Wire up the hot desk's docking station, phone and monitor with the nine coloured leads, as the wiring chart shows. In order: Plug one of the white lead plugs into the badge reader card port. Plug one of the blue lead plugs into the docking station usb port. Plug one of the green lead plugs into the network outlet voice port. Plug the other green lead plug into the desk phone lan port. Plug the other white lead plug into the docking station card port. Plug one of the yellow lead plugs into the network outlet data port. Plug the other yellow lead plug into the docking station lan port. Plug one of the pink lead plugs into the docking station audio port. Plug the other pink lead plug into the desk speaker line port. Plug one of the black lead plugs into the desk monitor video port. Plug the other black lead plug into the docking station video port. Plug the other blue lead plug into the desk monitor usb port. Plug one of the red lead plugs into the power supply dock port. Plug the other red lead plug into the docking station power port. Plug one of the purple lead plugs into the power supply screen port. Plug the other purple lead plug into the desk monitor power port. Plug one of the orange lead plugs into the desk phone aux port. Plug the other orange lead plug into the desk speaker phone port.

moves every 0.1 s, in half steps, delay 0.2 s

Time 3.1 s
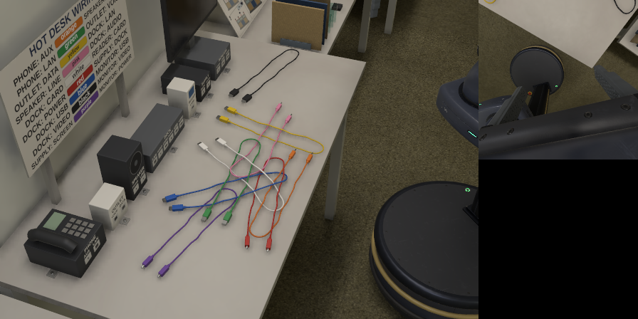C542 R587741679499600500457499590110e657656641

hold
B502501498
B507505492
R499500498 B513511484
B520516476
B527520469
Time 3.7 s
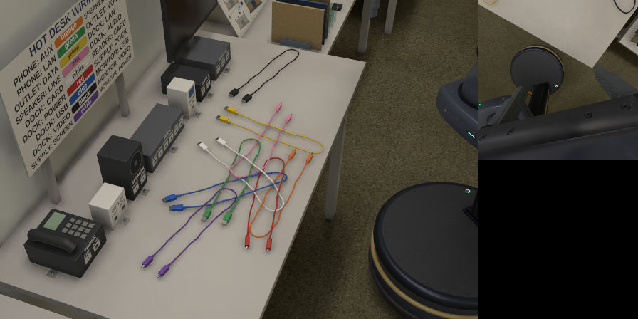C542 R587741679499600500458499591110e656656640

B534524461
B539528455
B544532449
B548534445
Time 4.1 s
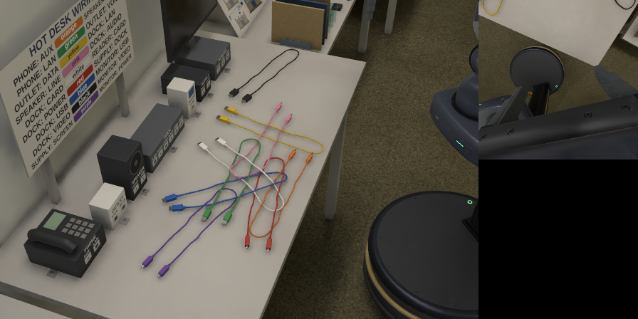C542 R584741676499600500466499594110e650656631

B553537439
B555538437
B556539435
B558541432
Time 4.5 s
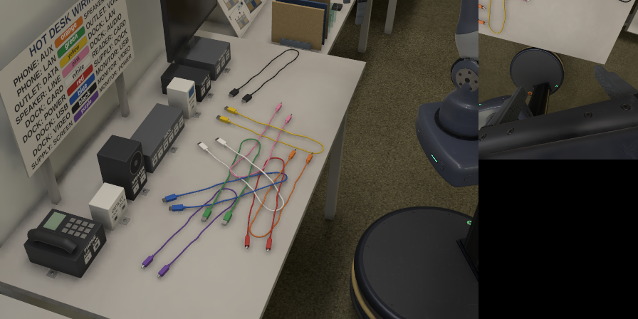C542 R578741670499600501485499599110e636656616

B558541433
B557539435
B556538436
B553537439
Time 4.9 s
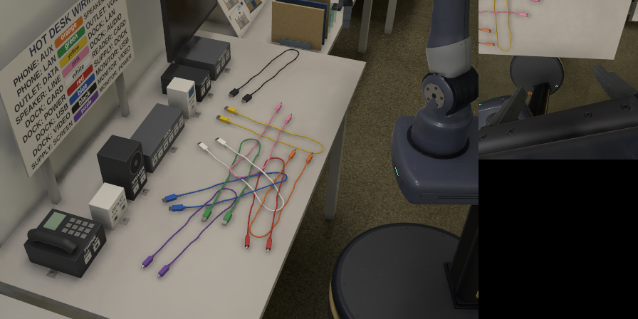C542 R572741666499600501502499600110e617656601

B550536443
B545532448
B540528453
B534525460
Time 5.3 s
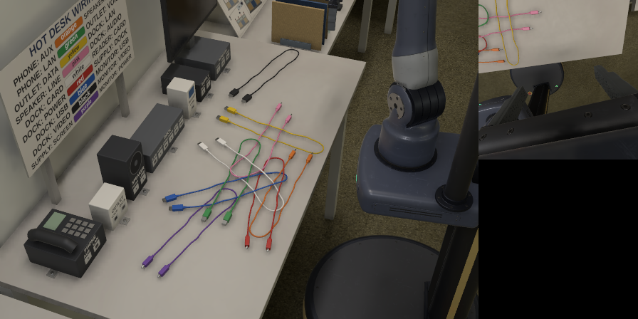C542 R564741663500600501520499598110e597656591

B528521467
B522517474
B515512482
B508506490
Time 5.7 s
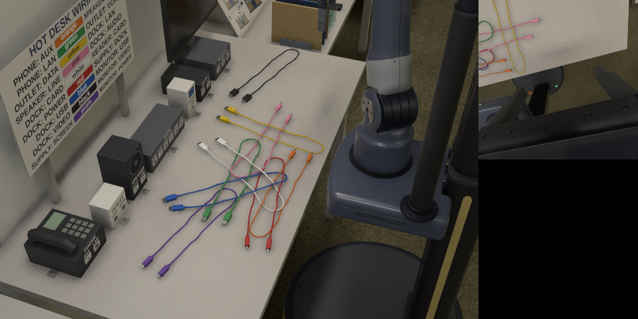C542 R559741662500600501534499594110e583656587

hold
hold
hold
hold
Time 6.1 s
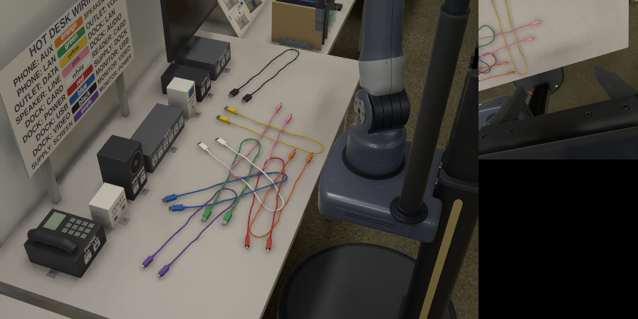C542 R558741663500600501536499593110e579656586

hold
R500506500e500506500
R500518500e500520500
R500534500e500534500
R499546498e500542500
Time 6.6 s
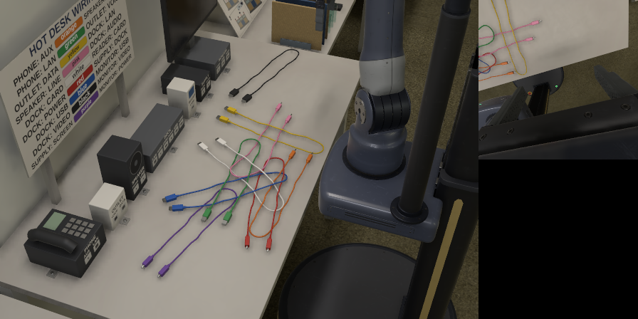C542 R558742663500600501536499593110e579656586

R501554497e499544503
R502548499e499542503
R500540500e500540500
R500538500e500540500
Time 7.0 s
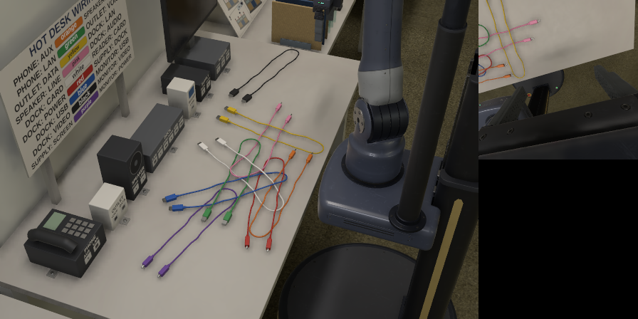C542 R558752662500600501536499593110e579664586

R500538500e500540500
R500540500e500540500
R500538500e500540500
R500538500e500540500
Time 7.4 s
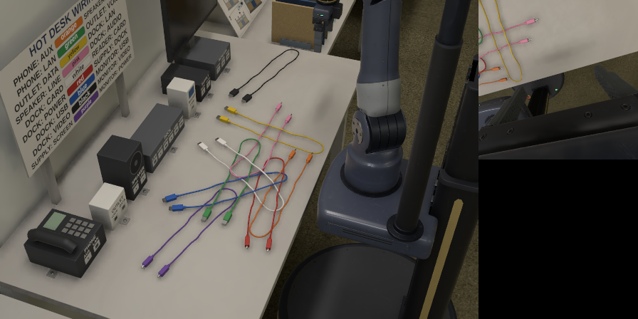C542 R558760663500600501536499593110e579673586

R500538500e499540498
R499534498e501540497
R499522498e502536495
R500508500
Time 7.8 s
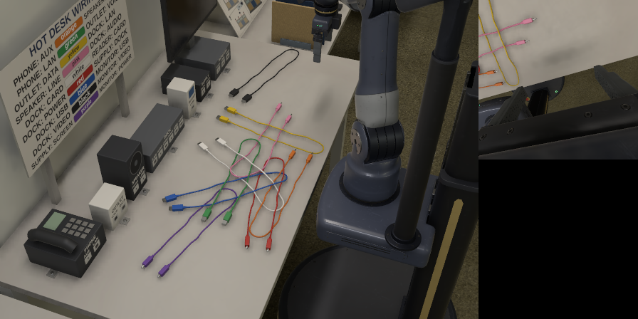C542 R558768663500600501536499593110e579682586

hold
hold
hold
hold
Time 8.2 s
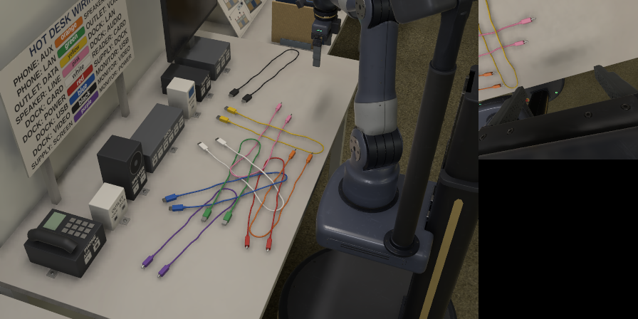C542 R558772663500600501536499593110e579686586

R482510488501504504460
R462518474501506508460
R440526461504510511460
R426532454507514512460
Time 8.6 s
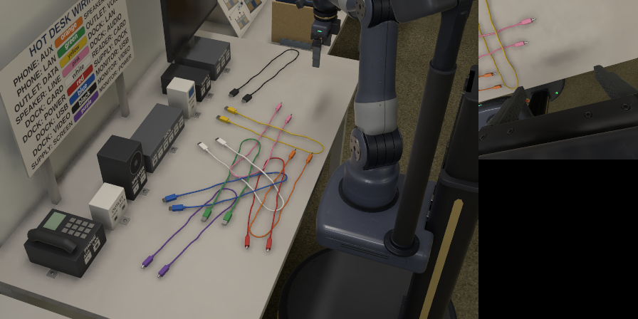C542 R558772662500600501536499593110e579686585

R414538445508514514460
R406540442509516518460
R406540442509516518460
R406542440509516518500
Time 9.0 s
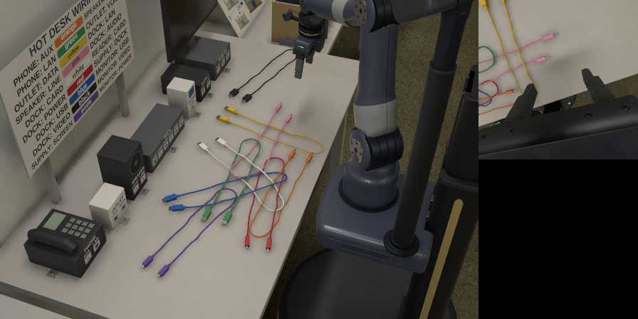C542 R541780652490599506545499589070e578685580

R406542440511516517500
R404542441511516517500
R404542441511516517500
R406542442510516515500
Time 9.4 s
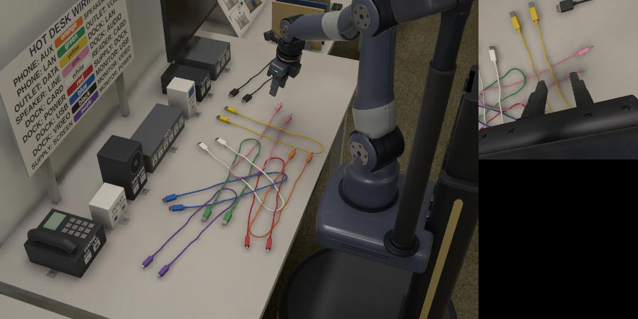C542 R523788641480597513554499584039e575685576

R414538445510514515500
R418536450511514513500
R429532457511512511500
R438530462509510512500
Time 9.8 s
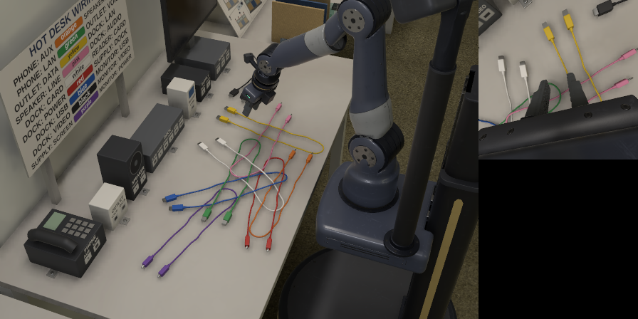C542 R501798627471592526565499576030e567686577

R449528468506508509500
R460526475505506507500
R477524485
R491522493501502504500
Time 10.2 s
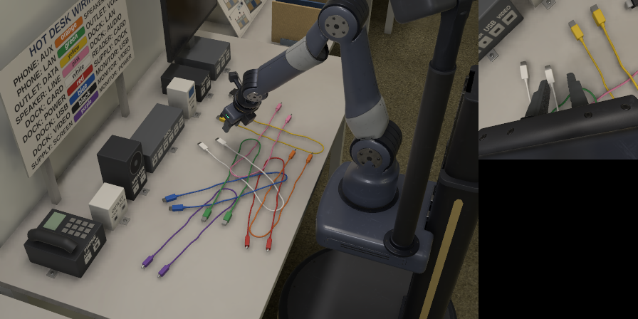C542 R487805618467588534571499570030e556689577

R497512497
hold
hold
R501500502
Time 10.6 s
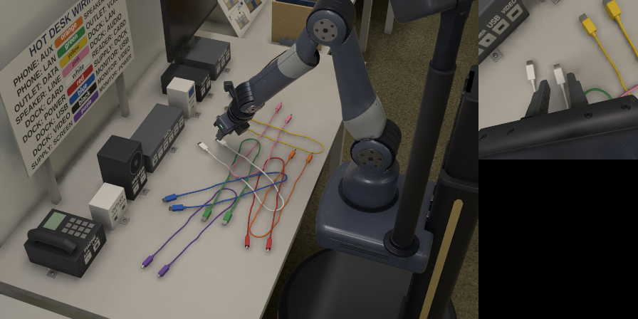C542 R484809616466587536573500569030e551691577

hold
R499504503
R496512506
R493520509
R492526512
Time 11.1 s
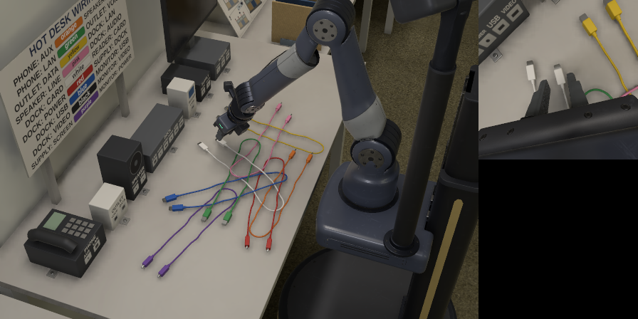C542 R483809616466587536573500569030e550691577

R495528509
R496524506
R499516503
R501510502
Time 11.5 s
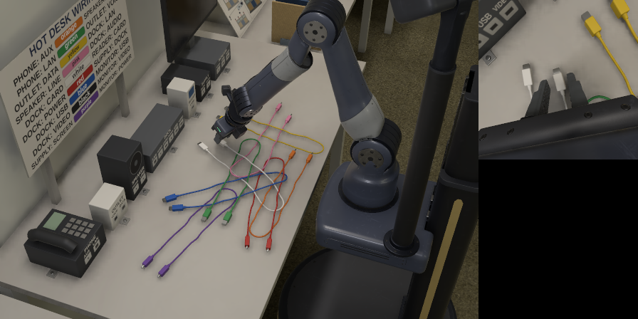C542 R482815618466587536573500569030e545694580

R500506500
hold
hold
hold
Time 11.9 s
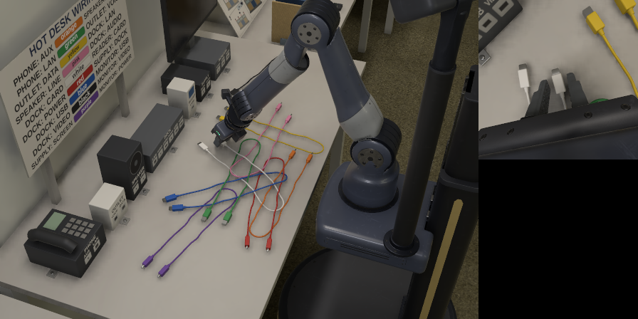C542 R481818618466587536573500569030e542696581

hold
hold
R503498501
hold
R503498501
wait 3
R500502500
R500504500
R502504499
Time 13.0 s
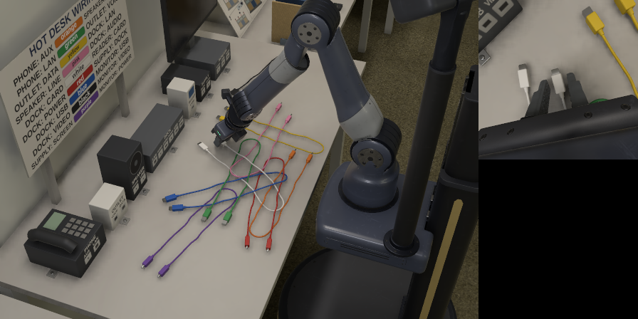C542 R481818619466587536573500569030e543696581

R502504499
R502504499
R501504502
R501500502
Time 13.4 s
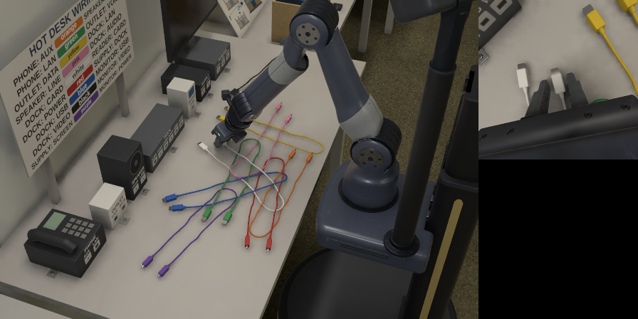C542 R481819618465586536573500569030e542696581

hold
hold
hold
hold
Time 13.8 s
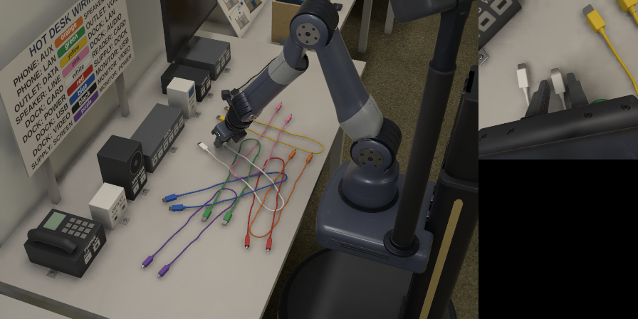C542 R481819618465587536573500569030e542696581

hold
R503500501500500500470
hold
hold
R500500500
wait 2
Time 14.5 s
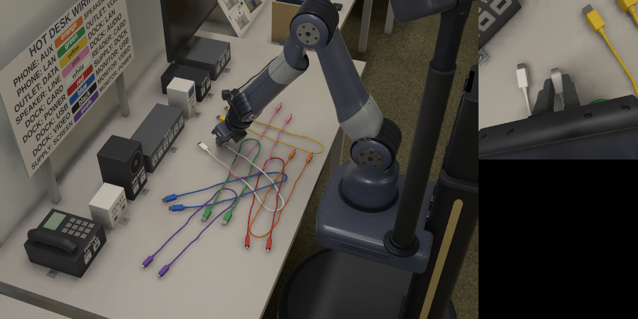C542 R481819618465587536573500569016e542696581

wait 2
R500482500
R499462503
R495450515500496500500
R492448529500490500500
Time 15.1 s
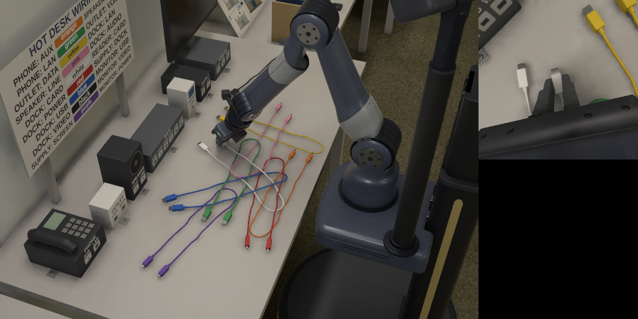C542 R481817618466587536573500569015e543695581

R488460541500484500500
R484472551500480500500
R481482557500480500500
R480486559500478500500
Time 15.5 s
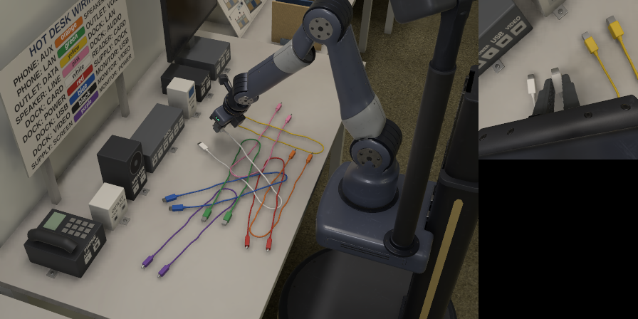C542 R480808622464587534569500572015e550692581

R479486562500476500500
R479484568500474500500
R478484569501474502500
R479484566501474502500
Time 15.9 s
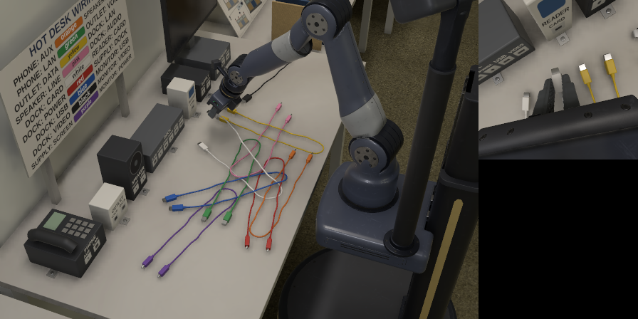C542 R475804635459587528557500582015e549694588

R482488552503480501500
R489490537502486499500
R496494517500492500500
R498496507
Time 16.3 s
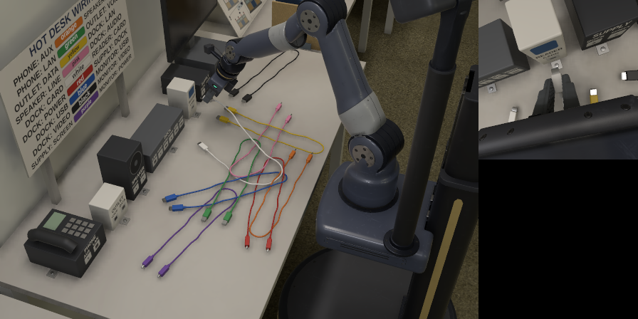C542 R470801650454587520539500592015e547698596

hold
hold
hold
hold
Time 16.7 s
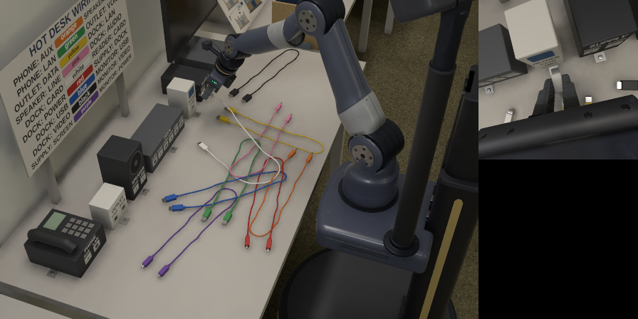C542 R469800653453587518536500593015e547699598

hold
R499510496
R495522493
R492534490
R492538490
R491536493
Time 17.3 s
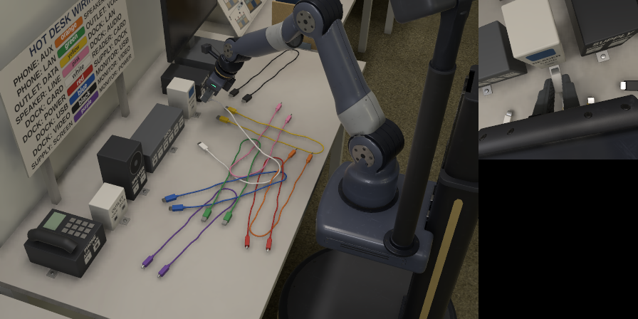C542 R468804652453587518536500593015e545700599

R490530497
R491520499
R494512500
R496506501
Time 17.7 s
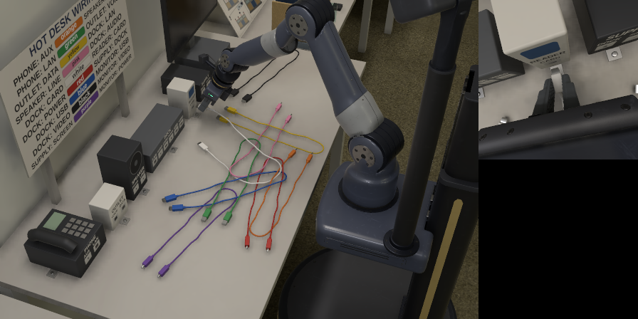C542 R466811651453587518536500593015e541703601

hold
hold
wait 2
R498496501
R494496502
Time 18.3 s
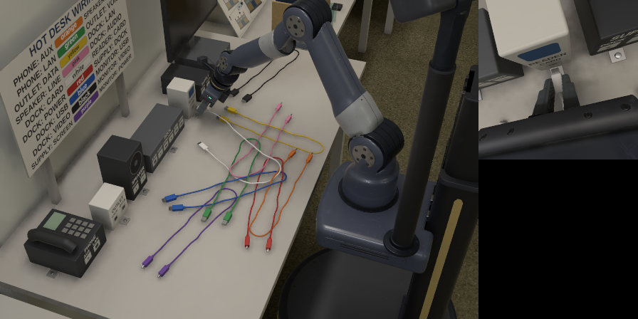C542 R465813651453587518536500593015e540705602

R493498503
R493498503
R493498503
R493498503
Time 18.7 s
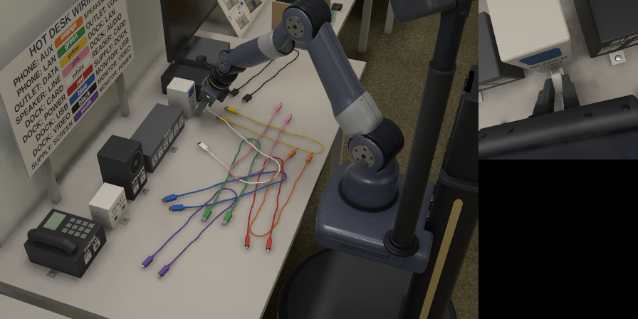C542 R464812651453587518536500593015e539705602

R491500504
R489500504
R485500506
R485500506
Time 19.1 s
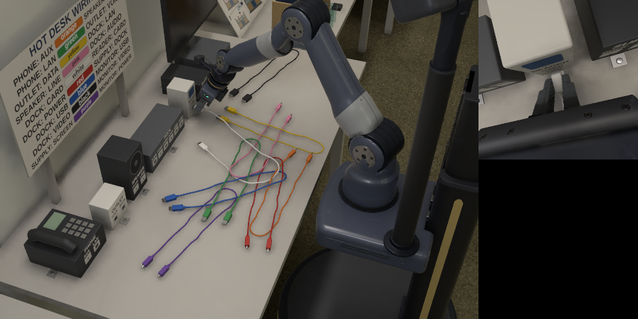C542 R463812652454587518536500593015e538706602

R484500508
R486500508
hold
R491500504
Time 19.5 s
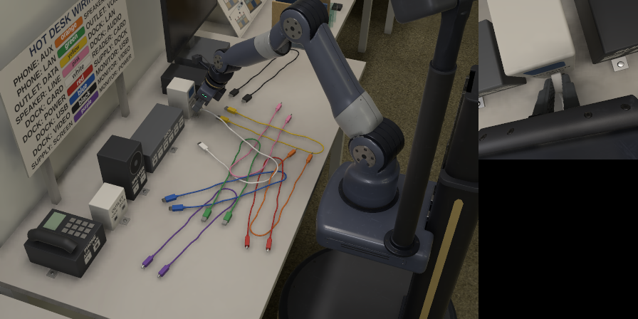C542 R461812652454587517536500593015e538706602

R496500501
R498500501
R500500500
hold
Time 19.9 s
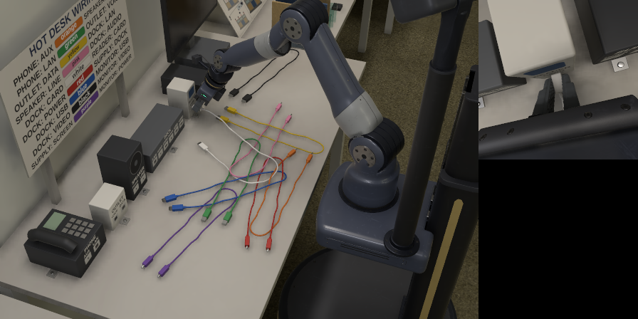C542 R461812652454587518536500593015e538706602

R500500500500500500500
hold
hold
R500500500500500500511
hold
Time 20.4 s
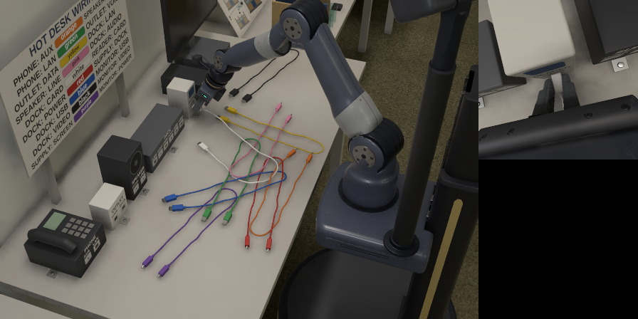C542 R461812652454587518536500593015e538706602

hold
R502498499
hold
hold
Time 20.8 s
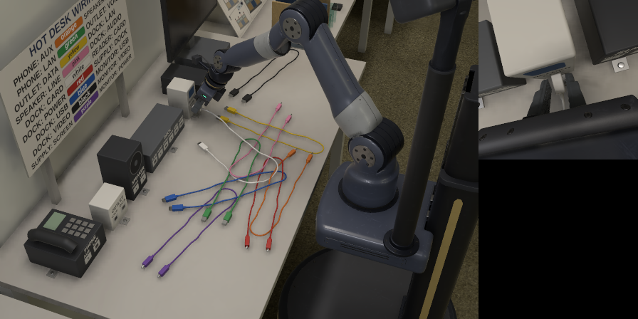C542 R461812652454587518536500593026e538706602

hold
R510478494
R519458482500498500500
R514452454500490500500
R504460423500482500500
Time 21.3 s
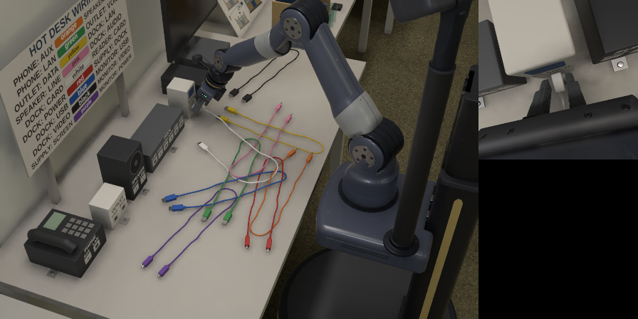C542 R462811652454587518536500593026e539705602

R493472395500476500500
R485484384500472500500
R478492378500470500500
R478494378498468501500
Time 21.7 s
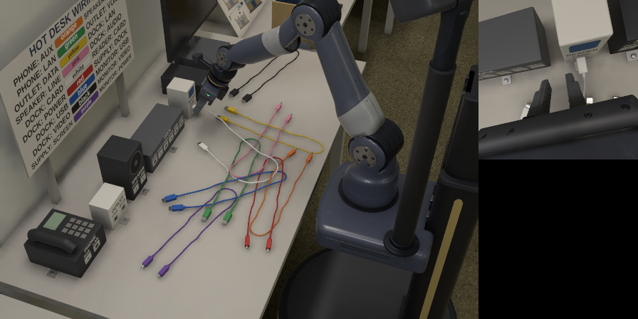C542 R463802636452587512525500597026e544698592

R478496378498468501500
R479498379498470501500
R481502379500470500500
R479506375500468500500
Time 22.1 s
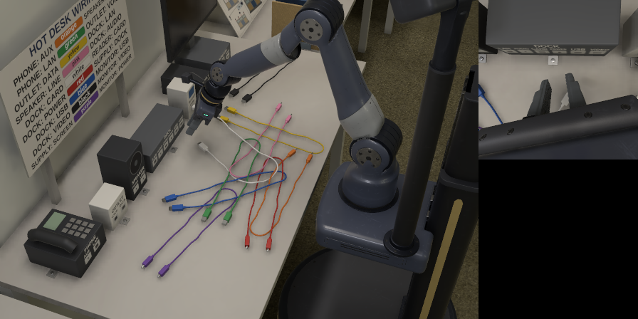C542 R459801613450587502504500600026e545695583

R479506375498468501500
R479508379498470501500
R482512393498474501500
R485514413498478501500
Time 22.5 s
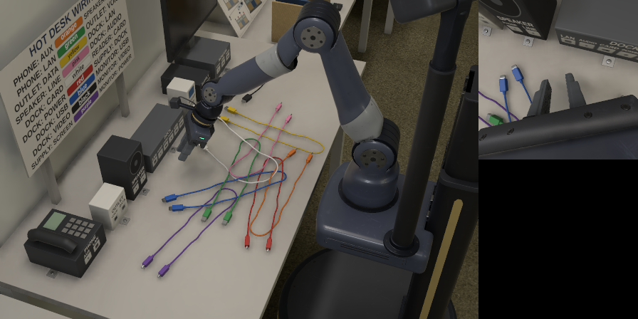C542 R454802583451587490479500598026e542694575

R491518443498484501500
R494522468500492500500
R498514490
R501504497
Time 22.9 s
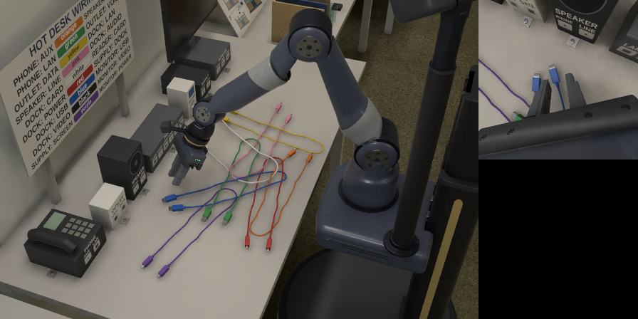C542 R451806564454587482463500593026e538696569

hold
hold
R497510499500498500504
R494522496
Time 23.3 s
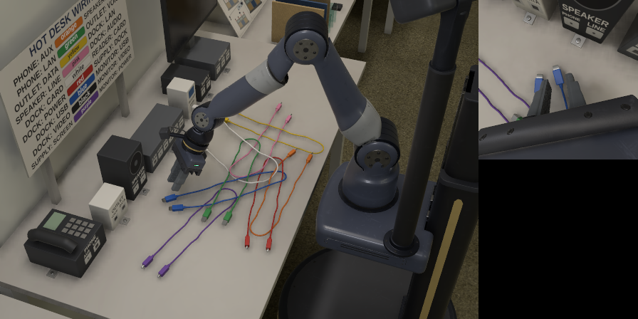C542 R450808562454587481462500593026e536697568

R491532495500500500500
R491536495
R494534496498502501500
R497526497
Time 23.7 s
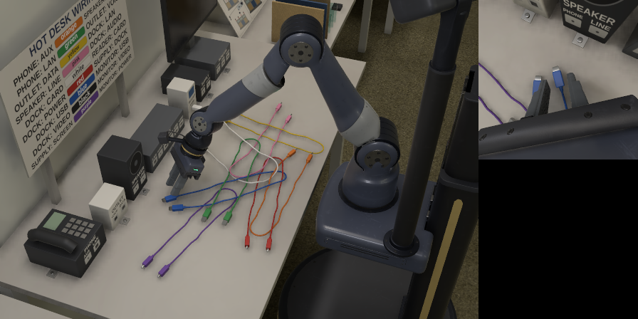C542 R449811562454587481462500592030e533700568

R500516500
R500510500
hold
hold
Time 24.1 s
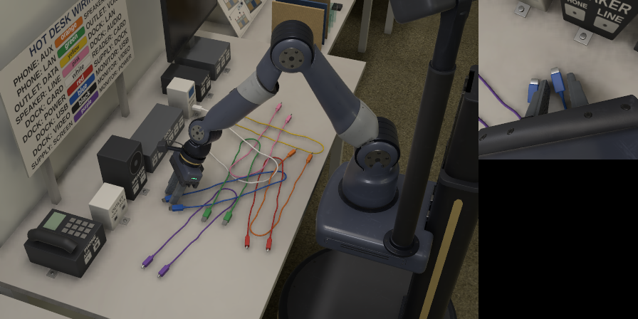C542 R448818561454587481462500593030e528703568

R503502501500500500470
R503500501
hold
hold
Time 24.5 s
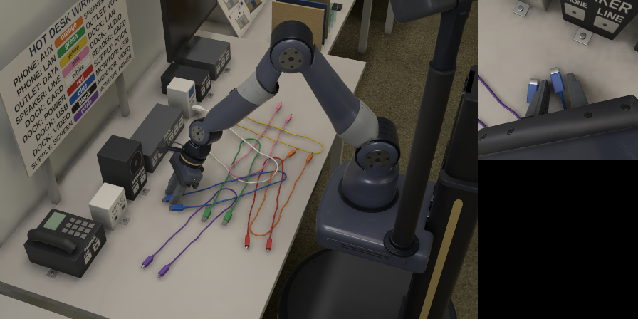C542 R448818561453586481463500593026e528703568

hold
hold
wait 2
R500478500
R501458504500502500500
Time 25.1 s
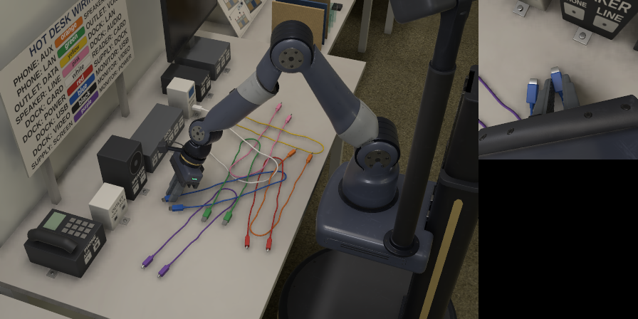C542 R448818561454587481463500593015e528703568

R506444526500510500500
R512444553500518500500
R518458583500528500500
R523480603500536500500
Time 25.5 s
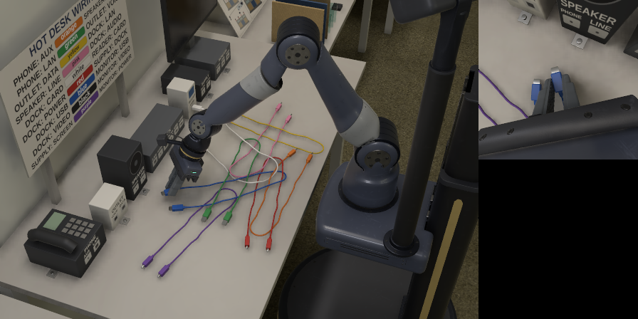C542 R448811563453587483465500594015e533700569

R525494608500540500500
R524496611502540499500
R524498611502540499500
R524498611502540499500
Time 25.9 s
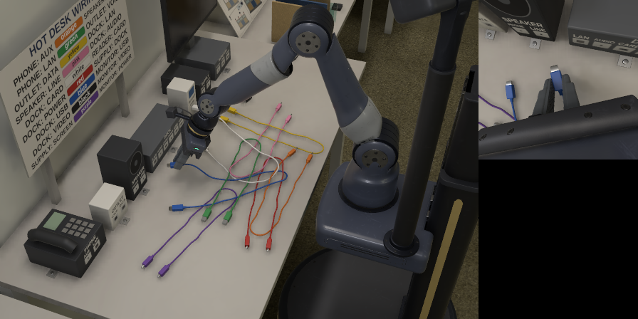C542 R452806583450587494490501599015e540696574

R524500611502540499500
R521504610502540499500
R508518591501532502500
R493530565501522502500
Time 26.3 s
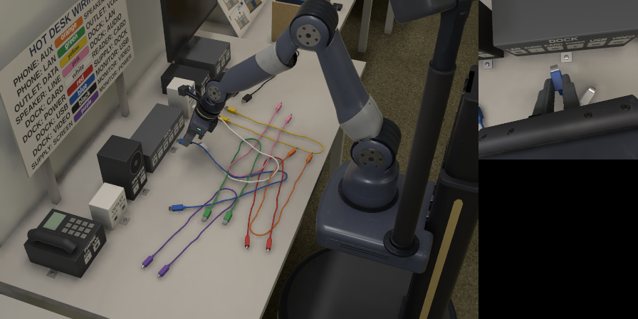C542 R456805604451587507515500599015e542696581

R483530534502510499500
R482522515
R489512504
hold
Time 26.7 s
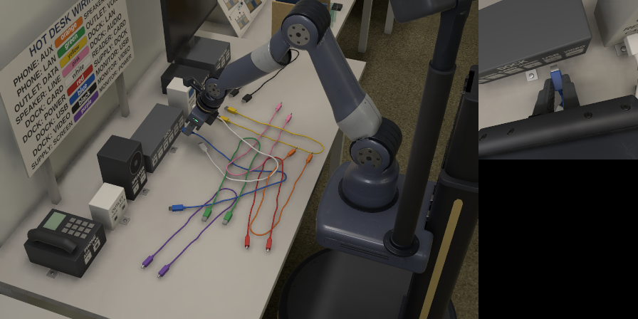C542 R456811622454587518536500593015e537700587

hold
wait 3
R500500500
R496500501
R493500503
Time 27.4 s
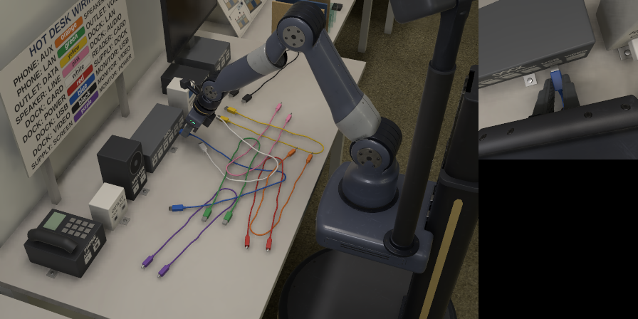C542 R454812622454587518536500593015e535702587

R493498505
R491498506
R490498506
R485498506
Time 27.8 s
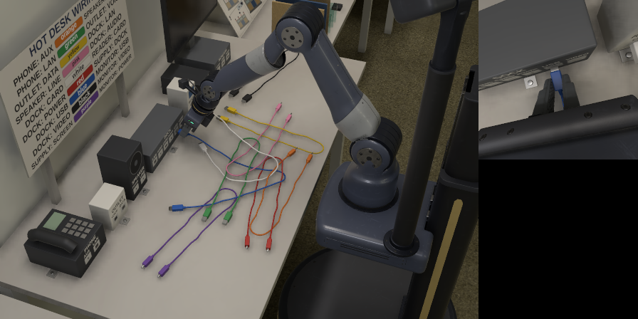C542 R453813623454587518536500593015e534702588

R484498508
R482498509
R480498510
hold
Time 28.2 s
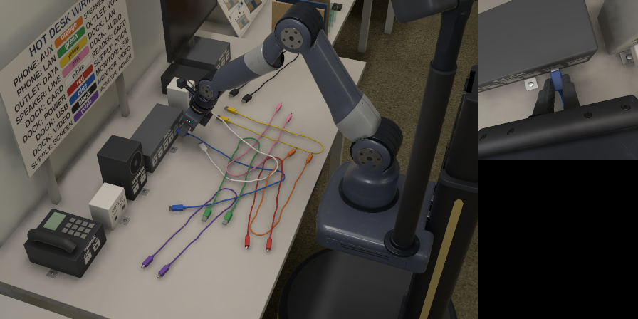C542 R452812623455588517536500593015e533703588

hold
R491498506
R495498504
R497498503
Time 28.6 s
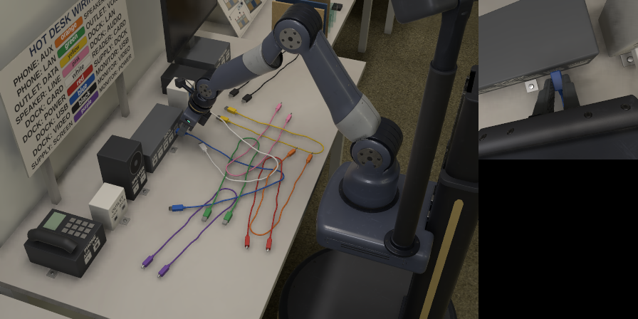C542 R452812624455588517535500593015e533704588

hold
R497498503
hold
hold
R500500500500500500500
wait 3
R502498499
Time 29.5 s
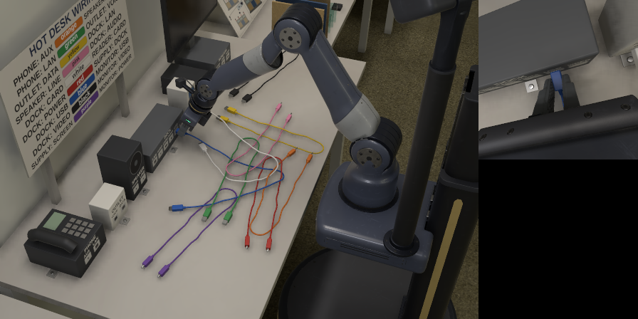C542 R452813623455587517536500593015e533703588

hold
hold
hold
R502498499500500500511
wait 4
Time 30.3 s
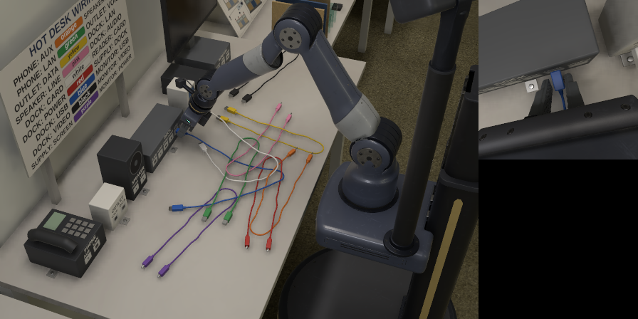C542 R452812623455587518536500593026e533703588

hold
R509480496501500502500
R517460489501496504500
R527452464501482502500
R531458441498466501500
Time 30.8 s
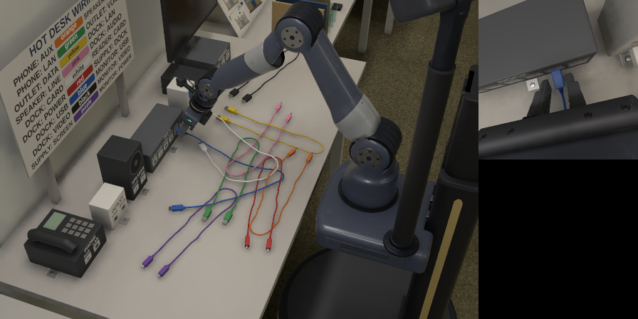C542 R453810623454587518535500594026e534702588

R529470420498454501500
R527484410500446500500
R526490402500440500500
R528490395498436501500
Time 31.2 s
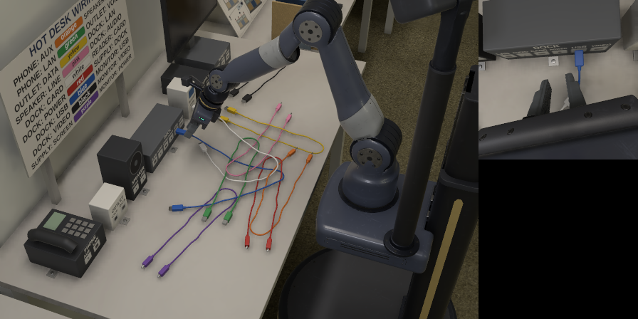C542 R459802609450587505509500600026e544695583

R527494393497434499500
R528498395497434499500
R528502397498436501500
R528504395498436501500
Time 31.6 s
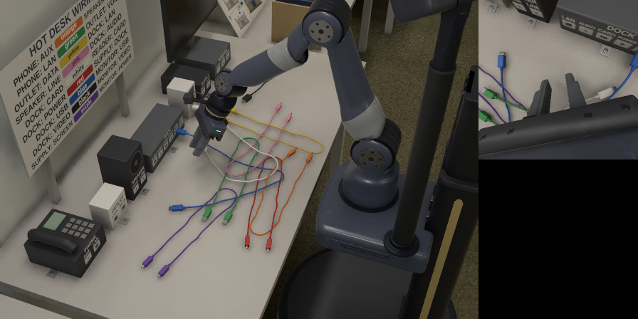C542 R465801587454587482463500593026e548692578

R527506393499436498500
R528510397499436498500
R524512409498444501500
R520514426498454501500
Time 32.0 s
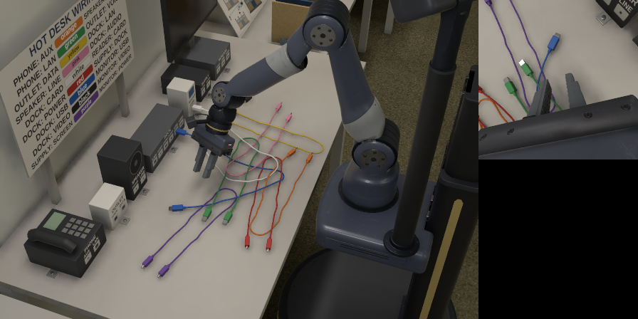C542 R470802564468587463424500565026e548692574

R515520449499468498500
R510522470499480498500
R505514490
hold
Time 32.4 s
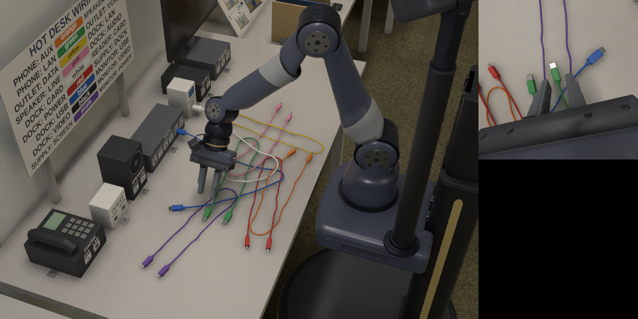C542 R474806550481587455408500540026e543694570

hold
R501512497502500499496
R502526495506500498500
R504534494509500496500
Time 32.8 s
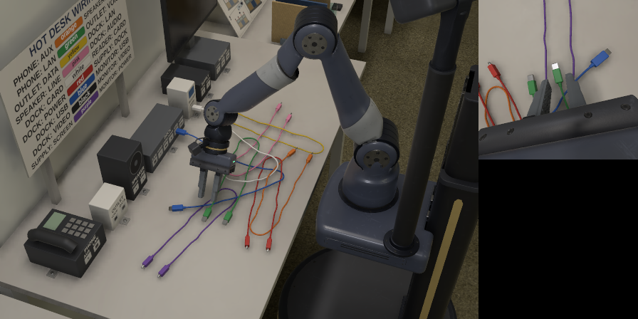C542 R474808549482587454407500538026e541695570

R502536495510500498500
R502534495506500498500
R501528497504500499500
R500516500
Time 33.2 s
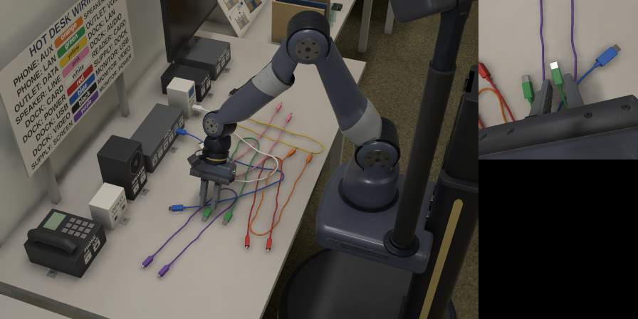C542 R475815547484590459407500538022e537697568

R503508501
R503504501
hold
hold
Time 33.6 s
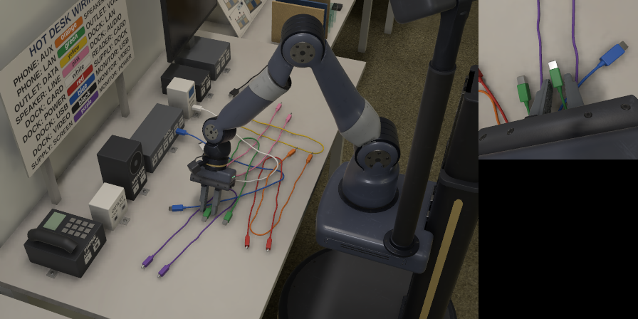C542 R475819547484590460407500538022e534699568

R501500502500500500478
R500498500
hold
hold
hold
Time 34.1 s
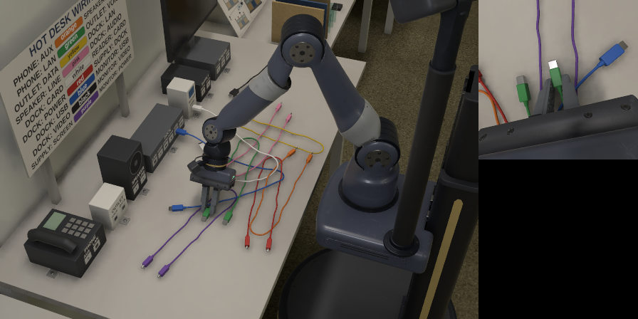C542 R474819547484590460407500538015e534699568

hold
R501474502
R496450500500504500500
R478440494498524501500
R456448487498544501500
R441468480499556503500
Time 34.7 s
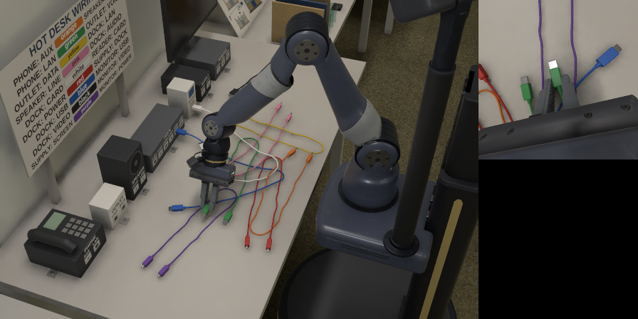C542 R474814547483590461408500539014e538696567

R434486479499564503500
R434494479497564503500
R441494482497558503500
R449496484499554503500
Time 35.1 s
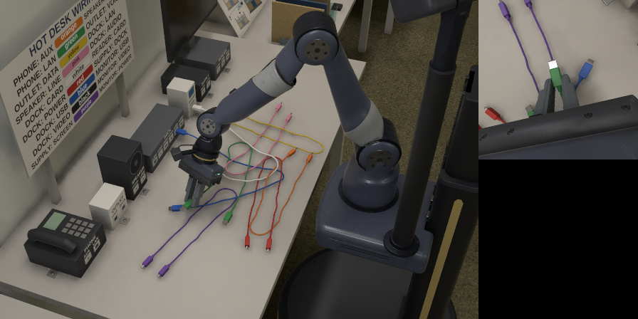C542 R462806543468590469430500572014e541695563

R451498485500550504500
R456498485500546504500
R456498487499544503500
R456500487499544503500
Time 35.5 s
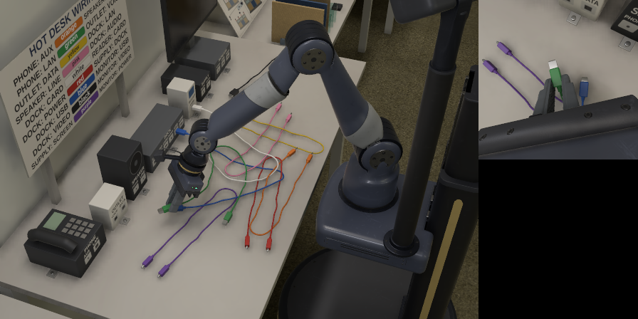C542 R451806539458589482460500592014e537697558

R454502488499548503500
R449504484499552503500
R444506483501554504500
R440516489501550504500
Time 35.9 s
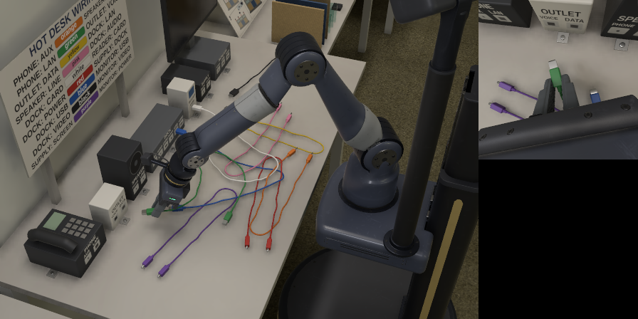C542 R440806536452588499497500600014e531702552

R443524497501540504500
R457528504499524503500
R473526508
R488514509
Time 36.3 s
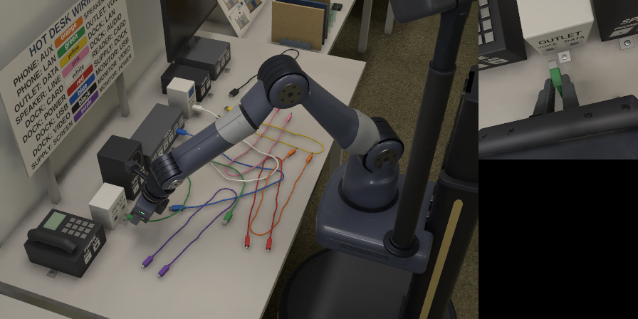C542 R427809533453587516532500595014e521712545

hold
hold
hold
hold
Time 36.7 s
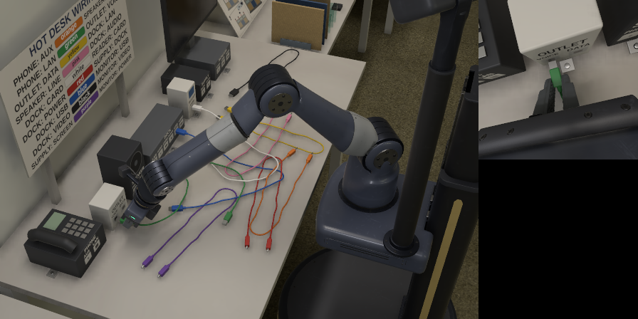C542 R423813534453587517535500593014e518716544

R500498500
R498496501
R494496502
R493496503
R493498505
R493498505
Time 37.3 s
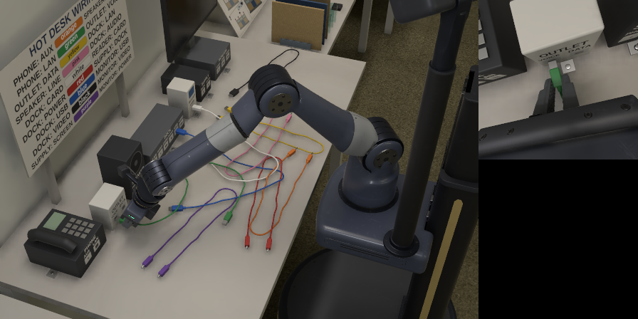C542 R422813534453587517535500594014e517716545

R490500506
R488500507
R490498506
R486500508
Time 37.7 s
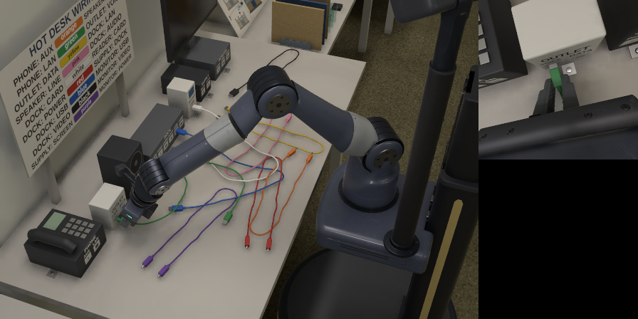C542 R421813535453587517535500594014e516717545

R484500508
R482500509
hold
hold
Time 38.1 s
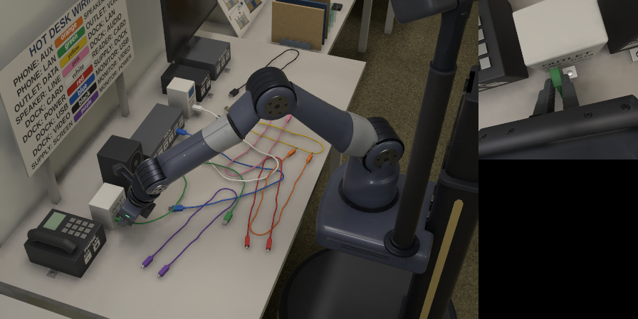C542 R420813535454587517535500594014e515718545

R493500505
R497500503
R499500503
R501498502
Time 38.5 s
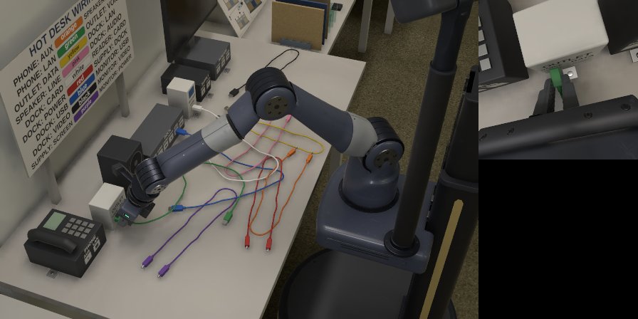C542 R419813535454587517535500593014e515718545

hold
hold
R501498502500500500511
hold
hold
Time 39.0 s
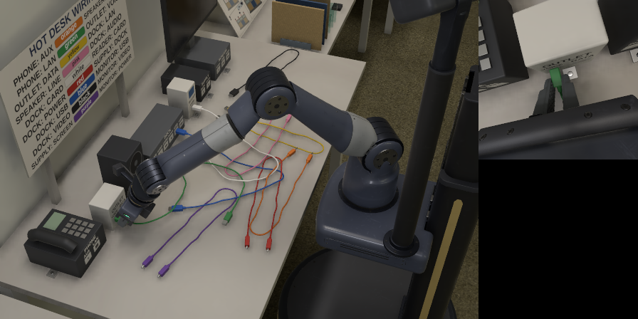C542 R419813535453587517535500594014e516718545

hold
R501498502
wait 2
R503498501
hold
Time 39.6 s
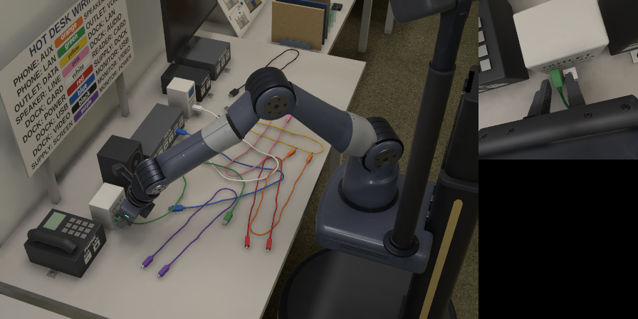C542 R419813535454587517535500594025e516718545

hold
R514478497500498500500
R530458495500494500500
R555448498501480502500
R575456505500462500500
R588468511500450500500
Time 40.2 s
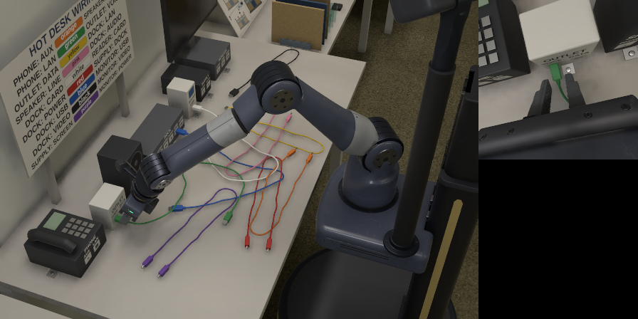C542 R423807534453587516532500595025e519714545

R588482515500446500500
R579490514500450500500
R570492514497454499500
R565494511499458498500
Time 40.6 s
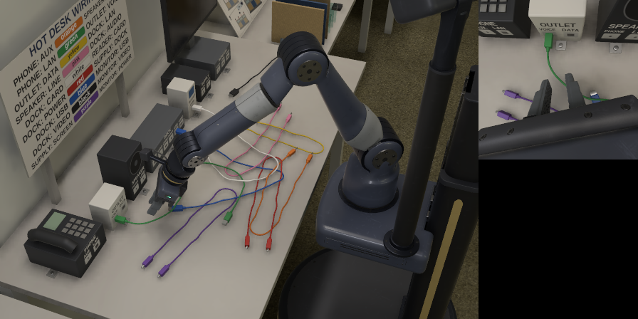C542 R441802537450586498495500600025e533700552

R561494513500460500500
R560496511500460500500
R562500510499458498500
R567502512499456498500
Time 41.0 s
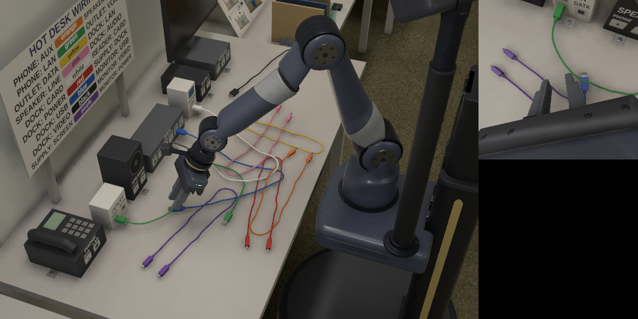C542 R455801539453586483465500594025e543694558

R572504515500452500500
R583504515500446500500
R589508514500442500500
R585510514500444500500
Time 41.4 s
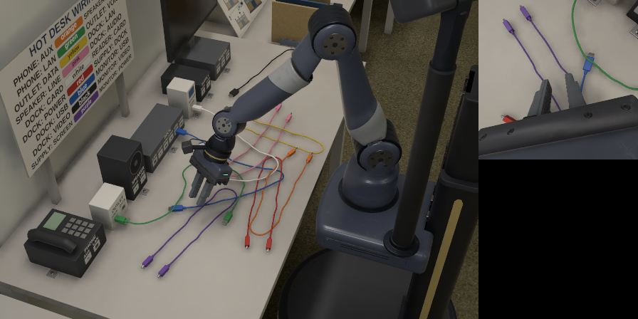C542 R470802542461587468436500577025e550691563

R573514512500450500500
R550520508500464500500
R533524507499478498500
R514516503
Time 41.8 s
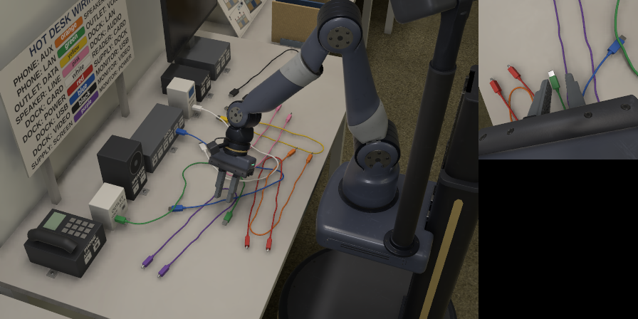C542 R485804545474586457414499550025e554689567

R505506502500498500500
hold
hold
R498510494504500499497
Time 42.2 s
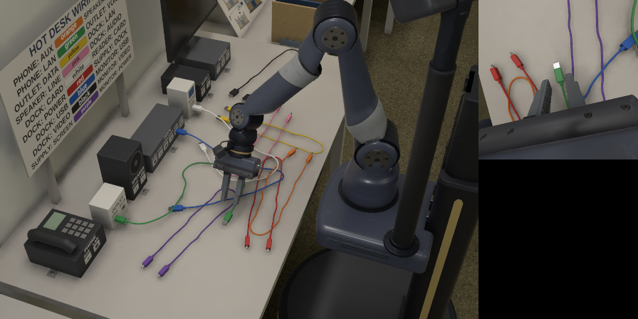C542 R489807545479586454409500541025e552690568

R496524489506500498500
R494534485506502498500
R495538487506502498500
R498536490506500498500
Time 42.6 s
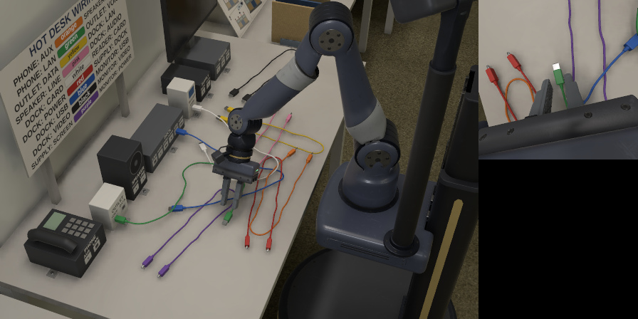C542 R489811544480588456409500541022e549691567

R500528494504500499500
R501518497
R500510500
R500504500
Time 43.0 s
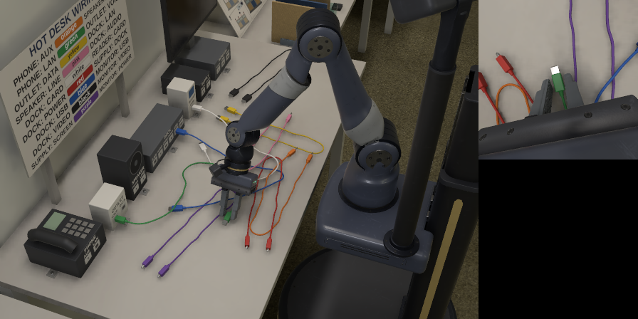C542 R488818542481589459409500542022e543694565

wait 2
R500500500500500500478
hold
R500498500
hold
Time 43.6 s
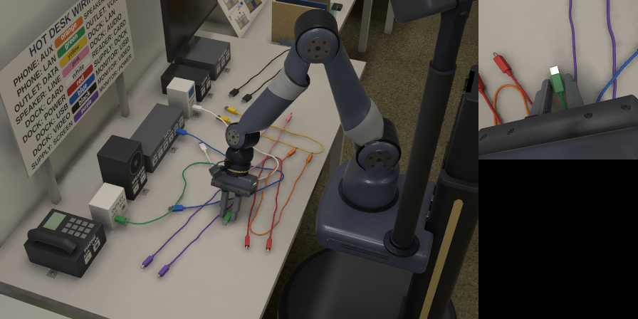C542 R488819542481589460409500542022e542694565

R503498501
hold
hold
hold
R500478500
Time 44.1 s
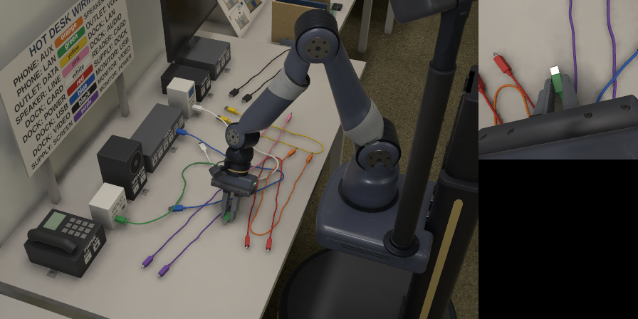C542 R488819542481589460409500542014e542694565

R499452498500502500500
R493432483500510500500
R484424465498520501500
R475430447498530501500
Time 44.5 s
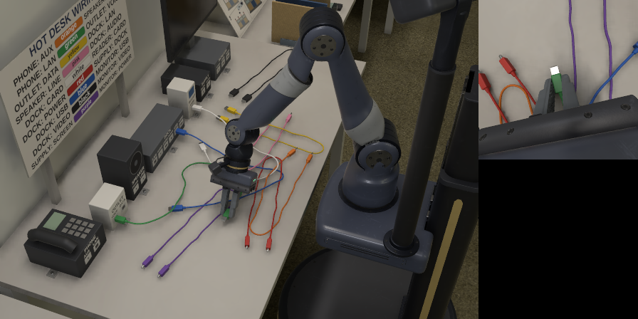C542 R488815542481589460409500542014e546692565

R470444434498536501500
R467452431499538503500
R469456437499536503500
R466460440498534501500
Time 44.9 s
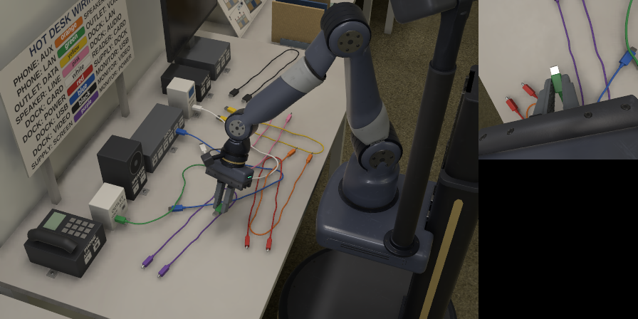C542 R484801533474589463418500557014e557688561

R462464442498534501500
R451468442498536501500
R439474442498536501500
R421490451499538503500
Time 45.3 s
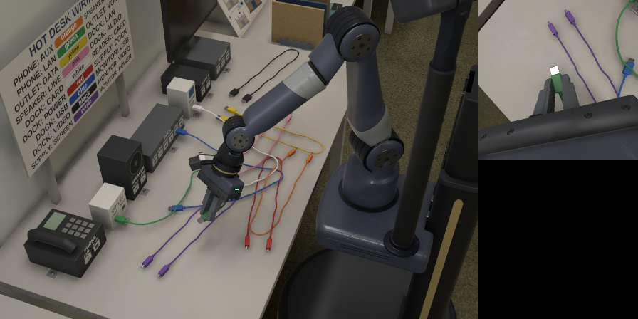C542 R475791517463589472438499579014e559688556

R402502459499542503500
R394520477499548503500
R391536495499552503500
R392546510500556504500
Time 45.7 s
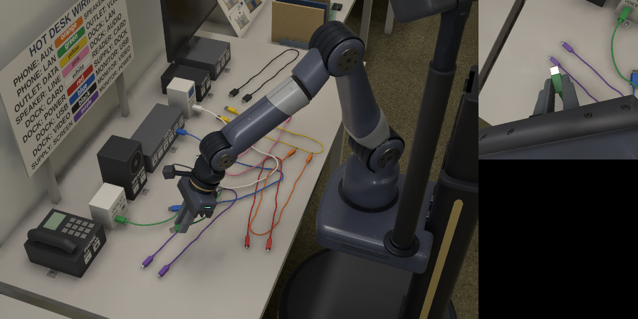C542 R458788506456588483463500593014e549693547

R396550519500558504500
R402552523500556504500
R407552526500554504500
R421552522500542504500
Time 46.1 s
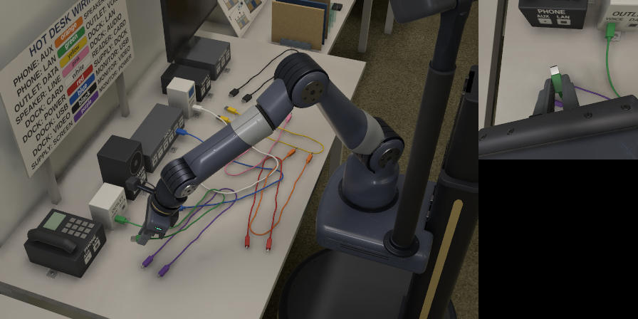C542 R435797506452588502503500600014e530707538

R439550520501526502500
R460540518500512500500
R475528514
R490512506
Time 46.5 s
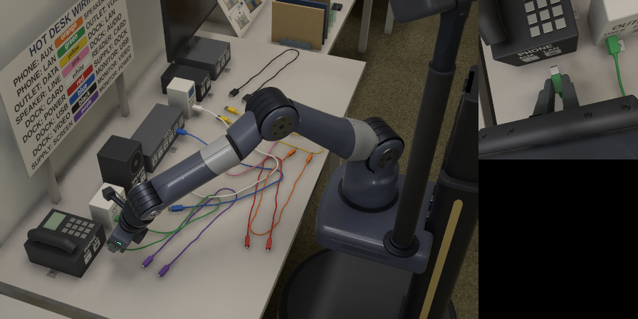C542 R417808510453587517534500594014e515725533

R499504503
hold
hold
hold
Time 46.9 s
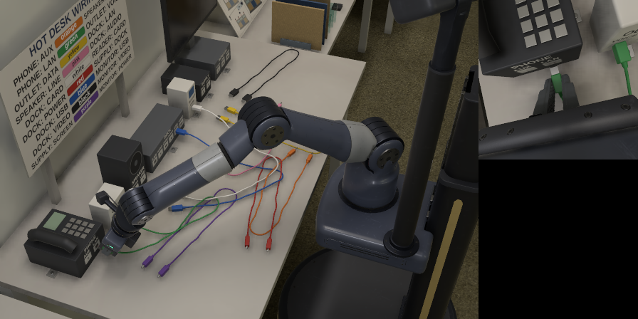C542 R413813512453587517535500594014e512729533

hold
R500496500
R498496501
R496496501
R493498505
R491498506
R491498506
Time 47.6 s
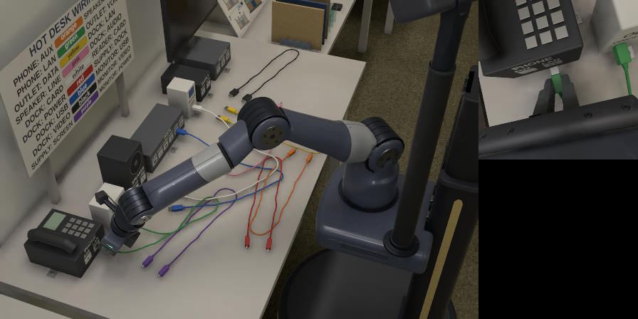C542 R413812512453587517535500594014e511730533

R491498506
R490498506
R488498507
R488498507
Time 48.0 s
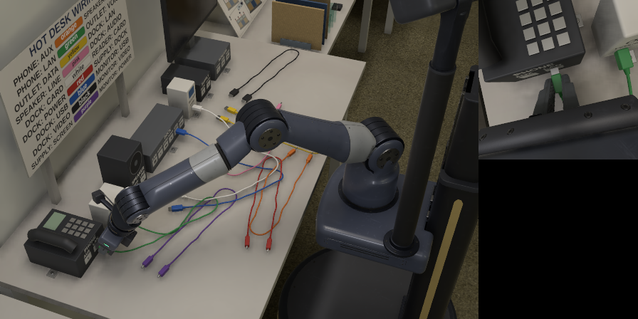C542 R411812512454587517535500594014e510732533

R486498508
R482498509
R482498509
hold
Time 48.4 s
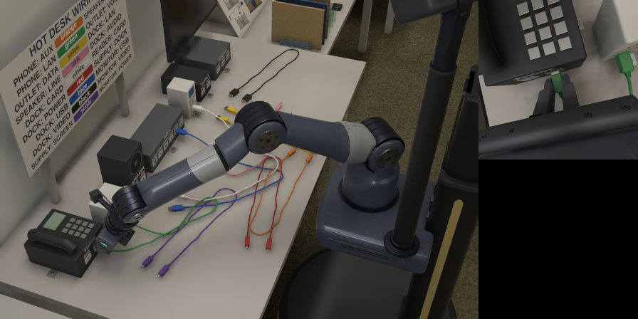C542 R410812513455587517535500594014e509733533

R493498505
R497498503
R499498503
R501498502
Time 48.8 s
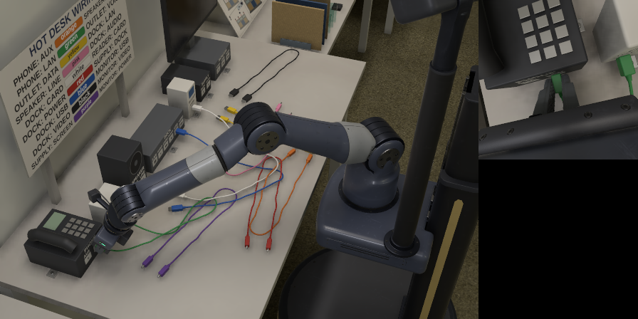C542 R409812513454587517535500594014e509734534

hold
R501498502501500502500
hold
hold
R501498502500500500511
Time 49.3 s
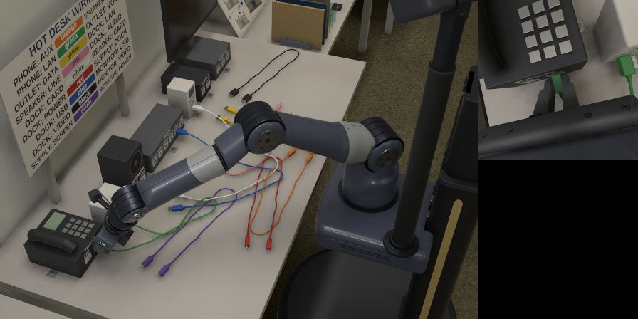C542 R409812513454587517535500594014e509733533

hold
hold
hold
hold
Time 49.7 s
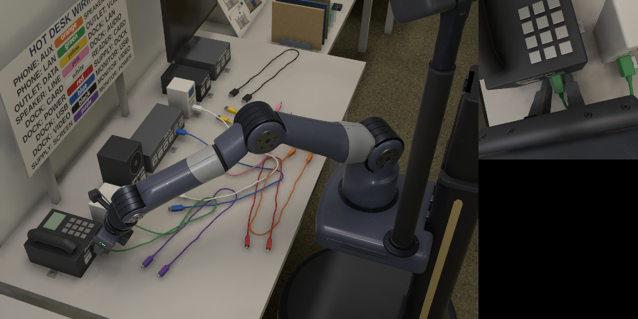C542 R409812513454587518535500594025e509733533

R503496501
hold
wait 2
R514478499
R529458497500504500500
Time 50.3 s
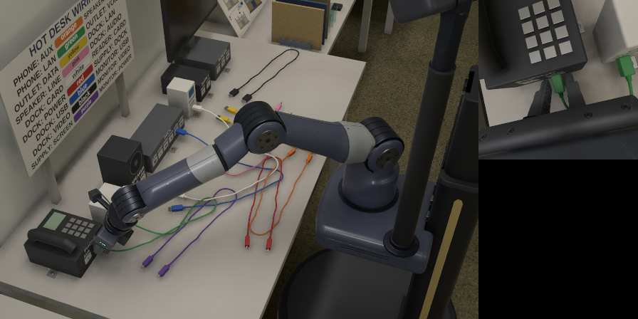C542 R409812513453587518535500594025e509733533

R557450508497516499500
R583460526499528496500
R606470540498540494500
R618482548495548493500
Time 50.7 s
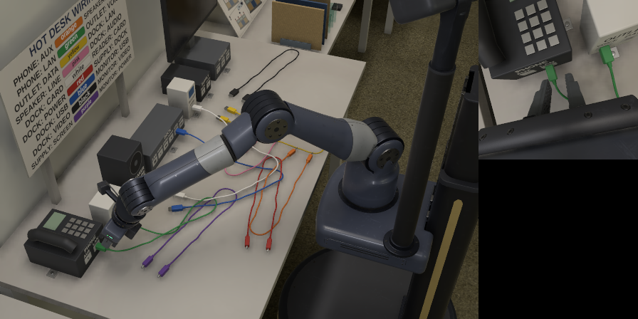C542 R417805514456587520542501591025e514726534

R622488555494554491500
R620490554494554491500
R622494555493554492500
R622494555493552494500
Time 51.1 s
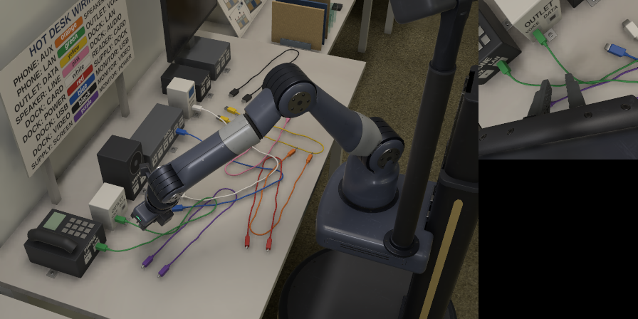C542 R442801525469590531571501570025e526710537

R621498556491552495500
R622502555491554495500
R622504555491554495500
R620506554492552497500
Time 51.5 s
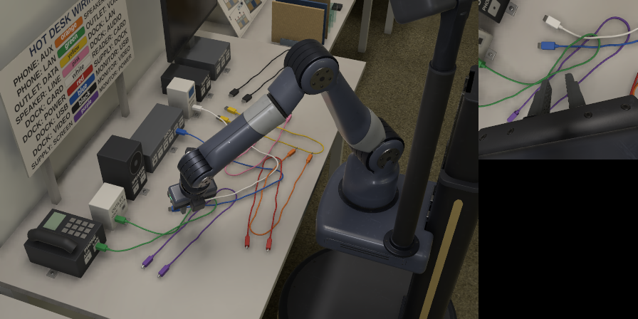C542 R467801537485593534592501538025e537699544

R617508553490550497500
R615510552490550497500
R602510546491546499500
R584512538494536500500
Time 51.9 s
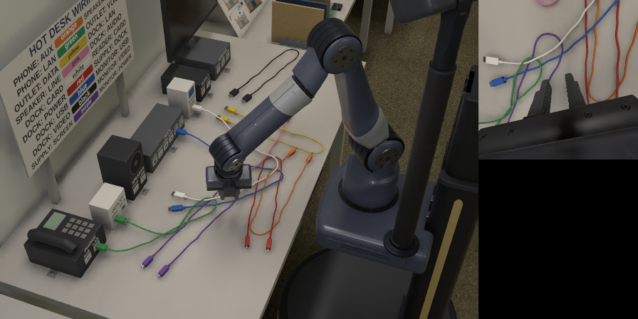C542 R493803548499595530600501501025e550691551

R557518525496524500500
R531522514497514499500
R513516506
hold
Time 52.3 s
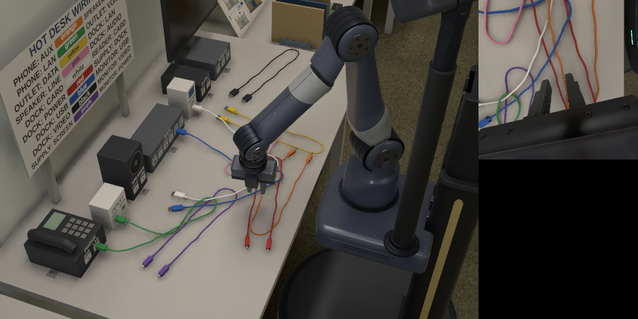C542 R508807555505597525597500478025e559688557

hold
R501500502
R501502504500500500492
R507510508500498500500
R511520513500496500500
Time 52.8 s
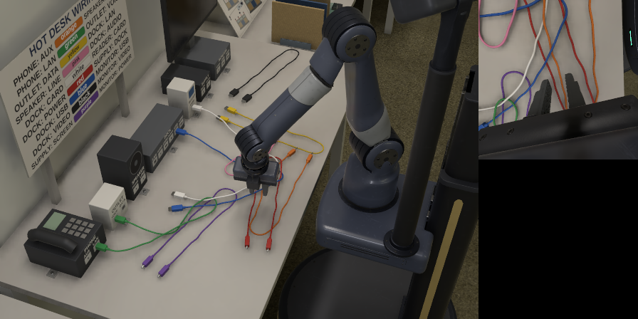C542 R509808556506597525597500477025e558688557

R515530516500496500500
R515536518500494500500
R512534515
R508528510
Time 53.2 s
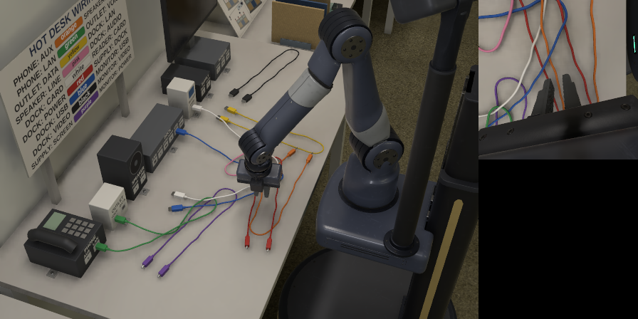C542 R511813558505597525598500479017e556689556

R504518505
R503512503500498500500
hold
hold
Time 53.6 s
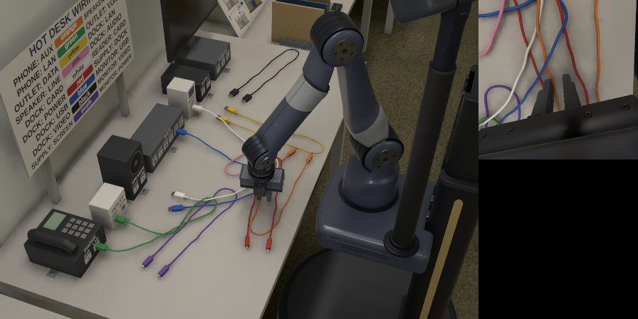C542 R512819560505597525598500481017e551690556

R503502501500500500483
R503500501
hold
R503500501
hold
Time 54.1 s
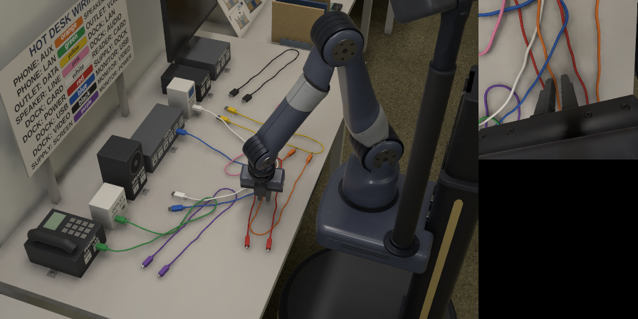C542 R512819560504597525598501481008e552690556

hold
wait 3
R500498500500500500517
R500496500
hold
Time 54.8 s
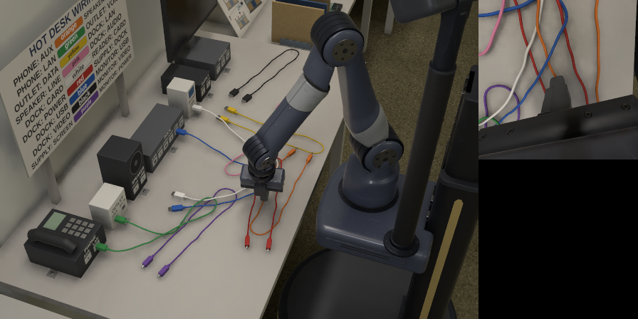C542 R513819560505597525598500481000e552690556

hold
R501504502
R501508502
R503506501
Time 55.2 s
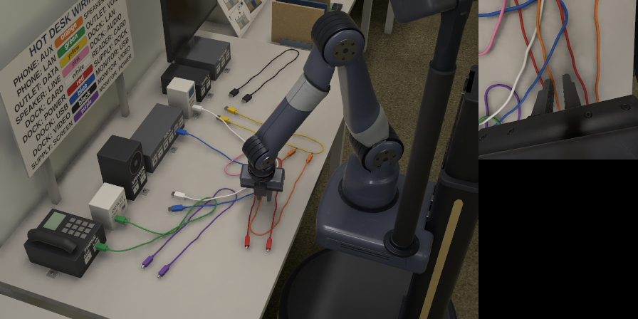C542 R512818560505597525598500481017e552690556

hold
hold
R505504502
R509500501
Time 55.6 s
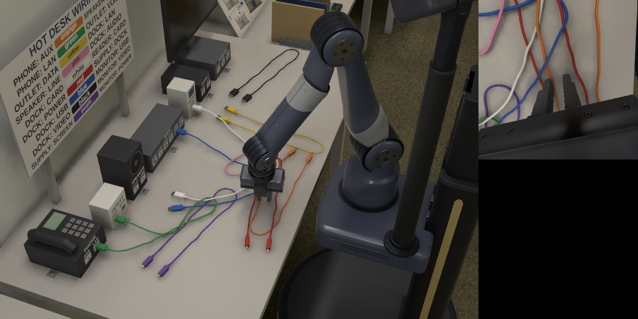C542 R512819560504597526598501481017e551690556

R504494500
R498490501
R494492502
R493496503
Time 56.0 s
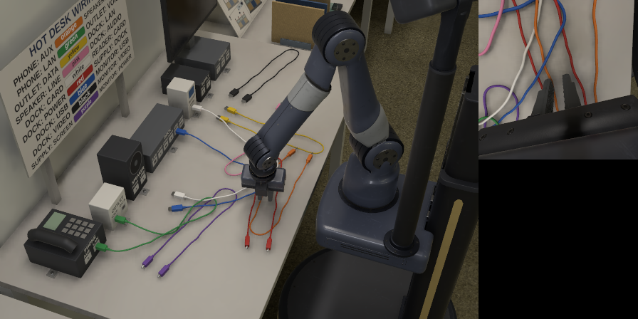C542 R513818560504597526598500481017e552690556

hold
hold
hold
R501504502
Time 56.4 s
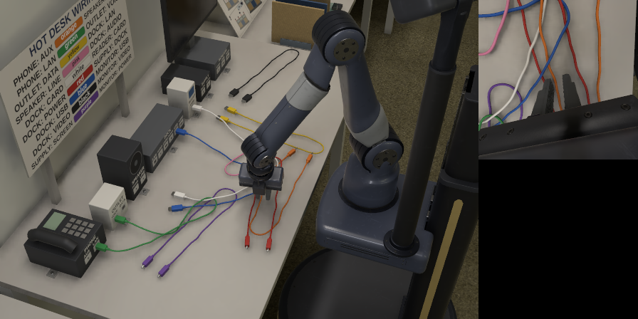C542 R512817560505597525598500481017e552690556

R501510502
R501512502
hold
R503502501
hold
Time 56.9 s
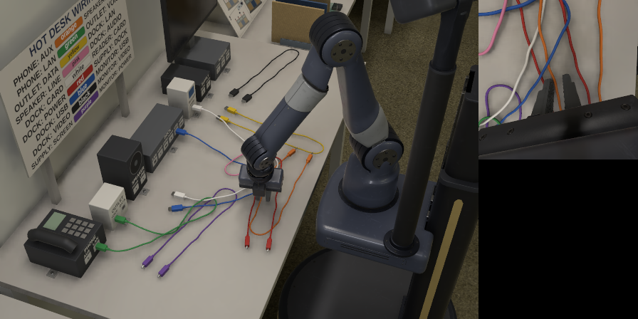C542 R512819560505597526598500481017e551691556

R500500500
hold
hold
hold
R501500502500500500483
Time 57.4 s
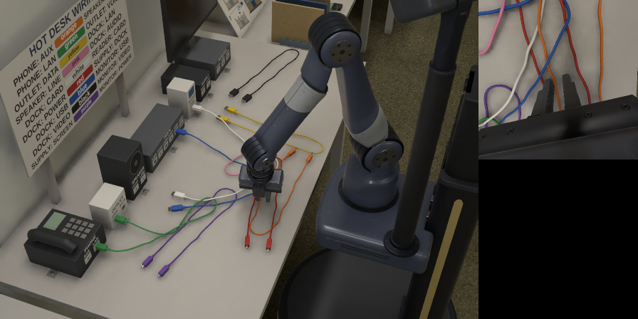C542 R512819560505597526598500481017e550691556

hold
hold
hold
hold
hold
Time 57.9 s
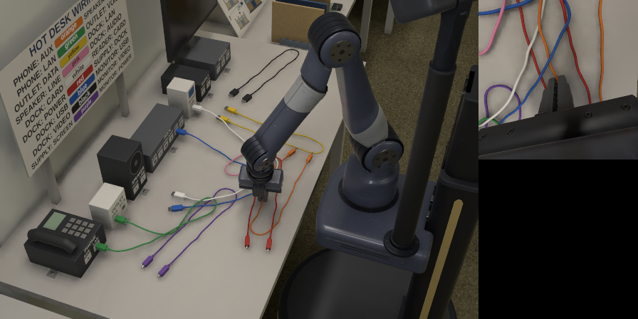C542 R512820560505597526598500481003e550691556

hold
R502484499
R499468496
R490460480
R480460465
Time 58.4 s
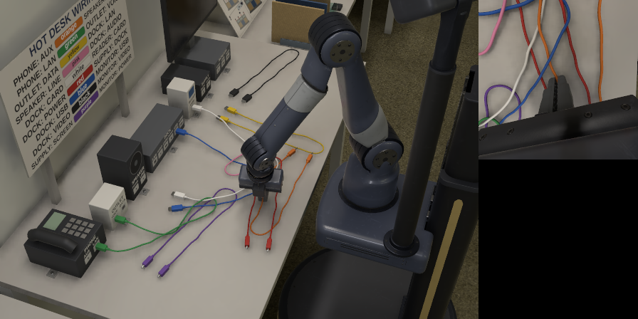C542 R512818560505597526598500481003e551690556

R475458452
R469458443
R465462438
R464472437
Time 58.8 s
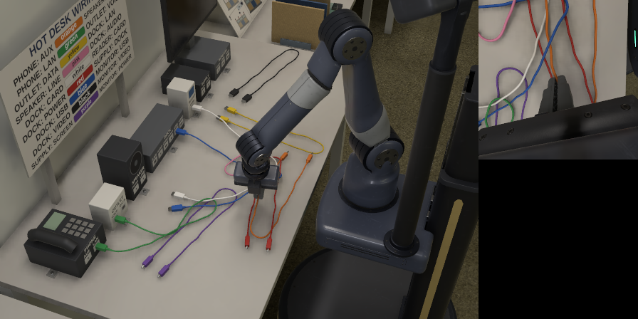C542 R508810553505597526598500481003e556689555

R463480433
R465488432
R462494431
R462498431
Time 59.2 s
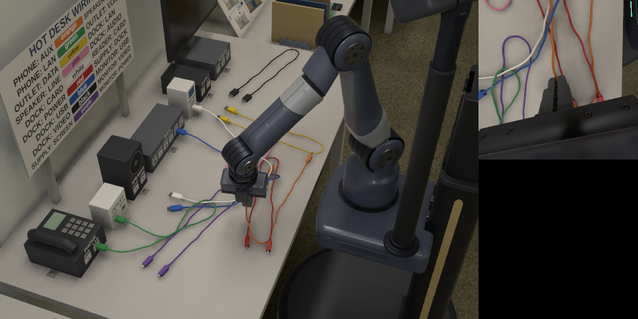C542 R500803539505597526598500481003e554690550

R462500429
R462502431
R463510433
R466518434
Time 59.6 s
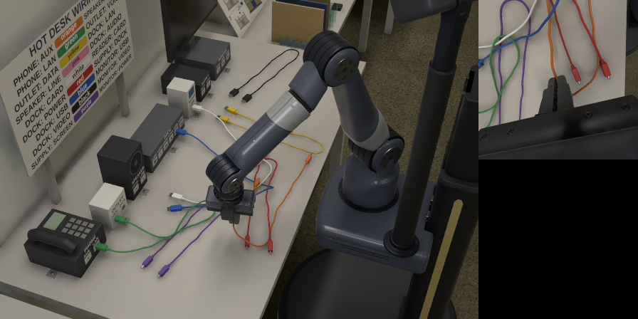C542 R492802523505597526598500481003e547695542

R467530438
R469540443
R475544454
R482538466
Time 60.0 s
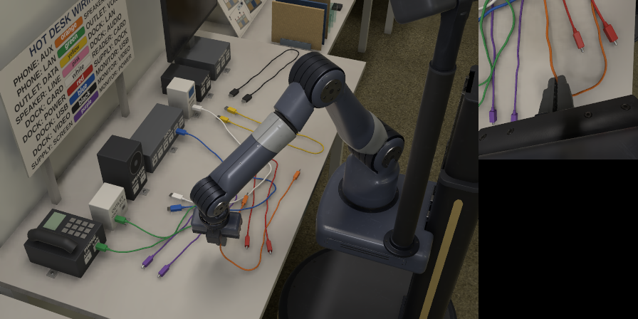C542 R484806508505597526598500481003e539702533

R488528475
R492518484
R497508493
hold
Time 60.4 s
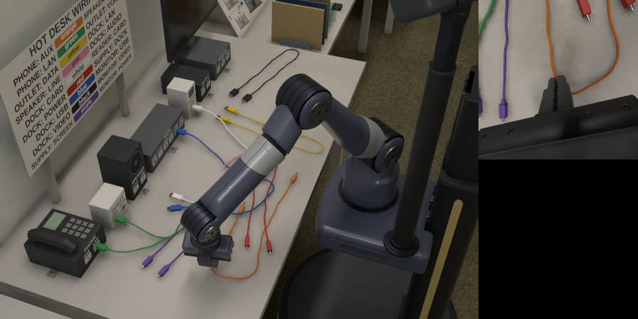C542 R480814500505597526598500481003e532710526

hold
hold
hold
R501498502500500500540
R501498502500500500540
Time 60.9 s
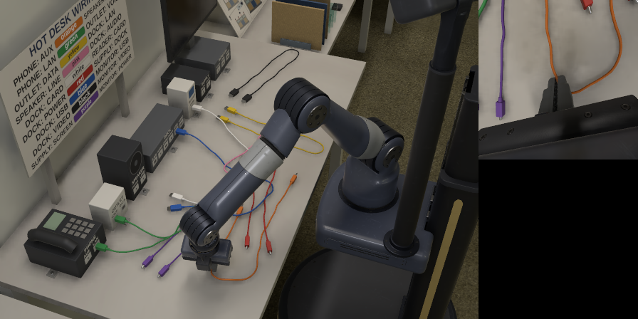C542 R479816499505597525598500481003e532711525

R501498502500500500540
R501498502500500500540
R500500500500500500540
R502500499500500500536
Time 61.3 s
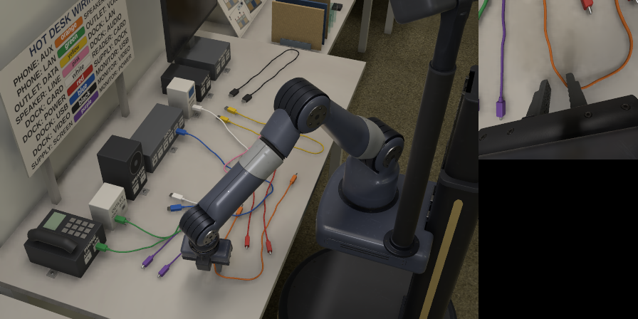C542 R479815499505597525598500481032e532711525

R503498501
hold
hold
hold
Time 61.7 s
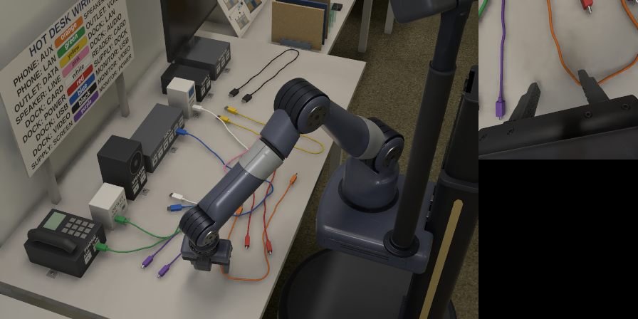C542 R479815499505597526598500481068e532711525

hold
R504500505
R506500509
R507498512
R508496514
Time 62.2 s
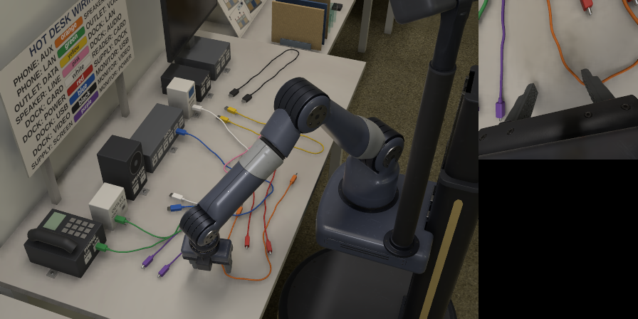C542 R480816499505597526598500481073e532711525

R508496514
R508494514
R508488514
R507474512
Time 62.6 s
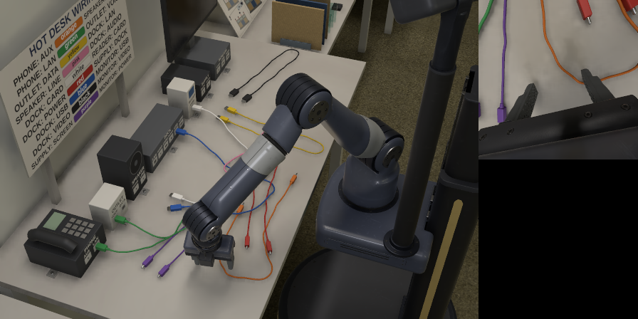C542 R481815502505597525598500481073e533710527

R506456509
R503442507
R501436504
R501448502
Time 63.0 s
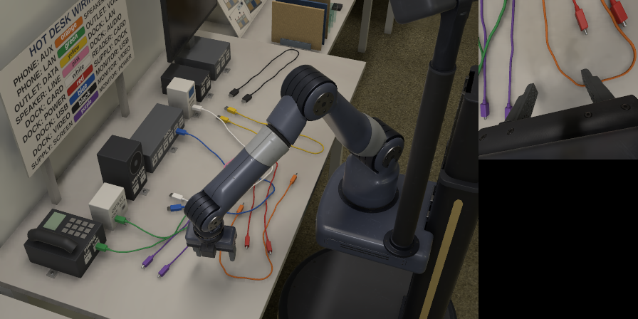C542 R482810504505597525598500481073e535706530

R503474501
hold
hold
hold
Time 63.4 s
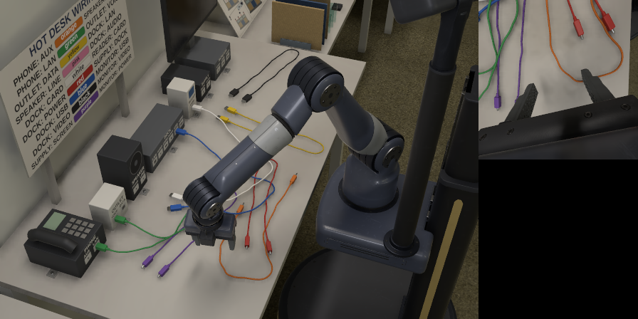C542 R482800504505597525598500481073e539703532

hold
R494500517503490501460
R483500534504478500460
R475498553506464500463
R470498567508454499500
R468500577509448501500
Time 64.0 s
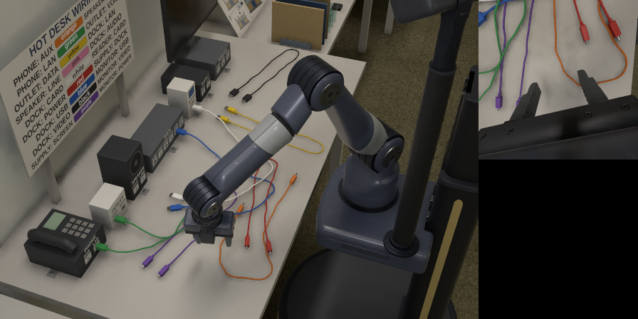C542 R481800506503596527599500486062e539702533

R463500581510444503500
R464500583510444505500
R463502585510442505500
R463504585510442505500
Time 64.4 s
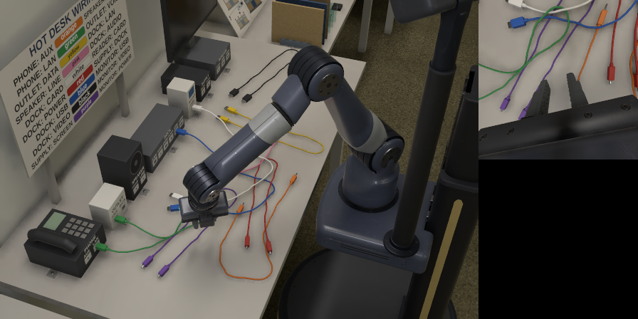C542 R473800523491594533596500526030e539700539

R463506585509444507500
R464508583507444508500
R465508580507444508500
R468512573506450509500
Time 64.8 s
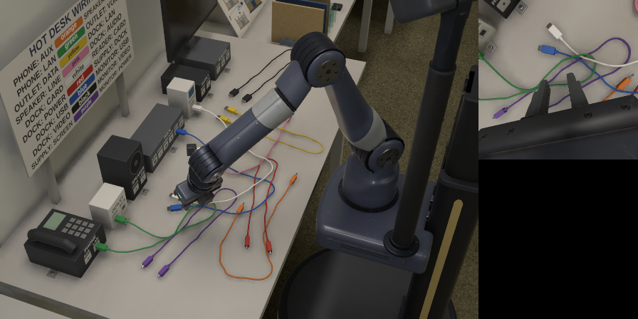C542 R464802542473591532577500564030e541696547

R475514561504458509500
R484518541502472506500
R492520524501486504500
R497514510501494502500
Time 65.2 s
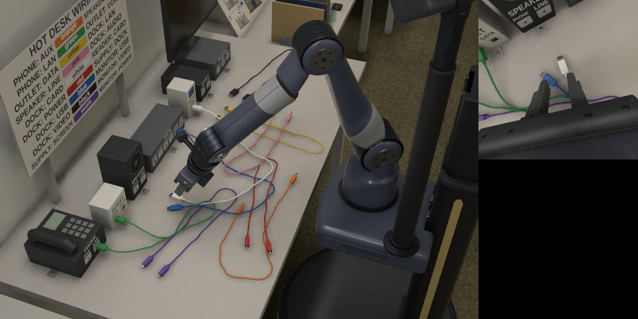C542 R457804557457587523547500588030e541695556

hold
hold
R497510503500502500496
R492524507
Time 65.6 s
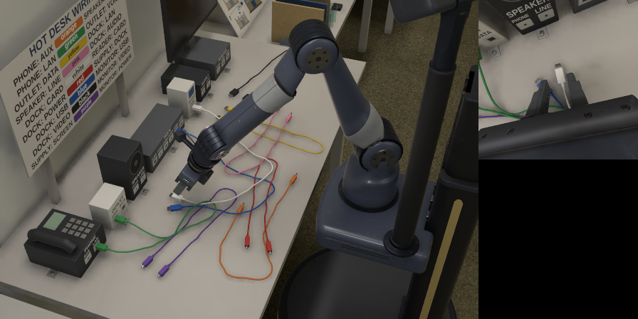C542 R456807560454587520541500591030e539696557

R490534508500502500500
R490534508500504500500
R492530507
R497526503
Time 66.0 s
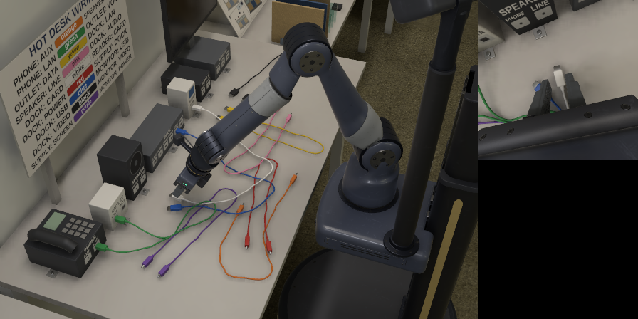C542 R454812561455587521542500591026e535698557

R501518502
R501510502
R501502502
hold
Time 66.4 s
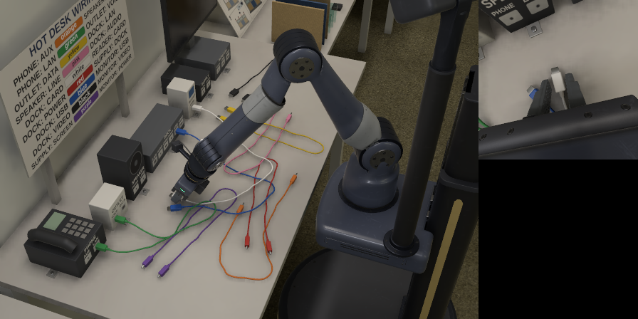C542 R453818562455587521543500590026e531702557

hold
R503500501500500500475
hold
hold
hold
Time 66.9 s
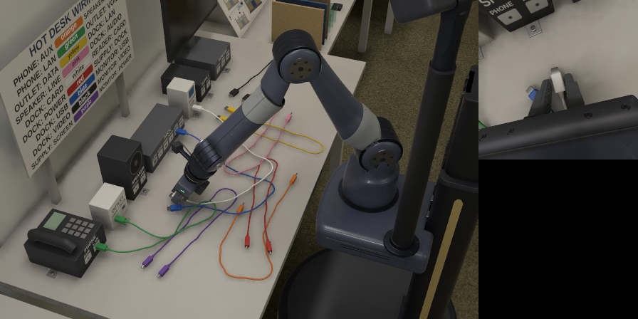C542 R452818561455587521543500590019e530702557

R501500502
hold
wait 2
R501476502
R501456502
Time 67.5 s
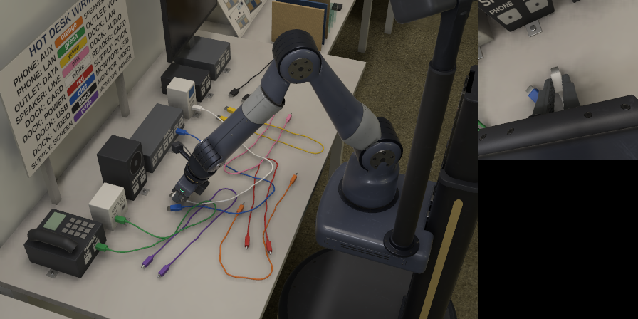C542 R453818562455587521543500590015e530702557

R501464502
hold
hold
hold
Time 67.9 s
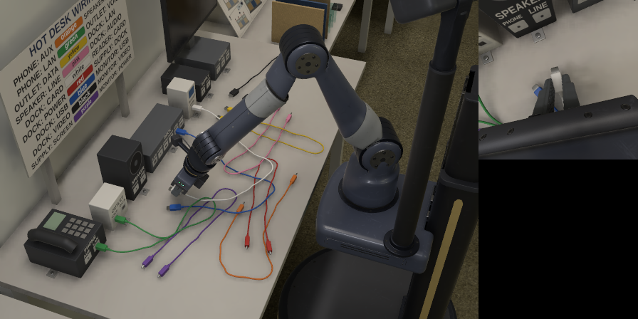C542 R453812562455587521543500590015e534699557

R503498501
R502496506
R501492508
R502492510
R502492510
R502492510
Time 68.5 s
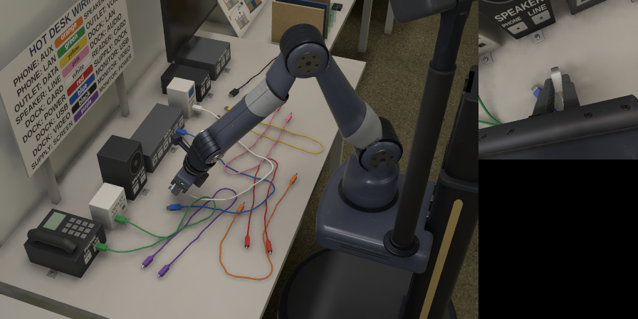C542 R453812563455587521543500590015e535699558

R502490510
R502490510501498502500
R502492510
R502492510
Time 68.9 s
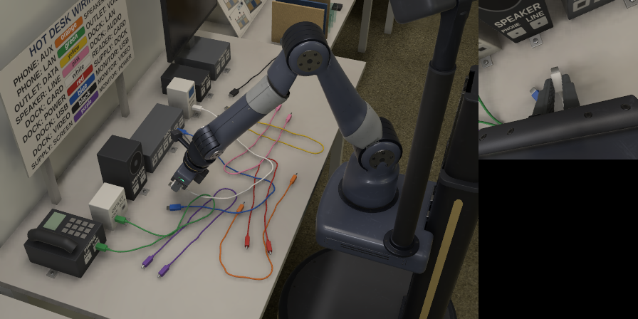C542 R453811564455587521543500590015e536698559

R502492510
R502492510
R502492510
R502492510
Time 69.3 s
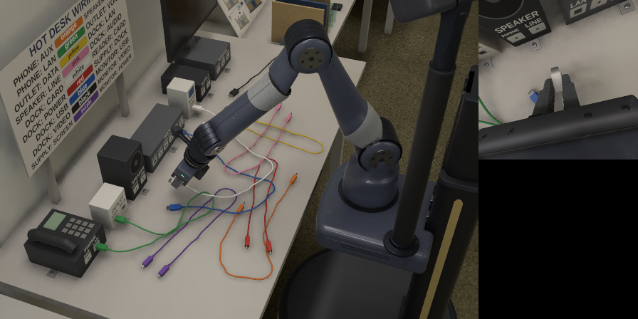C542 R453809566454586521542500591015e537697560

R502490510
R503492512
R503494512500498500500
R503496512
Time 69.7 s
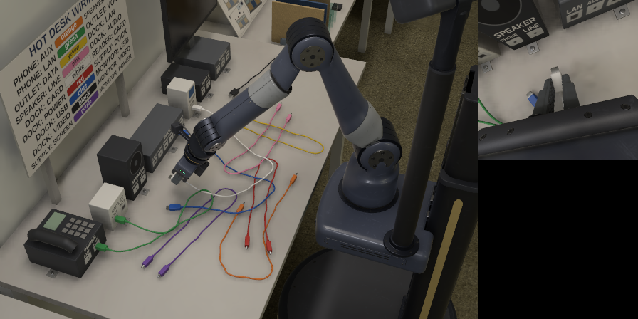C542 R453807568454586521542500591015e538697561

R503496512
R503496512
R503496512
R503496512
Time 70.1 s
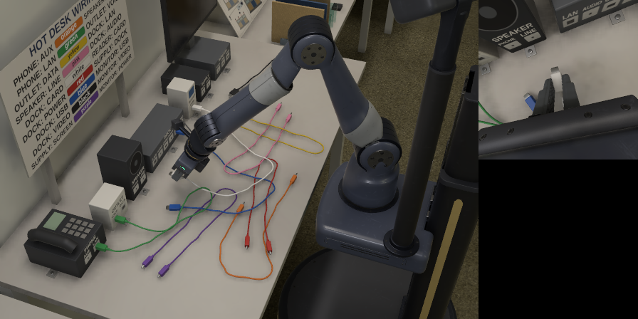C542 R453806571454586521541500591015e538696562

R502496510
R503496512
R501498513500498500500
R501498513
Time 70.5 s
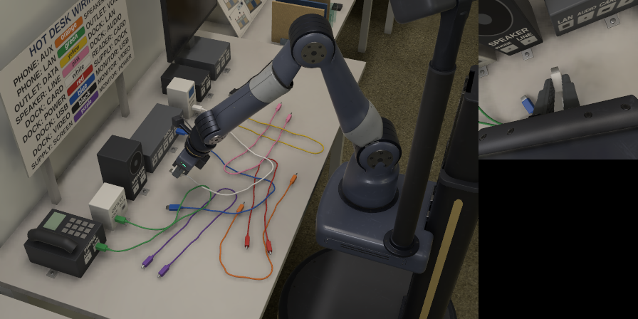C542 R453806573454586521541500591015e539696563

R503498512
R503498512
R503498512
R503498512
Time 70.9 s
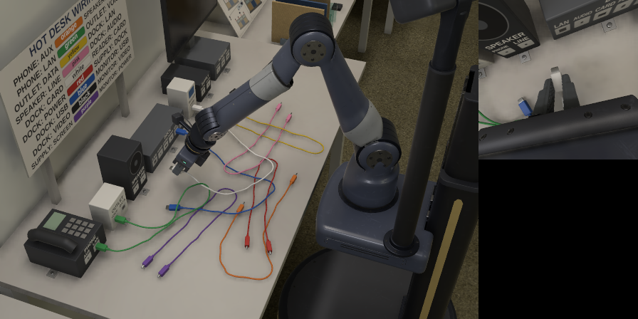C542 R453806576454586520541500591015e539696564

R503498512
R501498513500498500500
R501496513
R503498512
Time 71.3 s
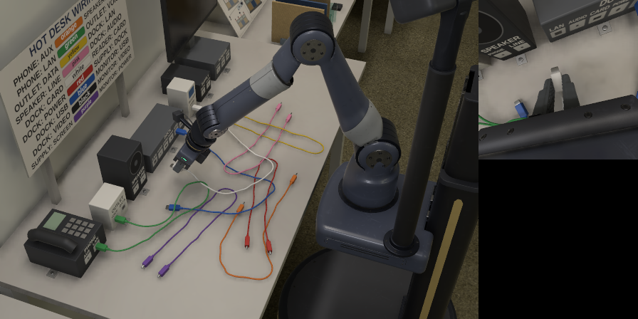C542 R453806578454586520541500591015e539696565

R503498512
R503498512
R503498512
R503498512
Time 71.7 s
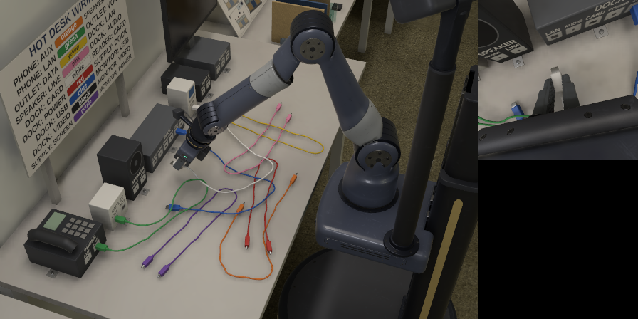C542 R453805580454586520540500592015e539696566

R503498512500498500500
R501498513
R501498513
R503498512
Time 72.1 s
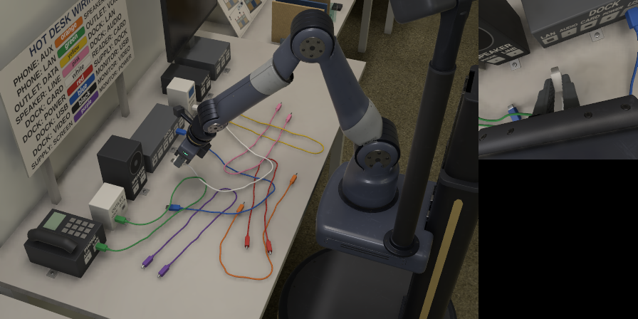C542 R453805583454586520539500592015e540695568

R503498512
R503498512
R503500512
R503500512500498500500
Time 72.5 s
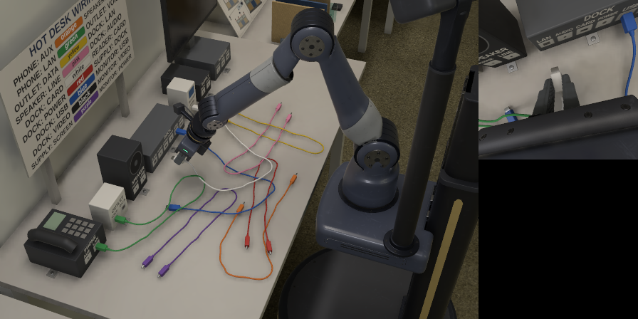C542 R453805586454587520539500592015e540695569

R503500512
R503498512
R501498513
R501498513
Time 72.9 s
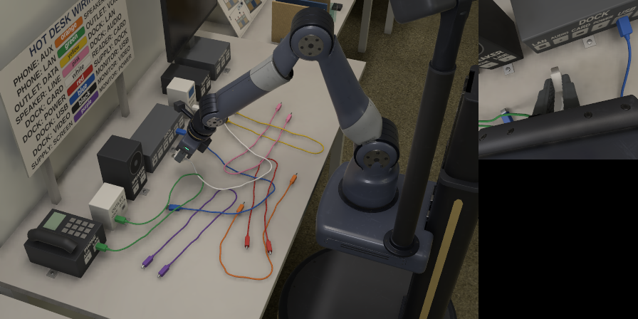C542 R453805588454587519538500592015e540696570

R503500512
R503498512
R503498512500498500500
R503498512
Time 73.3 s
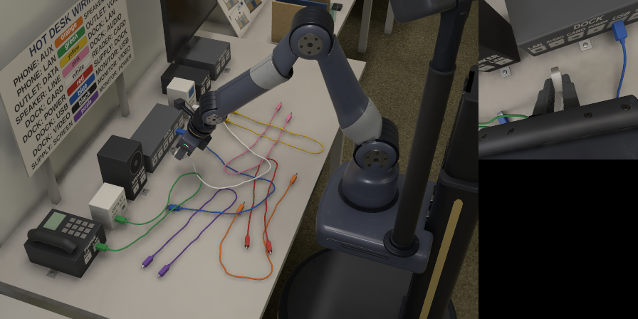C542 R453805591454587519538500592015e540696571

R503500512
R503500512
R501498513
R501498513
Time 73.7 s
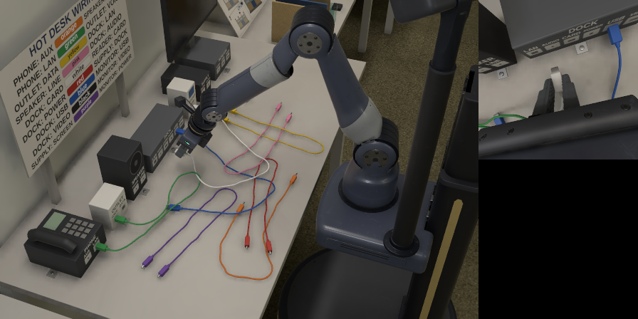C542 R453805593454587519537500593015e540696572

R503500512
R503500512500498500500
R500500511
R500502511
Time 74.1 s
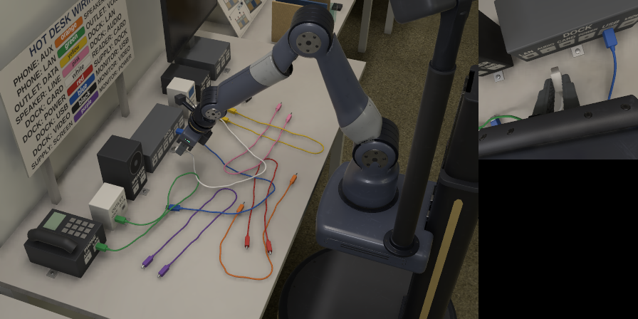C542 R453805595454587519537500593015e539696573

R500502511
R500502511
R500502511
R500502511
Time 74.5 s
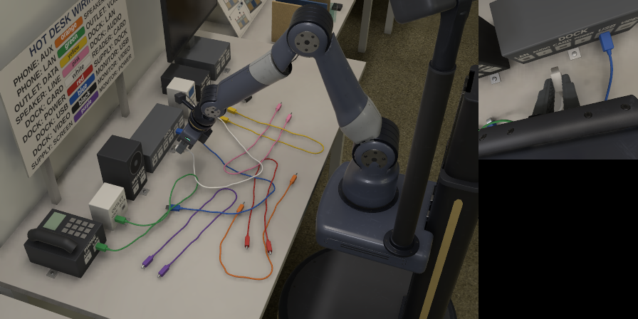C542 R453806598454587519536500593015e539696574

R500502511
R498504511500498500500
R498504511
R499504509
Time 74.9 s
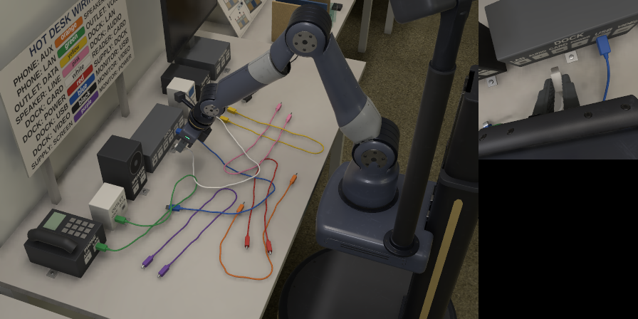C542 R453807600454587518536500593015e538697576

R499504509
R497504510
R498502511
R498502511
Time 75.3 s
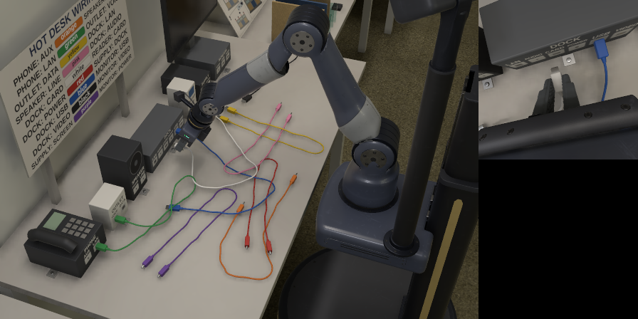C542 R452808602454587518536500593015e537698577

R497504510
R496506506
R495508504
R494508502
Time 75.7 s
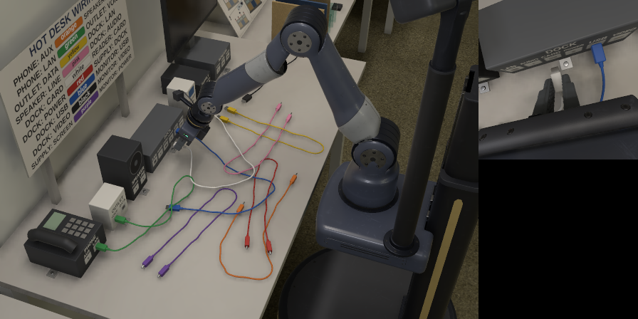C542 R451809604454587518536500593015e536699578

R494506502
R495506504
R495508504
R497506503498498501500
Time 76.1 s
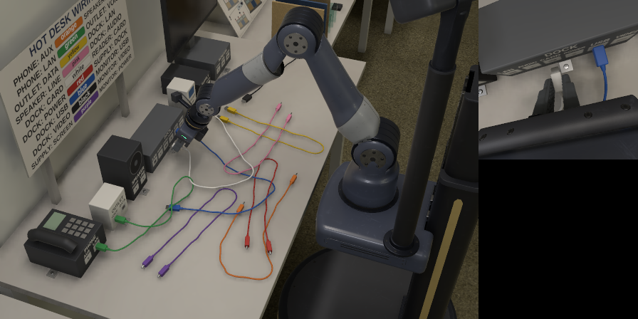C542 R450811605454587518536500593015e534700579

hold
R503498501500500500500
hold
R502498499
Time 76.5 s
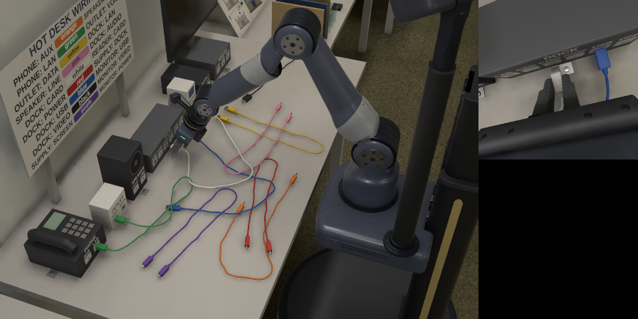C542 R449812606453587517535500594015e532701580

hold
hold
R500498500
R496498501
R494498502
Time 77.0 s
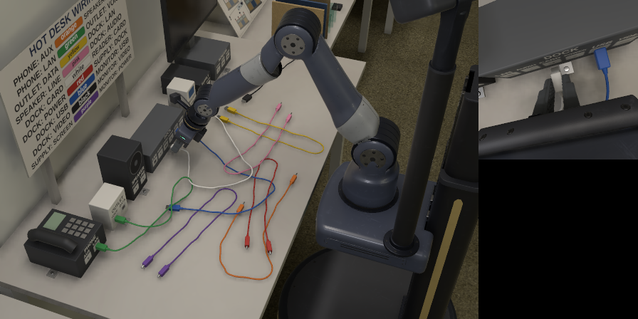C542 R449812606454587517535500594015e532701579

R493498503
R493498503
R493500505
R493498505
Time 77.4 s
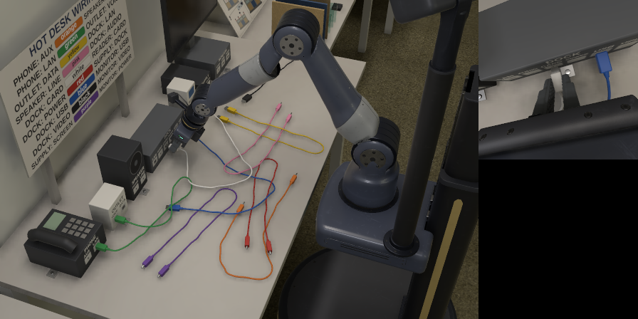C542 R447812606454587517535500594015e532702580

R491498506
R489498504
R486498508
R484498508
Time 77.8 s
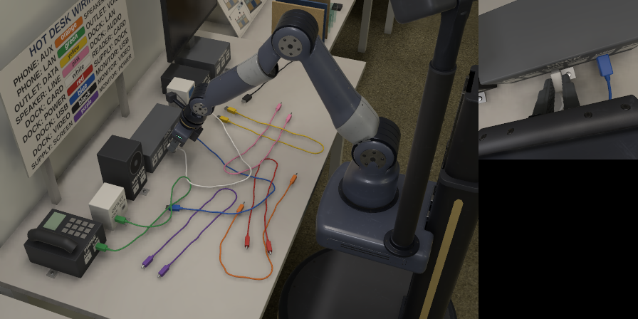C542 R446812606454587517535500594015e531703580

R482498509
hold
hold
R493498505
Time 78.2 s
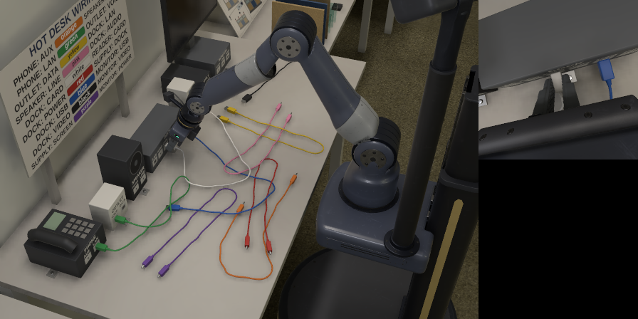C542 R445812607455588517535500594015e530704580

R497498503
R501498502
hold
R501498502
hold
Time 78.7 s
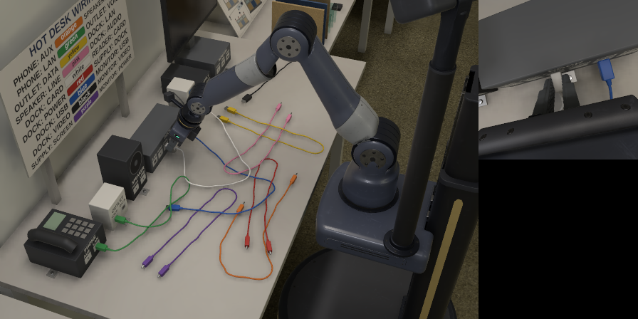C542 R445812607454587517535500594015e530703580

hold
R501498502501500502511
hold
R503500501500500500500
hold
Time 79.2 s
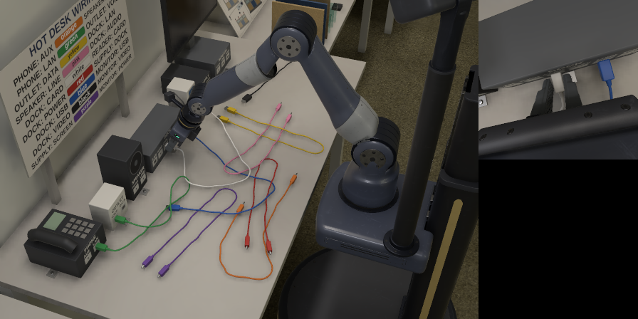C542 R444812607453587517535500594024e530703580

R502498499
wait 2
R512480497
R523462499
R542454514500504500500
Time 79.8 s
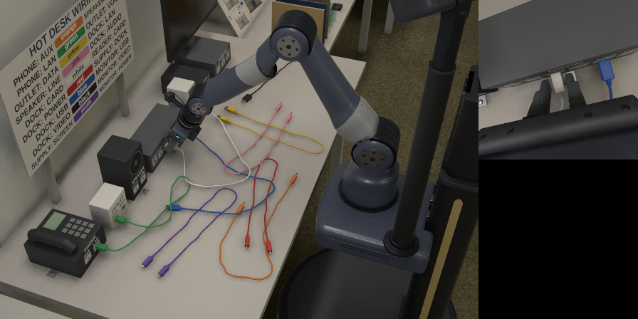C542 R445812607453587517535500594026e530703580

R558456533500506500500
R571466554500508500500
R576480569500510500500
R577492575500510500500
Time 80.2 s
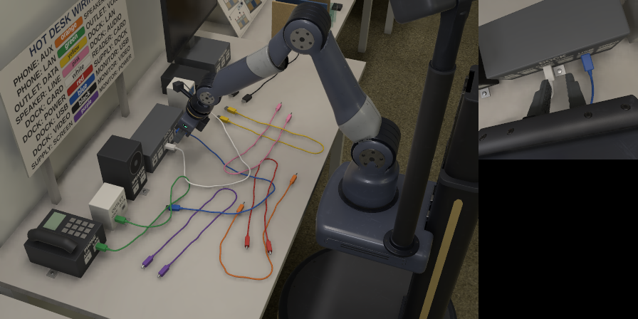C542 R453803610454587519537500593026e539697580

R577498577500510500500
R580504578500510500500
R577510575500510500500
R569514567500510500500
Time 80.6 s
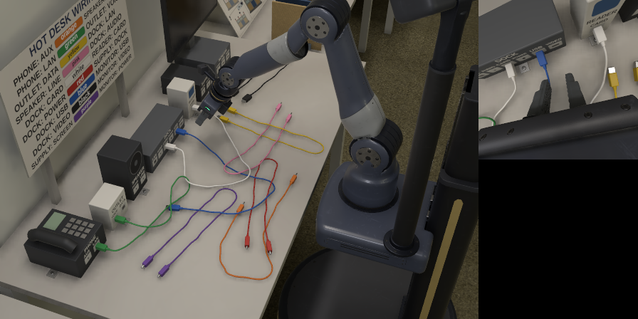C542 R469801626455586522544500590026e549693584

R555518552502508499500
R535522536
R521524520
R509514507500502500500
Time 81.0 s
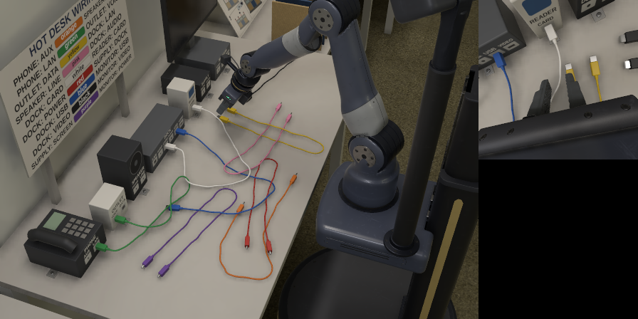C542 R483804640456586525550500587026e554693589

hold
hold
hold
R497510503500500500496
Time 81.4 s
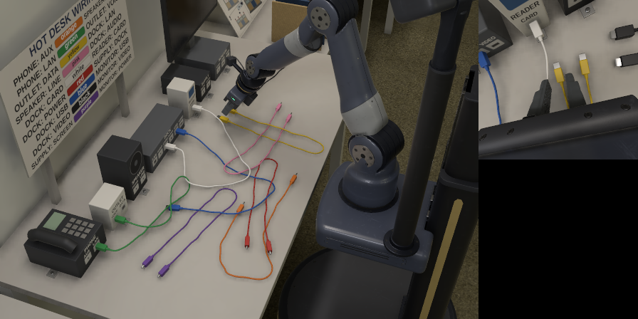C542 R486807643456586525551500586026e553694592

R495522504
R493530505
R493532505
R495530504
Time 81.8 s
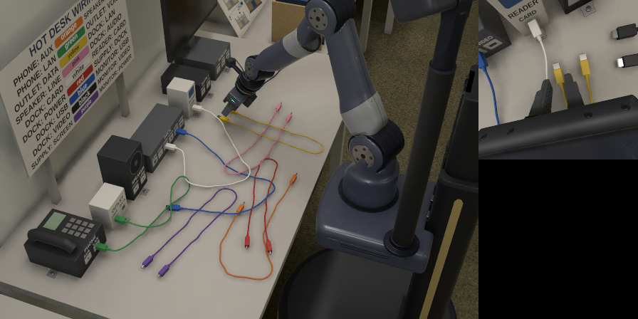C542 R485810643457586525551500586022e551695593

R497526503
R500516500
R500508500
hold
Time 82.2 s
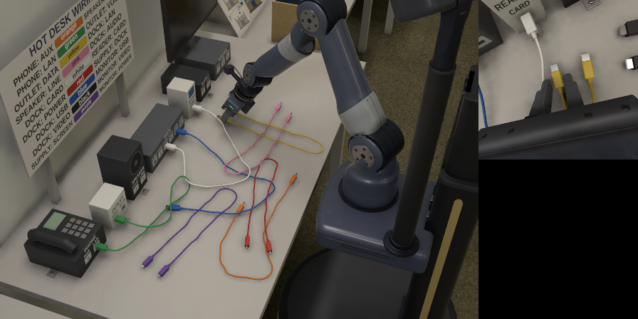C542 R484816644457586525551500586022e547698597

R502500499
R502500499
hold
R500500500500500500478
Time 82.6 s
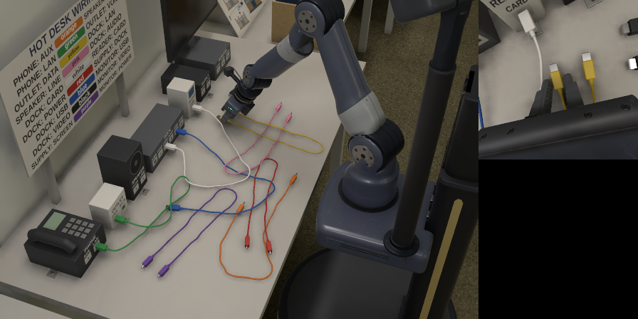C542 R484817644457586525551500586022e546699598

hold
R502498499
hold
hold
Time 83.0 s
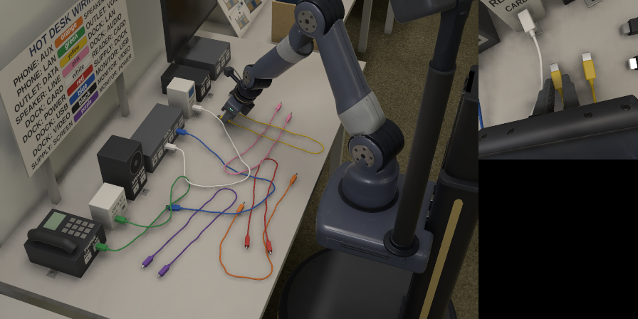C542 R484818644457586525551500586015e546699598

hold
R500476500
R499450498
R495426487
R486420469
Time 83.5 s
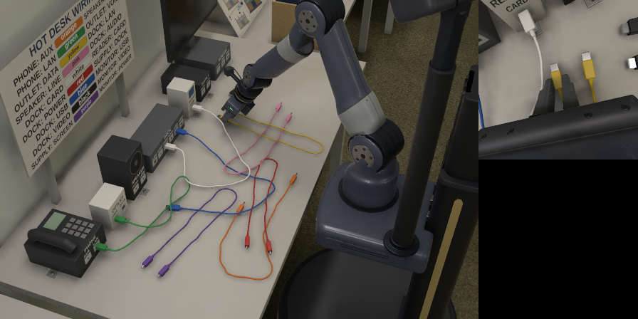C542 R484816644457586525551500586014e547698597

R466440436500498500500
R450472406500494500500
R444492391500494500500
R444494391500494500500
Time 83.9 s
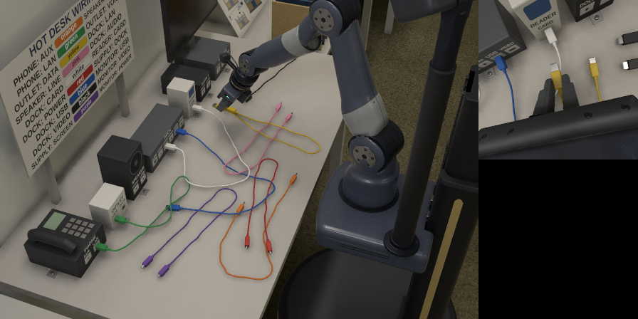C542 R482802639457586525551500586014e554692587

R444494389498494501500
R444496389498494501500
R444498389498494501500
R443498387498494501500
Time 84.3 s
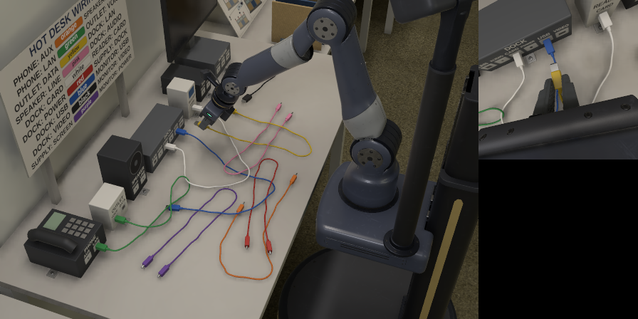C542 R468799613456586524546499589014e551691577

R446496390498494501500
R445498393500494500500
R445498393
R444498391498494501500
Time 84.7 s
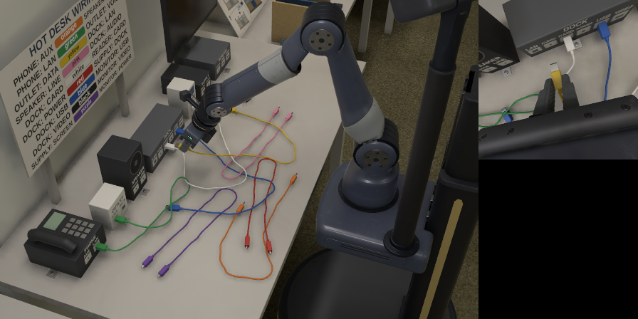C542 R457799591455587522543500590014e545693569

R443498387499494503500
R444500389499494503500
R443502391500494500500
R444510402500494500500
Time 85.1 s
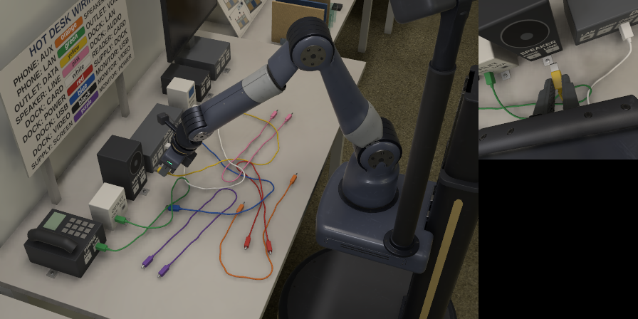C542 R445799567454587520539500592014e537697560

R453536435
R464558473
R473554498
R481534505
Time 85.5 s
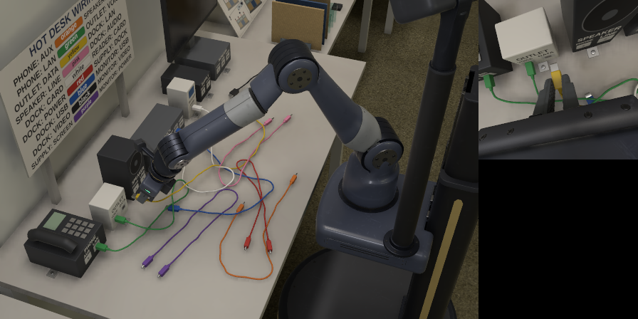C542 R433801545453586519536499593014e527705550

R492516507
R500504504
hold
hold
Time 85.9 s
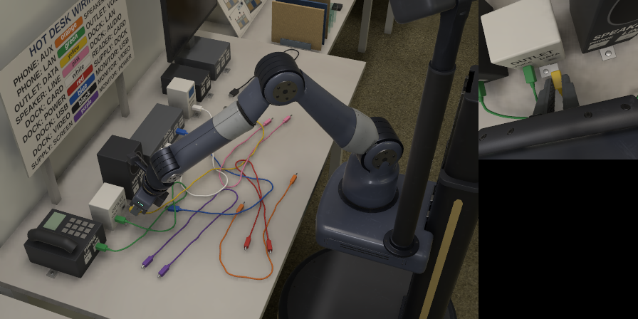C542 R427811544453586518536500593014e521711549

hold
R500498500
R498496501
R495496504
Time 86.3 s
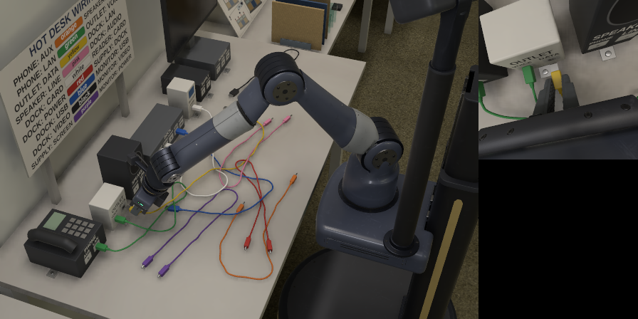C542 R427811544453586518536500593014e521711549

R493498505
R493500505
R491498506
R491498506
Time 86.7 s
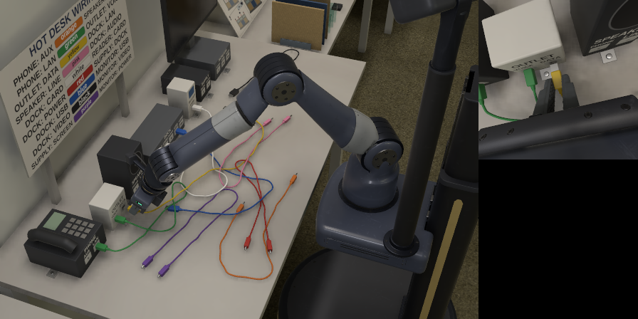C542 R426811544453586518536500593014e520712549

R491496506
R490496506
R486496508
R486496508
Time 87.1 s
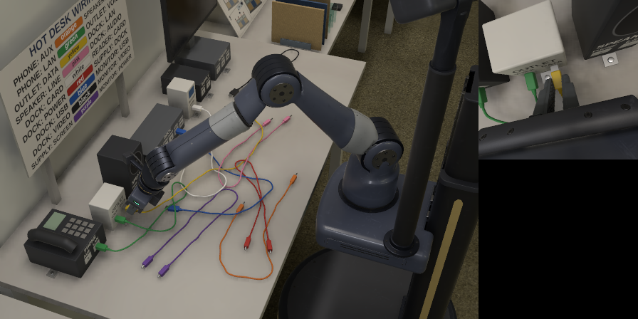C542 R424811545454587518535500594014e519713550

R484498508
R484498508
hold
hold
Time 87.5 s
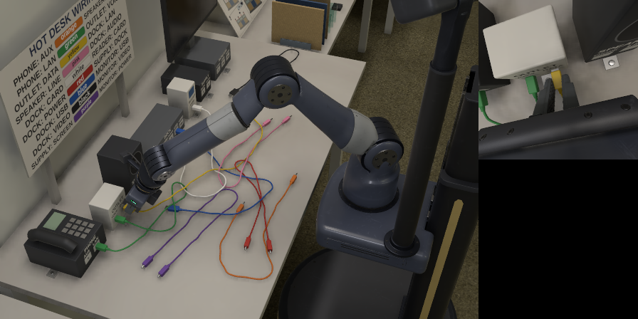C542 R423811545455587518536499593014e518714550

R497496503
R501496502
R503496501
hold
hold
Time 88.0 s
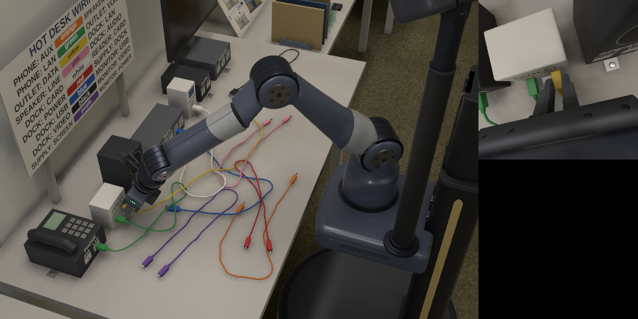C542 R422811545454587518535500593014e518714550

R503496501501500502511
hold
hold
R503500501
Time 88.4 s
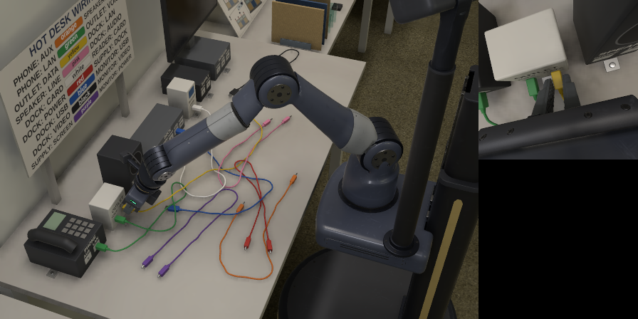C542 R422811545453586518535500594021e518714550

hold
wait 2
R513478499
R527458502
R543452526
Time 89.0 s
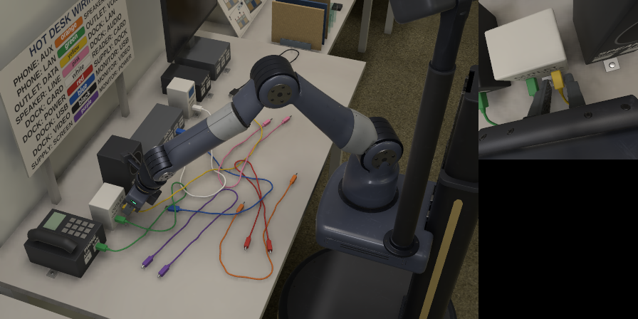C542 R422811545453586518535500594025e518714550

R555460558
R561474586497502499500
R565488599
R565494606500502500500
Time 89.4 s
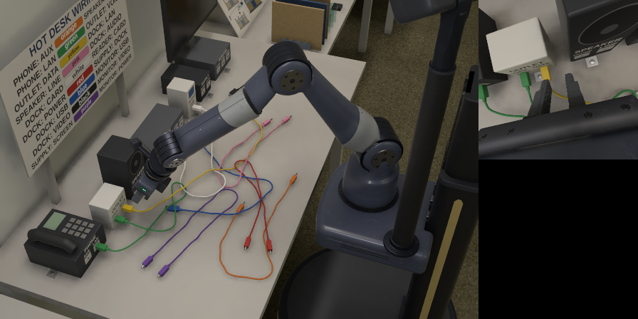C542 R431803551453586518535500594025e527705554

R563494606502504499500
R563494606
R563494606500502500500
R565496606500502500500
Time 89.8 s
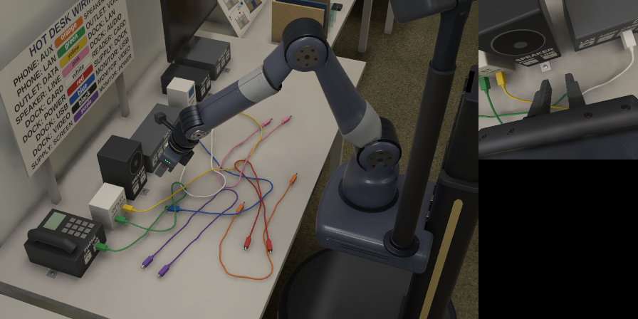C542 R442801571453586518537500593025e536697564

R564498604500504500500
R566500607
R564500608
R563502606500502500500
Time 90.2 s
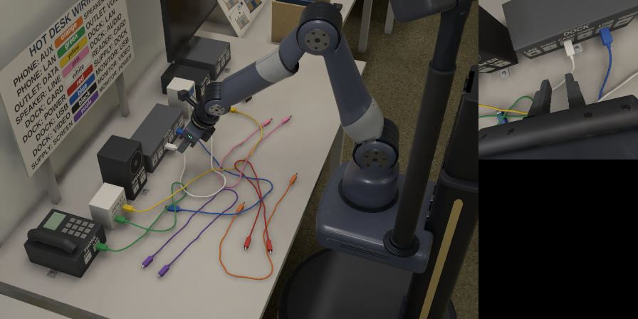C542 R457801596453586519539500592025e545693573

R565504606500504500500
R563504606
R566506607502502499500
R565508606501502497500
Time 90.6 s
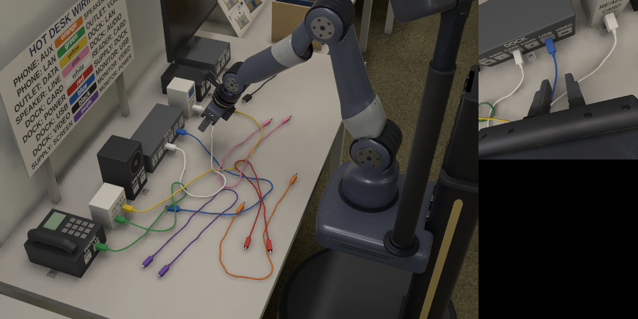C542 R471801620453586519540501591025e551692581

R562508603
R556510594500502500500
R548512578
R530518549502502499500
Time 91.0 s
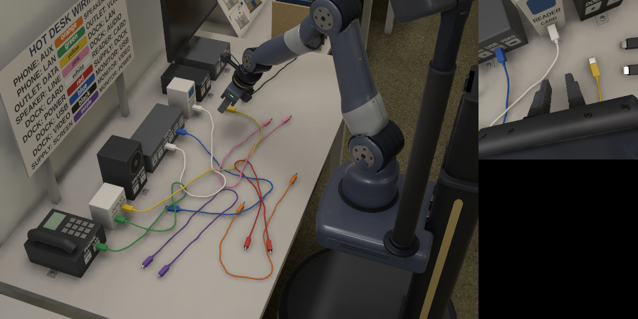C542 R484803643454587520541501591025e555693591

R517520528
R508514510
hold
hold
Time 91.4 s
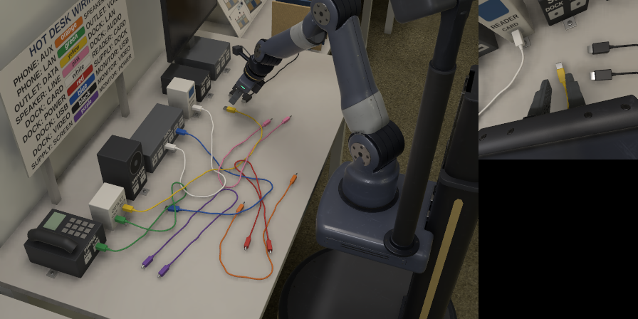C542 R491807655455587521542500591025e555695599

hold
R500500500
R498506501500500500504
R494516502
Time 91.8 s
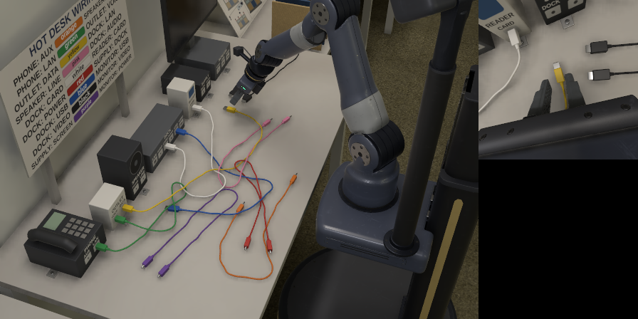C542 R491807655455587521543500590025e555696599

R491528506
R490536506
R490536506
R494530502
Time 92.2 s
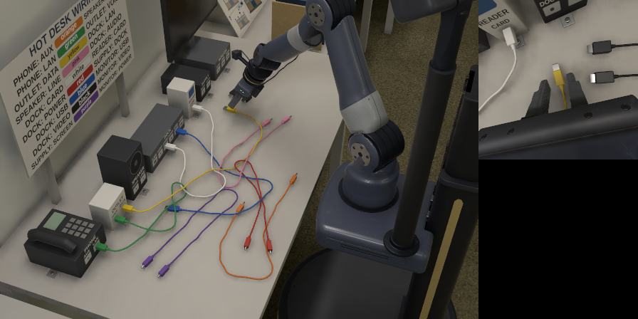C542 R490811656455587521543500590029e553698601

R498522501
R500512500
R500506500
hold
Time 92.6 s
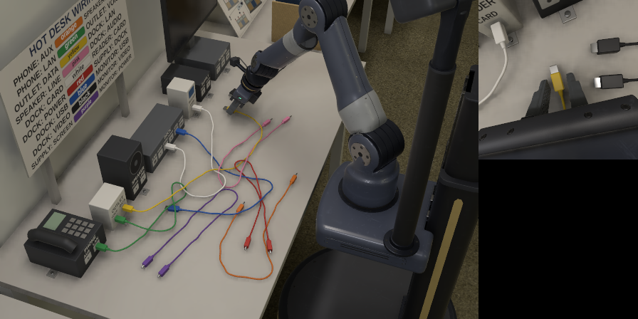C542 R488818657455587521543500590029e549701605

hold
R502500499500500500471
hold
hold
hold
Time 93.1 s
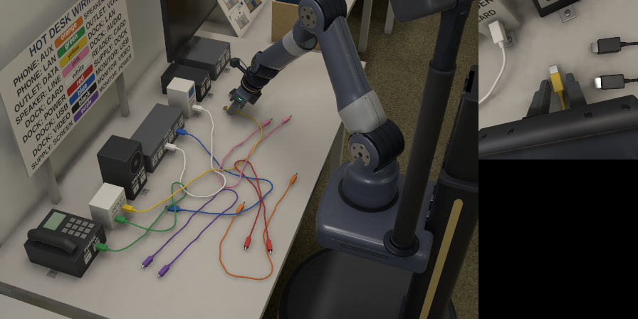C542 R488818657455587521543500590023e549702606

hold
hold
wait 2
R500478500
R499452498
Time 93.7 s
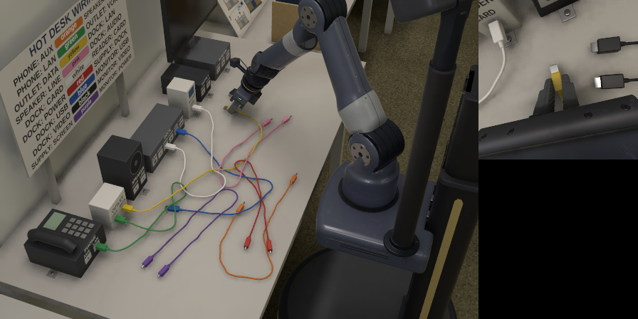C542 R489818657455587521543500590014e549702606

R495426493
R488418479500498500500
R471436447
R452464416500498500500
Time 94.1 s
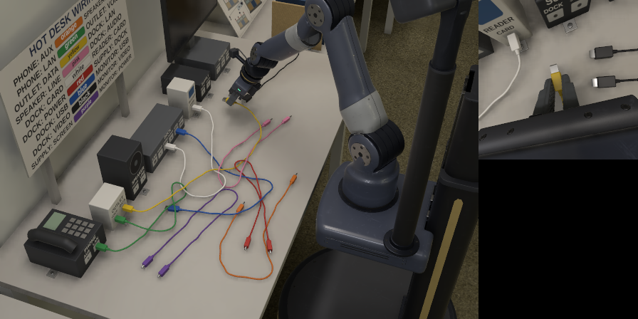C542 R488807656455587521543500590014e553698601

R442486402500496500500
R441492399
R441494399500496500500
R440496397
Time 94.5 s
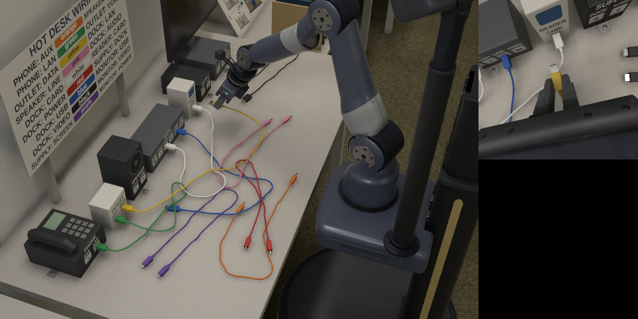C542 R477800638455587521541500591014e554693590

R440498397498496501500
R441498399499496503500
R444500400499496503500
R442502396498496501500
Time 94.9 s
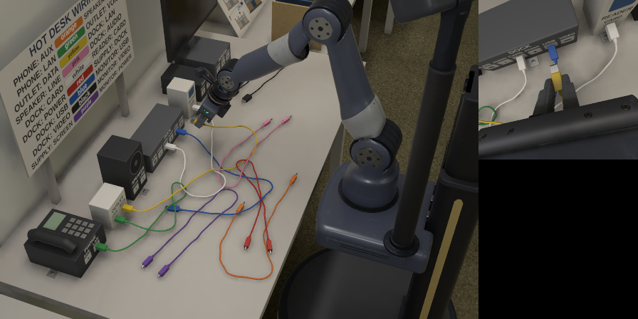C542 R466800618454587520539499592014e549692581

R441506399
R440516407500496500500
R451538442
R463558476
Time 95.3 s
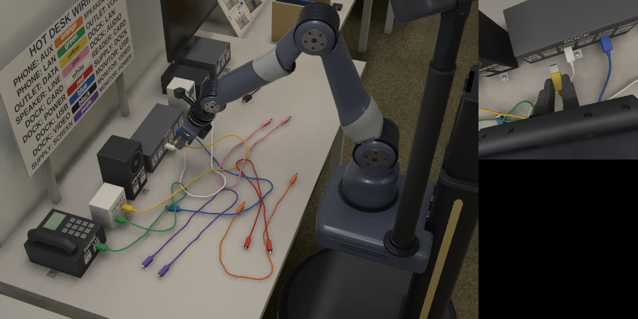C542 R452801593453587518536500593014e542694573

R475550501
R483536505
R491516506
hold
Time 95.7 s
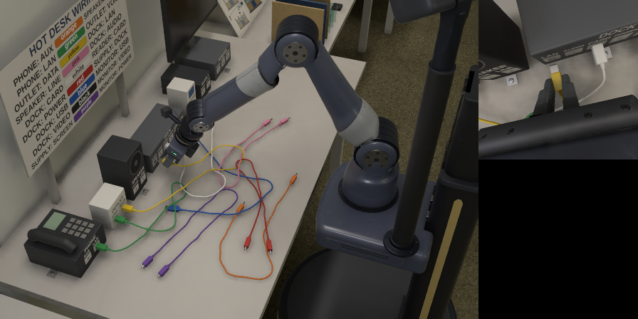C542 R444811588453587518535500594014e531701571

hold
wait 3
R500498500
R496498501
R493498503
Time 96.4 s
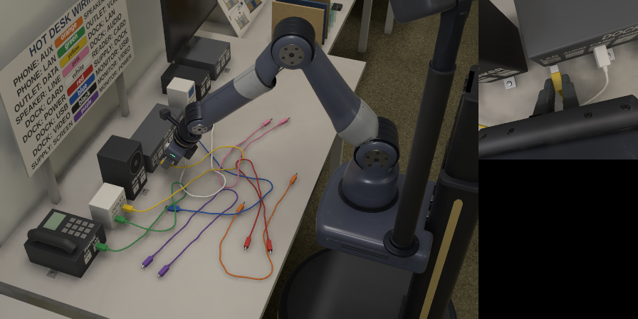C542 R443812588453586518535500594014e529702571

R491498504
R491498506
R491498506
R491498506
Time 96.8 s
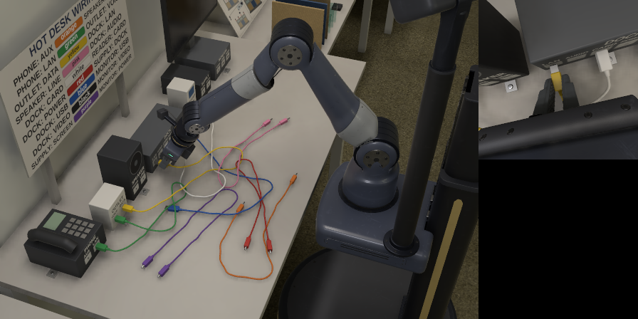C542 R441812589453587518535500594014e528703571

R490498506
R488498507
R488498507
R483498507
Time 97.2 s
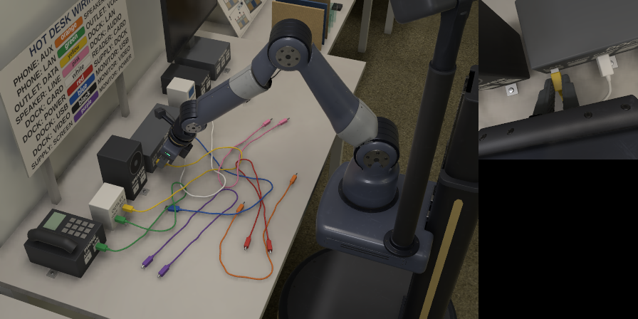C542 R440812590454587518535500594014e527704572

R481498507
hold
hold
R495498504
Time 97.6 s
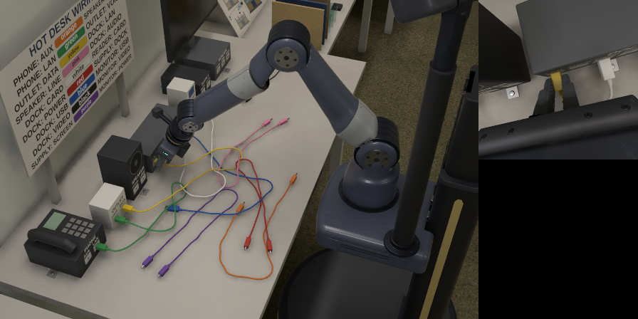C542 R438812590454587517535500594014e526705572

R499498503
R501498502
hold
R501498502
hold
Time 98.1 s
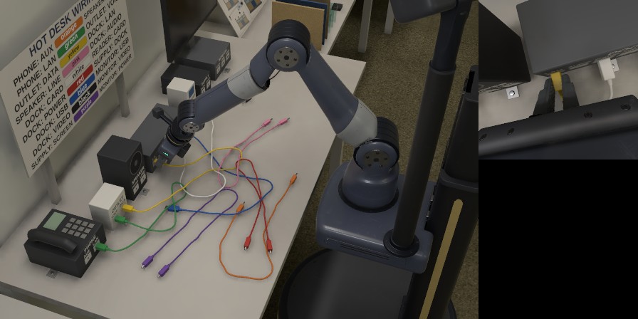C542 R438812590453587518535500594014e527705572

hold
R501498502501500502511
hold
R501498502500500500500
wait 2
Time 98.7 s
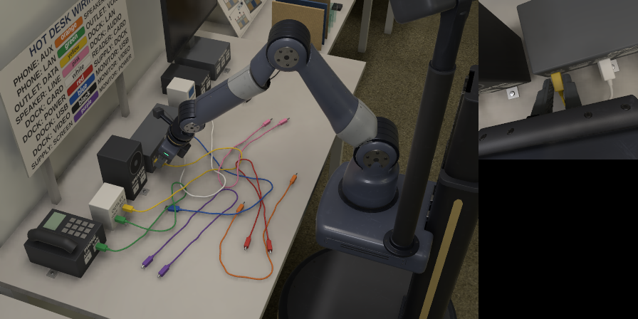C542 R438812590453586518535500594023e527704572

hold
R514478497500502500500
R529458497500506500500
R549452511500520500500
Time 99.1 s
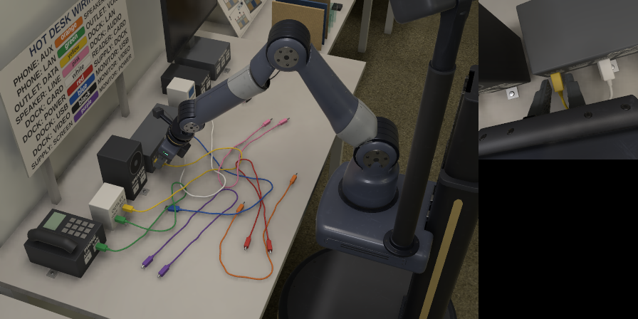C542 R438812590453587518535500594025e527705572

R567460530500538500500
R580472544500554500500
R585484553500564500500
R587490558500568500500
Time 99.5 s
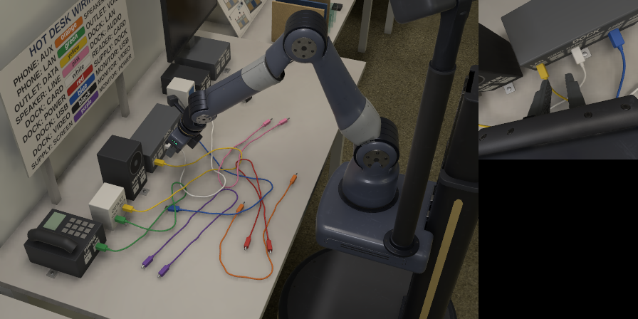C542 R450803594457586527553500585025e536698571

R589492562502568499500
R589494562502568499500
R587496558500568500500
R588498560499568498500
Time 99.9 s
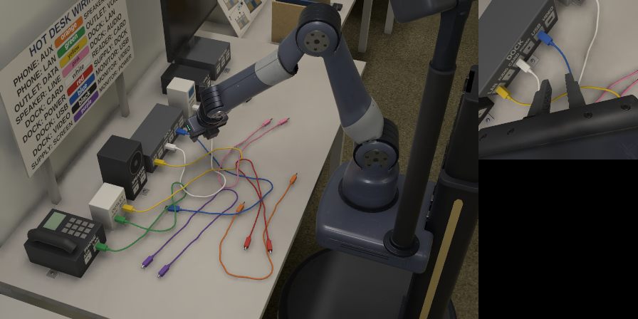C542 R466801605472587542584501554025e543694571

R588502560501568497500
R587504558502568499500
R590506559500568500500
R588508560499568498500
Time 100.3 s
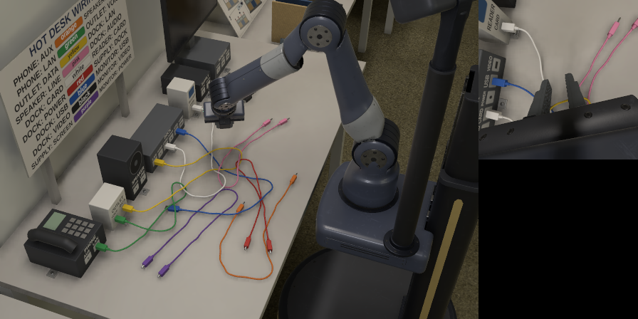C542 R484801618496587550600500507025e546693574

R585510557499566498500
R576512552502560499500
R564514542502548499500
R543518528500532500500
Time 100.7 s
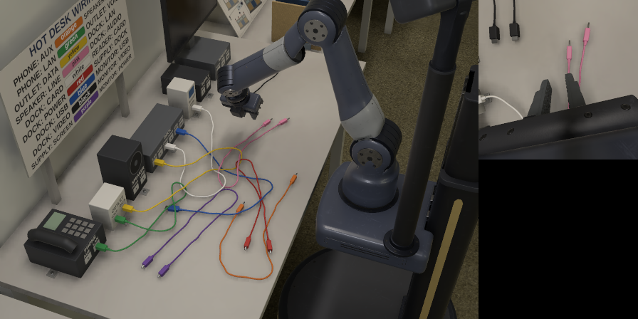C542 R505803632523587544588500452025e546694581

R526522516500520500500
R511514506
hold
R502500499
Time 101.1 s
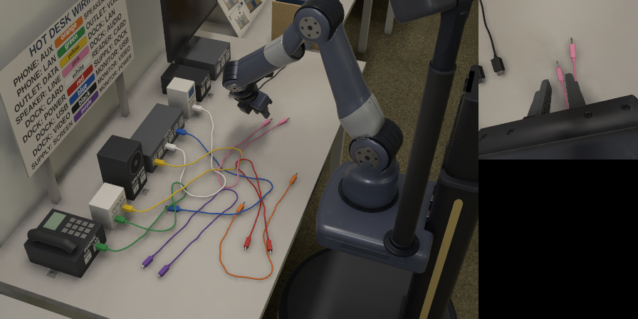C542 R513807637532587538575500434025e545696587

hold
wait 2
R504510505
R507522508500502500500
R510532509
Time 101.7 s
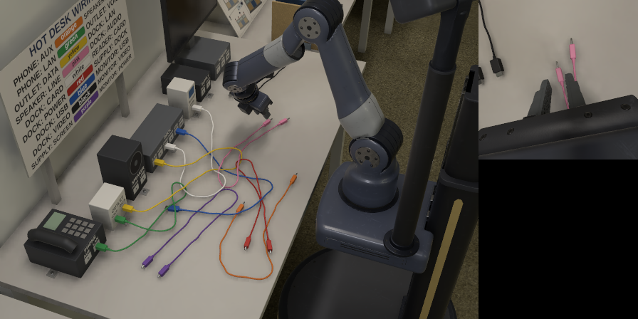C542 R513808638532587538576500434025e545696587

R512536508500502500500
R509534507500502500500
R506526504500502500500
R503518503
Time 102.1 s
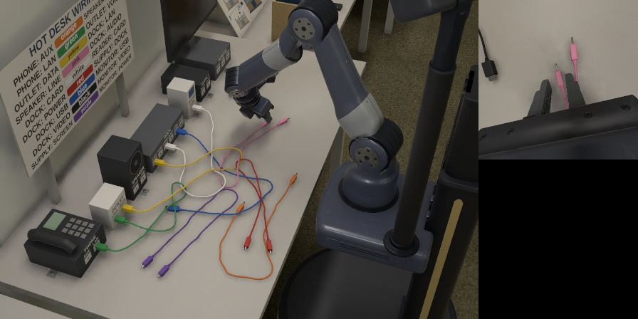C542 R515813639533587538575500434025e541699590

R503510501
hold
hold
hold
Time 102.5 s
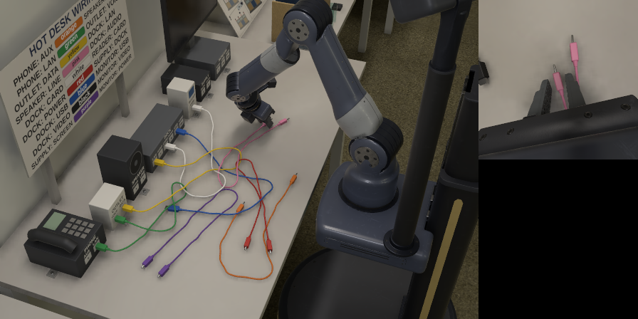C542 R516819640534587537574500433025e539701592

R500500500500500500475
hold
hold
hold
hold
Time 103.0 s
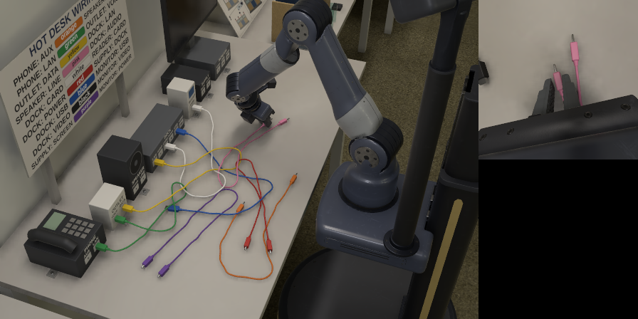C542 R516819640534587537574500433012e539701592

hold
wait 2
R502476499
R502452499
R497424497500496500500
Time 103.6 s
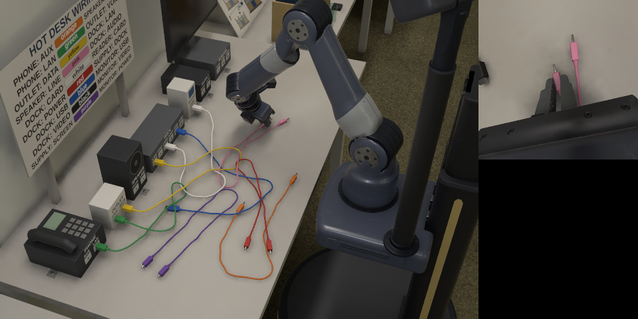C542 R516818640534587537574500433010e539701592

R488414492500488500500
R465432475500468500500
R441462459500450500500
R429482450500440500500
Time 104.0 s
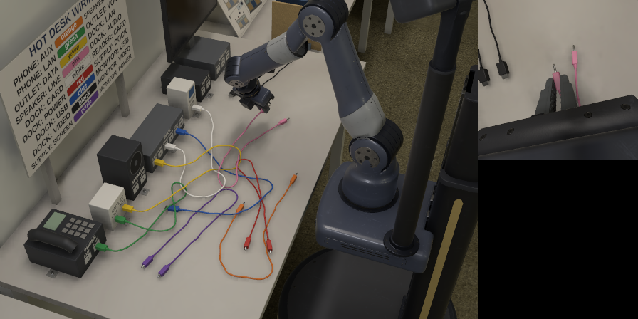C542 R514802639530587540579500438010e547694586

R426490449498436501500
R427496451498436501500
R427496451501436502500
R428496449501436502500
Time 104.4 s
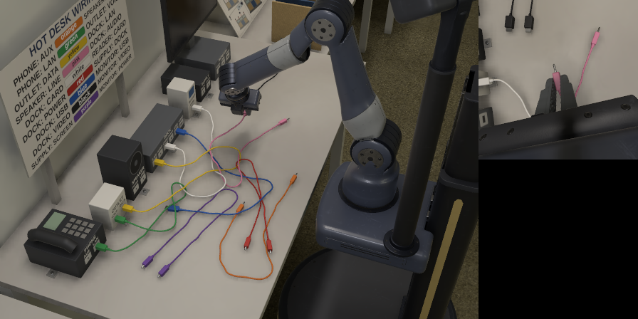C542 R500799629514587548596500473010e550692578

R429498450498436501500
R429498450498438501500
R429498450498438501500
R429500450498436501500
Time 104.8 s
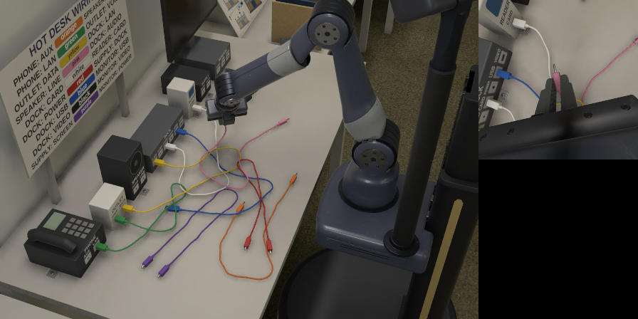C542 R484798618489586549598500522010e550691573

R427502451498436501500
R429502450498436501500
R430502452499438503500
R431508456499442503500
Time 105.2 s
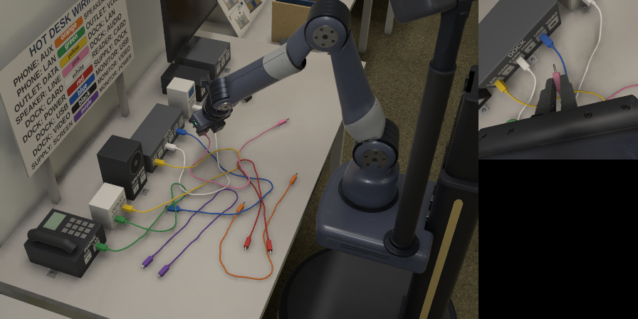C542 R467798605466587537573499569010e548691572

R433522462500446500500
R448544477500464500500
R464562495498484501500
R476554505498494501500
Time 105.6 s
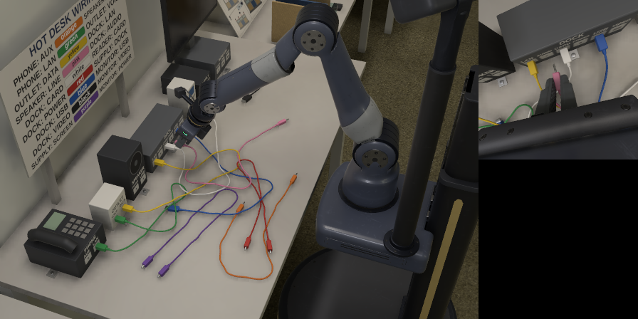C542 R452802596454587520539499592010e542695573

R484536508
R493516505
hold
hold
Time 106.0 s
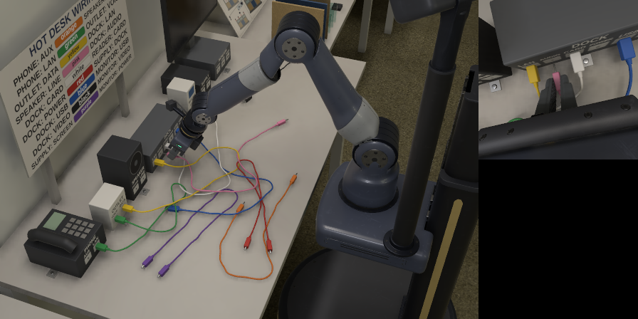C542 R446812597453587517535500594010e532701575

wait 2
R501500502
R499500503
R494498502
R493498503
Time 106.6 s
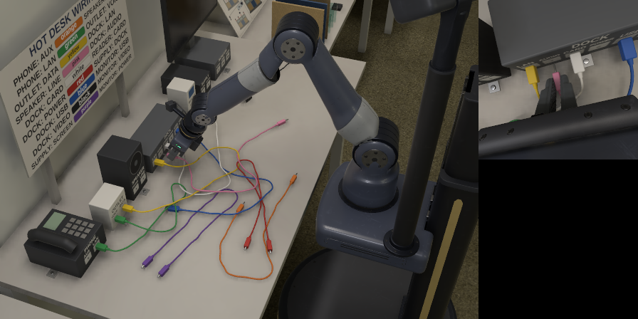C542 R446812597453587517535500594010e531701575

R493498503
R493498505
R493498505
R491500506
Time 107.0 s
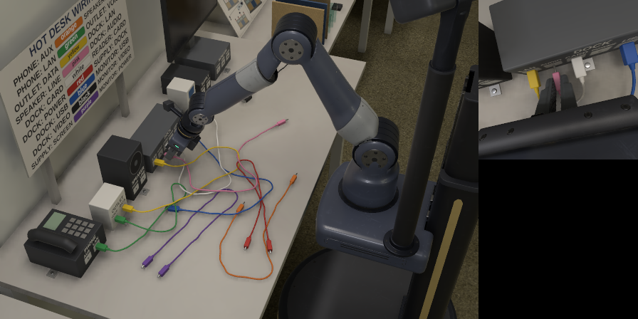C542 R445812597453587517535500594010e530702576

R490500506
R488500507
R490500506
R488500507
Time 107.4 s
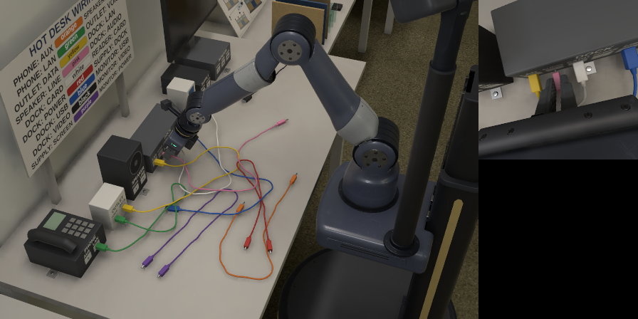C542 R443812598453587517535500594010e529703576

R484500508
R482500509
R484500508
R488500507
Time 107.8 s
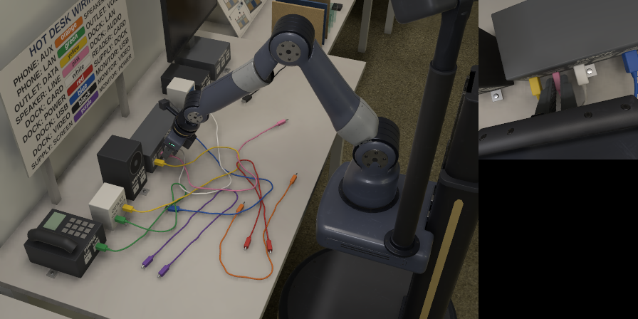C542 R442812598454587517535500594010e529704576

R491500506
R495500504
R497500503
R499500503
hold
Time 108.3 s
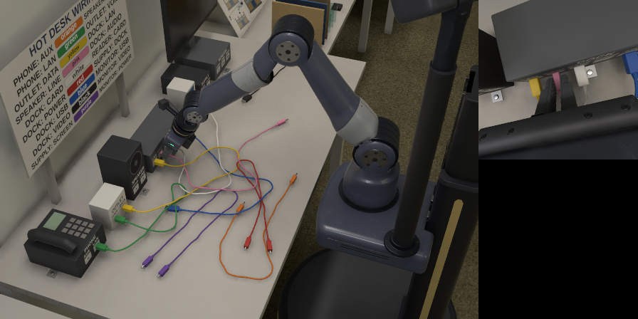C542 R442812598454587517535500594010e528704576

hold
R501498502500500500500
hold
hold
hold
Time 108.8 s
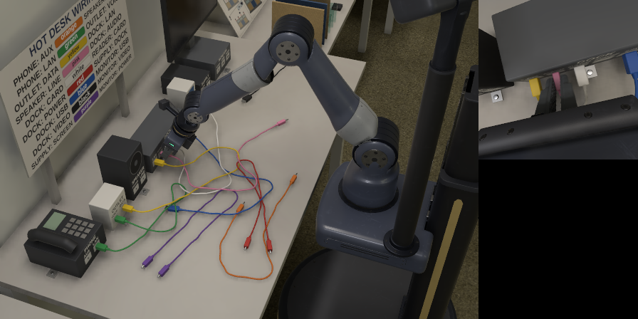C542 R442812598453587517535500594010e529704576

R503498501
hold
hold
hold
R503498501500500500511
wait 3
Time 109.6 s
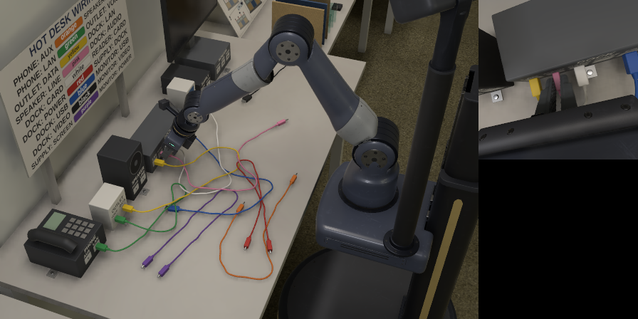C542 R442812598453587517535500594014e529704576

hold
hold
R512478497501502502500
R525460499501506502500
R545454506500520500500
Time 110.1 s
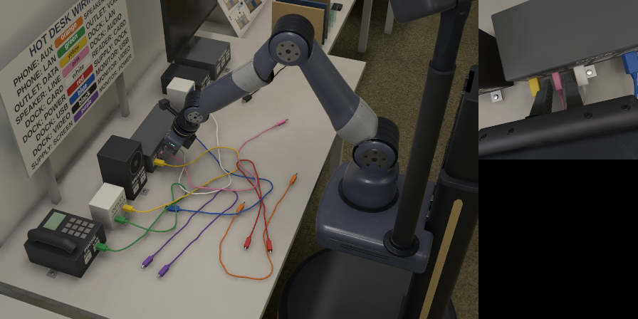C542 R442812598453587517535500594021e529704576

R563462518500536500500
R574474529500550500500
R579486538500560500500
R581492543502564499500
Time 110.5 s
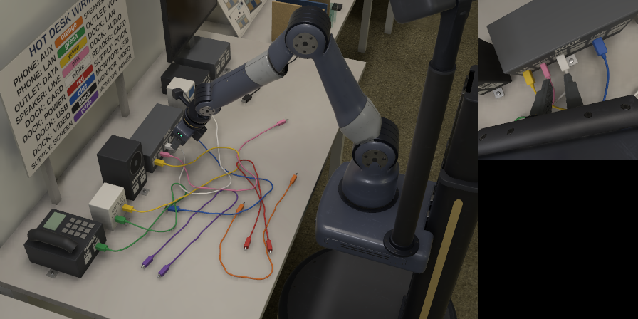C542 R451804600456586524548500588021e538697574

R587492546501568497500
R588494545499568498500
R587496546500568500500
R588498545502570499500
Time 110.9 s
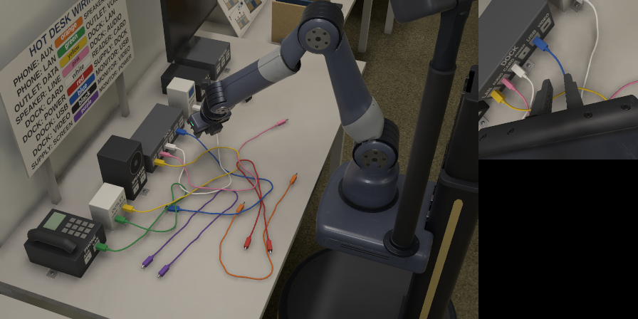C542 R470801610474587543586501551021e545693573

R586500544501568497500
R588502545501568497500
R587502546500568500500
R588504545500568500500
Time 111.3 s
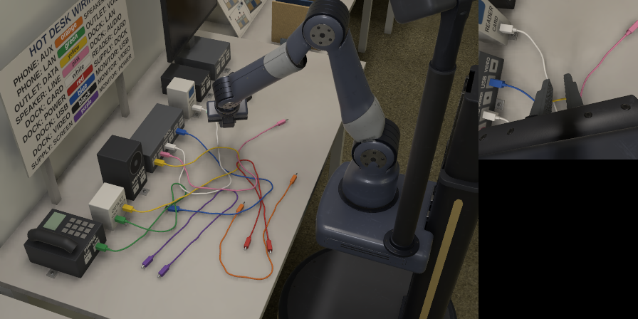C542 R489801620498587550600500503021e548692574

R586506544499568498500
R586508544499568498500
R585510542502566499500
R577510537502558499500
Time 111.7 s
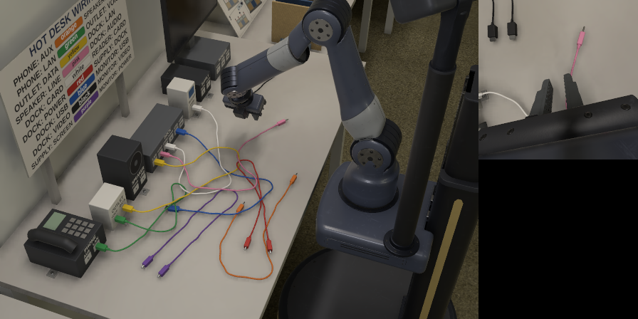C542 R507802630523587544589500454021e549692579

R561512530499548498500
R543518522499534498500
R527522513500520500500
R511514506
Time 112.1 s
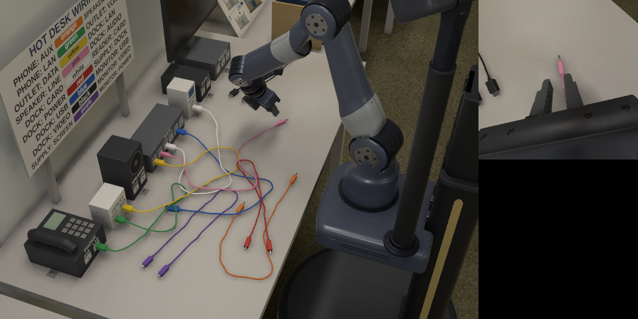C542 R522805637539587531563500422021e549694587

R503504501500502500500
hold
hold
R505510502500500500504
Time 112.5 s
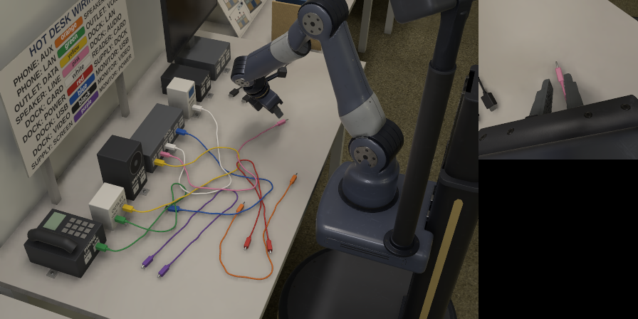C542 R524808638540587529558500418021e548695590

R511524506
R514534509
R514538508
R510534505
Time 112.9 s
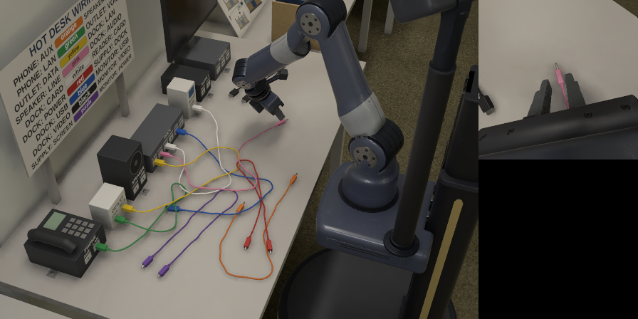C542 R525811639541587529558500418025e547696591

R508528503
R505518502
R502510499
R500504500
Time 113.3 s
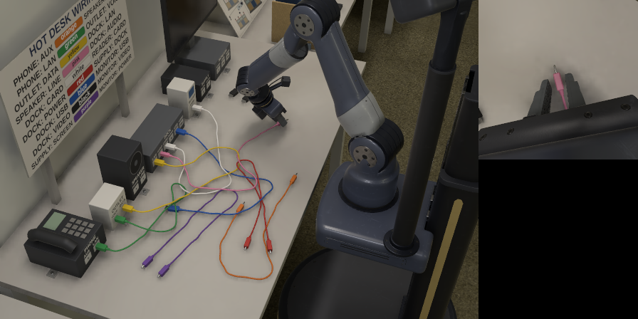C542 R527818641541587529558500418025e543699595

hold
hold
R500500500500500500475
hold
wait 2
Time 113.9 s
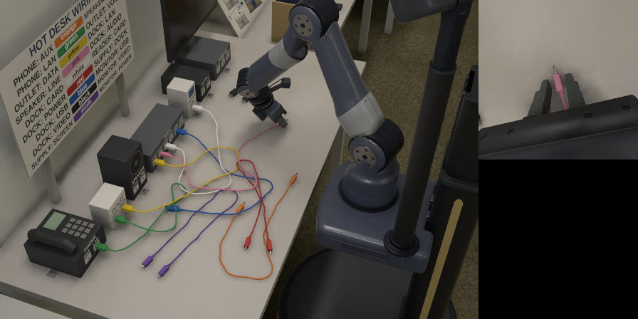C542 R527819641541587529558500418024e543700595

hold
hold
hold
R502474499
R499448498
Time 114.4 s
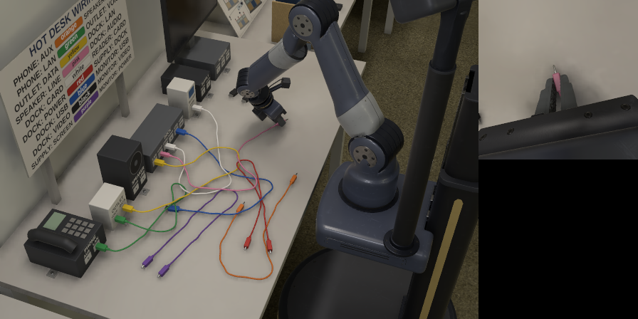C542 R527819641541587529558500418010e543700595

R493422492500496500500
R479414485500486500500
R450434459500462500500
R423468436500442500500
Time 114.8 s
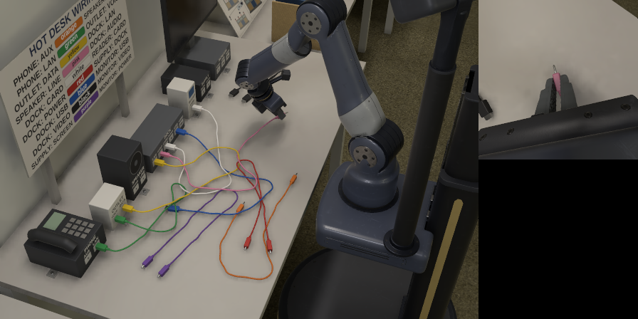C542 R527811640541587529558500419010e548695591

R407488422500432500500
R405494421500432500500
R406496423498432501500
R406498423498432501500
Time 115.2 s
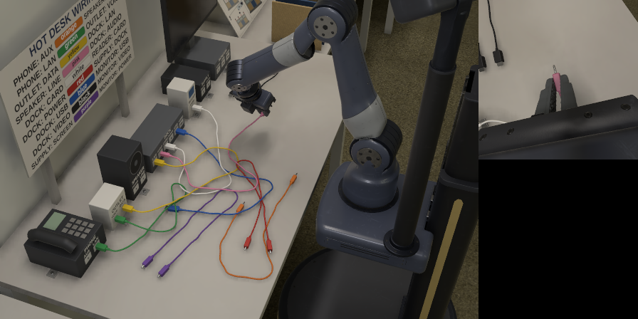C542 R512799627527586543585500447010e552691579

R406498423498430501500
R406498423498430501500
R406500425499432503500
R403500422499430503500
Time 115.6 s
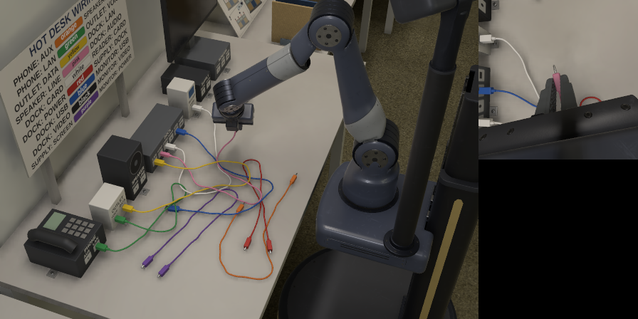C542 R491799610503586550600499496010e550691570

R403500422498430501500
R406502423498430501500
R404502424498430501500
R406504425498432501500
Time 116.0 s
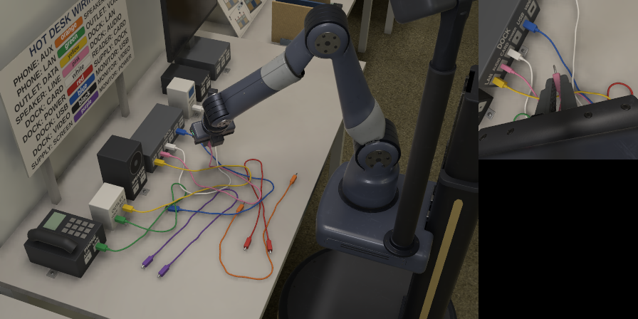C542 R471798593478587545589500545010e546692565

R404508424498430501500
R407514431499434503500
R426538458499456503500
R447562484498476501500
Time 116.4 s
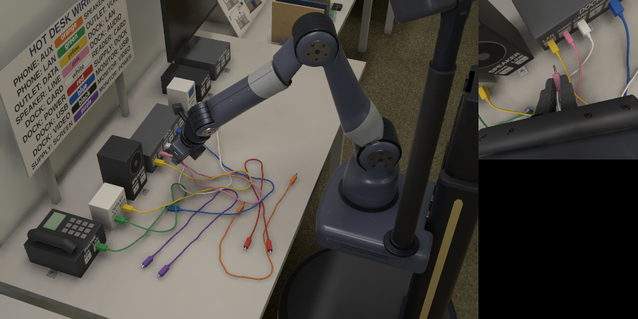C542 R450799576459587528555499584010e539696563

R467560502
R482540509
R492518507
hold
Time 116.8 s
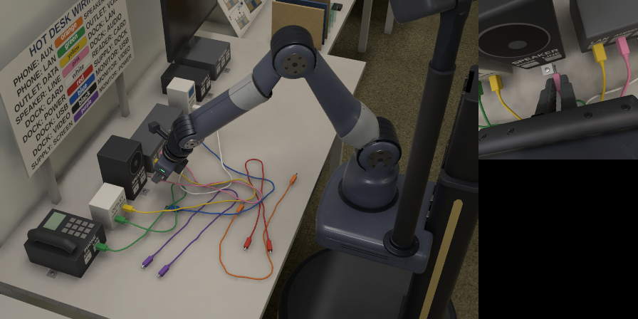C542 R438810570454587518535500594010e528703562

hold
hold
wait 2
R499498503
R497498503
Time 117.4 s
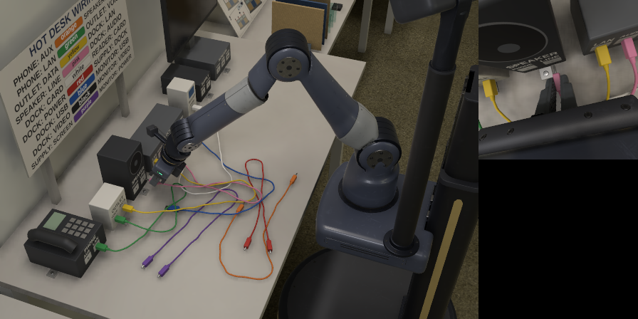C542 R436812571453587518535500594010e526705563

R495500504
R493498505
R493498505
R493498503
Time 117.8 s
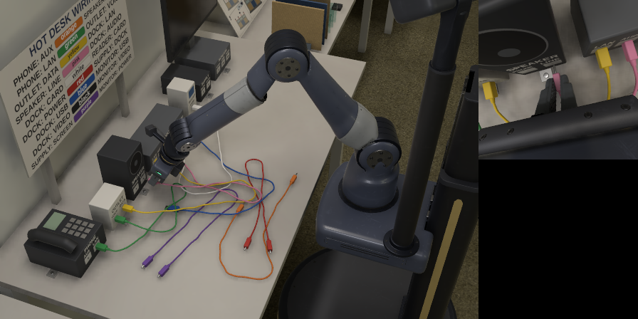C542 R435812571454587518535500594010e525705563

R491498506
R490500506
R490500506
R490500506501500502500
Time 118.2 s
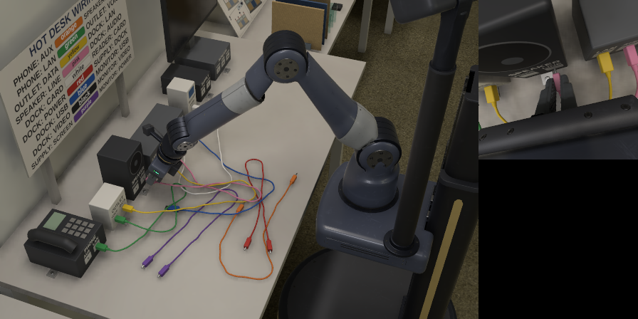C542 R434812572454587517535500594010e524706563

R490500506
R486500508
R484500508
R482500509
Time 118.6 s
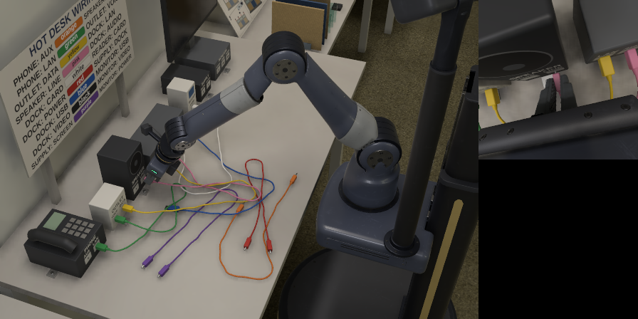C542 R433812572454587518535500594010e524707563

hold
R490500506
R493500505
R497500503
R499500503
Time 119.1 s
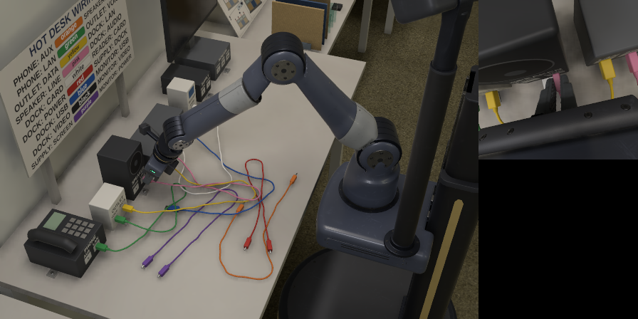C542 R432812573454587517535500594010e523708564

R501500502
hold
hold
R501500502500500500511
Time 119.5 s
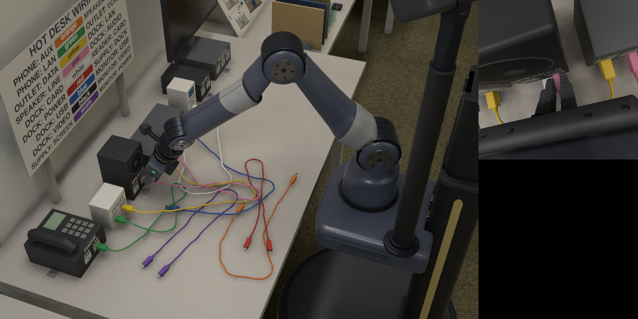C542 R432812573453587518535500594010e523707564

hold
hold
hold
hold
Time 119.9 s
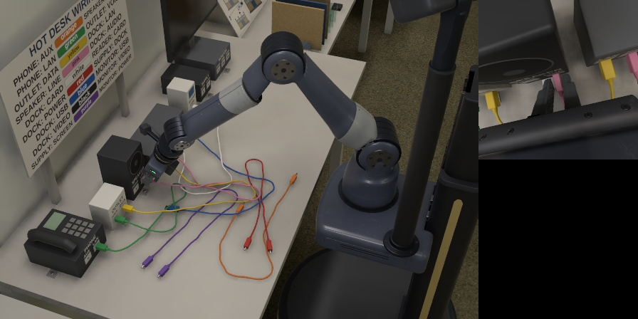C542 R431812573453587518535500594021e523707564

hold
R513476499
R525456503500498500500
R540454525500490500500
R548462550500480500500
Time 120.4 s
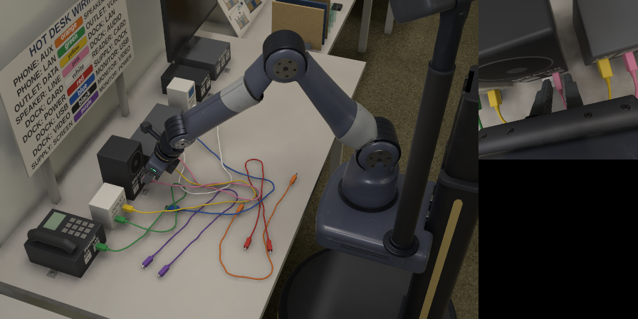C542 R433809573453586518535500594021e524706564

R546476568498476501500
R542488574498476501500
R540494575500476500500
R540494575500474500500
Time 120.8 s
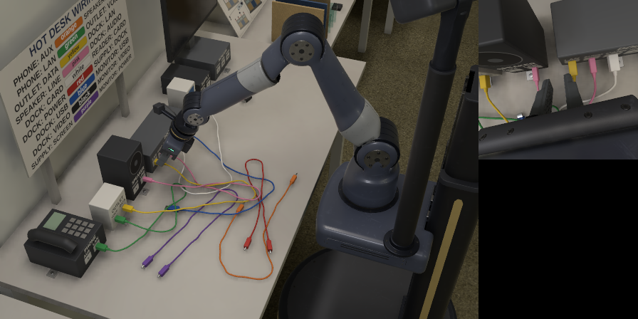C542 R442803584451586510521501598021e534699569

R540494575500474500500
R542494580500472500500
R548494589502468499500
R553496597502466499500
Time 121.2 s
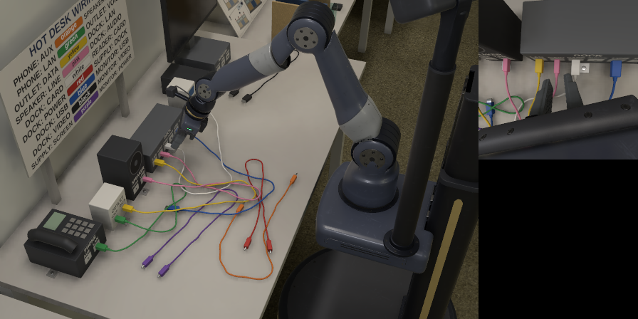C542 R449802598450586502505501600021e540697578

R555498603500464500500
R556498605500464500500
R556500605500464500500
R557502607500464500500
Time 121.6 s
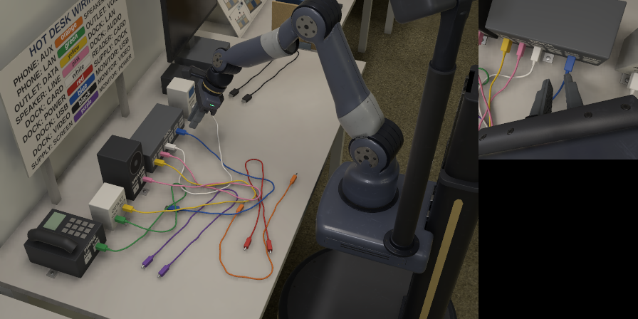C542 R461801622451586488477500597021e544697590

R556504605500464500500
R556504605500464500500
R557506607500464500500
R556508605501464502500
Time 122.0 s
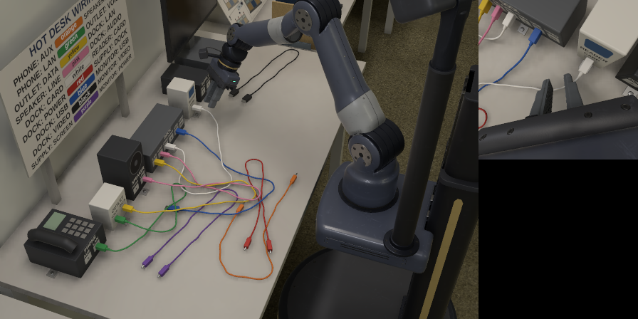C542 R473801645456586475452500587021e546703606

R557508607501464502500
R556508605500464500500
R548510591502470499500
R535512568502476499500
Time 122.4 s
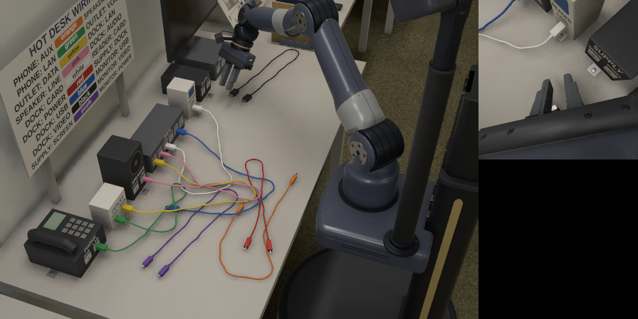C542 R484803666463586466432500573021e547715623

R523516543500484500500
R514522525500492500500
R506514510
hold
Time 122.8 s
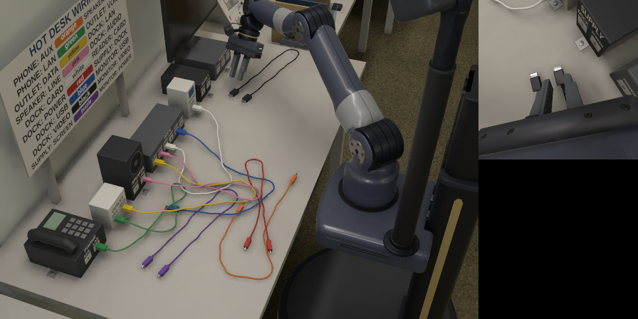C542 R492806682471586459419500559021e547730635

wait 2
R501498497
R500504496500500500513
R496516491
R492528486
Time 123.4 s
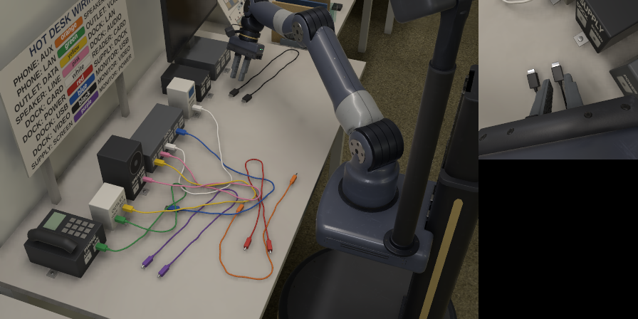C542 R492808683471587459419500558021e547732636

R492534484500502500500
R495532487
R496528491
R498522494
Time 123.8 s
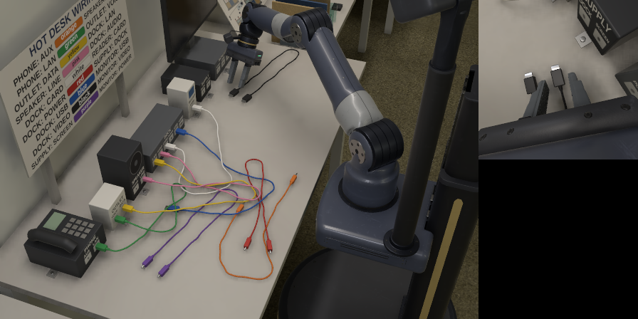C542 R491812681471586459419500559034e546733636

R500514496
R501506497
hold
hold
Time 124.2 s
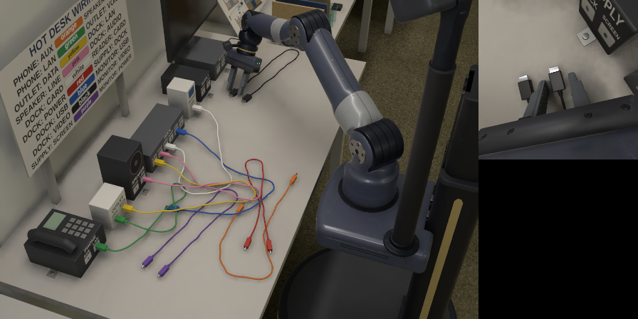C542 R490818680470586459419500559034e545734636

R501502497500500500466
R501500497
hold
hold
hold
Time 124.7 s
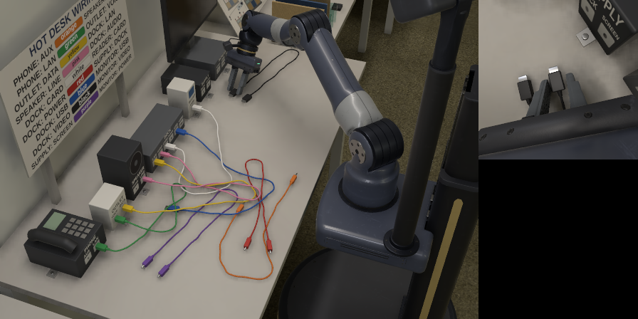C542 R490818680470586460419500559023e545734636

hold
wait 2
R502476499
R501454504500506500500
R504442522500522500500
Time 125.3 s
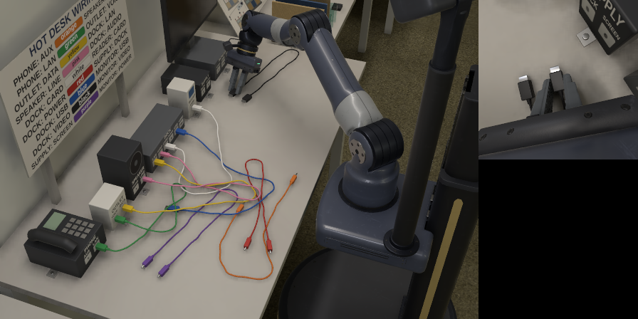C542 R490818680470586459419500559019e545734636

R510446541500540500500
R512466558500554500500
R512482564500562500500
R513492566500564500500
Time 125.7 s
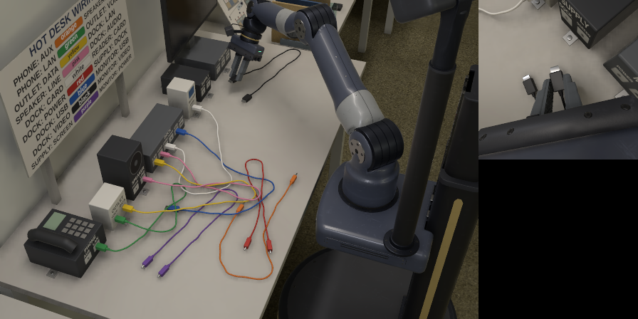C542 R491807686463586466434500575019e549729635

R513494566502564499500
R513498566502566499500
R513498566502564499500
R513500566502564499500
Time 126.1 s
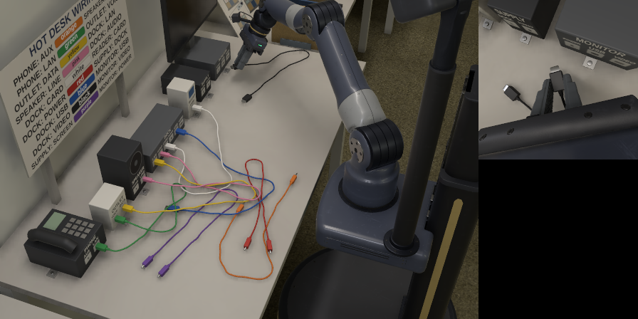C542 R494806701451586488476501597019e554727636

R511504562500562500500
R500516554500550500500
R490526545502538499500
R480528527502520499500
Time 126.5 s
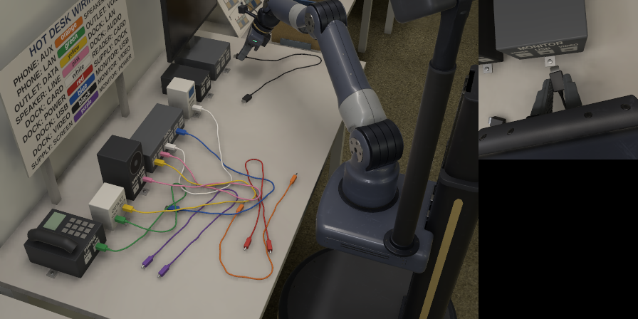C542 R496806715451586511523501597019e555726636

R481524512
R488514503
hold
hold
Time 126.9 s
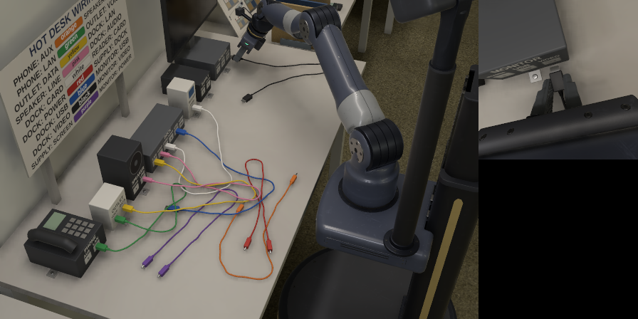C542 R492813720453587517535500594019e552732638

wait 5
R499496498
R497494499500502500500
R496494500
R494496500
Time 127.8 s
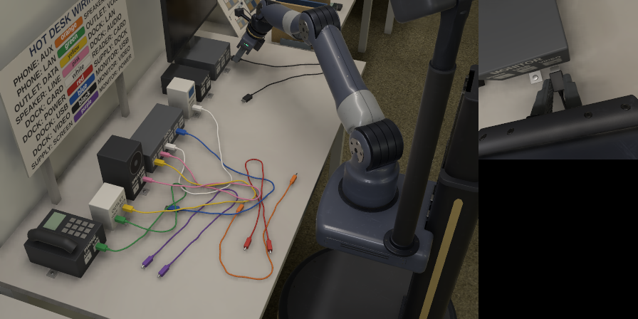C542 R492812720453586517535500594019e552733638

R492498501
R492498501
R493498503
R491498504
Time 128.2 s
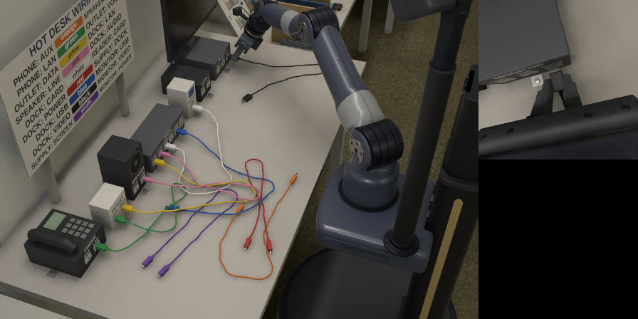C542 R490812721453587518536500593019e551733638

R491498504
R487500505
R485500506
R483500507
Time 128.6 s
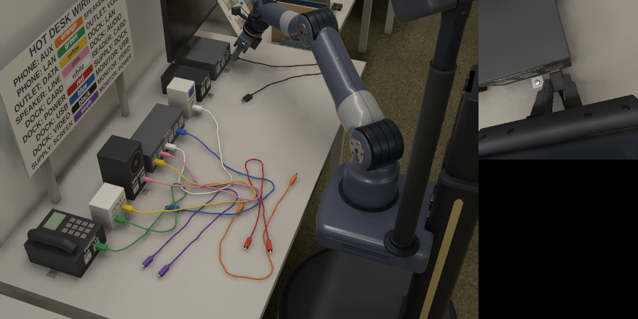C542 R489812721454587517535501594019e550735639

R483500507
hold
R493498503
R496498501
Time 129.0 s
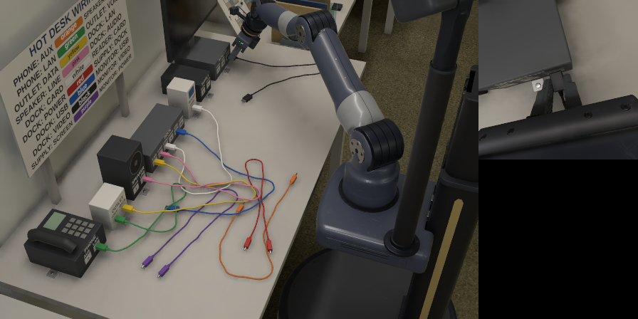C542 R488812722454587517535501594019e550736639

R500498500
R501498497
hold
hold
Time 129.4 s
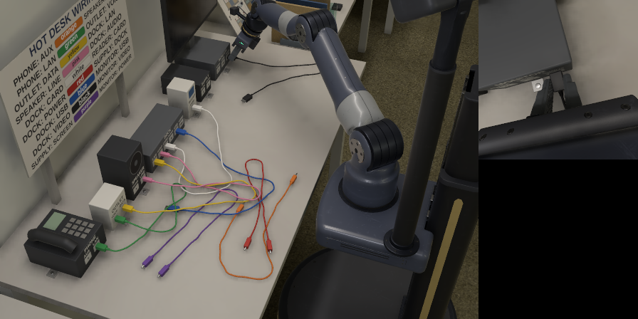C542 R488812722453587517535500594019e550736639

R501498497500500500511
hold
hold
hold
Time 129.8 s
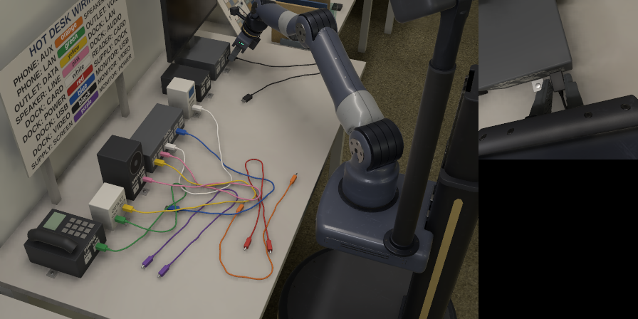C542 R488812721453587518536500593026e550735639

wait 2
R510478494501498502500
R521458483501492502500
R530448460500476500500
R531456436500456500500
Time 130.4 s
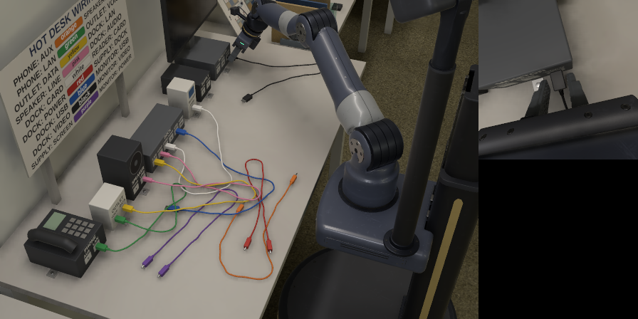C542 R489811721453586517535500594030e550734638

R527470421500444500500
R524484413500436500500
R521492410500432500500
R521498410498432501500
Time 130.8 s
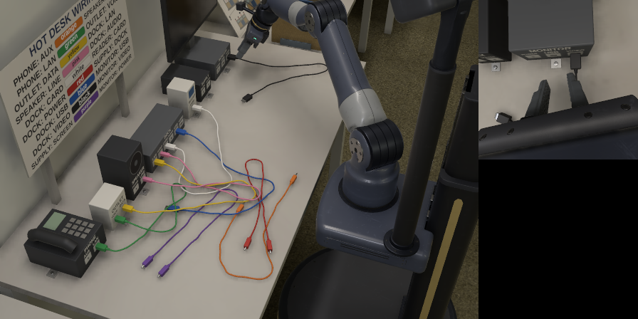C542 R495802709450586504508500600030e556723634

R522504408497430499500
R521508410500432500500
R518514420500440500500
R515516434497450499500
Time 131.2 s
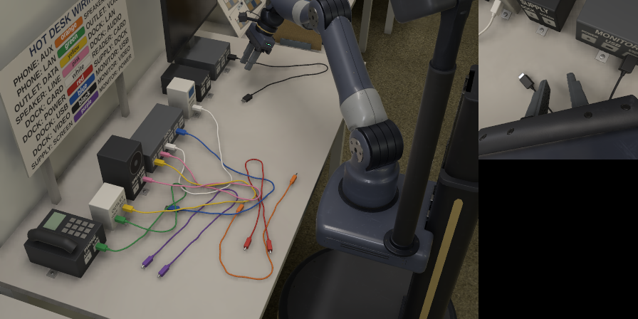C542 R499801693453586482464500593030e557719631

R512522453497464499500
R506524472500480500500
R506516487500490500500
R502504495
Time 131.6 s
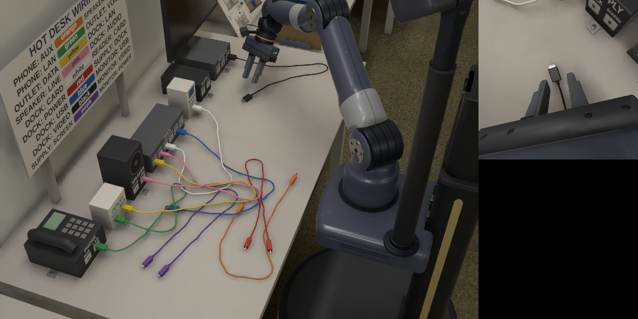C542 R503805676465586464428500570030e555718629

hold
hold
R499510496500500500504
R494522491
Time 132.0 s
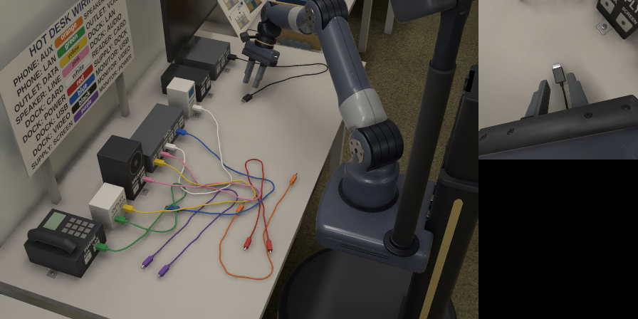C542 R503807675467586462425500566030e555718629

R493532488
R492536486
R494534490
R495526493
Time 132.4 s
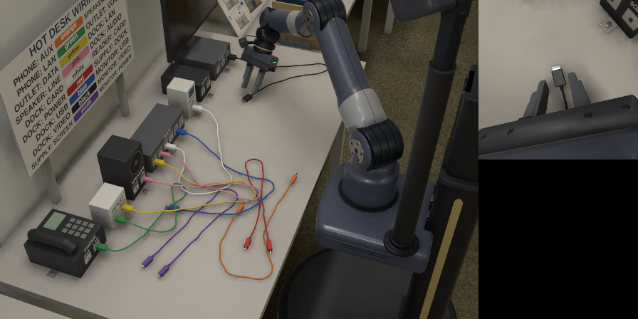C542 R502813673467586462425500566034e553720630

R499516496
R501510497
hold
hold
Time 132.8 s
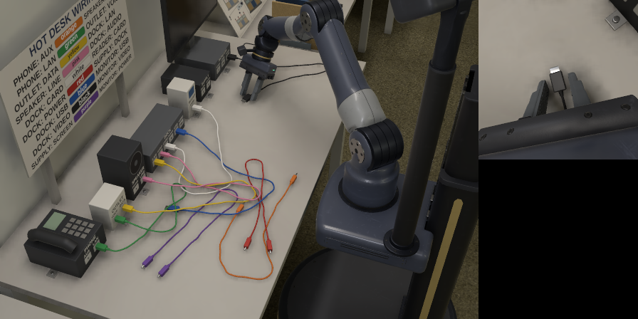C542 R501818672467586462425500566034e552722631

R502500499500500500466
hold
hold
R501498497
hold
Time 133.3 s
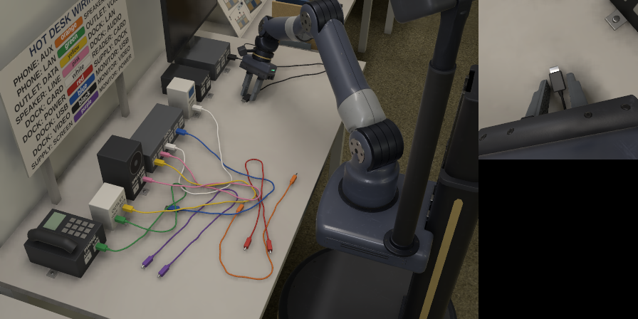C542 R501818672466586462425500566025e552722631

hold
hold
hold
R502476499
R499450496
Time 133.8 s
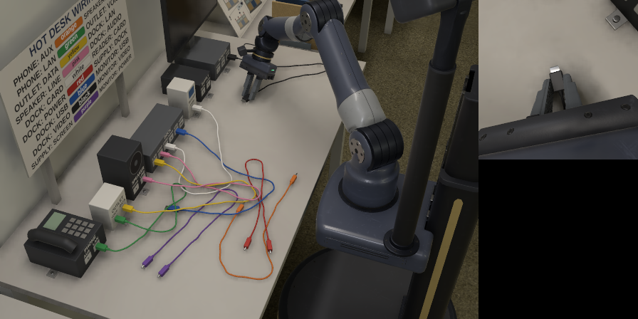C542 R501818672467586462425500566019e552722631

R487432484500512500500
R472430468500526500500
R453450445500544500500
R435474427500558500500
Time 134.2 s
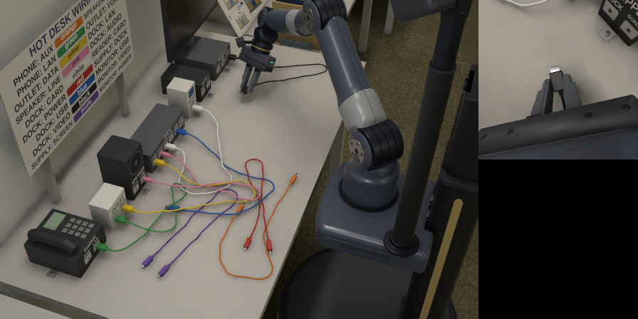C542 R499808670464586464429500571019e553717627

R430490420500562500500
R429492418500566500500
R429496418500566500500
R433498423500562500500
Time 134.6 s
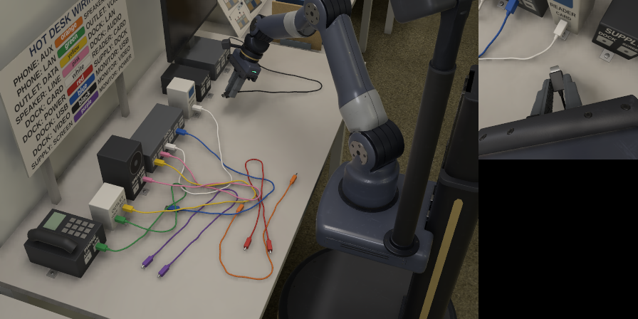C542 R487803657454586479459500591019e553704612

R441500431502556499500
R446500439502550499500
R452502448500544500500
R455508457498536501500
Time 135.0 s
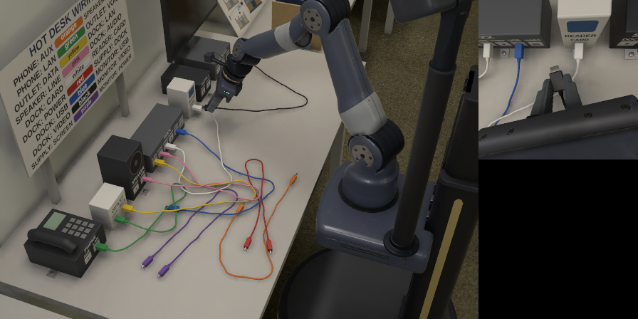C542 R472803638450587505509500600019e549697596

R461526472498526501500
R464542486501518502500
R470542499
R478530504
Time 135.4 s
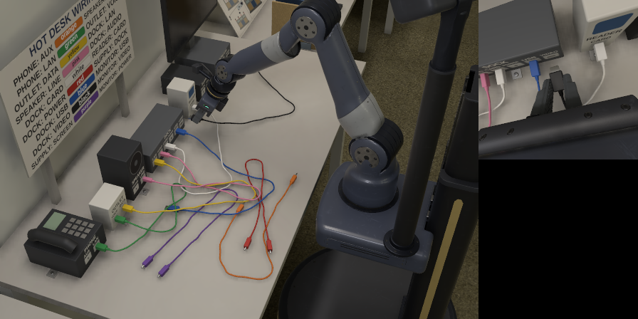C542 R462807630452586516533500594019e543697590

R491516506
R499504503
hold
R502498499
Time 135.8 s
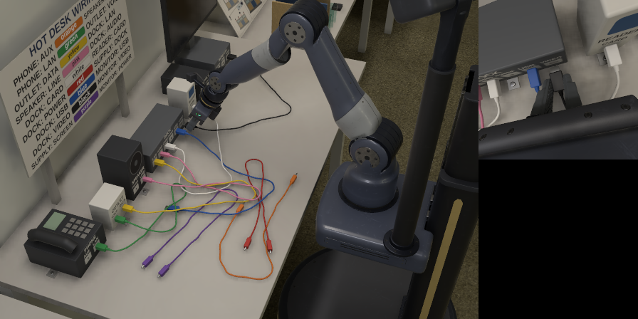C542 R458813631452586518535500594019e537702592

hold
hold
hold
R503498501
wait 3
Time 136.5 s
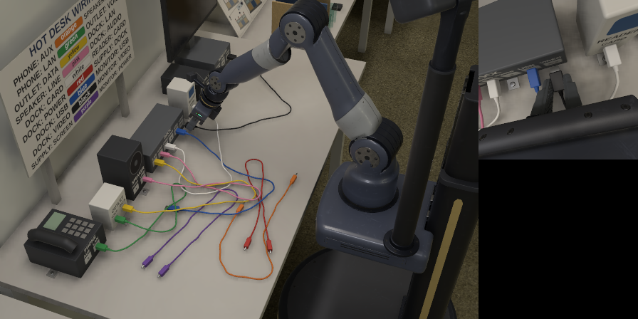C542 R458812631452586518535500594019e537702592

R500500500
R498500501
R496498501
R494498502
R493498503
R493500503
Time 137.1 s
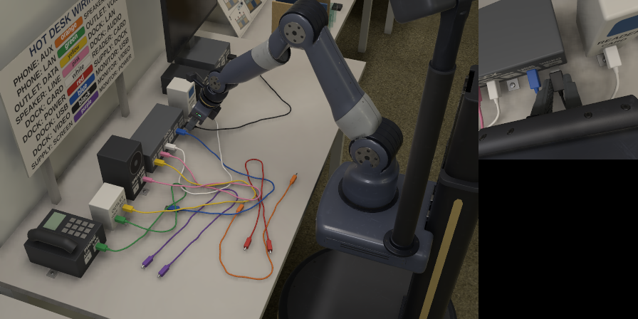C542 R457812631452586518535500594019e537702592

R493500505
R491500506500502500500
R488500507
R486500508
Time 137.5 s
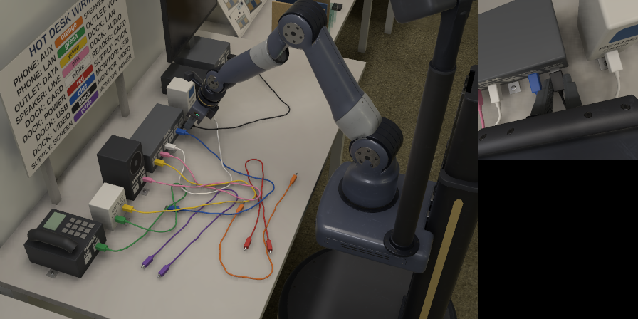C542 R456812631452586518535500594019e536703592

R484500508
R482500509501500502500
R484500508
R488500507
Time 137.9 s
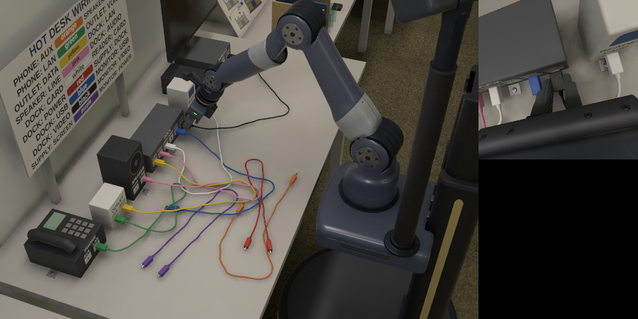C542 R455812632454587517535500594019e535704592

R491500506
R495500504
R497500503
R499500503
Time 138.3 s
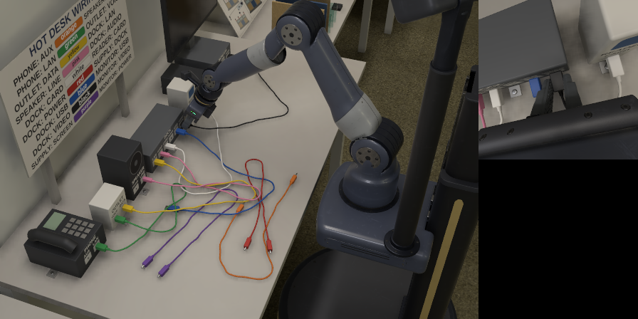C542 R454812632454587517535500594019e535704593

hold
hold
R500500500500500500500
hold
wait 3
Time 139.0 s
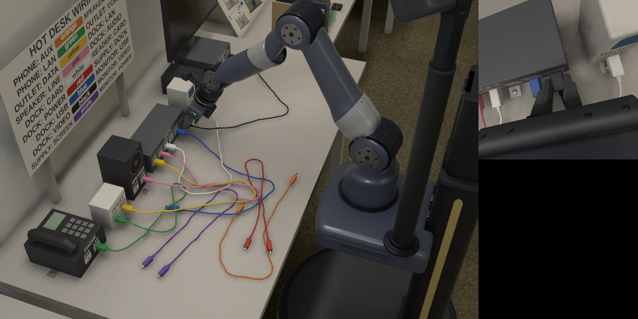C542 R454812632453587518535500594019e535704592

R502498499
hold
hold
R502498499500500500511
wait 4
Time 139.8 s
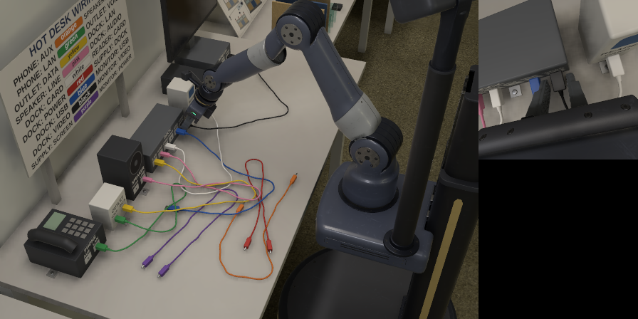C542 R454812632453587518535500594030e535703592

hold
R509480496
R520462486
R529454459499498498500
R532458427498494494500
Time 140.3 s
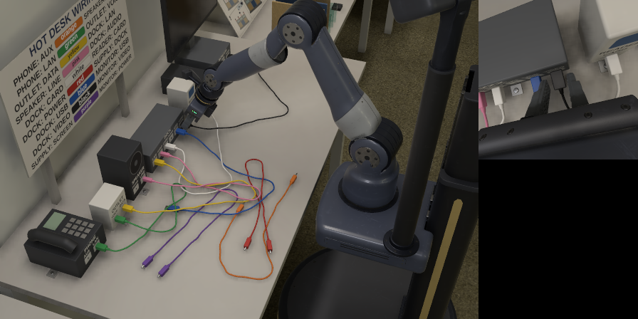C542 R456809631453586518535500594030e536703592

R530470402497494493500
R527482388496492491500
R526490380496492489500
R525492378496492489500
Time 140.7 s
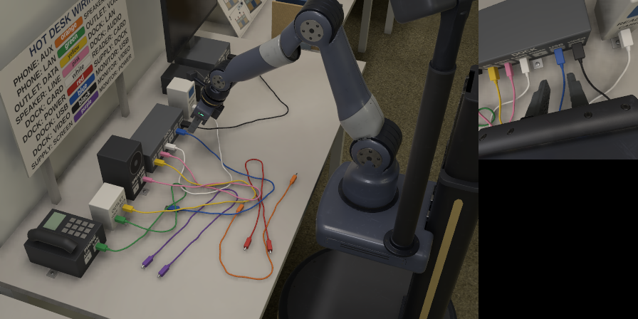C542 R461802617455588515533500595030e545695583

R526496380496492491500
R527500378496490489500
R526504380496492489500
R526506380497492488500
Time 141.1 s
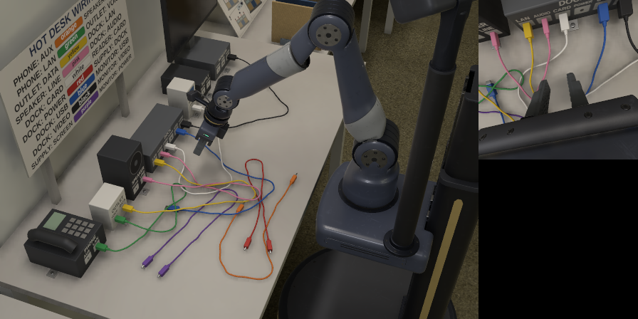C542 R468801588462592510526500597030e550691572

R524508381497492488500
R525512383496492489500
R525514398496492491500
R520516415497492493500
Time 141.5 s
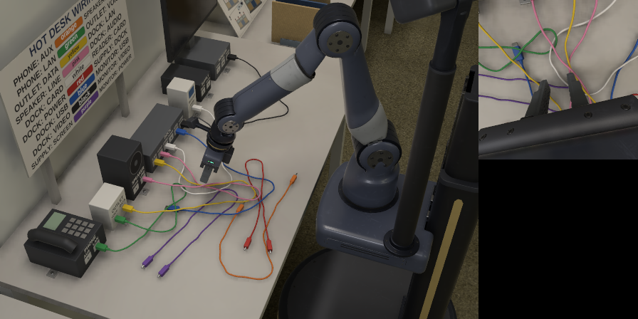C542 R473802562470595507520499598030e552689563

R512522444
R507524469497498497500
R504516488
hold
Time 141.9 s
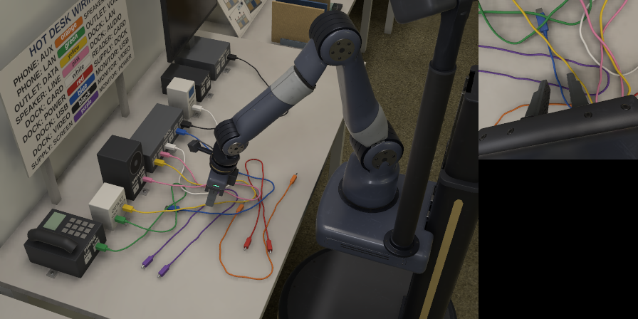C542 R477807546474596505516499599030e551690557

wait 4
R501500502
hold
hold
hold
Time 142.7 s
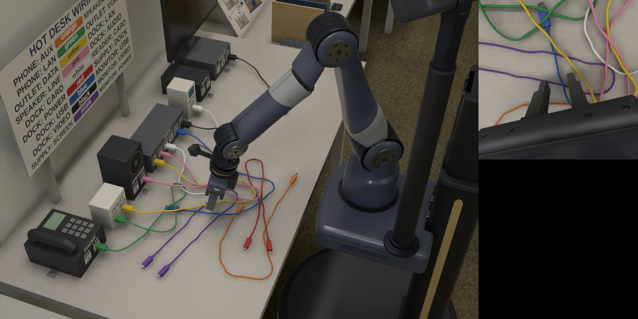C542 R477808546474597504516500599030e549691556

R494510502500502500487
R491522504500504500500
R487532505500506500500
R487536505500506500500
R491534504500504500500
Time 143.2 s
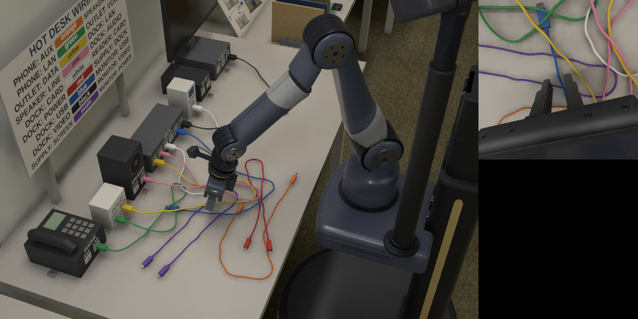C542 R476810546474597504517500599021e546692556

R494526502
R498516501501502502500
R501510502
R503504501500500500500
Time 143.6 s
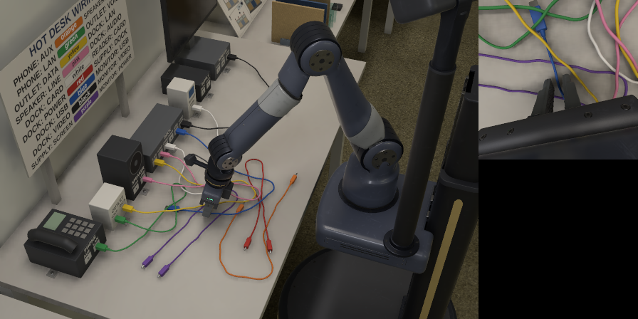C542 R474818546475597505521500598017e540696555

hold
hold
hold
R501500502500500500483
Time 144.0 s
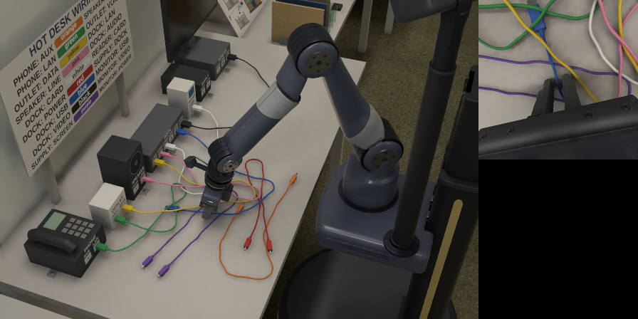C542 R474819546475597505521500598017e539696554

hold
hold
hold
hold
hold
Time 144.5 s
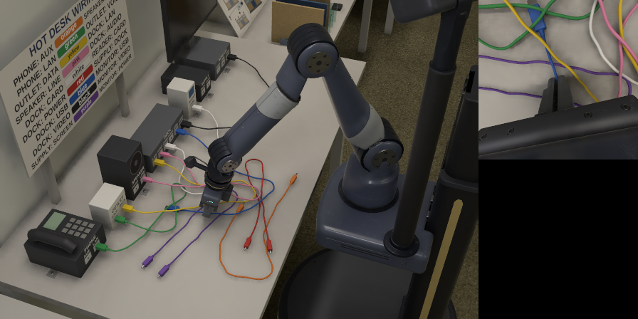C542 R474819546475597505521500598003e539696555

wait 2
R504488500
R506478498
R510466494
R516462492
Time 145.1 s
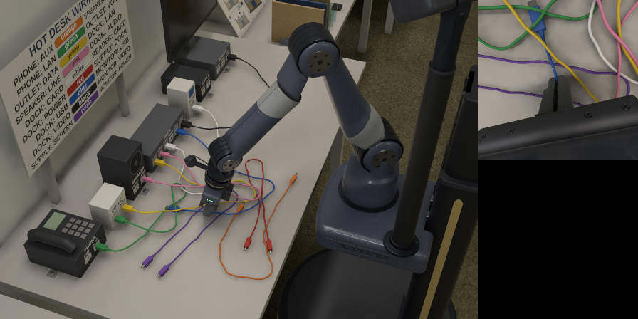C542 R474818546475597505521500598003e539696555

R531464486
R541474478
R548484475
R548494475
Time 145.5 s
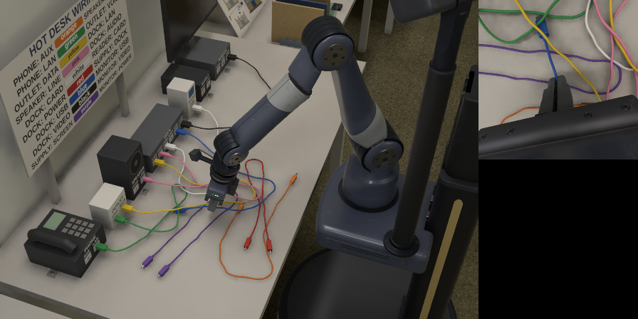C542 R479811544474597506521500598003e547692555

R548504475
R546514475
R536522482
R523526487
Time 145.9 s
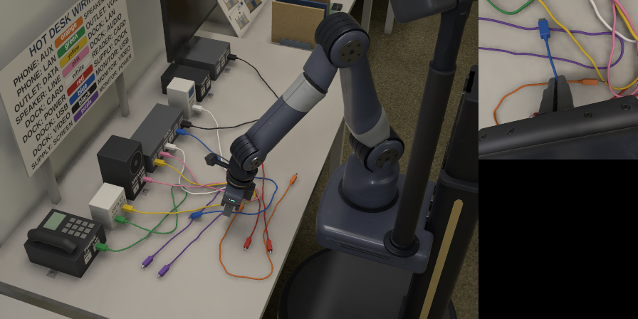C542 R488810539474597506521500598003e554689554

R514524492
R509518496
hold
hold
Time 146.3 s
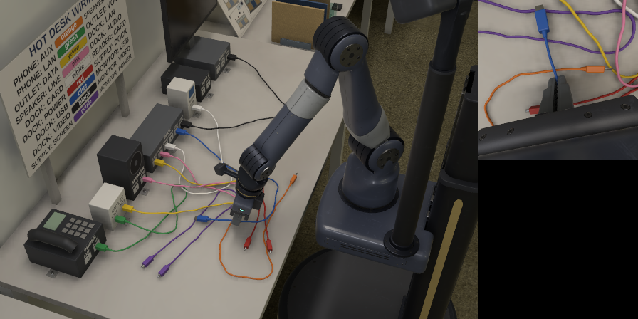C542 R494816535475597506521500598003e553690551

hold
R503500501500500500527
hold
hold
R501498502
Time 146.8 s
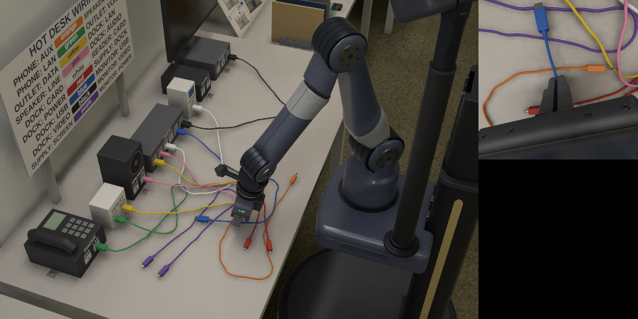C542 R494816535475597505521500598007e552691551

hold
hold
hold
hold
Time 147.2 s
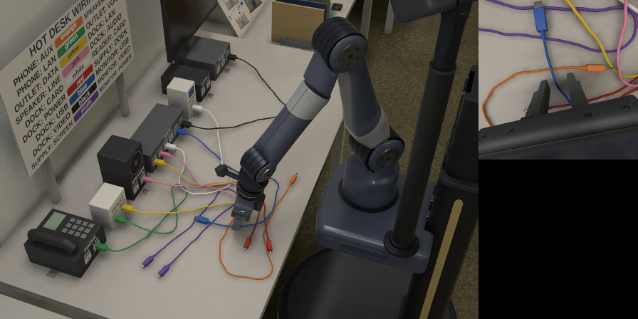C542 R494816535475597505521500598030e552690551

R508478499
R510458498501502504500
R478452504503508514500
R440460513505516524500
R420478516508518527500
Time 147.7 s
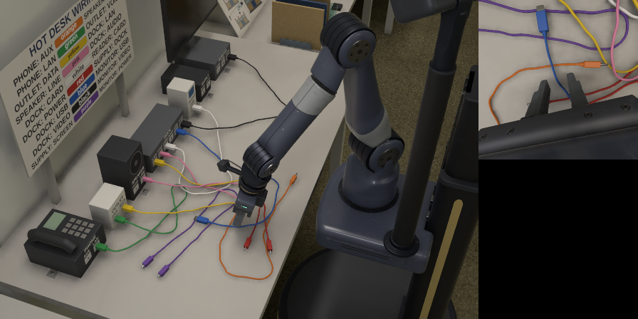C542 R495810535472596507522500597030e557689552

R419496517508516525500
R434506513507512519500
R459506510505508513500
R481502505504504509500
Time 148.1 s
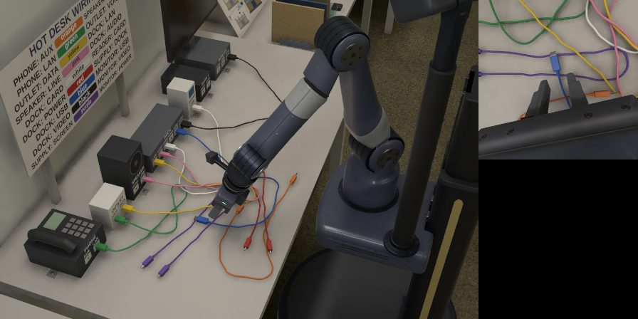C542 R478807538457589515534500594030e554690551

hold
hold
R501500502
R499502503500500500493
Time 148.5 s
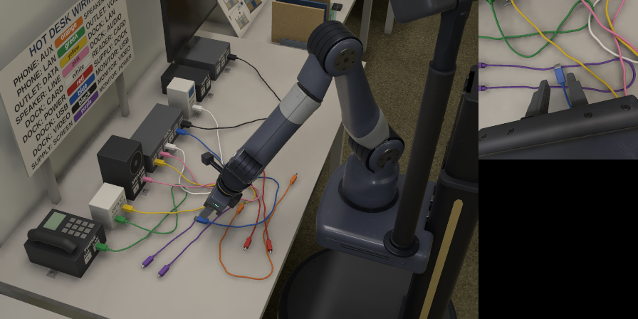C542 R474807539453586519537500593030e550692549

R495510504
R493522505
R490532508
R488536509
R492534507
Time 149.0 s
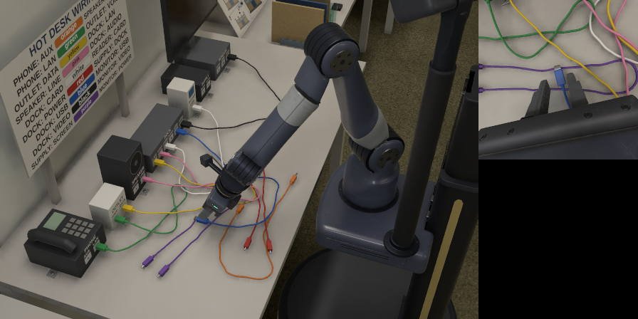C542 R473810539453586519537500593030e547693548

R497526503
R499518503
R501510502
hold
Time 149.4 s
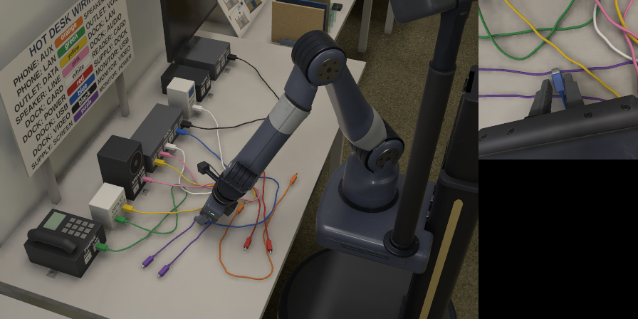C542 R471817540453586519537500593023e541697547

hold
R503502501500500500477
hold
R503502503499500498500
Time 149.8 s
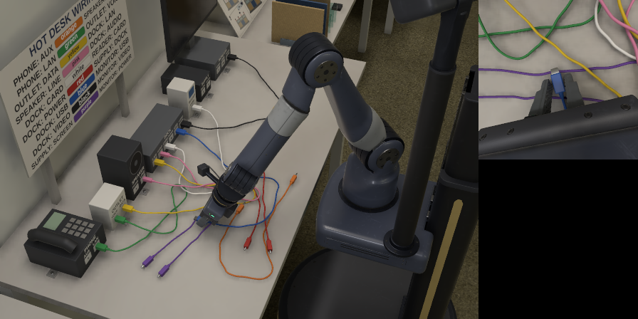C542 R471819540453586519537500593023e540697546

hold
R501500504
hold
hold
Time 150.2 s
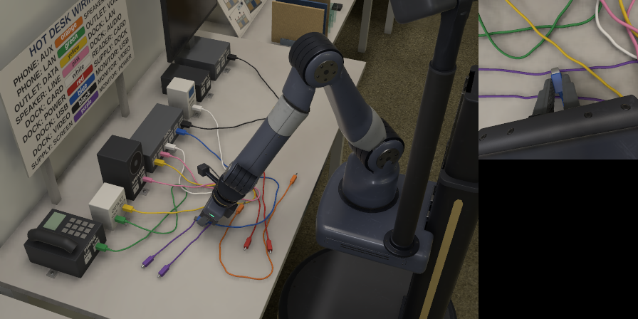C542 R471819540453587518537500593015e540697547

hold
R501498502
R501478502
R501452504
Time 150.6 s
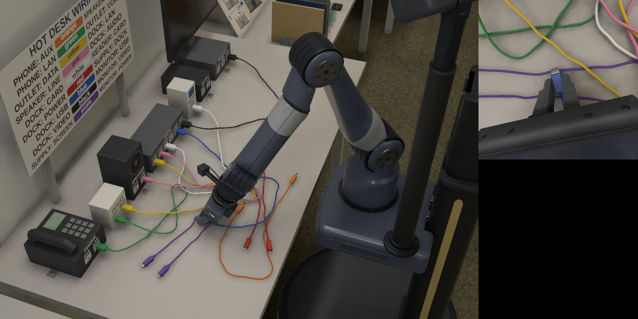C542 R471819540454587518537500593015e540697547

R504430520
R507426545
R512450579
R515478610
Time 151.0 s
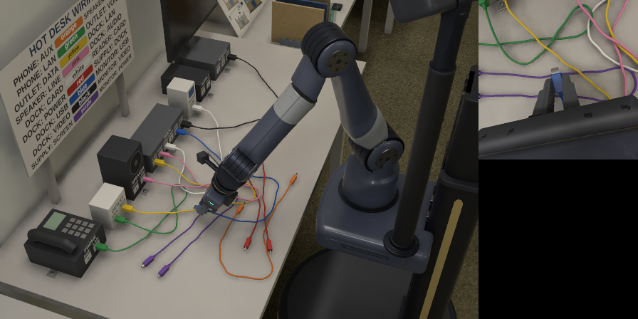C542 R471807543454587518537500593015e547693550

R516492625
R519496626
R518496624
R519496626
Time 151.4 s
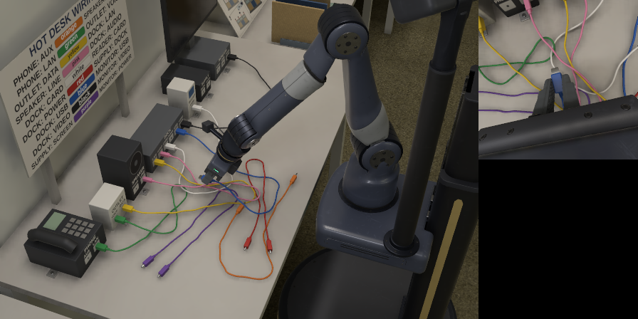C542 R474803566454587518536500593015e555688560

R519496619
R518496618
R515496615
R515496616500498500500
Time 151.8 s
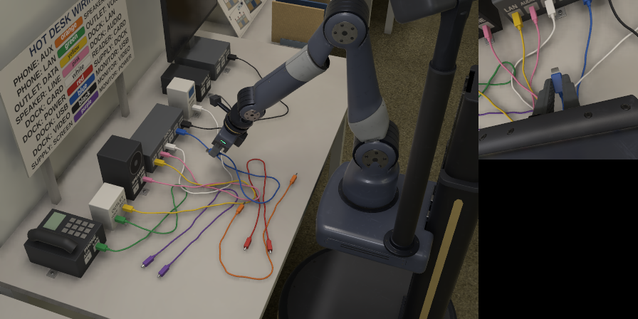C542 R478802593454587518537500593015e558688569

R518498618
R518498622
R518500624
R518500622
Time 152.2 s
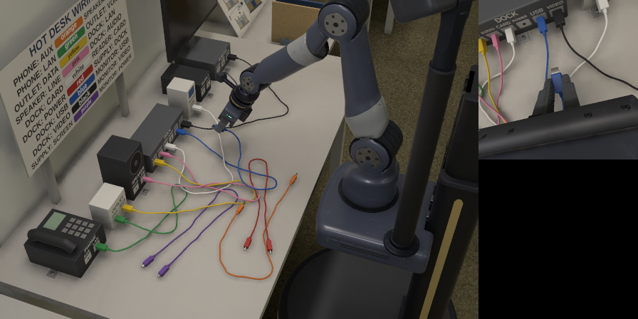C542 R481802618453587517536501593015e558689578

R518500622
R519500626
R519500621
R518502624
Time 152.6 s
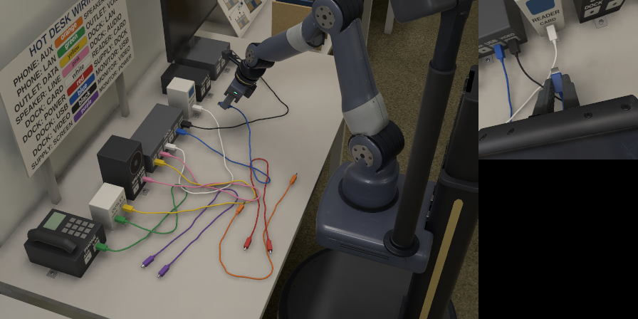C542 R485802645453587517536500593015e556692591

R518502622501500502500
R518500622
R518500624
R518500624
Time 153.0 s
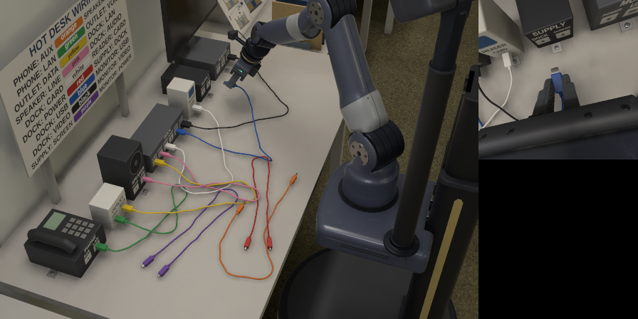C542 R488802672453587517535501594015e554699606

R518502624
R515506615
R502526587
R488544558
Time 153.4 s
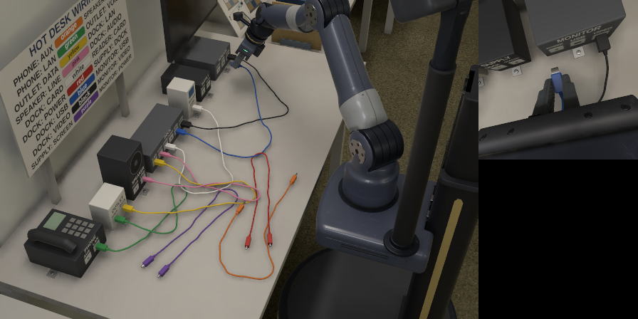C542 R492802699453587517535501594015e554711621

R480546531
R481532512
R488516503
hold
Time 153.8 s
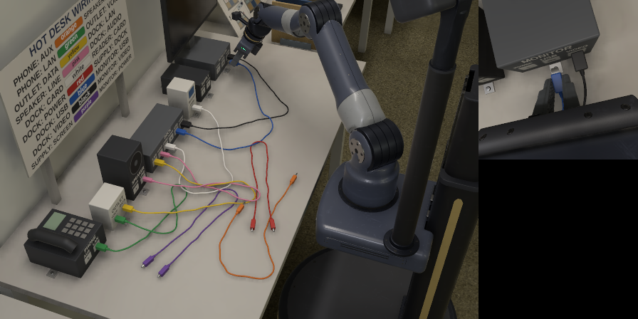C542 R489811711453587517535500594015e551724632

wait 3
R501498497
R500498496
hold
hold
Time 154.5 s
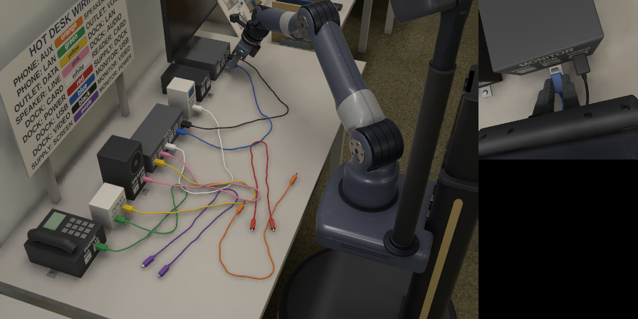C542 R488812711453587518536500593015e550725633

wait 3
R499496498
hold
R496496501
R494496502
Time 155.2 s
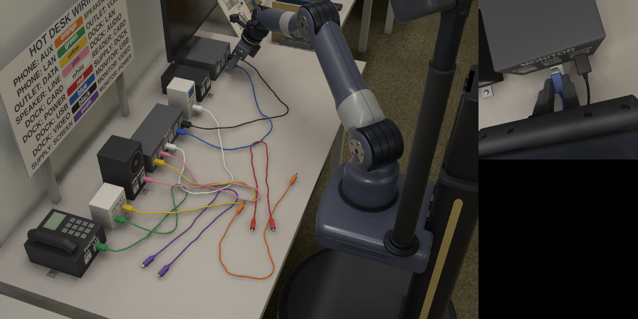C542 R488812710453586518536500593015e550725633

R492498501
R492498501
R493498503
R493498503
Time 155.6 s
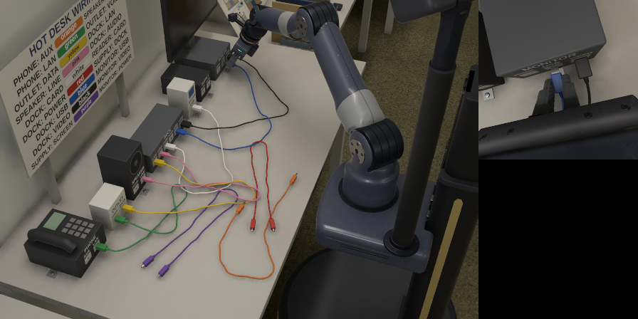C542 R487812711453586518536500593015e549726633

R490498502
R486496503
R485496506
R483496507
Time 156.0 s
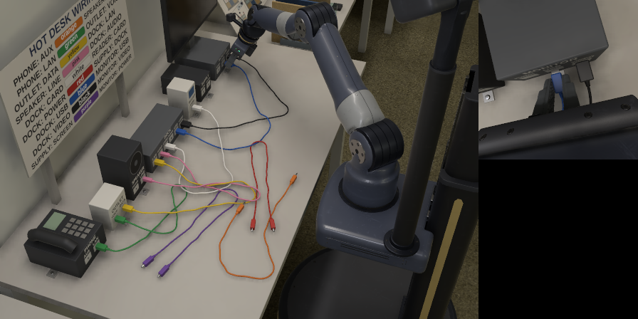C542 R485812711454587517535501594015e548727633

R485496506
hold
R494496502
R498496501
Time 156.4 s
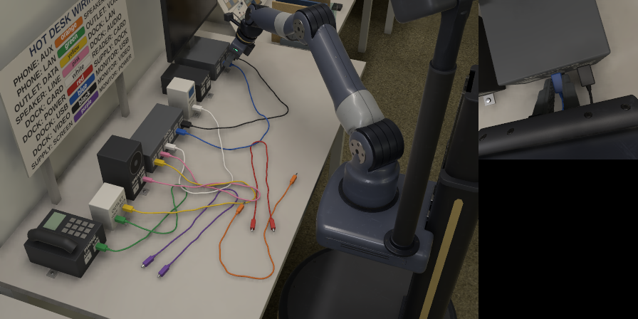C542 R484812712454587517535500594015e548729634

R502496499
R504496499
hold
hold
R504496499500500500511
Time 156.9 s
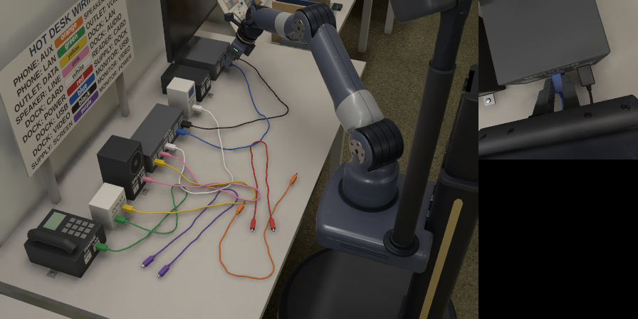C542 R484812712453587517535500594015e548728634

hold
hold
hold
hold
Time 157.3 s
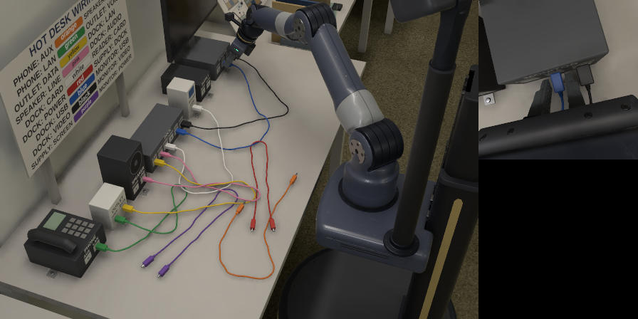C542 R484812712453587517535500594025e548728634

hold
R510478492
R521460481500496500500
R527452453500486500500
R527462421500476500500
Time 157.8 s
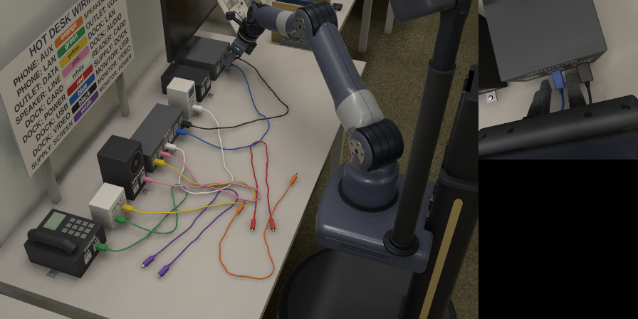C542 R486809711453587517535500594026e549726633

R525474394500466500500
R523486377500458500500
R521492372500456500500
R520494370498454501500
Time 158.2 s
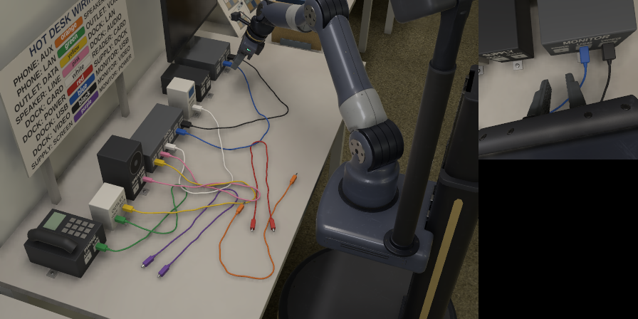C542 R491802693451587508516500599026e554713624

R520494370498454501500
R521494367498454501500
R520494370499456498500
R520496370499454498500
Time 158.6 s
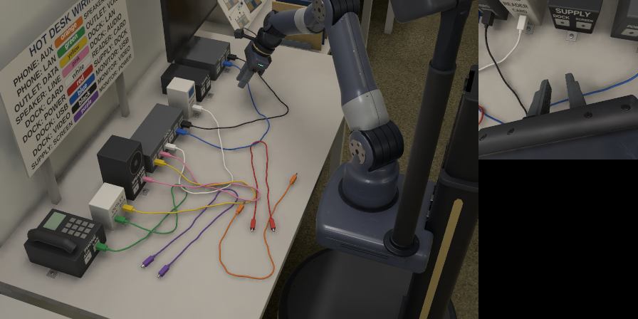C542 R496801666450586492483499599026e558702613

R521496374498456501500
R520498370498456501500
R519498372500456500500
R520500374499454498500
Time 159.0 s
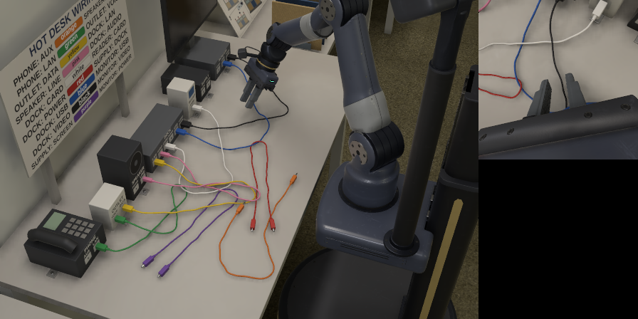C542 R500801638456586476452499588026e561695601

R521500372497454499500
R521500374498456501500
R521500374498456501500
R520502374500456500500
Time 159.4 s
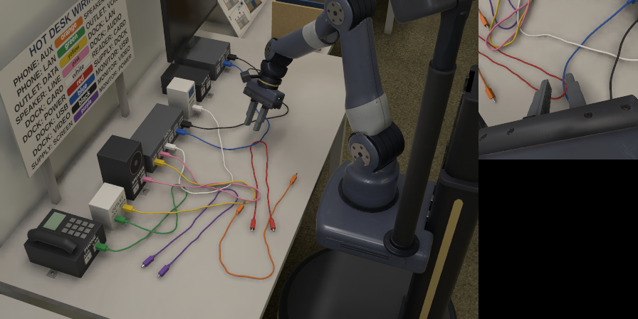C542 R505801610466587463426500567026e563690590

R518504375500458500500
R520504376497458499500
R519504379497456499500
R520504376500456500500
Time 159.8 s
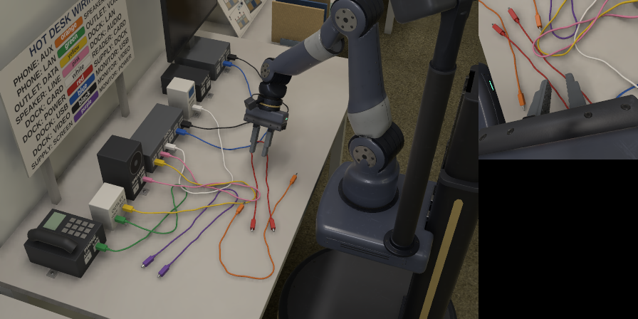C542 R509802583479587455409499541026e565687579

R520504376500458500500
R518504381498458501500
R515506395498464501500
R513510413497470499500
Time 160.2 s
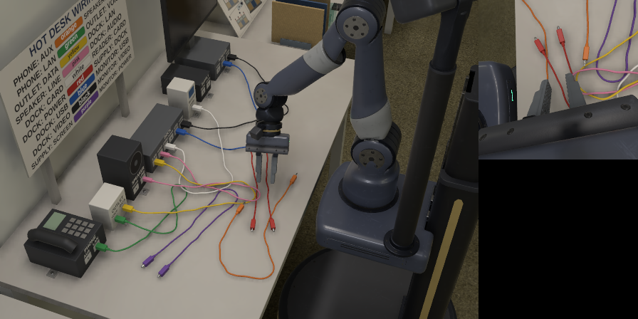C542 R514803556495587451400500509026e566686571

R509516441497480499500
R505520468498488501500
R501514487
R500506496
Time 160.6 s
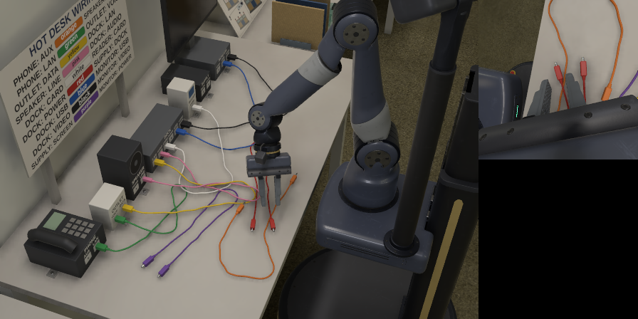C542 R516805541505587451400500491026e562686566

R500500500500500500500
hold
hold
hold
hold
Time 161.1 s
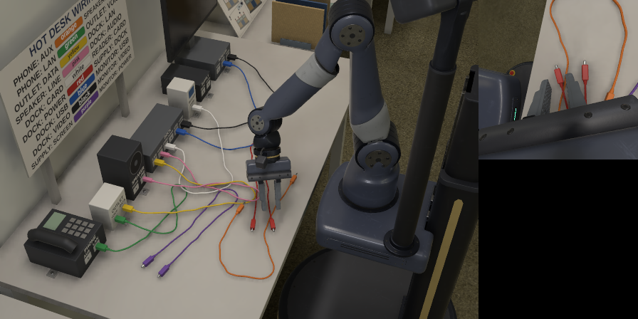C542 R516807539506587450401500488026e560687566

R501500502
hold
R501500502
R501500502
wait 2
R501510497500500500493
R503522492
R504530488
R504532488
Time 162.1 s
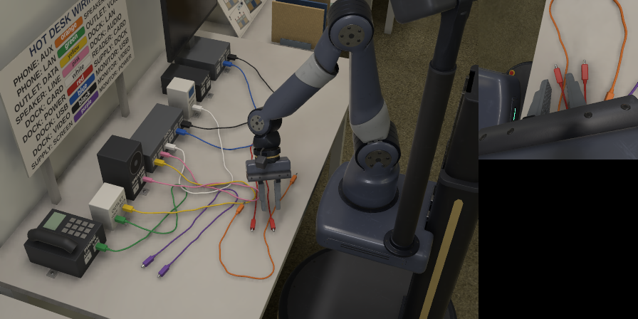C542 R516808539506587450401500488026e559687566

R503530492
R503524497
R501516497
R500510500
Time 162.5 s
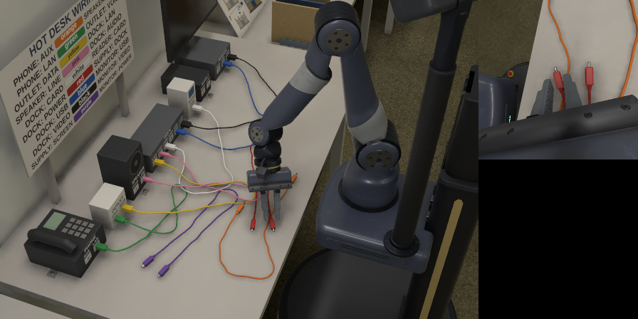C542 R517815536506587450401500488019e552690565

hold
hold
hold
R503500501500500500481
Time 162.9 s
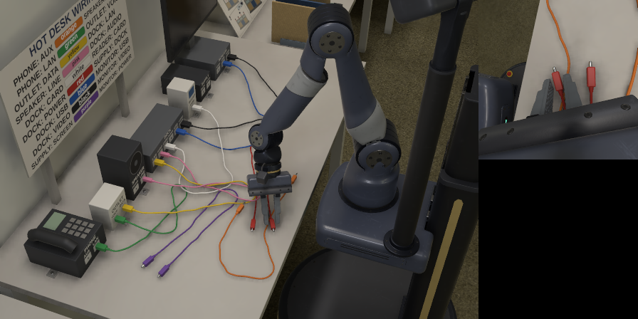C542 R517818536506587450401500488019e549691565

hold
hold
hold
hold
hold
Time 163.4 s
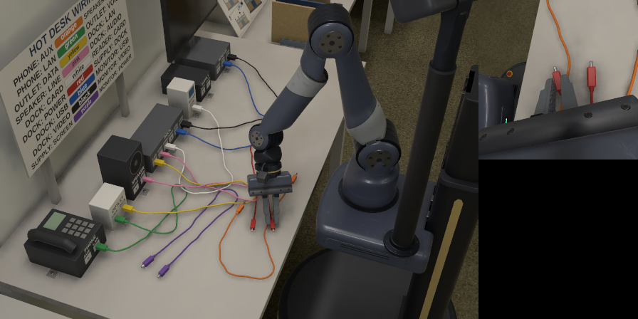C542 R517818536506587450401500488011e549691565

R500476500
R500450504500502500500
R494432524500510500500
R487432548500520500500
R476454582500536500500
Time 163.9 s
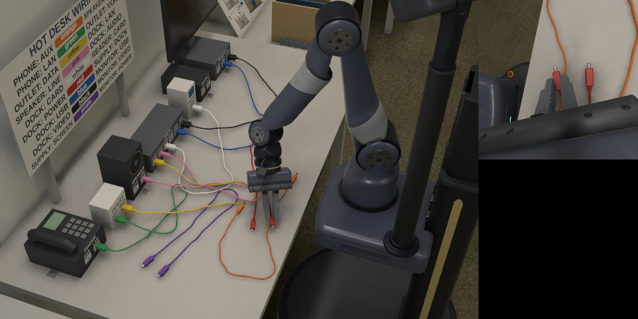C542 R517813536505587451401500489011e555688565

R469482609500548500500
R466496621500554500500
R464498623500554500500
R465498625502556499500
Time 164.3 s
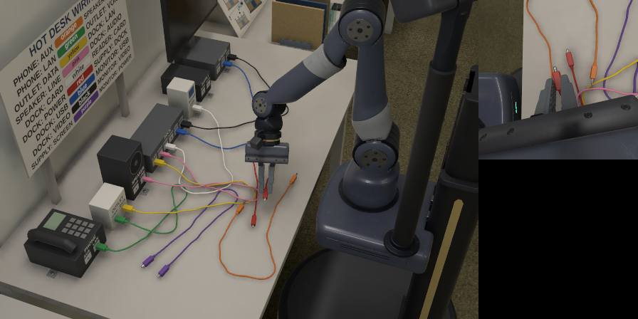C542 R512803553493586450401500514011e566686569

R464498628502556499500
R464498628502556499500
R464500628502558499500
R464500628502558499500
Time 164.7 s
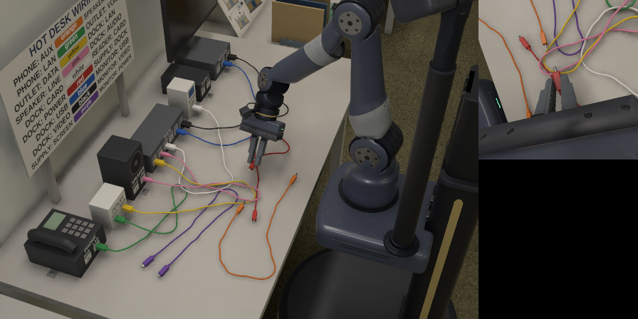C542 R504802579473586457415500553011e565686576

R464500628500556500500
R462502629500556500500
R463502630502558499500
R462502629502558499500
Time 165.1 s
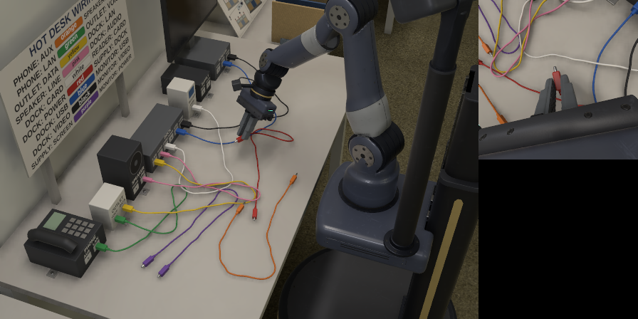C542 R496801607459586471444501583011e562689585

R462500629503558501500
R462502629503558501500
R464502628502558499500
R463504630502558499500
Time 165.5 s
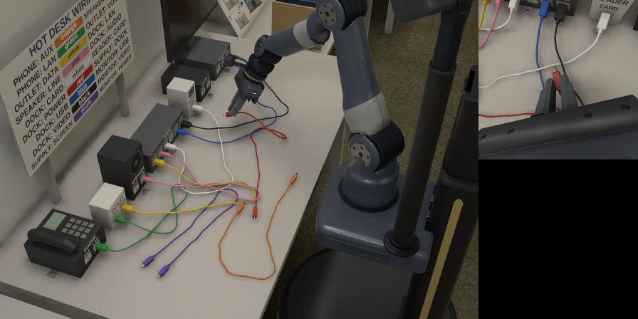C542 R489801631451587488478501598011e558693595

R462508622503554501500
R462528594503540501500
R464548557502524499500
R470548527
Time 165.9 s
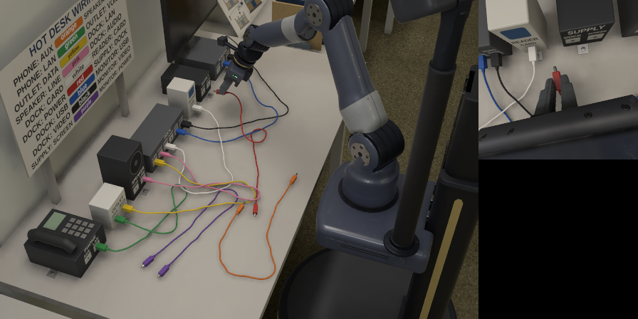C542 R480802662452587512525500597011e551700604

R477538511
R489520504501500502500
hold
hold
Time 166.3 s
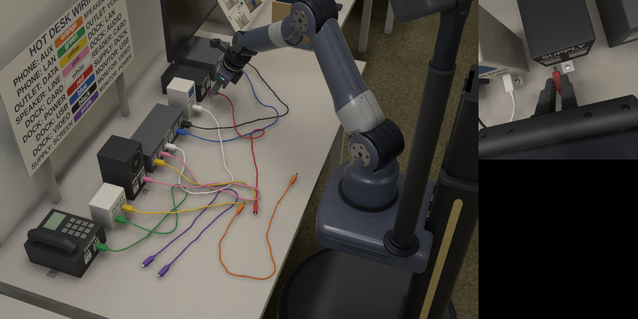C542 R474811670454587518535500594011e544707611

hold
hold
hold
R501498497
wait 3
R500498500
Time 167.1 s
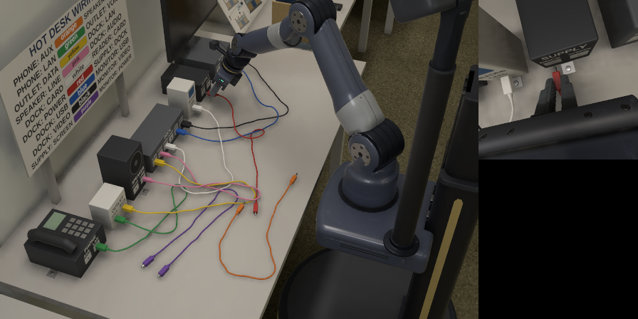C542 R473811670453587518535500594011e544708611

R497496499
R496496500
R494498502
R493500503
R493498503
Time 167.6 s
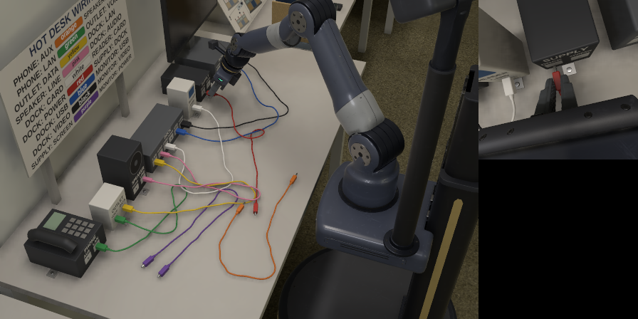C542 R472811671453586518535500594011e543708611

R491498504
R491500504
R489500504
R485500506
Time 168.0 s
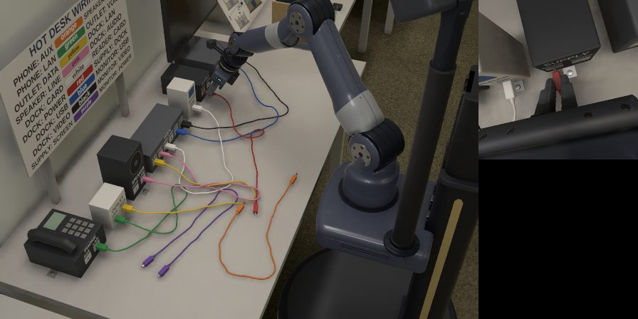C542 R471811671453587517535500594011e543709612

R485500506
R481500507
hold
hold
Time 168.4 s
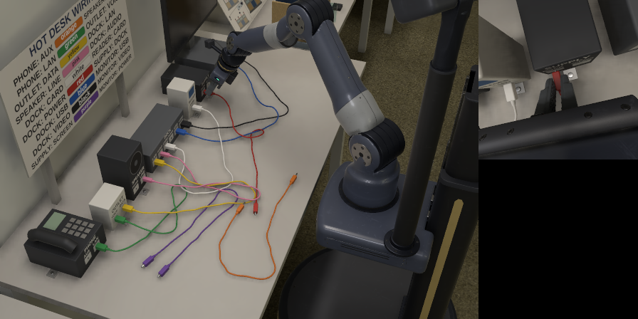C542 R470811672454587517535500594011e542710612

R491500504
R496500501
R498500501
R500500500
hold
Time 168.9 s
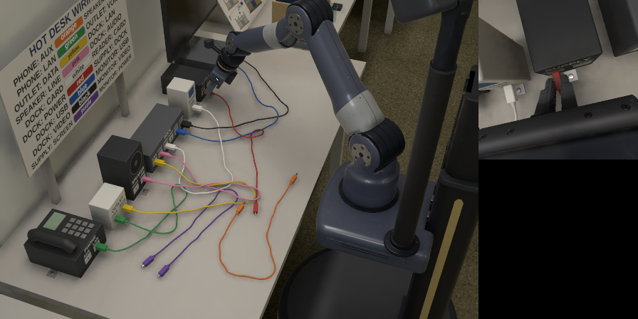C542 R469811672454587517535500594011e542710612

hold
R500498500500500500511
hold
hold
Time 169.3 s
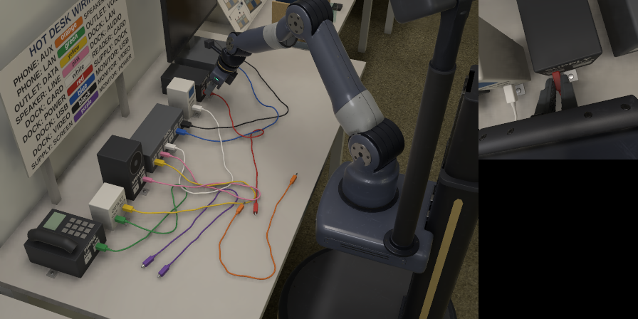C542 R469811672453587517535500594011e542710612

hold
hold
hold
R510480494
R523460482500496500500
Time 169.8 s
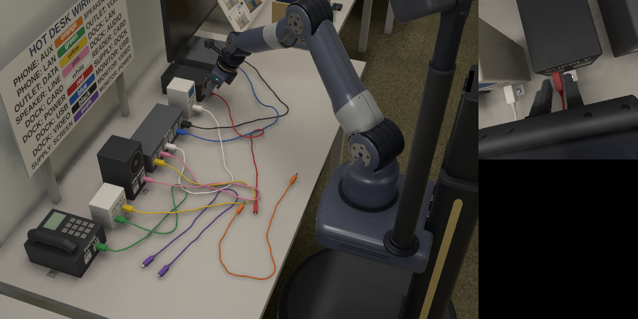C542 R469811672453587517535500594022e542710612

R533452453500482500500
R536460422500468500500
R536474396500454500500
R537488380498446501500
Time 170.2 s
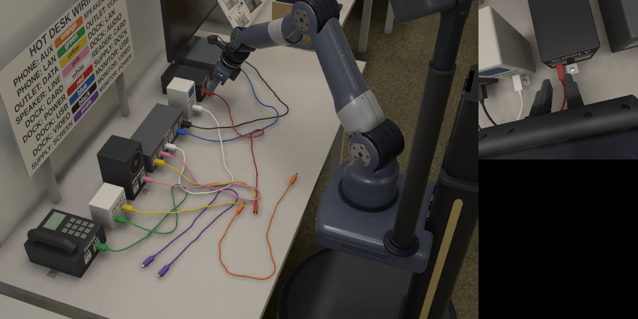C542 R473805667452587515530500596022e546704608

R535494375498442501500
R533494371498440501500
R534494373500440500500
R534496373500440500500
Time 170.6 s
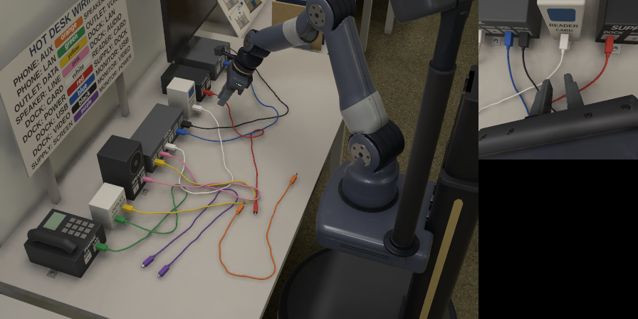C542 R481801646450587499498500600022e554696598

R534498373497440499500
R535500370497440499500
R536502372498440501500
R538504371498440501500
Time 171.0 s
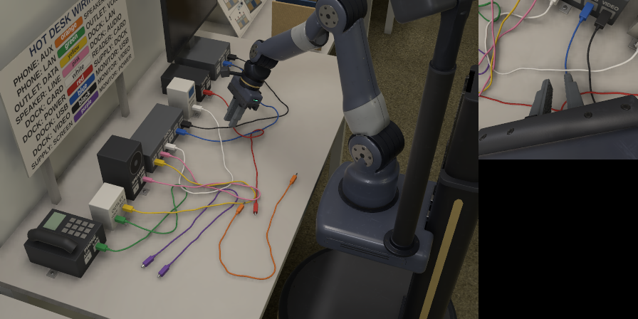C542 R489801615456587476450500587022e558691589

R536506372500440500500
R534506373499442498500
R534506373499442498500
R534508379498444501500
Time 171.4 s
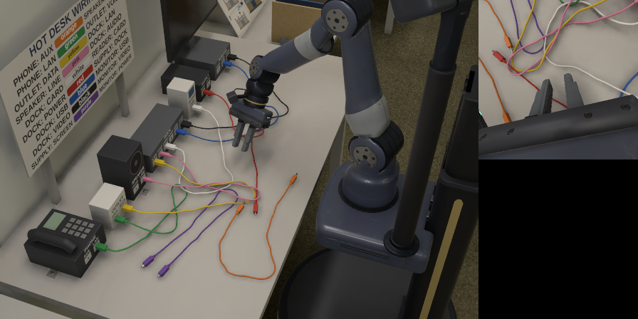C542 R497802588471587460418499558022e560688581

R531510393498450501500
R524512413497458499500
R516516442497472499500
R511522468500484500500
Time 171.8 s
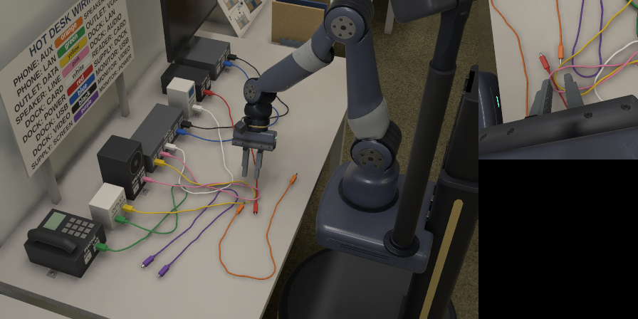C542 R504804562489587452402500521022e560687573

R506516487
hold
hold
hold
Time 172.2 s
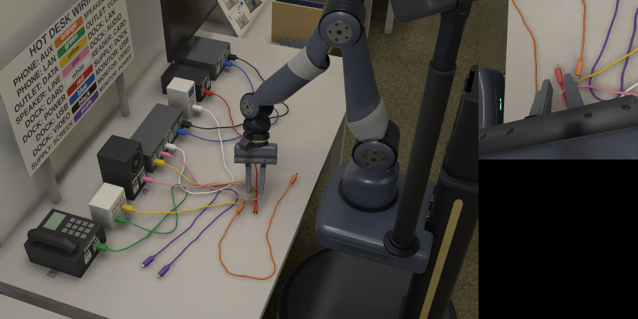C542 R506807554497587451400500507022e556688571

hold
hold
R499500503
R499500503500498500500
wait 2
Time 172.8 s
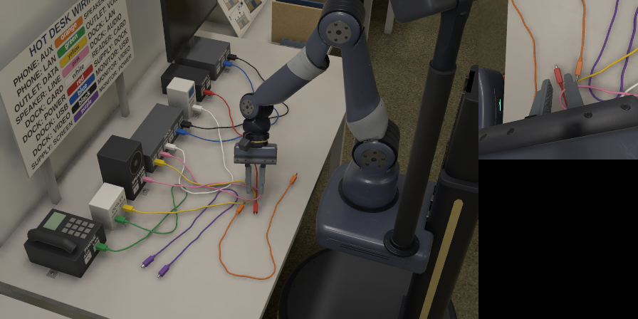C542 R506807554497587450400500507022e556688571

hold
R502512495500502500504
R503524490
R502534489500502500500
R500538489500502500500
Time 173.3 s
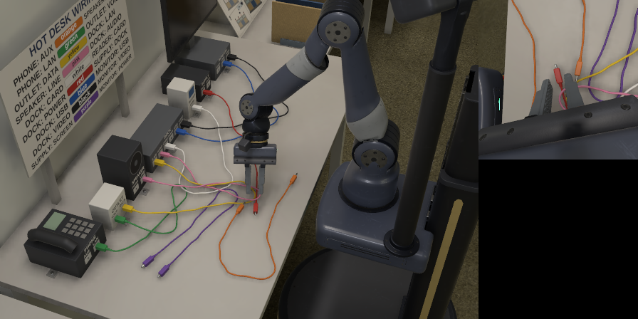C542 R506808553497587450400500506026e555689572

R501536491
R502526495500502500500
R502516499
R502510499
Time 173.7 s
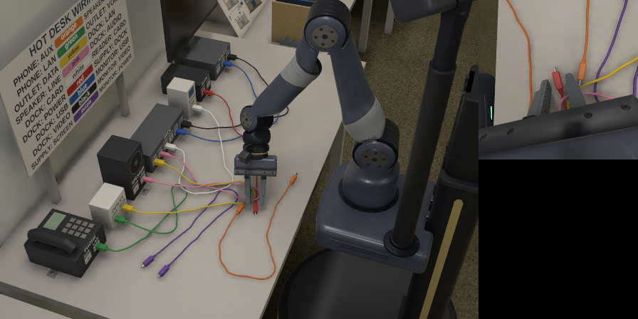C542 R506816551497587450400500508026e547692572

R500504500
hold
hold
R501500502498500501474
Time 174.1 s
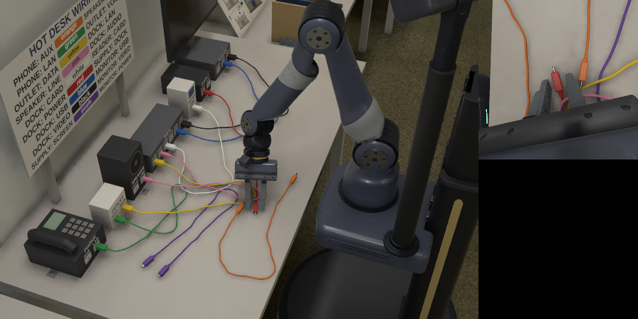C542 R506819551496587450400500508026e545693572

hold
R503500501500500500500
hold
R502500499
hold
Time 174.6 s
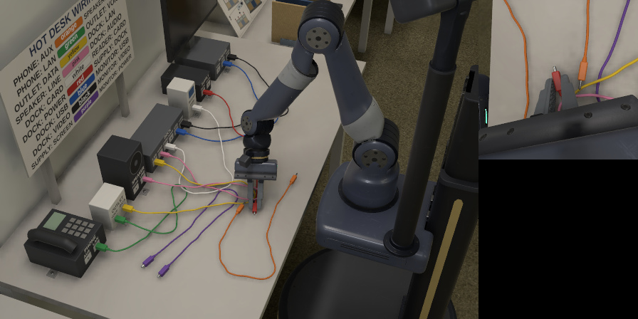C542 R506819551496586450400500508012e545693573

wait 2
R500478500
R503452501
R515432511500510500500
R534426526500520500500
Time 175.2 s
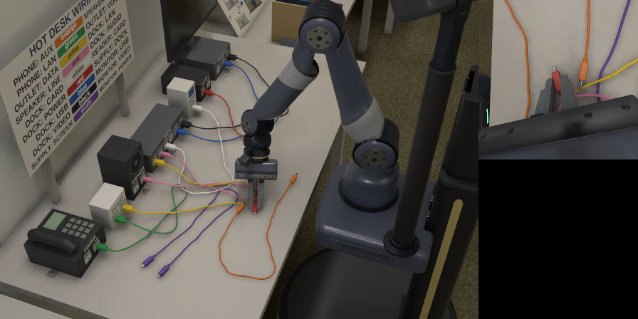C542 R506817551496586450400500508011e547692572

R559446546500536500500
R577474564500550500500
R570490576500554500500
R548496584501552497500
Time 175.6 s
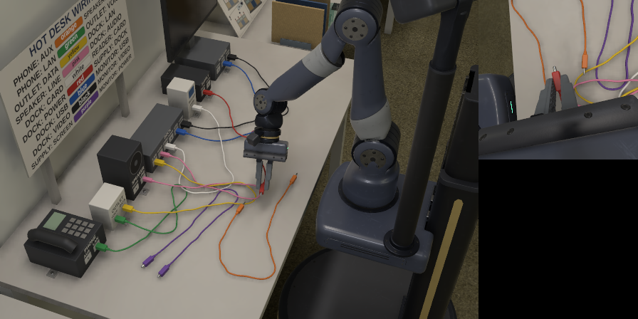C542 R513804556488587451403500524011e568685570

R509498600501552497500
R471500608502554499500
R433504599502556499500
R407504586502560499500
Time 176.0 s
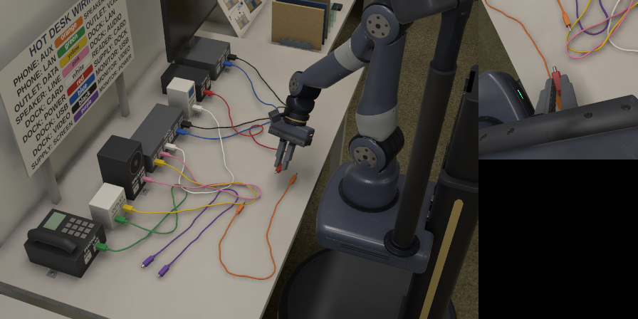C542 R523802575470586459420500560011e580684568

R389504573502564499500
R384504560500564500500
R383502552501560502500
R387502546503558501500
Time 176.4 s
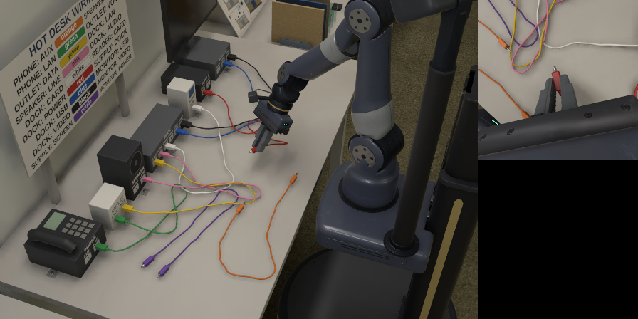C542 R505802593456587477453500588011e571685575

R396502541503552501500
R406502535501546502500
R420502531501540502500
R425502527501538502500
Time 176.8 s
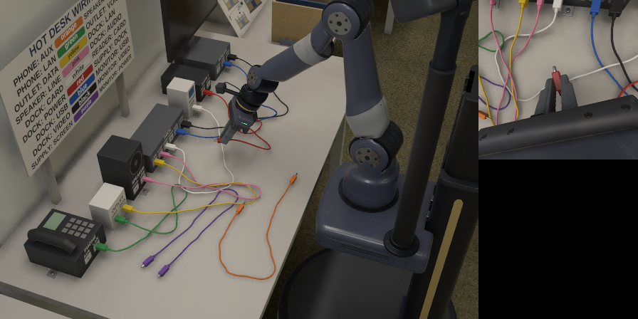C542 R481803603451587497494500600011e559689579

R428502526501536502500
R434508524500532500500
R440526523500524500500
R448540520501518502500
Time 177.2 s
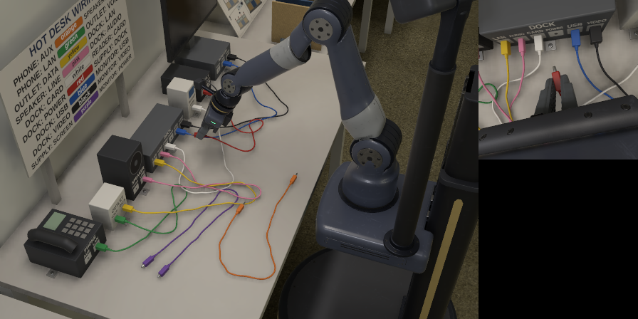C542 R465803609451587511522500598011e548693580

R463540515
R478530509
R491516506
hold
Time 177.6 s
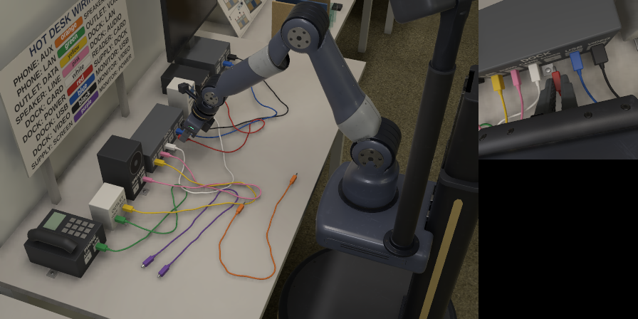C542 R454809613453587517535500594011e536700583

hold
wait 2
R502498499
R504498499
hold
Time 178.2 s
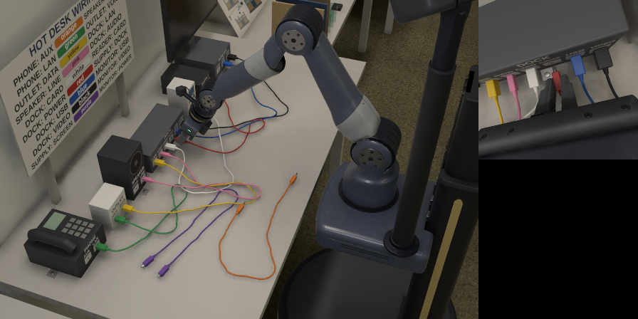C542 R452812614453586518535500594011e534701584

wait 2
R500498500
R498498501
R496498501
R494498502
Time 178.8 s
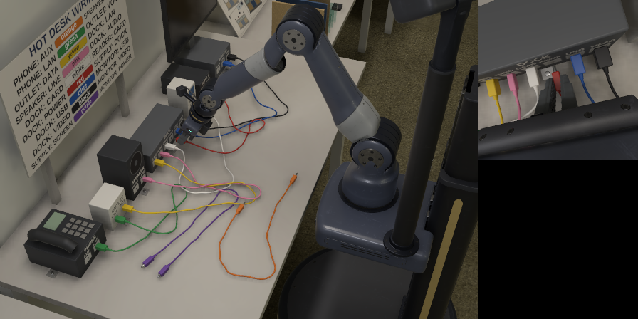C542 R452812614453586518535500594011e534701583

R493498503
R491498506
R491498506
R491498506
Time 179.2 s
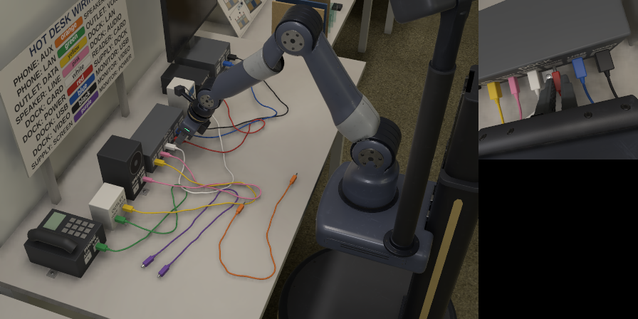C542 R451812614453586518535500594011e533702584

R490500506
R485500506
R483500507
R482500509
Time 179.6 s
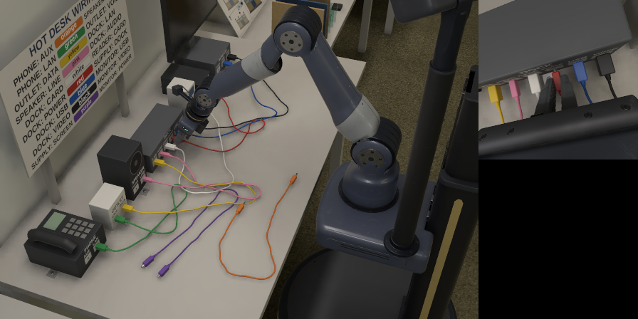C542 R449812615453587517535500594011e532703584

R486500508
hold
R491500506
R495500504
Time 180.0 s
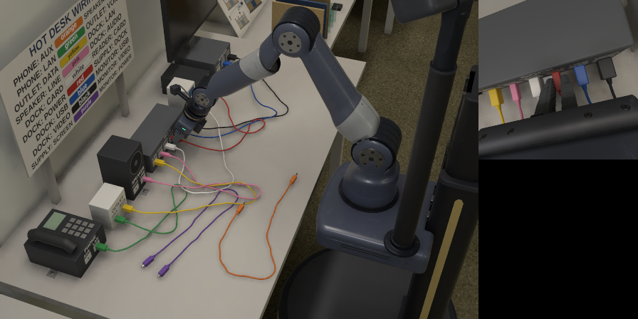C542 R448812615454587517535500594011e532703584

R499500503
R501498502
hold
hold
R501498502500500500511
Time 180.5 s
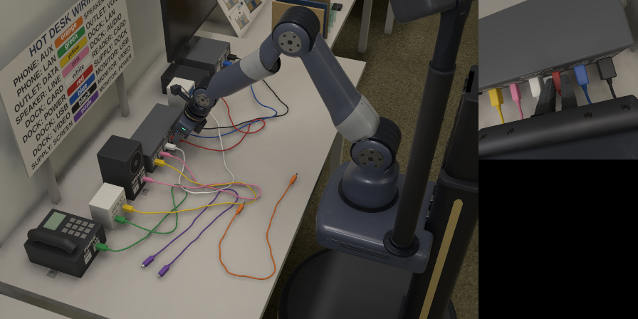C542 R448812615453587517535500594011e532703584

hold
hold
R502500499
hold
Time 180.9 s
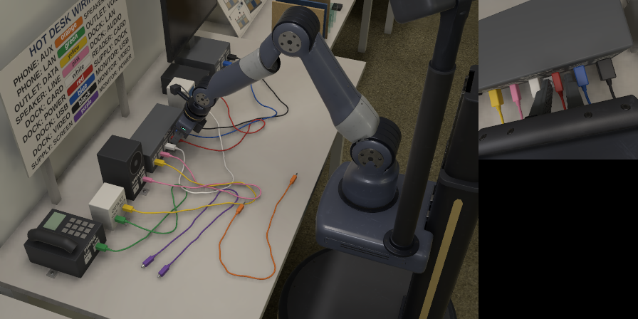C542 R448812615453587517535500594022e532703584

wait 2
R511478496
R519458484500498500500
R518452452500486500500
R507460420500474500500
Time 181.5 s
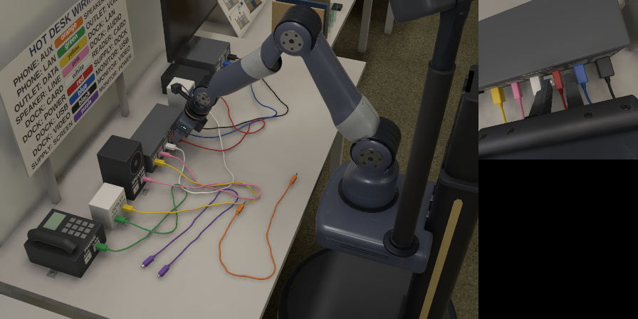C542 R449810615453587517535500594022e533702584

R495472394500464500500
R489484378500458500500
R485490375498456501500
R485492373498454501500
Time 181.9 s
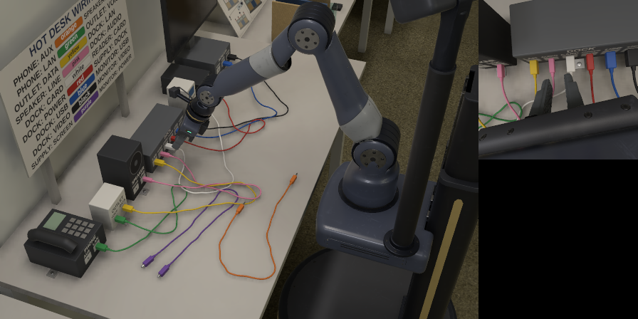C542 R450802596451587507514500599022e540696577

R486494370498452501500
R485496373500454500500
R485498373500454500500
R485500373498454501500
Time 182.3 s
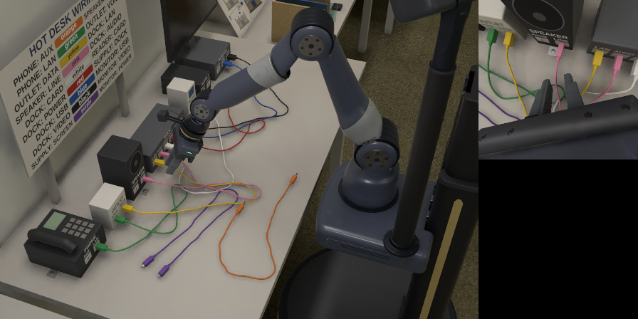C542 R447801572451587492485500599022e540695569

R485504375498454501500
R484506375498454501500
R484508375497456499500
R485508379498458501500
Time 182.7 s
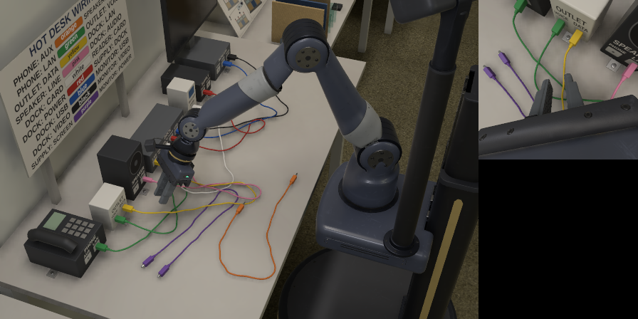C542 R444801544456587477452499588022e535698562

R488510393498462501500
R490512409498466501500
R495518442500478500500
R498522468500488500500
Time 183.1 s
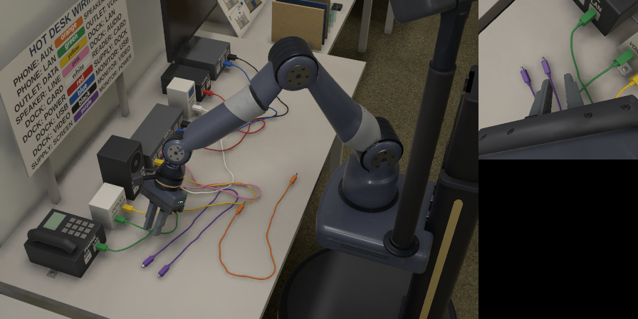C542 R441804515467587463425500567022e528704553

R499514487
R499504498498498501500
R501498502
hold
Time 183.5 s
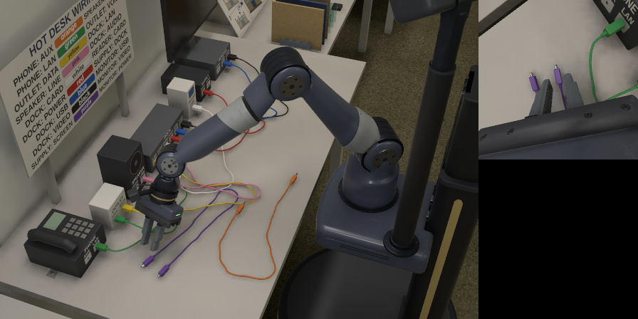C542 R440807509470587460420500560022e524708549

R502500499500500500506
R501510497
R497520493
R496530491500498500500
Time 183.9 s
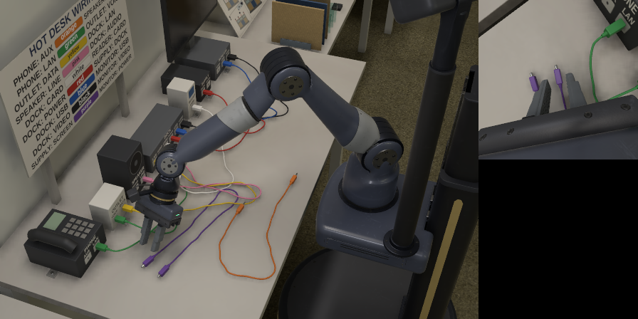C542 R440807509470587460420500560027e524708549

R496536489
R497532493
R499524496
R502516499
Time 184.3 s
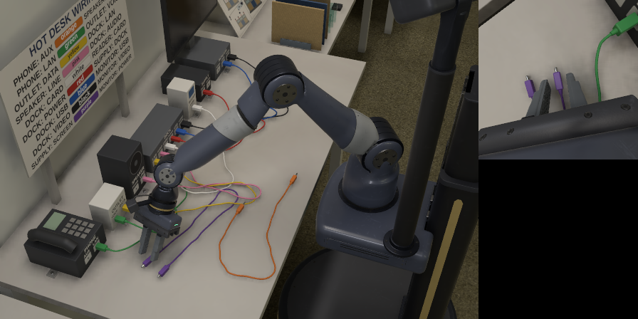C542 R439815506471587460419500559028e520712548

R502510499
R502504499500498500500
hold
hold
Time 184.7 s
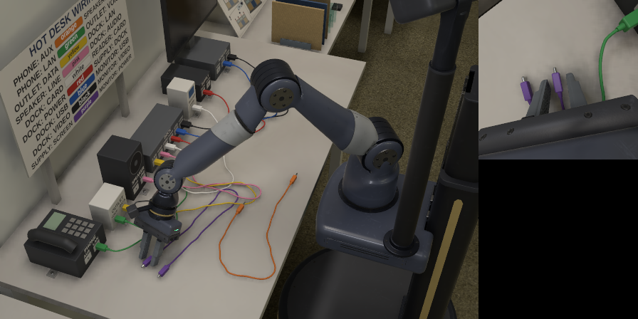C542 R439818506471587460419500559028e518714547

R501500502498500501472
hold
R503498501500500500500
hold
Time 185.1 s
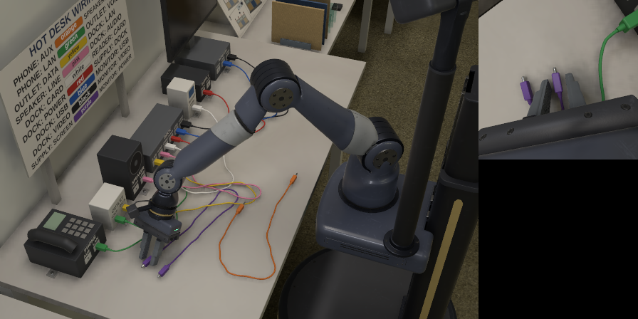C542 R438818506471586459419500558022e518714547

hold
hold
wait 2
R500476500
R501450502
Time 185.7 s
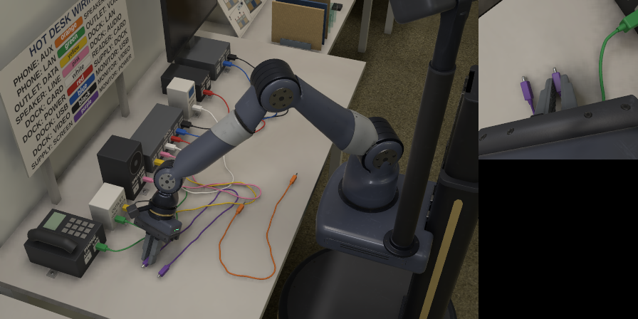C542 R439818506471587459419500558011e518714547

R503420507500502500500
R505412519500504500500
R516430556500512500500
R527460597500520500500
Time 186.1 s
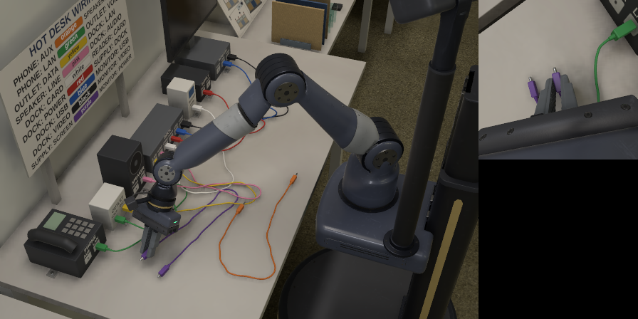C542 R439809507471587460419500559011e522710548

R533482616500526500500
R534492620500526500500
R532496621500526500500
R532496621502526499500
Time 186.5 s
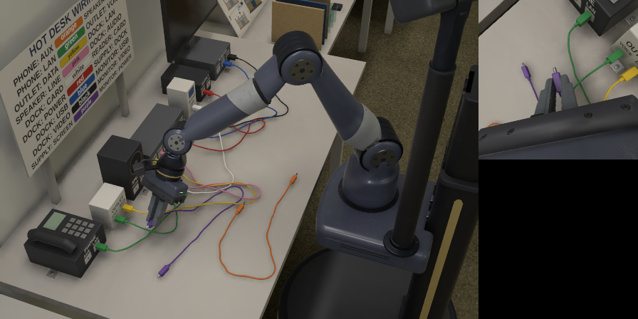C542 R443799524465586464428500569011e532701556

R535496622502526499500
R535496622500526500500
R532498621500526500500
R533498622502528499500
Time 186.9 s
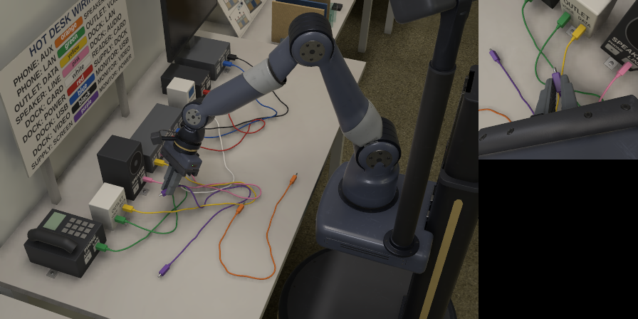C542 R449798547460587470440500580011e540695566

R532498621502528499500
R531498619502526499500
R533498622500526500500
R535498622500526500500
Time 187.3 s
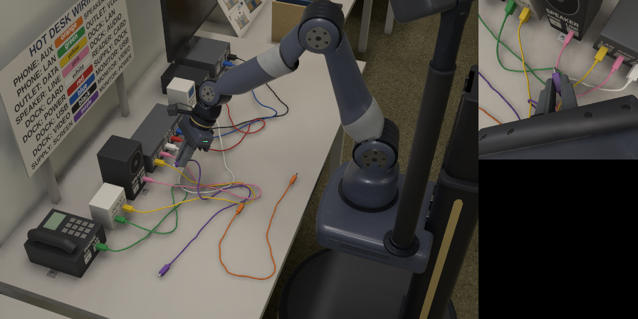C542 R456798576454586480460500592011e545693574

R534498620502526499500
R531500619502528499500
R532500621502528499500
R532500621502526499500
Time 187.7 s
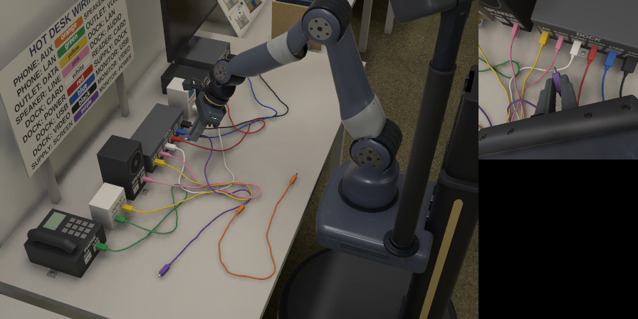C542 R463797603451586489478500598011e549692582

R532500621500526500500
R532502621500528500500
R531500623502528499500
R532500621502526499500
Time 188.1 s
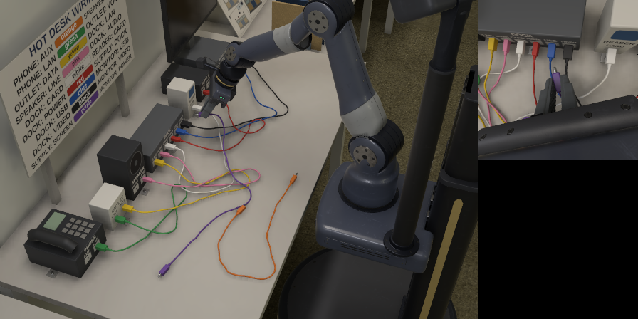C542 R470798629450587499498501600011e551694590

R533500622501526502500
R531502619500526500500
R529510618502526499500
R523520609502524499500
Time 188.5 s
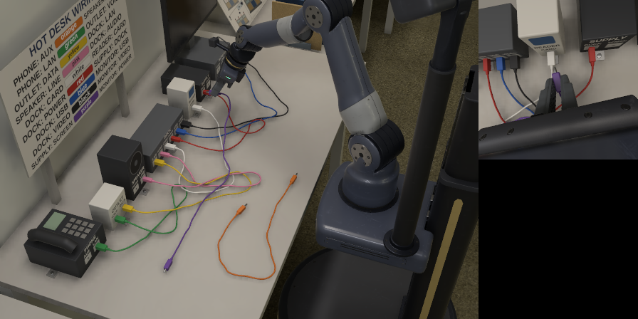C542 R476798656450586509518501598011e551698601

R506544577502516499500
R489562537502508499500
R482558514
R483536505501500502500
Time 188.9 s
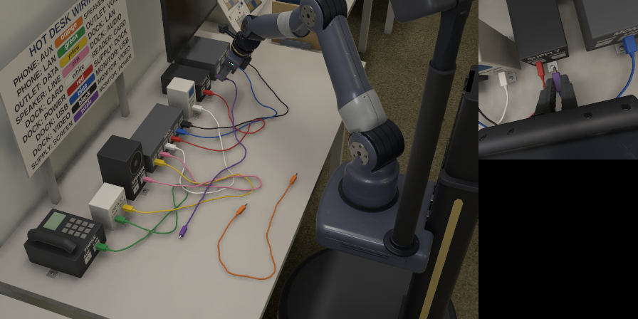C542 R480803678453587517534500594011e549706612

R490516502
hold
hold
hold
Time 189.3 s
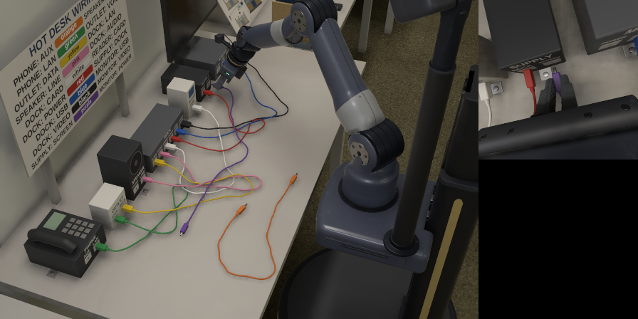C542 R477812680453587517535500594011e545711617

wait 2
R499498498
R497498499
R494498502
R493498503
R493498503
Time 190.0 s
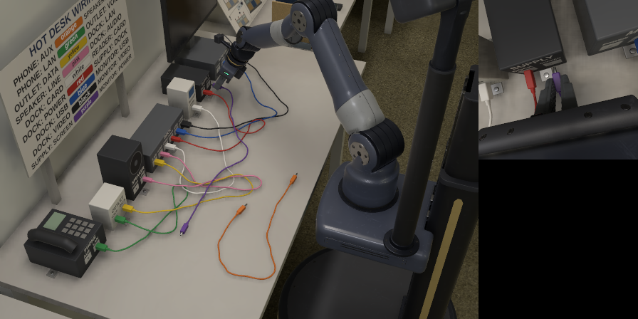C542 R476812680453587517535500594011e545711617

R492500501
R493500503
R489496504
R487498505
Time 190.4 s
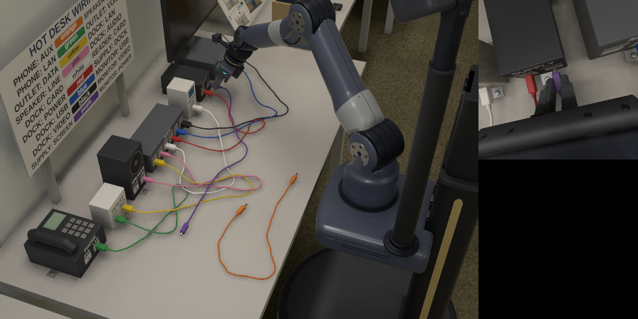C542 R475812681453587517535500594011e544712617

R486498508
R486498508
R484498508
hold
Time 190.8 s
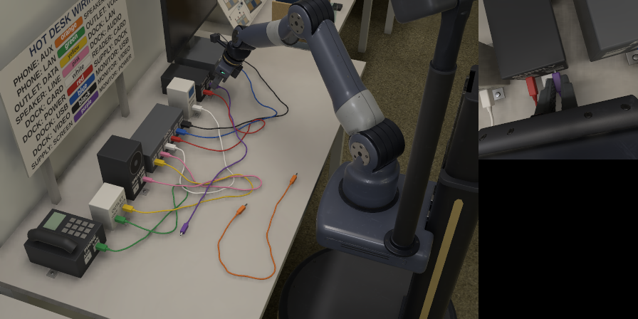C542 R474812681454587516535501594011e543713618

hold
R494498502
R498498501
R500498500
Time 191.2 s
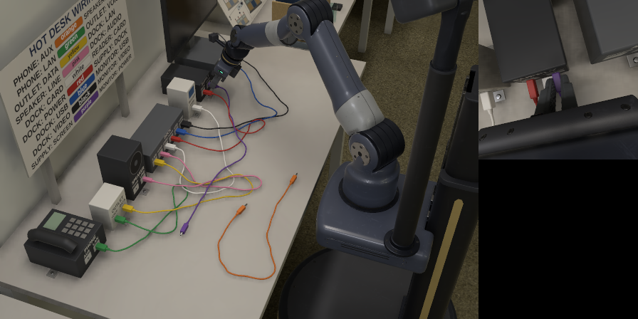C542 R473812682454587516535501594011e543714618

hold
R501498502
hold
hold
R500498500500502500511
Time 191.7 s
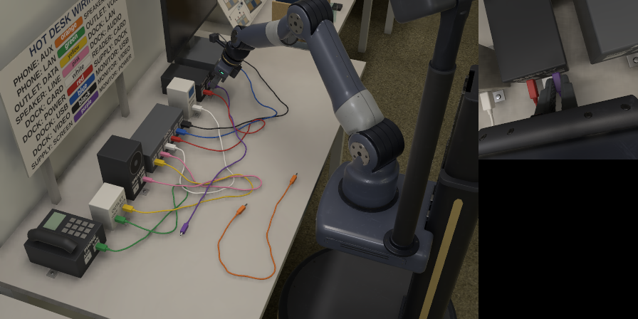C542 R473812682453587517535500594011e543714618

hold
R502498499
hold
hold
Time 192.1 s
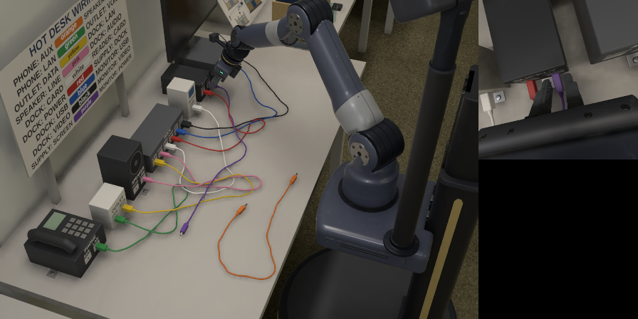C542 R473812682453587517536501593022e543714618

hold
R510478494503498501500
R519458482503496501500
R518452452500488500500
R507462420497476499500
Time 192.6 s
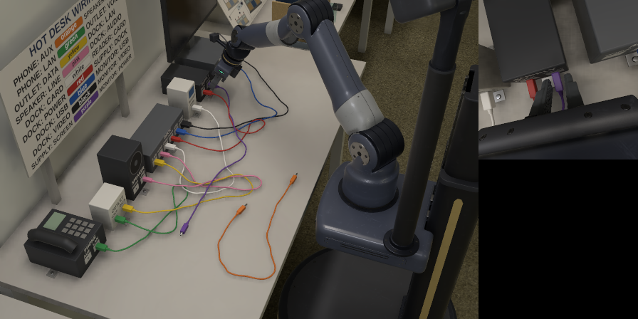C542 R473811681453587518535500594022e544712617

R496474392500468500500
R489486380500462500500
R485492373500458500500
R485492373498458501500
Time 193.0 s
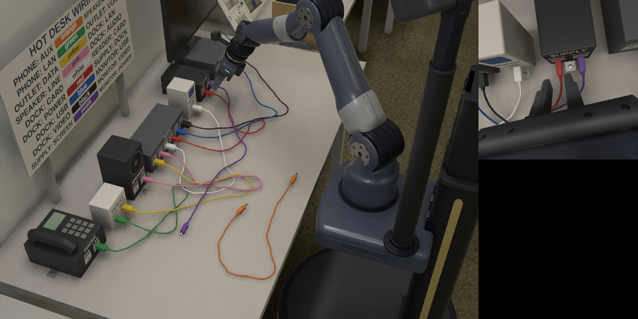C542 R476803669451587512524500597022e548703608

R485494375498460501500
R485494373498460501500
R484494371500460500500
R485496375500460500500
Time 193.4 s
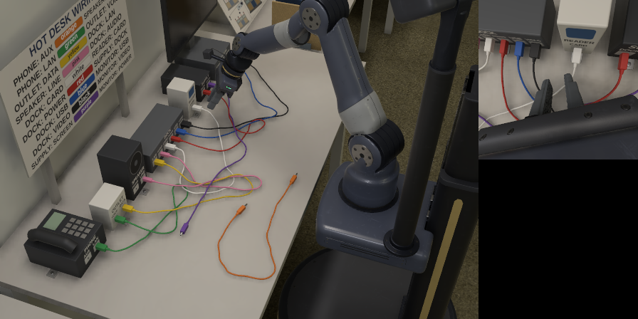C542 R472801639450586495490500600022e549698597

R485498375497458499500
R485498373497458499500
R486500377498460501500
R486502377498460501500
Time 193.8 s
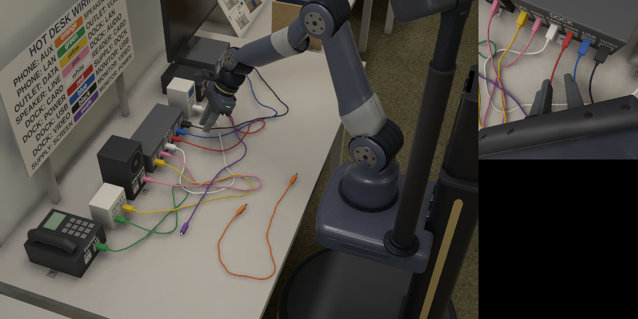C542 R469801611454587481460500592022e548694588

R485502375500460500500
R484504377500460500500
R486504377498460501500
R486506377498460501500
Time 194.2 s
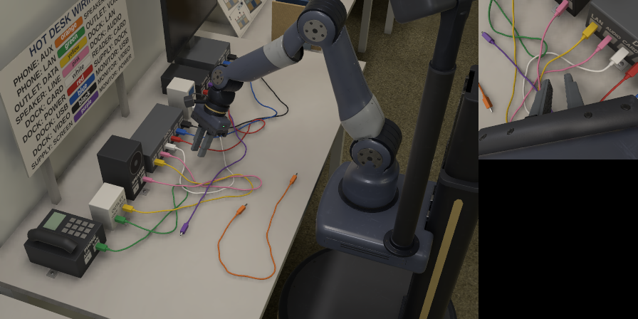C542 R466801584462587468435500576022e546694580

R484506377498460501500
R485506379498462501500
R486508394500466500500
R490510414500472500500
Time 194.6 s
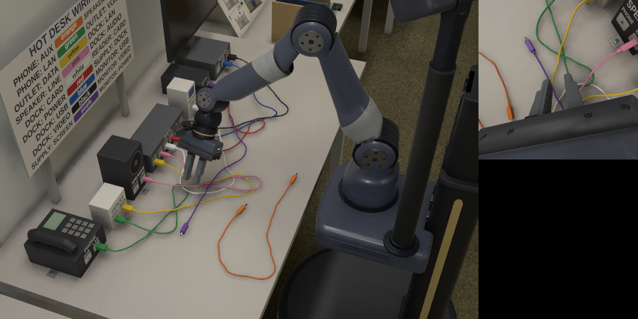C542 R463803557473587458416500554022e540696572

R493516443498482501500
R497520469498490501500
R500514489
hold
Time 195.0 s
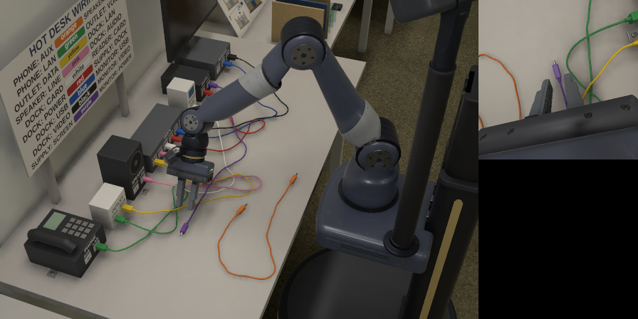C542 R460805538483587454406500535022e534699565

hold
hold
hold
R500510496500500500497
R498522490
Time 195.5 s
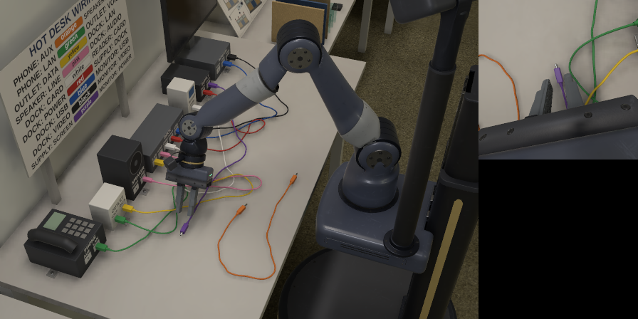C542 R460807536483587453406500533022e532700564

R497532486500502500500
R497536488500504500500
R499534492
R500528496
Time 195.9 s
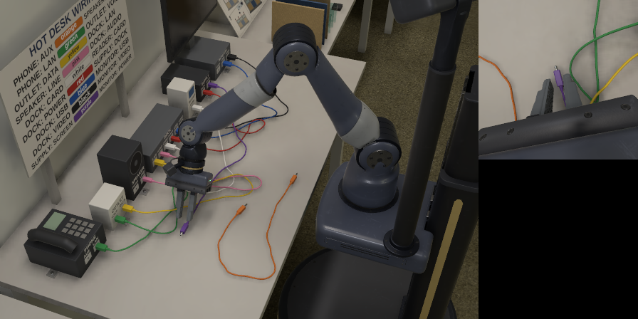C542 R460812534483587453406500534019e529702563

R501518497
R502510499
hold
R503500501
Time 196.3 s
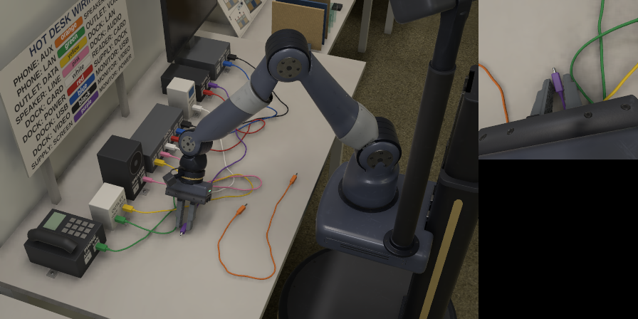C542 R459818533483587453406500535019e526705563

hold
hold
R503500501500500500481
hold
hold
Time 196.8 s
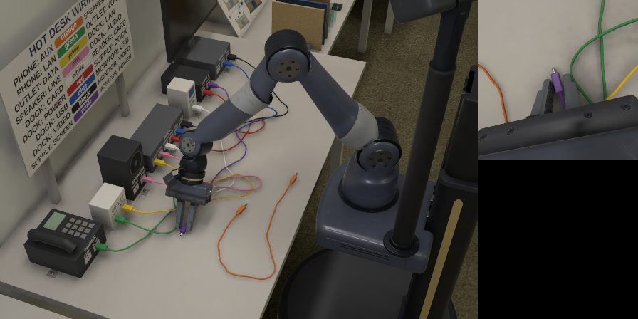C542 R459818533482587453406500535018e525705562

hold
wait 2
R503478501
R503452501
R502422510500504500500
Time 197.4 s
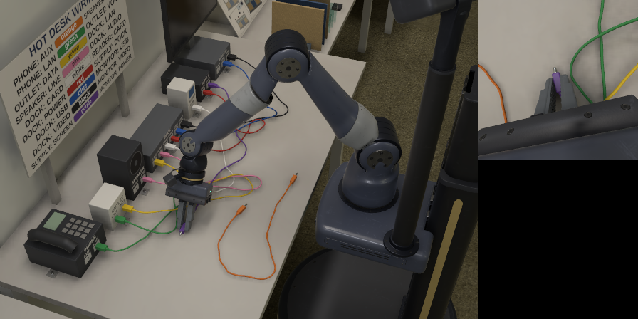C542 R459818533482587453406500535011e525705563

R506412526500508500500
R512434564500518500500
R520468602498526501500
R526488621498532501500
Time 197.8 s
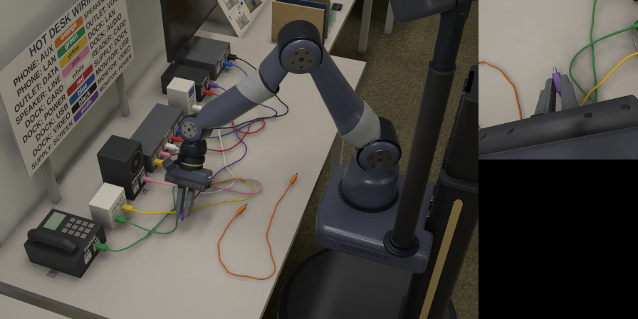C542 R459807534482587454407500537011e534699564

R527494623500534500500
R525496624502534499500
R525496624502534499500
R525498624502534499500
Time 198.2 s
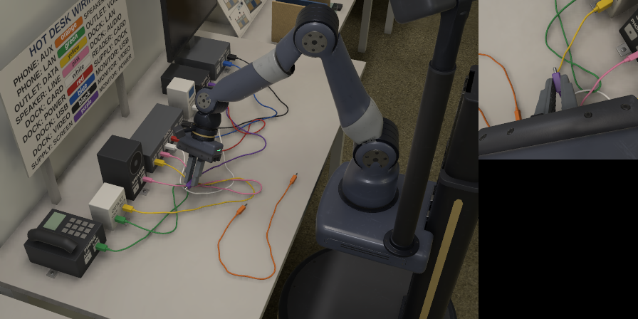C542 R464800559471586458418500557011e543694572

R524498622502532499500
R525498624502534499500
R525498625500534500500
R524498628500534500500
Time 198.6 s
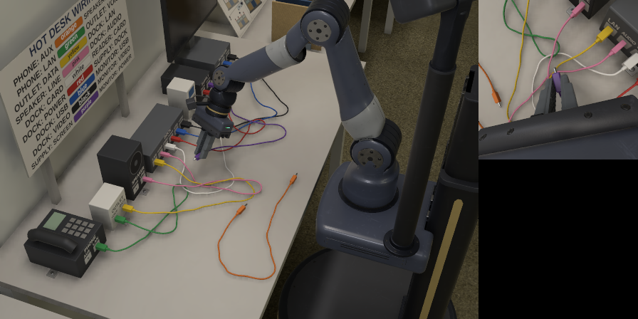C542 R469799586462586467435500576011e548693580

R524498626502534499500
R525500624502534499500
R525500624502534499500
R523500624502534499500
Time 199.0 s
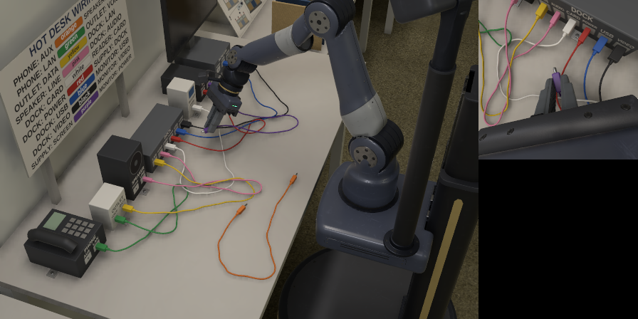C542 R473799610456586476453501588011e551693589

R523500624502534499500
R525500625500536500500
R525500625501536502500
R525502625503534501500
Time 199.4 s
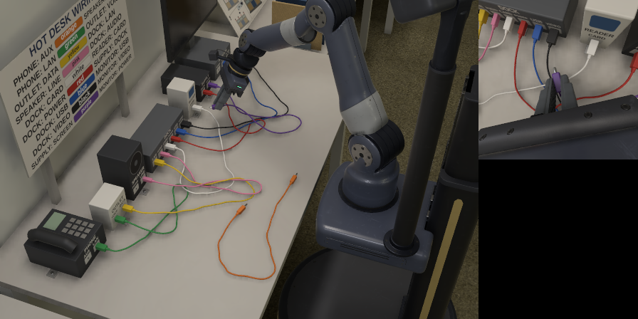C542 R479799640451587490480500598011e553696598

R524502622502534499500
R523500624502534499500
R523502624502534499500
R523506624500534500500
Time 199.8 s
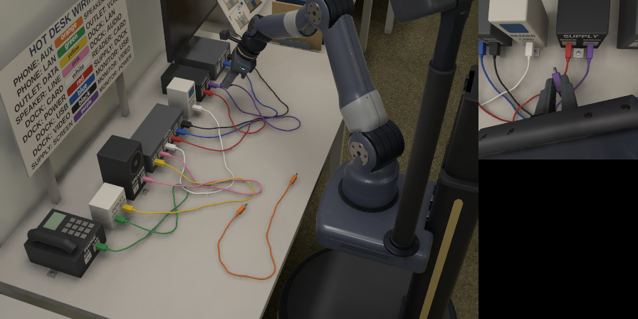C542 R484799664450586501503500600011e553702609

R518514618500532500500
R503536585502524499500
R486558542503512501500
R479554519
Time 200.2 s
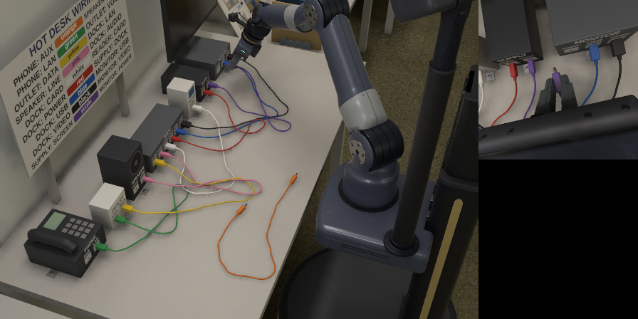C542 R488800691452587513528501596011e553711621

R481534507
R489516500
hold
hold
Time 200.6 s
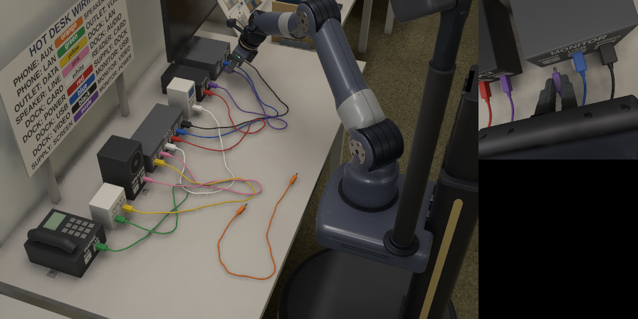C542 R485811701453586518535500594011e549719627

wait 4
R499498498
hold
hold
R502498499
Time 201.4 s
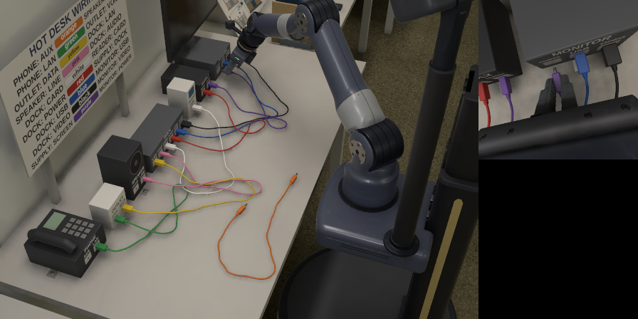C542 R484812701453586518535500594011e549719627

hold
R500498500
R496496501
R494498500
R492498501
R492498501
R493498503
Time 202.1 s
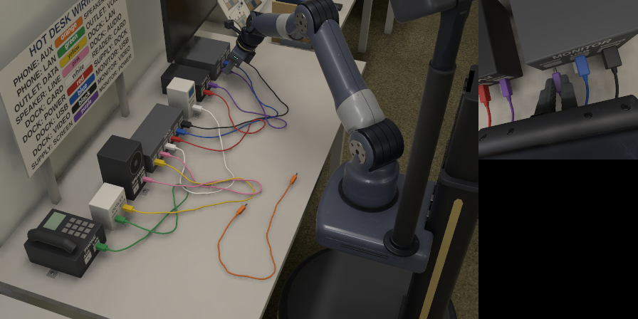C542 R484812701453586518535500594011e548720628

R493498503
R491498504
R489498504
R485498506
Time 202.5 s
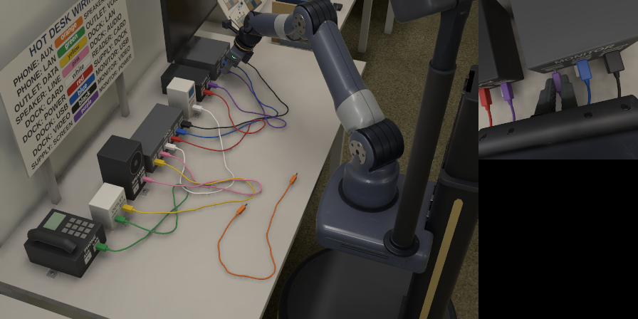C542 R482812701453587517535500594011e547721628

R485498506
R483498507
hold
hold
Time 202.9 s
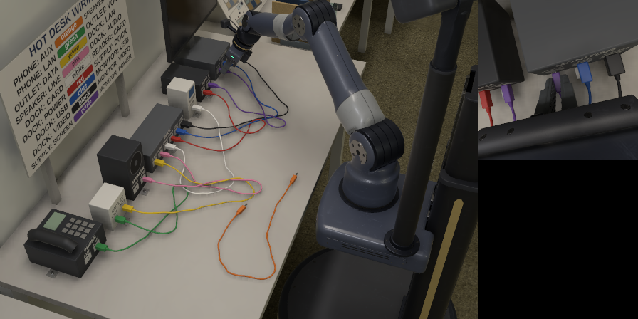C542 R481812702454587517535501594011e546722628

R494498502
R500498500
R502498499
R502498499
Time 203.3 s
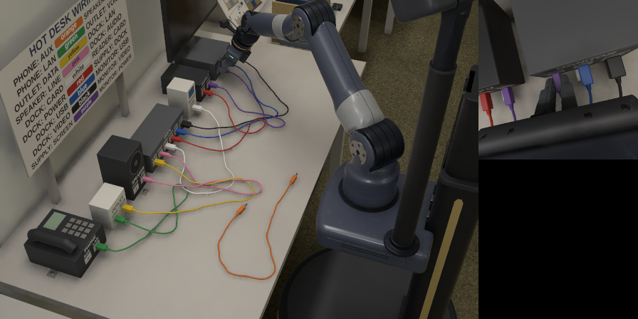C542 R480812702453587517535500594011e546723629

hold
hold
R502498499500500500511
hold
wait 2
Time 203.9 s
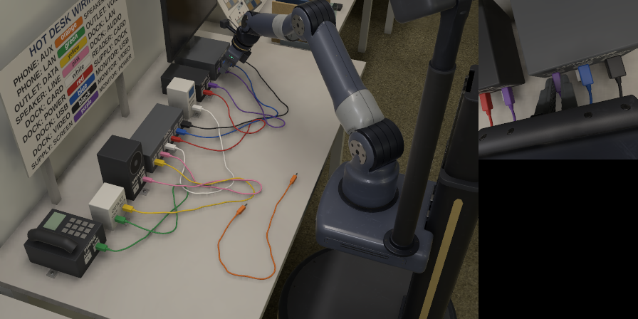C542 R480812702453586517535500594011e546722628

hold
hold
R510478492
R521458481500504500500
R525452454500514500500
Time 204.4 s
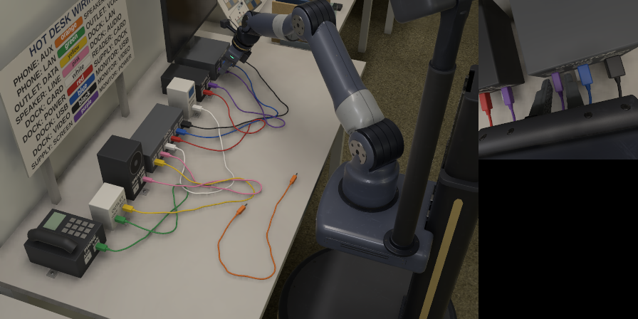C542 R481812702453587517535500594022e546722628

R520462424500524500500
R514474398500532500500
R509486387499538498500
R507492386499538498500
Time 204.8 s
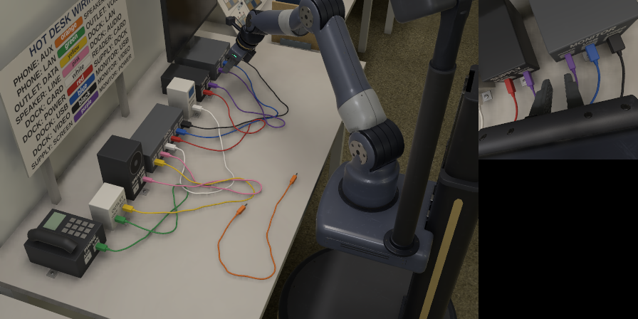C542 R485803690455586524547500588022e550710619

R506494395500534500500
R506494405500532500500
R506494416499530498500
R504496417499528498500
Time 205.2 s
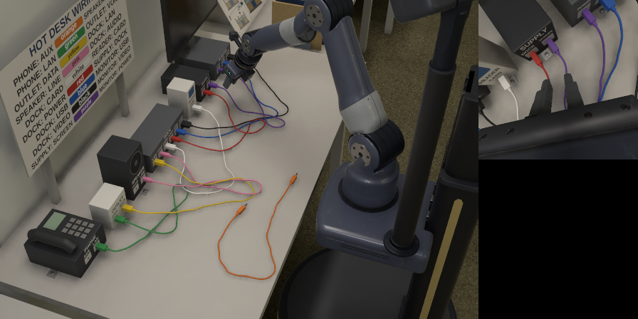C542 R487802669462586534567500574022e552698601

R505496419500528500500
R505496419500530500500
R506498412500532500500
R506498399498534501500
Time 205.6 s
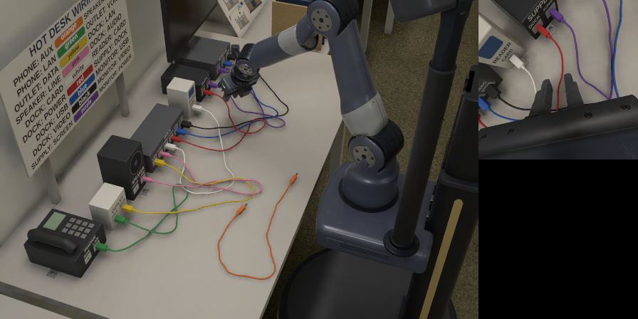C542 R488801648472586542583500556022e553693589

R507498392498538501500
R509500385500542500500
R507500379500542500500
R507502375499544498500
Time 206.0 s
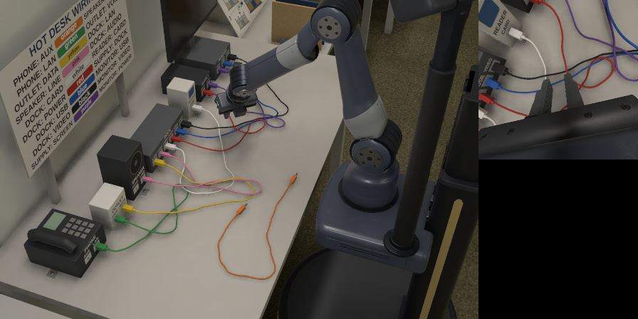C542 R489801626484586548595500532022e553690578

R508504372499544498500
R508506372498544501500
R508506372498546501500
R506506373497546499500
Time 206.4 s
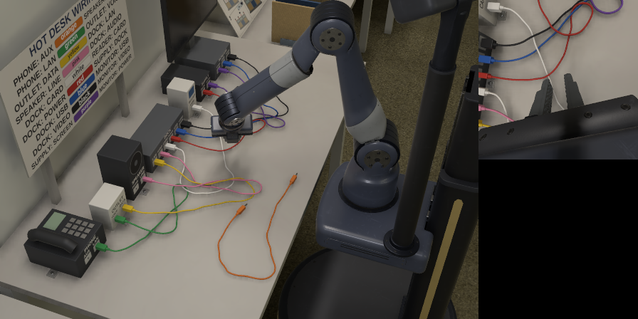C542 R491801599499586551600500501022e550690568

R506508373497544499500
R508508372498544501500
R507508370498546501500
R506510388497540499500
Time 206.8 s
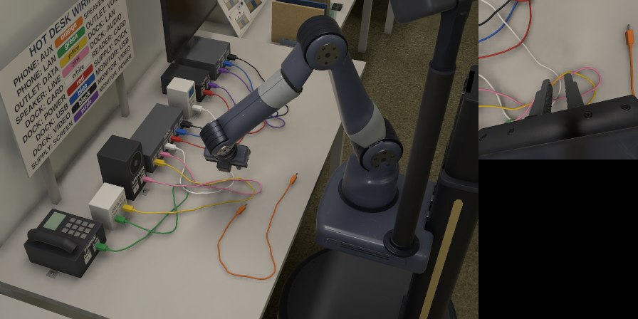C542 R492802575513586549596501473022e544693557

R505514408497532499500
R505520436497524499500
R503522464497514499500
R502516484
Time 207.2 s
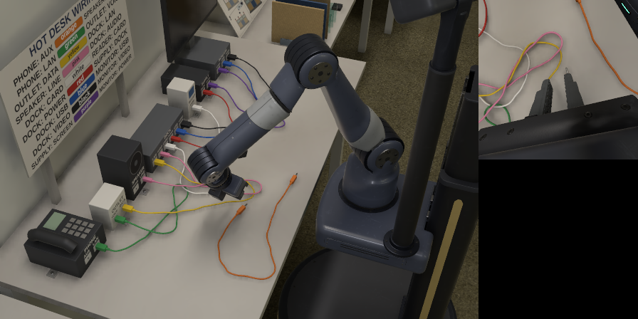C542 R494805549527586543584501445022e538698547

R500506496
hold
hold
hold
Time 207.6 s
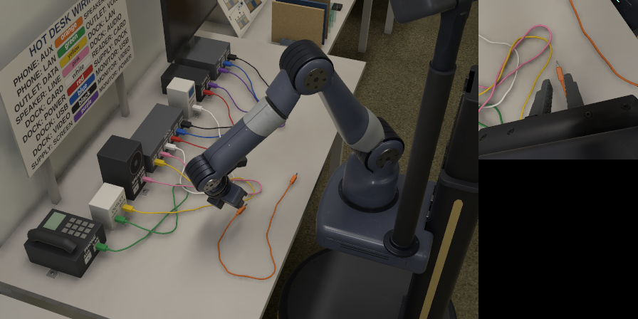C542 R494807546529586541581500442022e535701545

hold
R501500504
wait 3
R507510506500500500503
R511522511
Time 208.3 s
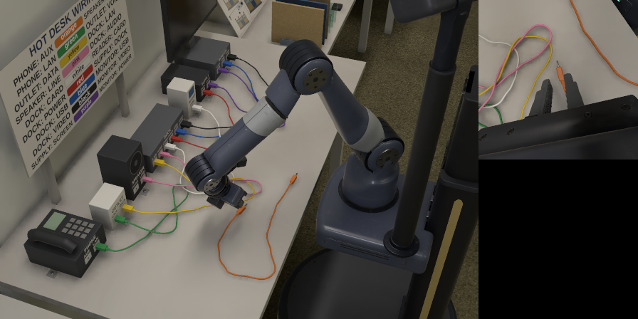C542 R494808546529587541581500442022e535701545

R511532513500502500500
R511536513
R508534510
R507526506
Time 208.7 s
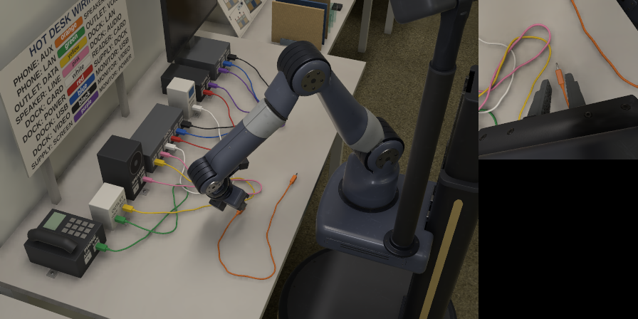C542 R495812548530586541581500441025e533702545

R503518503
R503510501
R501504502
hold
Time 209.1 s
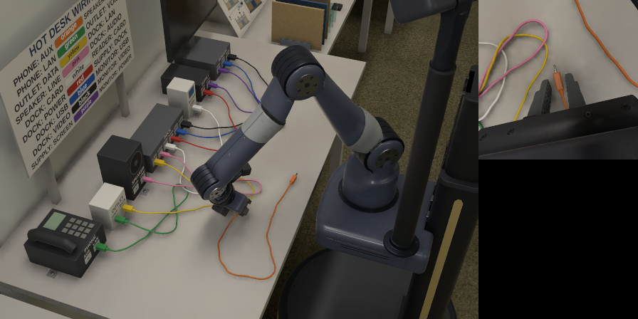C542 R496818549530586541581500441025e530704544

hold
R501500502500500500475
hold
hold
hold
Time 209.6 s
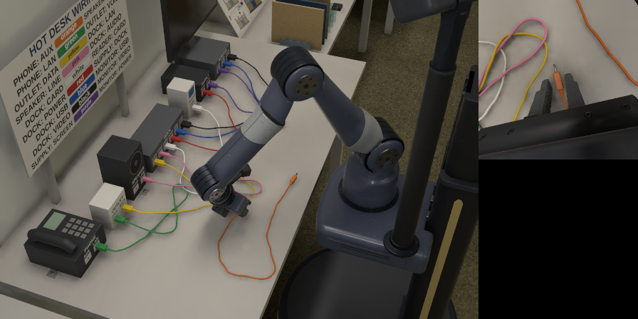C542 R496819549530586541581500441019e530704544

hold
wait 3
R503476501
R497452497498496501500
R472442483498480501500
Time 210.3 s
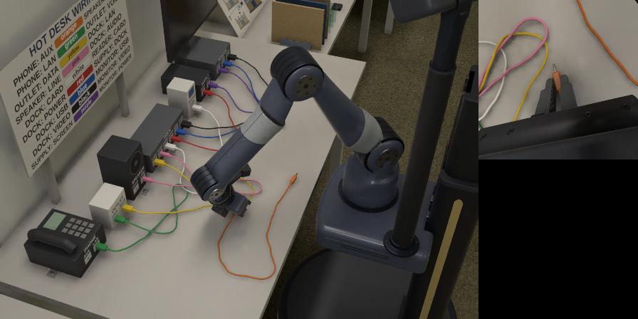C542 R496819549530586541581500441010e530704544

R444446466500464500500
R419466452500448500500
R403484444500436500500
R398494441500432500500
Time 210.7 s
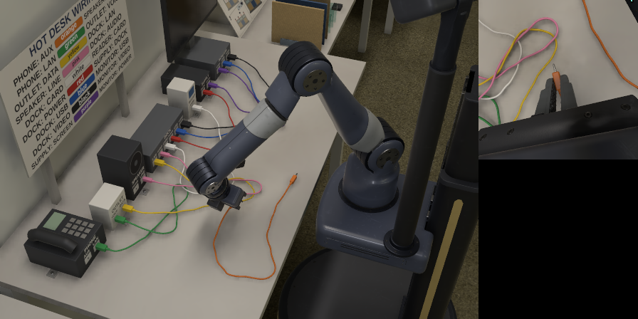C542 R490808545524587544588500453010e534701544

R397496439501432502500
R396498438501430502500
R396498438498430501500
R394498438498430501500
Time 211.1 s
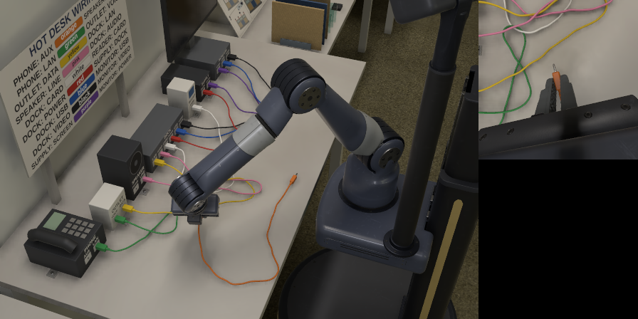C542 R469805532500586550600499500010e530708535

R397500439499432503500
R396502438499430503500
R394502438498430501500
R394502438498430501500
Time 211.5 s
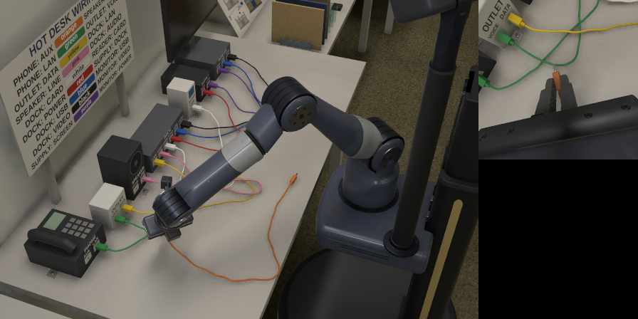C542 R446805518476586544587499549010e525715530

R398504443498434501500
R408514457499446503500
R421526473499460503500
R445530491498478501500
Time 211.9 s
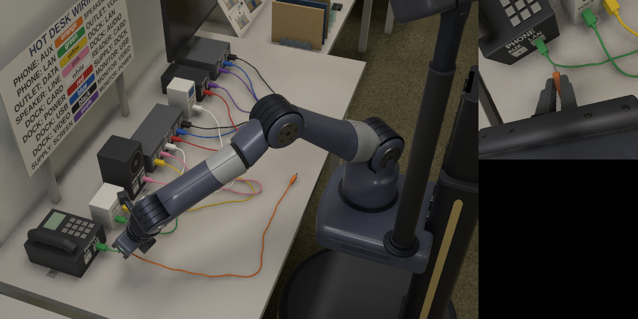C542 R424805504458587527552499585010e517725527

R468526506498492501500
R486516508
hold
hold
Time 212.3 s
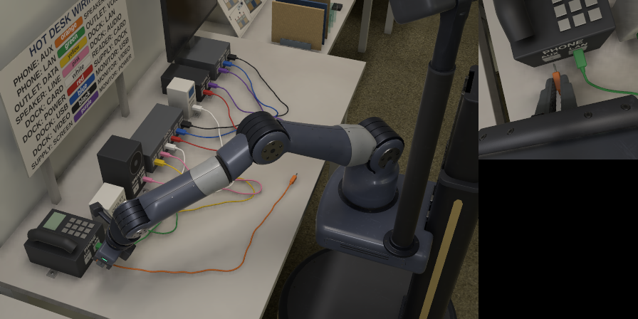C542 R411811501453586518535500594010e511736527

hold
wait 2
R499496503
R495496504
R493498505
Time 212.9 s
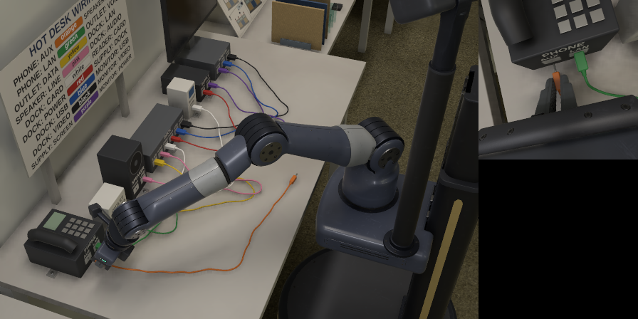C542 R411812501453586518535500594010e510737527

R491498506
R491498506
R490500506
R488500509
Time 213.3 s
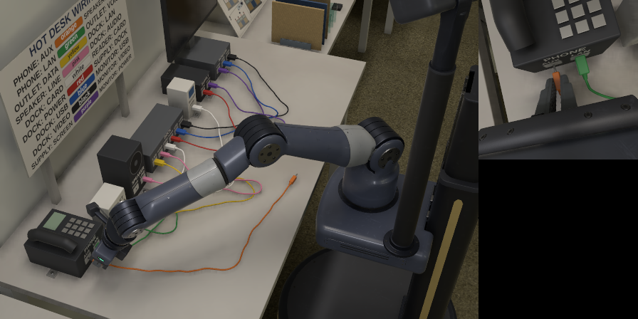C542 R409812502453586518535500594010e509738528

R488500509
R488500509
R487500510
R483500511
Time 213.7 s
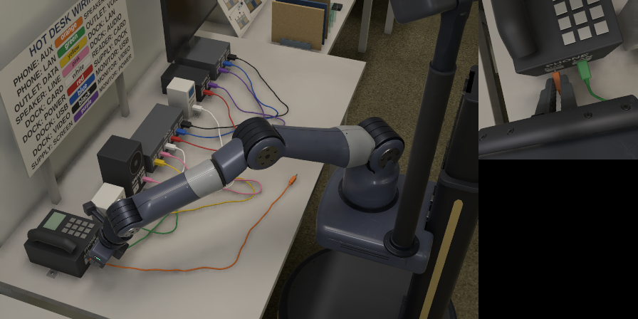C542 R407812502453587517535500594010e508740528

R480500510
hold
hold
R492500507
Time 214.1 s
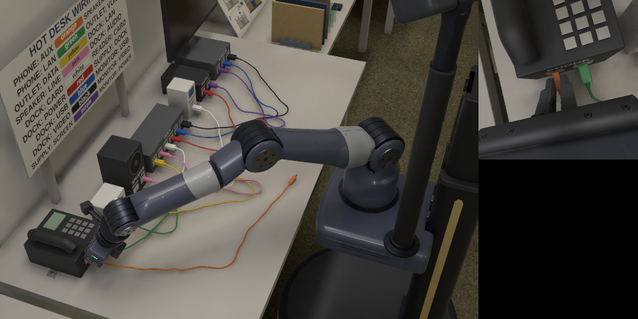C542 R406812503454587518535500594010e507743528

R496500506
R498500505
R500500504
hold
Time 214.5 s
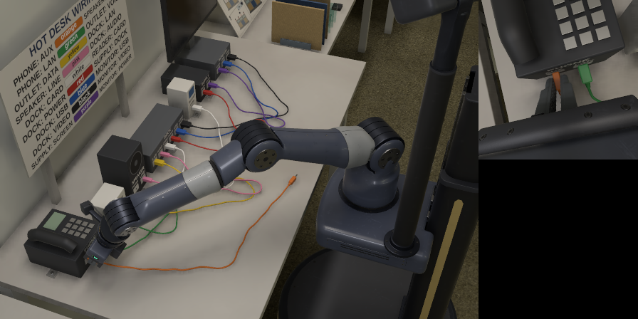C542 R406812503454587518535500594010e507742528

hold
R501498502500500500500
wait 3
R503498501
hold
hold
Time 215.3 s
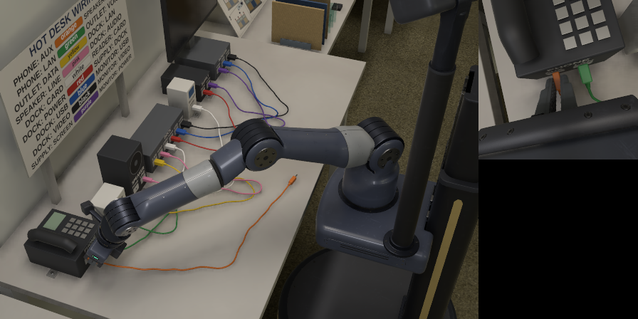C542 R406812503453587517535500594010e508741528

hold
R503498501500500500511
hold
hold
hold
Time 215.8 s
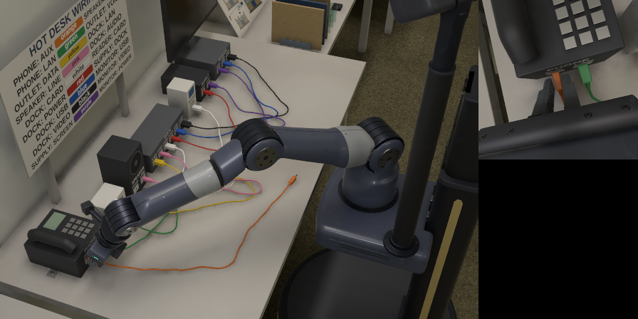C542 R406812503453587517535500594020e508741528

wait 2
R511478500
R524460501501504502500
R547454512501512502500
R570460526500522500500
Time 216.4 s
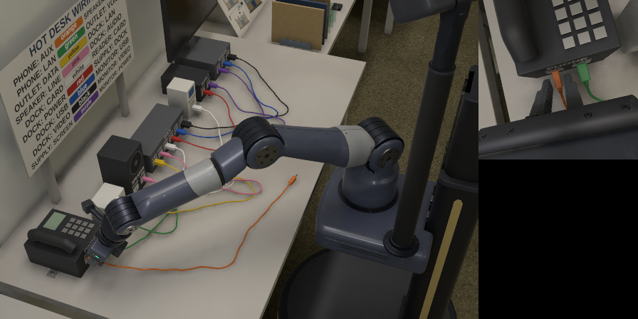C542 R407809503453586518535500594021e508740528

R590472544500534500500
R604484556500542500500
R608492563500546500500
R609492565501546497500
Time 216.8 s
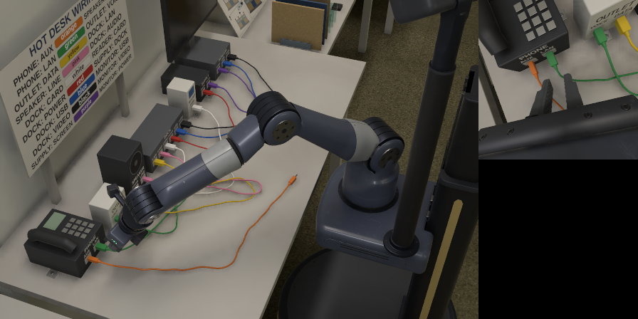C542 R423802510457586526553501585021e517724530

R611492564501546497500
R612494566500548500500
R609496565500548500500
R610496567501548497500
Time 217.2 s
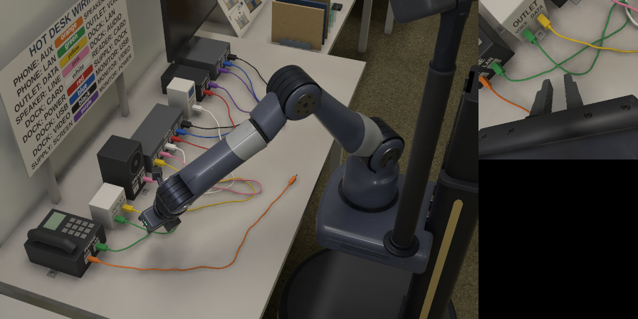C542 R444801522466586538575501566021e528710534

R610496567501546497500
R609498565499546498500
R608500563500546500500
R609502565502546499500
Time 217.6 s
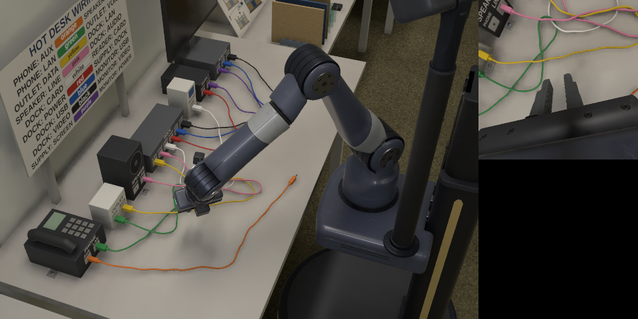C542 R470801537483586547594501533021e538700540

R609502565501546497500
R608502563499546498500
R608504563499548498500
R606506564499546498500
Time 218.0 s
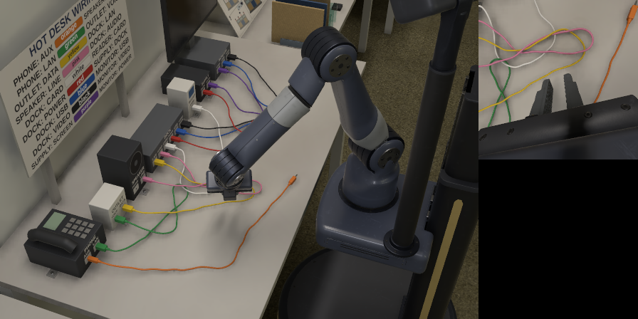C542 R490801550498586550600501504021e547694547

R607506565500546500500
R606504562500544500500
R594506553501540497500
R577510543501534497500
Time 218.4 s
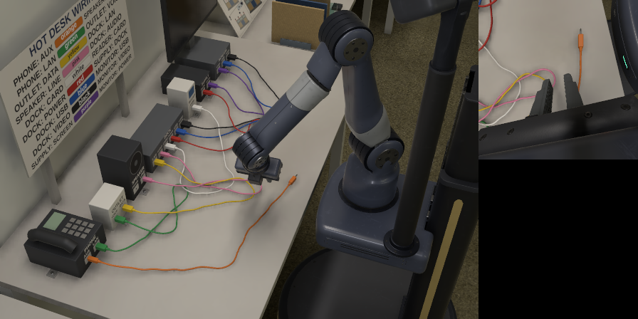C542 R516803565516587547594501466021e556689554

R550518530500522500500
R529522519500512500500
R512514508
R503504501500502500500
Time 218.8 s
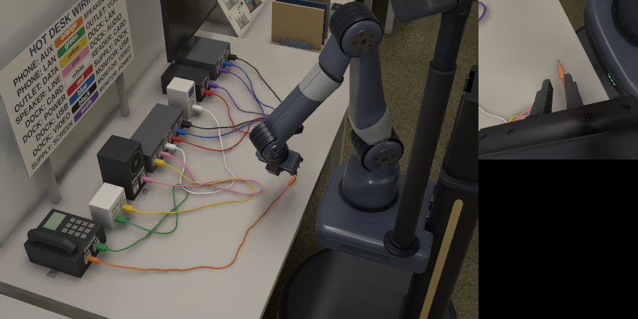C542 R530806573526587542585500447021e562687559

hold
hold
R504512505500500500504
R506524510
R509534512
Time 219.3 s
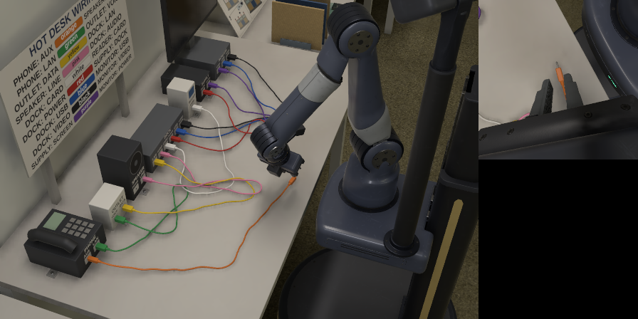C542 R530807574527587542584500446021e560687559

R509538512
R508534510
R505526507
R501518504
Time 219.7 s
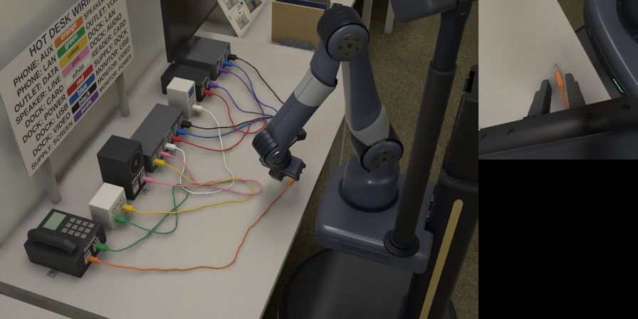C542 R532814576527587542584500446025e554689559

R501512502
hold
hold
hold
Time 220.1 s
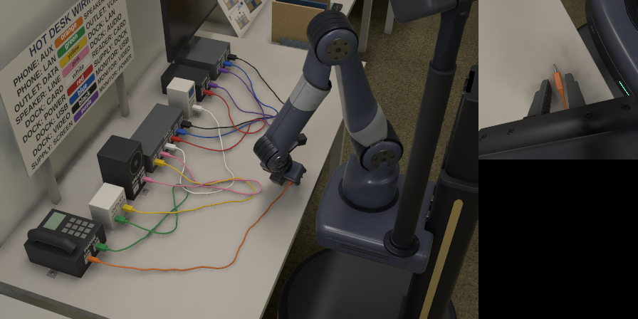C542 R532819577527587542584500446025e549691558

R500500500500500500475
hold
hold
hold
hold
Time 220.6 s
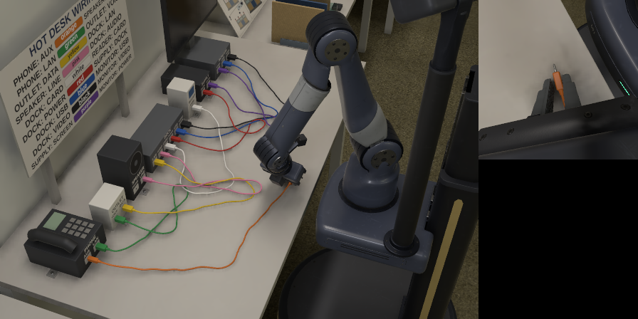C542 R532819577527587542584500446013e549691558

hold
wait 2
R503478501
R498452501500498500500
R484434498500490500500
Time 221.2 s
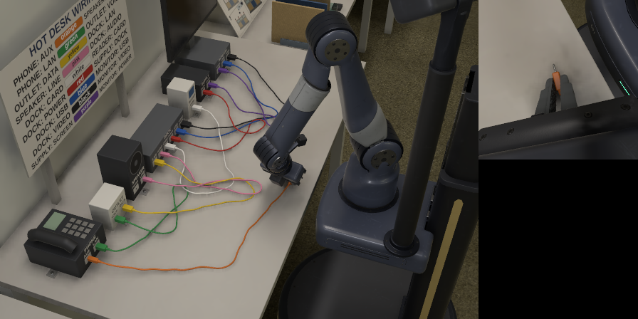C542 R532819577527587542584500446010e549691558

R464428495500480500500
R429448489500462500500
R399476484500446500500
R388494482501438497500
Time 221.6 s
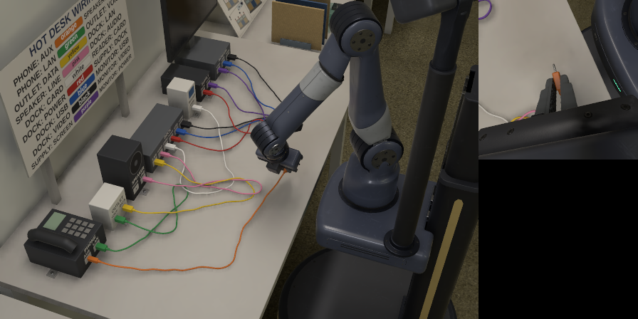C542 R529806576523587544588500452010e562687560

R383496481500436500500
R385498481499436503500
R385498481499436503500
R385498481498436501500
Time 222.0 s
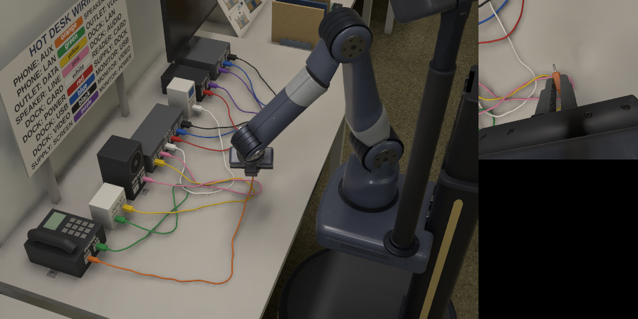C542 R502803571501587550600500500010e556688557

R383498481498436501500
R385500481499438503500
R385502481501436502500
R383502481500436500500
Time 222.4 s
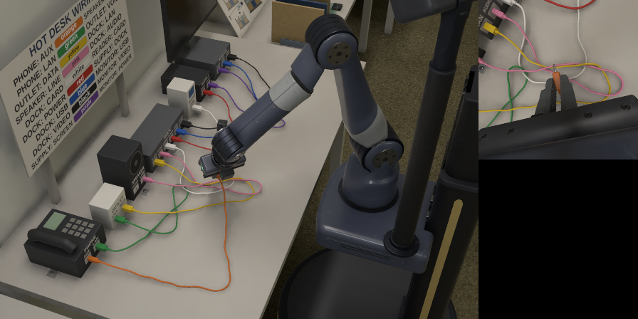C542 R477802566478587544589500545010e549691555

R386502482498438501500
R386504482498438501500
R395508483499442503500
R414526493499458503500
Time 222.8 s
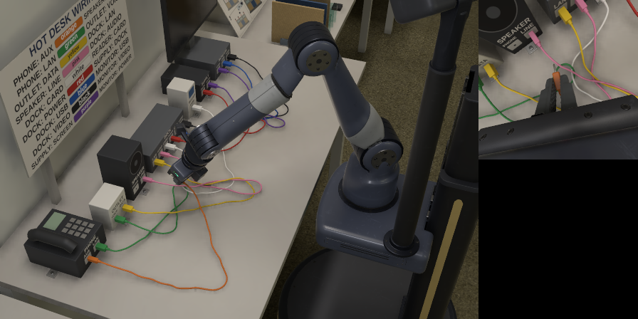C542 R455802562462587532564499577010e539696556

R437542503499476503500
R460542507498488501500
R478532509
R491516506
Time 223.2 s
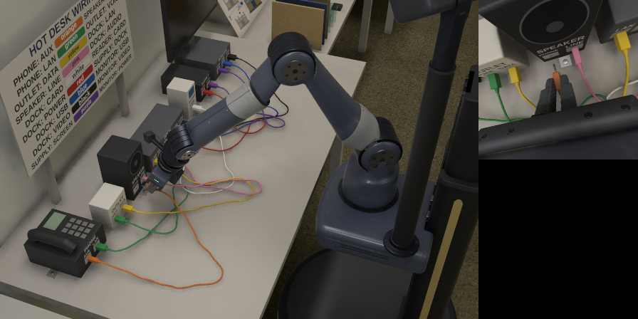C542 R435809560454587518536500593010e528704557

hold
hold
hold
R501498502
hold
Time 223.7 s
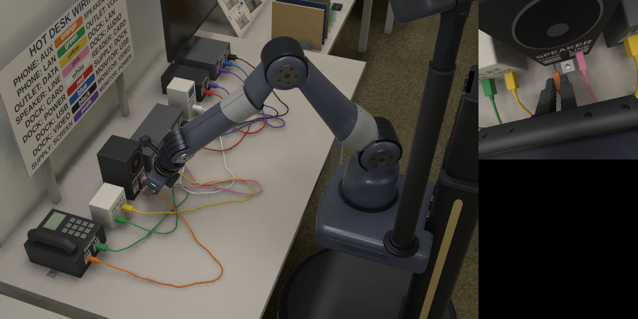C542 R433812561453587517535500594010e524707558

R499498503
R495496504
R493496505
R493498505
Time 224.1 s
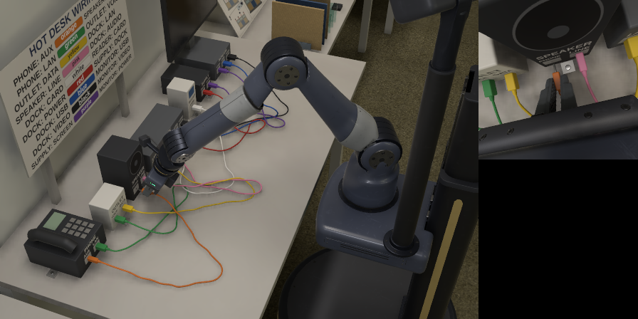C542 R432812561453587517535500594010e524707558

R493498505
R491500506
R491500506
R490500506
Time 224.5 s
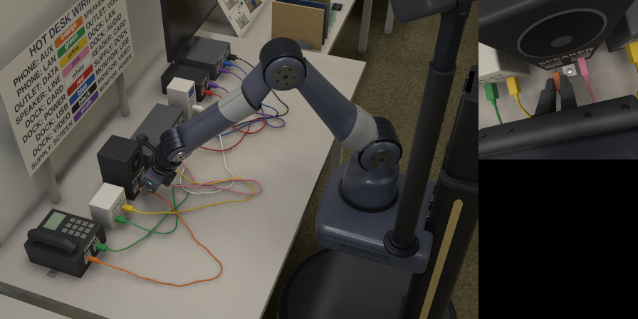C542 R431812562454587517535500594010e523708558

R490500506
R490500506
R487500510
R484500508
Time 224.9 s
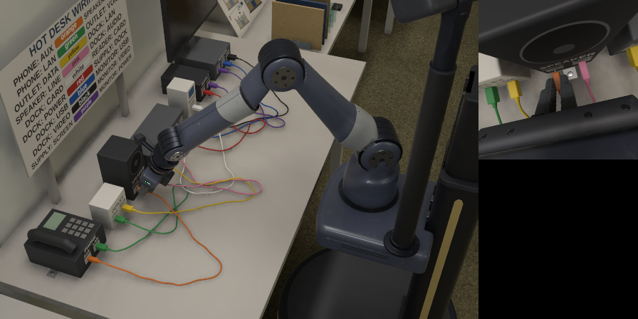C542 R430812562454587517535500594010e522709559

R482500509
R486500508
hold
R490500506
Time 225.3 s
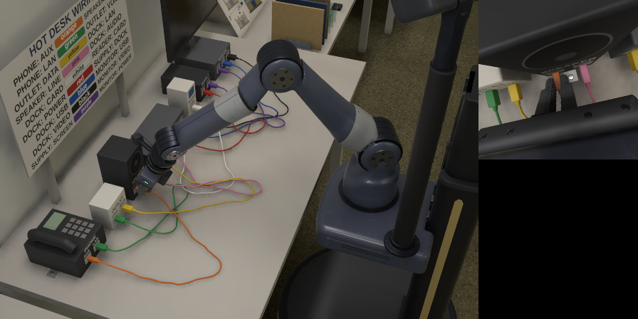C542 R428812563455587517535500594010e521710559

R493500505
R497500503
R500500504
hold
hold
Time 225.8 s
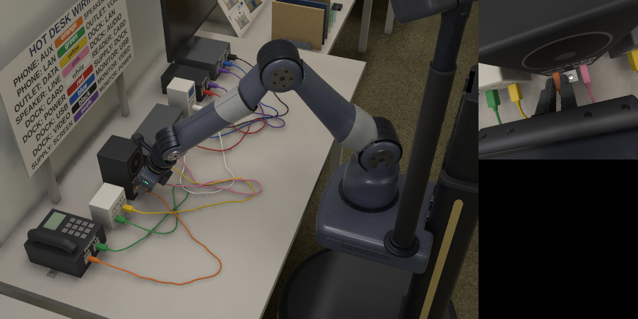C542 R428812563454587517535500594010e521709559

R501498502500500500500
hold
hold
hold
R503498501
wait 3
R503498501500500500511
hold
hold
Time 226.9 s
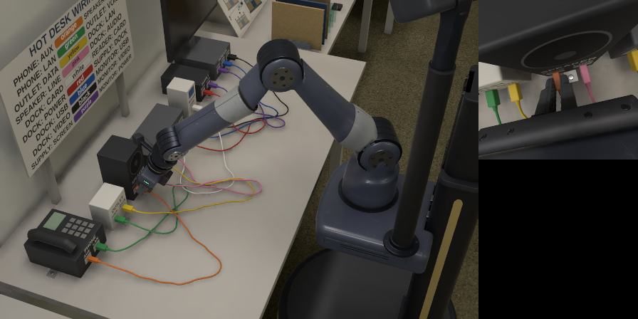C542 R428812563454587517535500594010e521709559

hold
hold
hold
R508480499501500502524
R517460495
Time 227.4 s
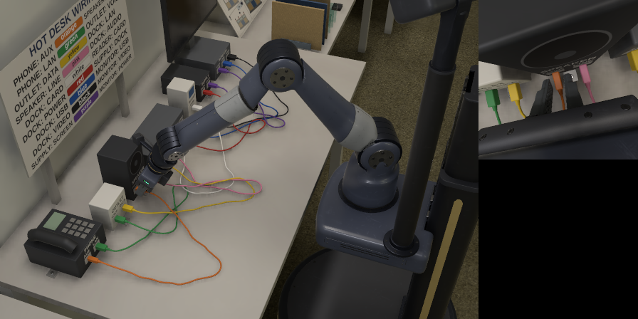C542 R428812563454587517535500594021e521709559

R534440489
R549430483
R566430476
R579432471
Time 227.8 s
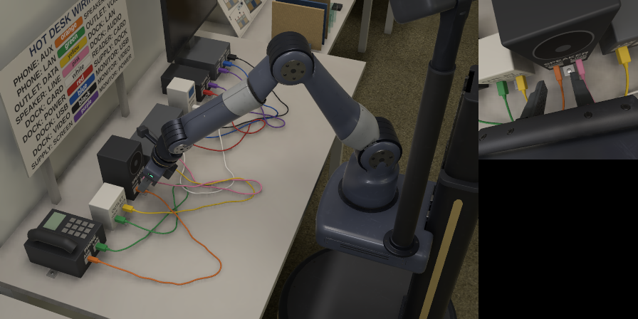C542 R433802561453586518535500594044e527704558

R586434468
R586438468
R577448472
R566456476
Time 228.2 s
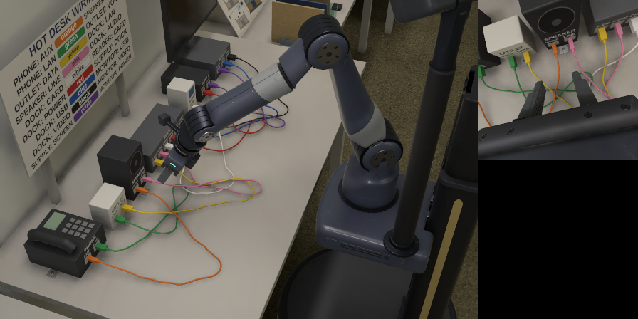C542 R450788555452586517535500594045e545693558

R547470484499502498500
R530480488
R515490494
hold
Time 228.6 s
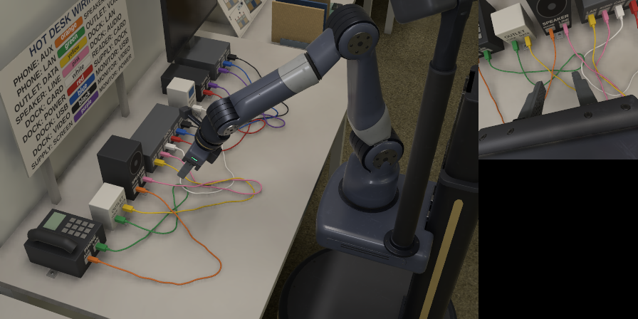C542 R463780550453586518535500594045e560687558

hold
hold
hold
hold
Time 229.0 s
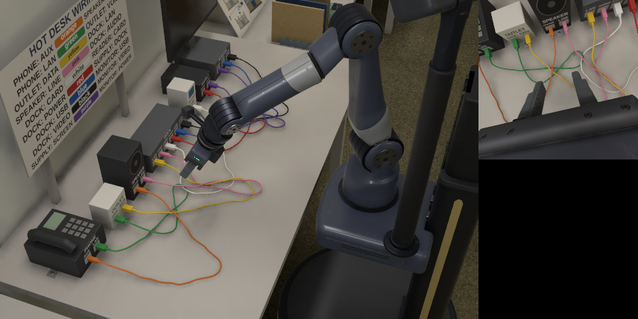C542 R464779549453587518535500594045e561687558

hold
hold
hold
hold
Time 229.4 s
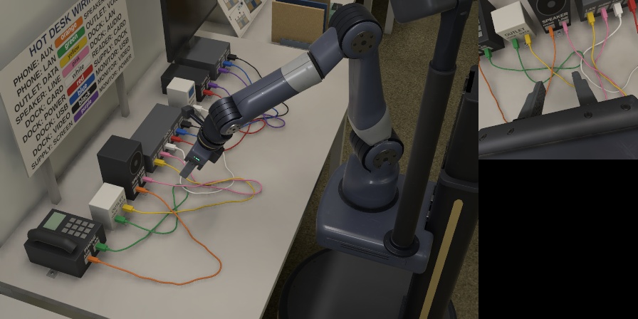C542 R464779549453587518535500593045e561687558

hold
hold
hold
hold
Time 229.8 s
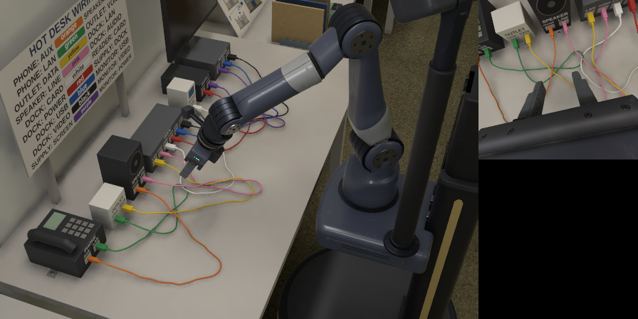C542 R464779549453587518535500593045e561687558

done
